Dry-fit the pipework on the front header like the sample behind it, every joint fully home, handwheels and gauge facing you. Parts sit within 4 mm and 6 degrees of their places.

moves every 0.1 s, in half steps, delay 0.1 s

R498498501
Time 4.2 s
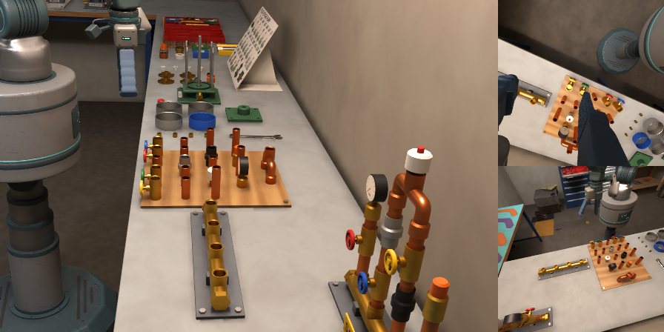C525 R433605567500600500476500597090e374486621

E500510
E501535
E502568
E503595
E503604
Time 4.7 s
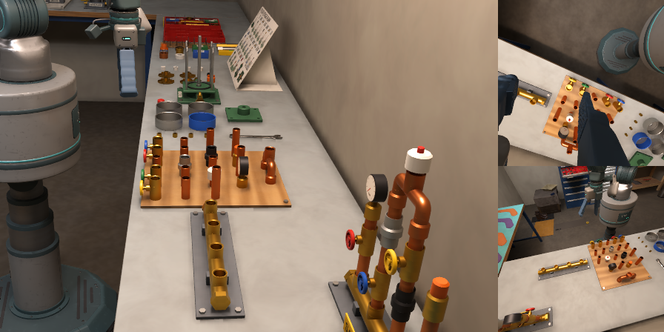C525 R433605567500600500476500597090e374486621

E502590
E501559
hold
hold
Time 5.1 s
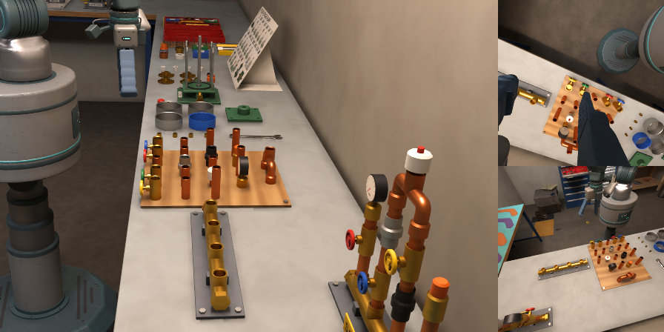C525 R433605567500600500476500597090e374486621

hold
hold
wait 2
E503497
E519478
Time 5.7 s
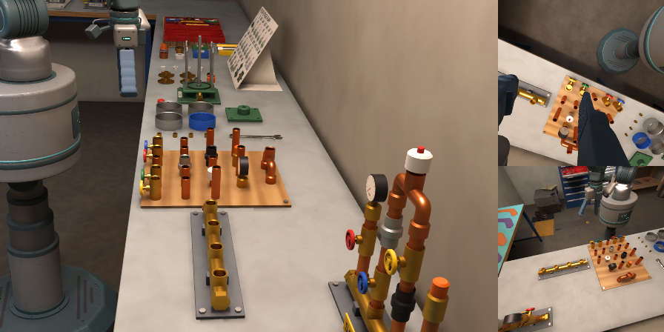C525 R433605567500600500476500597090e374486621

E545447
E573414
E591393
E591392
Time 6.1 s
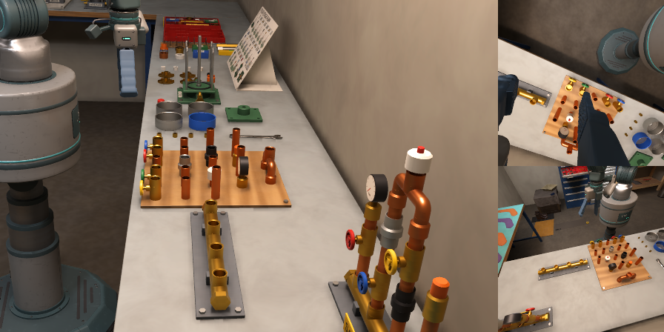C525 R433605567500600500476500597090e374486621

E574413
hold
hold
hold
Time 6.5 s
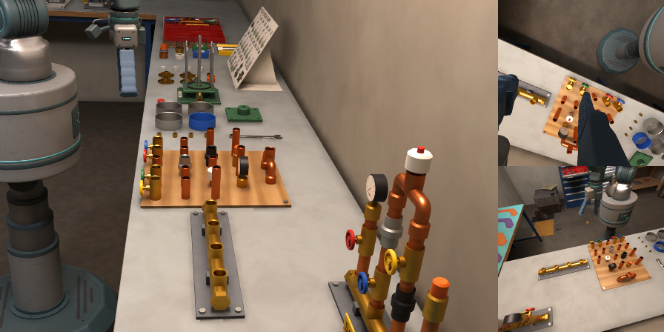C525 R433605567500600500476500597090e374486621

hold
hold
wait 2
B500498500
B498492500
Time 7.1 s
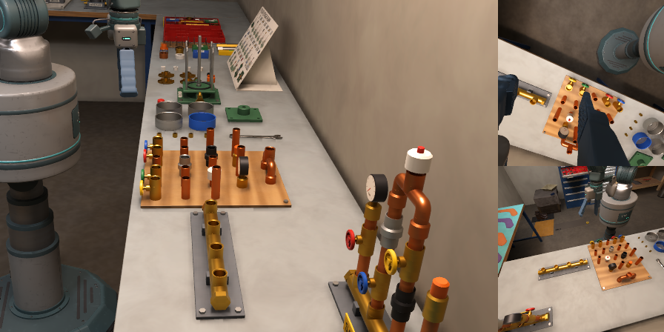C525 R433605567500600500476500597090e374486620

B496481500
B494469500
B493457500
B491448500
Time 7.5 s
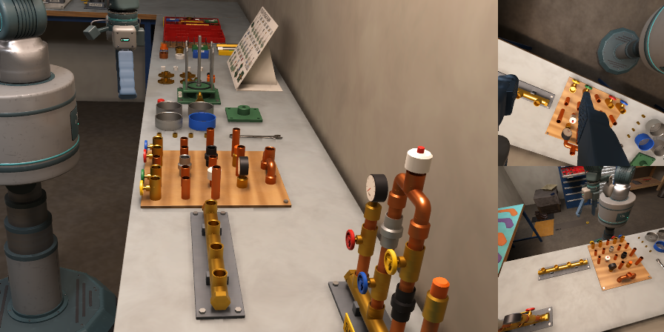C525 R433605561500600500476500597090e375486614

B489441500
B488435500
B487431500
B487429500
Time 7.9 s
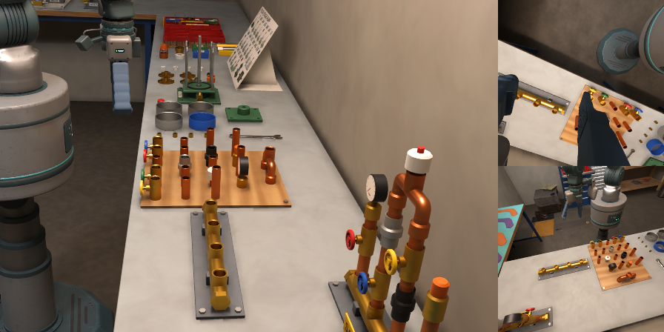C525 R435605534500600500476500597090e377486583

B487430500
B488433500
B489438500
B490445500
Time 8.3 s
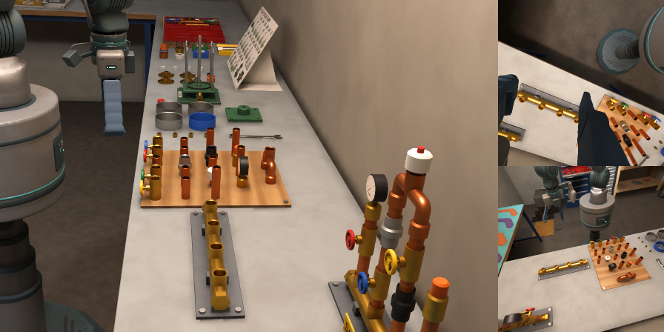C525 R437605509500600500476500597090e378486562

B491454500
B493465500
B495476500
B498488500
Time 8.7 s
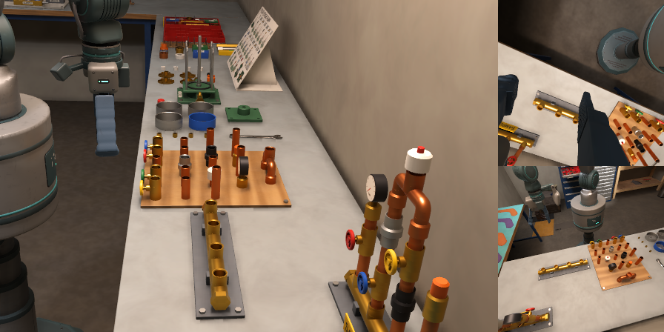C525 R438605488500600501476499597090e379486541

hold
hold
hold
R497498497
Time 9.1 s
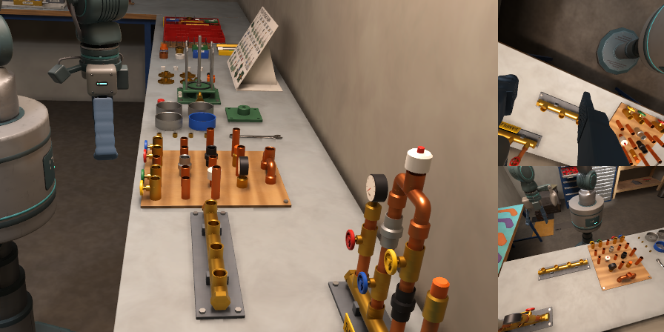C525 R438605487500600500476500597090e379486540

hold
hold
hold
R502484515500500500460
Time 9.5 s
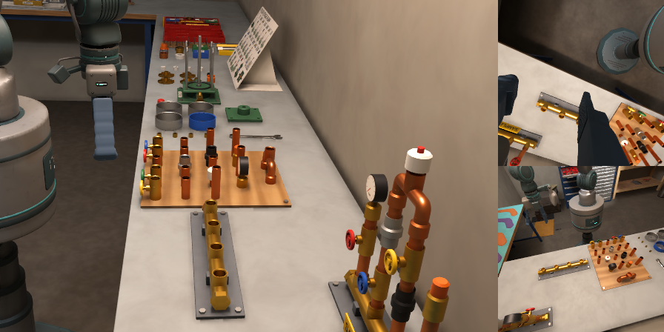C525 R438605486500600500476500597090e380486539

R508476533500500500460
R519482565500502500460
R527502589500504500460
R537518602500506500476
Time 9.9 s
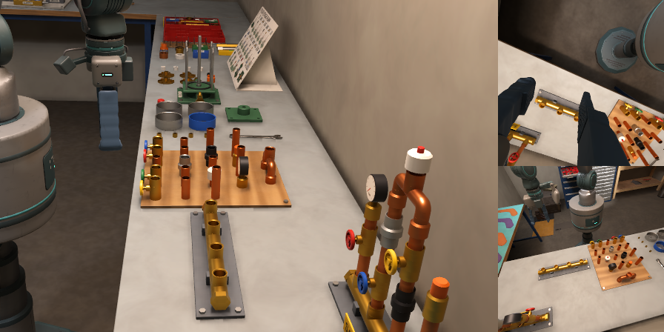C525 R441602495499600500477500597045e379484545

R537528605500506498500
R536534606500506498500
R535536606500506498500
R536538605502506498500
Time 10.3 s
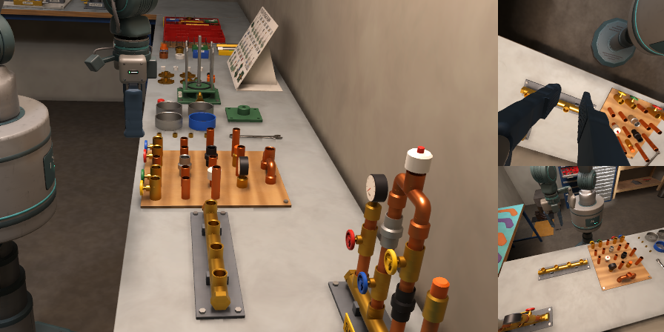C525 R449608516500600499481501598035e383484551

R535540604502506498500
R534542606502506498500
R535542605502506498500
R537544603502506498500
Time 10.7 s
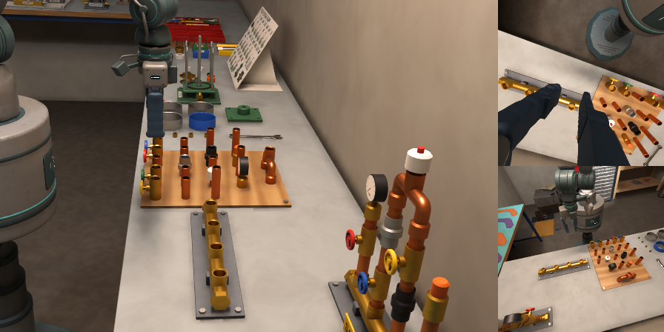C525 R455616534500600499485500599035e388486555

R536548602500506500500
R533554599500506500500
R533560595502504498500
R527568580
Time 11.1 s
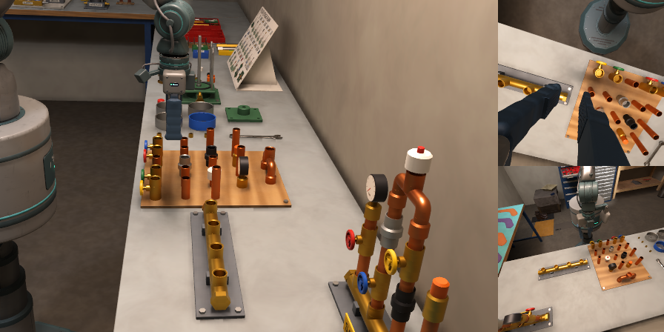C525 R463626555499600499489501599035e399490562

R522570563
R512560537
R506544519
R500524504
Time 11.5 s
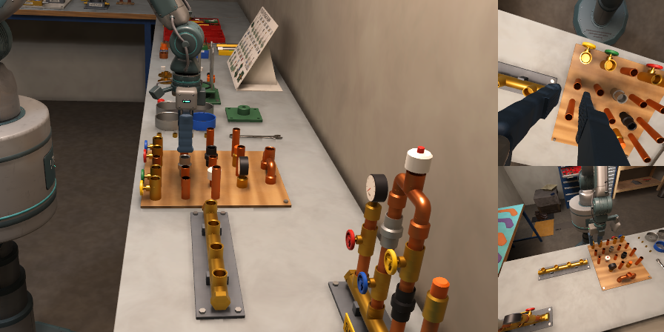C525 R467639568499600500490500600035e410498567

hold
hold
hold
hold
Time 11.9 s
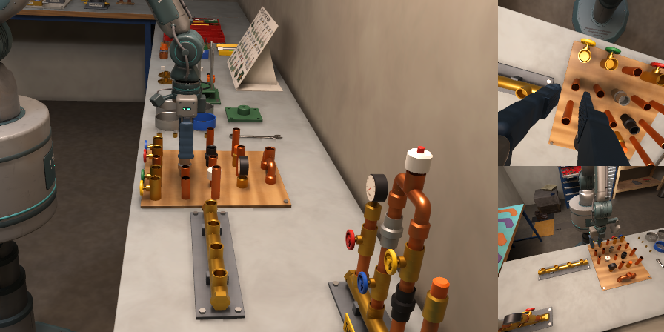C525 R468643568500600500490500599035e412499567

hold
R498496502
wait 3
R498502500
R498516500e502520500
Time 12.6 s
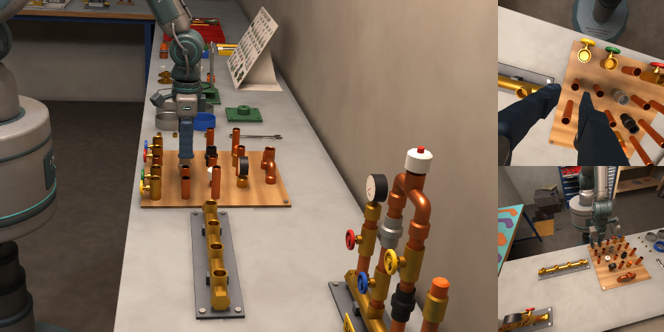C525 R468642568500600500490500599035e412499568

R498532500e502538500
R496544500e502550502
R498542500e502548502
R498534502e500540502
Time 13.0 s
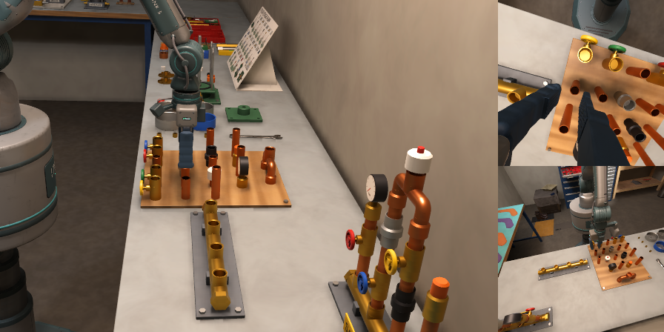C525 R467651568500600500490500599035e412508567

R498518502e500524502
hold
hold
hold
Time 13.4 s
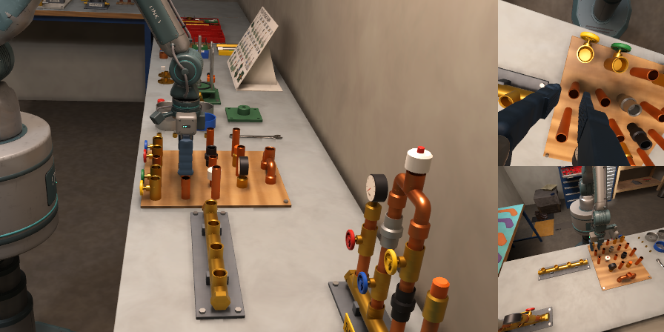C525 R467653568500600500490500599035e412510568

hold
hold
R500514502
R500530502
R500546502
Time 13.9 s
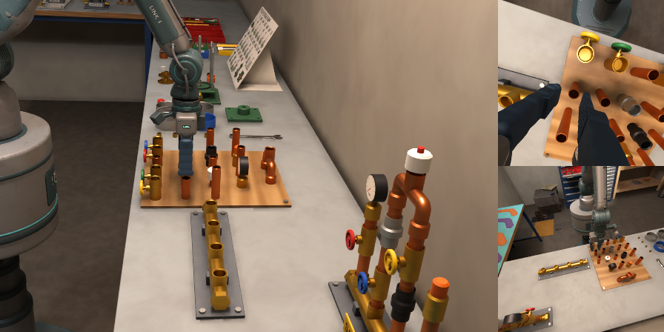C525 R468654568500600500490500599035e413511568

R500548500
R498540498
R498526496
R496512496
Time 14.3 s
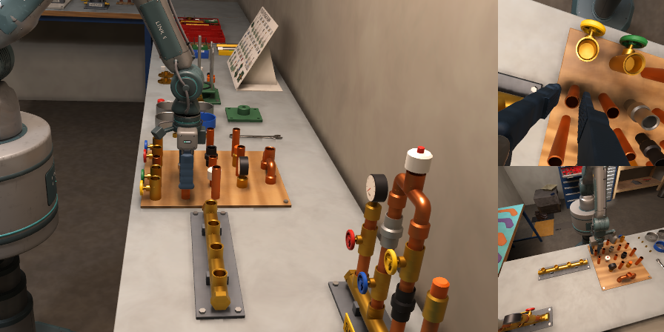C525 R468664568500600500490500599035e419516568

hold
R498498500
hold
hold
R498498500498500500466
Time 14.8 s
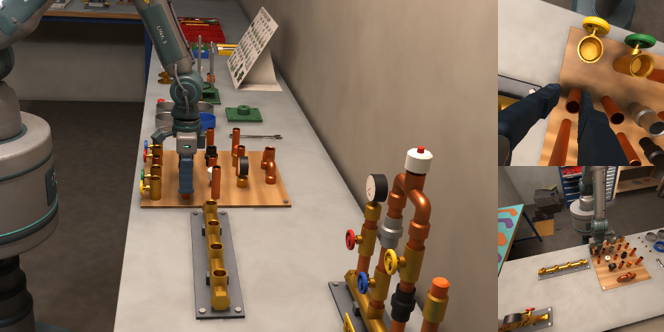C525 R468665568500600500490500599035e420518567

hold
hold
hold
hold
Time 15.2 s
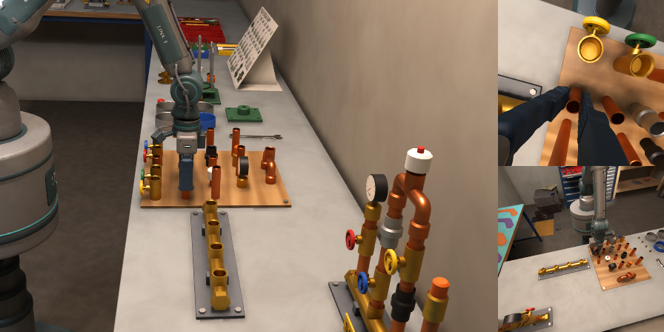C525 R468666568500600499490501600021e420518568

hold
R498486502
R498468502
R499444494
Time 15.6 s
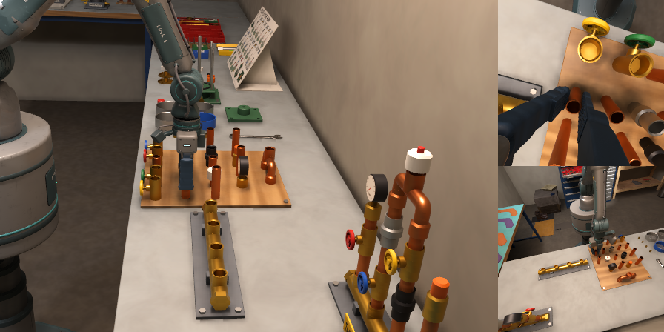C525 R468664568500600499490501599021e420517568

R502422478
R509418455
R516428429500502500500
R522448410
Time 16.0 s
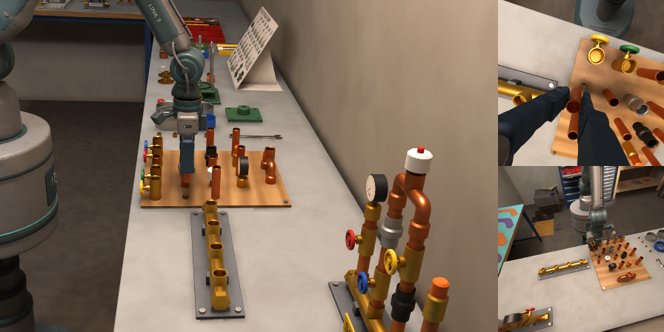C525 R469650562500600500490500599021e411510565

R524464400500502500500
R524476396
R522484394498502500500
R522488392498504500500
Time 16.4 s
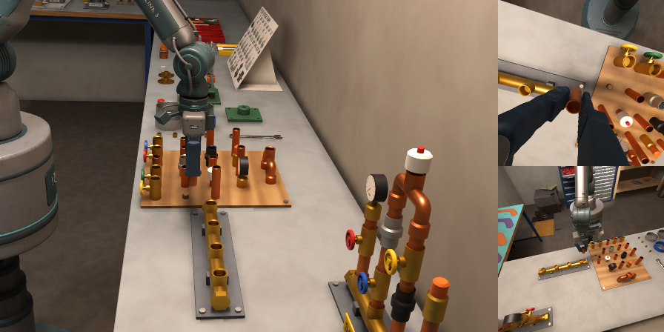C525 R475643538500600501491499600021e410510553

R524488394
R525488394498502500500
R524488394498502500500
R524488394
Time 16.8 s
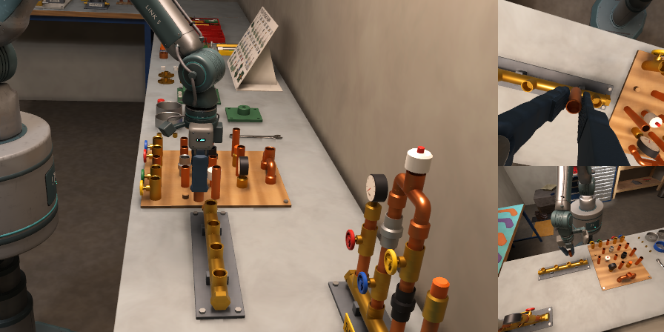C525 R480641516500600501493499600021e412514542

R524486393498502500500
R523486395498502500500
R523486395
R522488395498502498500
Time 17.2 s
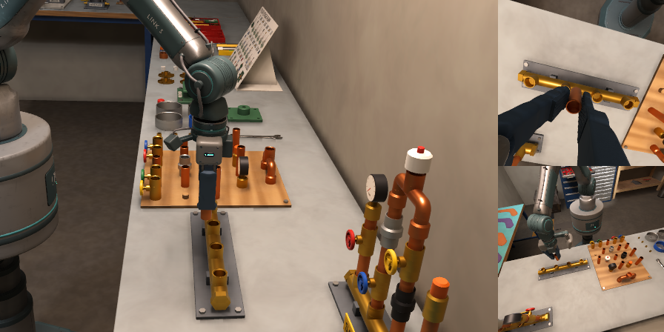C525 R485639497499600501495499600021e414519534

R524488393
R521502403498502500500
R518524419
R511540444
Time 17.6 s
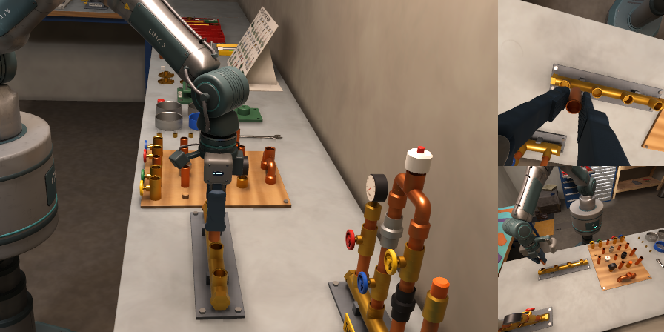C525 R490640475499600501496499600021e419532521

R505540474
R500526494
R498512502
hold
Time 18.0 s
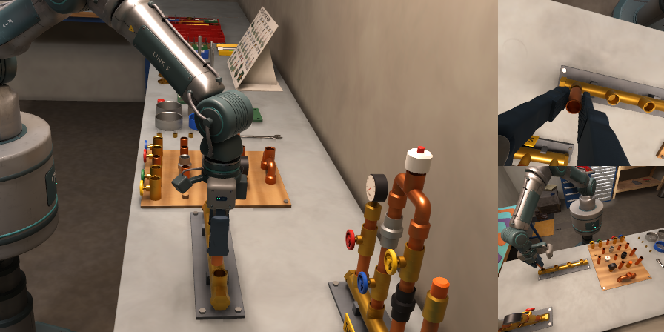C525 R491647471500600500496500600021e421537519

hold
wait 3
R496496504
hold
hold
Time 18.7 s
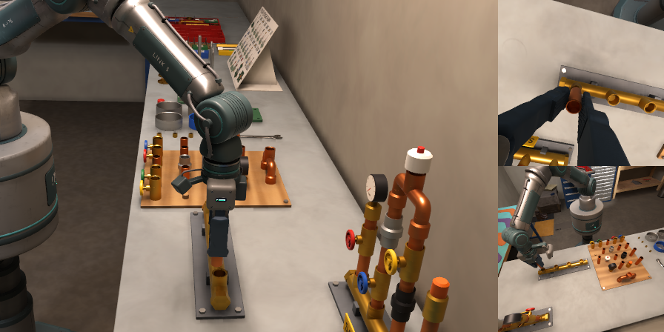C525 R491647471500600500496500600021e421537519

hold
R504502500
R510508500502500498500
R508512500
R502512500
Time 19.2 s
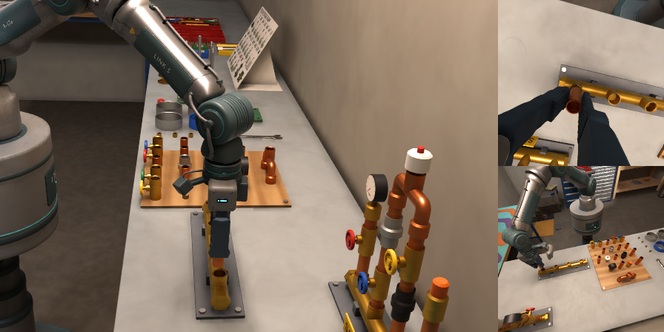C525 R493649471500600501496499600021e422539518

R498512502
R498514502
R498518502
R498520502
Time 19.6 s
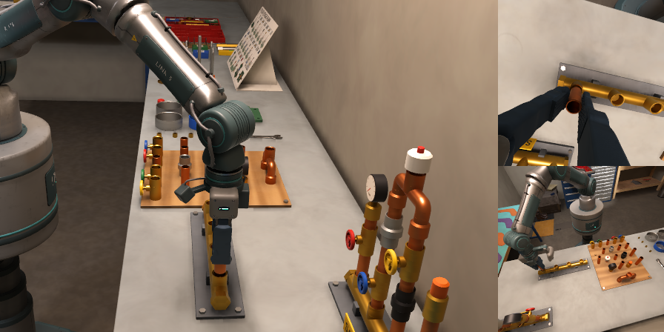C525 R493651471500600501496499600021e423540518

R496520502
R498518502
R498510500
hold
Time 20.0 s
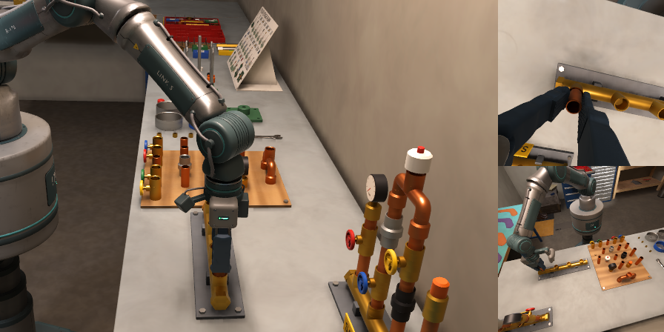C525 R493656471500600501496499600021e424543517

hold
hold
R498498502500500500516
hold
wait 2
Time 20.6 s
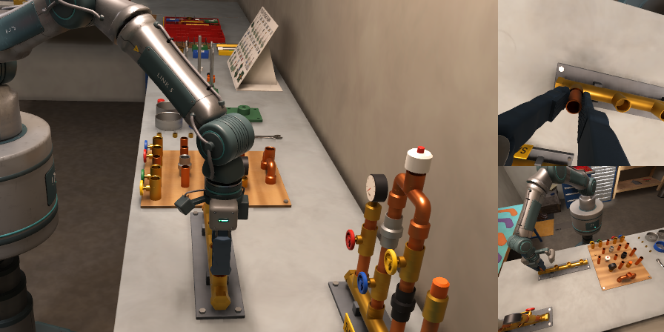C525 R493657471500600501496499600024e424543517

hold
hold
R496486502
R496466506
R496438508
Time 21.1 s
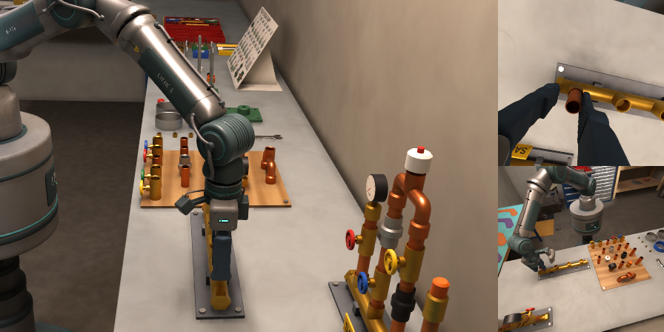C525 R493656471500600501496499600037e424543517

R498414510
R487414527
R473434561
R462460590
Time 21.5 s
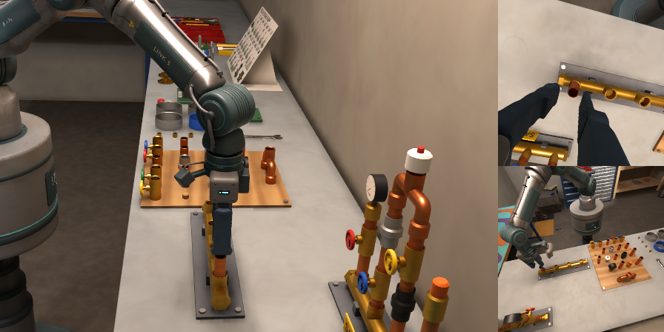C525 R491641475501600501496499600037e418530523

R457480604500498500500
R455494606
R455502606500498502500
R456504606500498502500
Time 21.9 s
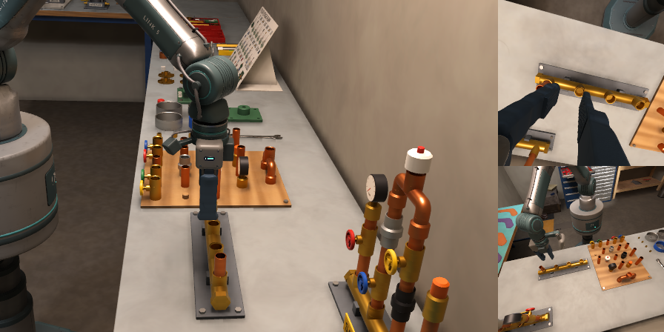C525 R484637493501600500495500600037e413520531

R456506606
R455504605502498500500
R455504605
R457504605502498500500
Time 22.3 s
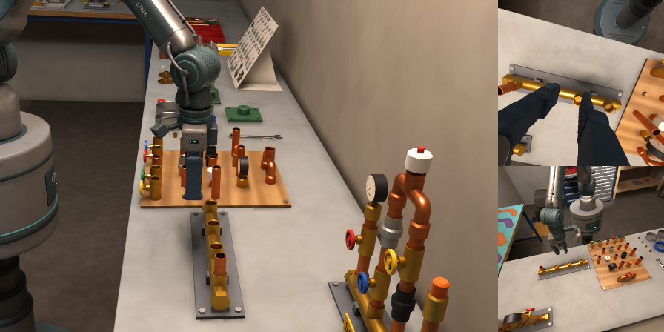C525 R475639516500600500493500600037e407510545

R457506605500498500500
R456506605
R456504607502498500500
R456504605502498500500
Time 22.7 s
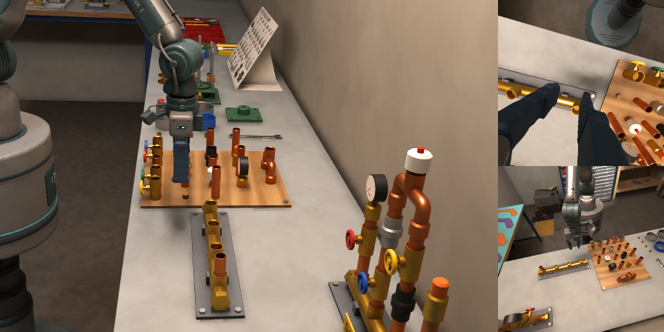C525 R466640538500600499493501600037e402505555

R455504605502498500500
R455506605502498500500
R457504607502498500500
R456506606
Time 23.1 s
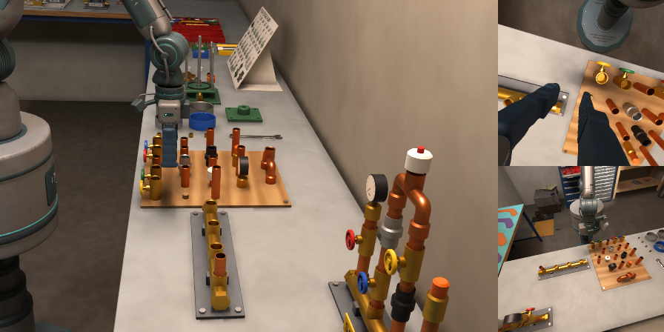C525 R457642559500600499491501600037e398501565

R456506606502498500500
R459518595
R468538577
R481550552
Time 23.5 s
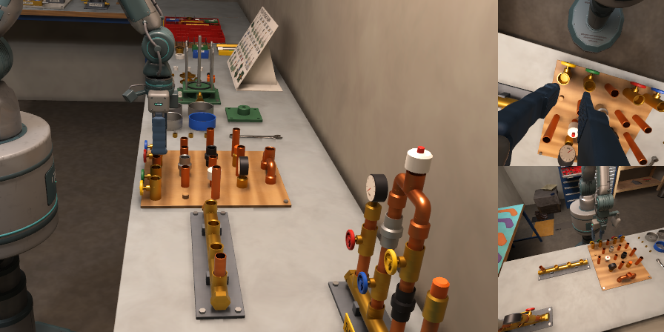C525 R450644577501600499490501600037e396500572

R489548525
R495530508
R498512500
hold
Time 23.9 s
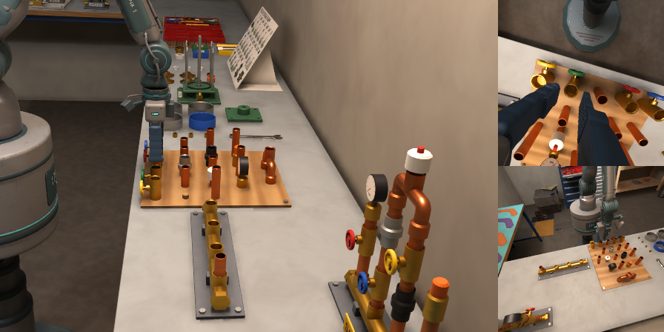C525 R447653584500600500490500600037e403504576

hold
R498498500
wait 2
R498498498
R498500498
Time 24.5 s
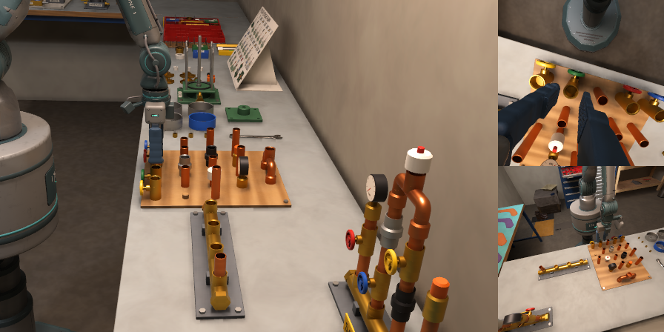C525 R448653584500600500490500600037e403504576

hold
hold
hold
R498512500
R496526498
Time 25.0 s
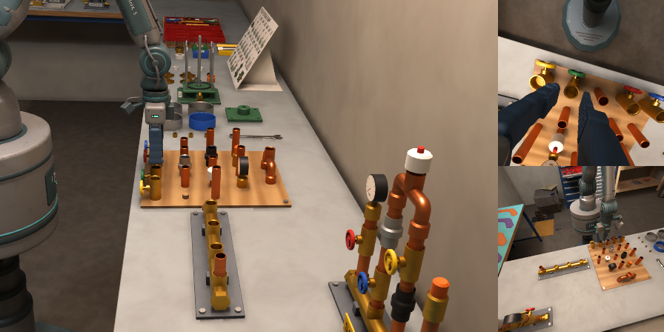C525 R448654583500600500490500600037e404505576

R498540498
R498542498
R498536498
R499524494
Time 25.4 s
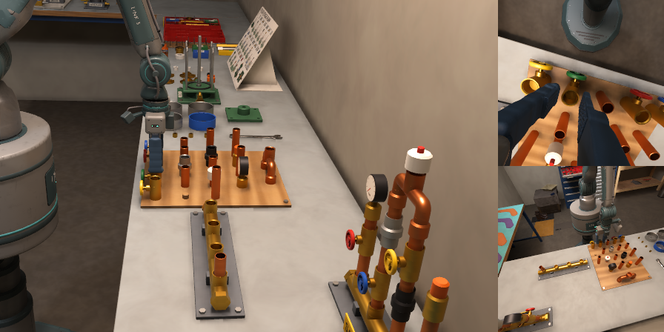C525 R447662583500600500490500600037e411510577

hold
R498502498
hold
hold
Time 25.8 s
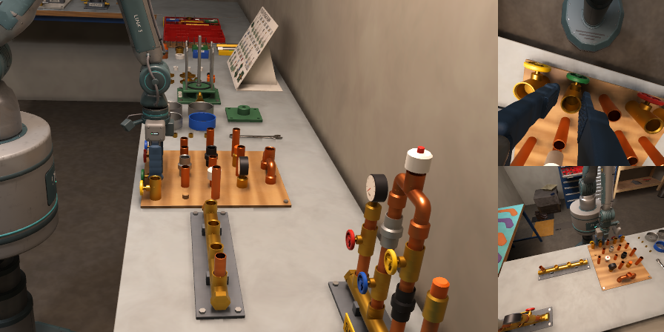C525 R447665582500600500490500600037e412511577

hold
R498498500500500500463
hold
hold
hold
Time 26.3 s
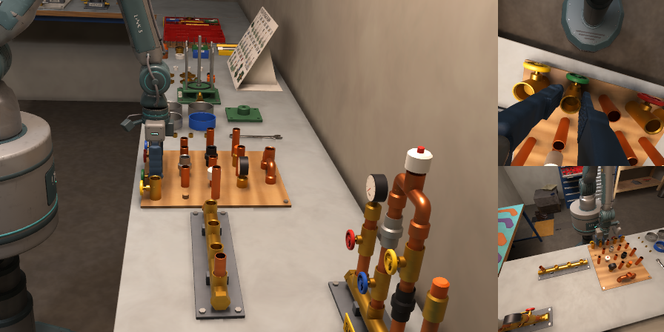C525 R447665582500600500490500600029e412511577

hold
hold
R498486500
R498468500
R501442494
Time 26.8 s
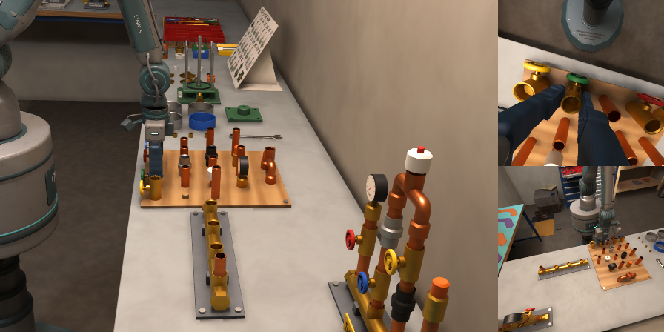C525 R447663582500600500490500600028e410509576

R504418484
R512408465
R522414444
R530430423
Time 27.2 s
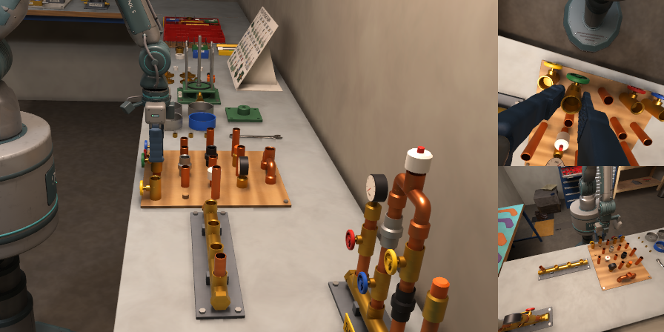C525 R449648578500600501490499600028e398501571

R536448409
R538464401
R541474398
R541480398
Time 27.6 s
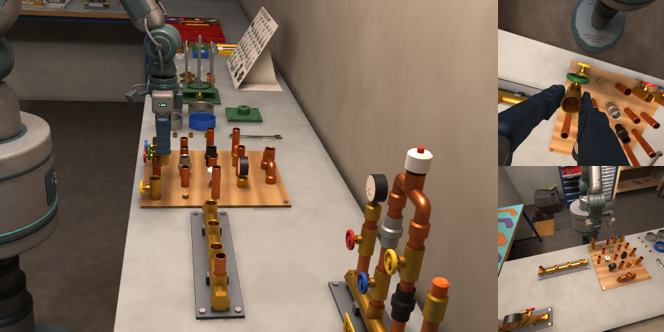C525 R456639562500600501490499600028e395500564

R541482398
R541482398
R541482396
R539482397
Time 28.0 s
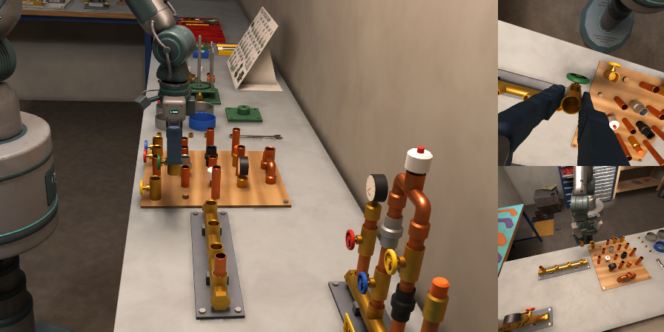C525 R464635541500600501490499600028e399502556

R539482397
R541480400
R541480398
R541480398
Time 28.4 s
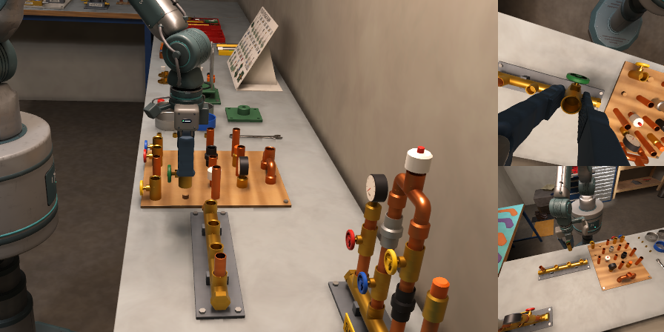C525 R473632520500600501490499600028e403507546

R539480397
R541480400
R541480400
R541484400
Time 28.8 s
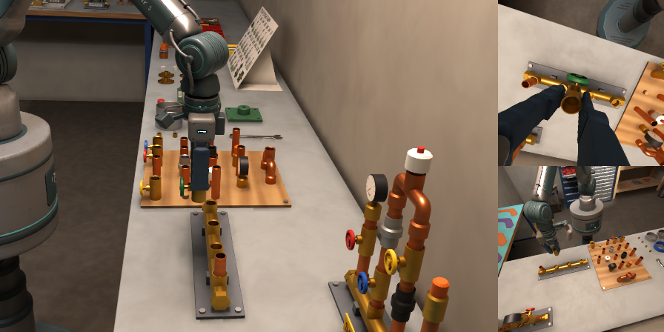C525 R481629499500600501490499600028e409514536

R539492399
R536510409
R530532425
R520544448
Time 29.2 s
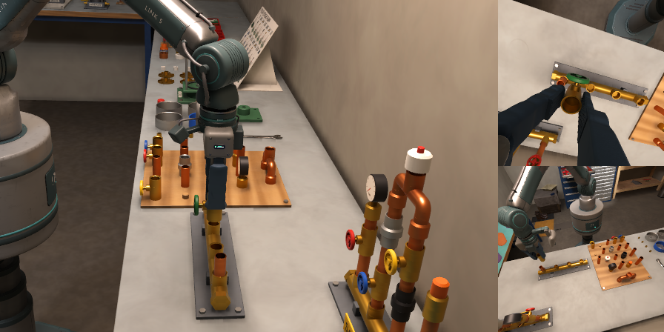C525 R490628479500600501490499599028e415525525

R509542475
R501528494
hold
R498500504
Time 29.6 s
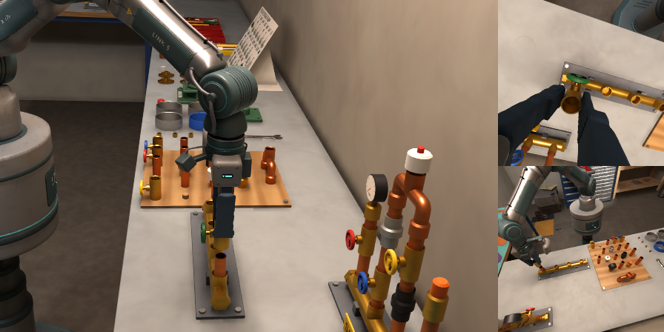C525 R492637472500600501490499600028e419533520

R498496502
hold
R498498502
R498506502
R498514502
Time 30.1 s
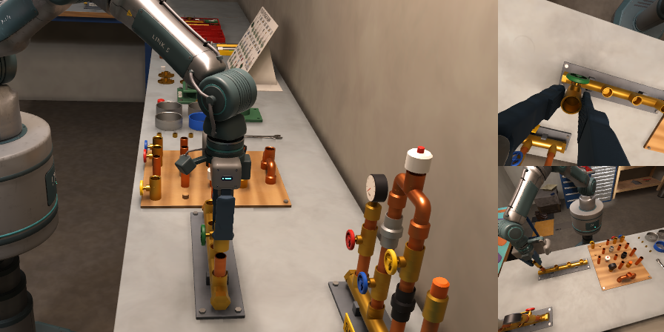C525 R493638472500600501490500600028e419534520

R498518502
R498516502
R498518502
R498518502
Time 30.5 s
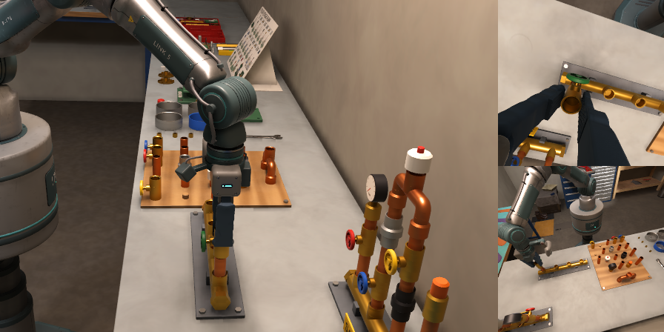C525 R493642472500600501490499600028e421535519

R498520502
R498516502498500500500
R496510502
hold
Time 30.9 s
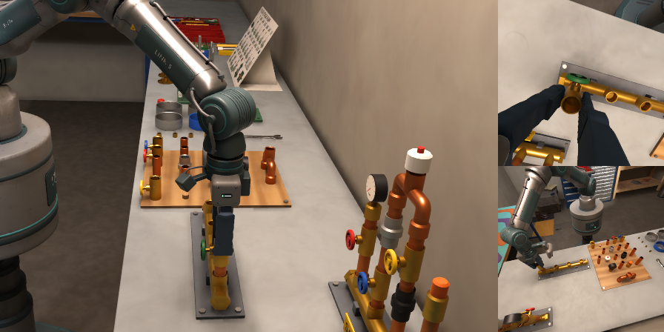C525 R493646472500600500490500600028e421537519

hold
R498500502500500500513
hold
hold
hold
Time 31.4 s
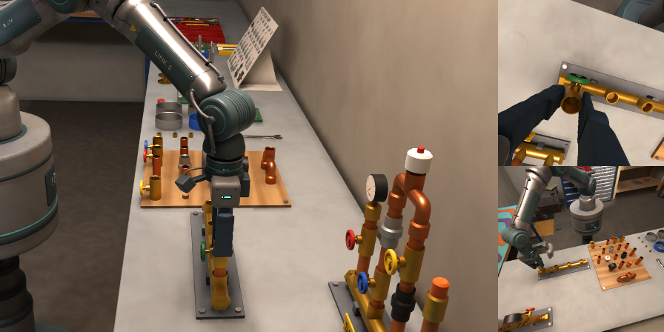C525 R493646472500600500490500600038e422537519

R498492502
R498476504
R497454508
R495426510
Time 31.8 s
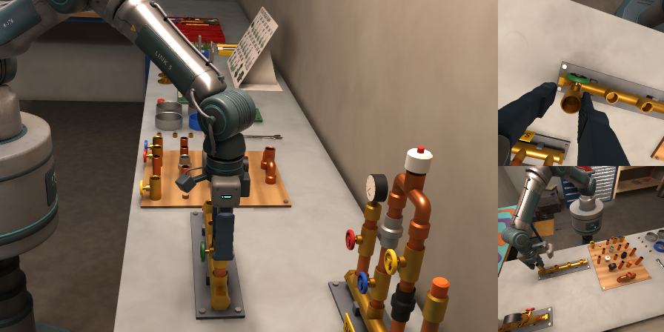C525 R493644472500600500490500600042e421535520

R494408516
R493418546
R493446584
R493474610
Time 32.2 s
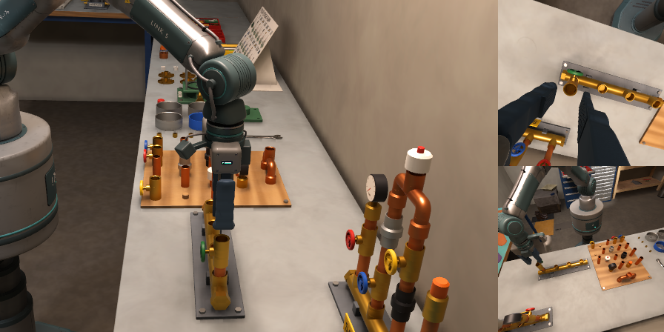C525 R492630476500600500490500600042e417528524

R492488614
R490500614
R490504614
R490508614
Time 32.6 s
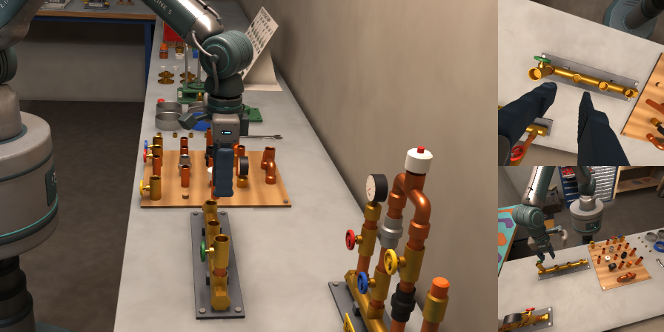C525 R491628501500600499490501600042e413517539

R490510614
R490512614
R490512614
R490512614
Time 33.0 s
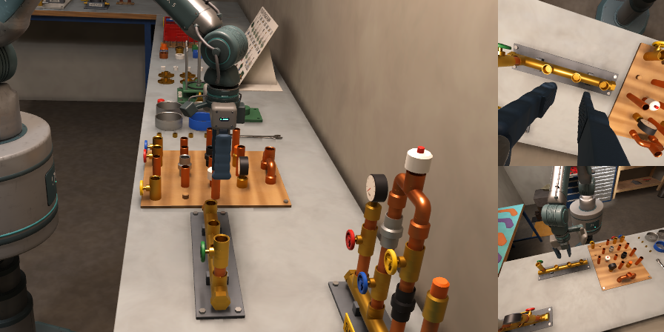C525 R489630524500600499490501600041e412513549

R490512614
R490512614
R488512613
R490512614
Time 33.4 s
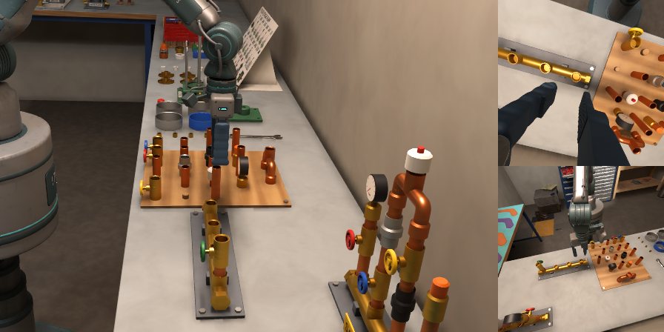C525 R488633544500600499490501600041e412511557

R491516610
R493534592
R495550570
R496552540
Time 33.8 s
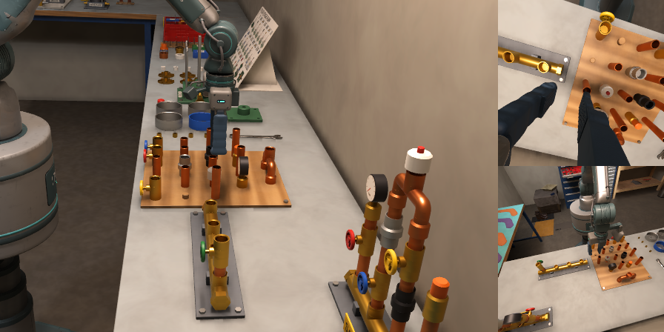C525 R487637565500600499490501600041e413511566

R496540516
R496522502
hold
hold
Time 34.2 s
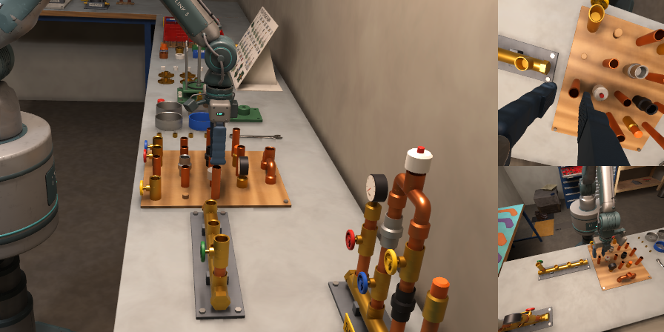C525 R486646570500600499490501600042e417515569

hold
hold
R500512502500500500493
R500530504
R498546504
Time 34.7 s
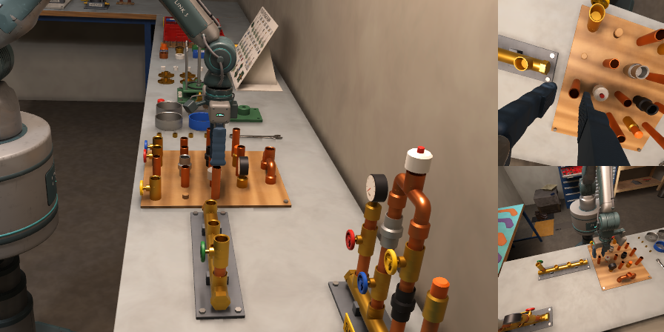C525 R486647570500600500490500600040e418515569

R498548500
R498540496
R499526494
R498512496
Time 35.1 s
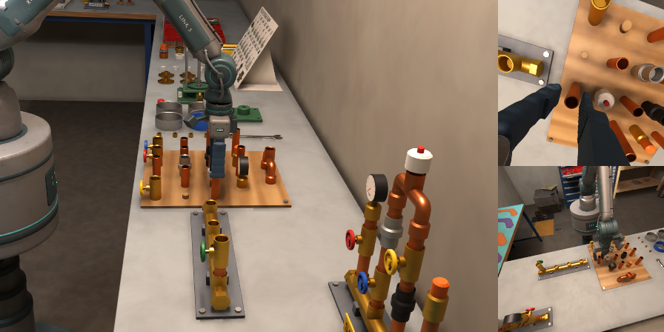C525 R487657570500600500490500600035e423521569

hold
hold
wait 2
R498498502500500500466
hold
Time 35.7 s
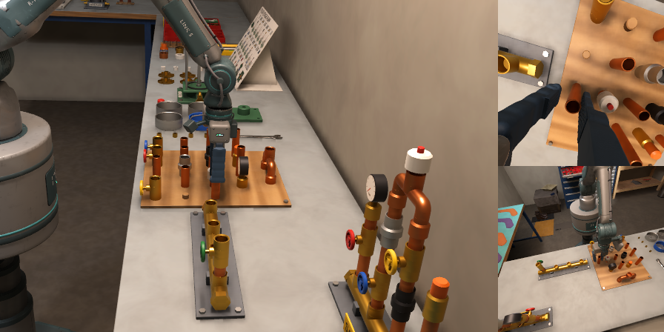C525 R487658570500600500490500600035e424521569

hold
R498496500
hold
hold
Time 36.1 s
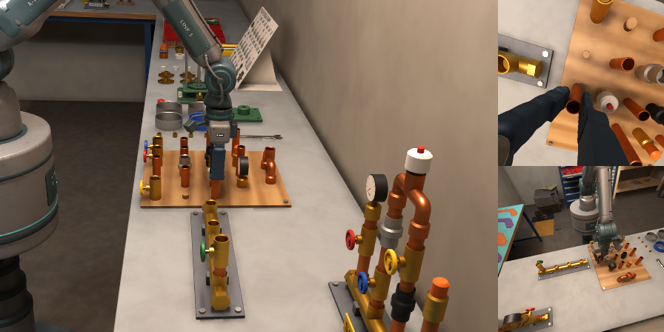C525 R487658570500600500490500600021e424521569

R498494500
R498478500
R498456498
R497430488
R497416470
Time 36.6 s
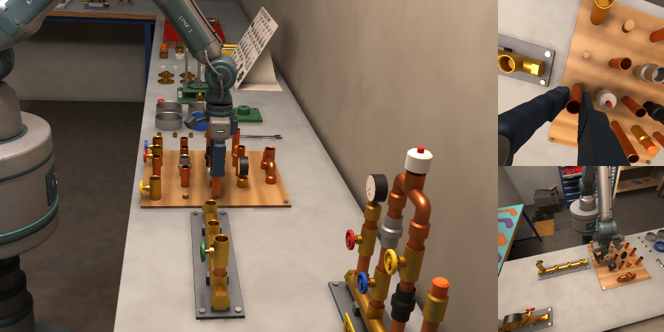C525 R487654569500600500490500600021e422519568

R500420442
R503432418
R504450402500502500500
R503462396
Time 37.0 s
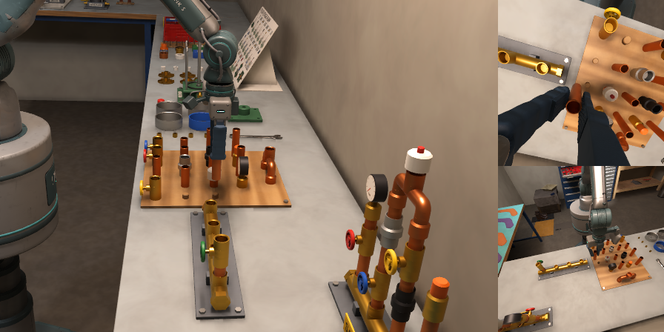C525 R487639559500600500490500600021e414512563

R501474394498504500500
R502480392
R504484390498504502500
R505488390
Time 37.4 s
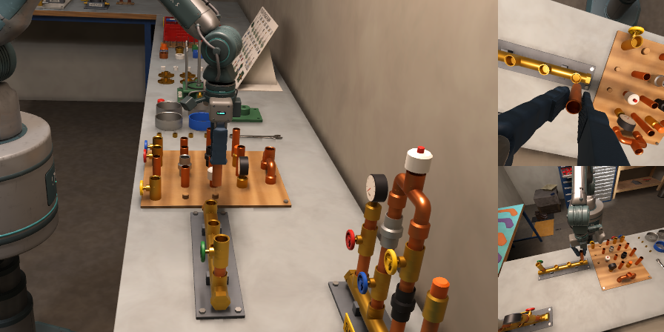C525 R488634537500600500492500600021e412512553

R505490390498502500500
R502490392498502500500
R502488392498504500500
R503494394
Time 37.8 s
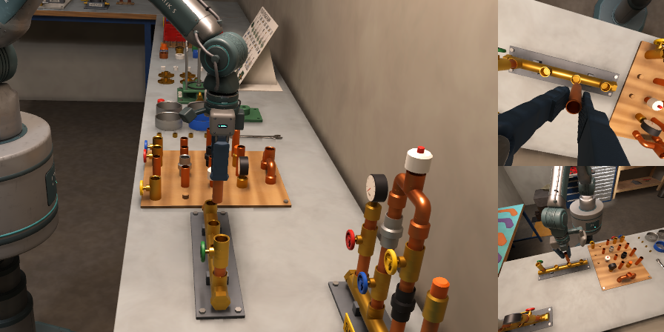C525 R490632515500600500494500600021e414516543

R504514408
R502534428
R500542460
R499536484
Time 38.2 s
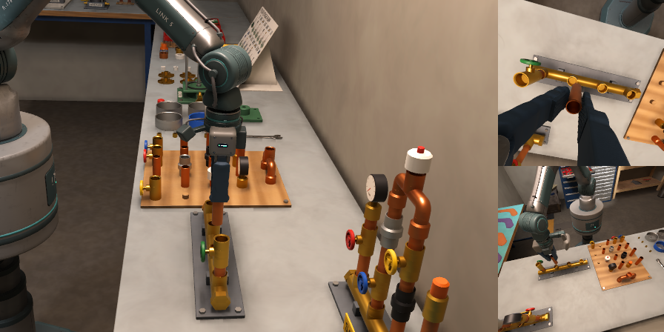C525 R490635496499600500495500600021e417522533

R498520500498500498500
hold
hold
hold
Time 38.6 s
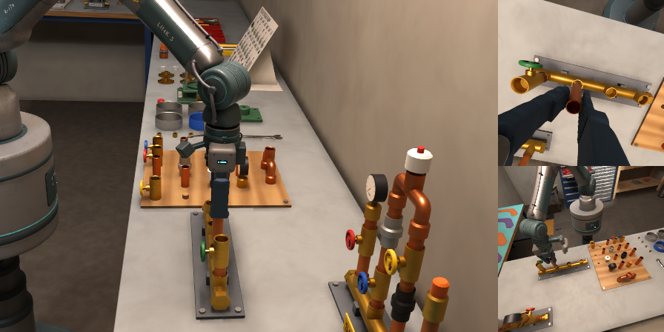C525 R491640493500600499495501600021e418525531

hold
hold
R498496504
hold
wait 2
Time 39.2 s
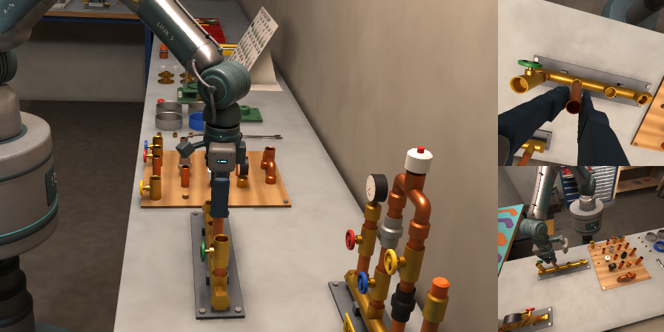C525 R491640494500600499495500600021e418525531

R496506500
R496516500502500500500
R496520500
R498518500
R498516502
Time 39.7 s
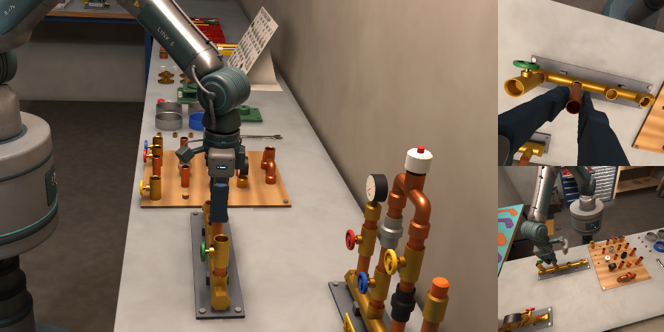C525 R490643493499600501495499600021e419526530

R498520502
R498520502
R498520502
hold
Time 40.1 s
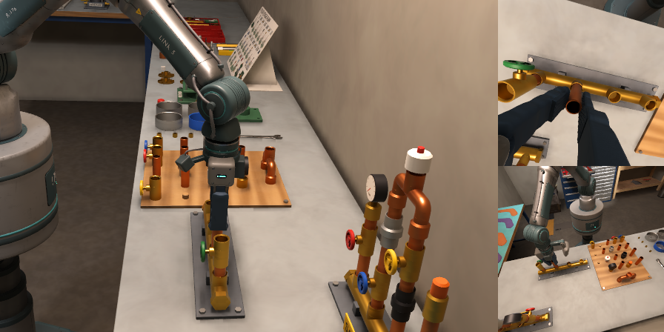C525 R490648493499600500495500600021e421528530

hold
R498498502
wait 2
R498498502500500500513
hold
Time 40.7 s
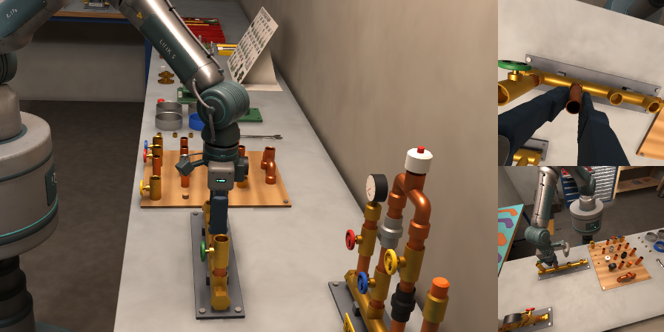C525 R490649494500600500495500600021e421529530

hold
hold
R498486502
R498468504
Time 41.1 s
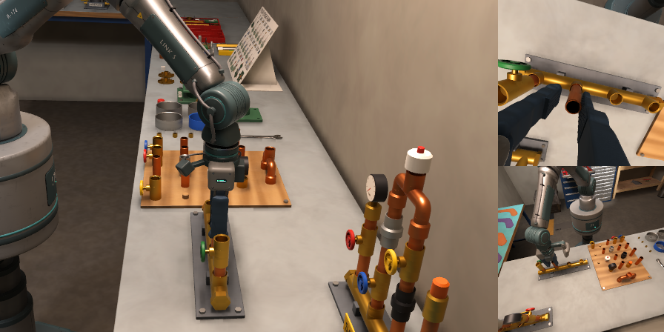C525 R490649494499600500495500600034e421529530

R498440506
R496416506
R491412522
R483426553
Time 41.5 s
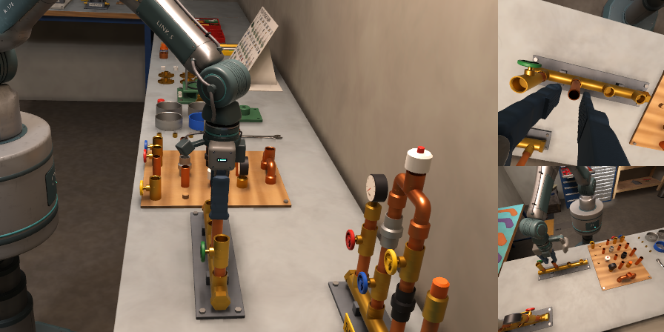C525 R490637494500600500495500600034e418524532

R475454587
R470478603
R468496608500498500500
R468506608
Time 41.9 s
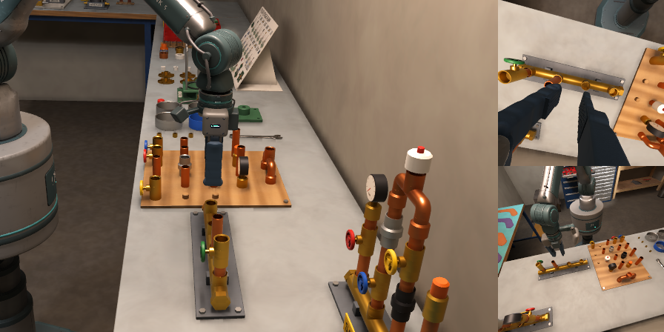C525 R485629514500600500495500600034e410512543

R468510608500496500500
R469512608
R469514608502498500500
R470514606502498500500
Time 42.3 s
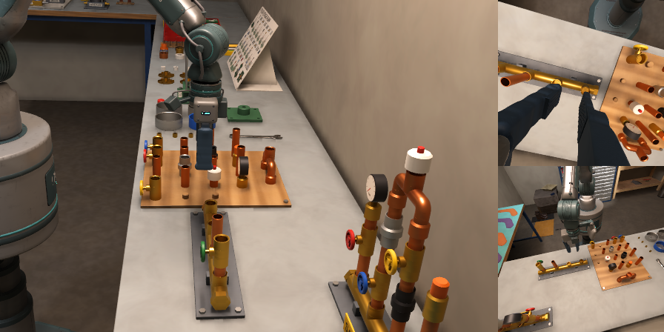C525 R479632536500600499493501600034e406507553

R470516606
R469516608502498500500
R467518608502498500500
R469522606502496500500
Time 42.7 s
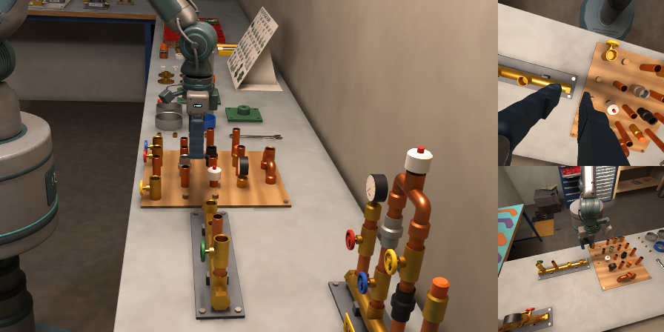C525 R474635555500600499492501600034e405505561

R471528604
R472534602
R475544592
R478554576
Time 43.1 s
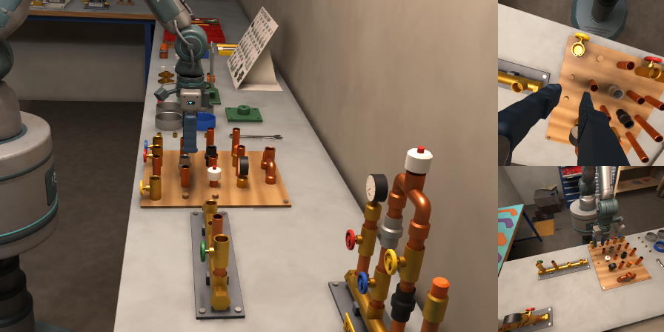C525 R469642575500600499490501600034e405505570

R485554551
R491546525
R495530508
hold
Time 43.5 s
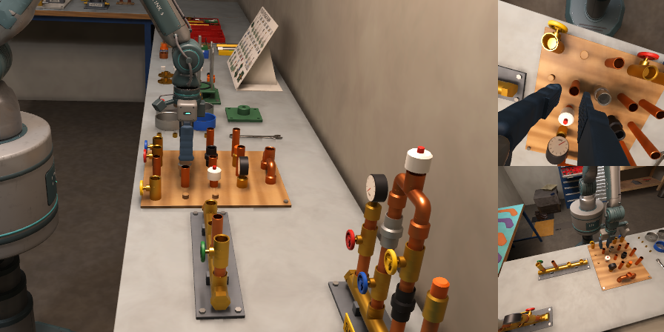C525 R466652584500600500490500600034e410510576

hold
R498496500
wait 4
R500498500
hold
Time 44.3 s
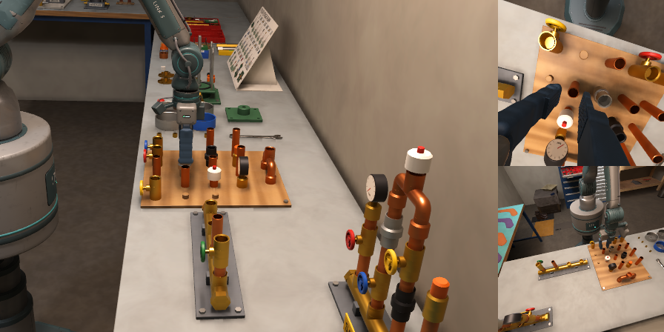C525 R466653585500600500490500600034e411510576

hold
hold
R496514500
R496530500
R496544500
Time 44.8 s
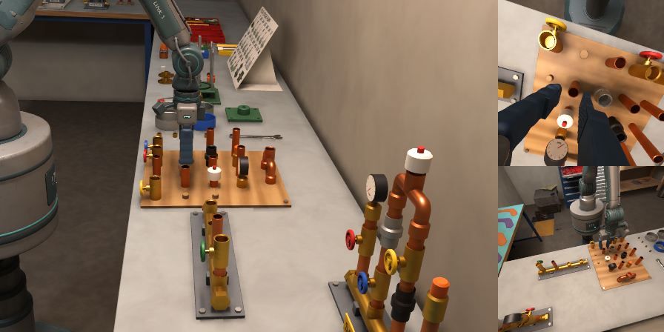C525 R466654585500600500490500600034e412511576

R500546500
R498540496
R499526494
R499512494
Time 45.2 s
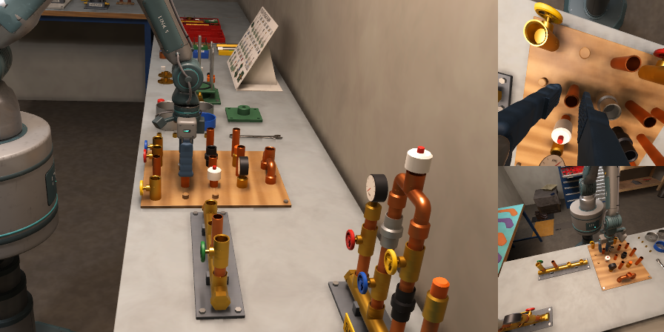C525 R466664584499600500490500600034e419517577

R498502498
hold
hold
R498498500500500500466
hold
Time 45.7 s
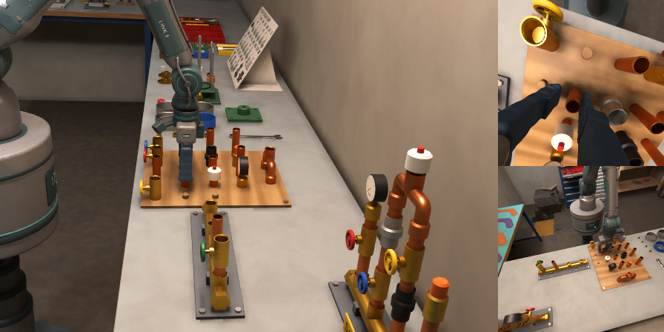C525 R466665584500600500490500600034e419517577

hold
hold
hold
hold
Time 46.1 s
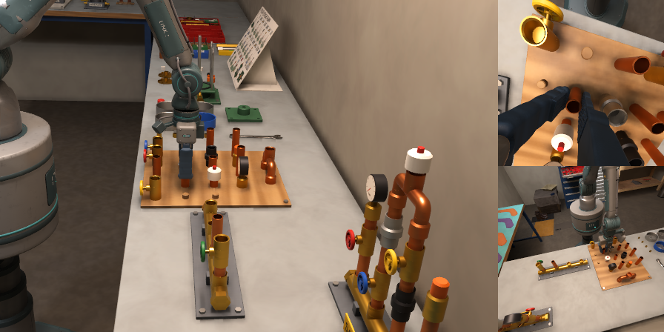C525 R466665584500600500490500600021e419517577

R498486500
R498464500
R501436492
R504412480
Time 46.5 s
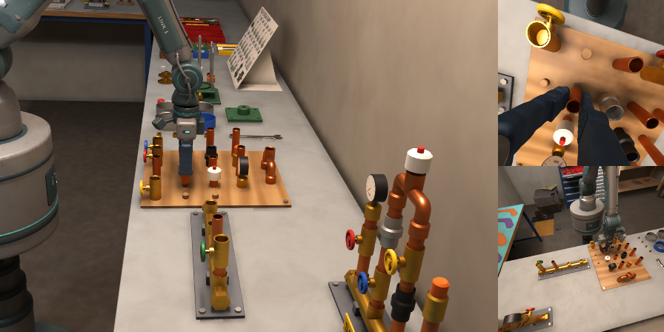C525 R466661583500600500490500600021e418516577

R513410455
R522426428
R530450405500502500500
R533470391498504500500
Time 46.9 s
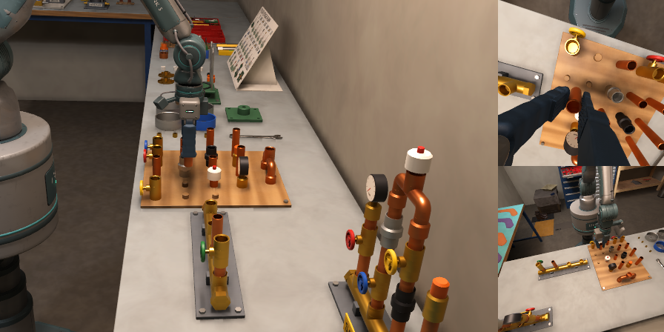C525 R471644570500600501491499600021e408507568

R535480387
R534484387498502500500
R534484386498504500500
R534484386
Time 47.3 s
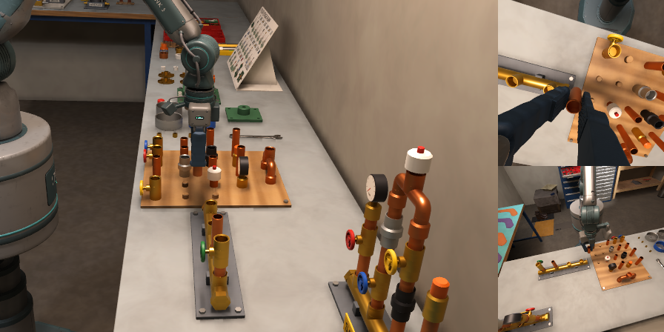C525 R478641547500600501493499600021e410509557

R534484388498504500500
R536484390
R533496398498502500500
R527516409
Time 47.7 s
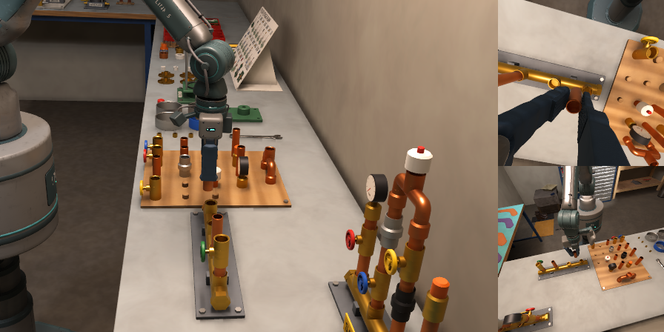C525 R484639527500600501495499600021e413513549

R520534435
R510542466
R502532492
hold
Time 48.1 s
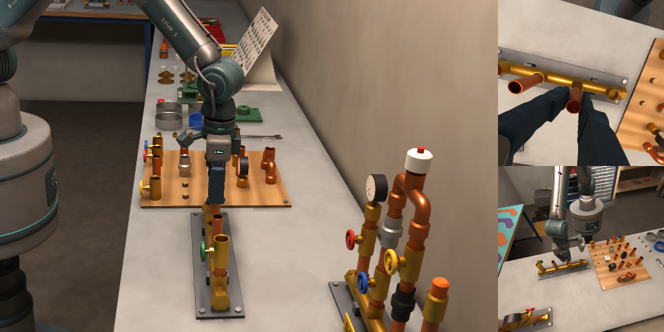C525 R488646516499600501495499600021e418520541

hold
R496496502
hold
hold
hold
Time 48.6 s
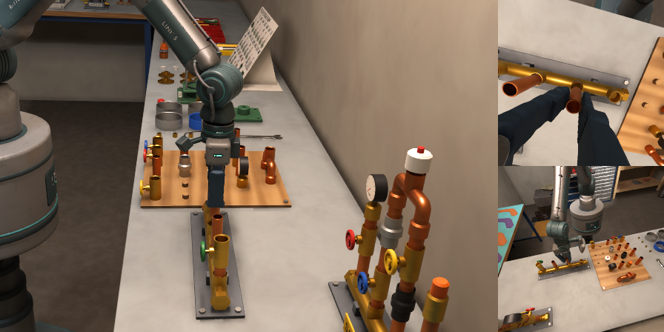C525 R488647516500600500495500600021e419521541

hold
R498496504
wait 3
R496508500
R496518500
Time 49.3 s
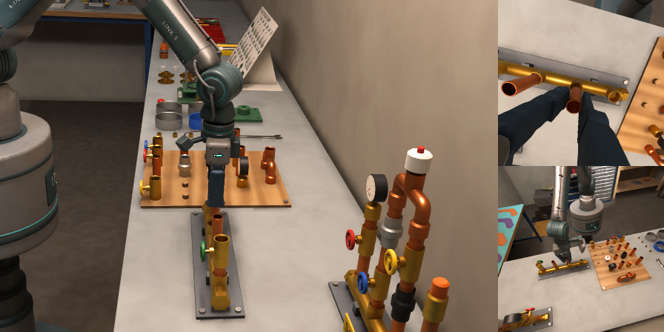C525 R488647516500600500495500600021e419521541

R496522500
R498518500
R496518500
R496520502
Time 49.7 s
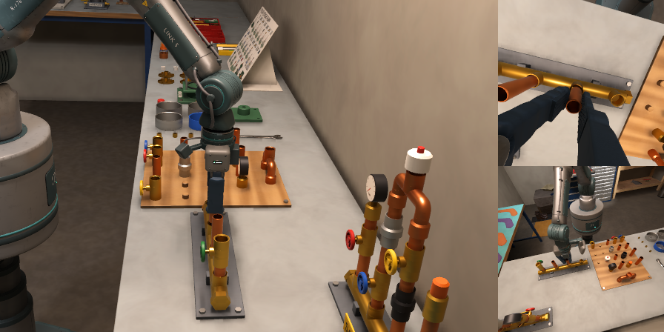C525 R488651516500600500495500600021e421523541

R498520502
R498518502
R498512502
hold
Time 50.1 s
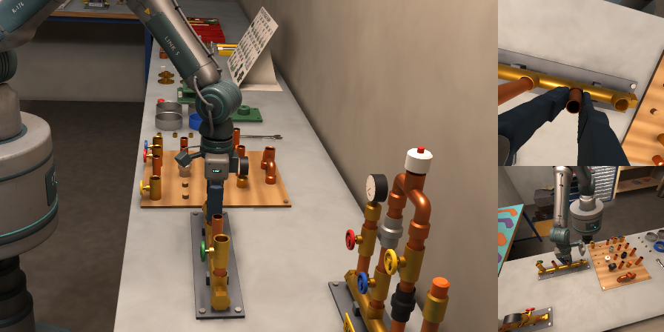C525 R488656516499600500495500600021e423525540

hold
R498500502502500500513
hold
hold
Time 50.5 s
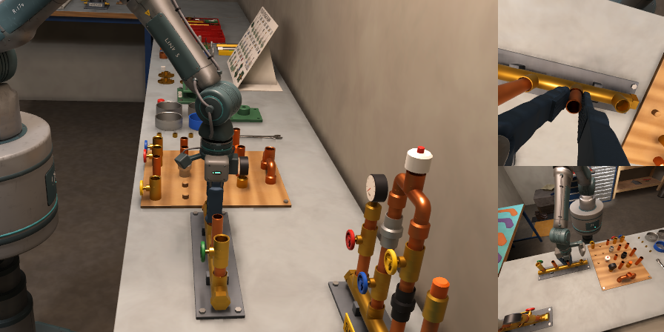C525 R488656516500600500495500600024e423525540

hold
R498484502
R498466504
R498440508
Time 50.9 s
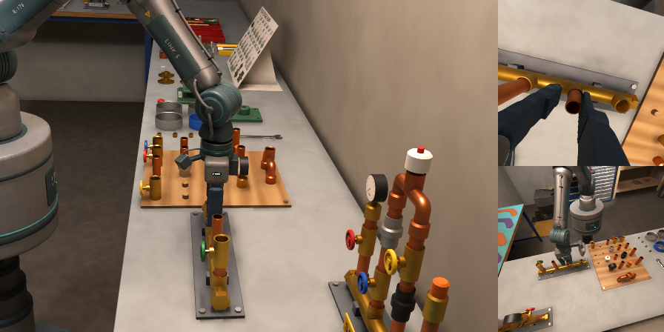C525 R488655516500600501495499600034e422524540

R497418510
R500412528
R503428560
R505454592
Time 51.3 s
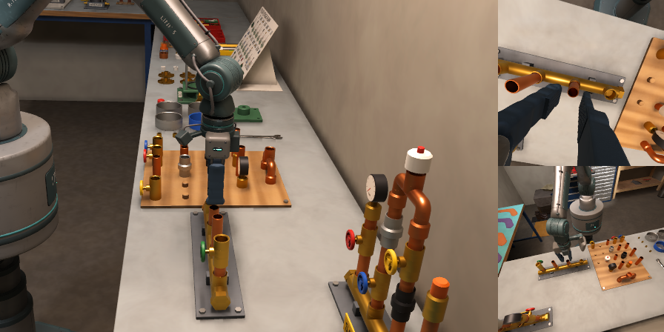C525 R488640520500600501495499600034e415516545

R508476609
R508488613500498500500
R508494613
R507496613500498500500
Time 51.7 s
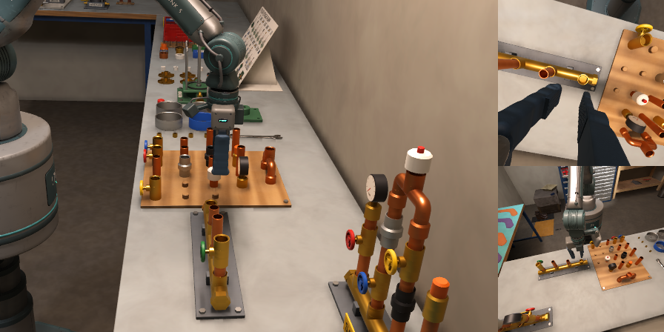C525 R490636538500600500495500600034e415514554

R507498615
R509498615500498500500
R509498613
R508498613502498498500
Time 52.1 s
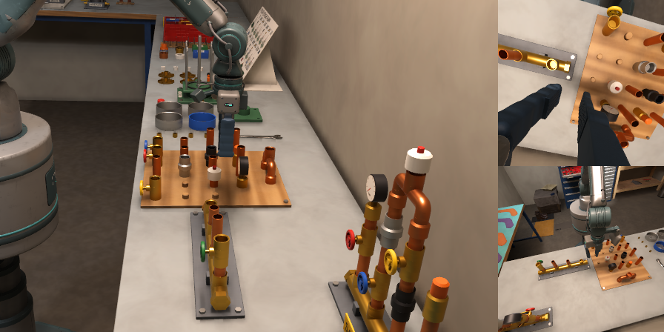C525 R492636564499600499493501600034e416514567

R508498613502498498500
R508498613
R507498611502498500500
R507498611
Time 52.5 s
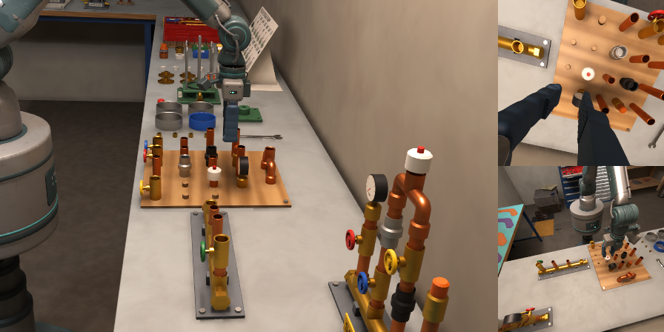C525 R494636587500600499492501600034e417515578

R509496611502496500500
R508496613
R508498611
R509500611
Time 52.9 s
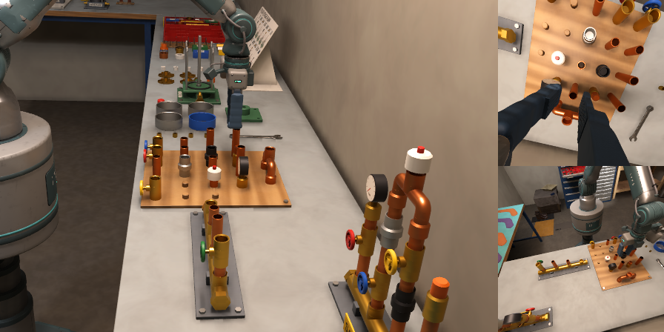C525 R496636607500600500491500600034e419518586

R509500611500498498500
R508510601
R506532581
R504546553502500500500
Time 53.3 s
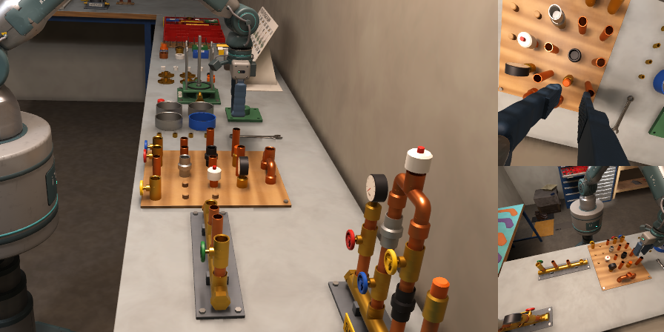C525 R498638631500600499490501599034e422527599

R501546524
R499528506
R496512498
hold
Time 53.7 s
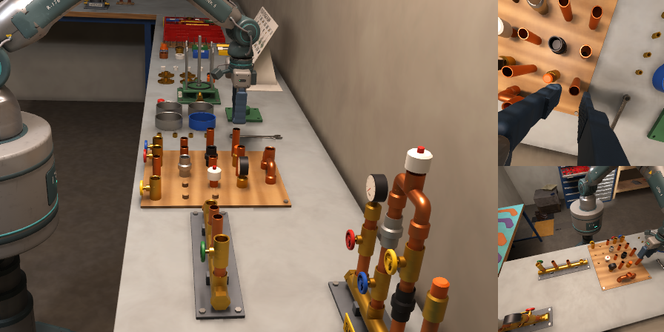C525 R499646636500600499490501599034e424531602

hold
R500496498
R500500498
R496514500
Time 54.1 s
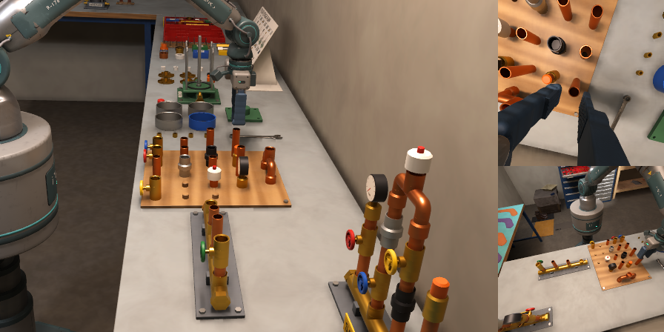C525 R499646636500600500490500599034e424531602

R492530501
R492544501
R496548500
R500540496
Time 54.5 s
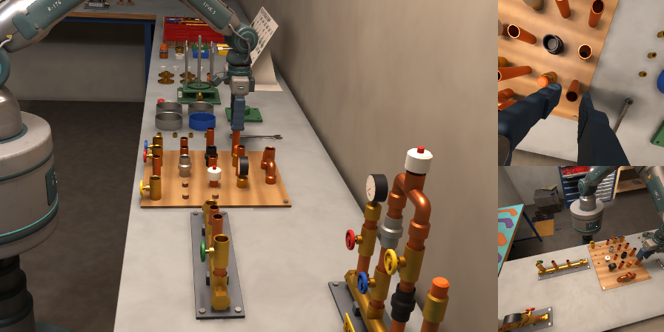C525 R498652637500600500490500599034e426533603

R499526492
R499512492
hold
hold
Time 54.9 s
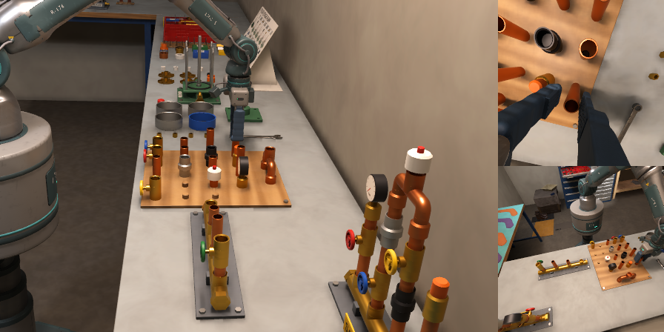C525 R498658636500600500490500599034e428537603

hold
hold
hold
R498496496
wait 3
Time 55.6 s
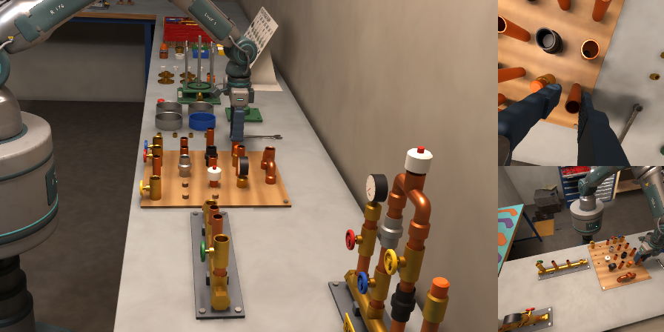C525 R498658635500600500490500599034e428537603

R498498498500500500466
hold
hold
hold
R498494498
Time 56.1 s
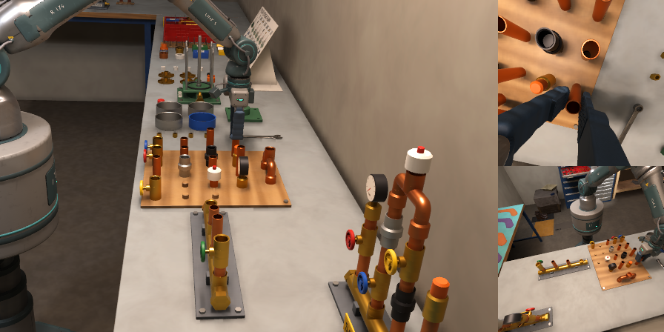C525 R498658635500600500490500599021e428537603

R498474498
R498450496
R498422486
R497408468
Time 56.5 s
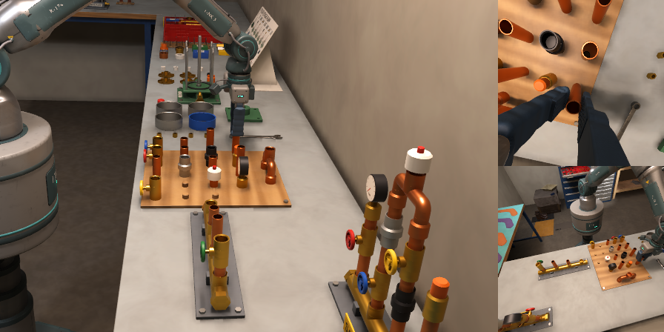C525 R498652635500600500490500599021e425532601

R496406441
R495420415
R495442397
R494456387500502500500
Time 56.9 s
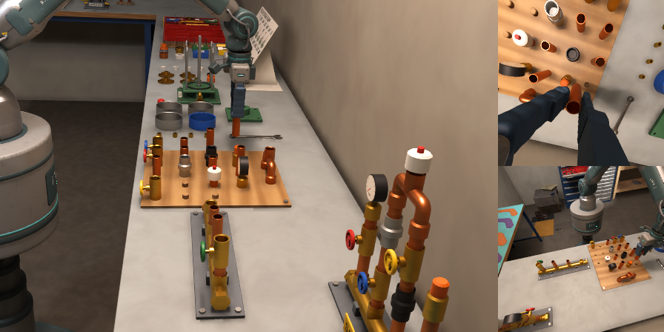C525 R498635622500600500490500599021e419521592

R495470383
R494474381498502500500
R494478381
R495478383
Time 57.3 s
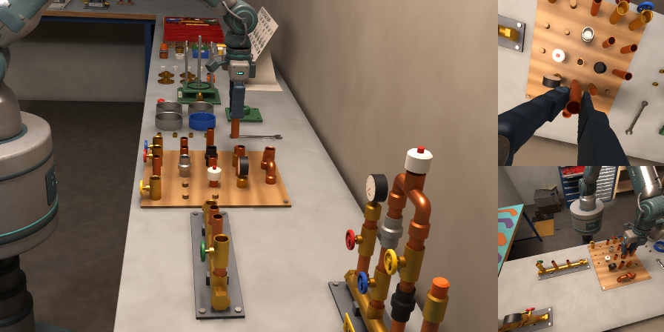C525 R497630602500600501491499600021e417516583

R493478383498502502500
R495478383
R493478383498502500500
R494478383
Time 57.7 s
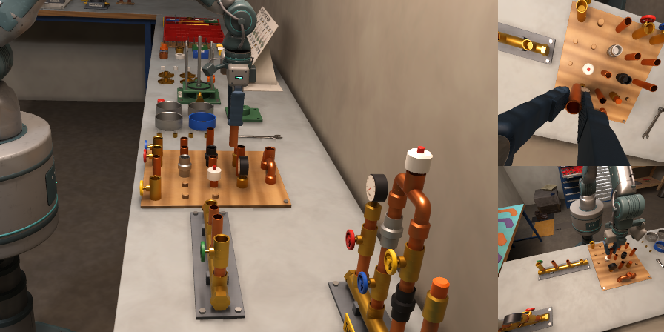C525 R496626578500600500492500600021e414512572

R494476383
R494478383498502500500
R494478383
R493478383
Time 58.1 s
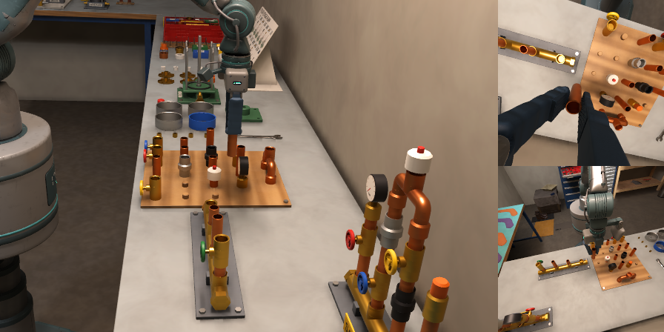C525 R495622554500600500492500600021e412510561

R493476383500502500500
R495476385
R494478385498502500500
R494478385
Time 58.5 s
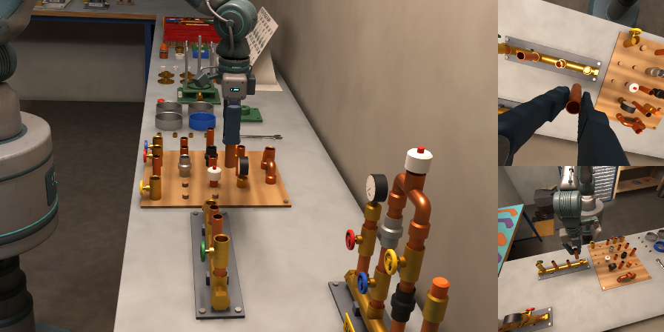C525 R495618530500600501494499600021e411511551

R494478383
R494476383498502500500
R494478383
R493478385498502500500
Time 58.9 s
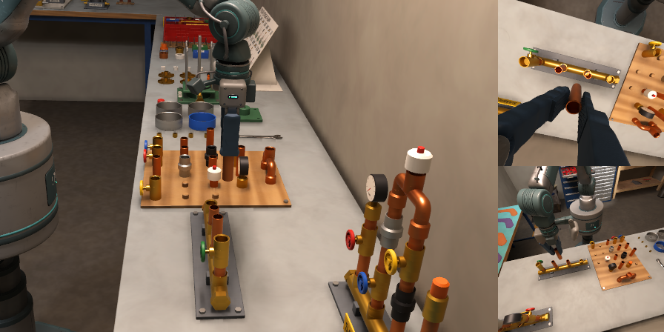C525 R494614503500600500495500600021e412516538

R493482385
R494490388
R495514400
R494538418
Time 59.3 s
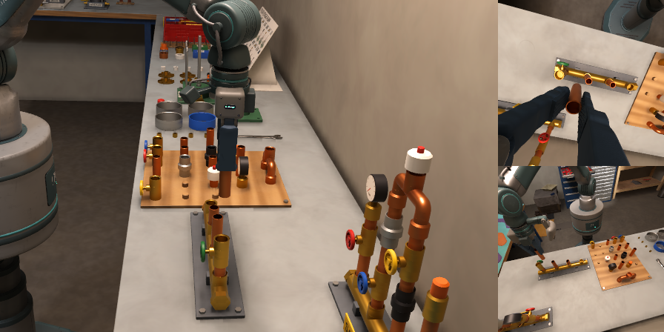C525 R493612480500600500495500600021e414523526

R495548452
R497540480
R498522500
hold
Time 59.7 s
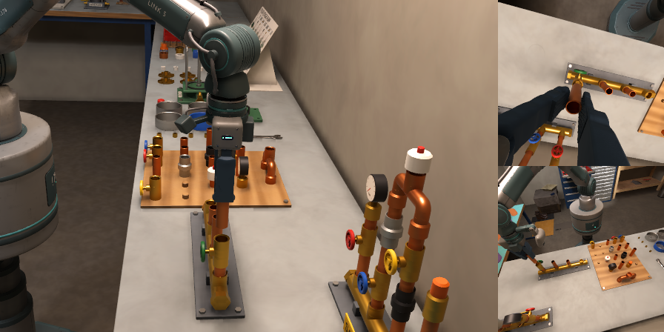C525 R493621470500600500495500600021e416528522

hold
hold
hold
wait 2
R496496504
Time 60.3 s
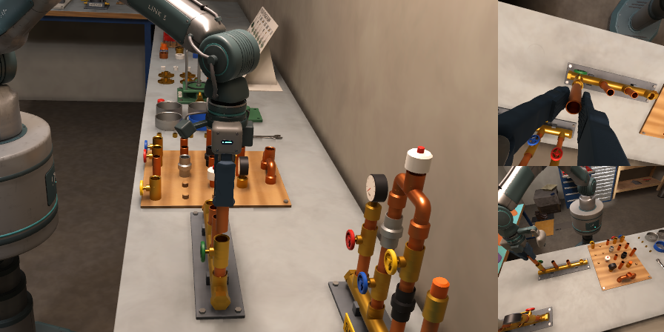C525 R493621471500600500495500600021e416528522

hold
hold
R498496502
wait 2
R498506502
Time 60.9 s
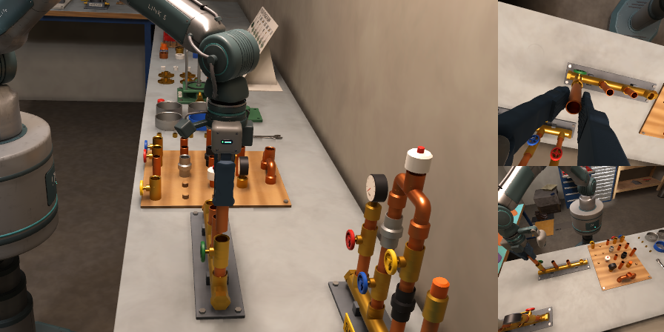C525 R493621471500600500495500600021e416528522

R500516502502500502500
R500522502
R500520500
R496518502
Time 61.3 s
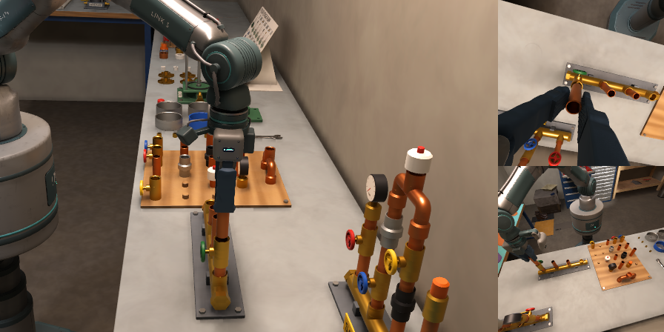C525 R493625471499600501495499600021e418531521

R496518502
R496520502
R498518502
R498510502
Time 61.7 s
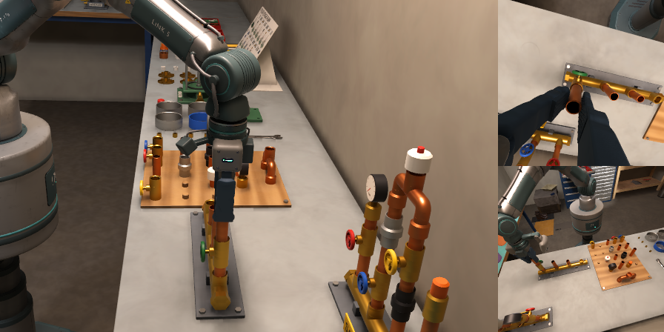C525 R493629471499600501495499600021e418531521

hold
hold
R498500502500500500520
hold
hold
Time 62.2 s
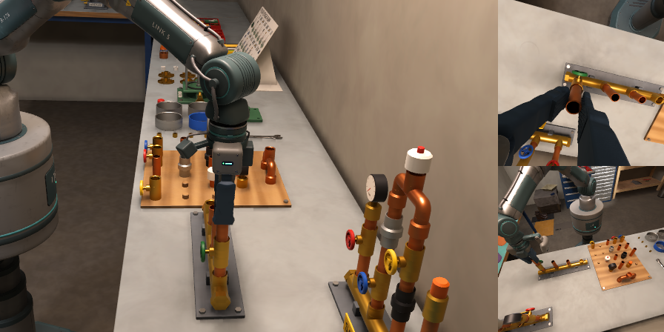C525 R493630471499600500495500600021e419532521

hold
R496492502
R496474504
R498450508
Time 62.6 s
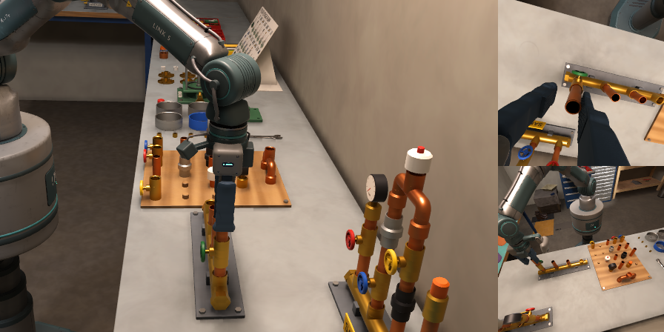C525 R493630471499600500495499600041e418532521

R497420510
R497404516
R494420548
R489452588
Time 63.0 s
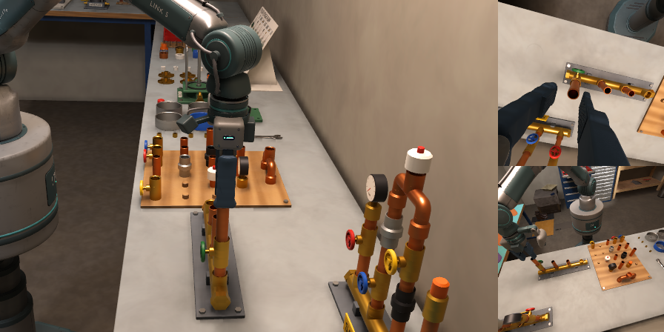C525 R493617473499600500495500600041e416527523

R488484616
R488502620
R488514618500498500500
R488518618
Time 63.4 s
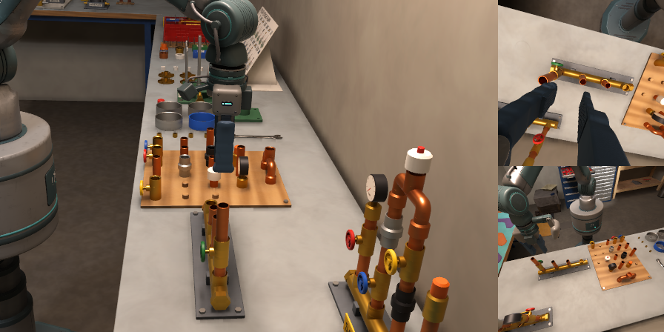C525 R491612492499600500495500600041e411516535

R487520617
R489522618502498500500
R489524616
R489524616
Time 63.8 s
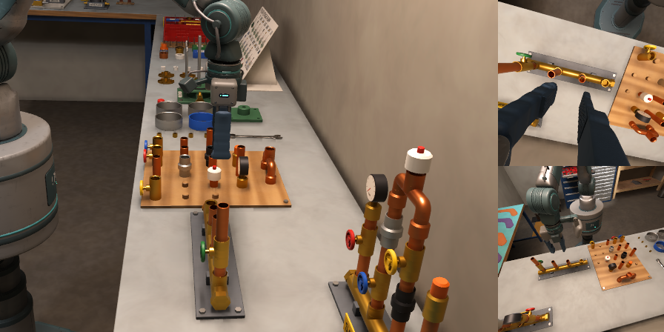C525 R490617516499600499494501600041e408510546

R488524615
R488524617502498498500
R488524615
R490522616500498500500
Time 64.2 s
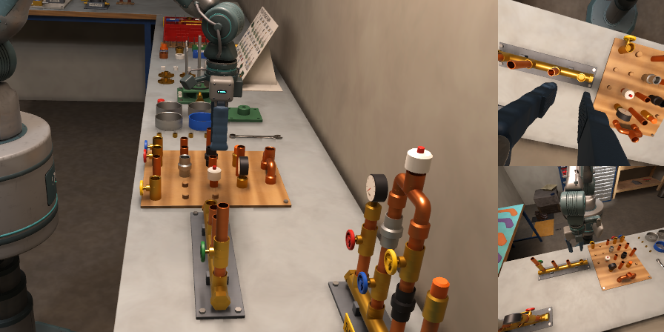C525 R488622539500600500493500600041e407508555

R489524616500498500500
R489524617
R489524615502498500500
R488524615
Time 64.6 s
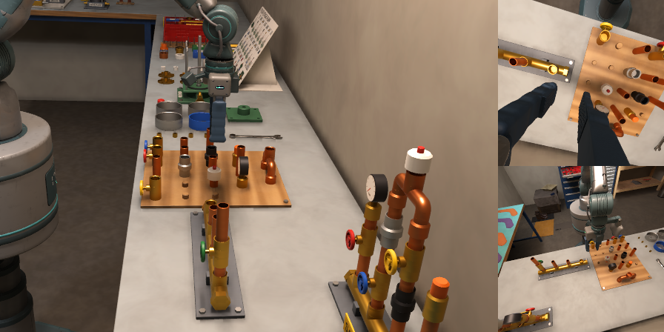C525 R486627563500600499492501600041e408507565

R490524616502498500500
R490524616502498498500
R489528616
R489532613
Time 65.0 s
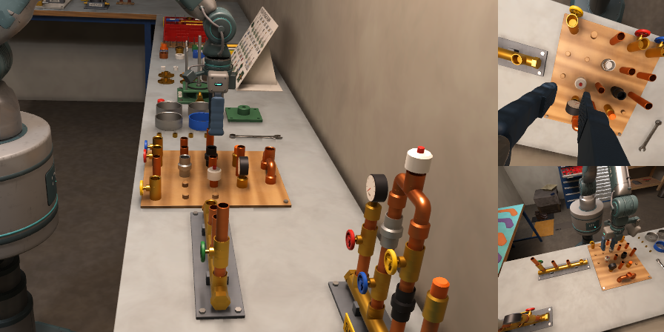C525 R484633586500600499491501600041e409509576

R489538611502498500500
R490544605
R491554592
R494560572
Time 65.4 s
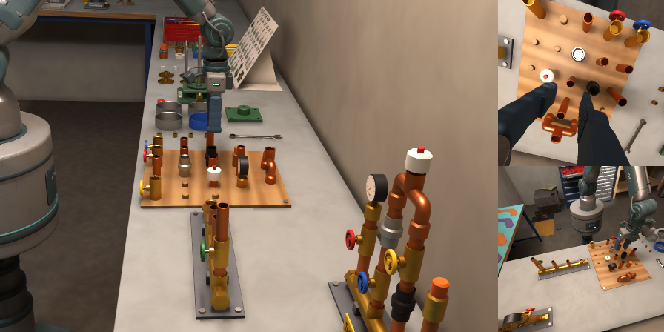C525 R482642611500600499490501599041e414515590

R497556544
R498544518
R498522504
hold
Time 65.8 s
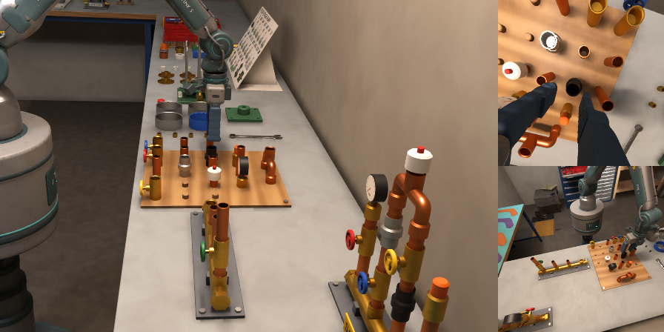C525 R482653619500600500490500599041e418521594

R498498498
hold
R498498498
hold
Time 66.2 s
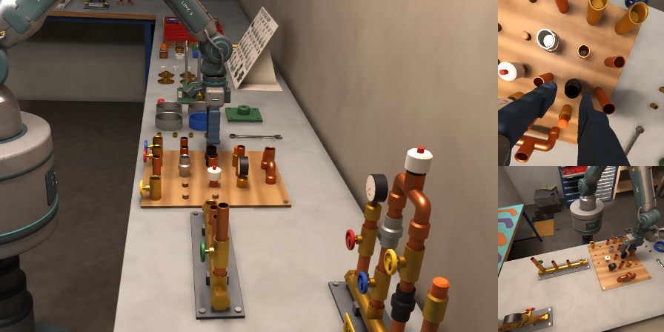C525 R482654619500600500490500599041e418521594

hold
R498496496
hold
hold
hold
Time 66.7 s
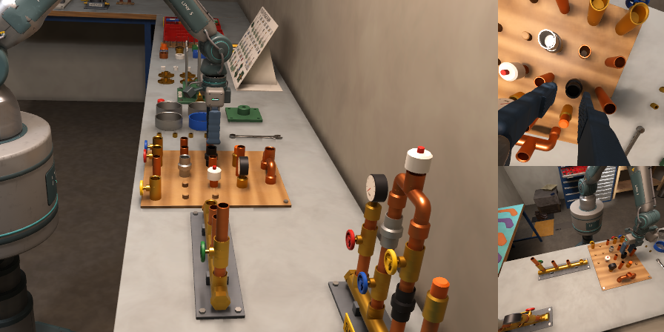C525 R482653619500600500490500599041e418521594

R496510502
R496524502
R496534502
R498536500
R498530496
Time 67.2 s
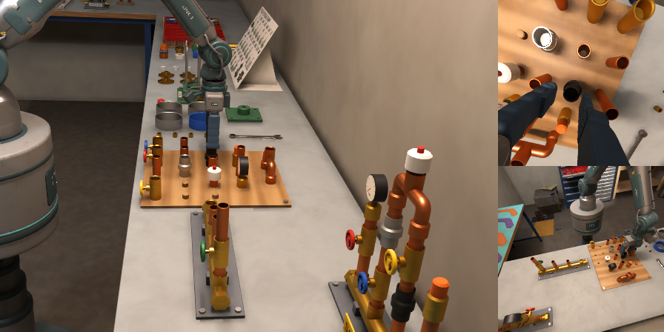C525 R481658619500600500490500599041e420523595

R499520492
hold
hold
hold
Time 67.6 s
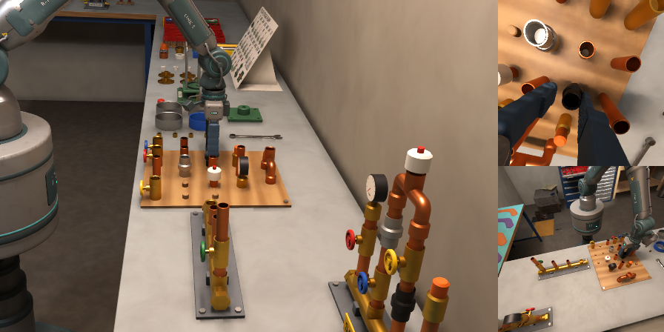C525 R481663618500600500490500599041e422526595

R498498500
hold
hold
R498498498500500500460
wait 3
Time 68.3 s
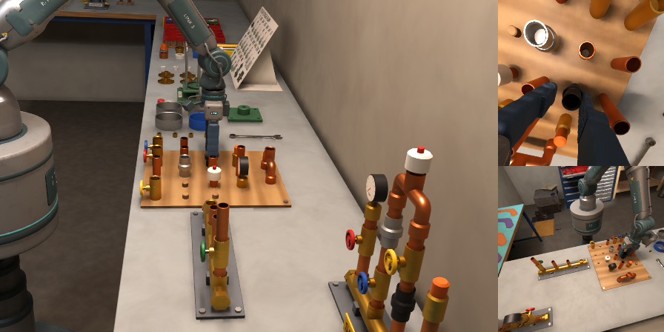C525 R481663618500600500490500599033e422526595

hold
hold
R500494500
R500476500
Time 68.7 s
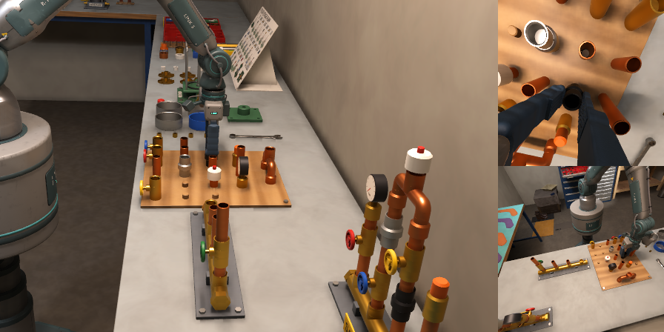C525 R481663618500600500490500599028e422526595

R498454498
R498426486
R499410470
R502406444
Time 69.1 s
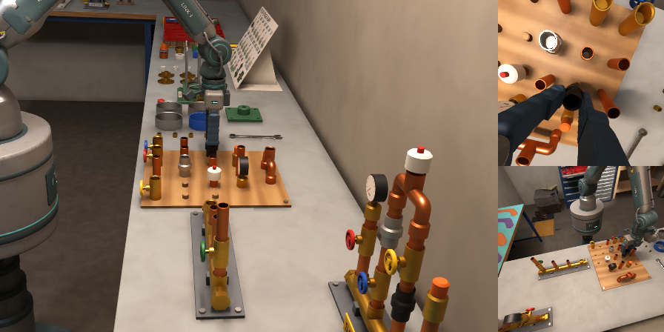C525 R481652617500600500490500599028e419521594

R502416422
R504432404
R505446396
R508458390498500500500
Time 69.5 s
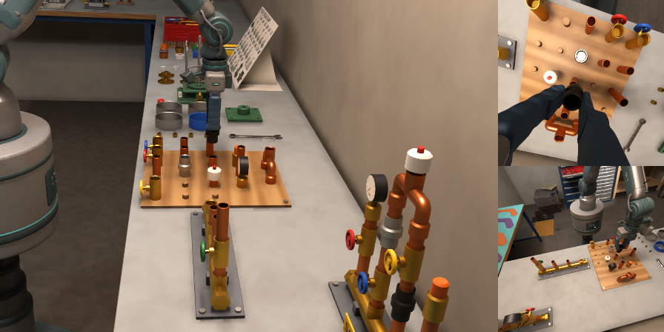C525 R482637601500600501490499599028e411512584

R506466388
R506474386
R506478386
R506478386
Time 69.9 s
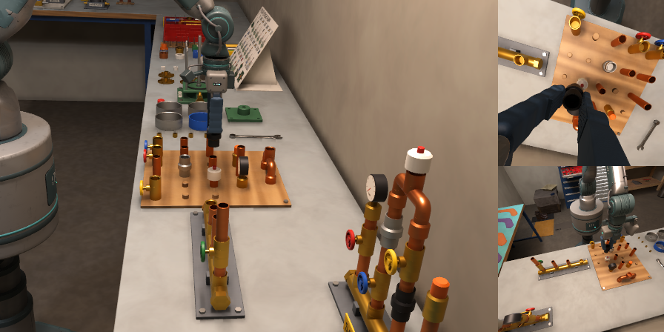C525 R484630575500600501490499599028e408507570

R506478386
R506480386
R506480386
R506480386
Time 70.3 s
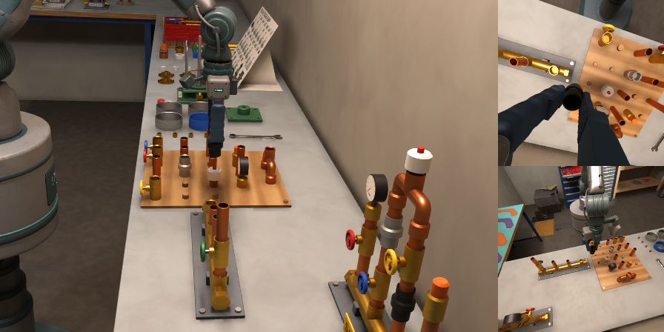C525 R486627555500600501490499599028e407507563

R506480386
R506480388
R506478388
R504478388
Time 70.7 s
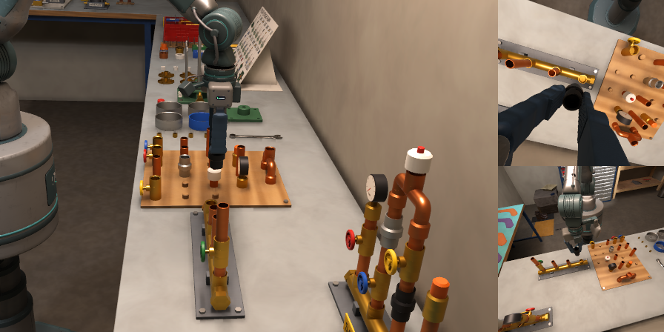C525 R488623529500600501490499599028e408509551

R504478388
R506480388
R506482390
R505502402
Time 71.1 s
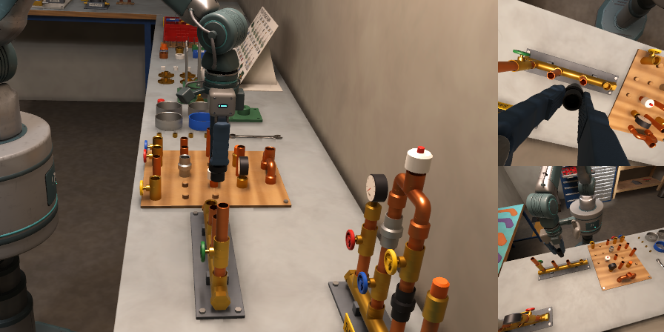C525 R489620509500600501490499599028e409512543

R505524420
R503538452
R500536480
R496522500
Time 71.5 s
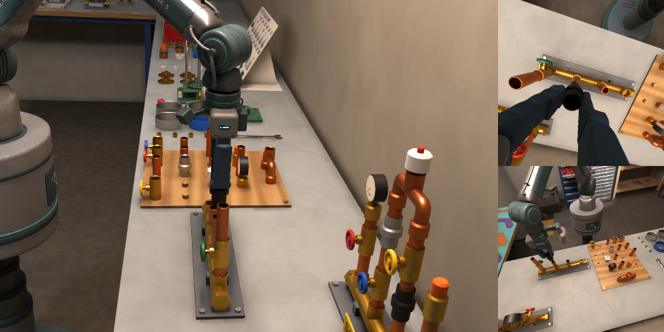C525 R490626494500600500490500599028e413519534

hold
hold
hold
hold
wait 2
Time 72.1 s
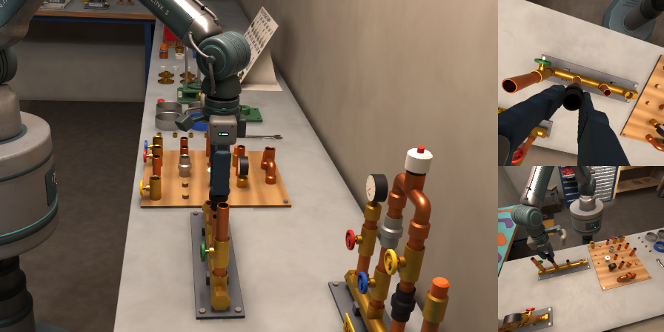C525 R490627494500600500490500599028e414519534

R498496504
hold
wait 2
R498508502
R498520500502500502500
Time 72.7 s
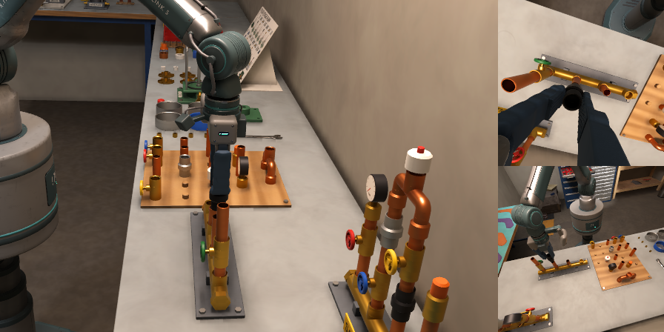C525 R490627495500600500490500599028e414519534

R498524502
R498520500
R496516502
R496518502
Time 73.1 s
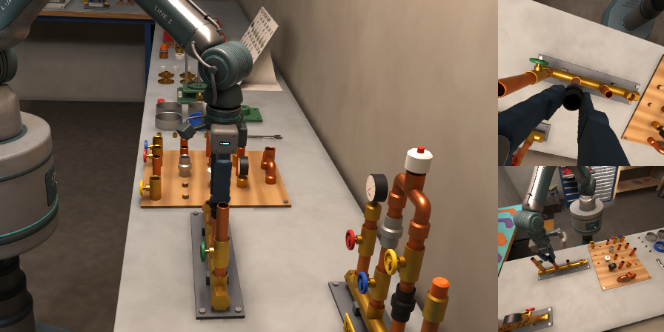C525 R490632494499600501490499599028e416521533

R498520502
R498520502
R498512502
hold
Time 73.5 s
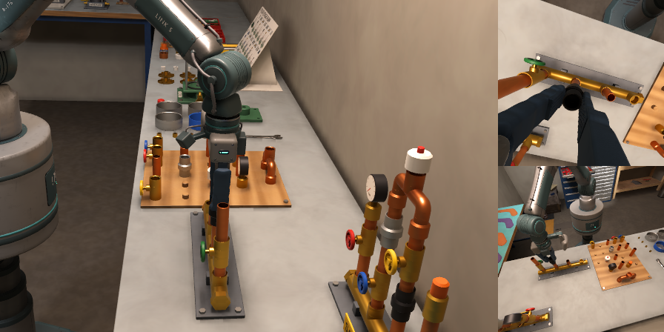C525 R490636494499600501490499599028e417523532

hold
R498500502500500498513
hold
hold
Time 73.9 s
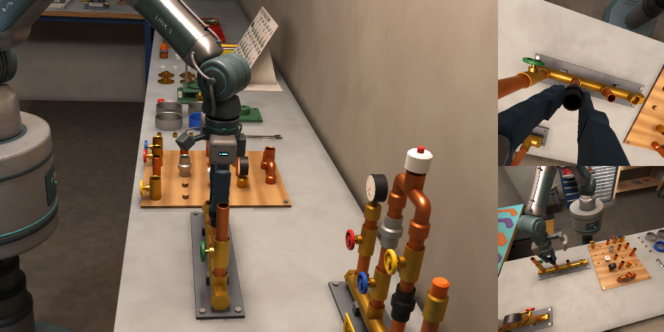C525 R490636494499600501490499599028e417523532

R498500502500500500500
hold
hold
R498488502
R497468506
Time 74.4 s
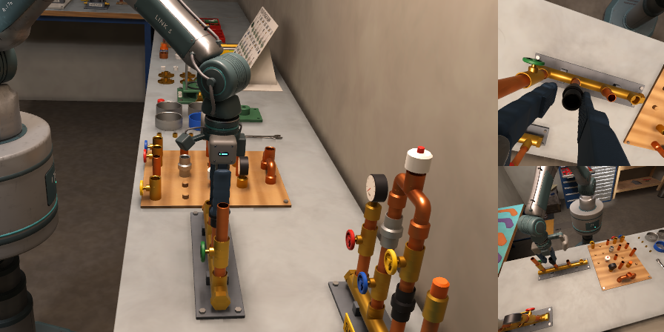C525 R490636494500600501490499599041e417523532

R495438510
R490412515
R482412534
R469438567
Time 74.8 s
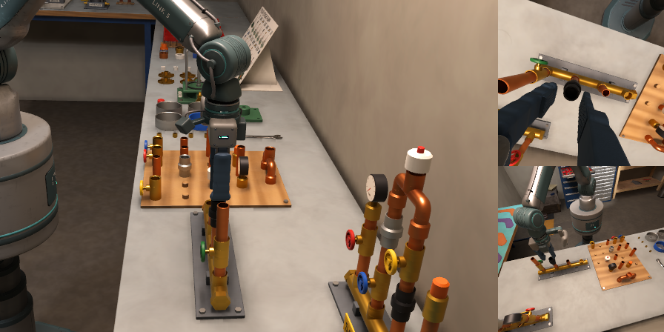C525 R489624496500600501490499599041e411516536

R458472596
R452496608
R452510610
R452518608
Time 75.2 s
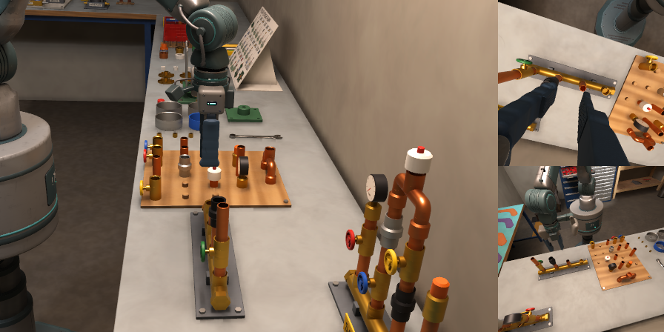C525 R481619515500600500490500599041e403506547

R452520608
R453524606
R453524606500500500500
R455526606
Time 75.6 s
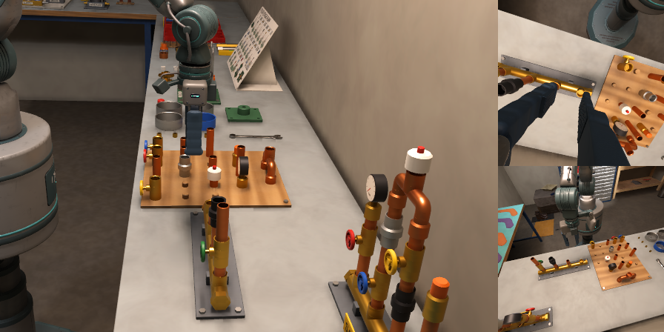C525 R472624536500600500490500599041e397501556

R455526606
R453526606
R453526606
R453526606
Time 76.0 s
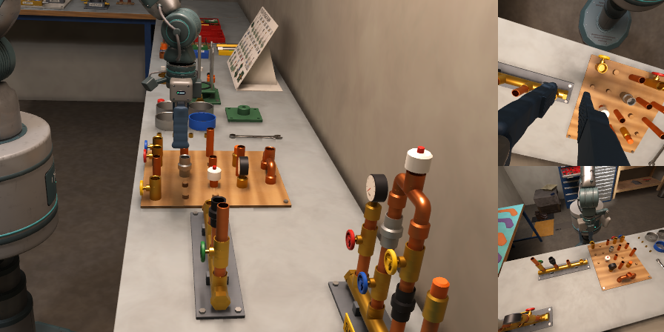C525 R463630558500600499490501600041e394499565

R455528606
R455530606
R455536604
R455544600
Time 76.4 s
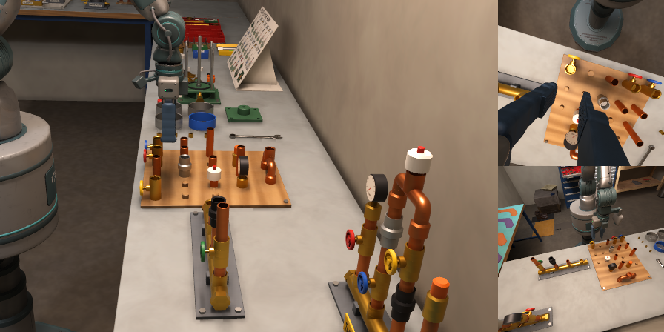C525 R456635576500600499490501599041e393499571

R462552591
R468560575
R476560552
R487552529
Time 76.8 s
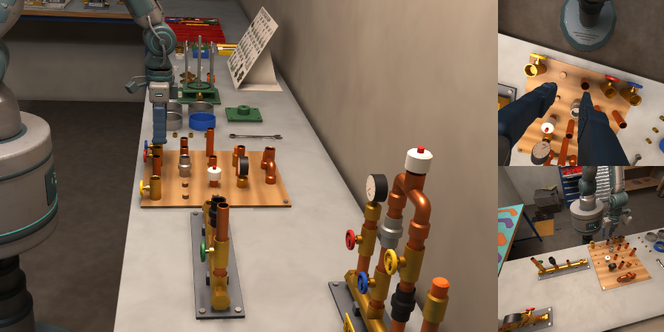C525 R447647596500600499490501599041e399503582

R495534510
hold
hold
R498498500
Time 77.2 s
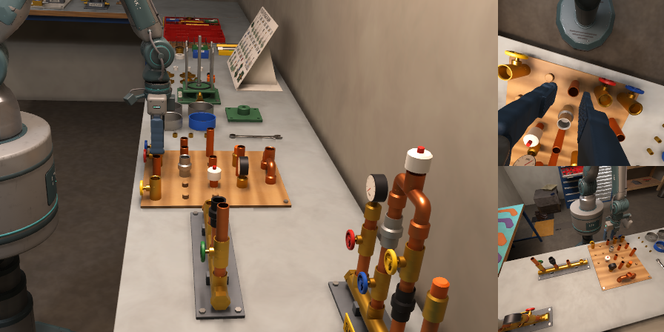C525 R446653599500600500490500599041e402505584

hold
hold
hold
R500498498
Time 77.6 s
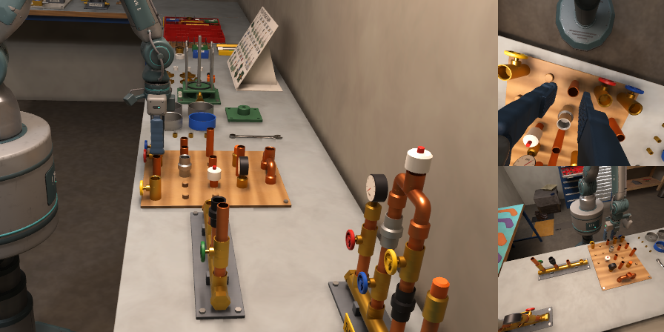C525 R446654599500600500490500599041e402505584

R500498496
hold
hold
hold
R496514500500500498493
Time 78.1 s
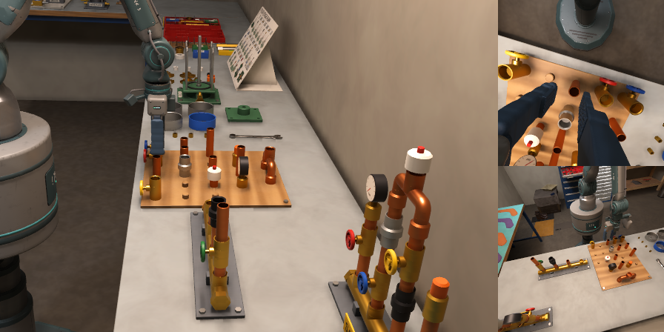C525 R446654598500600500490500599041e402505584

R494530499
R494544499
R496546500
R498538496
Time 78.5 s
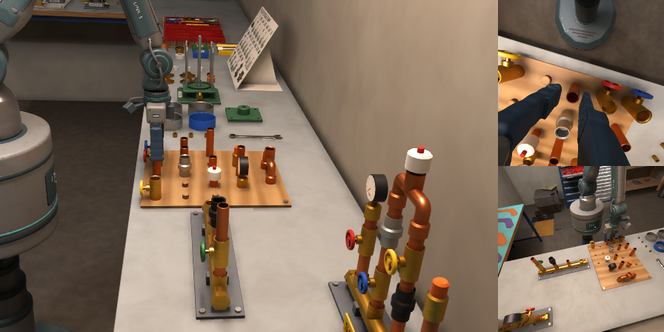C525 R446660598500600500490500599034e406508585

R499526494500500500500
R499512494
hold
hold
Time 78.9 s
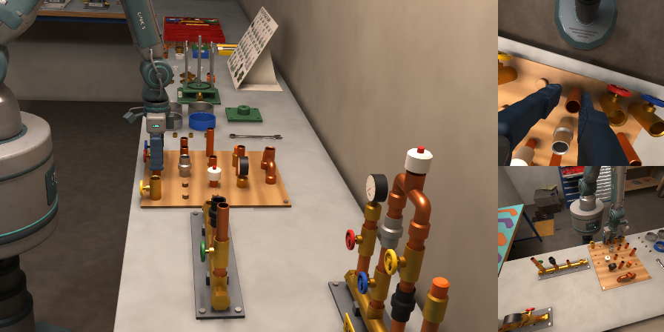C525 R446666597500600500490500599034e411512587

hold
R500496500500500500466
hold
R498498500
hold
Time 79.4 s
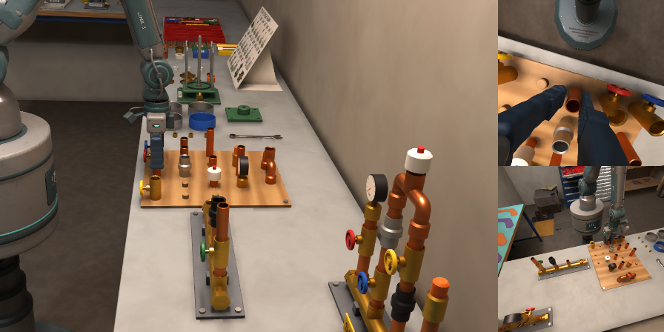C525 R446665597500600500490500599021e411512586

hold
hold
R498486500
R498466500
R501438492
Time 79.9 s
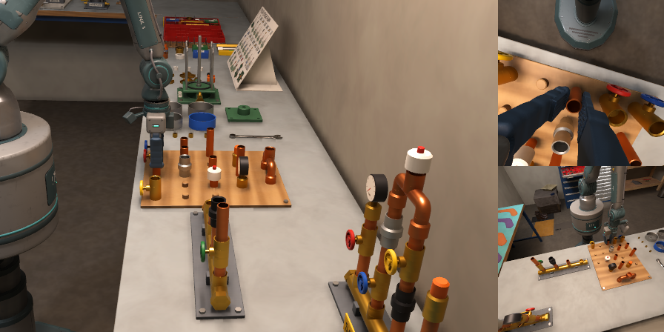C525 R446665597500600500490500599021e411512586

R506412481
R514400461
R524404440
R532418423
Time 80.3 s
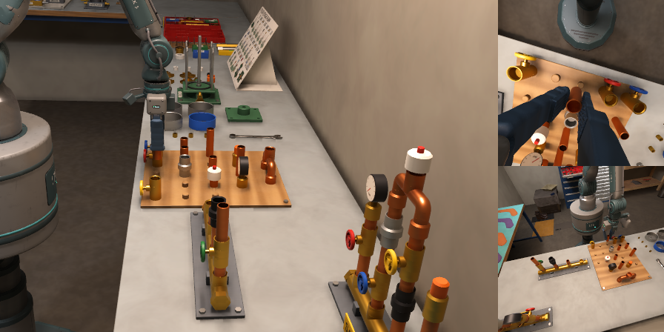C525 R448647592500600500490500599021e396501578

R538428409498502502500
R540438404
R540446400498502500500
R542454396
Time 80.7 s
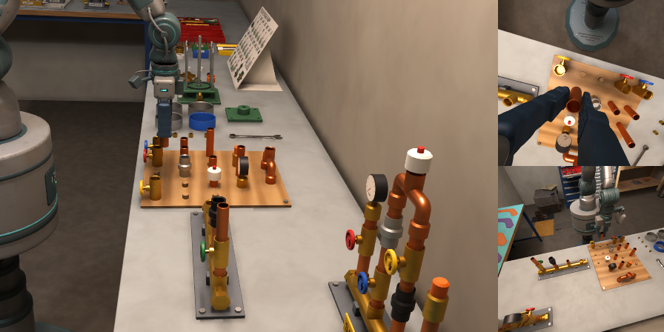C525 R456633575500600501491499600021e391498569

R542458394498502500500
R544462394
R544464393498502500500
R545464393
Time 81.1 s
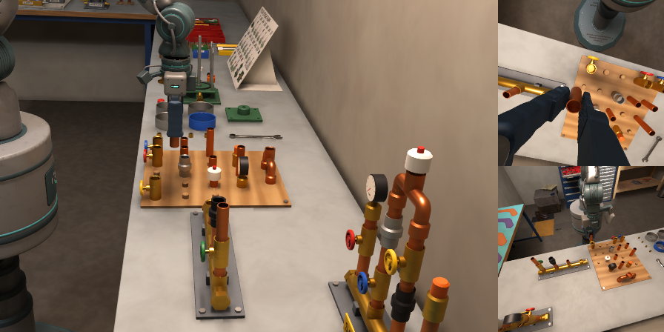C525 R465625553500600501492499600021e393499561

R545464393498502500500
R545464395498502500500
R542464395
R542464395496502498500
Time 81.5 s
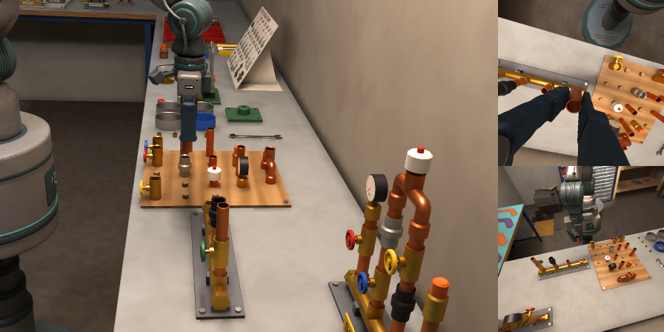C525 R474618532499600501493499600021e397502552

R544466395496504498500
R545472395
R545482392
R541500400
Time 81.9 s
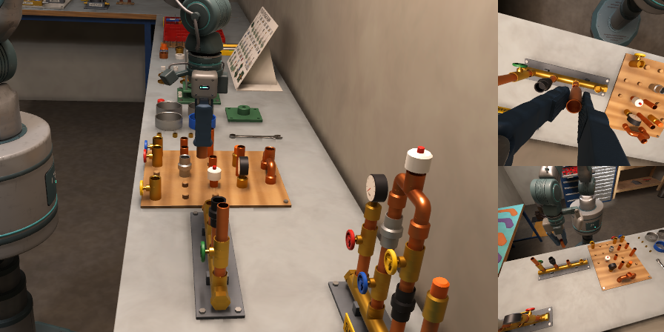C525 R483612510500600500495500600021e404508543

R535522412
R525538437
R512544469
R502532492
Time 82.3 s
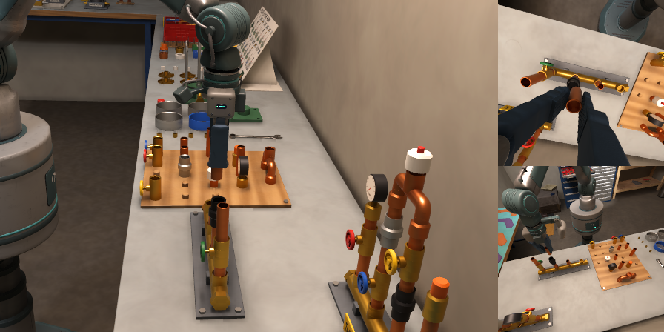C525 R490616495500600500495500600021e411516535

R498514502
R498500502500500500500
R498498502
hold
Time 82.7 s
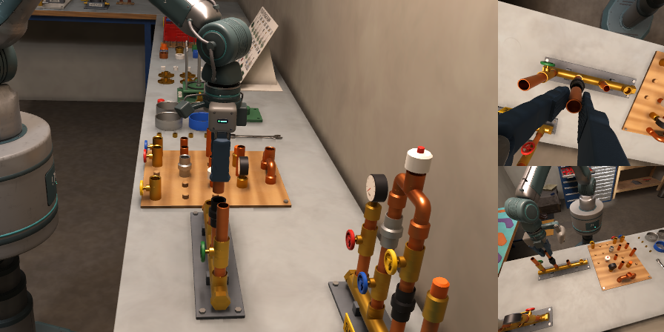C525 R490621493500600500495500600021e412517534

hold
hold
R498496504
R496496506
hold
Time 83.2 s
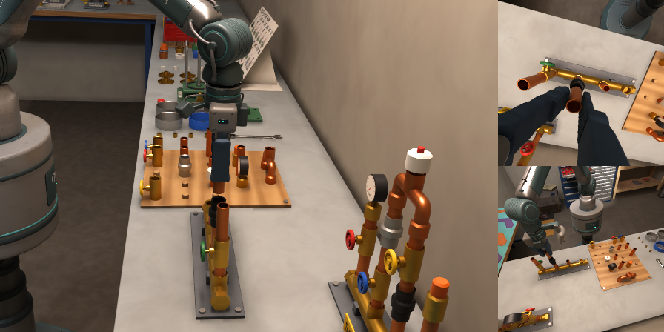C525 R490621494500600500495500600021e412518534

hold
R498496500
hold
R498498502
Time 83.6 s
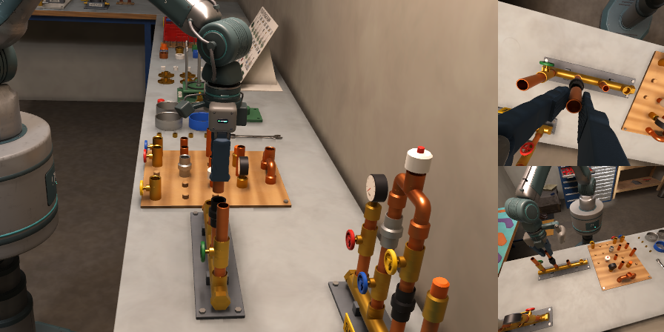C525 R490621494500600500495500600021e412517534

R498506502
R500514500
R500520500
R500518500
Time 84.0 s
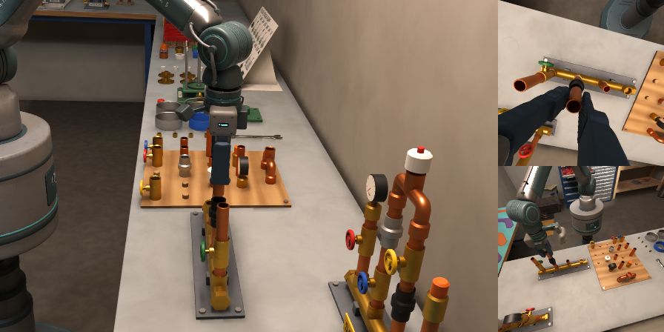C525 R491623494500600500495500600021e413518534

R498518502
R498518502
R498520502
R498518502
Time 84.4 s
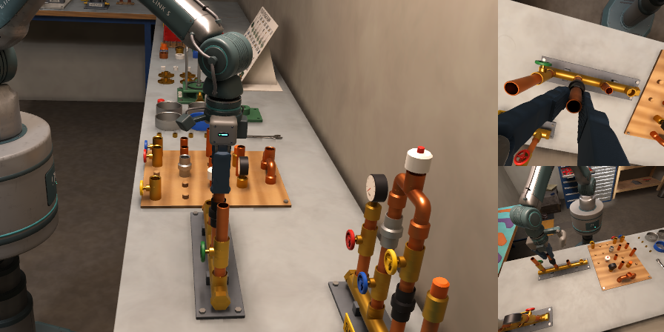C525 R491628493500600500495500600021e414520533

R496512502
hold
hold
hold
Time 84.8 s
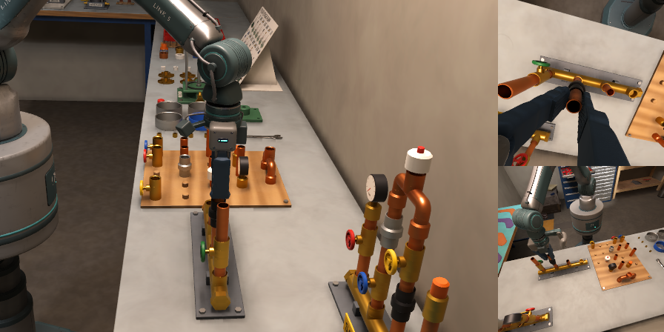C525 R491630494500600500495500600021e415521533

R498498502502500500516
hold
hold
hold
R498494502
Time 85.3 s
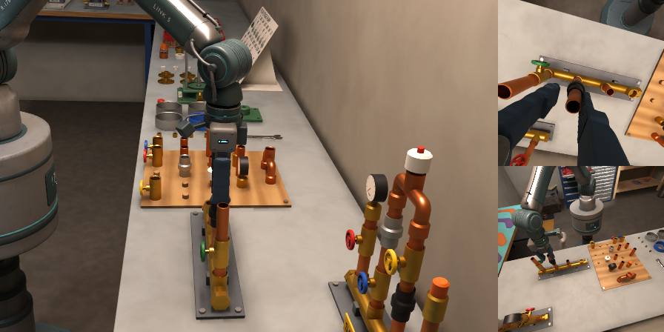C525 R491630494500600501495499600037e415521533

R498476504
R496452506
R496422508
R493408516
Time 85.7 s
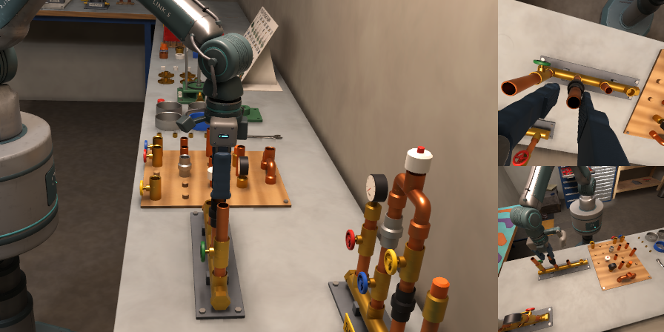C525 R491624494500600501495499600037e413518534

R483422547
R470452583
R460484606
R458502610
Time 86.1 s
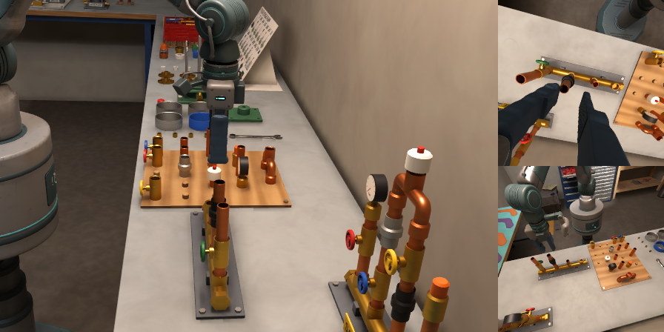C525 R487611505500600501495499600037e405509543

R458514610500498500500
R460518610
R460520610
R459524610
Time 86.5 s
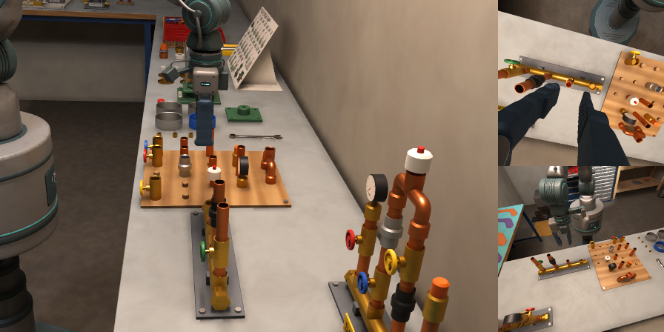C525 R479615527500600500494500600037e398502553

R459524608502498502500
R459524608
R461524608502498500500
R460524609
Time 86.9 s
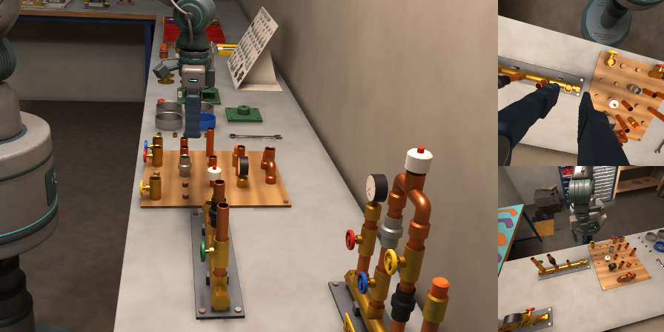C525 R471620549500600500493500600037e394499561

R460524609500498500500
R460524609
R462524609502498500500
R461524607
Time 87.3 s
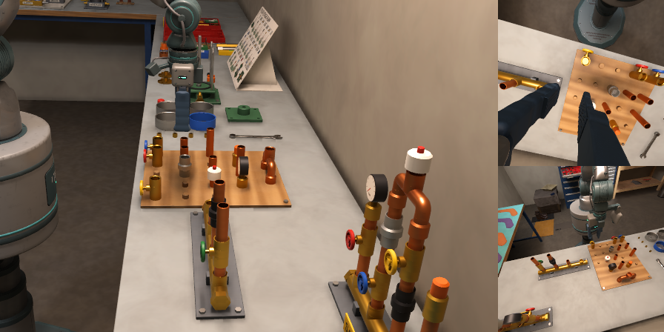C525 R465625568500600499493501600037e392498568

R461524607502498500500
R461526607
R460526609502498500500
R460526607502498500500
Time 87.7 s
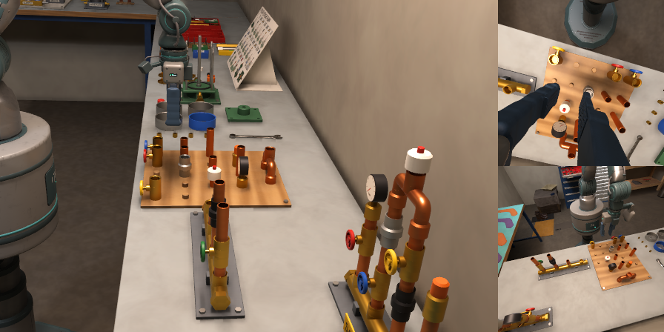C525 R457630590500600499492501600037e391498576

R462528607
R462532605502498500500
R464540603
R466546599
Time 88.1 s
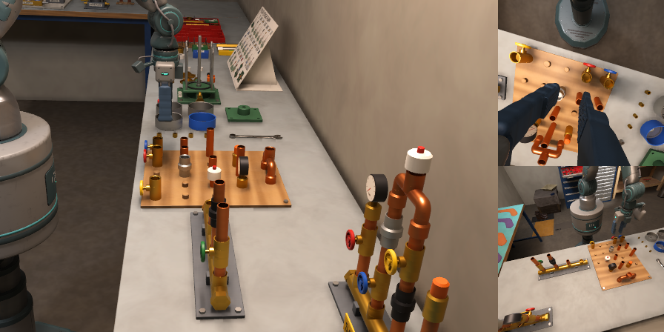C525 R449636612500600499490501600037e391500586

R471556585
R477560568
R486556541
R494544517
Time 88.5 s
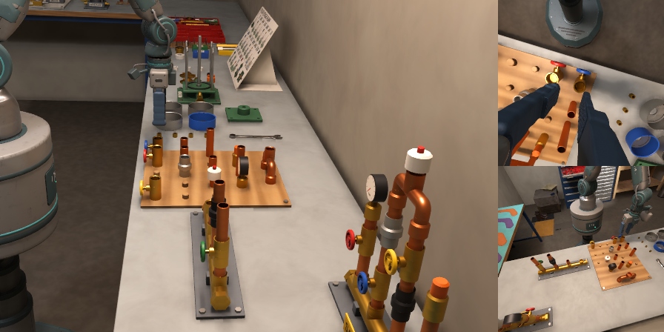C525 R443649631500600499490501600037e397507600

R498524502
hold
hold
hold
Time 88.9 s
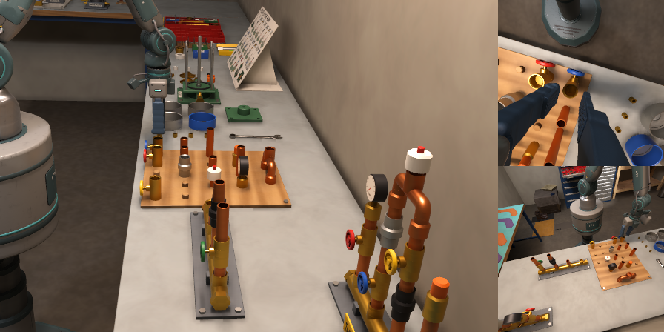C525 R442654632500600499490500600037e399509602

hold
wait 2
R501498494
hold
hold
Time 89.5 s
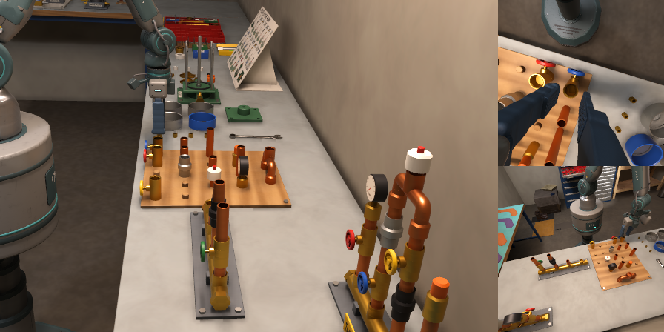C525 R443654632500600500490500600037e399509602

hold
R496512496
R494526495
R494540495
R498542498
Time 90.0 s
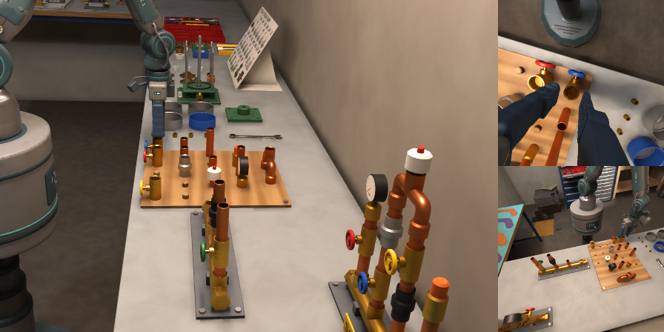C525 R442657631500600500490500600037e402511603

R499536494
R501524492
R499510492
R498502496
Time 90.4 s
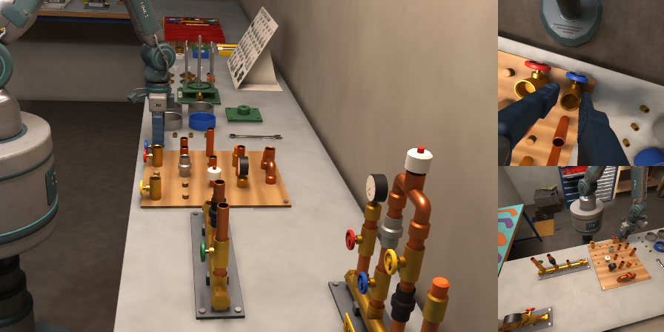C525 R442664630500600500490500599037e405515605

hold
hold
R498498498500500500463
hold
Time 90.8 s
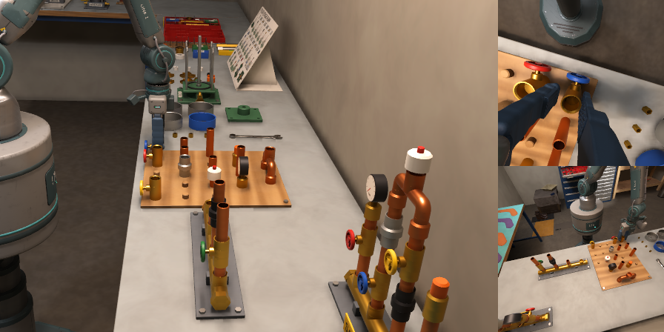C525 R442665630500600500490500600037e406515605

hold
hold
hold
hold
R498486500
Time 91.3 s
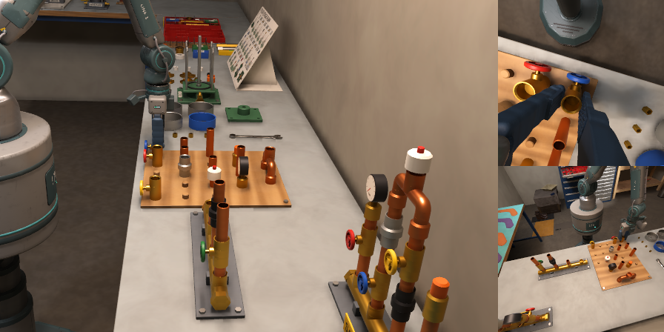C525 R442665630500600500490500600028e406515605

R498466498
R501440492
R506416481
R514408461
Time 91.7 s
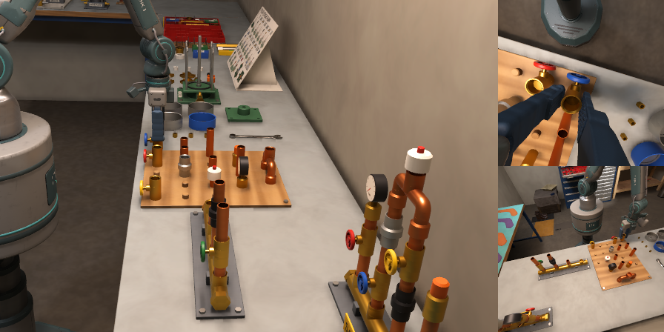C525 R443657629500600500490500599028e402511603

R523414438
R531430419
R536446407
R539458399
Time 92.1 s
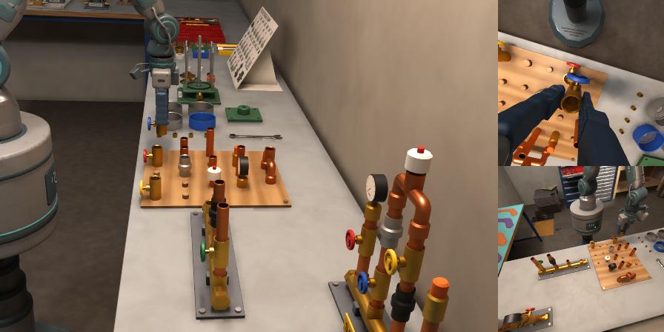C525 R449640614500600501490499599028e394501588

R541468396
R541476394
R541482394
R541486394
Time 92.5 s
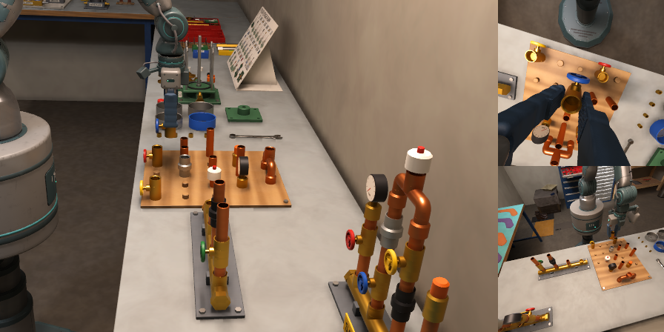C525 R457635593499600501490499600028e394500578

R541486394
R542488392
R541488392
R541488394
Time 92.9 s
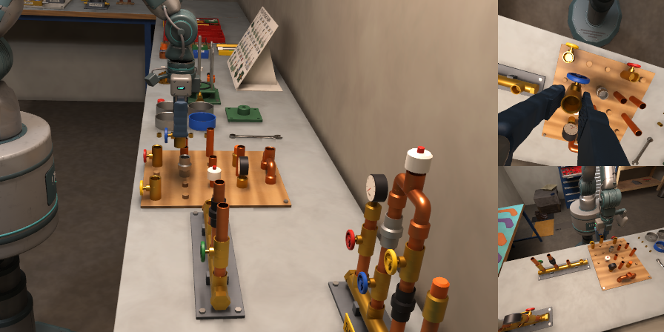C525 R464633575500600501490499599028e396500571

R541488394
R541488394
R541488394
R541486394
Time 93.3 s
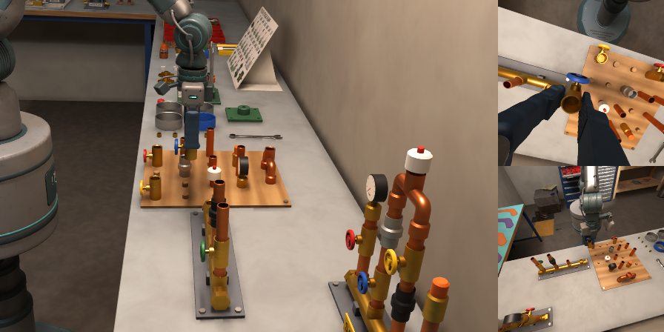C525 R473631553500600501490499600028e401503562

R543486394
R541486396
R541488398
R538500405
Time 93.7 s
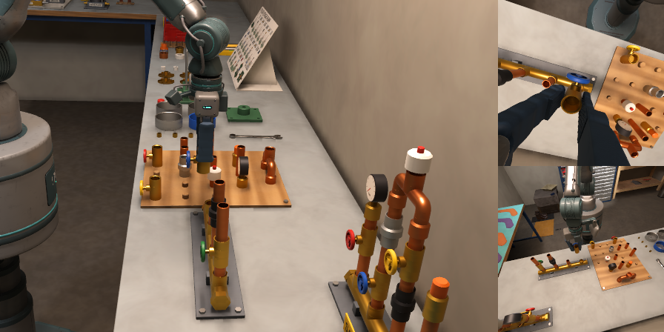C525 R483629529499600501490499599028e407509550

R531522419
R520538444
R511540473
R503528494
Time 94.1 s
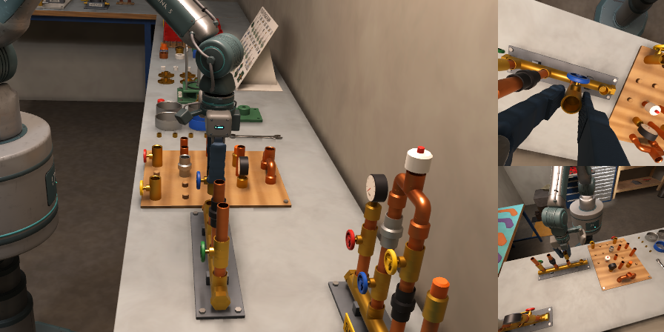C525 R488635516499600501490499600028e414515543

R498512502
hold
hold
hold
hold
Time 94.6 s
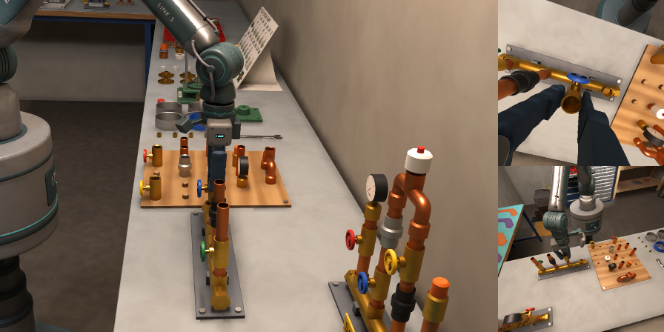C525 R488637516500600500490500600028e415516543

hold
R496496504
R495496506
hold
R498496504
hold
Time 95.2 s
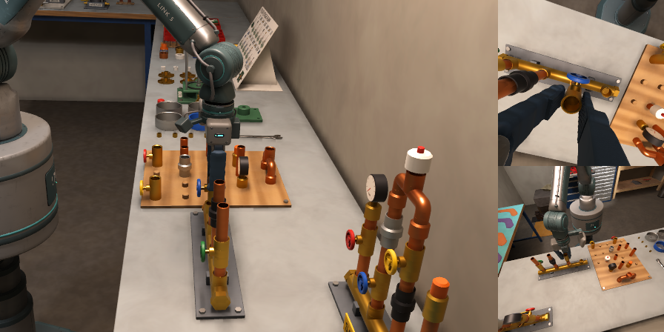C525 R488637517500600500490500600028e414516543

hold
R498506502498498500500
R498514500
R498520500
R498516500
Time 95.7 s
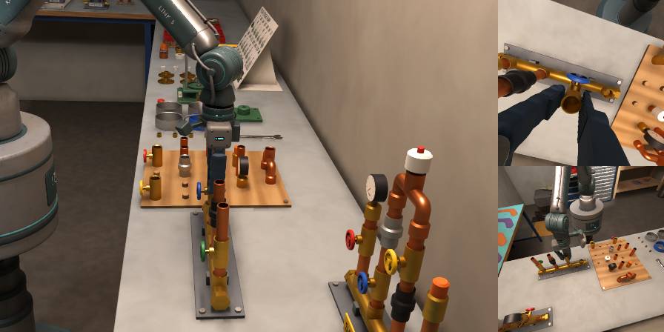C525 R488640517500600499489501599028e415517543

R496518502
R496518502
R498520502
R498518500
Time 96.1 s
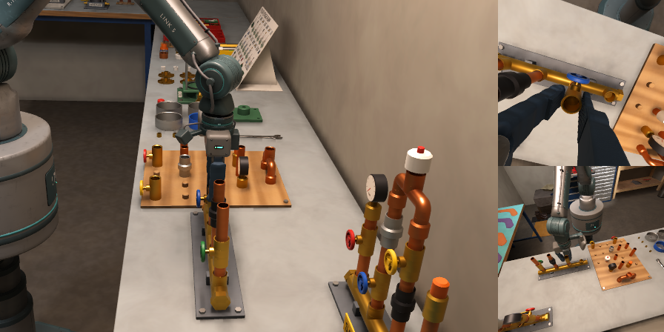C525 R488645517500600499489501599028e418519542

R498510502
hold
R498498502
hold
hold
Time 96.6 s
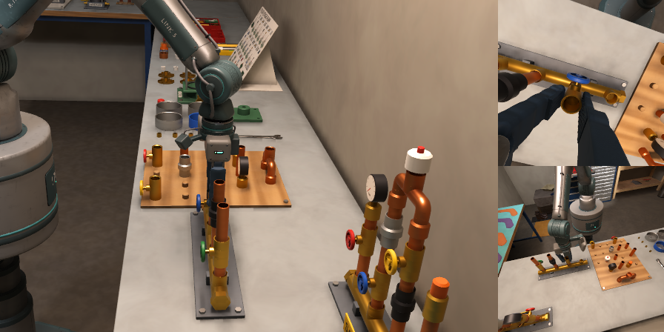C525 R488646517500600499489501599028e418520542

R498498502500500500513
hold
hold
hold
R498486502
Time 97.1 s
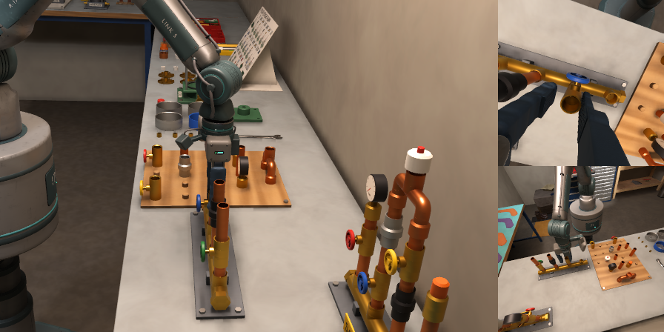C525 R488646517500600499489501599041e418520542

R497464506
R497434508
R495408511
R494406532
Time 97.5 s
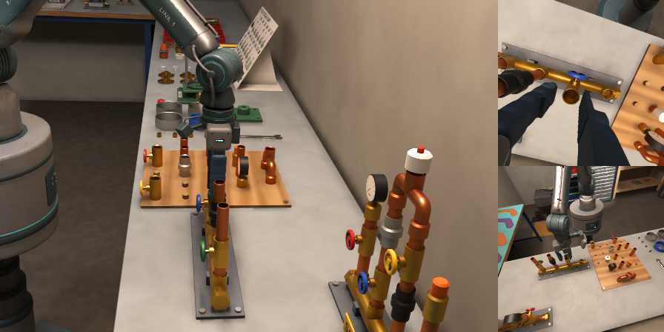C525 R488638518500600499489501599041e416517544

R494426570
R492458604
R491482620
R488498621
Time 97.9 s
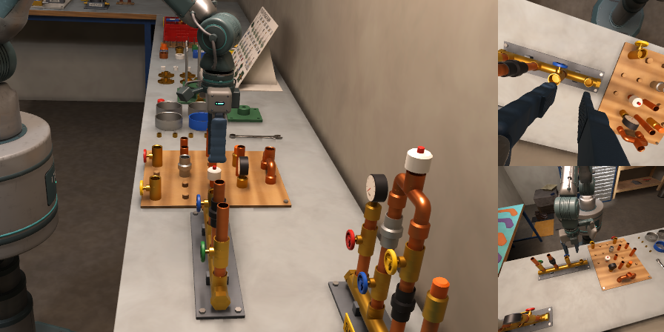C525 R487625536500600499489501599041e408508554

R488504619
R488508619
R490508622
R490508622
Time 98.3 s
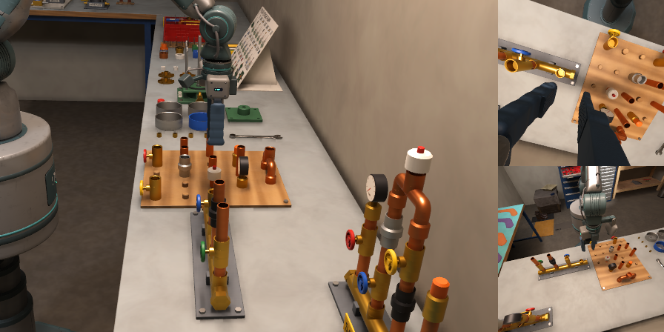C525 R485627557500600498489501599041e407507562

R490506622
R488508621
R488508621
R490508620504502500500
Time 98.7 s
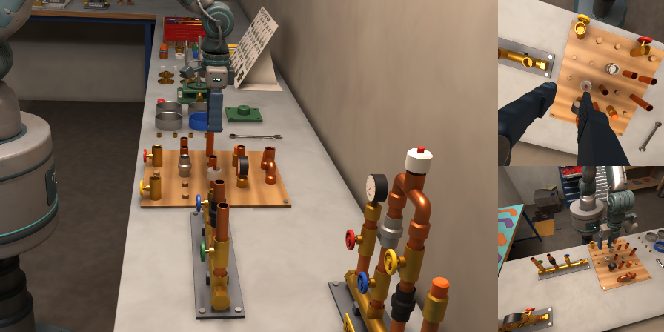C525 R483629581500600498489502599041e407507572

R491508620
R491508620
R492508620
R490512620
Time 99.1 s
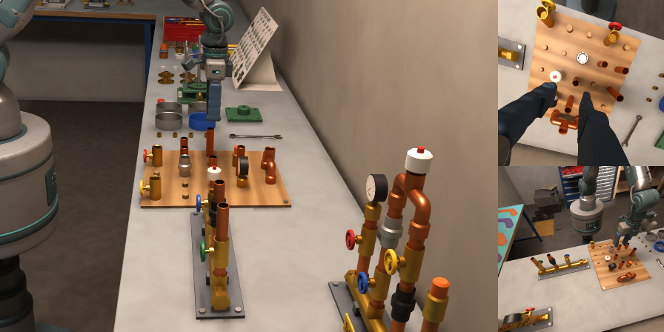C525 R482631606499600499490501600041e408509583

R490520618
R491534606
R493552586
R496558556
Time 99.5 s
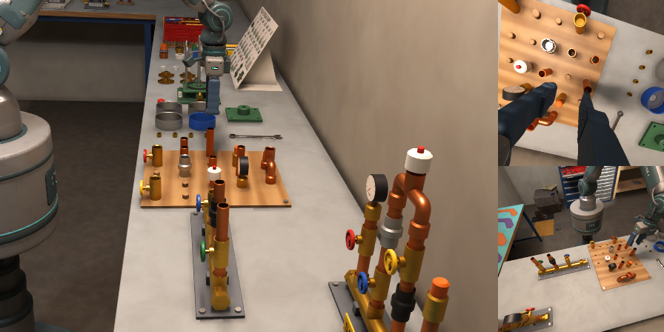C525 R480636629499600499490501600041e410514595

R497552528
R499534508502500498500
R498516498
hold
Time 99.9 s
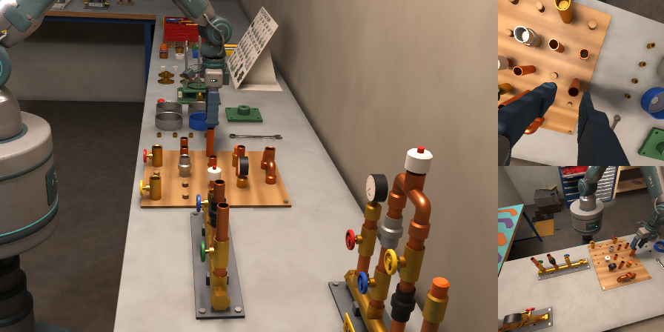C525 R480646635500600499490501600041e414520601

hold
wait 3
R498496496
R501498494
hold
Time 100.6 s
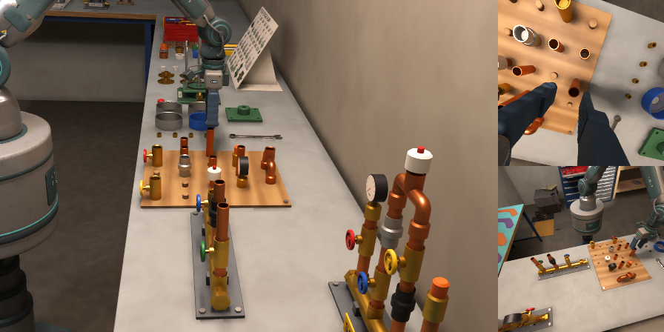C525 R480646634500600500490500600041e414520601

hold
hold
R496512502500500500493
R494530503
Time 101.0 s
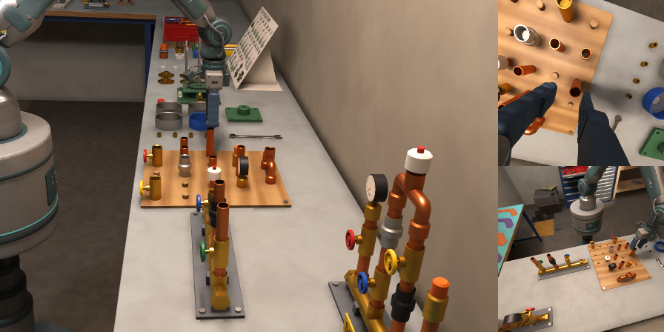C525 R480647634500600500490500600041e415520601

R494546501
R496548500
R499540494
R499526492
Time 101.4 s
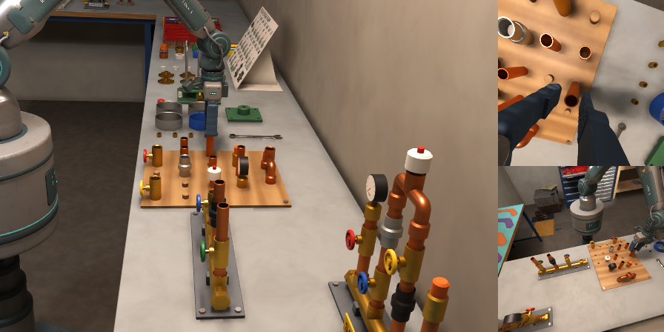C525 R479656634499600500490500600034e418524602

R499512492
hold
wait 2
R498496500500500500466
hold
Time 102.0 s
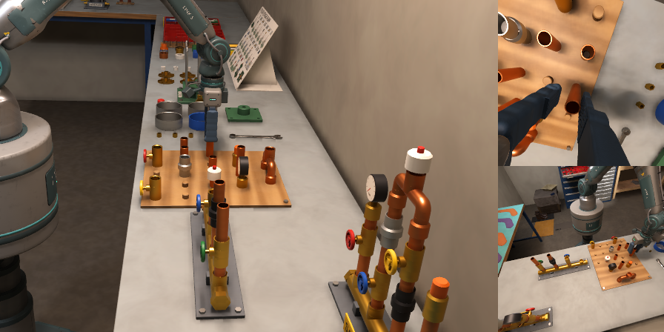C525 R479659633500600500490500600034e419526603

hold
hold
hold
hold
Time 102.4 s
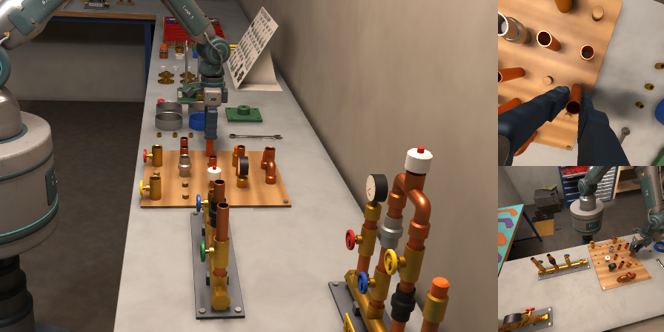C525 R479658634500600500490500600021e419526603

R498486498
R498464498
R499436490
R501414476
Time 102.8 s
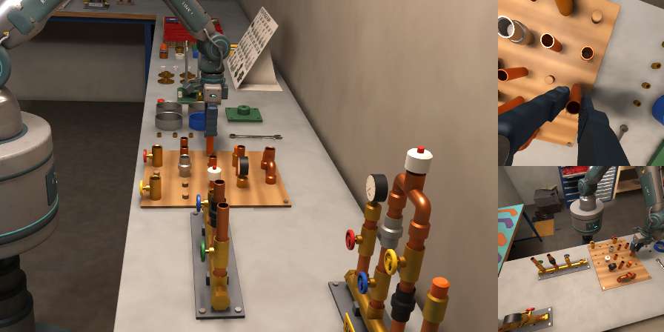C525 R479654633500600500490500600021e418524602

R501410450
R504426422
R505452396500502500500
R506474384
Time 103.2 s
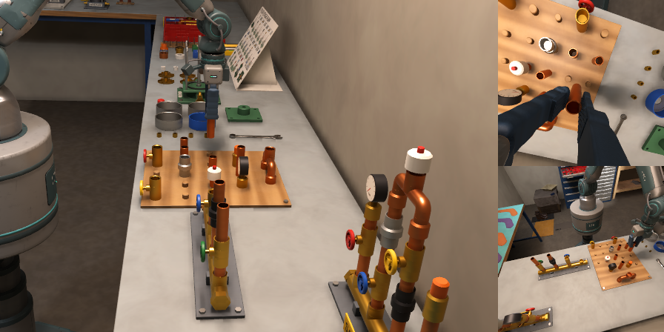C525 R480638619500600500490500600021e411513591

R506484380498502500500
R506488380498502500500
R505488380498504500500
R505488380
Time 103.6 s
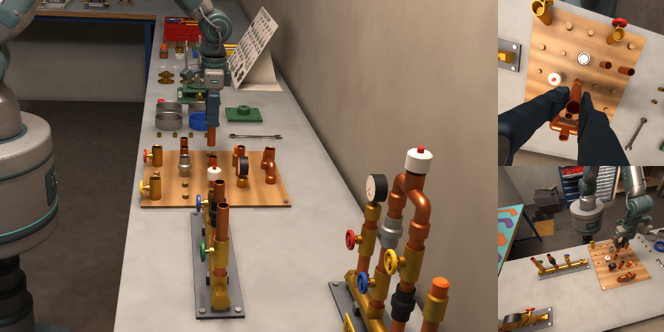C525 R482636595500600501492499600021e409509580

R506486380498502500500
R505488382498502500500
R505488382
R504488382498502500500
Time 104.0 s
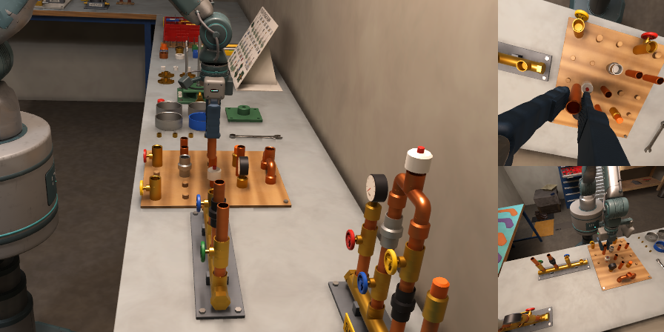C525 R483634571500600501494499600021e409508569

R504486382
R506486382498504500500
R505498390
R505520404
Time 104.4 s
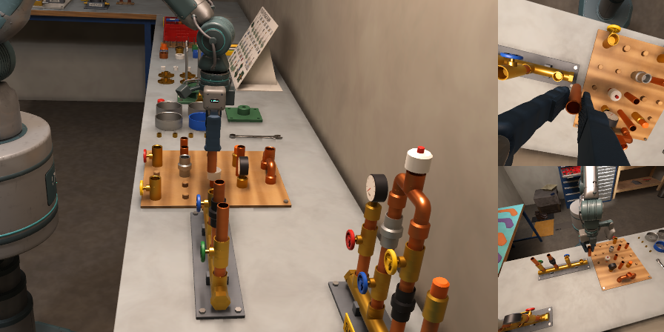C525 R485632550500600501496499600021e409508561

R503538434
R502542466
R498532492
R496514502498500500500
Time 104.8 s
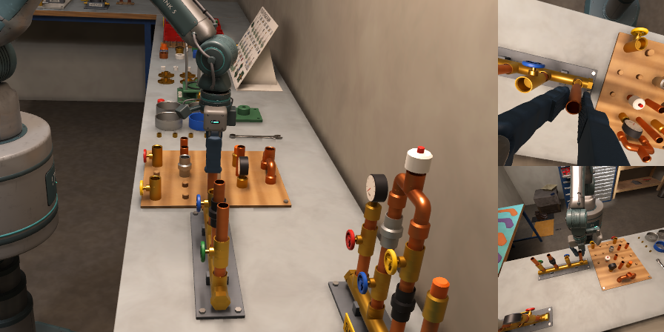C525 R485640538500600500496500600021e414513553

hold
hold
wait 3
R498498504
hold
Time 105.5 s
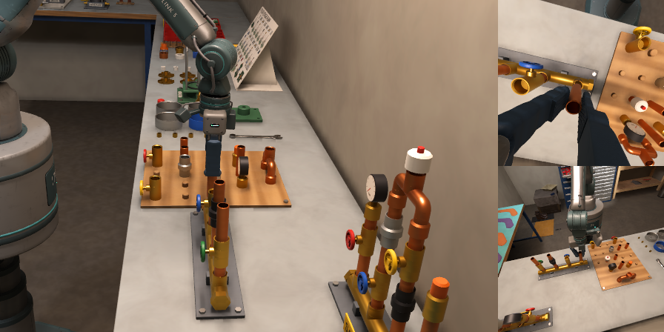C525 R485640538500600500496500600021e414513553

hold
hold
R498506502
R496514502502500500500
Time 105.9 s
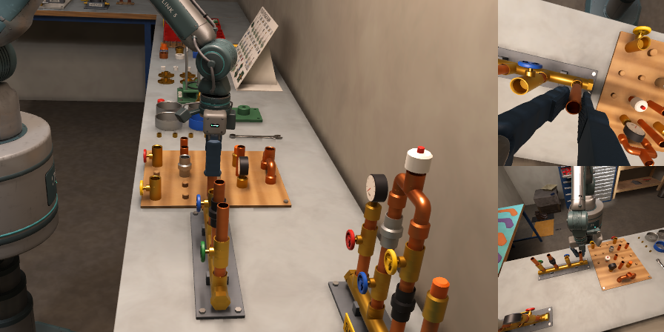C525 R485641538500600500496500600021e414513553

R496518502
R498516500
R498518500
R498520502
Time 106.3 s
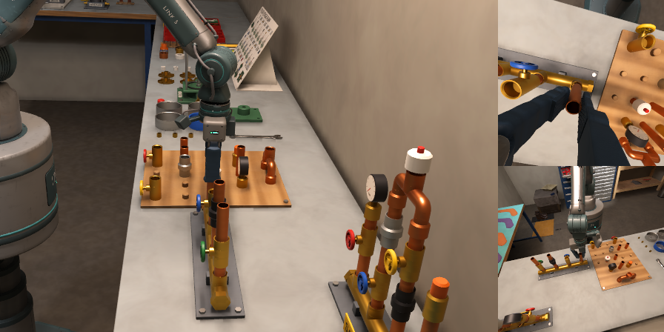C525 R485645538499600501496499600021e416515553

R498520502
R498518502
R498510502500500500500
hold
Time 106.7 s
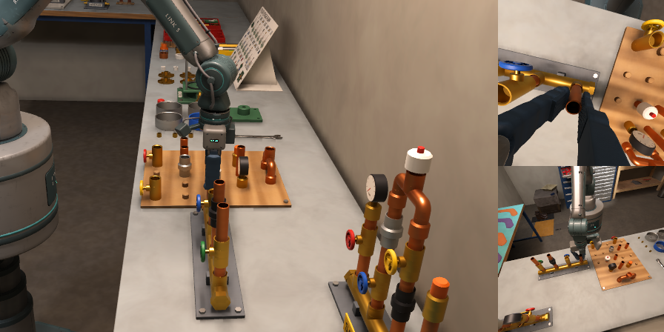C525 R485649538499600500496500600021e418517552

hold
R498500502500500500513
hold
hold
hold
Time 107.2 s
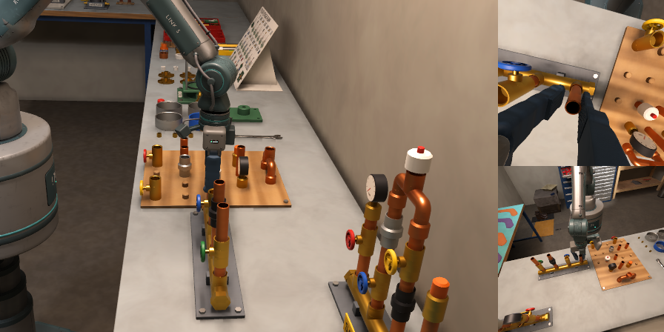C525 R485650538499600500496500600034e419518552

R498486502
R498466506
R498440508
R498416508
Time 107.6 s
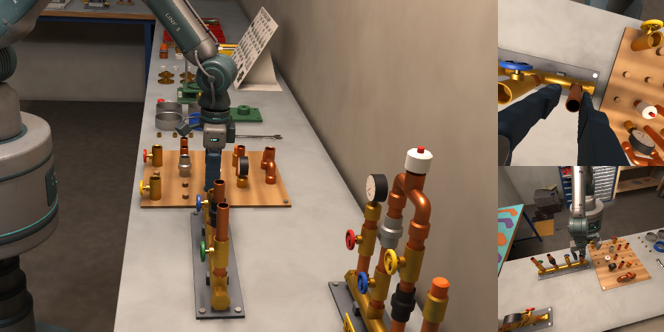C525 R485646539499600500496500600034e416515553

R501416520500494500500
R506436544500484500500
R510464563500474500500
R512480565500466500500
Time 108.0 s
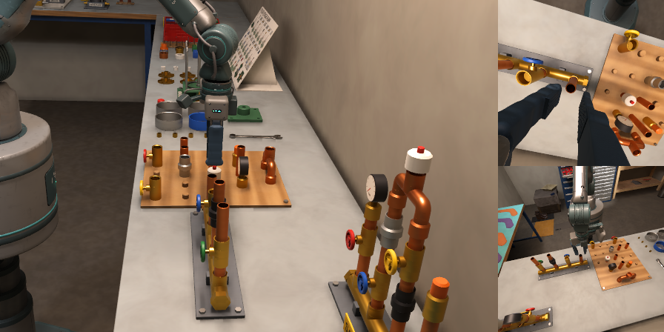C525 R486632543499600500491500600034e411510556

R511490562500462500500
R509494561500462500500
R510498561500462500500
R510498561500462500500
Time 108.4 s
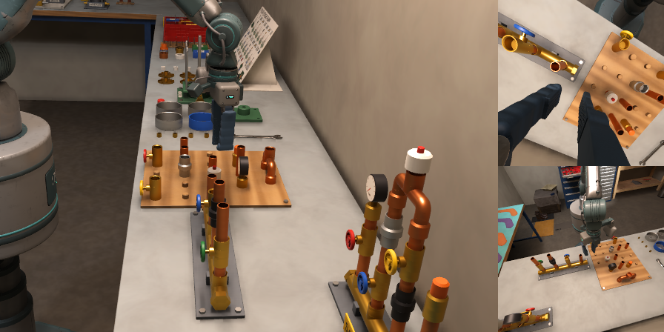C525 R489630556499600500467500594034e411510562

R510500561500462500500
R512500560503460499500
R510502560503462499500
R510502559500462500500
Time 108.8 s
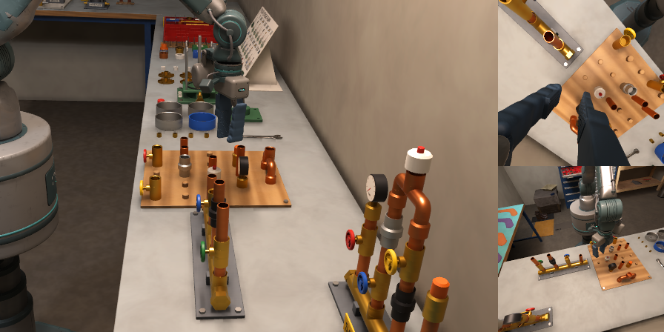C525 R491630568499600500442500582034e413511567

R509504562500462500500
R510506562500462500500
R510508561501462499500
R511510561502462499500
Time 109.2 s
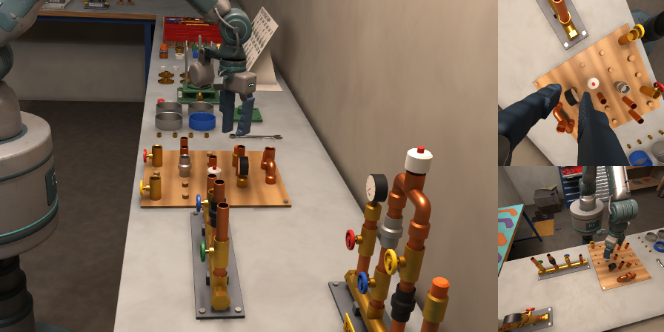C525 R494632582499600499420500561034e416514575

R510514559502462499500
R510516559500462500500
R512528562500468500500
R511542561
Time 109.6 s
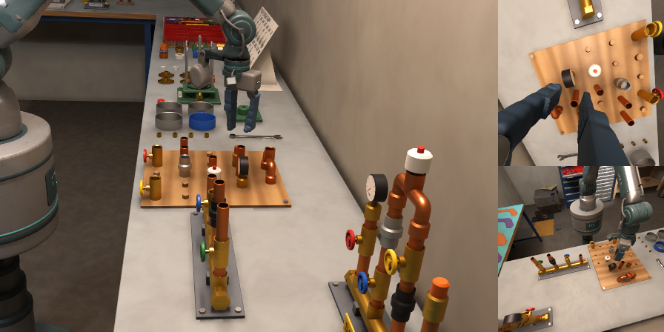C525 R496635592500600500408500540034e418516579

R509550548
R505544526501500497500
R501530508
hold
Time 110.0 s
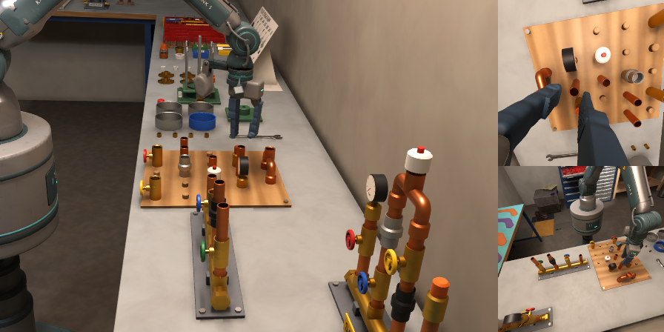C525 R499644602500600499406500533034e423523584

hold
hold
hold
hold
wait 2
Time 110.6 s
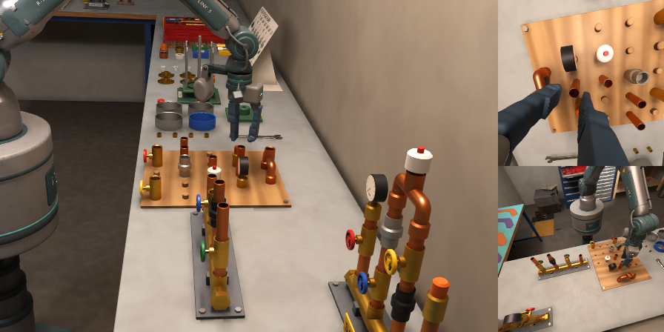C525 R499646602500600500406500533034e424523585

R499498498
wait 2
R497496499
hold
R497500499
R496514501
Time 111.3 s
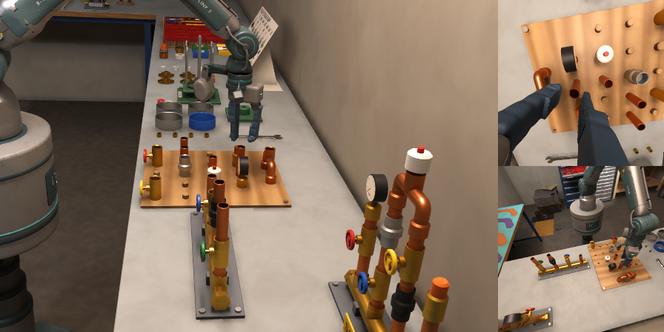C525 R499646602500600500406500533034e424523584

R496530501
R496544501
R498548501
R502540499
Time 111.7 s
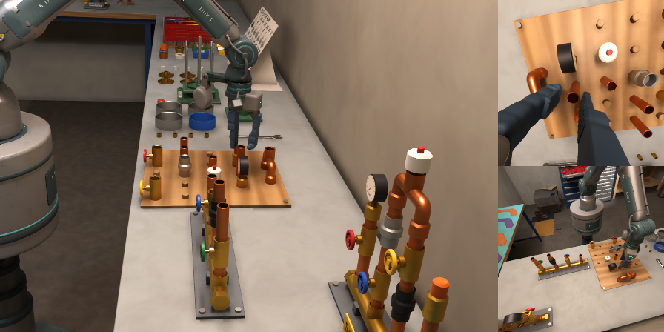C525 R498653602500600500406500533034e426526585

R504528499
R503512497
hold
hold
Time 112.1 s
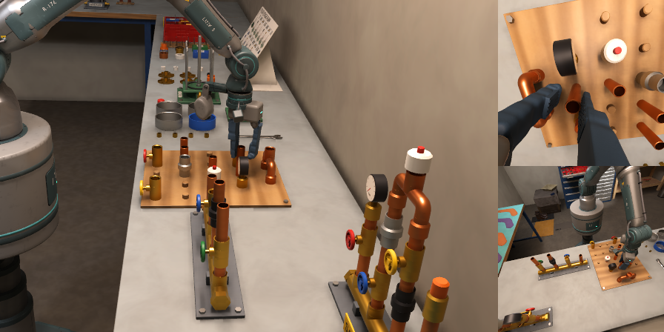C525 R499658602500600500406500533034e429530585

hold
hold
R498498501500500500466
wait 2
R497498499
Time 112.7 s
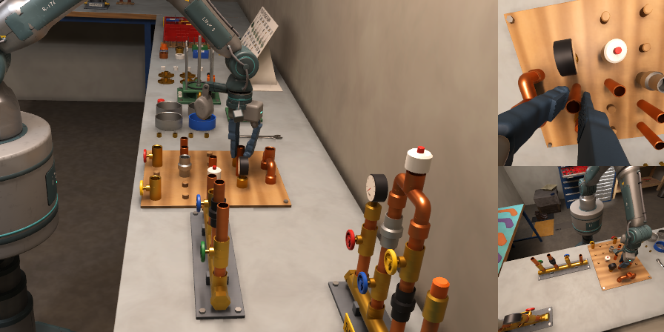C525 R499658602500600500406500533021e429530586

hold
hold
R497488499
R497468499
R499440496
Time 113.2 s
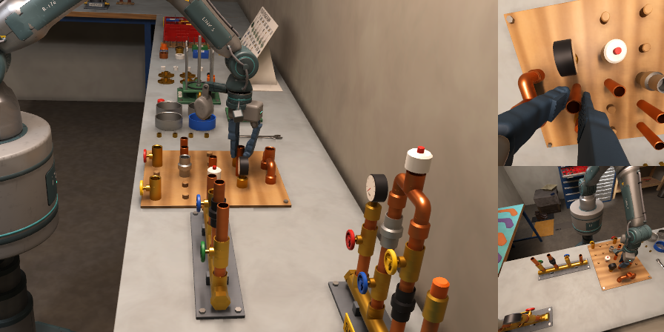C525 R499658602500600500406500533021e429530585

R497414492
R496398482
R493394468
R489400451
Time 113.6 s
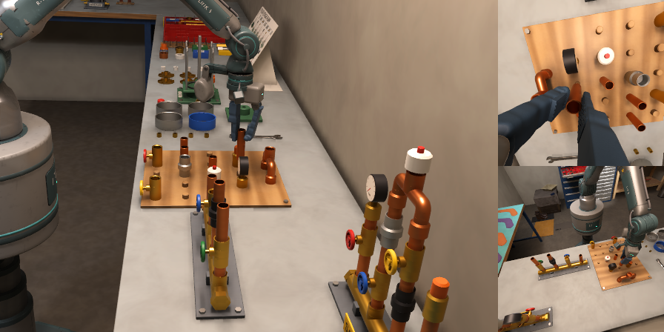C525 R499643600500600500406500533021e423522583

R485412433
R484428417
R482444405498502501500
R481456396498504501500
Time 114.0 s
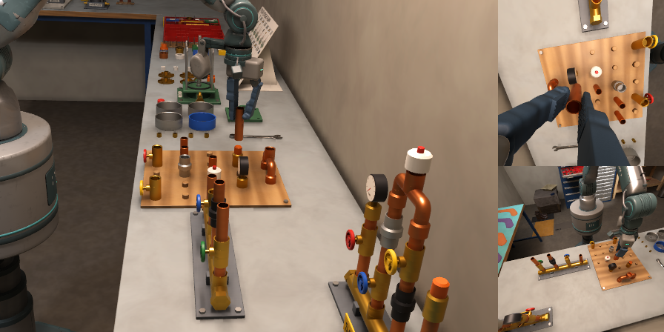C525 R496624585500600500406500533021e412511574

R482464394
R480470392
R480472392498502501500
R480470392
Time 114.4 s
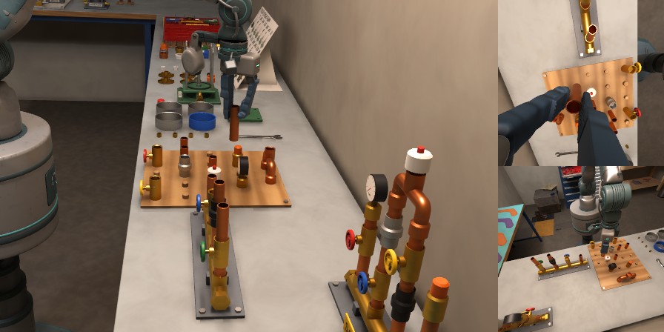C525 R494618566500600500406500535021e409508567

R479470392498504501500
R481472392
R480476392
R479484392498502501500
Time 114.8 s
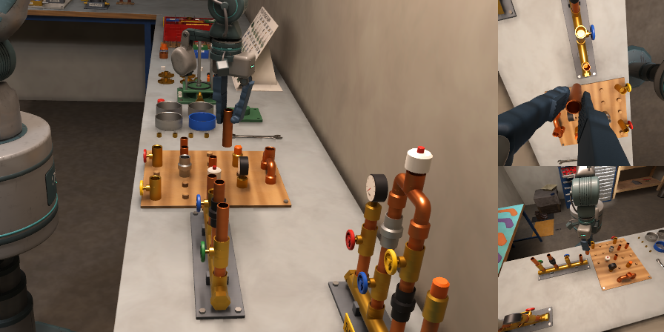C525 R490612541500600500407500537021e404505556

R479494392
R483510401
R485532418499502498500
R489544444
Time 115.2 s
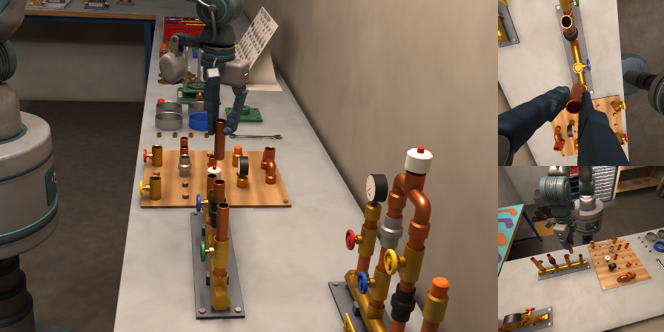C525 R486612522500600500407500537021e404506549

R492544471
R497528493498500501500
R498512501
hold
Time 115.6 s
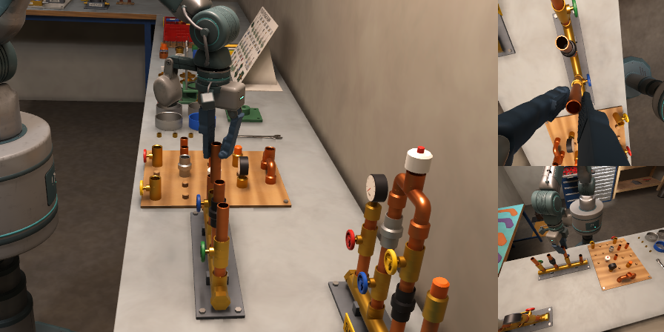C525 R485620514500600500408500538021e407509545

hold
R496496502
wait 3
R497496503
hold
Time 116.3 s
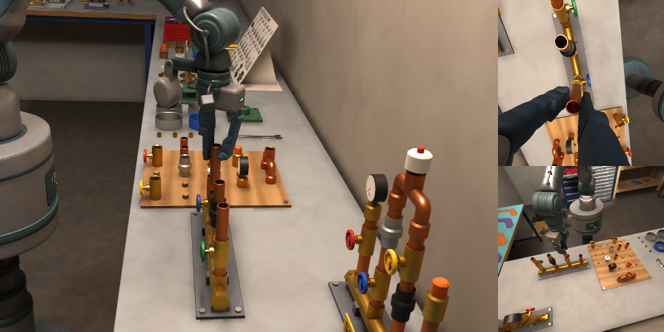C525 R485621514500600500408500538021e407509545

hold
hold
R498508501
R500518500
R500524500
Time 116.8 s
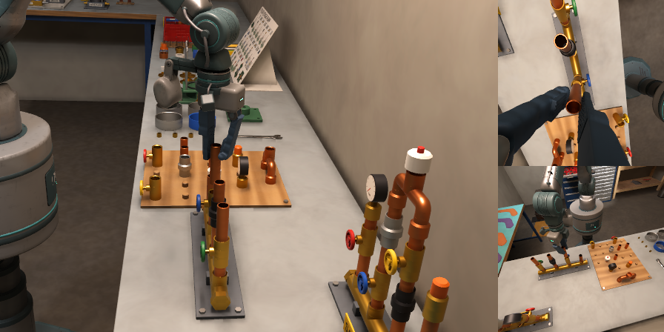C525 R485621514500600500408500538021e407510545

R498518501
R496516502
R496518502
R498522501
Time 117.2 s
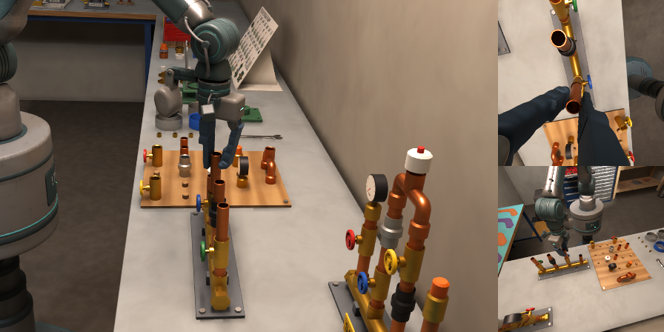C525 R485626514500600500408500538021e409511544

R498520501
R497510503
hold
hold
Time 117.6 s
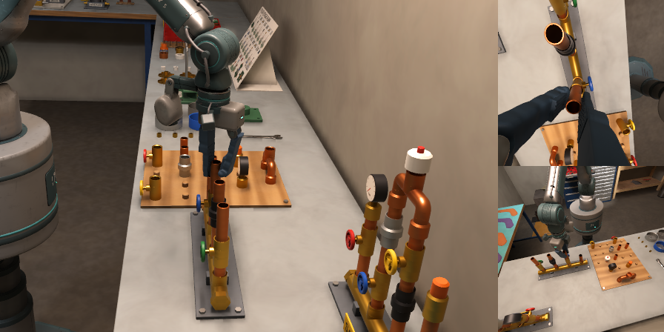C525 R485630514500600500408500538021e410513543

hold
R498500501500500500513
hold
hold
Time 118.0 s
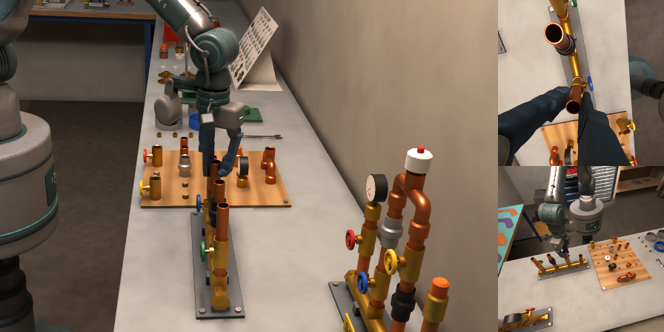C525 R485630514500600499408500538023e410513544

hold
R496492502
R494474502
R493452503
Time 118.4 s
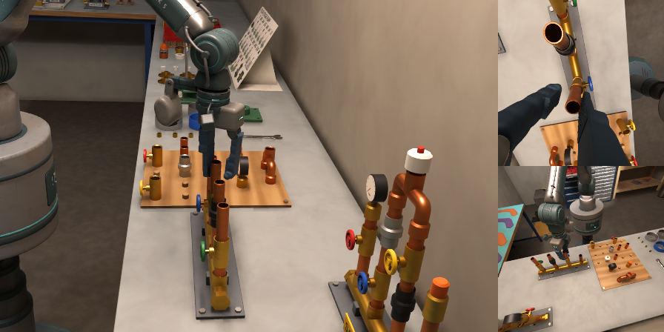C525 R485630514500600500408500538034e410513543

R493424505
R496410512
R504424546500508500500
R511456584500516500500
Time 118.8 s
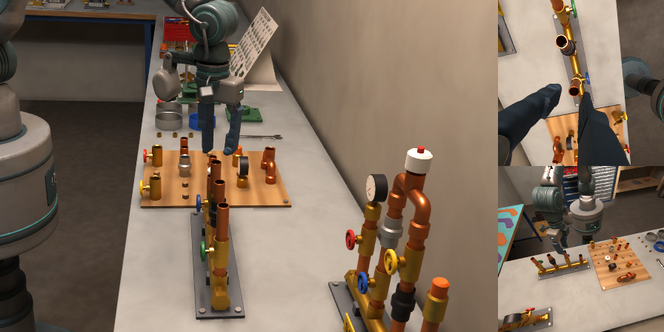C525 R485615516500600499408501539034e405508546

R512492610501526502500
R514510615500534500500
R512522612500538500500
R512526610502538499500
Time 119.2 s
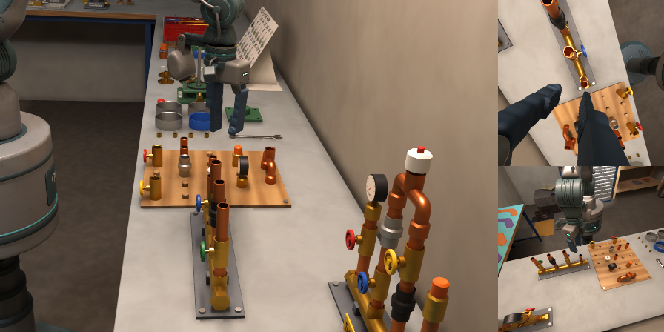C525 R488614537500600499417501556034e404506554

R514528611502538499500
R514530611502538499500
R513532612501538499500
R513532610503538500500
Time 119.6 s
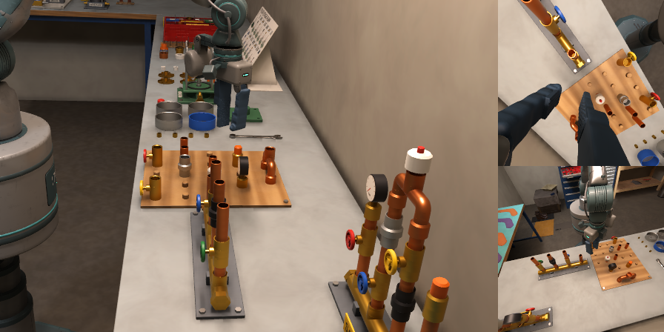C525 R492621562500600499438501578034e409508565

R512532610503538500500
R514532610501538498500
R514532609501538498500
R514532608503536499500
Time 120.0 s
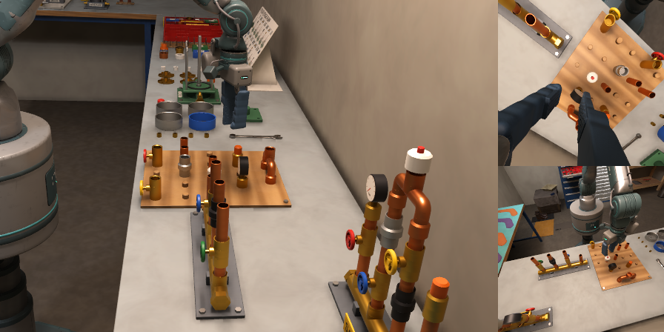C525 R494627581500600499458501591034e413511572

R512536608503536499500
R513540607503536499500
R514546604501530498500
R513552597500524498500
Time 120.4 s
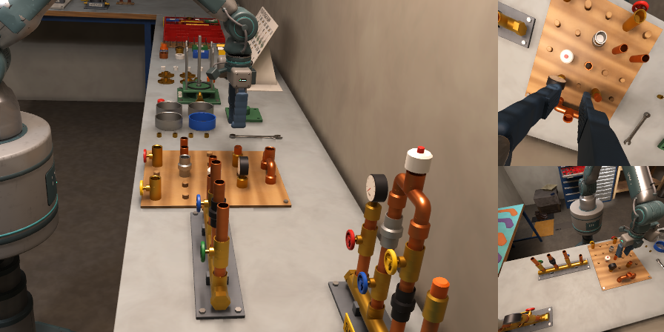C525 R497635603500600499482501598034e418517583

R511560583
R508562564
R504556537502500500500
R500542516
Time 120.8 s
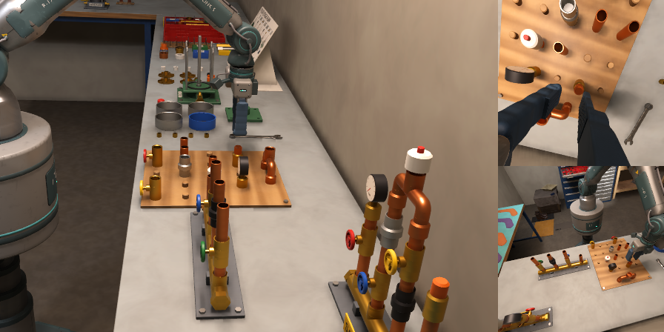C525 R500649620500600499490501599034e426529594

R500522504
R498506500502500498500
hold
hold
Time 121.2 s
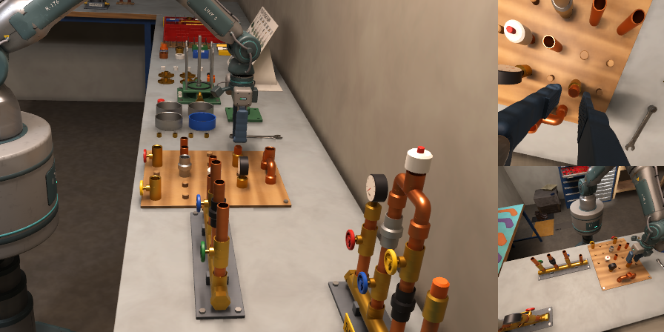C525 R500653620500600500490500599034e427531595

hold
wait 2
R500498496
hold
hold
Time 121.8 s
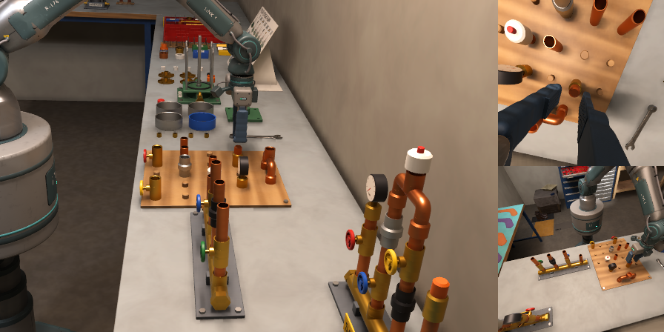C525 R500653620500600500490500599034e427531594

hold
R496510502
R496522504
R496536504
R498538500
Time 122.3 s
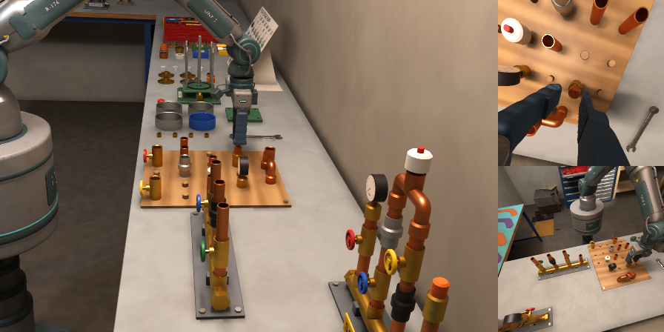C525 R500655620500600500490500599034e428532595

R498532496
R499520492
R499508494
R498502496
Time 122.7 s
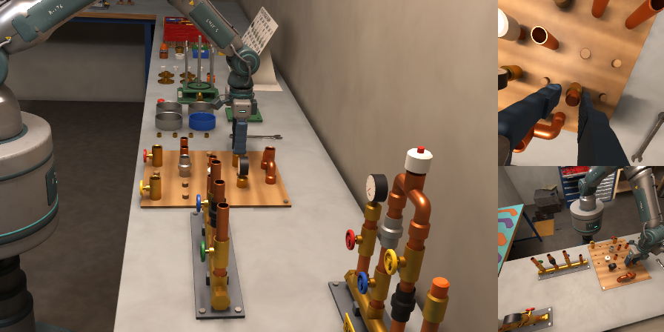C525 R500662620500600500490500599034e430535595

hold
hold
R498496500500500500466
hold
hold
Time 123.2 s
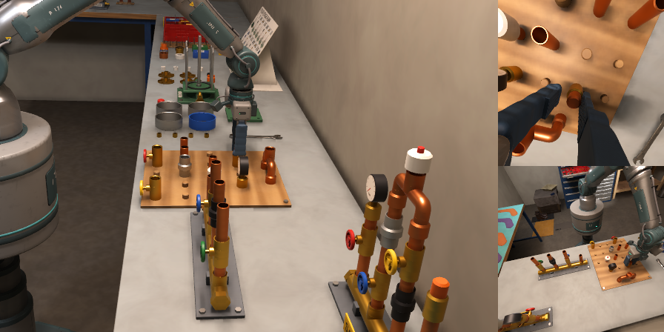C525 R500662620500600500490500599034e430536595

hold
hold
hold
R498486498
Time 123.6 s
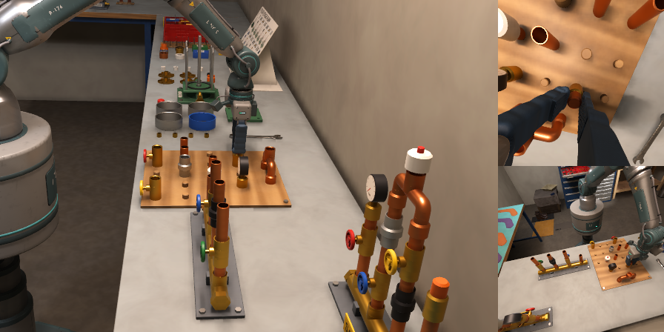C525 R500662620500600500490500599021e430536595

R498466498
R497436492
R496410481
R496400457
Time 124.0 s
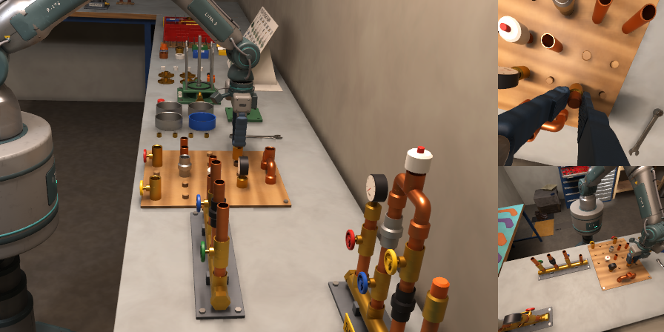C525 R500654619500600500490500599021e428532594

R495410431
R494428407
R493444393
R492456387
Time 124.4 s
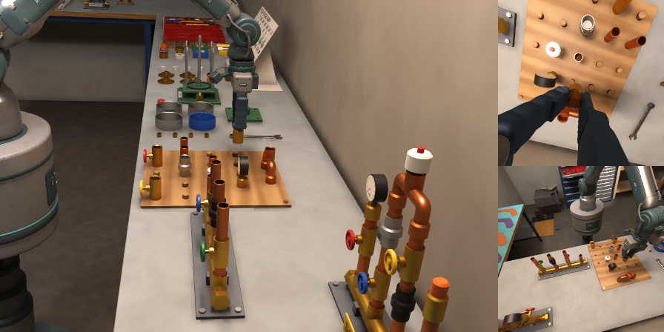C525 R499636601500600500490500599021e420519583

R492460387
R494458387
R492458387
R492458387
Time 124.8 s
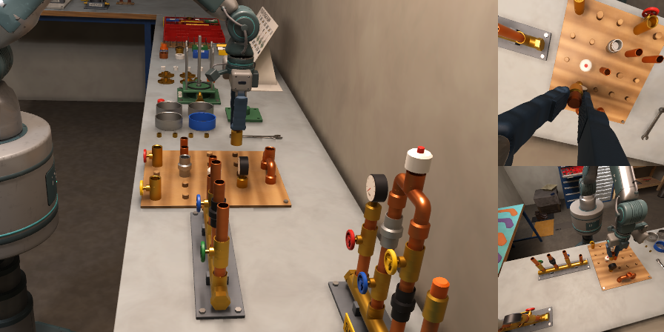C525 R498630581500600501490499599021e417515575

R494458387
R492458389
R492458389
R492458389
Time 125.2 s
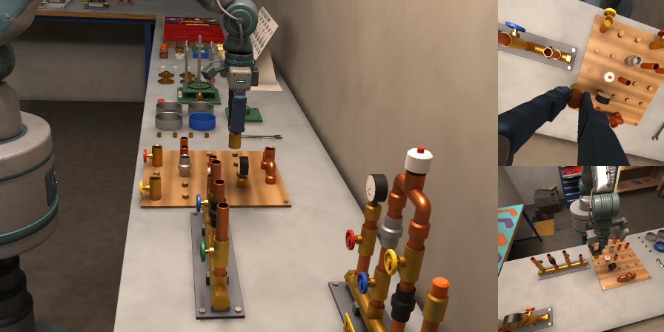C525 R497622558500600501490499599021e413511564

R494458389
R494458389
R494458389
R492458389
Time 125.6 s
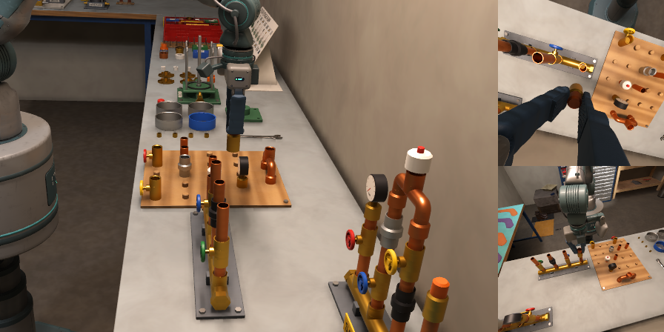C525 R496614535500600501490499599021e410510555

R492458389
R492458389
R492458389
R492460389
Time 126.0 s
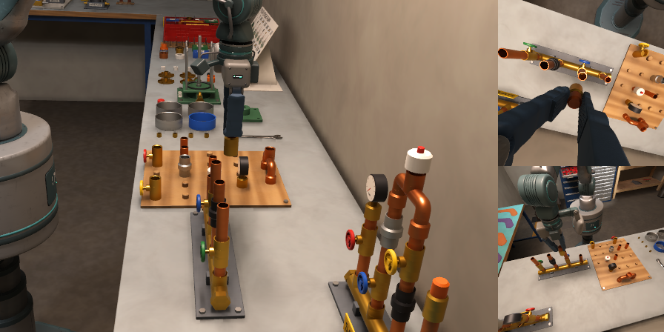C525 R495605509500600501490499599021e409512543

R492462388
R492468389
R492476387
R492496390
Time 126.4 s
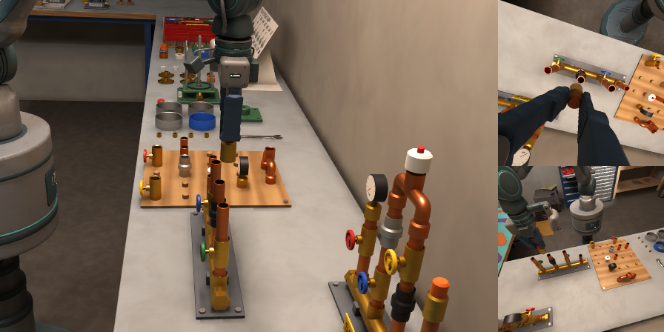C525 R494599489500600501490499599021e411516535

R492520403
R495536431
R496540465
R497530492
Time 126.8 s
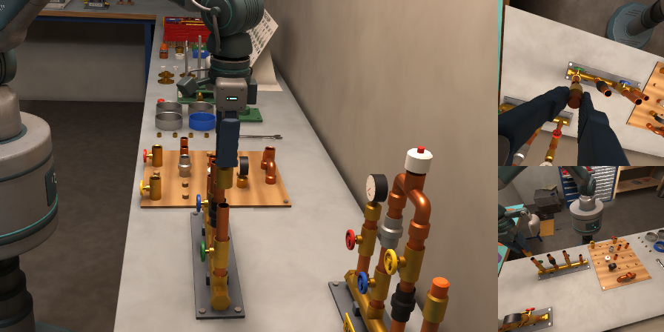C525 R493605471500600501490499599021e414525523

hold
hold
R498496502
hold
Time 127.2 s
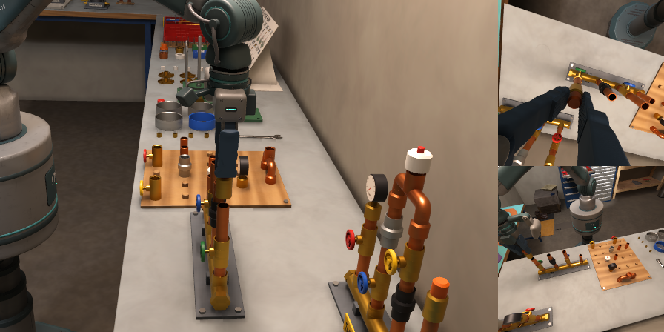C525 R493607471500600500490500599021e414525523

hold
hold
R496494504
R495494506
hold
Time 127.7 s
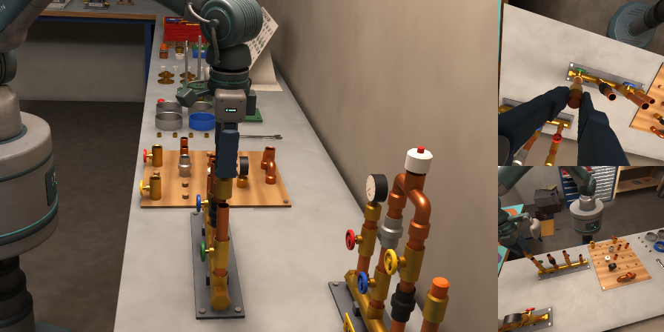C525 R493607471500600500490500599021e414525524

hold
hold
R498508500
R498518500502500500500
R498524500
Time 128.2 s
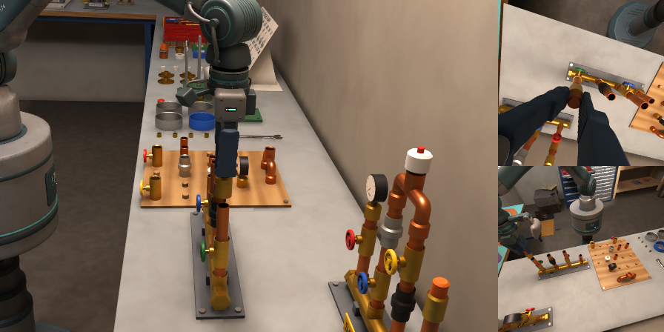C525 R493608471500600500490500599021e414525523

R498518502502500500500
R498518502
R496518502
R496520502
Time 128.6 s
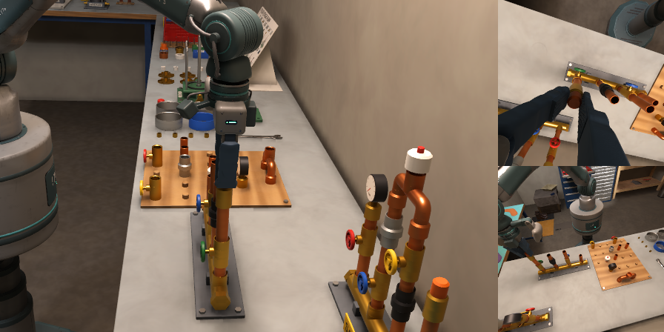C525 R493614471499600502490498599021e416528522

R498518502
R498510502
hold
hold
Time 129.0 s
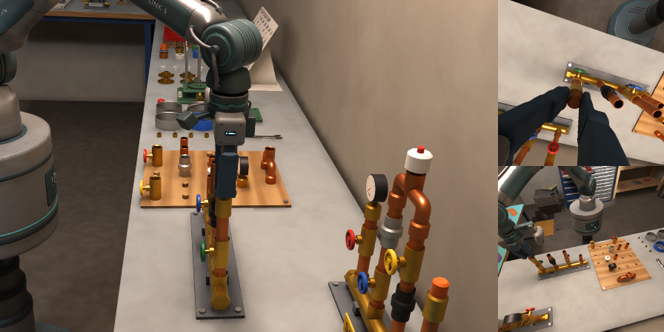C525 R493617471499600502490498599021e416528522

R498498502500500500520
hold
hold
hold
hold
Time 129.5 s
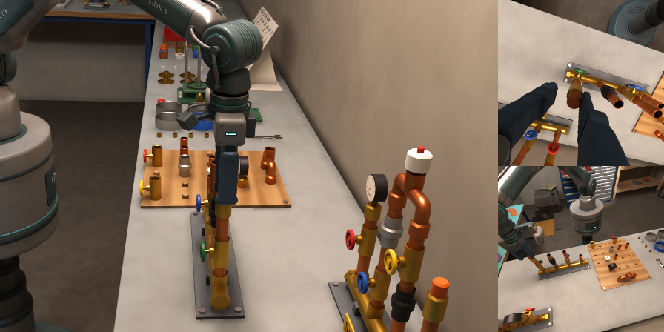C525 R493617471499600502490498599041e416528522

hold
R496486504
R495466506
R495436510
R493412511
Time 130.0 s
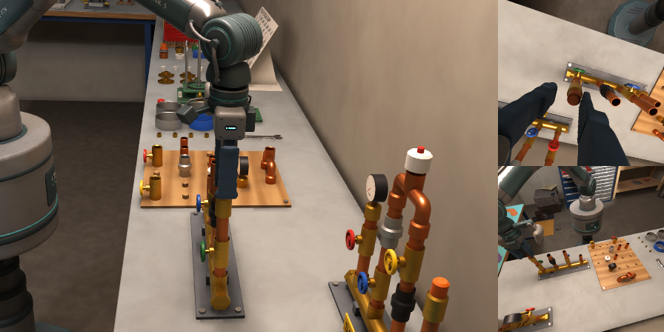C525 R493611472499600502490498599041e415526523

R483420532
R467454567
R456492596
R451518605
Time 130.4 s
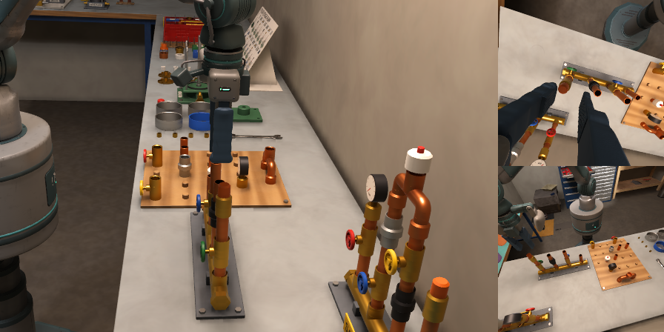C525 R488601483500600501490499599041e408515531

R451534603
R453542600500500500500
R454542598
R454544598
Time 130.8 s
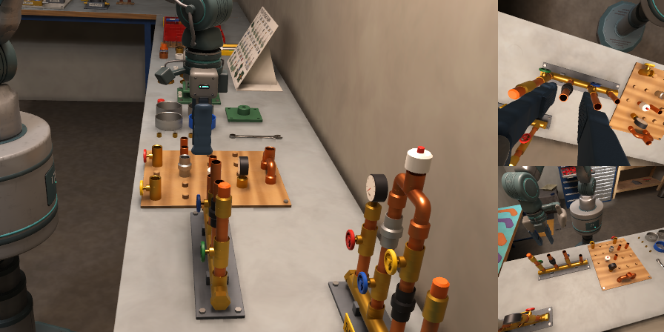C525 R480608501500600501490499599041e402508539

R453546598
R453548598
R454548598500500500500
R454548598
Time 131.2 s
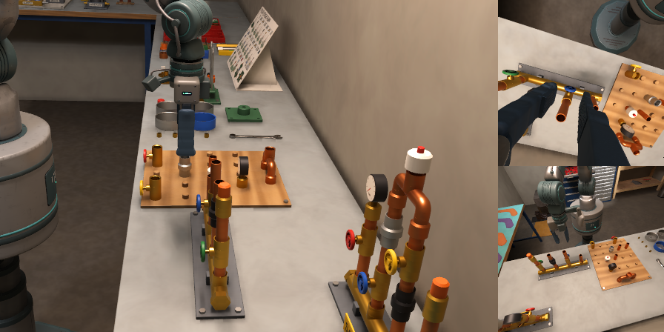C525 R470620523500600500490500600041e395501550

R454548598
R454548596
R456550596
R456552596
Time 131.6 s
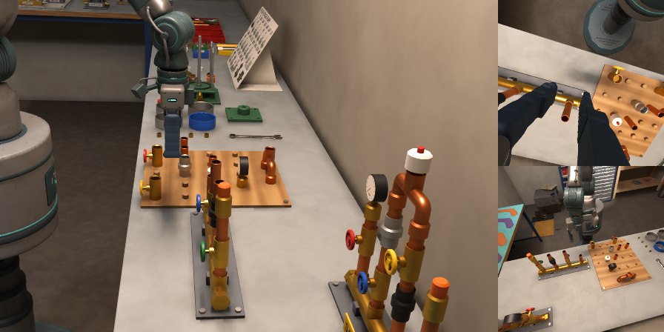C525 R462629540500600500490500600041e393499556

R456554594
R456558590
R459562582500500500500
R466566573
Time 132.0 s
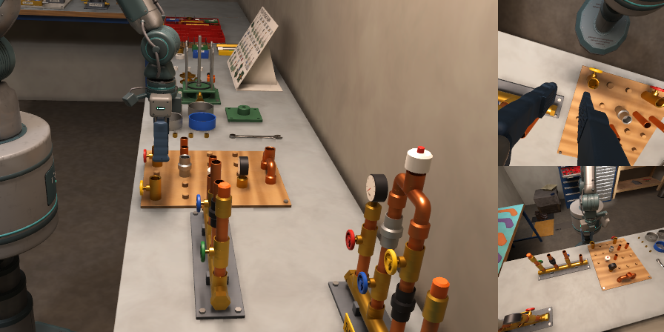C525 R452642560500600499490501600041e396500564

R474560554
R485550531
R493530511
R498512502
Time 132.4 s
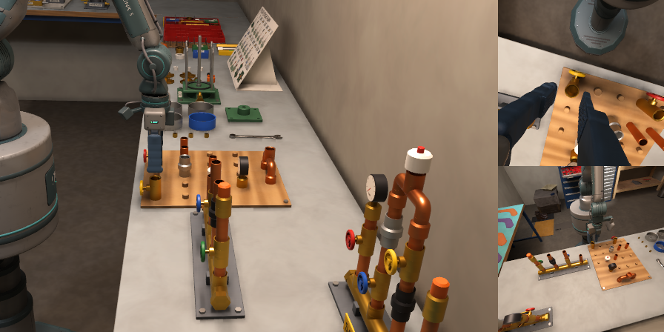C525 R449653568500600499490501600041e403504568

hold
hold
hold
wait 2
R500498500
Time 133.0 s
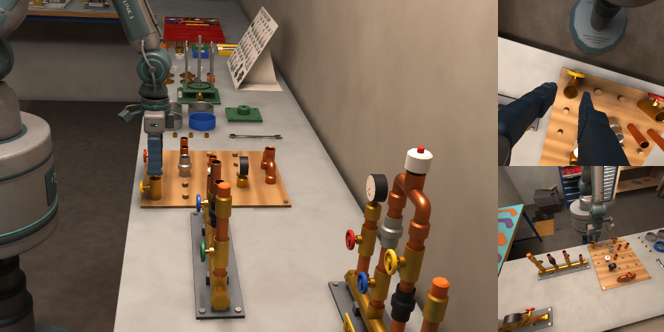C525 R449653568500600500490500600041e404505568

hold
hold
R498498500
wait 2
R498512498
R496528498
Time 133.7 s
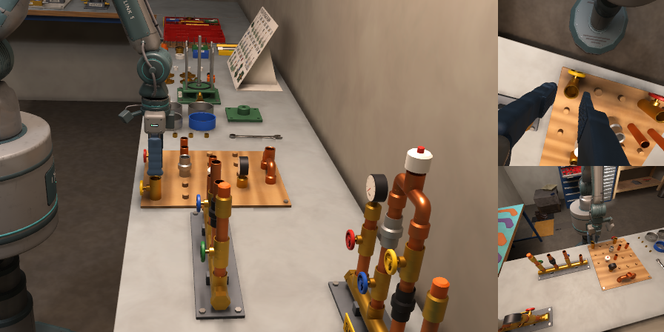C525 R449653568500600500490500600041e404505567

R498542498
R498542500
R498534498
R499524494
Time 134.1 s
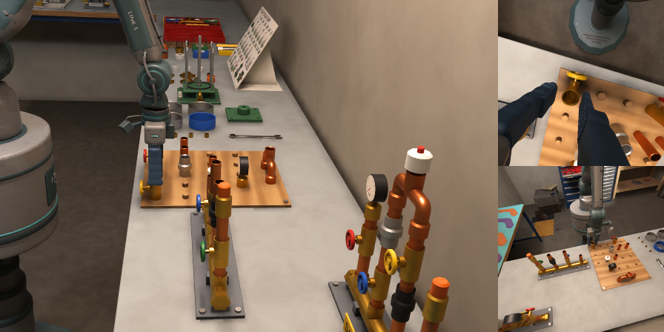C525 R449661567499600500490500600041e410509567

hold
R498502498
hold
hold
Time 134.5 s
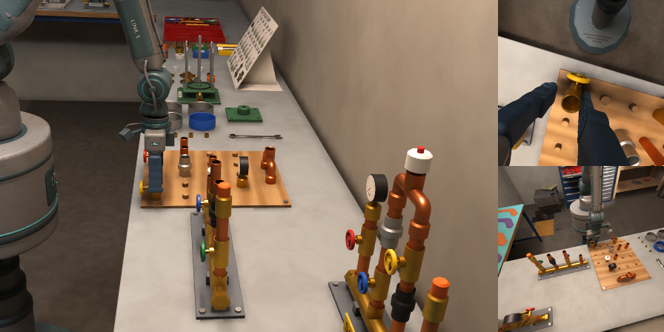C525 R449664566500600500490500600041e413511567

hold
R498498502500500500460
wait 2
R498498500
hold
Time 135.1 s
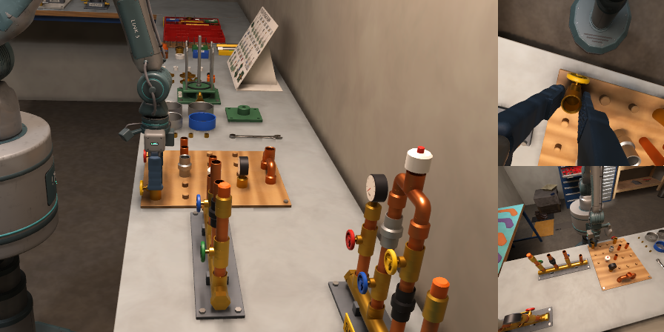C525 R449664566500600500490500600028e413511567

hold
R498488500
R498468500
R500442498
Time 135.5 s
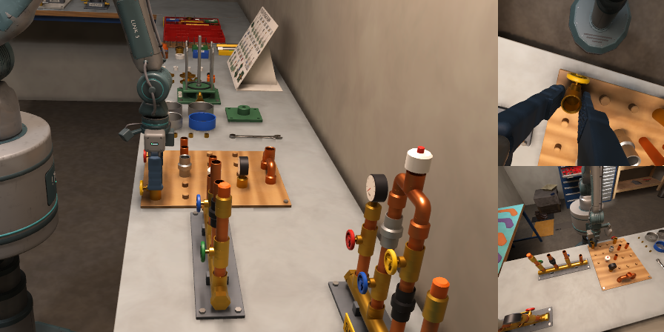C525 R449663566500600500490500600028e411510567

R503416492
R508402481
R515396469
R525402456
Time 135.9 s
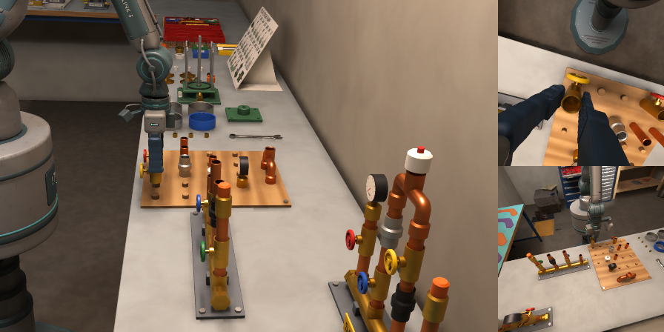C525 R451647564500600500490500600028e397501565

R530408445
R535416435
R538422430
R542430424
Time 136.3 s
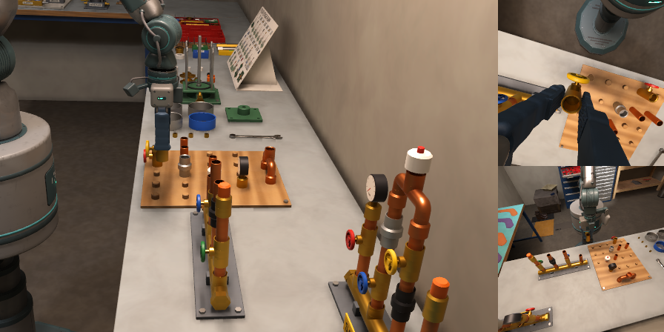C525 R457629552500600500490500600028e389497561

R545436420
R545442418
R547446416
R547448414
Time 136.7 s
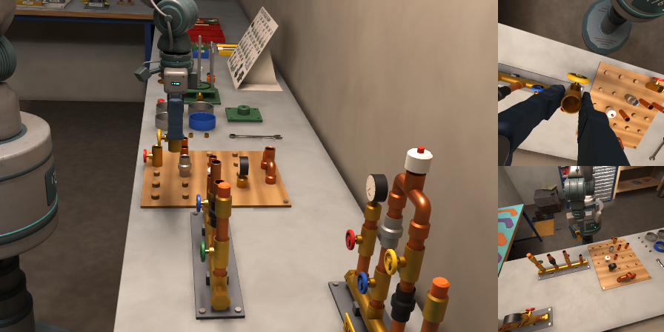C525 R465618538500600500490500600028e390498557

R547450414
R547452414
R549456413
R550462411
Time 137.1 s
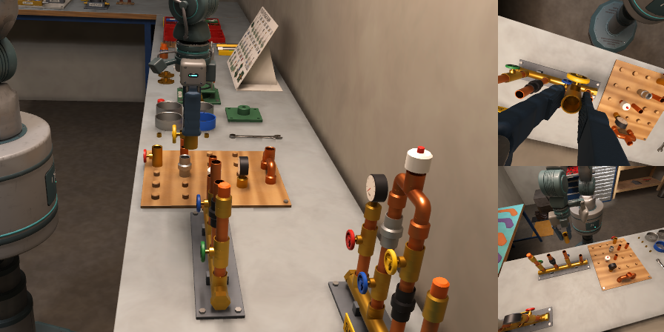C525 R476608520499600500490499600028e395501550

R550470409
R547488414
R542512426
R528530449
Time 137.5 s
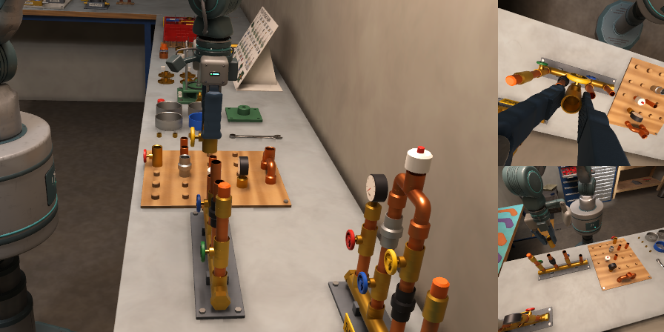C525 R487604500499600501490499600028e406511539

R513536473
R501526492
R498510502
hold
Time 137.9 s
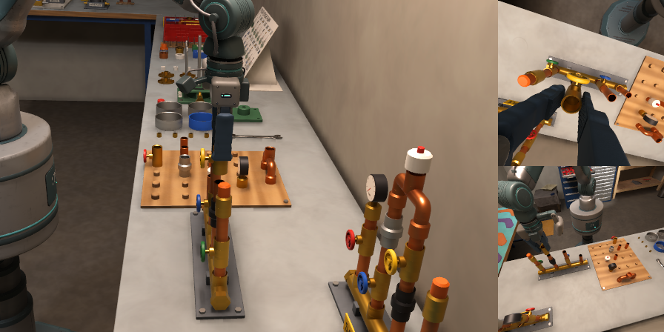C525 R490610494500600500490500600028e409514536

hold
hold
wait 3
R496496504
hold
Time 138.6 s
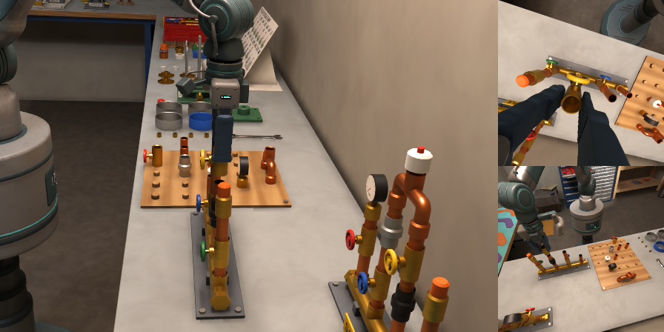C525 R490610494500600500490500600028e410515536

R496496504498498500500
R498496502
hold
R498498500
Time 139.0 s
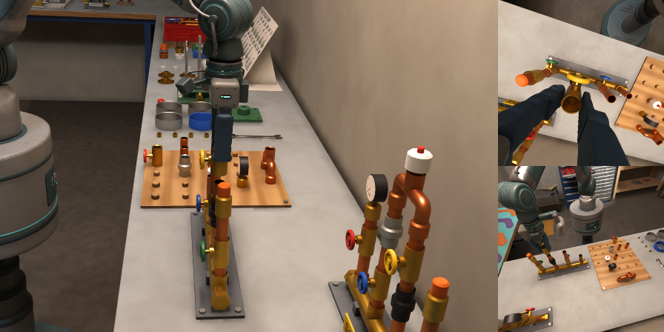C525 R490611495500600499489501599028e409514536

R498506500502502500500
R498514500
R498518500
R498518502
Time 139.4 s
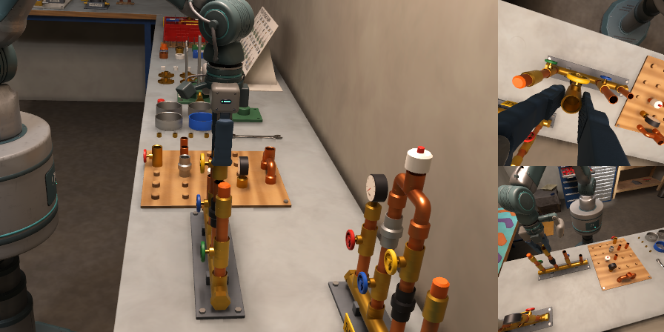C525 R490613494499600500490500600028e410515536

R498518502
R498518502
R498518502
R496518502
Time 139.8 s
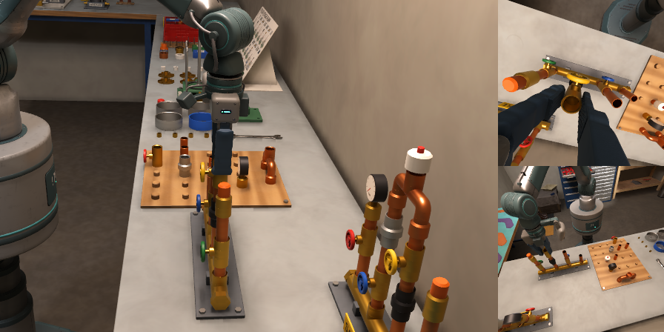C525 R490617494499600500490500600028e411516535

R496510502
R498502502500500500500
R498498502
hold
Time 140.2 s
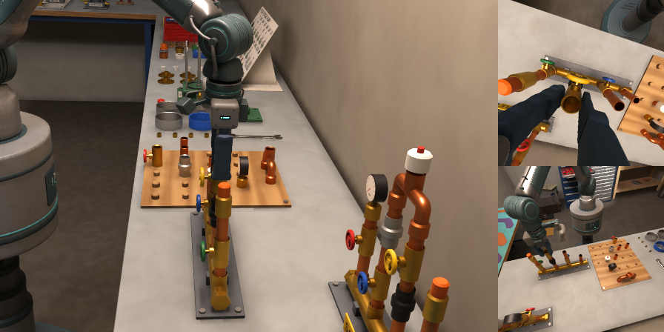C525 R490619494499600500490500600028e412517535

hold
R498498502500500500513
hold
hold
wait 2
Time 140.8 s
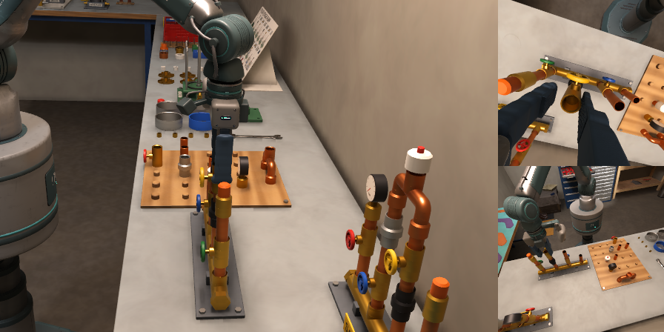C525 R490620495499600500490499600041e412517535

hold
R498486502
R495468506
R495440508
R495416508
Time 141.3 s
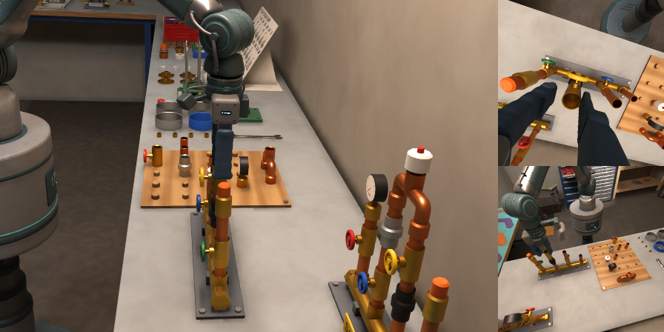C525 R490616495499600500490499600041e411517535

R492414523
R484436557
R477470588
R473500604
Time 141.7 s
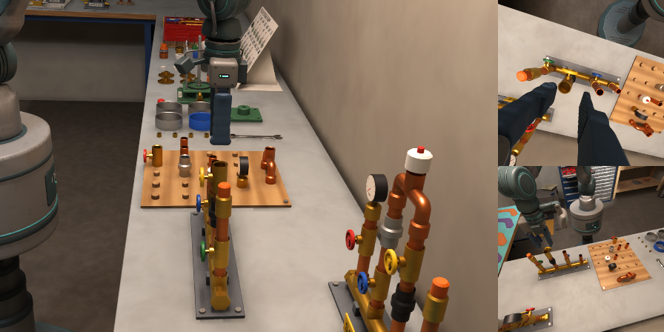C525 R488602505499600500490500600041e404509542

R471522606
R471532604
R473534604
R473538602
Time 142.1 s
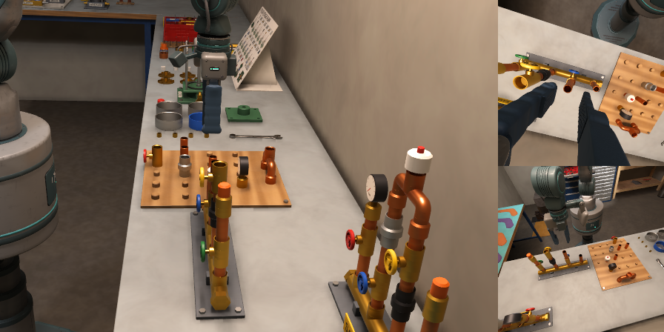C525 R483607526499600500490500600041e400503552

R473540602
R473542602
R473542602
R471542602
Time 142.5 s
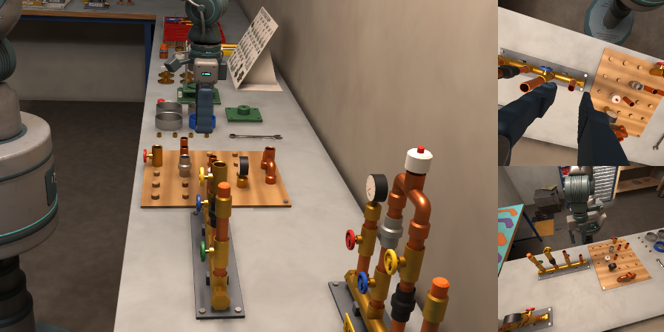C525 R478617546499600500490500600041e398501559

R474540600500500498500
R473540602
R473542602
R474544600
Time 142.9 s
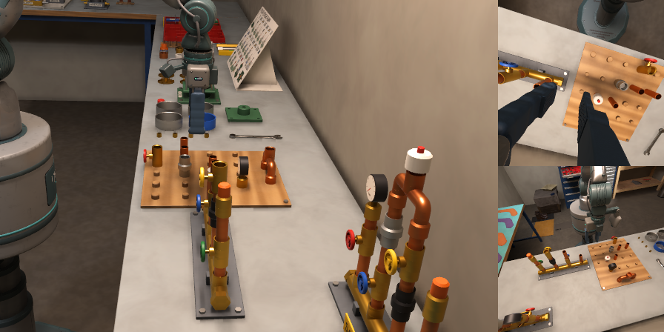C525 R474624564500600499490501600041e398501565

R474546598
R474548598
R474552594
R477558590
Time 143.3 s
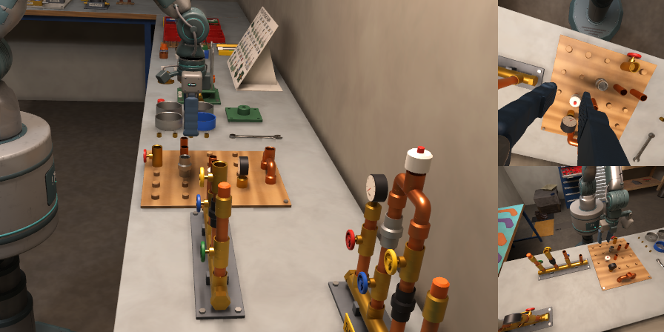C525 R469634584500600499490501600041e400502573

R480564580
R483568567
R487562545
R494550521
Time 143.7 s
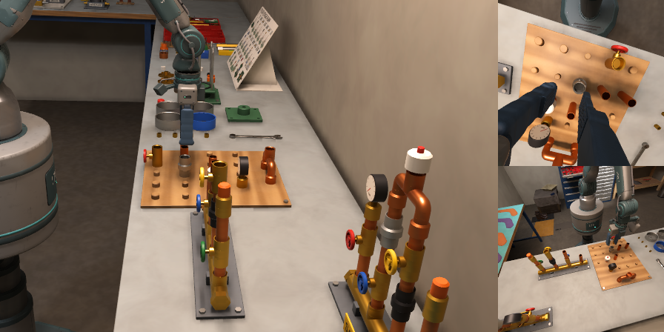C525 R465648599500600499490501600041e406508583

R497532508
hold
hold
hold
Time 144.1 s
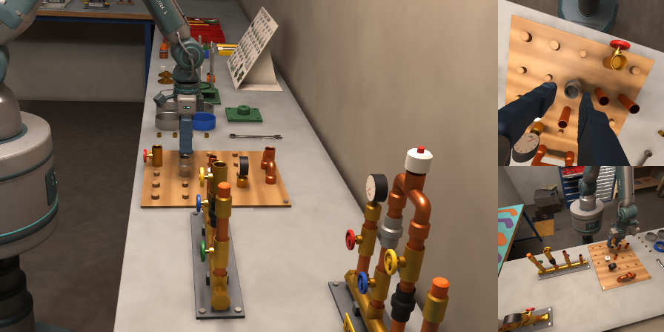C525 R465654601500600499490501600041e411511585

R498498498
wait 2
R498498498
R498498496
hold
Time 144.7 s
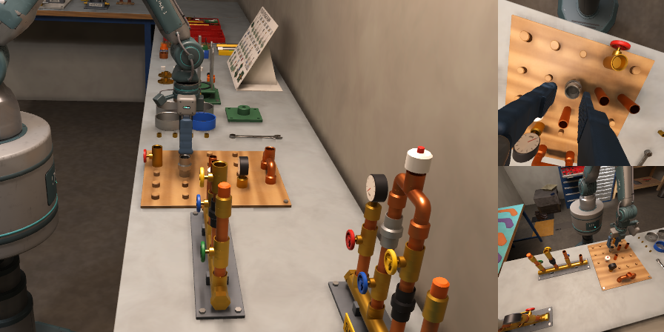C525 R465654601500600500490500600041e411511585

hold
hold
R498510502
R496522502
R496532502
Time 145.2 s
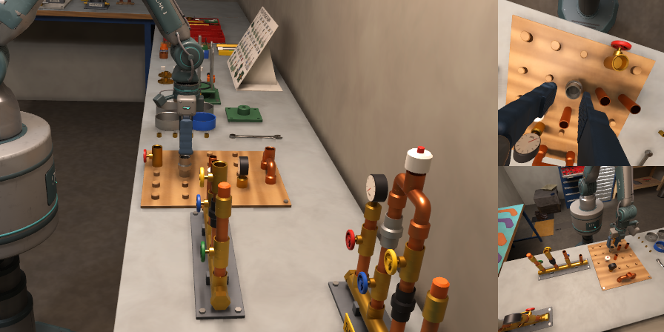C525 R465654601500600500490500600041e411512585

R496532500
R498528496
R499518494
R499508494
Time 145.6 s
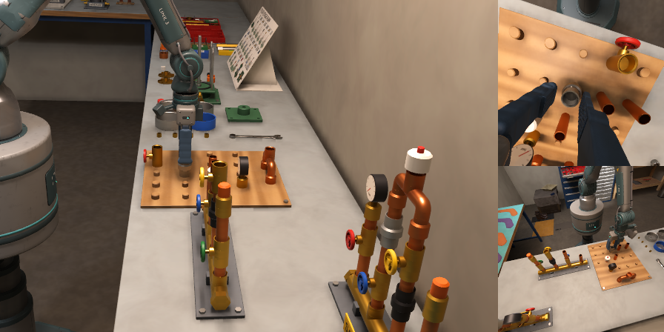C525 R464662601500600500490500600041e416516586

hold
hold
hold
R498498500500500500460
hold
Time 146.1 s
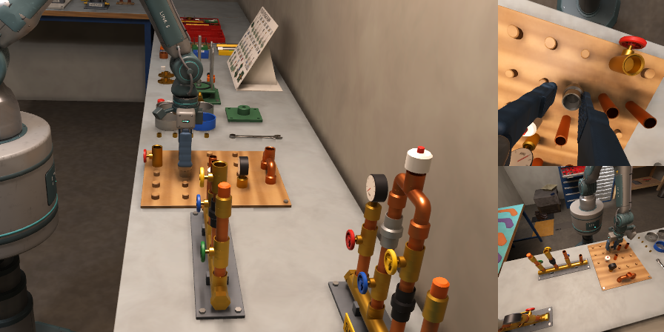C525 R464662600500600500490500600041e416516586

hold
hold
hold
hold
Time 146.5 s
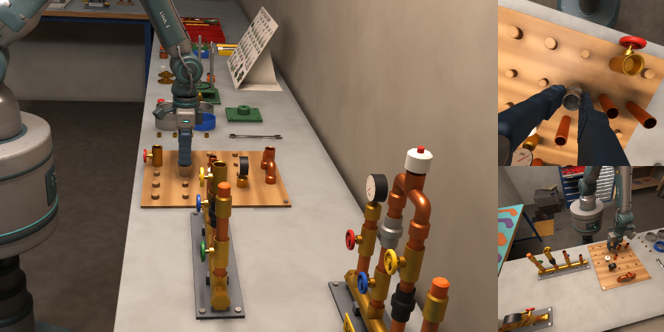C525 R464663600500600500490500600028e416516586

R500486500
R498468500
R501442492
R502418476
R508408459
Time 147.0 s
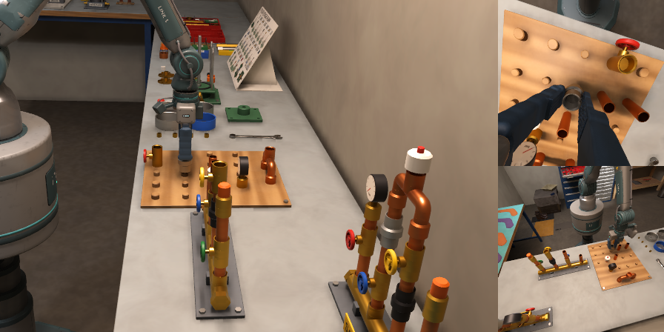C525 R465655599500600500490500600028e410511584

R514408441
R517416429
R520420422
R521426416
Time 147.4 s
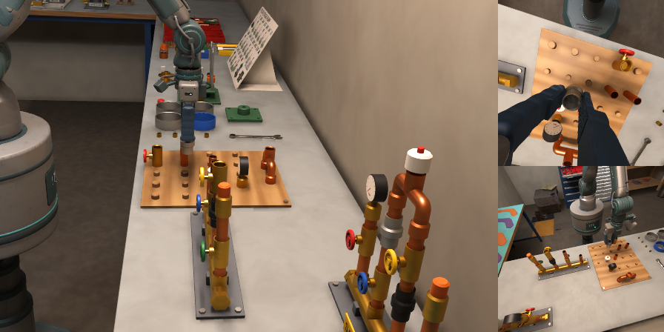C525 R468638587500600500490500600028e401503575

R521430414
R523432412
R523434410
R524436408
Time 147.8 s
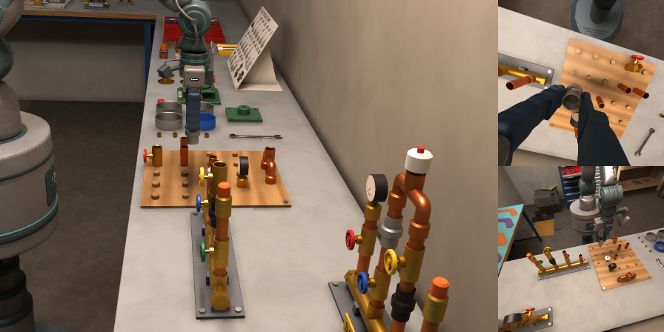C525 R472625572500600500490500600028e397501569

R524438408
R524438408
R524440408
R524442408
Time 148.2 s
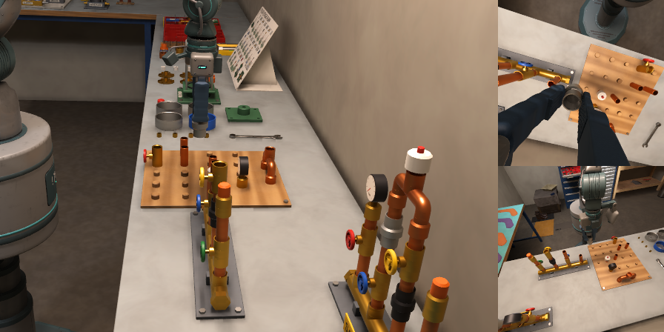C525 R478612551500600500490499599028e395500560

R524446408
R524452404
R524462400
R524484406
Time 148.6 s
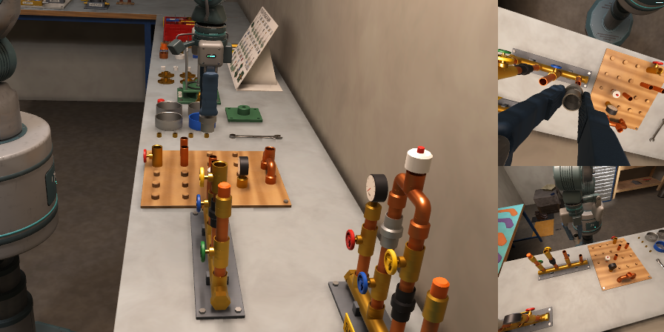C525 R482603534500600500490500600028e397501555

R520514422
R514536447
R505540474
R499528494
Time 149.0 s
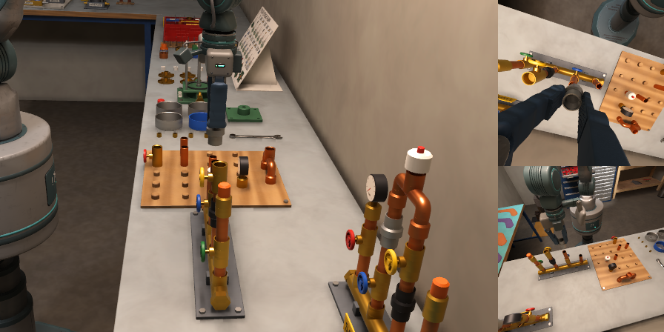C525 R487606517499600500490500600028e404507547

R498512504
hold
hold
hold
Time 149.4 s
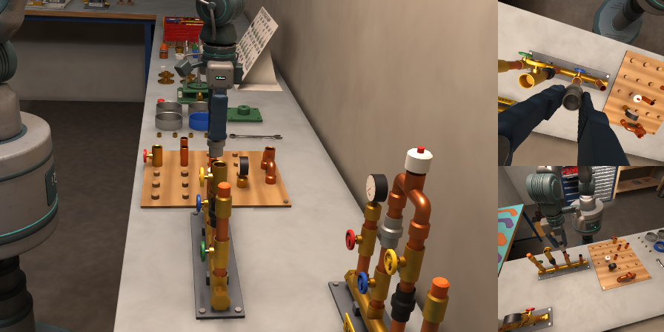C525 R487609517500600500490500600028e404507547

hold
hold
R496496504
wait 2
R498494502
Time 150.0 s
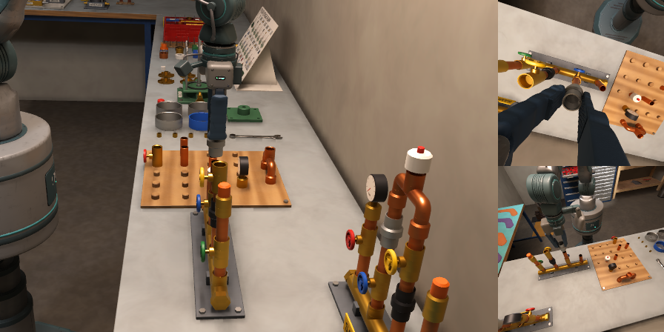C525 R487609517500600500490500600028e404507547

hold
hold
R498506502
R500514502
R500520502
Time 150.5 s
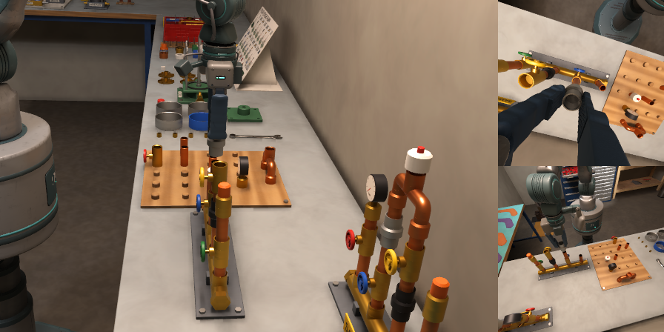C525 R487610517500600500490500600028e405507547

R500516502
R498516502
R498518502
R496520502
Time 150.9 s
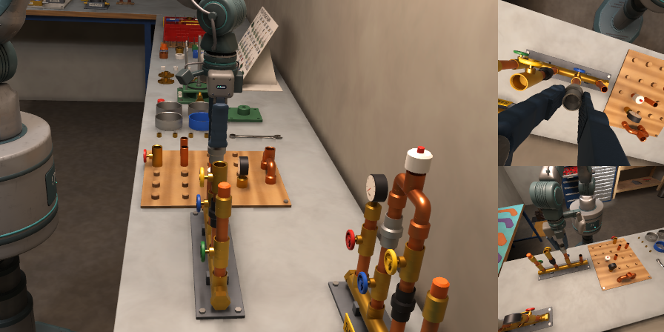C525 R488614517500600500490500600028e406509546

R496518502
R498510502
hold
hold
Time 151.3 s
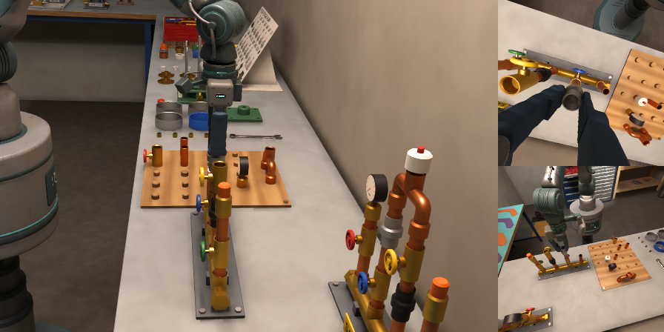C525 R488617517500600500490500600028e407509546

hold
R496498500500500500513
hold
hold
hold
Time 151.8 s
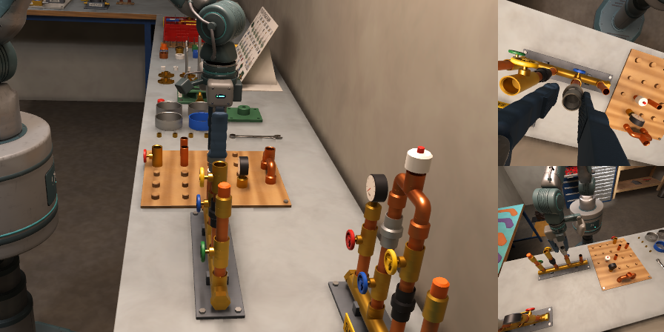C525 R487617517500600500490500600041e407509546

R498488504
R497468508
R497442512
R494418516
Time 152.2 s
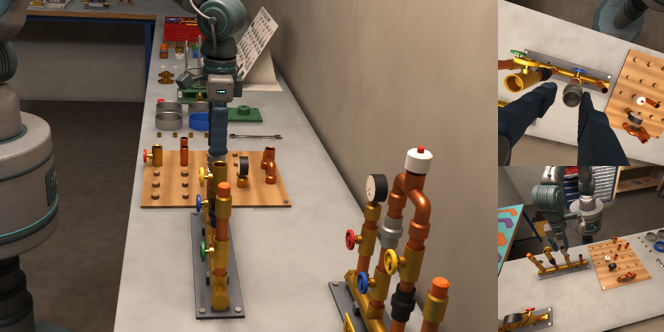C525 R488614517500600500490500600041e406509546

R488426537
R481458570
R474500600
R473522608
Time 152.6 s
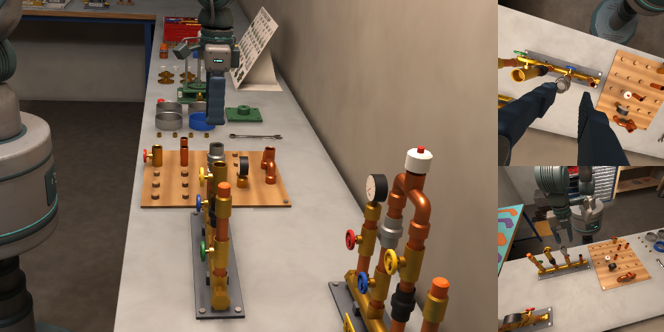C525 R485603527500600500490500600041e400504551

R471534606
R471540602
R471542602
R471542602
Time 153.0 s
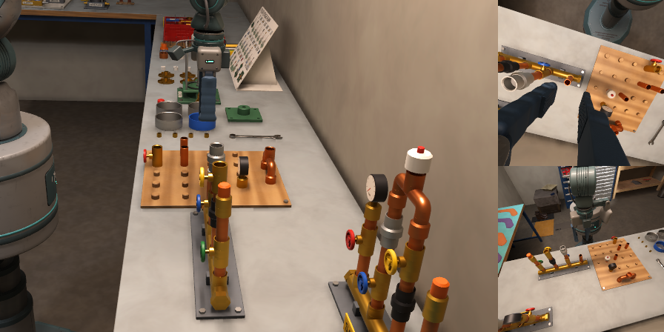C525 R479611551500600499490501600041e396500561

R473542602
R473542602
R473542602
R473542602
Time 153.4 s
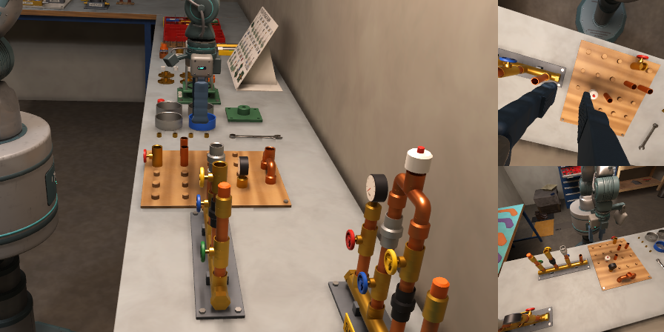C525 R474621571499600499490501600041e396500569

R473542602
R474544600
R474546600
R474548598
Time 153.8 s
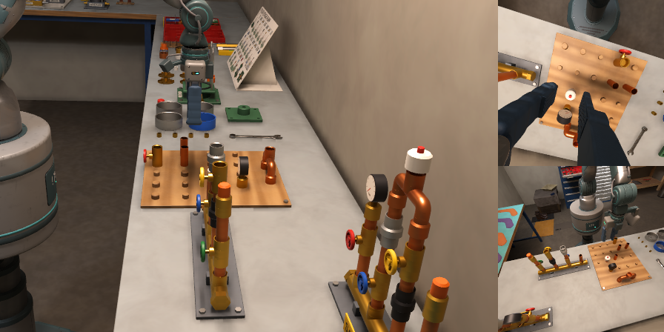C525 R470629589500600499490501600041e398502575

R474554596502500498500
R476558592
R478564580
R483568565
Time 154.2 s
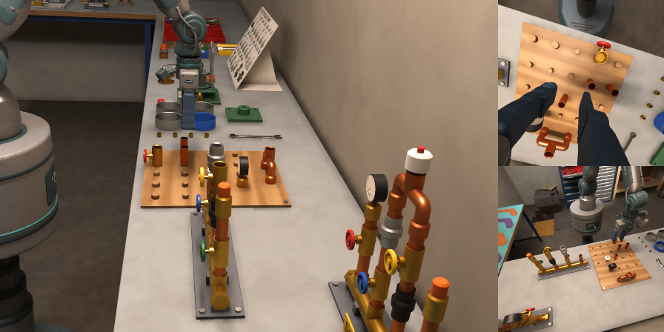C525 R465640608500600499490501600041e402505585

R488564543
R494550521
R495530508
R498512500
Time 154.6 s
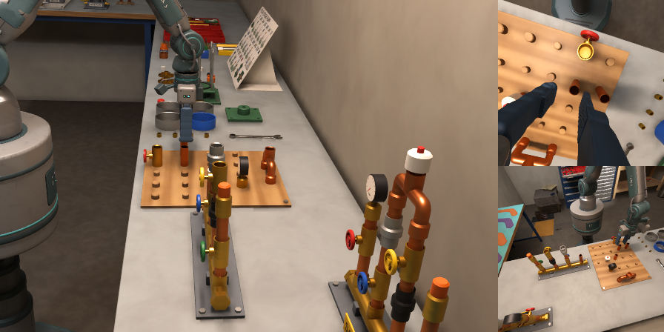C525 R463653617500600499490501600041e409513593

hold
hold
R498498498
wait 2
R500498498
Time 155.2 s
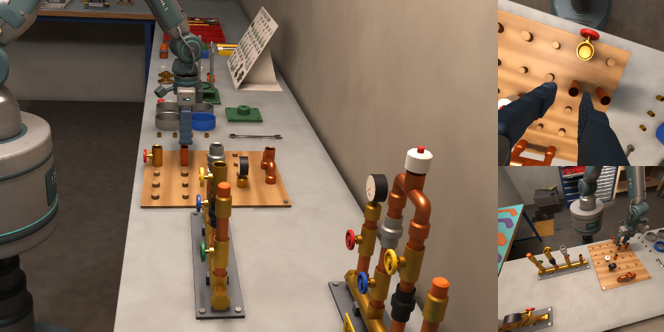C525 R463654616500600500490500600041e409513593

R500498496
hold
hold
hold
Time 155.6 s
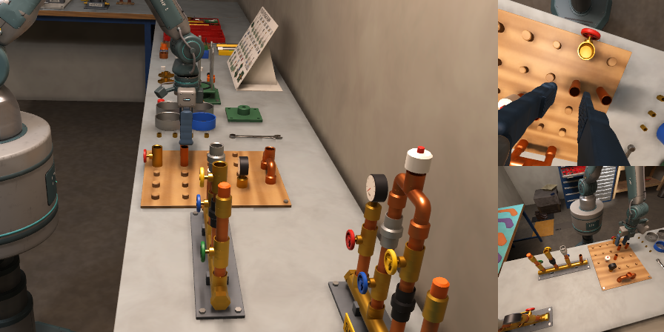C525 R463654616500600500490500600041e410513593

R494514499500500500493
R492530499
R494544499
R498546500
R498540496
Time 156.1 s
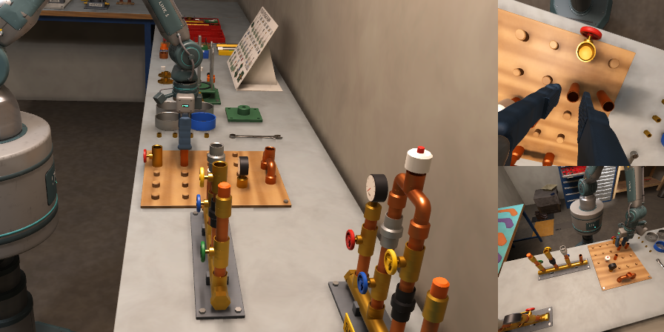C525 R463659616500600500490500600034e412516595

R499526494
R499512494
R498502496
hold
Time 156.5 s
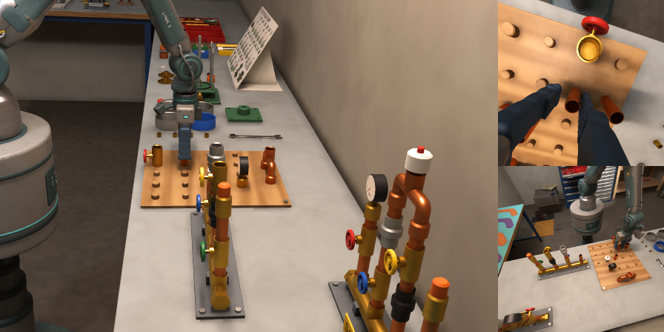C525 R463666615500600500490500600034e416519596

hold
hold
R498498500500500500466
hold
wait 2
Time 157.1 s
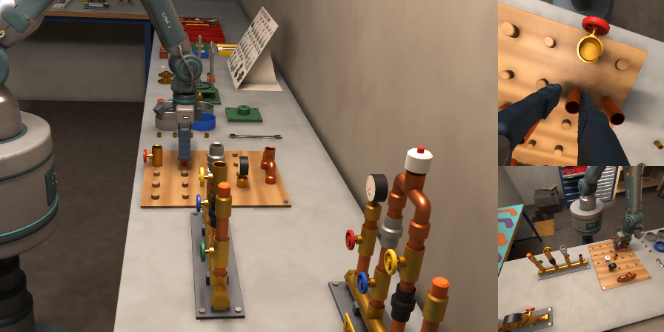C525 R462666615500600500490500600033e416519596

hold
hold
R500486498
R500466498
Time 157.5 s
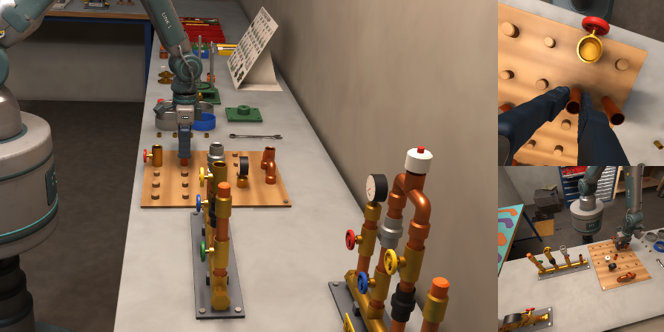C525 R462666615500600500490500600021e416519596

R501438490
R502416478
R506404458
R510406441
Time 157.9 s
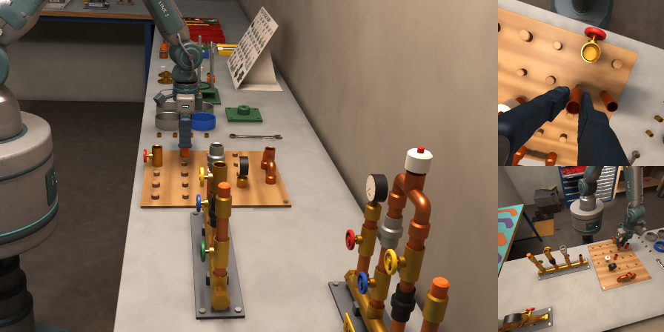C525 R463653613500600500490500600021e408510590

R514414423
R517422413
R520430408
R520436404498502500500
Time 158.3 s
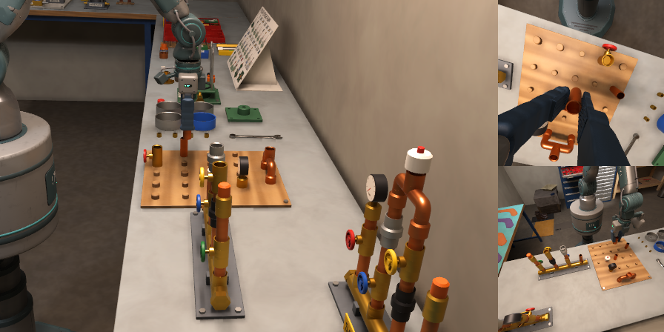C525 R467636597500600501490499600021e400503579

R520440402
R522442400498502500500
R522446398498502500500
R522448398
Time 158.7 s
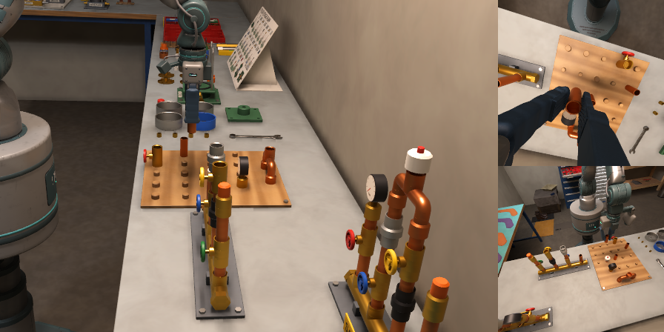C525 R471624577500600500491500600021e396500570

R521448397498502500500
R521446399
R521448399498502500500
R522448399498502500500
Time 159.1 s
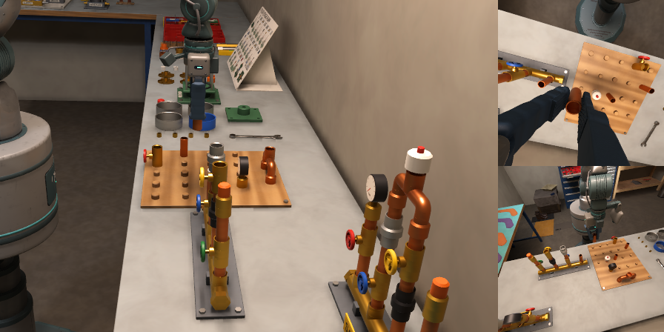C525 R475615559500600500492500600021e394499564

R522448397
R521448399498502500500
R519448399
R521448399498502500500
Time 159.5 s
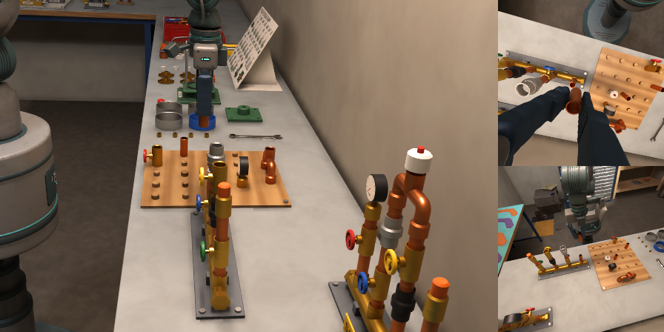C525 R480605538500600500494500600021e395500557

R521450399
R521454397498502500500
R520462395
R522470393498502500500
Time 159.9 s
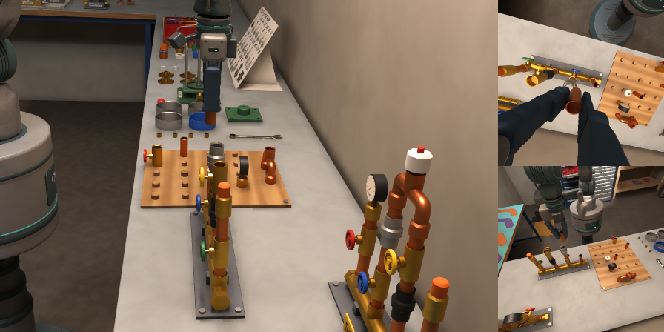C525 R485596517500600500495500600021e398503549

R522494401
R518524417
R511544444
R503546472
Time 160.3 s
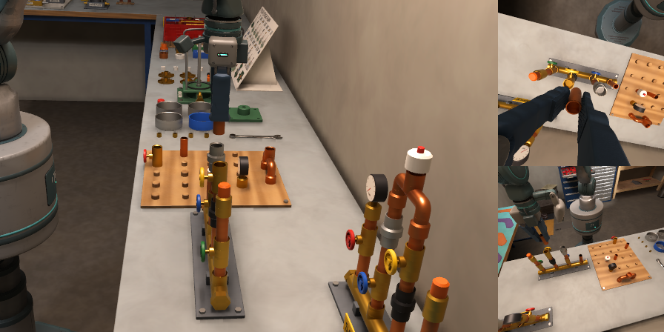C525 R489595497500600500495500600021e406510539

R498532494
hold
R498500504
hold
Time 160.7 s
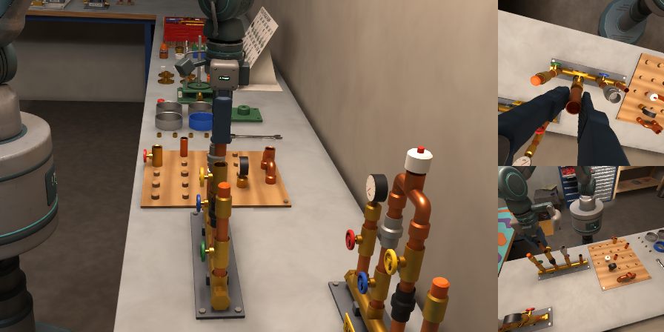C525 R490602493500600499495501600021e408513537

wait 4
R496496504
hold
hold
hold
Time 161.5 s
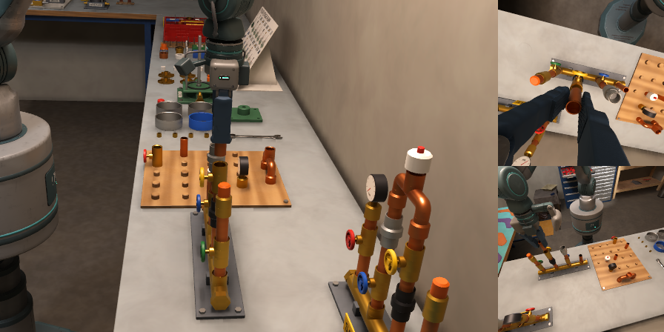C525 R490602494500600500495500600021e408513537

R498508502
R498518502502500500500
R498524502
R498520500
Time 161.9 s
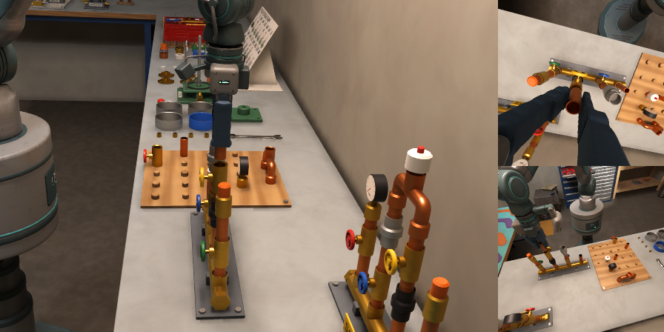C525 R490604494500600500495500600021e408513536

R498518502
R498518502
R498520502
R498518502
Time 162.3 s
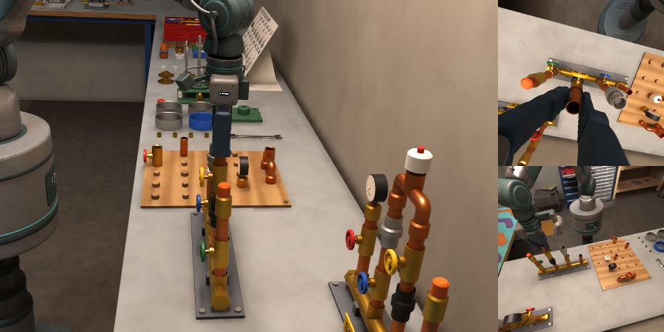C525 R490610494500600500495500600021e410515535

R496510502
hold
hold
hold
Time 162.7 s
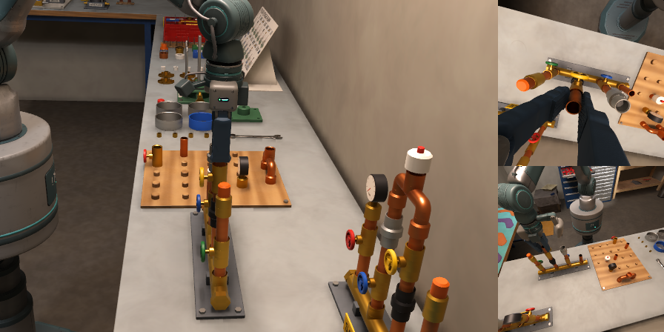C525 R490611494500600500495500600021e410515535

R498498502500500500513
hold
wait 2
R498494502
R496476504
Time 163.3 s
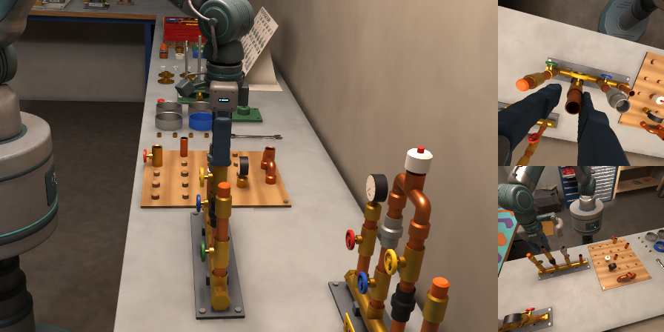C525 R490611494500600500495500600034e410515535

R496452506
R496422510
R495406516
R488428549
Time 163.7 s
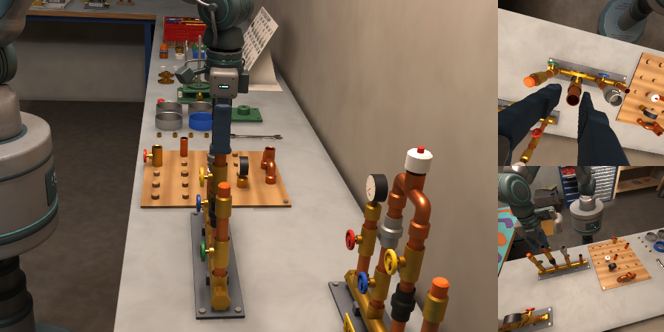C525 R490601495500600500495500600034e407512538

R480464585
R474500611
R474518615500498500500
R474530613
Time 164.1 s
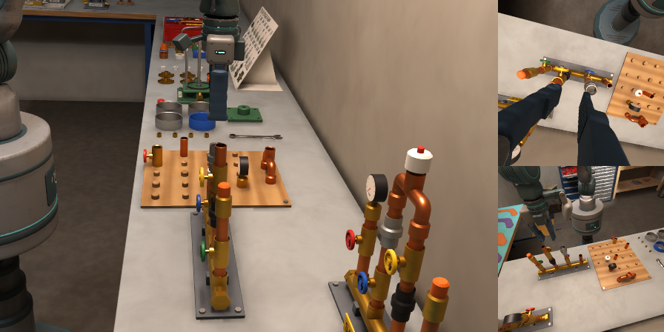C525 R487594509500600500495500600034e402506545

R474534611
R474536609502498500500
R474538609
R475538609
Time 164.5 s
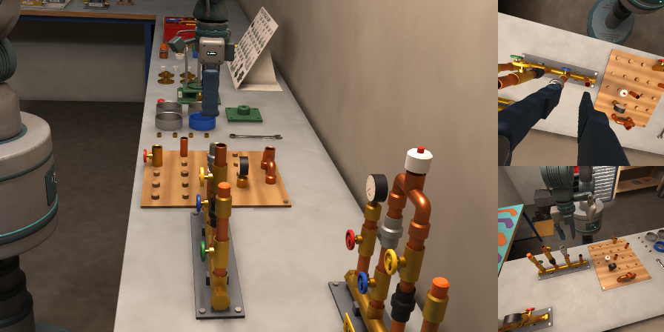C525 R483602531500600500494500600034e396501554

R475538611
R475538611500498500500
R475538609
R474540608502498500500
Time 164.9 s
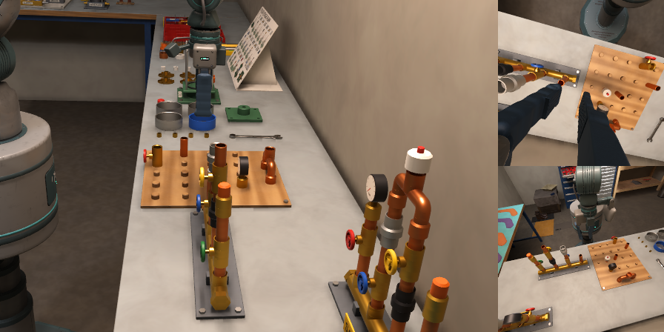C525 R478610553500600499493501600034e394499562

R476540608502498500500
R476540608
R475538608
R475538608502498500500
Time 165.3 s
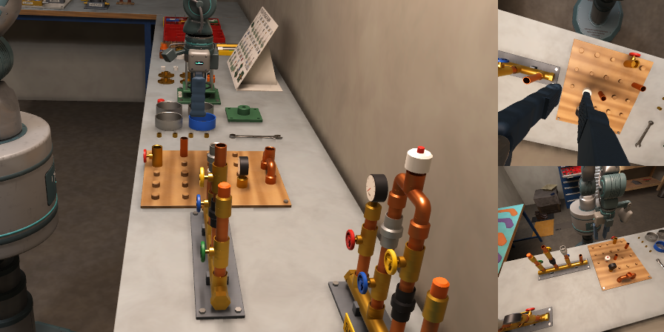C525 R474618575500600499492501600034e395499570

R475538608
R477540606
R476542606502498500500
R476544606
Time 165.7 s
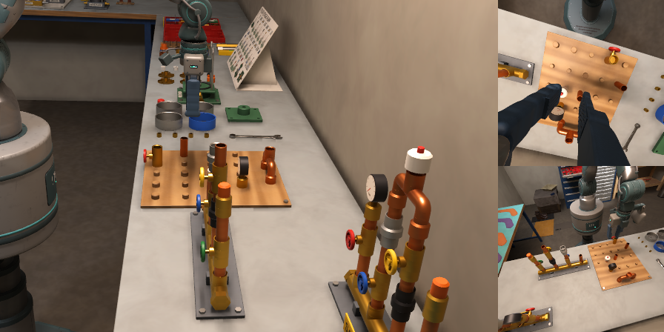C525 R468628600500600499491501600034e398502582

R476546604
R478552600
R478558594502498498500
R482564583
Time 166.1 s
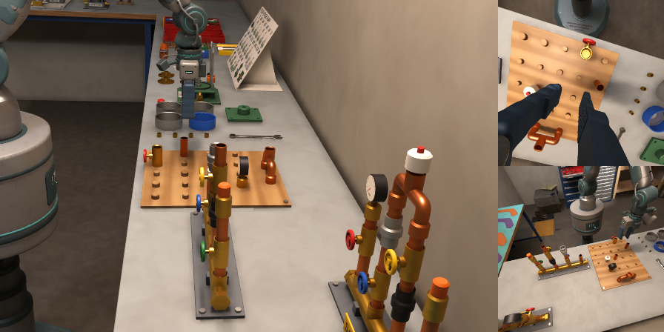C525 R464637618500600499490501600034e401506590

R487566565
R494560538
R496546516
R498522502
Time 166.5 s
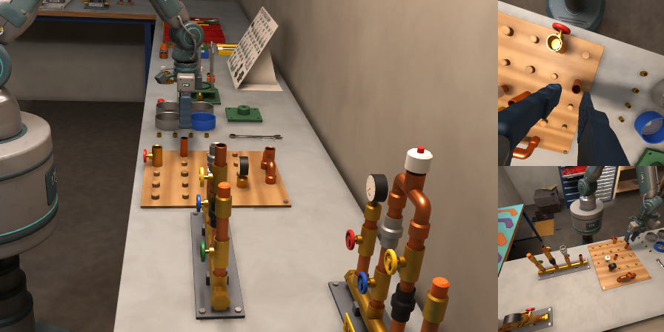C525 R461650632500600499490501599034e407513600

hold
hold
hold
hold
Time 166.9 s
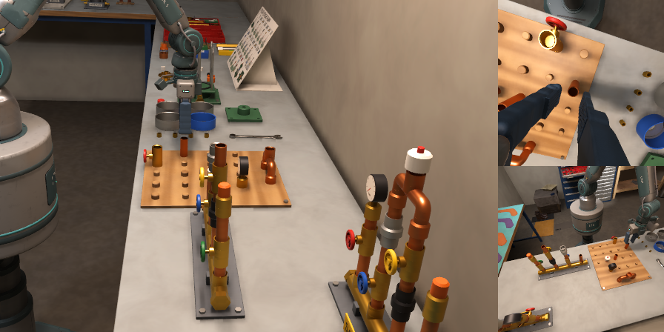C525 R461653632500600500490500599034e408515602

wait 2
R500498496
hold
R500498496
hold
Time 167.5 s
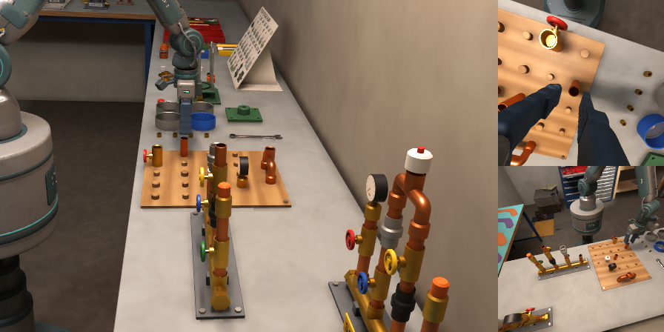C525 R462653632500600500490500599034e408515601

R498498498
hold
R496506498
R494520499
R494534499
R496544500
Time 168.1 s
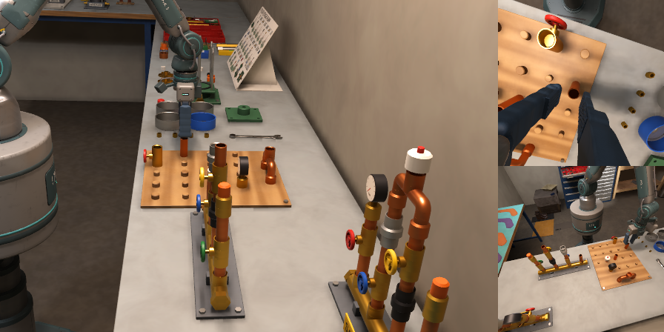C525 R461656632500600500490500599034e409516602

R498544498
R499536494
R499520492
hold
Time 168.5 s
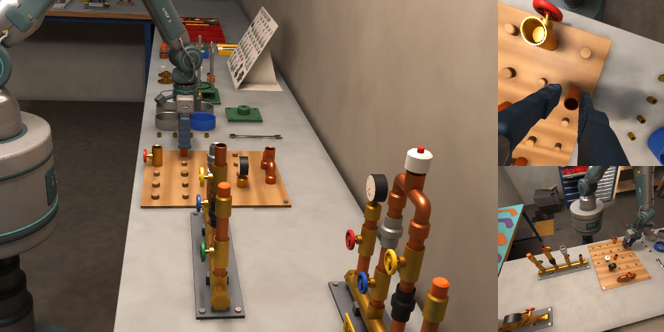C525 R461665632500600500490500599034e414521604

R498500496
R498498498
hold
R498496500500500500466
hold
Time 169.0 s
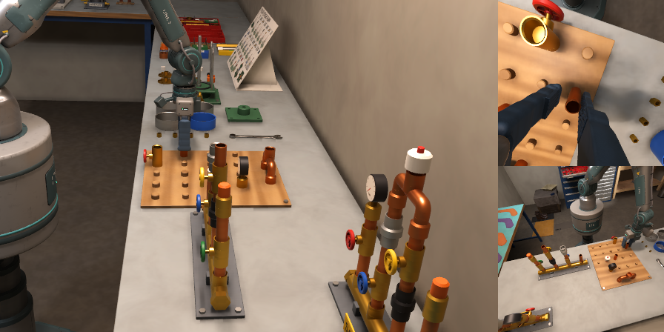C525 R461666631500600500490500599034e414521604

hold
hold
R498496498
R498480498
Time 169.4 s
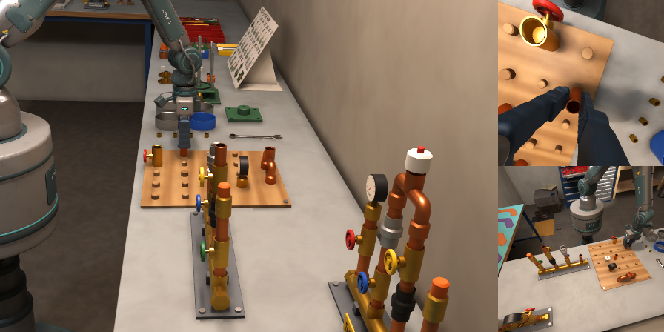C525 R461665631500600500490500599021e414521604

R498458498
R501430492
R502410484
R505398468
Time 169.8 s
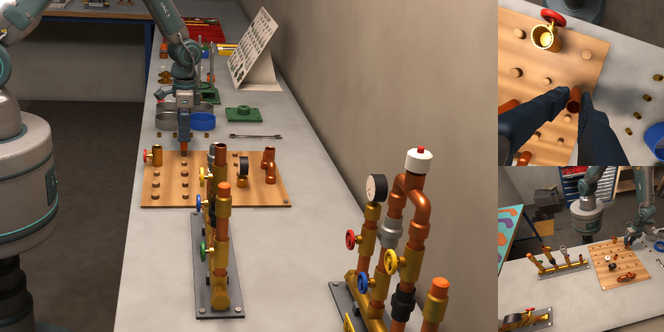C525 R461656631500600500490500599021e408514600

R509398453
R513406437
R516414425500502502500
R517424415
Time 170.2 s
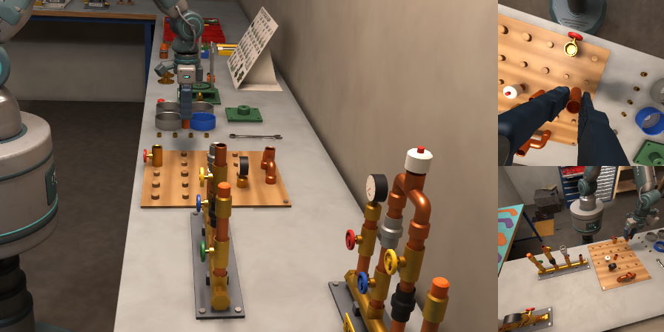C525 R463639623500600500490500599021e401507592

R520432410498502500500
R520440405
R519446403498502500500
R522452400
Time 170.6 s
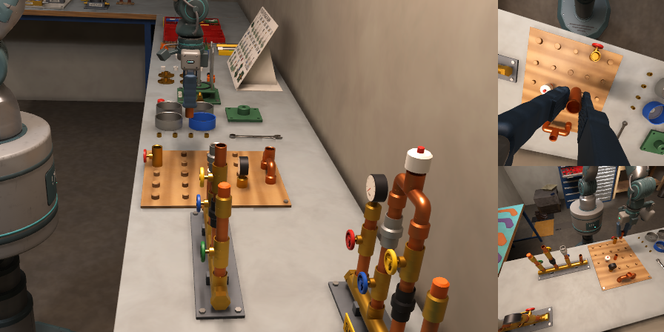C525 R467625605500600500491500600021e395501582

R524456398498502500500
R523458396498502500500
R523458398
R523458398498502500500
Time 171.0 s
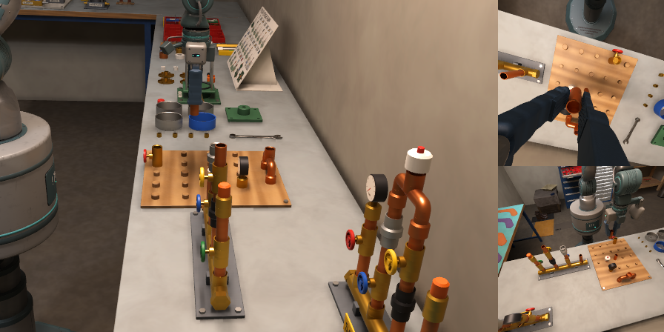C525 R472616585500600500492500600021e392499573

R520458397
R522458397498502500500
R522458397
R523458397498502500500
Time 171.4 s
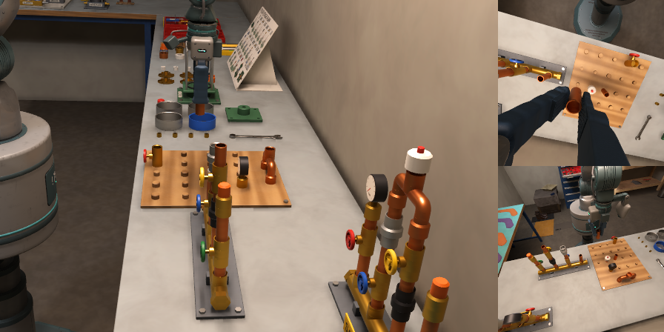C525 R477607564500600500493500600021e392498566

R521458397
R521458399498502500500
R520458399
R522462399498502500500
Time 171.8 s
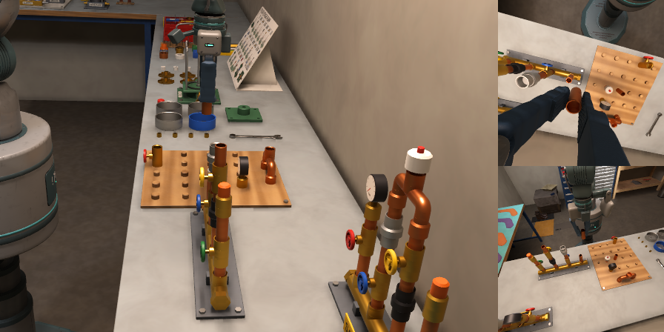C525 R482599543500600500494500600021e394499559

R522470397
R519496407
R516520423
R510536454
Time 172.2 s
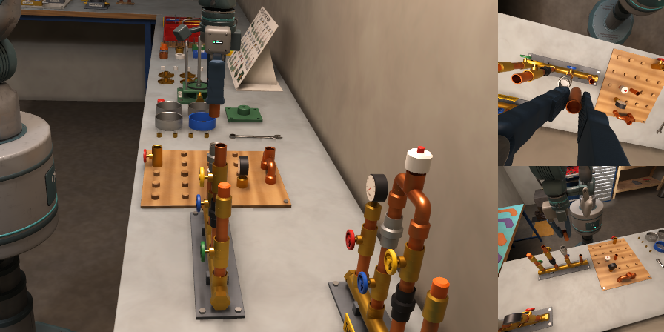C525 R486594522500600500495500600021e399503551

R503536482
R498522498
hold
hold
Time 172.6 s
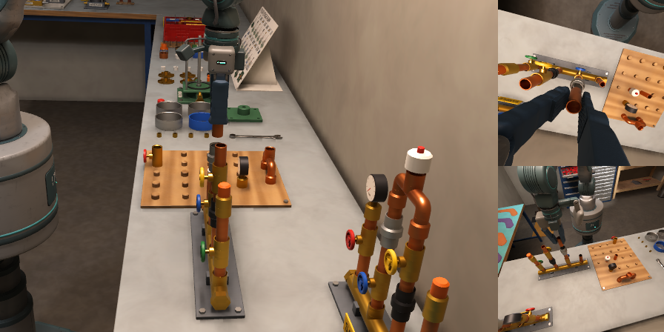C525 R488602516500600500495500600021e403506547

hold
hold
R496498504
R496496506
R496496506
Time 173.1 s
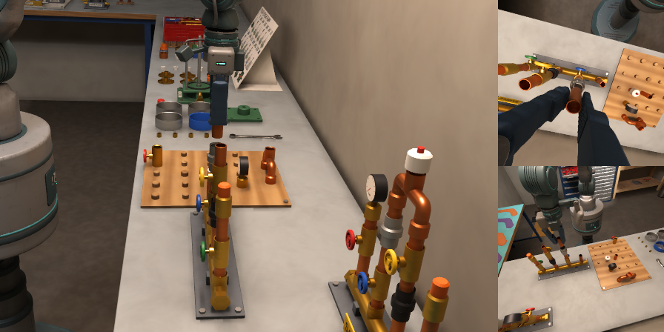C525 R488602516500600500495500600021e403506547

hold
hold
hold
R498508500
R498518500502500500500
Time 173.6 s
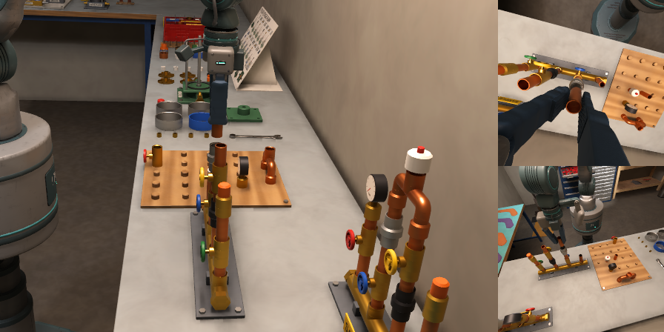C525 R488602516500600500495500600021e402506548

R498522500
R498518500
R496518502
R496520502
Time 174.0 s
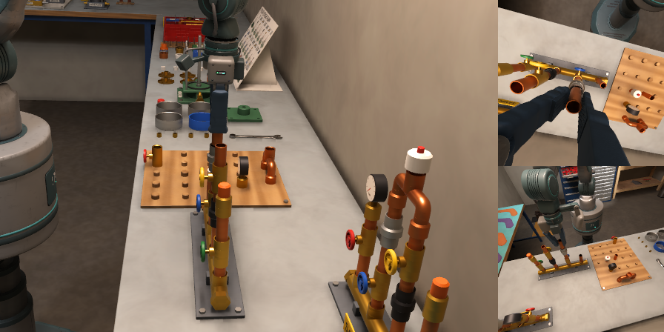C525 R488607516500600501495499600021e404507547

R498520502
R498518502
R498510502
hold
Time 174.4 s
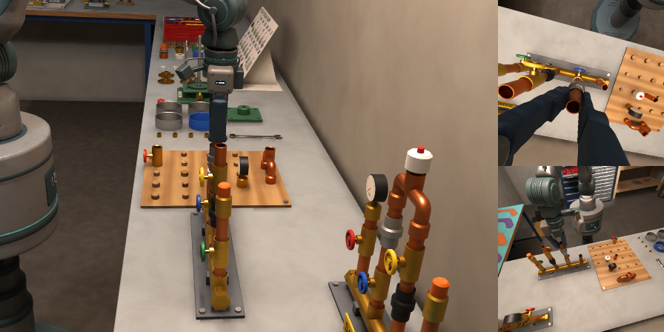C525 R488611516500600501495499600021e405508546

hold
R498500502500500498520
hold
hold
hold
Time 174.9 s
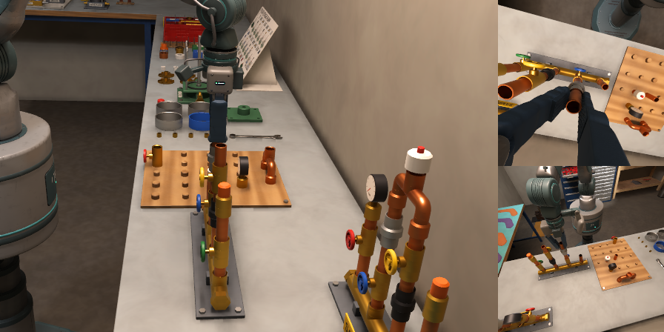C525 R488611516500600500495500600029e405508546

hold
hold
R496484504
R496466506
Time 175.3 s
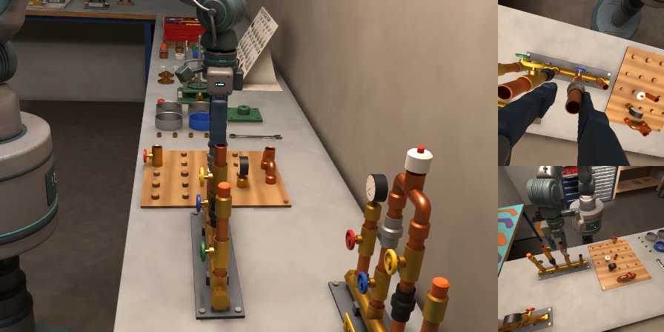C525 R488611516500600501495499600041e405508546

R498440508
R498416506
R505420524
R517450559
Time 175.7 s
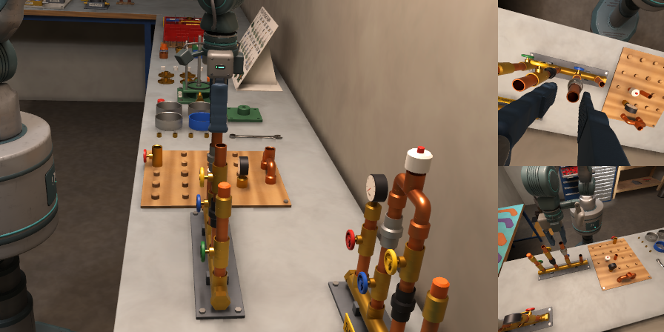C525 R488601517501600501495500600041e402506548

R531490590
R537516602500498502500
R535532602
R532538600500498500500
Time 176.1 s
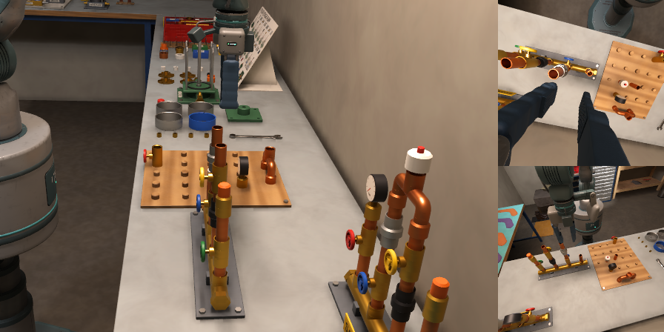C525 R494596532500600500495500600041e404506554

R532540598500498498500
R532544596
R532546596502498498500
R531546596
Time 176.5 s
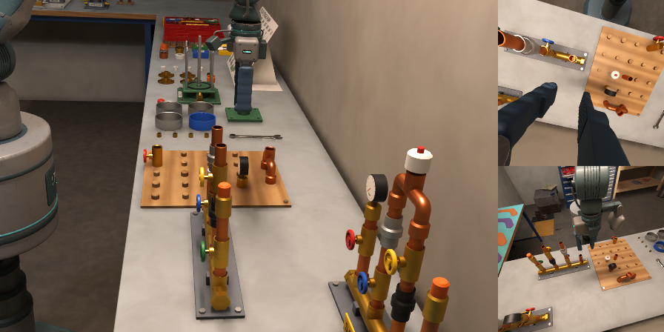C525 R501605551500600500494500600041e410509561

R533546597500498500500
R531546597500496500500
R533548595
R532548593
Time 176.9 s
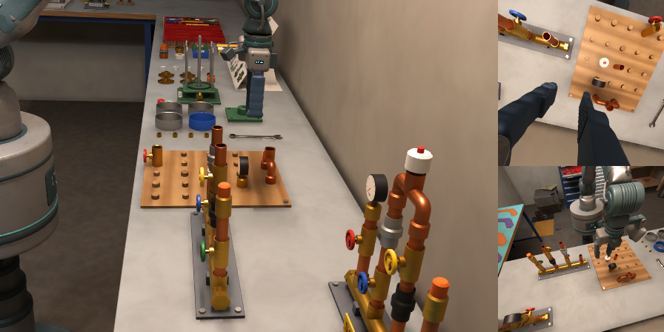C525 R509616573499600499491500600041e420518571

R532550593
R532552593500498498500
R530556589
R528562585
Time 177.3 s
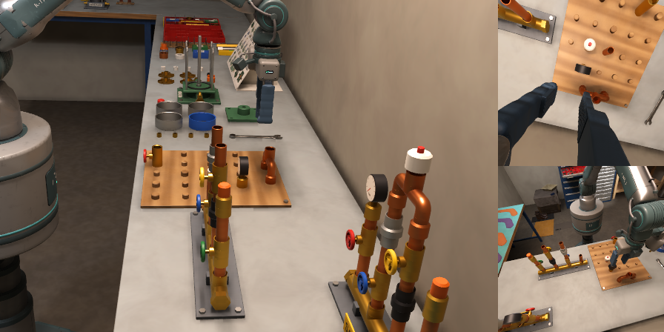C525 R515626590499600499491501600041e427525578

R525568575502498498500
R520570560
R514562540
R506548521
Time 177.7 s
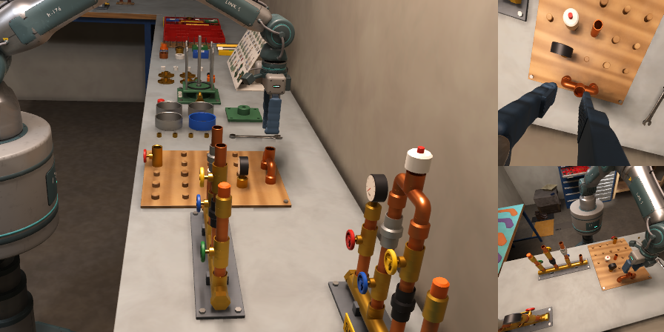C525 R520640605500600499490501599041e434537586

R501530508
R498512502
hold
hold
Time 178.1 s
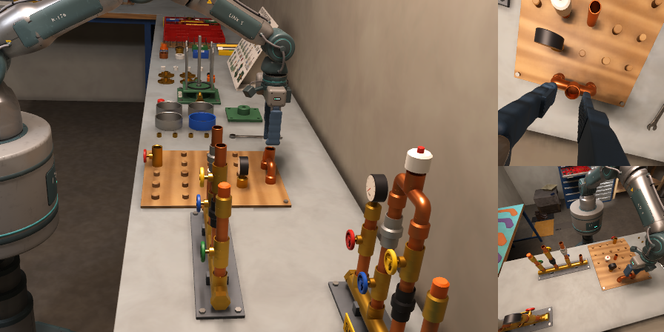C525 R521648608500600500490500599041e436542588

hold
R498498498
hold
R498498498
R498498496
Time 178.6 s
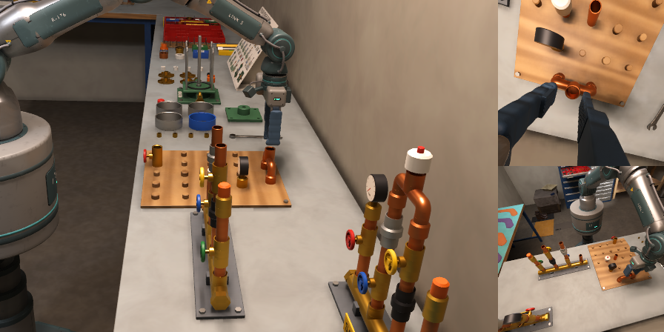C525 R521647608500600500490500599041e436542588

hold
hold
hold
R496510504
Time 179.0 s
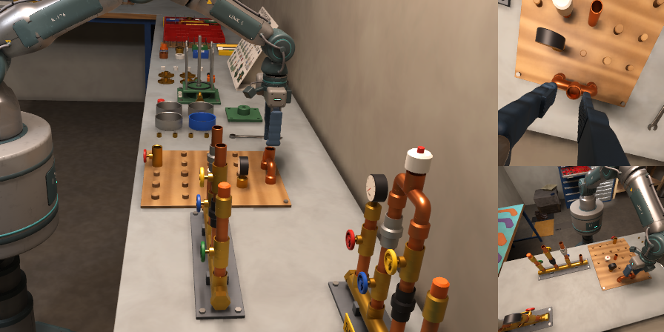C525 R521648607500600500490500599041e436542588

R495524506
R496538504
R498538500
R498532496
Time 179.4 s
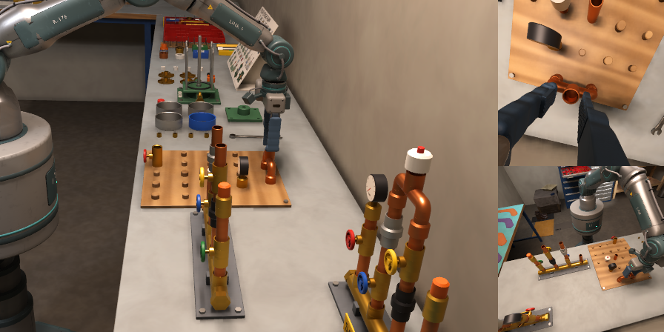C525 R521654608500600500490500599041e438545588

R499520494
R499510494
hold
hold
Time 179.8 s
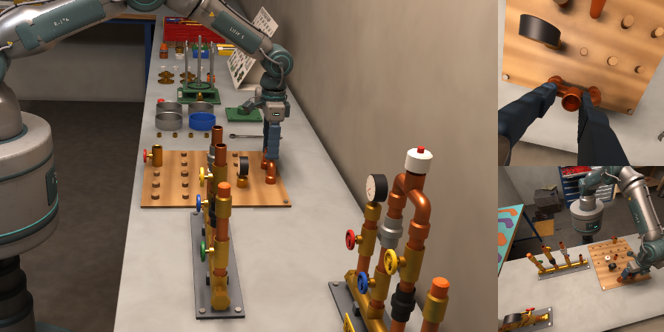C525 R521657607500600500490500599041e439547588

hold
hold
hold
R498498500500500500460
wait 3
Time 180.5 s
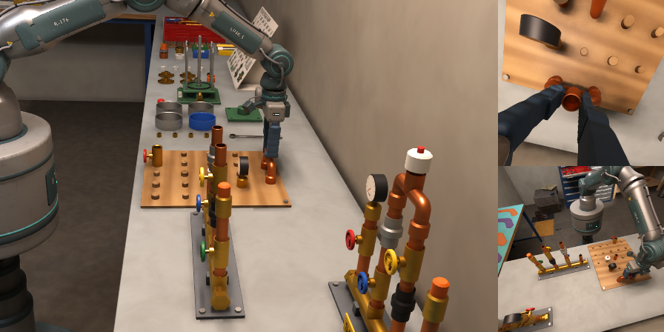C525 R521657607500600500490500599029e439547588

R498494500
R498476500
R496452498
R493422487
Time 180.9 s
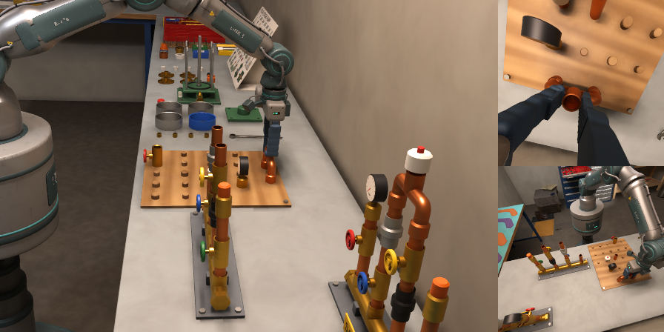C525 R521654607500600500490500599028e438545588

R487404472
R483396454
R478400439
R475410429
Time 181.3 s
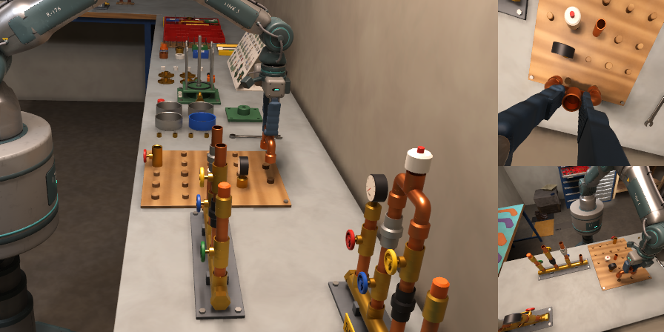C525 R519635599501600500490500599028e431532582

R472414423
R471420418
R471422414
R469426412
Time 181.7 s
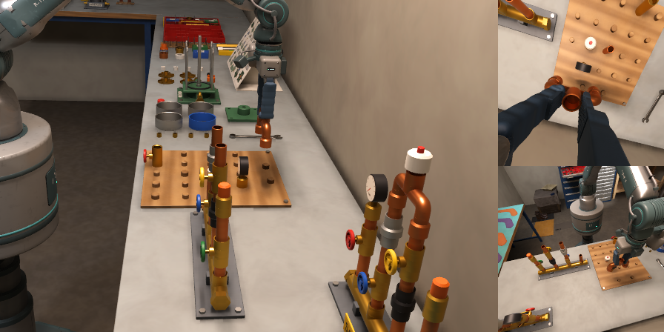C525 R514621585500600501490500599028e425523576

R470428410
R468432410
R468432408
R468432408
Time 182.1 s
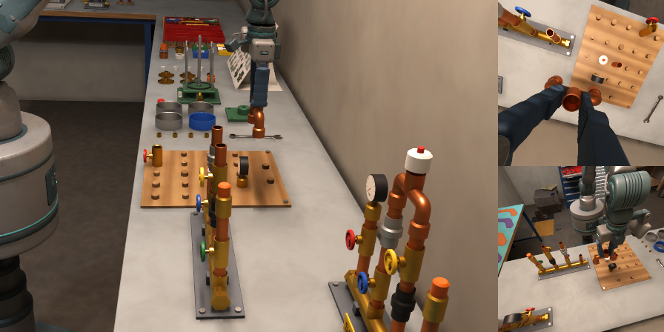C525 R508607567500600501490499599028e417515568

R468432408
R468434410
R468434410
R468432410
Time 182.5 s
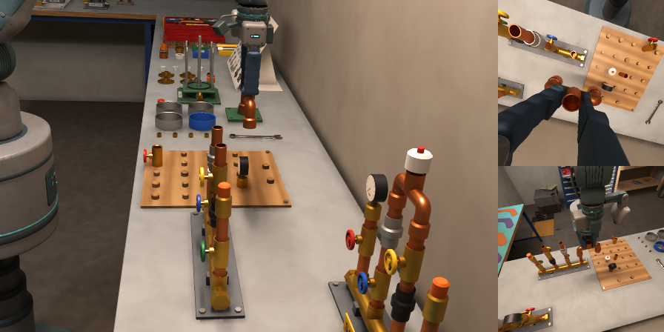C525 R502594548500600501490499599028e410509560

R468432408
R468436408
R466442406
R464448404
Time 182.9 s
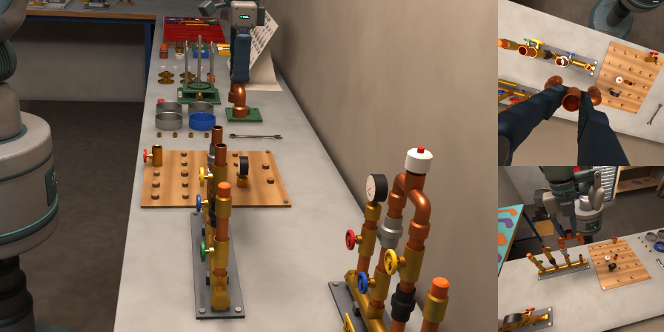C525 R496582529500600501490499599028e404506553

R465460402
R470492410
R474522427
R483540458
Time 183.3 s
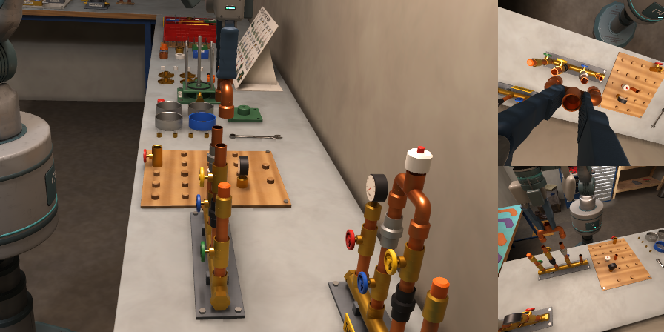C525 R490577509500600501490499599028e401506546

R492536485
R496520500
hold
hold
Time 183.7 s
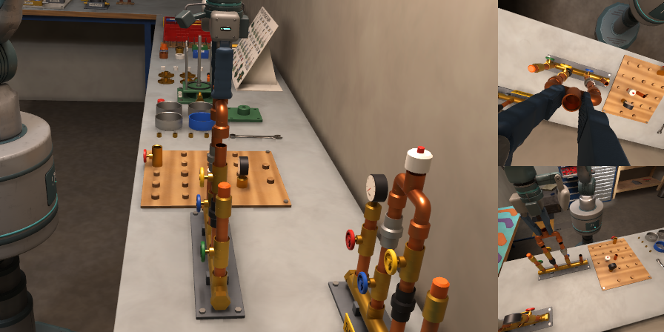C525 R489584505500600500490500599028e402506544

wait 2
R498496504
R497496506
R495494508
R495494506
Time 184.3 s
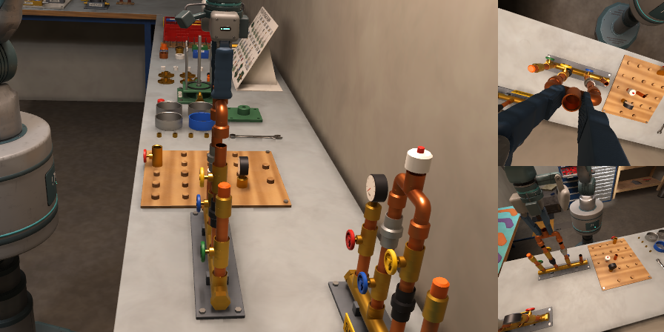C525 R489584506500600500490500599028e402506544

hold
hold
R498506500
R498516498
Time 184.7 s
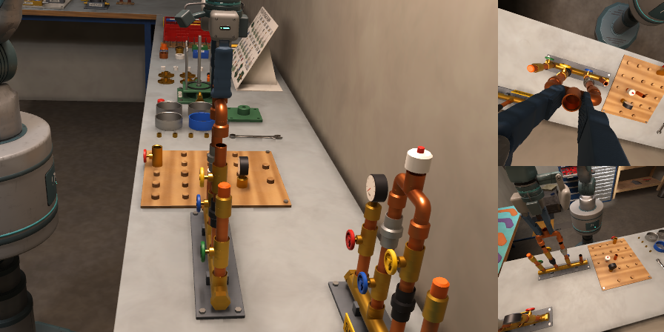C525 R489584506500600500490500599028e401506544

R498520500
R498516500
R496516502
R496518502
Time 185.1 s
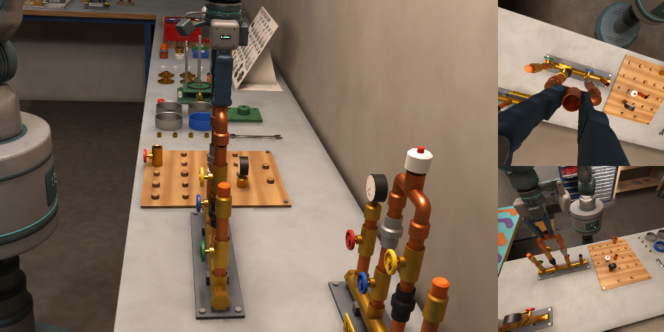C525 R489588506500600500490500599028e402507544

R498520502
R498518502
R498510502
hold
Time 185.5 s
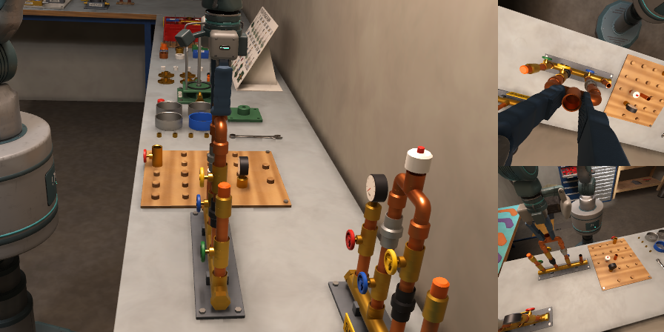C525 R489593506500600500490500599028e403507543

hold
R496498502498500500520
hold
hold
R498498502500500500500
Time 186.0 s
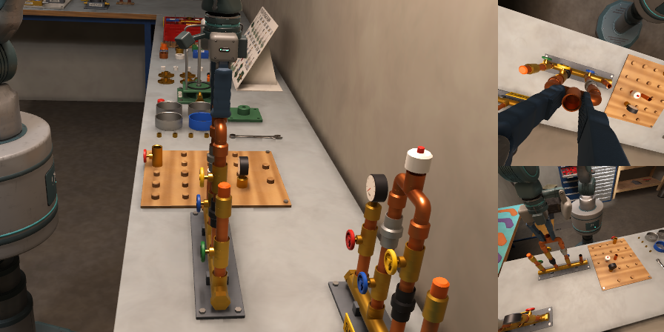C525 R489593506500600500490500599030e403507543

hold
hold
R498488504
R497468506
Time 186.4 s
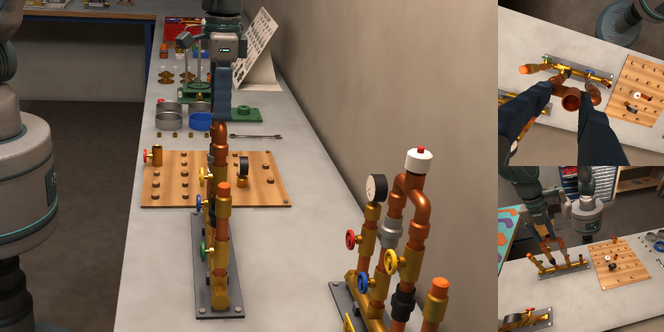C525 R489593506500600500490500599049e403507543

R497440510
R495416511
R495426532
R493466568
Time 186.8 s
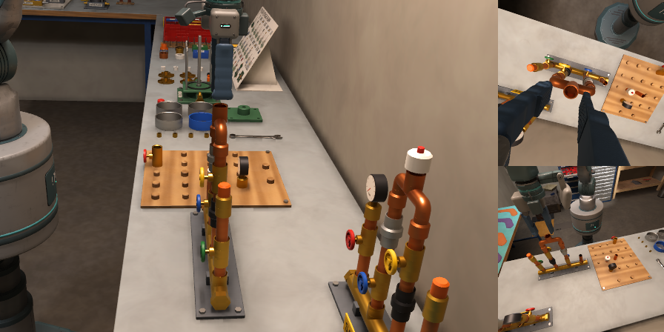C525 R489581507500600500490500599049e401506545

R493512598
R492538608
R493552602
R492558596
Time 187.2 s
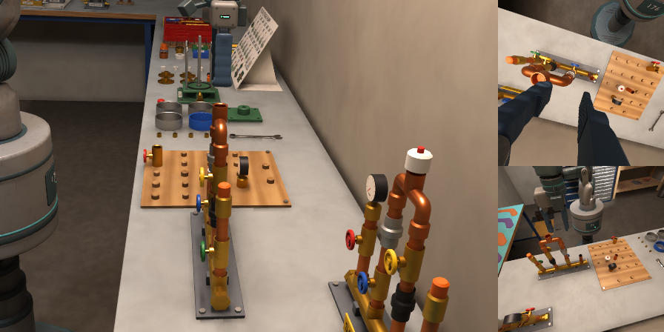C525 R488584526500600499490501599049e398502552

R492560594
R492562594
R492562594
R492564594
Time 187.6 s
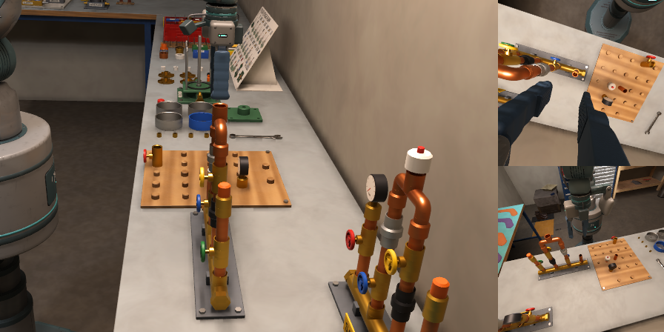C525 R487597545500600499490501599049e397501559

R492564592
R492566590
R493570588
R493574586
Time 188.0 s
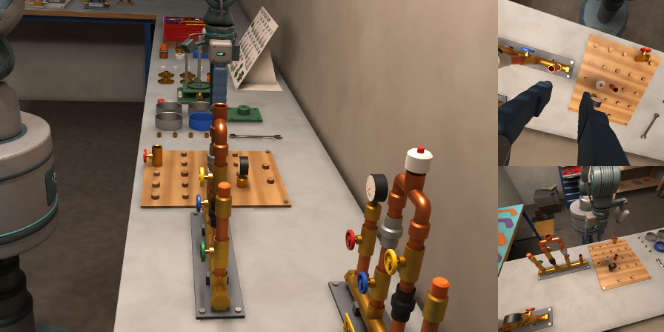C525 R486610563500600499490501599049e400502565

R495578580
R494582574
R495588568
R494594560
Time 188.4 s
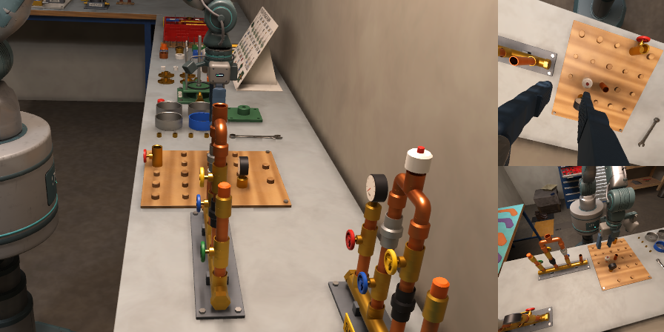C525 R485630581500600499490501599049e408508573

R497594546
R497590532
R496576520
R497556510
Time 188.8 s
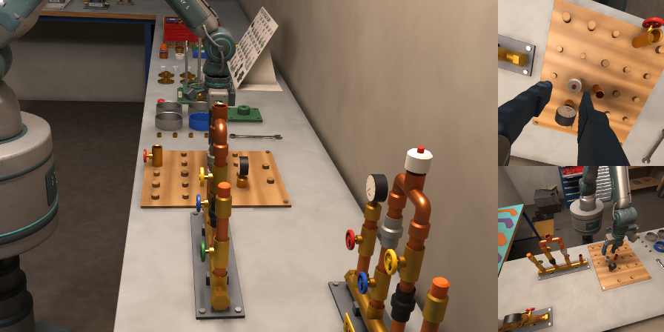C525 R484647588499600499490501599049e416514577

R498532502
R498512500
hold
hold
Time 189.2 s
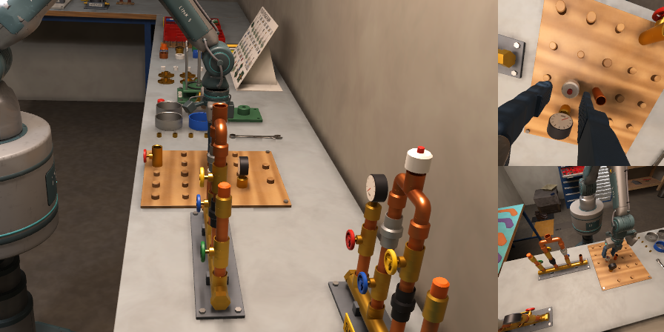C525 R484653589500600500490500599049e420518578

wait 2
R500498498
hold
R500498498
hold
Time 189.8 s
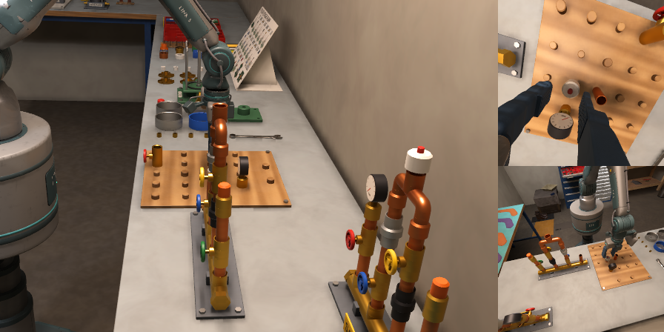C525 R485653588500600500490500599049e420518578

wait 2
R496516500
R496534500
R498550502
R498552500
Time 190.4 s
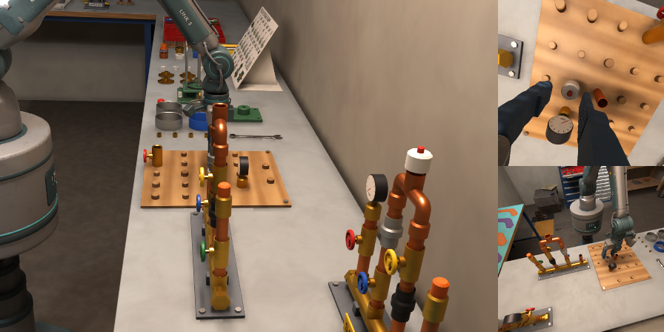C525 R484656588500600500490500599049e422520578

R498544498
R499530494
R499512494
hold
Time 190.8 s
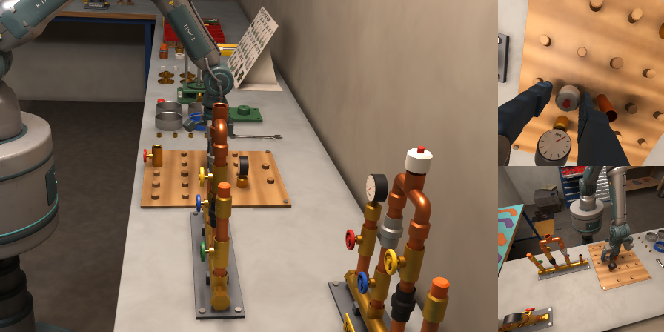C525 R485666588500600500490500599049e426525579

hold
hold
hold
R500498502500500500460
R498498502500500500460
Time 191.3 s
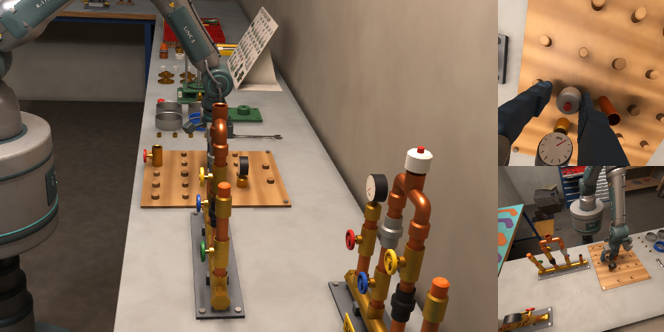C525 R484666587500600500490500599049e427525579

R498498500500500500460
R498496500500500500460
R498496500500500500490
R498498500500500500490
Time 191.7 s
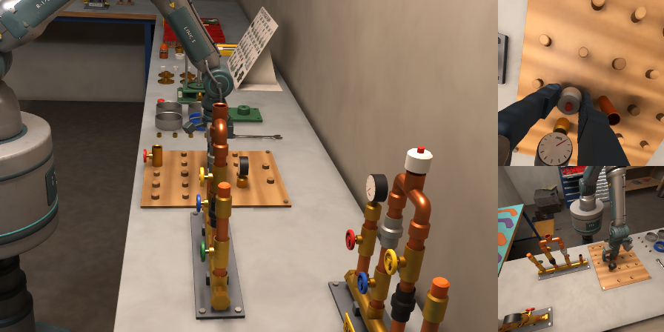C525 R484666587500600500490500599035e427525579

R498486500500500500490
R498466500
R499436492
R498414480
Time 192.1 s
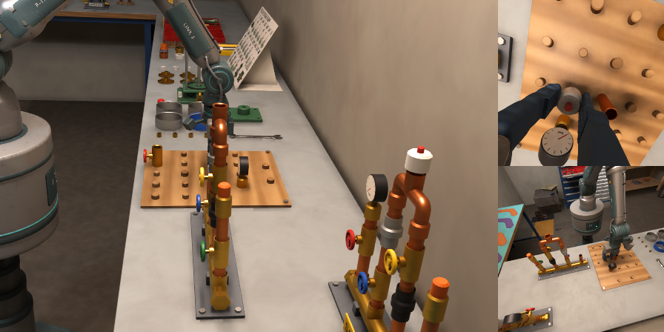C525 R484661587500600500490500599035e424522578

R500398464
R499396450500502500500
R501398440
R501402434
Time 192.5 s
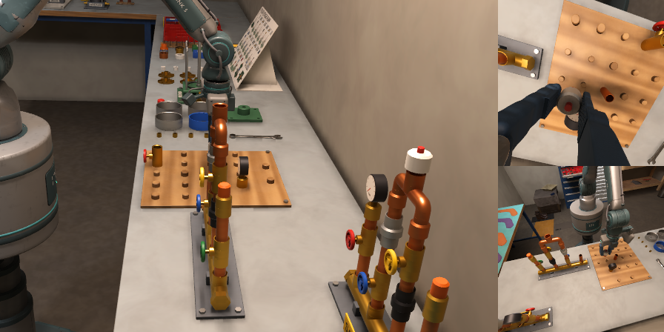C525 R485643579500600500490500600035e416514574

R503404432
R503404428498502500500
R501406426
R501408426498502502500
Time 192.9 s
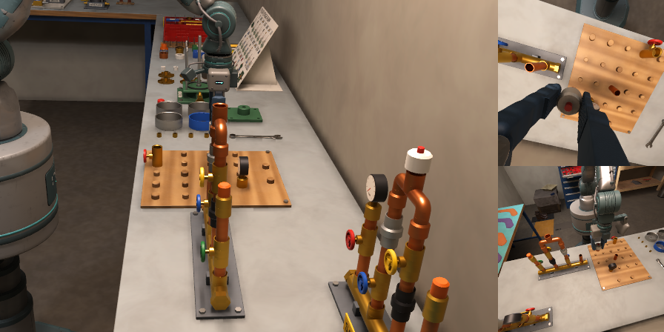C525 R486621563501600500491500600035e404505565

R501410424500502502500
R503410424
R503410422498502500500
R502410422498502500500
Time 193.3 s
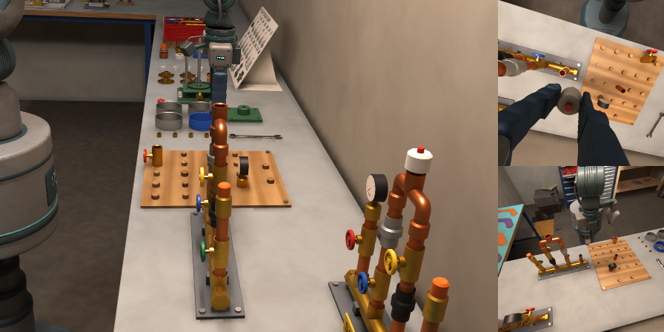C525 R487606550500600501492499600035e400503561

R502412424
R502412424500502500500
R500412422498502500500
R502412422498504500500
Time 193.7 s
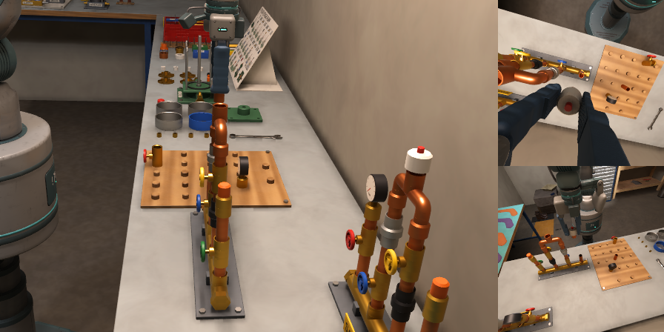C525 R488586531500600501494499600035e397501555

R501414420
R503420416
R501448416
R500490424
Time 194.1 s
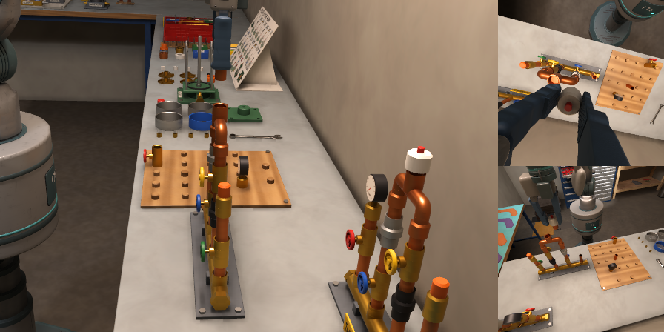C525 R488572516500600500495500600035e398503550

R501524444
R500538472
R498530494
R496514504
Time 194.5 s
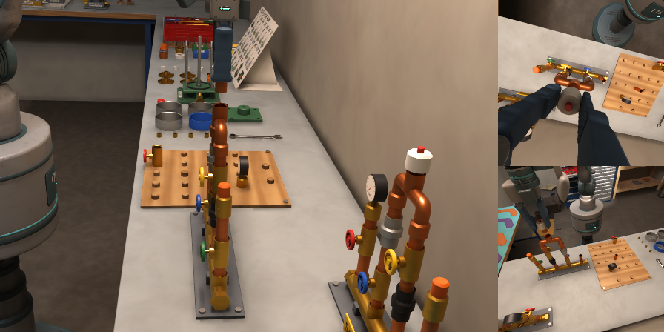C525 R489577506500600500495500600035e401506544

hold
hold
hold
hold
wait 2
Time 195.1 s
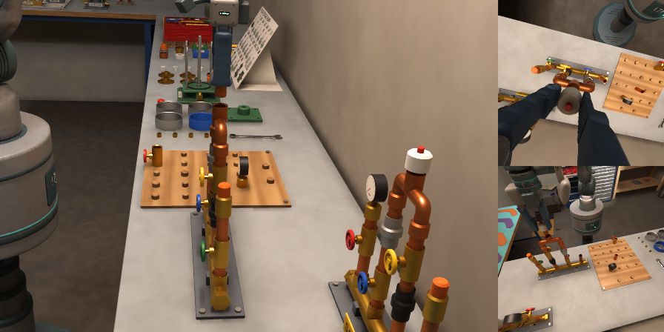C525 R489578507500600500495500600035e401506545

R496496504
hold
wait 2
R498506500
R498516498
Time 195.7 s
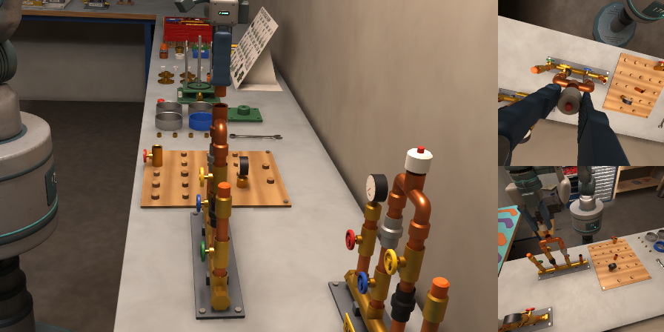C525 R489578507500600500495500600035e401506545

R498520498502502500500
R498518500
R496518502500500500500
R496518504
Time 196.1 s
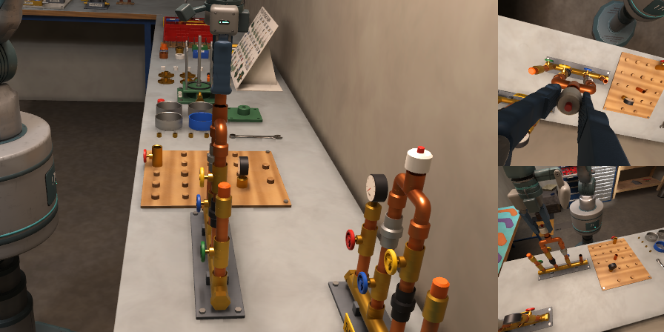C525 R489582506500600501496499600035e402506544

R498518504
R496518502
R496512502
hold
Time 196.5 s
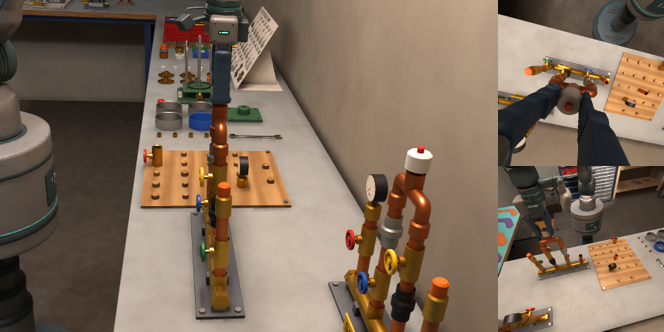C525 R489586507500600500495500600035e402507544

hold
R498498502500500500514
hold
hold
hold
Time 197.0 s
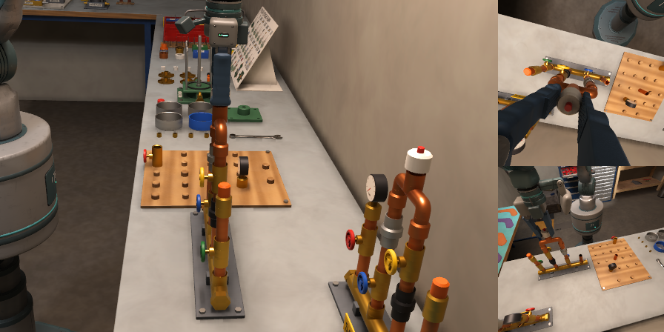C525 R489587506500600500495500600041e402507544

hold
hold
R496486502
R496464506
R498434508
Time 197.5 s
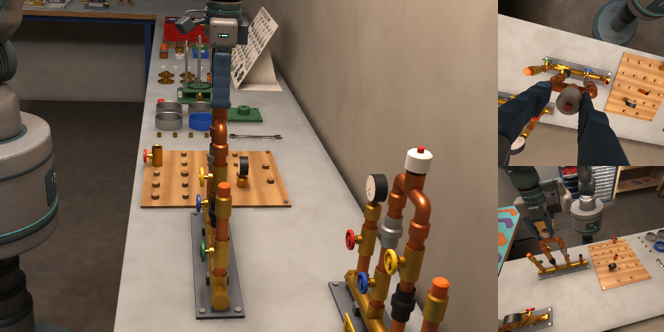C525 R489586507500600500495500600049e402507544

R498408508
R487420527
R471462563
R459508594
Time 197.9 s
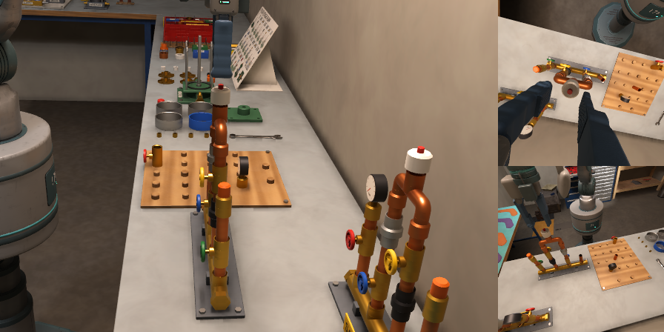C525 R488571510500600500495500600049e398503548

R455538604500498500500
R457552600
R459558594
R459560594502498500500
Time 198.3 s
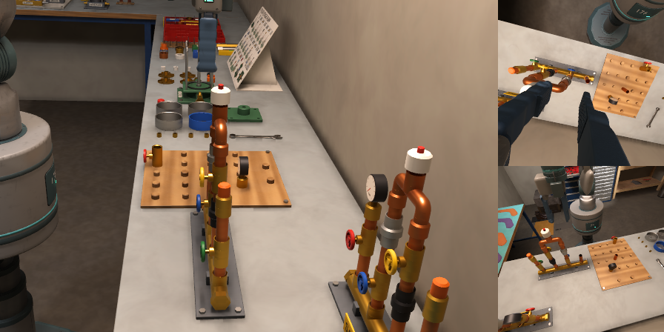C525 R479579530500600500495500600049e388497557

R459562594
R458564594500498500500
R460564594500498500500
R460564593
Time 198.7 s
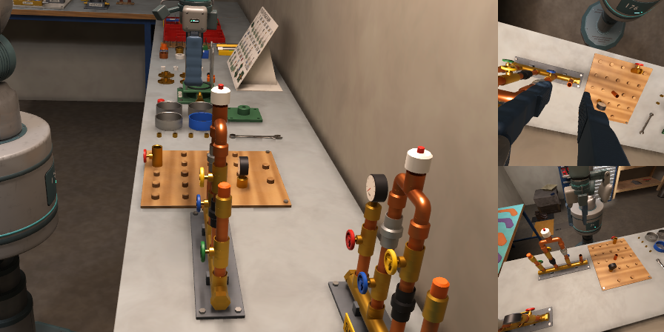C525 R473591546500600500494500600049e383495561

R459562593502498500500
R459564591
R461564591
R460564591502498498500
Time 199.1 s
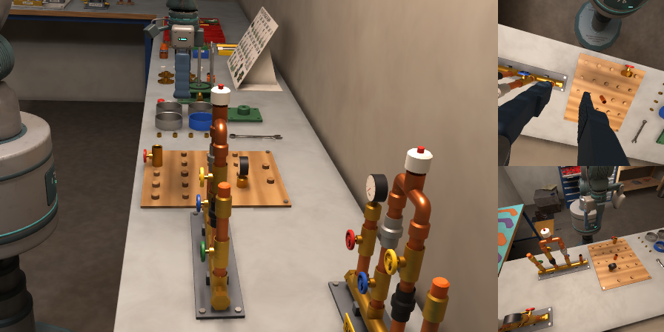C525 R465604565500600500492500600049e381494567

R460562593
R460564593502498500500
R462566591
R462568589502498500500
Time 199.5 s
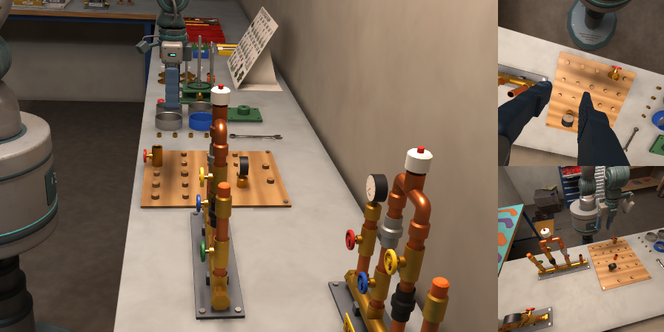C525 R456619586500600500491500600049e384495574

R462568587
R464572585
R466578583
R469582573502498500500
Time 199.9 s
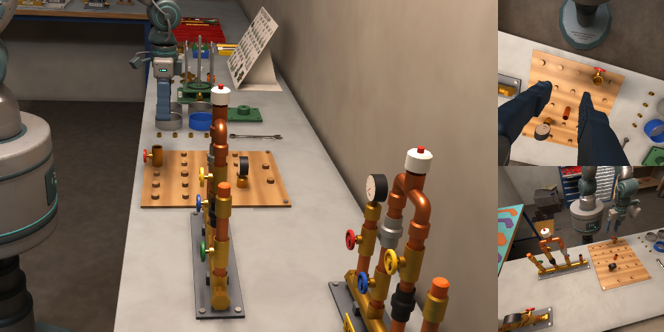C525 R450632602500600500491500600049e388497581

R474582562
R482572542
R490558521
R495536508
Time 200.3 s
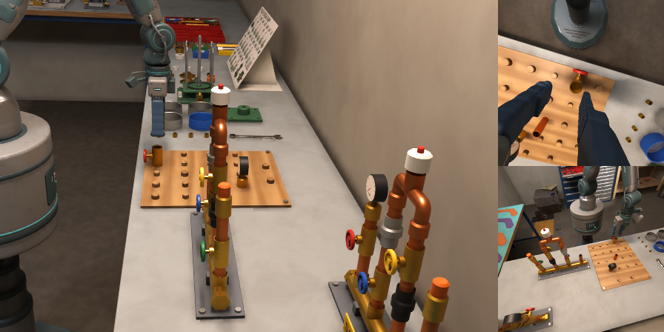C525 R444650615500600500490500599049e399505592

R498514500
hold
R500496498
hold
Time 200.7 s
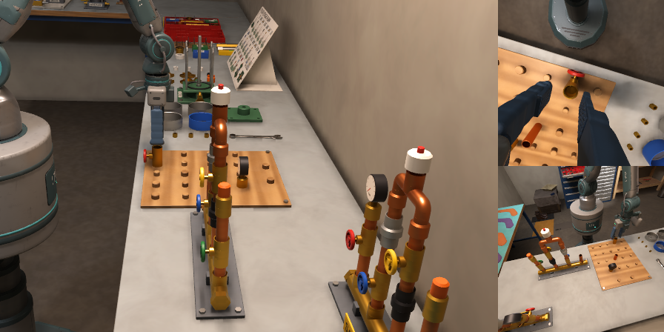C525 R444654616500600500490500599049e400506593

hold
hold
R500498496
hold
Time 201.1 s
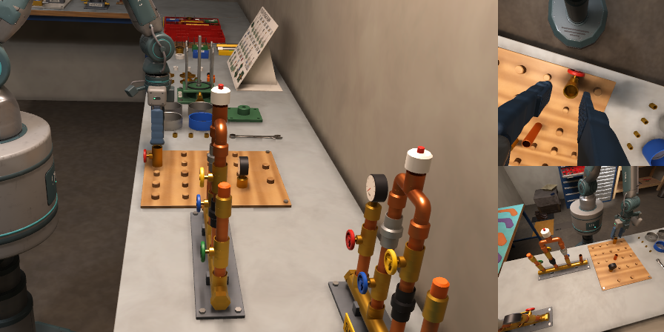C525 R444653616500600500490500599049e400507593

hold
R498498498
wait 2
R496512500500500500493
R494526499
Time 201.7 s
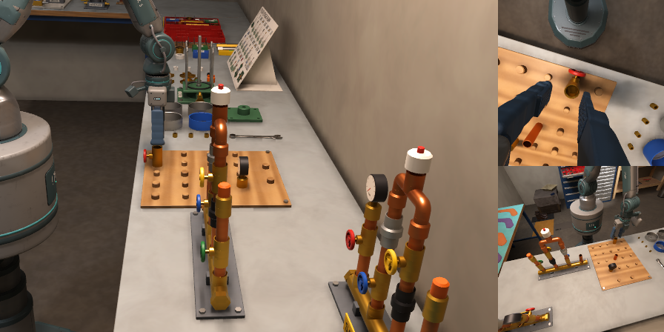C525 R444654615500600500490500599049e401507593

R494540499
R498542498
R499536494
R499524492
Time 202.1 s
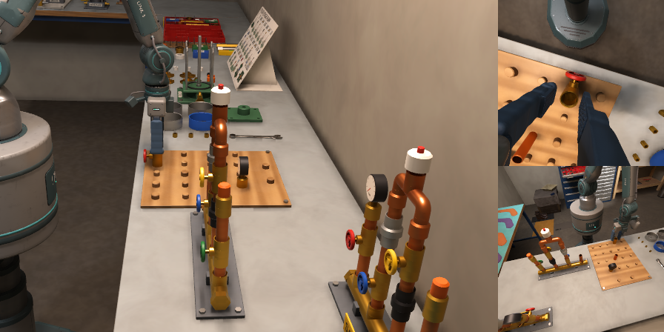C525 R444662615500600500490500599042e405511596

R497512494
hold
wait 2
R500496498500500500460
hold
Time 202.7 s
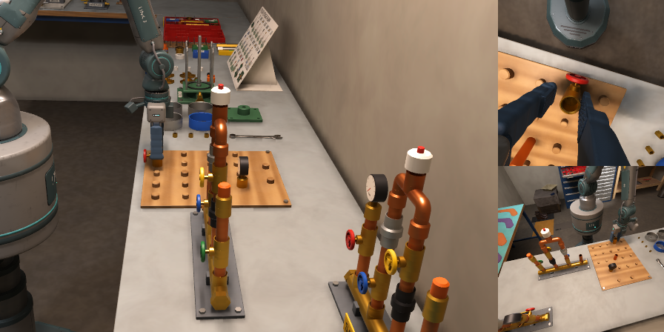C525 R444665614500600500490500599042e408513596

hold
R498498500
hold
hold
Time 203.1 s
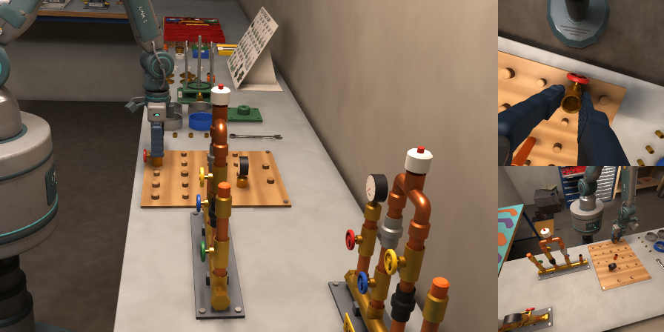C525 R444664614500600500490500599028e408513596

R498488498
R498468498
R503442492
R508418481
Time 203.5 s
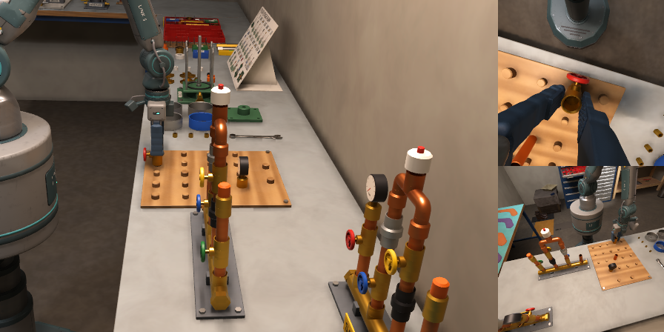C525 R444661614500600500490500599028e404509594

R518408462
R529412441
R538424424
R546436414
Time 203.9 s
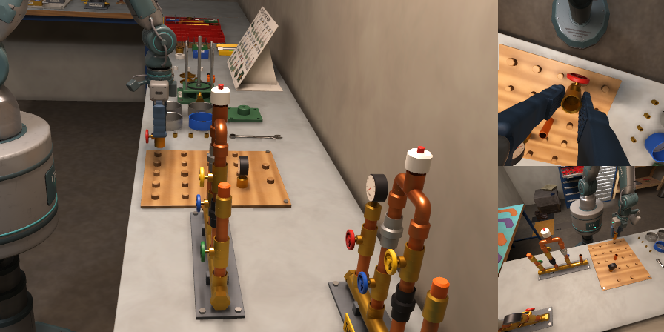C525 R448644606500600501490499599028e395501583

R548446411
R548452409
R549456405
R549462403
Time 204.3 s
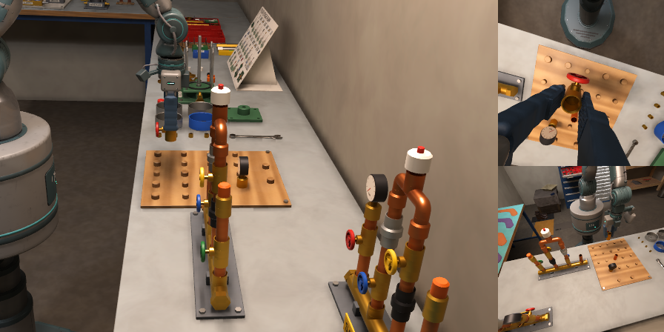C525 R458633588500600501490499599028e393499574

R551464403
R553466403
R553466403
R551468403
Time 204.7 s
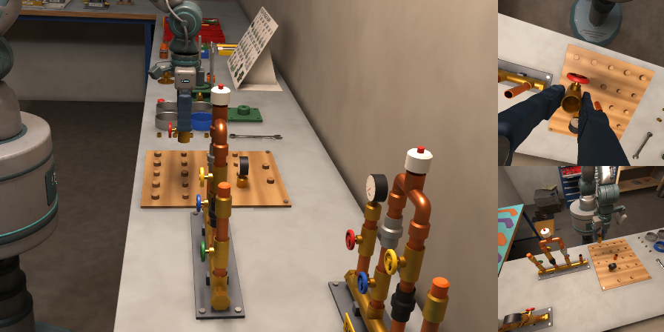C525 R467627571500600501490499599028e395500568

R551470403
R551474403
R548492411
R540518424
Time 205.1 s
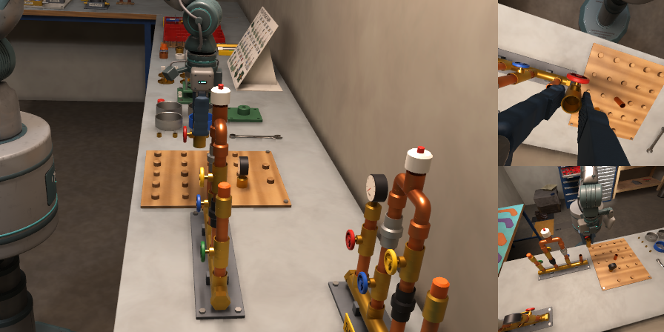C525 R478621551499600501490499599028e400502560

R528538447
R513540473
R503528492
R498512502
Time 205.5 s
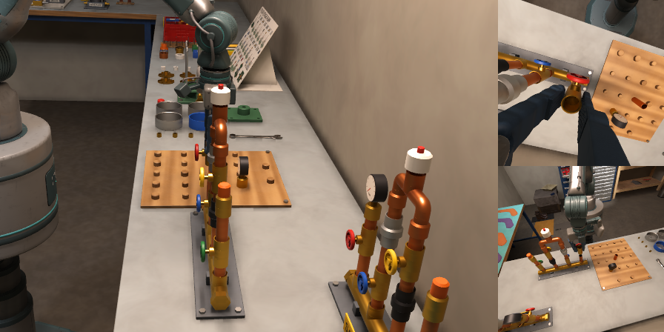C525 R485628539499600501490499599028e408508555

hold
hold
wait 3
R496496504
hold
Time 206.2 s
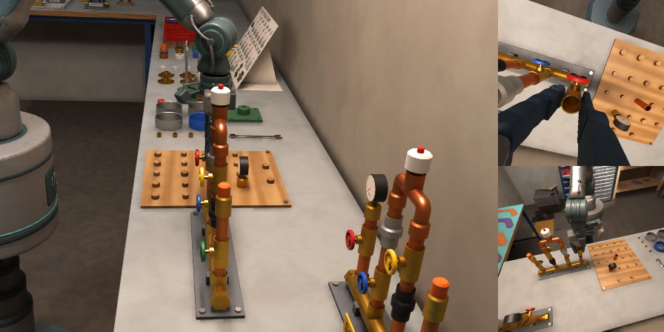C525 R485630539500600500490499599028e409509555

hold
hold
R500504502
R500514502
R500518502
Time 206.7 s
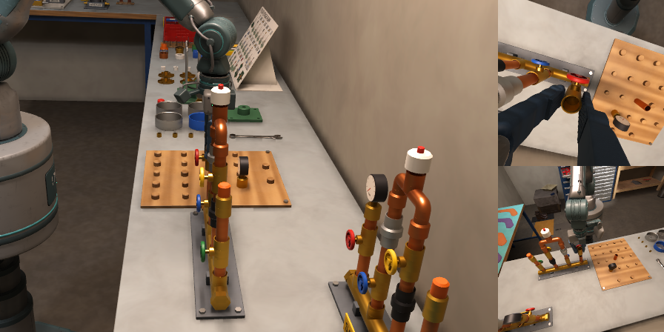C525 R485630539500600500490499599028e409509555

R498518502
R498516502
R498518502
R498520502
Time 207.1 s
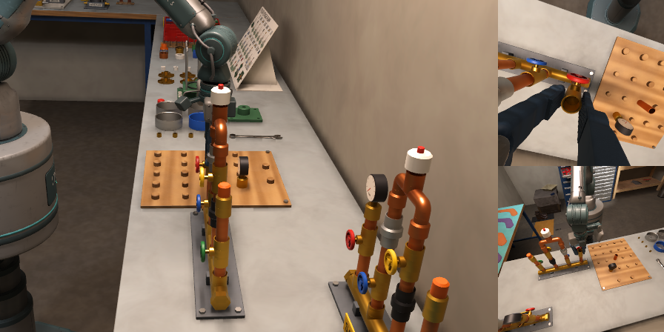C525 R485634539500600500490499599028e411511554

R498520502
hold
hold
hold
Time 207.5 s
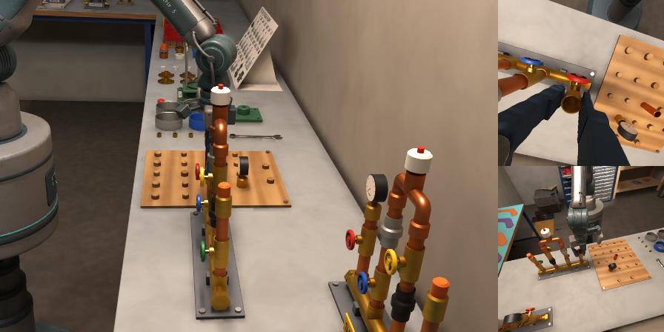C525 R485638539500600500490500599028e413512554

hold
R498498502500500502513
hold
hold
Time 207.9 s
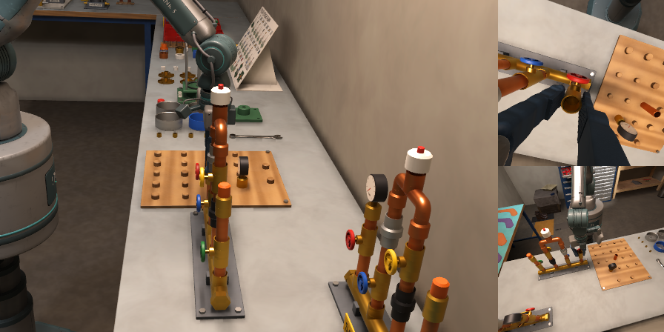C525 R485638539499600500490500599028e413512554

hold
hold
hold
R498486502
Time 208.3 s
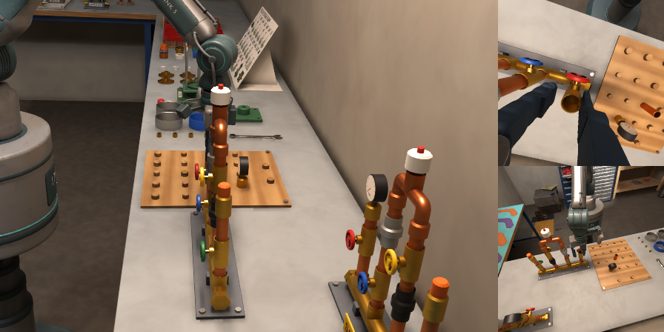C525 R485638539499600500490500599042e413512554

R497466506
R497438508
R495414512
R496420534
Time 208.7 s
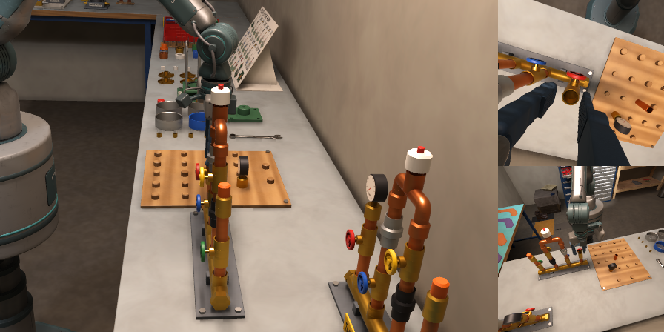C525 R485630540499600500490500599042e410510555

R496454572
R495496602500500500500
R494522612
R494534610
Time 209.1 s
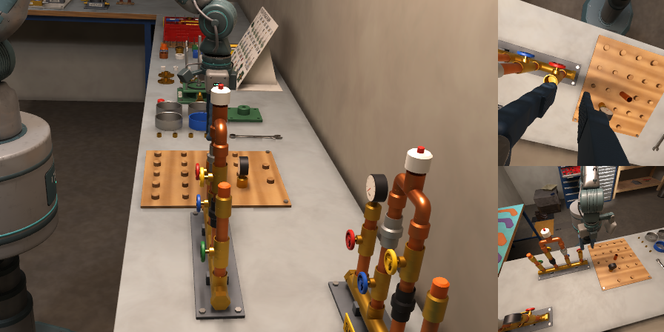C525 R484624558499600500490500599042e406506563

R494542608
R494544608
R495548606500500498500
R495550604
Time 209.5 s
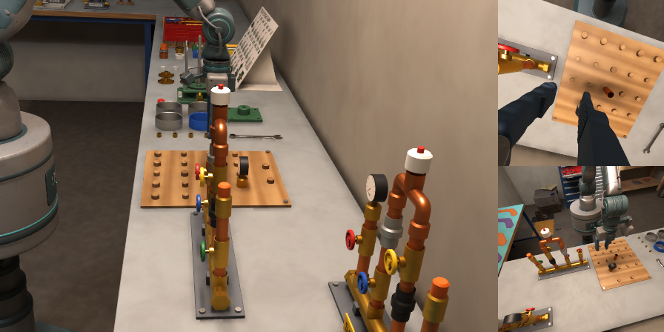C525 R484632577499600500490500599042e408508570

R495554600
R496560592
R496564578
R496560556
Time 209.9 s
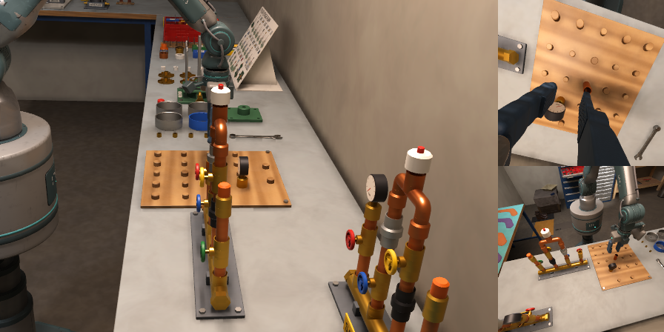C525 R483644597500600499490501599042e414513581

R497548530
R499530510
R498512500
hold
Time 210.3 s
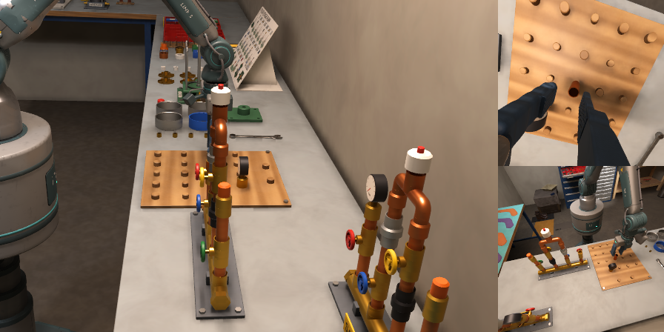C525 R483653603500600499490501599042e419519586

R498498500
hold
hold
hold
R498496498
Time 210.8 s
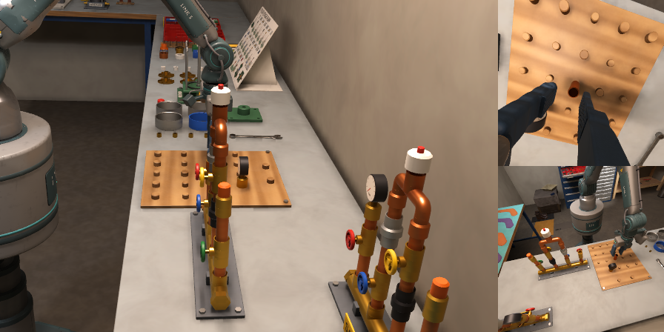C525 R483654603500600500490500599042e419519586

R498496496
hold
hold
hold
R498514502500500500493
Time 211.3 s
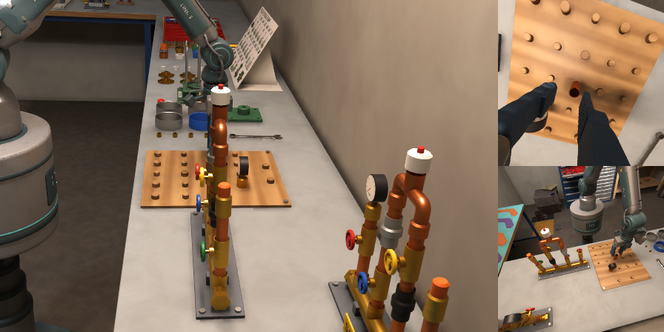C525 R483653602500600500490500599042e419519585

R496530502
R496546502
R498548500
R498540496
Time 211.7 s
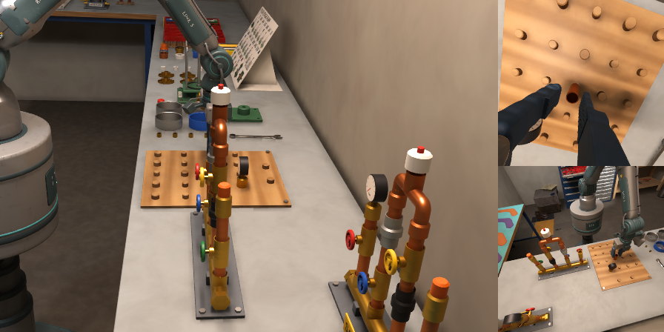C525 R483660602500600500490500599035e422522586

R501526494
R499510494
R498502498
hold
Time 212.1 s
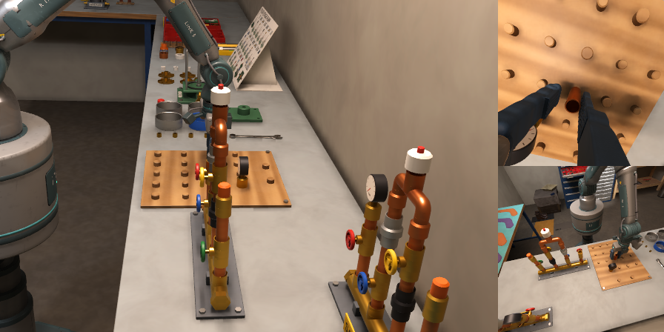C525 R483665602500600500490500599035e425526587

hold
R498498500500500500466
hold
hold
hold
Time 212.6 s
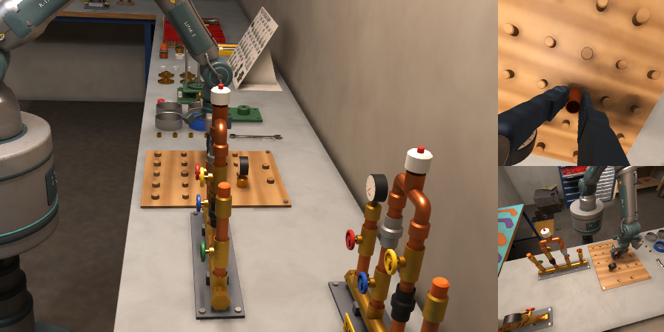C525 R483666602500600500490500599021e425526587

R498486500
R498468500
R499444492
R498424480
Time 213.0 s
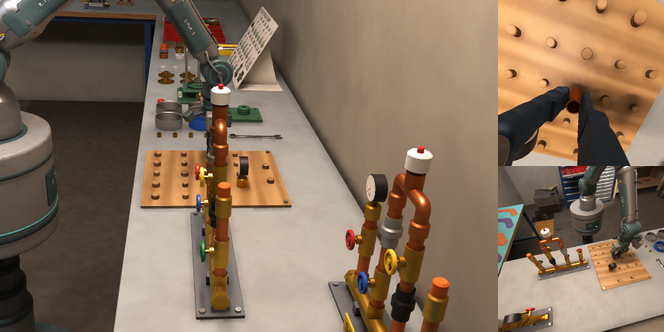C525 R483663602500600500490500599021e424524586

R500410462
R500408444500502500500
R500414430
R500420422500502500500
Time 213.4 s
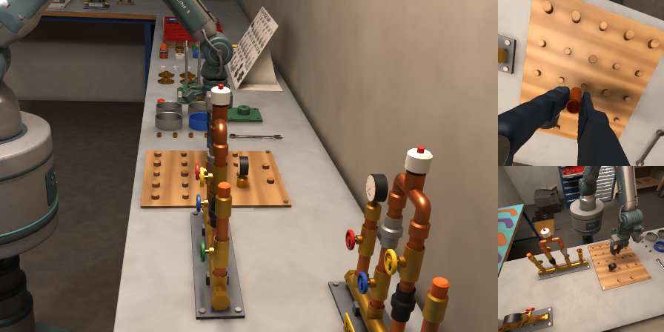C525 R483647595500600500490500600021e416515581

R500426418500502502500
R502430416498504502500
R502432414
R502432412498502500500
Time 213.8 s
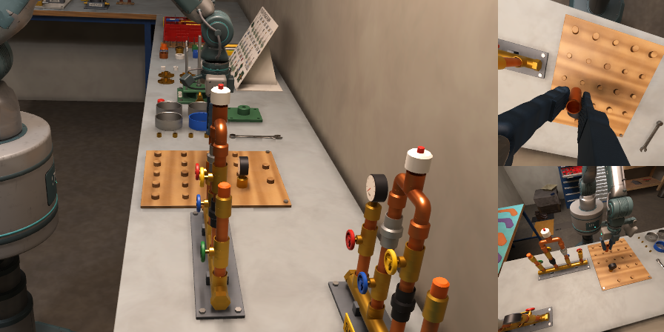C525 R484630576500600500492500600021e407507570

R499434410500502500500
R501436410498504500500
R503442408498504500500
R500452404
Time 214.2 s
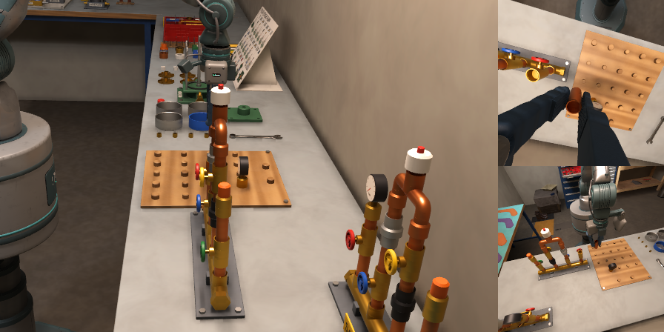C525 R484619560500600501494499600021e403504564

R500476408498502500500
R500510422
R501534448
R499540474
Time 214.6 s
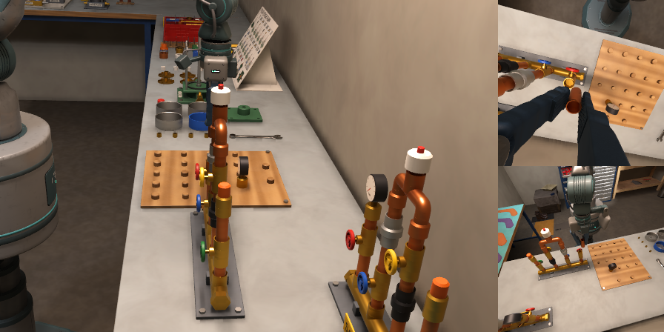C525 R485615540500600500495500600021e403505556

R496528494
R496512502
R498500502500500500500
hold
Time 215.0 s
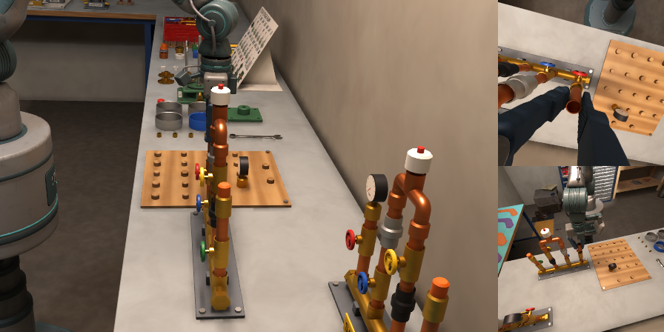C525 R485621538500600499495501600021e405506555

hold
R498498502
hold
R496498504
hold
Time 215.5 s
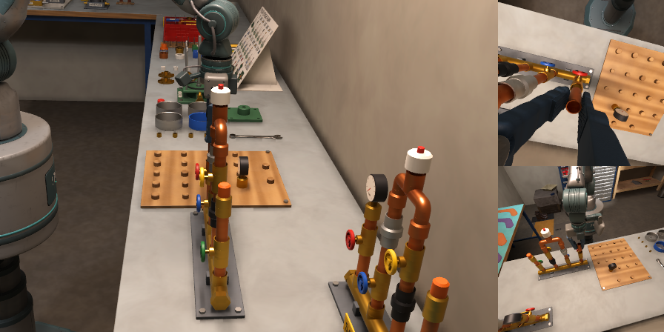C525 R485621538499600500495500600021e405506555

hold
hold
R498508502
R500518502502500500500
R500522500
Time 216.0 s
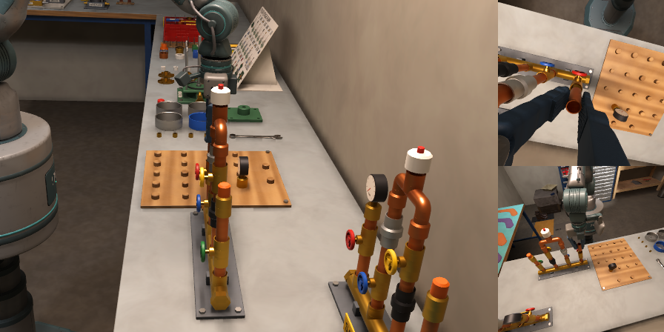C525 R485621539500600500495500600021e405506555

R498518500
R496518502
R496518502
R498520502
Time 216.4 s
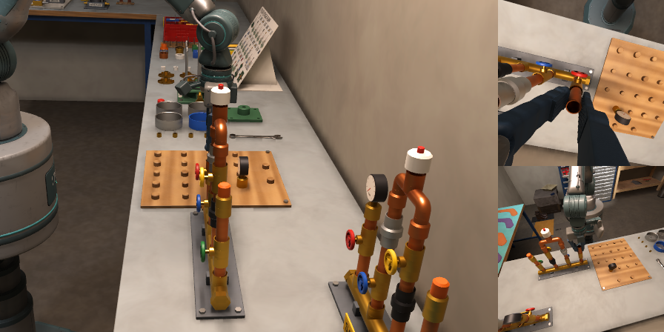C525 R485626538499600501495499600021e407508555

R498520502
R498512502
hold
hold
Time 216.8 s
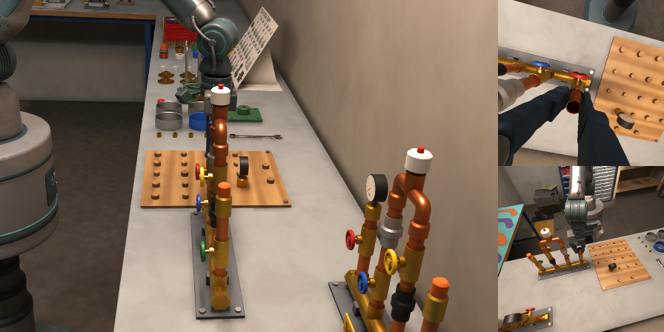C525 R485630538499600500495500600021e409509554

R498500502500500500527
hold
hold
hold
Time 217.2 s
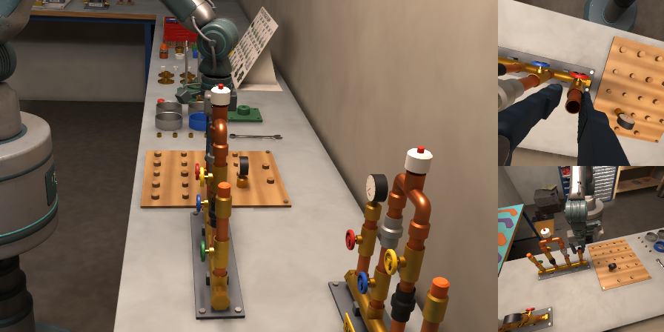C525 R485630539499600500495500600048e410509554

R496492502
R496476504
R498456506
R498432508
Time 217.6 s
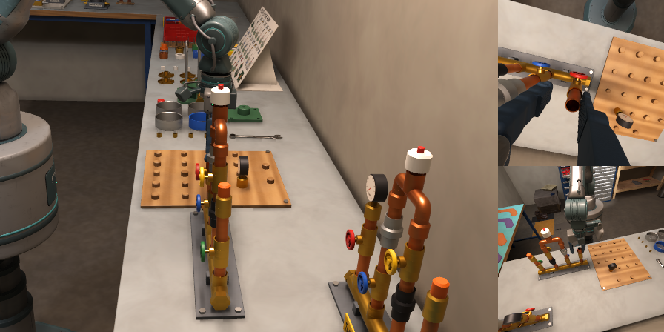C525 R485628539499600500495500600048e409509555

R499420514
R510440543
R524476575500498500500
R531514598
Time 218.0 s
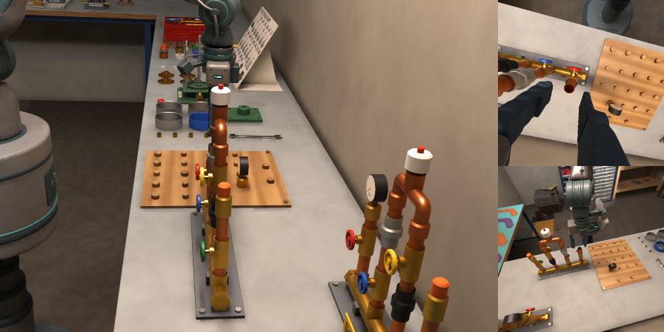C525 R487615544500600500495500600048e403505557

R533532600500496500500
R528542596
R528544594500496498500
R527546592
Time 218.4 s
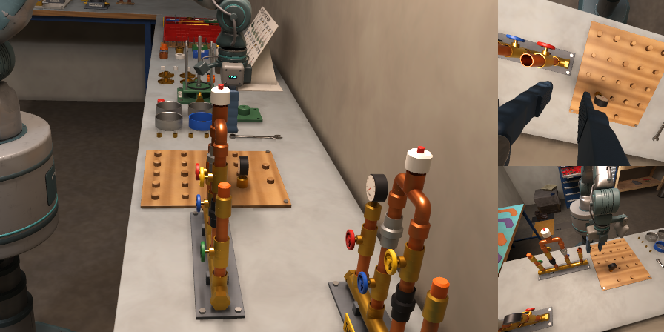C525 R494622564499600500493500600048e410509565

R527548590502496498500
R527554588502496498500
R527558585
R523560573500498498500
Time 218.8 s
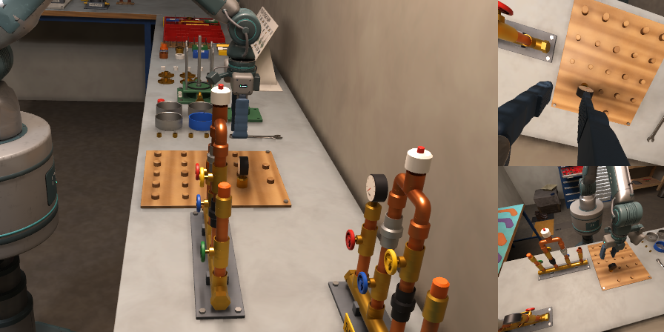C525 R500635584500600500491500600048e420518575

R517560556
R509552531
R503538514
R500518502
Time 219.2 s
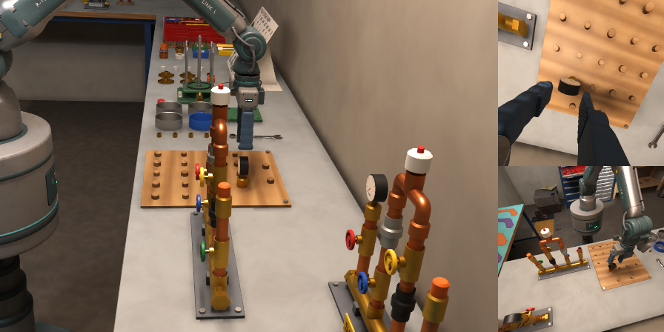C525 R503645592500600499490501599048e425524579

hold
R498498500
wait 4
R498496498
hold
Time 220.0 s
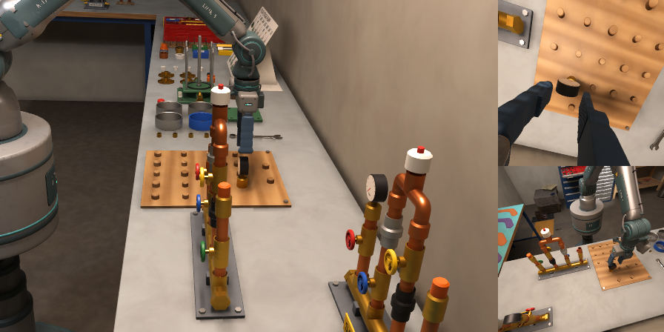C525 R503647592500600500490500599048e426525580

hold
hold
R498514500500500500514
R498532502
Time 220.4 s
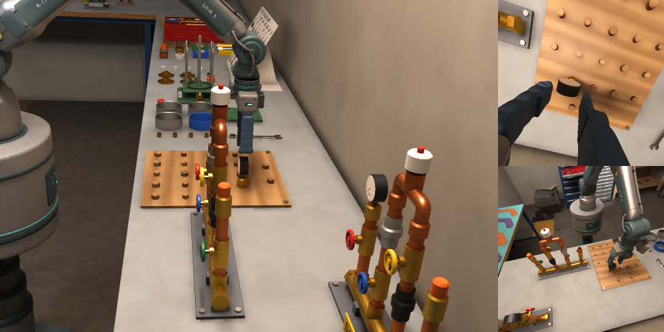C525 R503647592500600500490500599048e426525579

R498548502
R498550502
R496552500
R498546500
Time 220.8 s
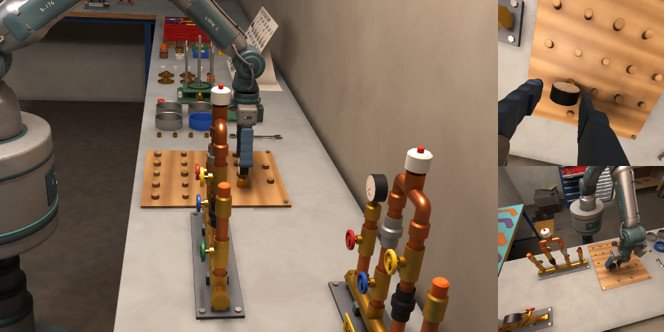C525 R503658592500600500490500599062e431531580

R498536496
R499524494
R499512494
hold
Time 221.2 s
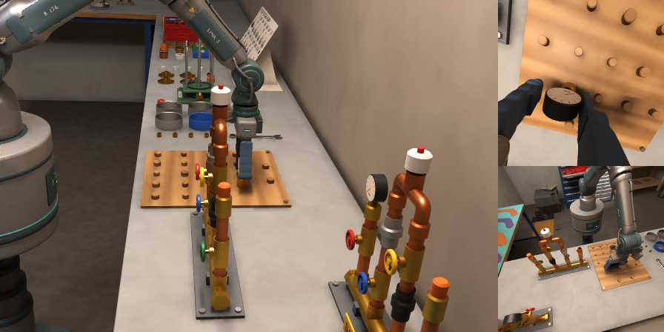C525 R503664591500600500490500599062e433534580

hold
hold
R498498502500500500460
R498498502500500500460
R498498500500500500460
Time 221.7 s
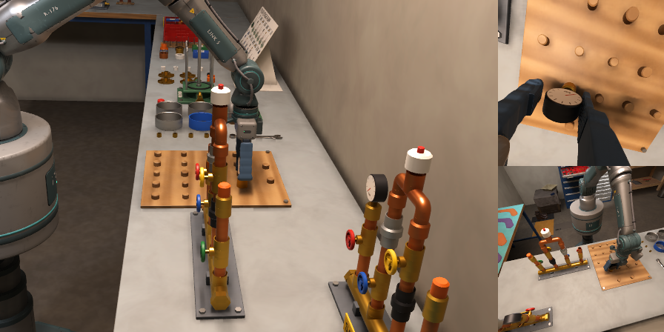C525 R503664591500600500490500599056e433534580

R498496500500500500460
R498496500500500500490
R498496500500500500490
R498486500500500500490
R498468500
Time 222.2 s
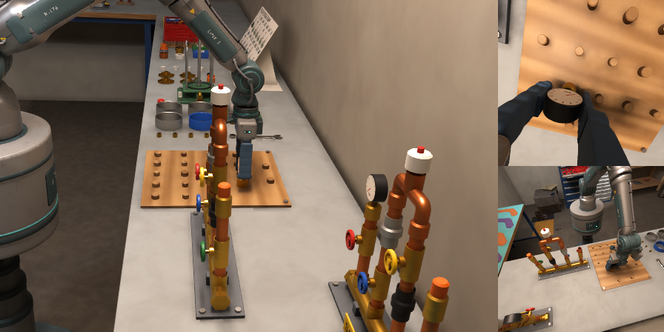C525 R503664591500600500490500599049e433534580

R496442498
R495418493
R491402487
R490394479
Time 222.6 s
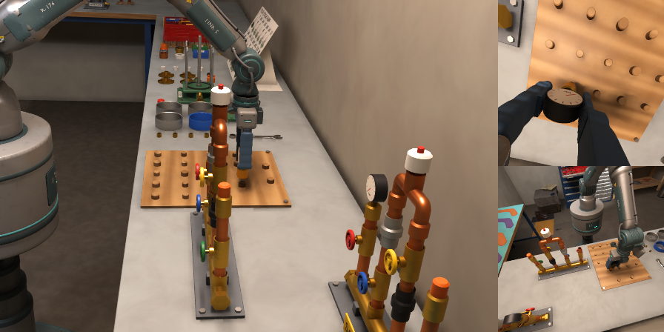C525 R503652590500600500490500599048e427526579

R485396466
R483398456
R477404447
R476410439
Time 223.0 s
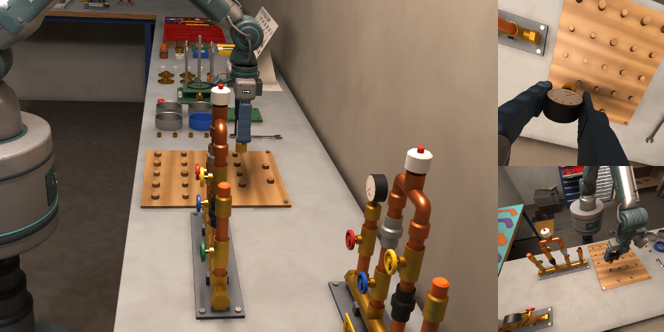C525 R501634584500600500490500599048e420517575

R473418431
R470422426
R468426422
R468432418
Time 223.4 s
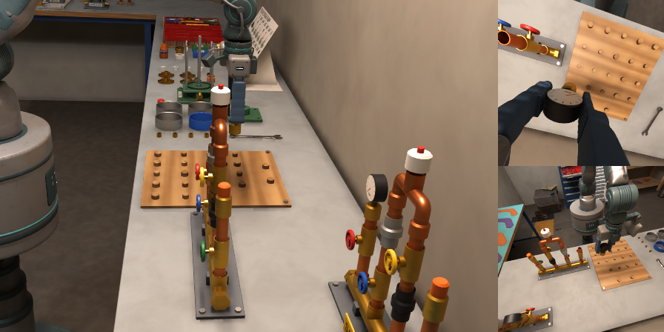C525 R495615569500600501490499599048e407507567

R467440416
R465446412
R465464416
R468496424
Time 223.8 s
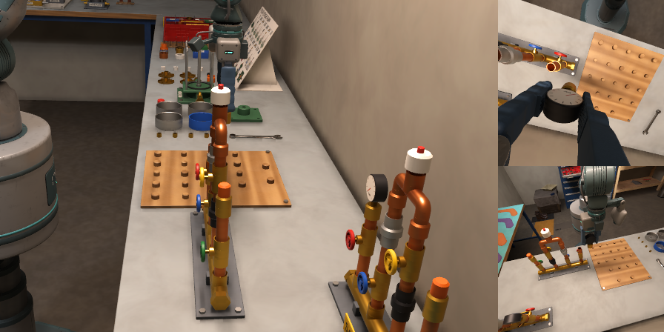C525 R489604552500600501490499599048e399502560

R478522445
R489534473
R495526493
R496512502
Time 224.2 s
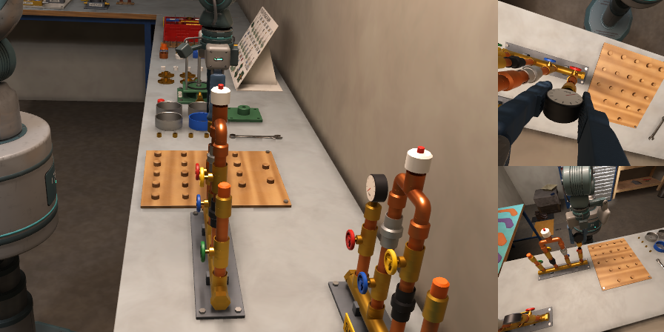C525 R485607542500600501490499599048e400503558

hold
R498496502
hold
hold
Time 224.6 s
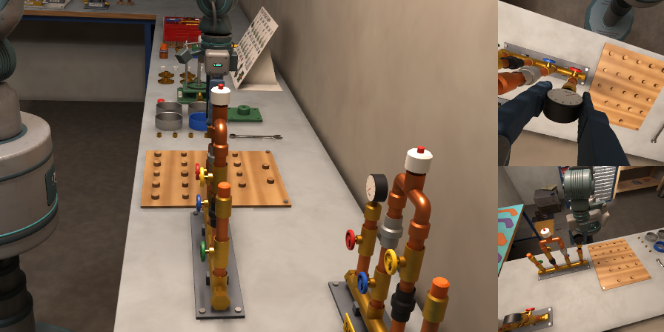C525 R485610542500600500490500599048e400503558

hold
hold
R498494504
hold
hold
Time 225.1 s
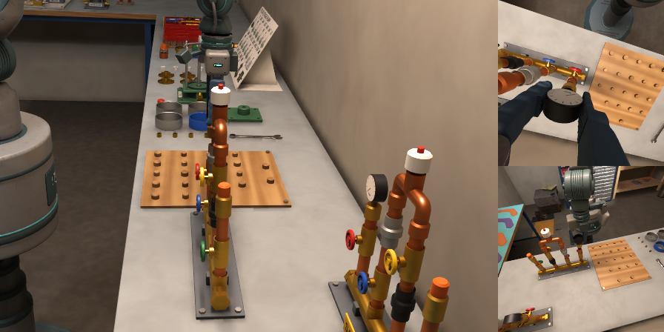C525 R485609542500600500490500599048e400503558

hold
R498508500500502500500
R498520498500502502500
R498524500
R498518500
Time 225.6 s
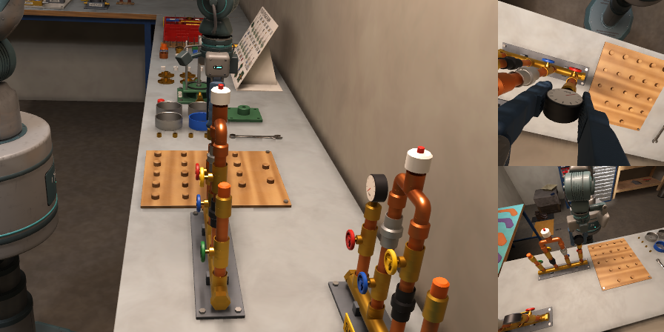C525 R485612542499600500491500600048e402504557

R496516502
R496518502
R498520502
R498520502
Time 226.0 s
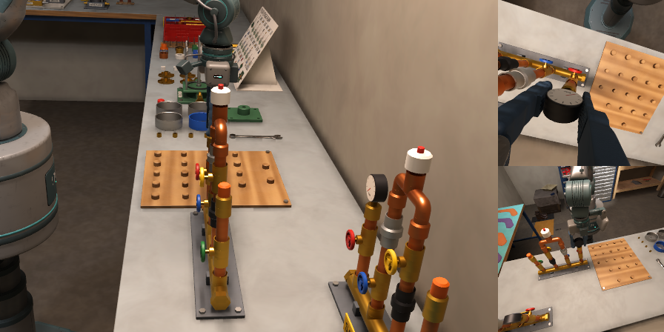C525 R485616542499600500491500600048e403505557

hold
hold
hold
R498500502502500500514
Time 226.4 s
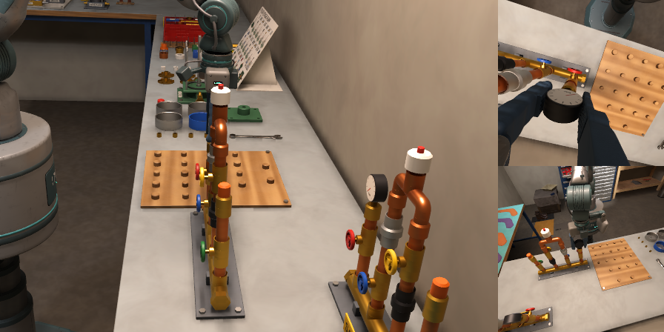C525 R485619542499600500491500600048e404505557

hold
hold
hold
R496494502
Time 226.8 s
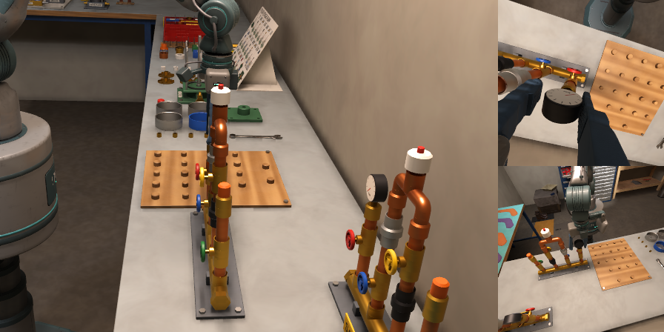C525 R485619542499600501491499600063e405506557

R496474504
R497450506
R497418506
R496398502
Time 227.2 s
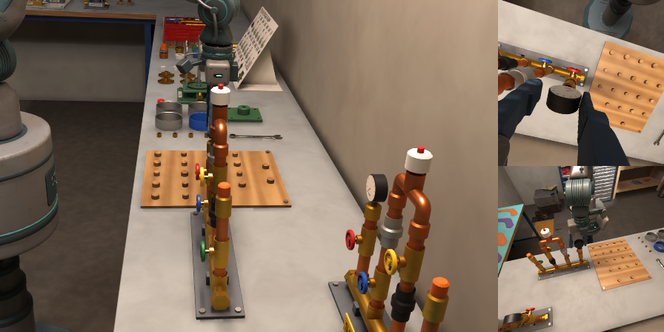C525 R485611543499600501491499600063e401503558

R489384493
R478384482
R463392468
R450404455498500500500
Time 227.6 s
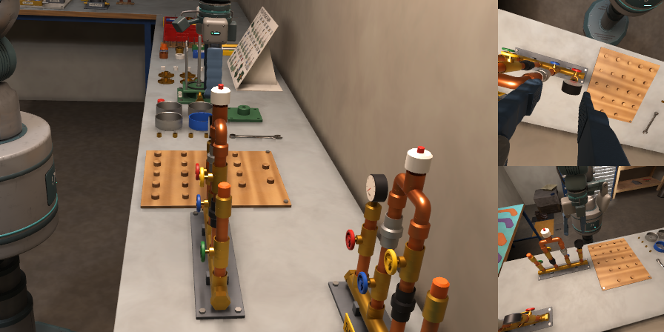C525 R483591540499600501491499600063e394500558

R436422439
R426436431
R419452424
R417464422
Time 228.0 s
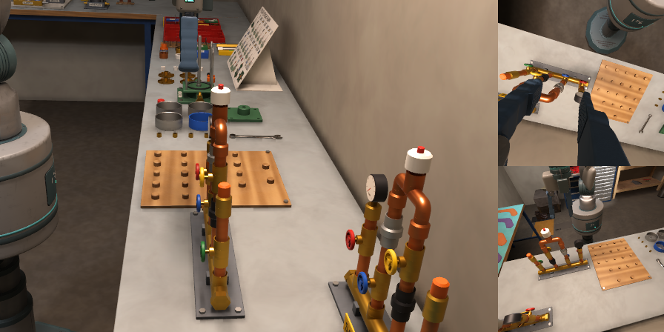C525 R468575525500600500491499600063e379494556

R413480419500498500500
R415494421
R429524432
R447550450
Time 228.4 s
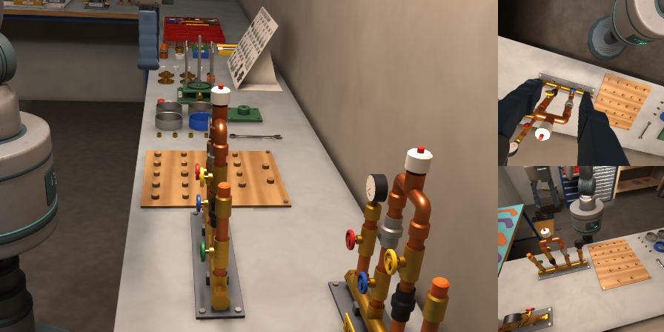C525 R452573510501600501490499599063e370492555

R469560473498500502500
R485548488
R494524499
hold
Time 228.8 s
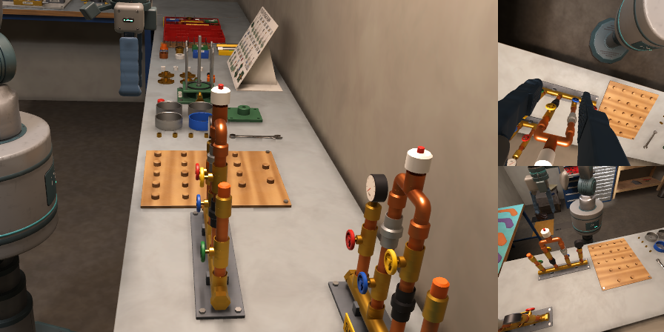C525 R448584506500600501490499599063e370492554

hold
R498498502
hold
R498498502
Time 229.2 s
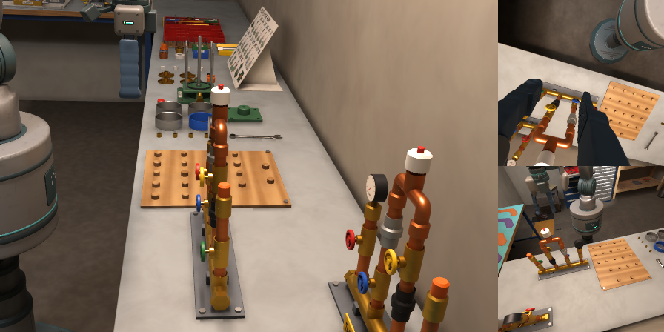C525 R448584506500600500490500599063e370492554

hold
hold
hold
hold
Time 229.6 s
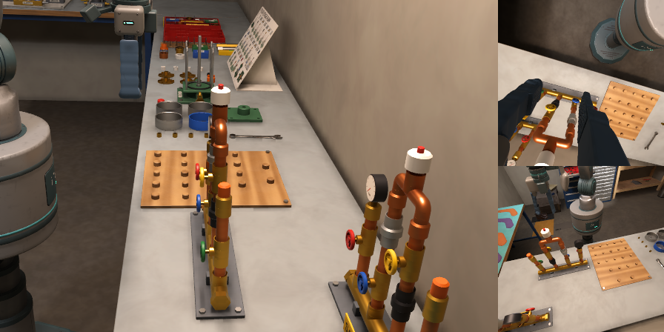C525 R448584506500600500490500599063e370492554

hold
hold
hold
hold
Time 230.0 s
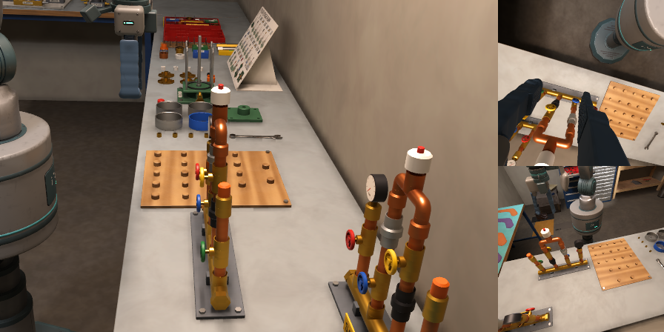C525 R448584506500600500490500599063e370492554

done
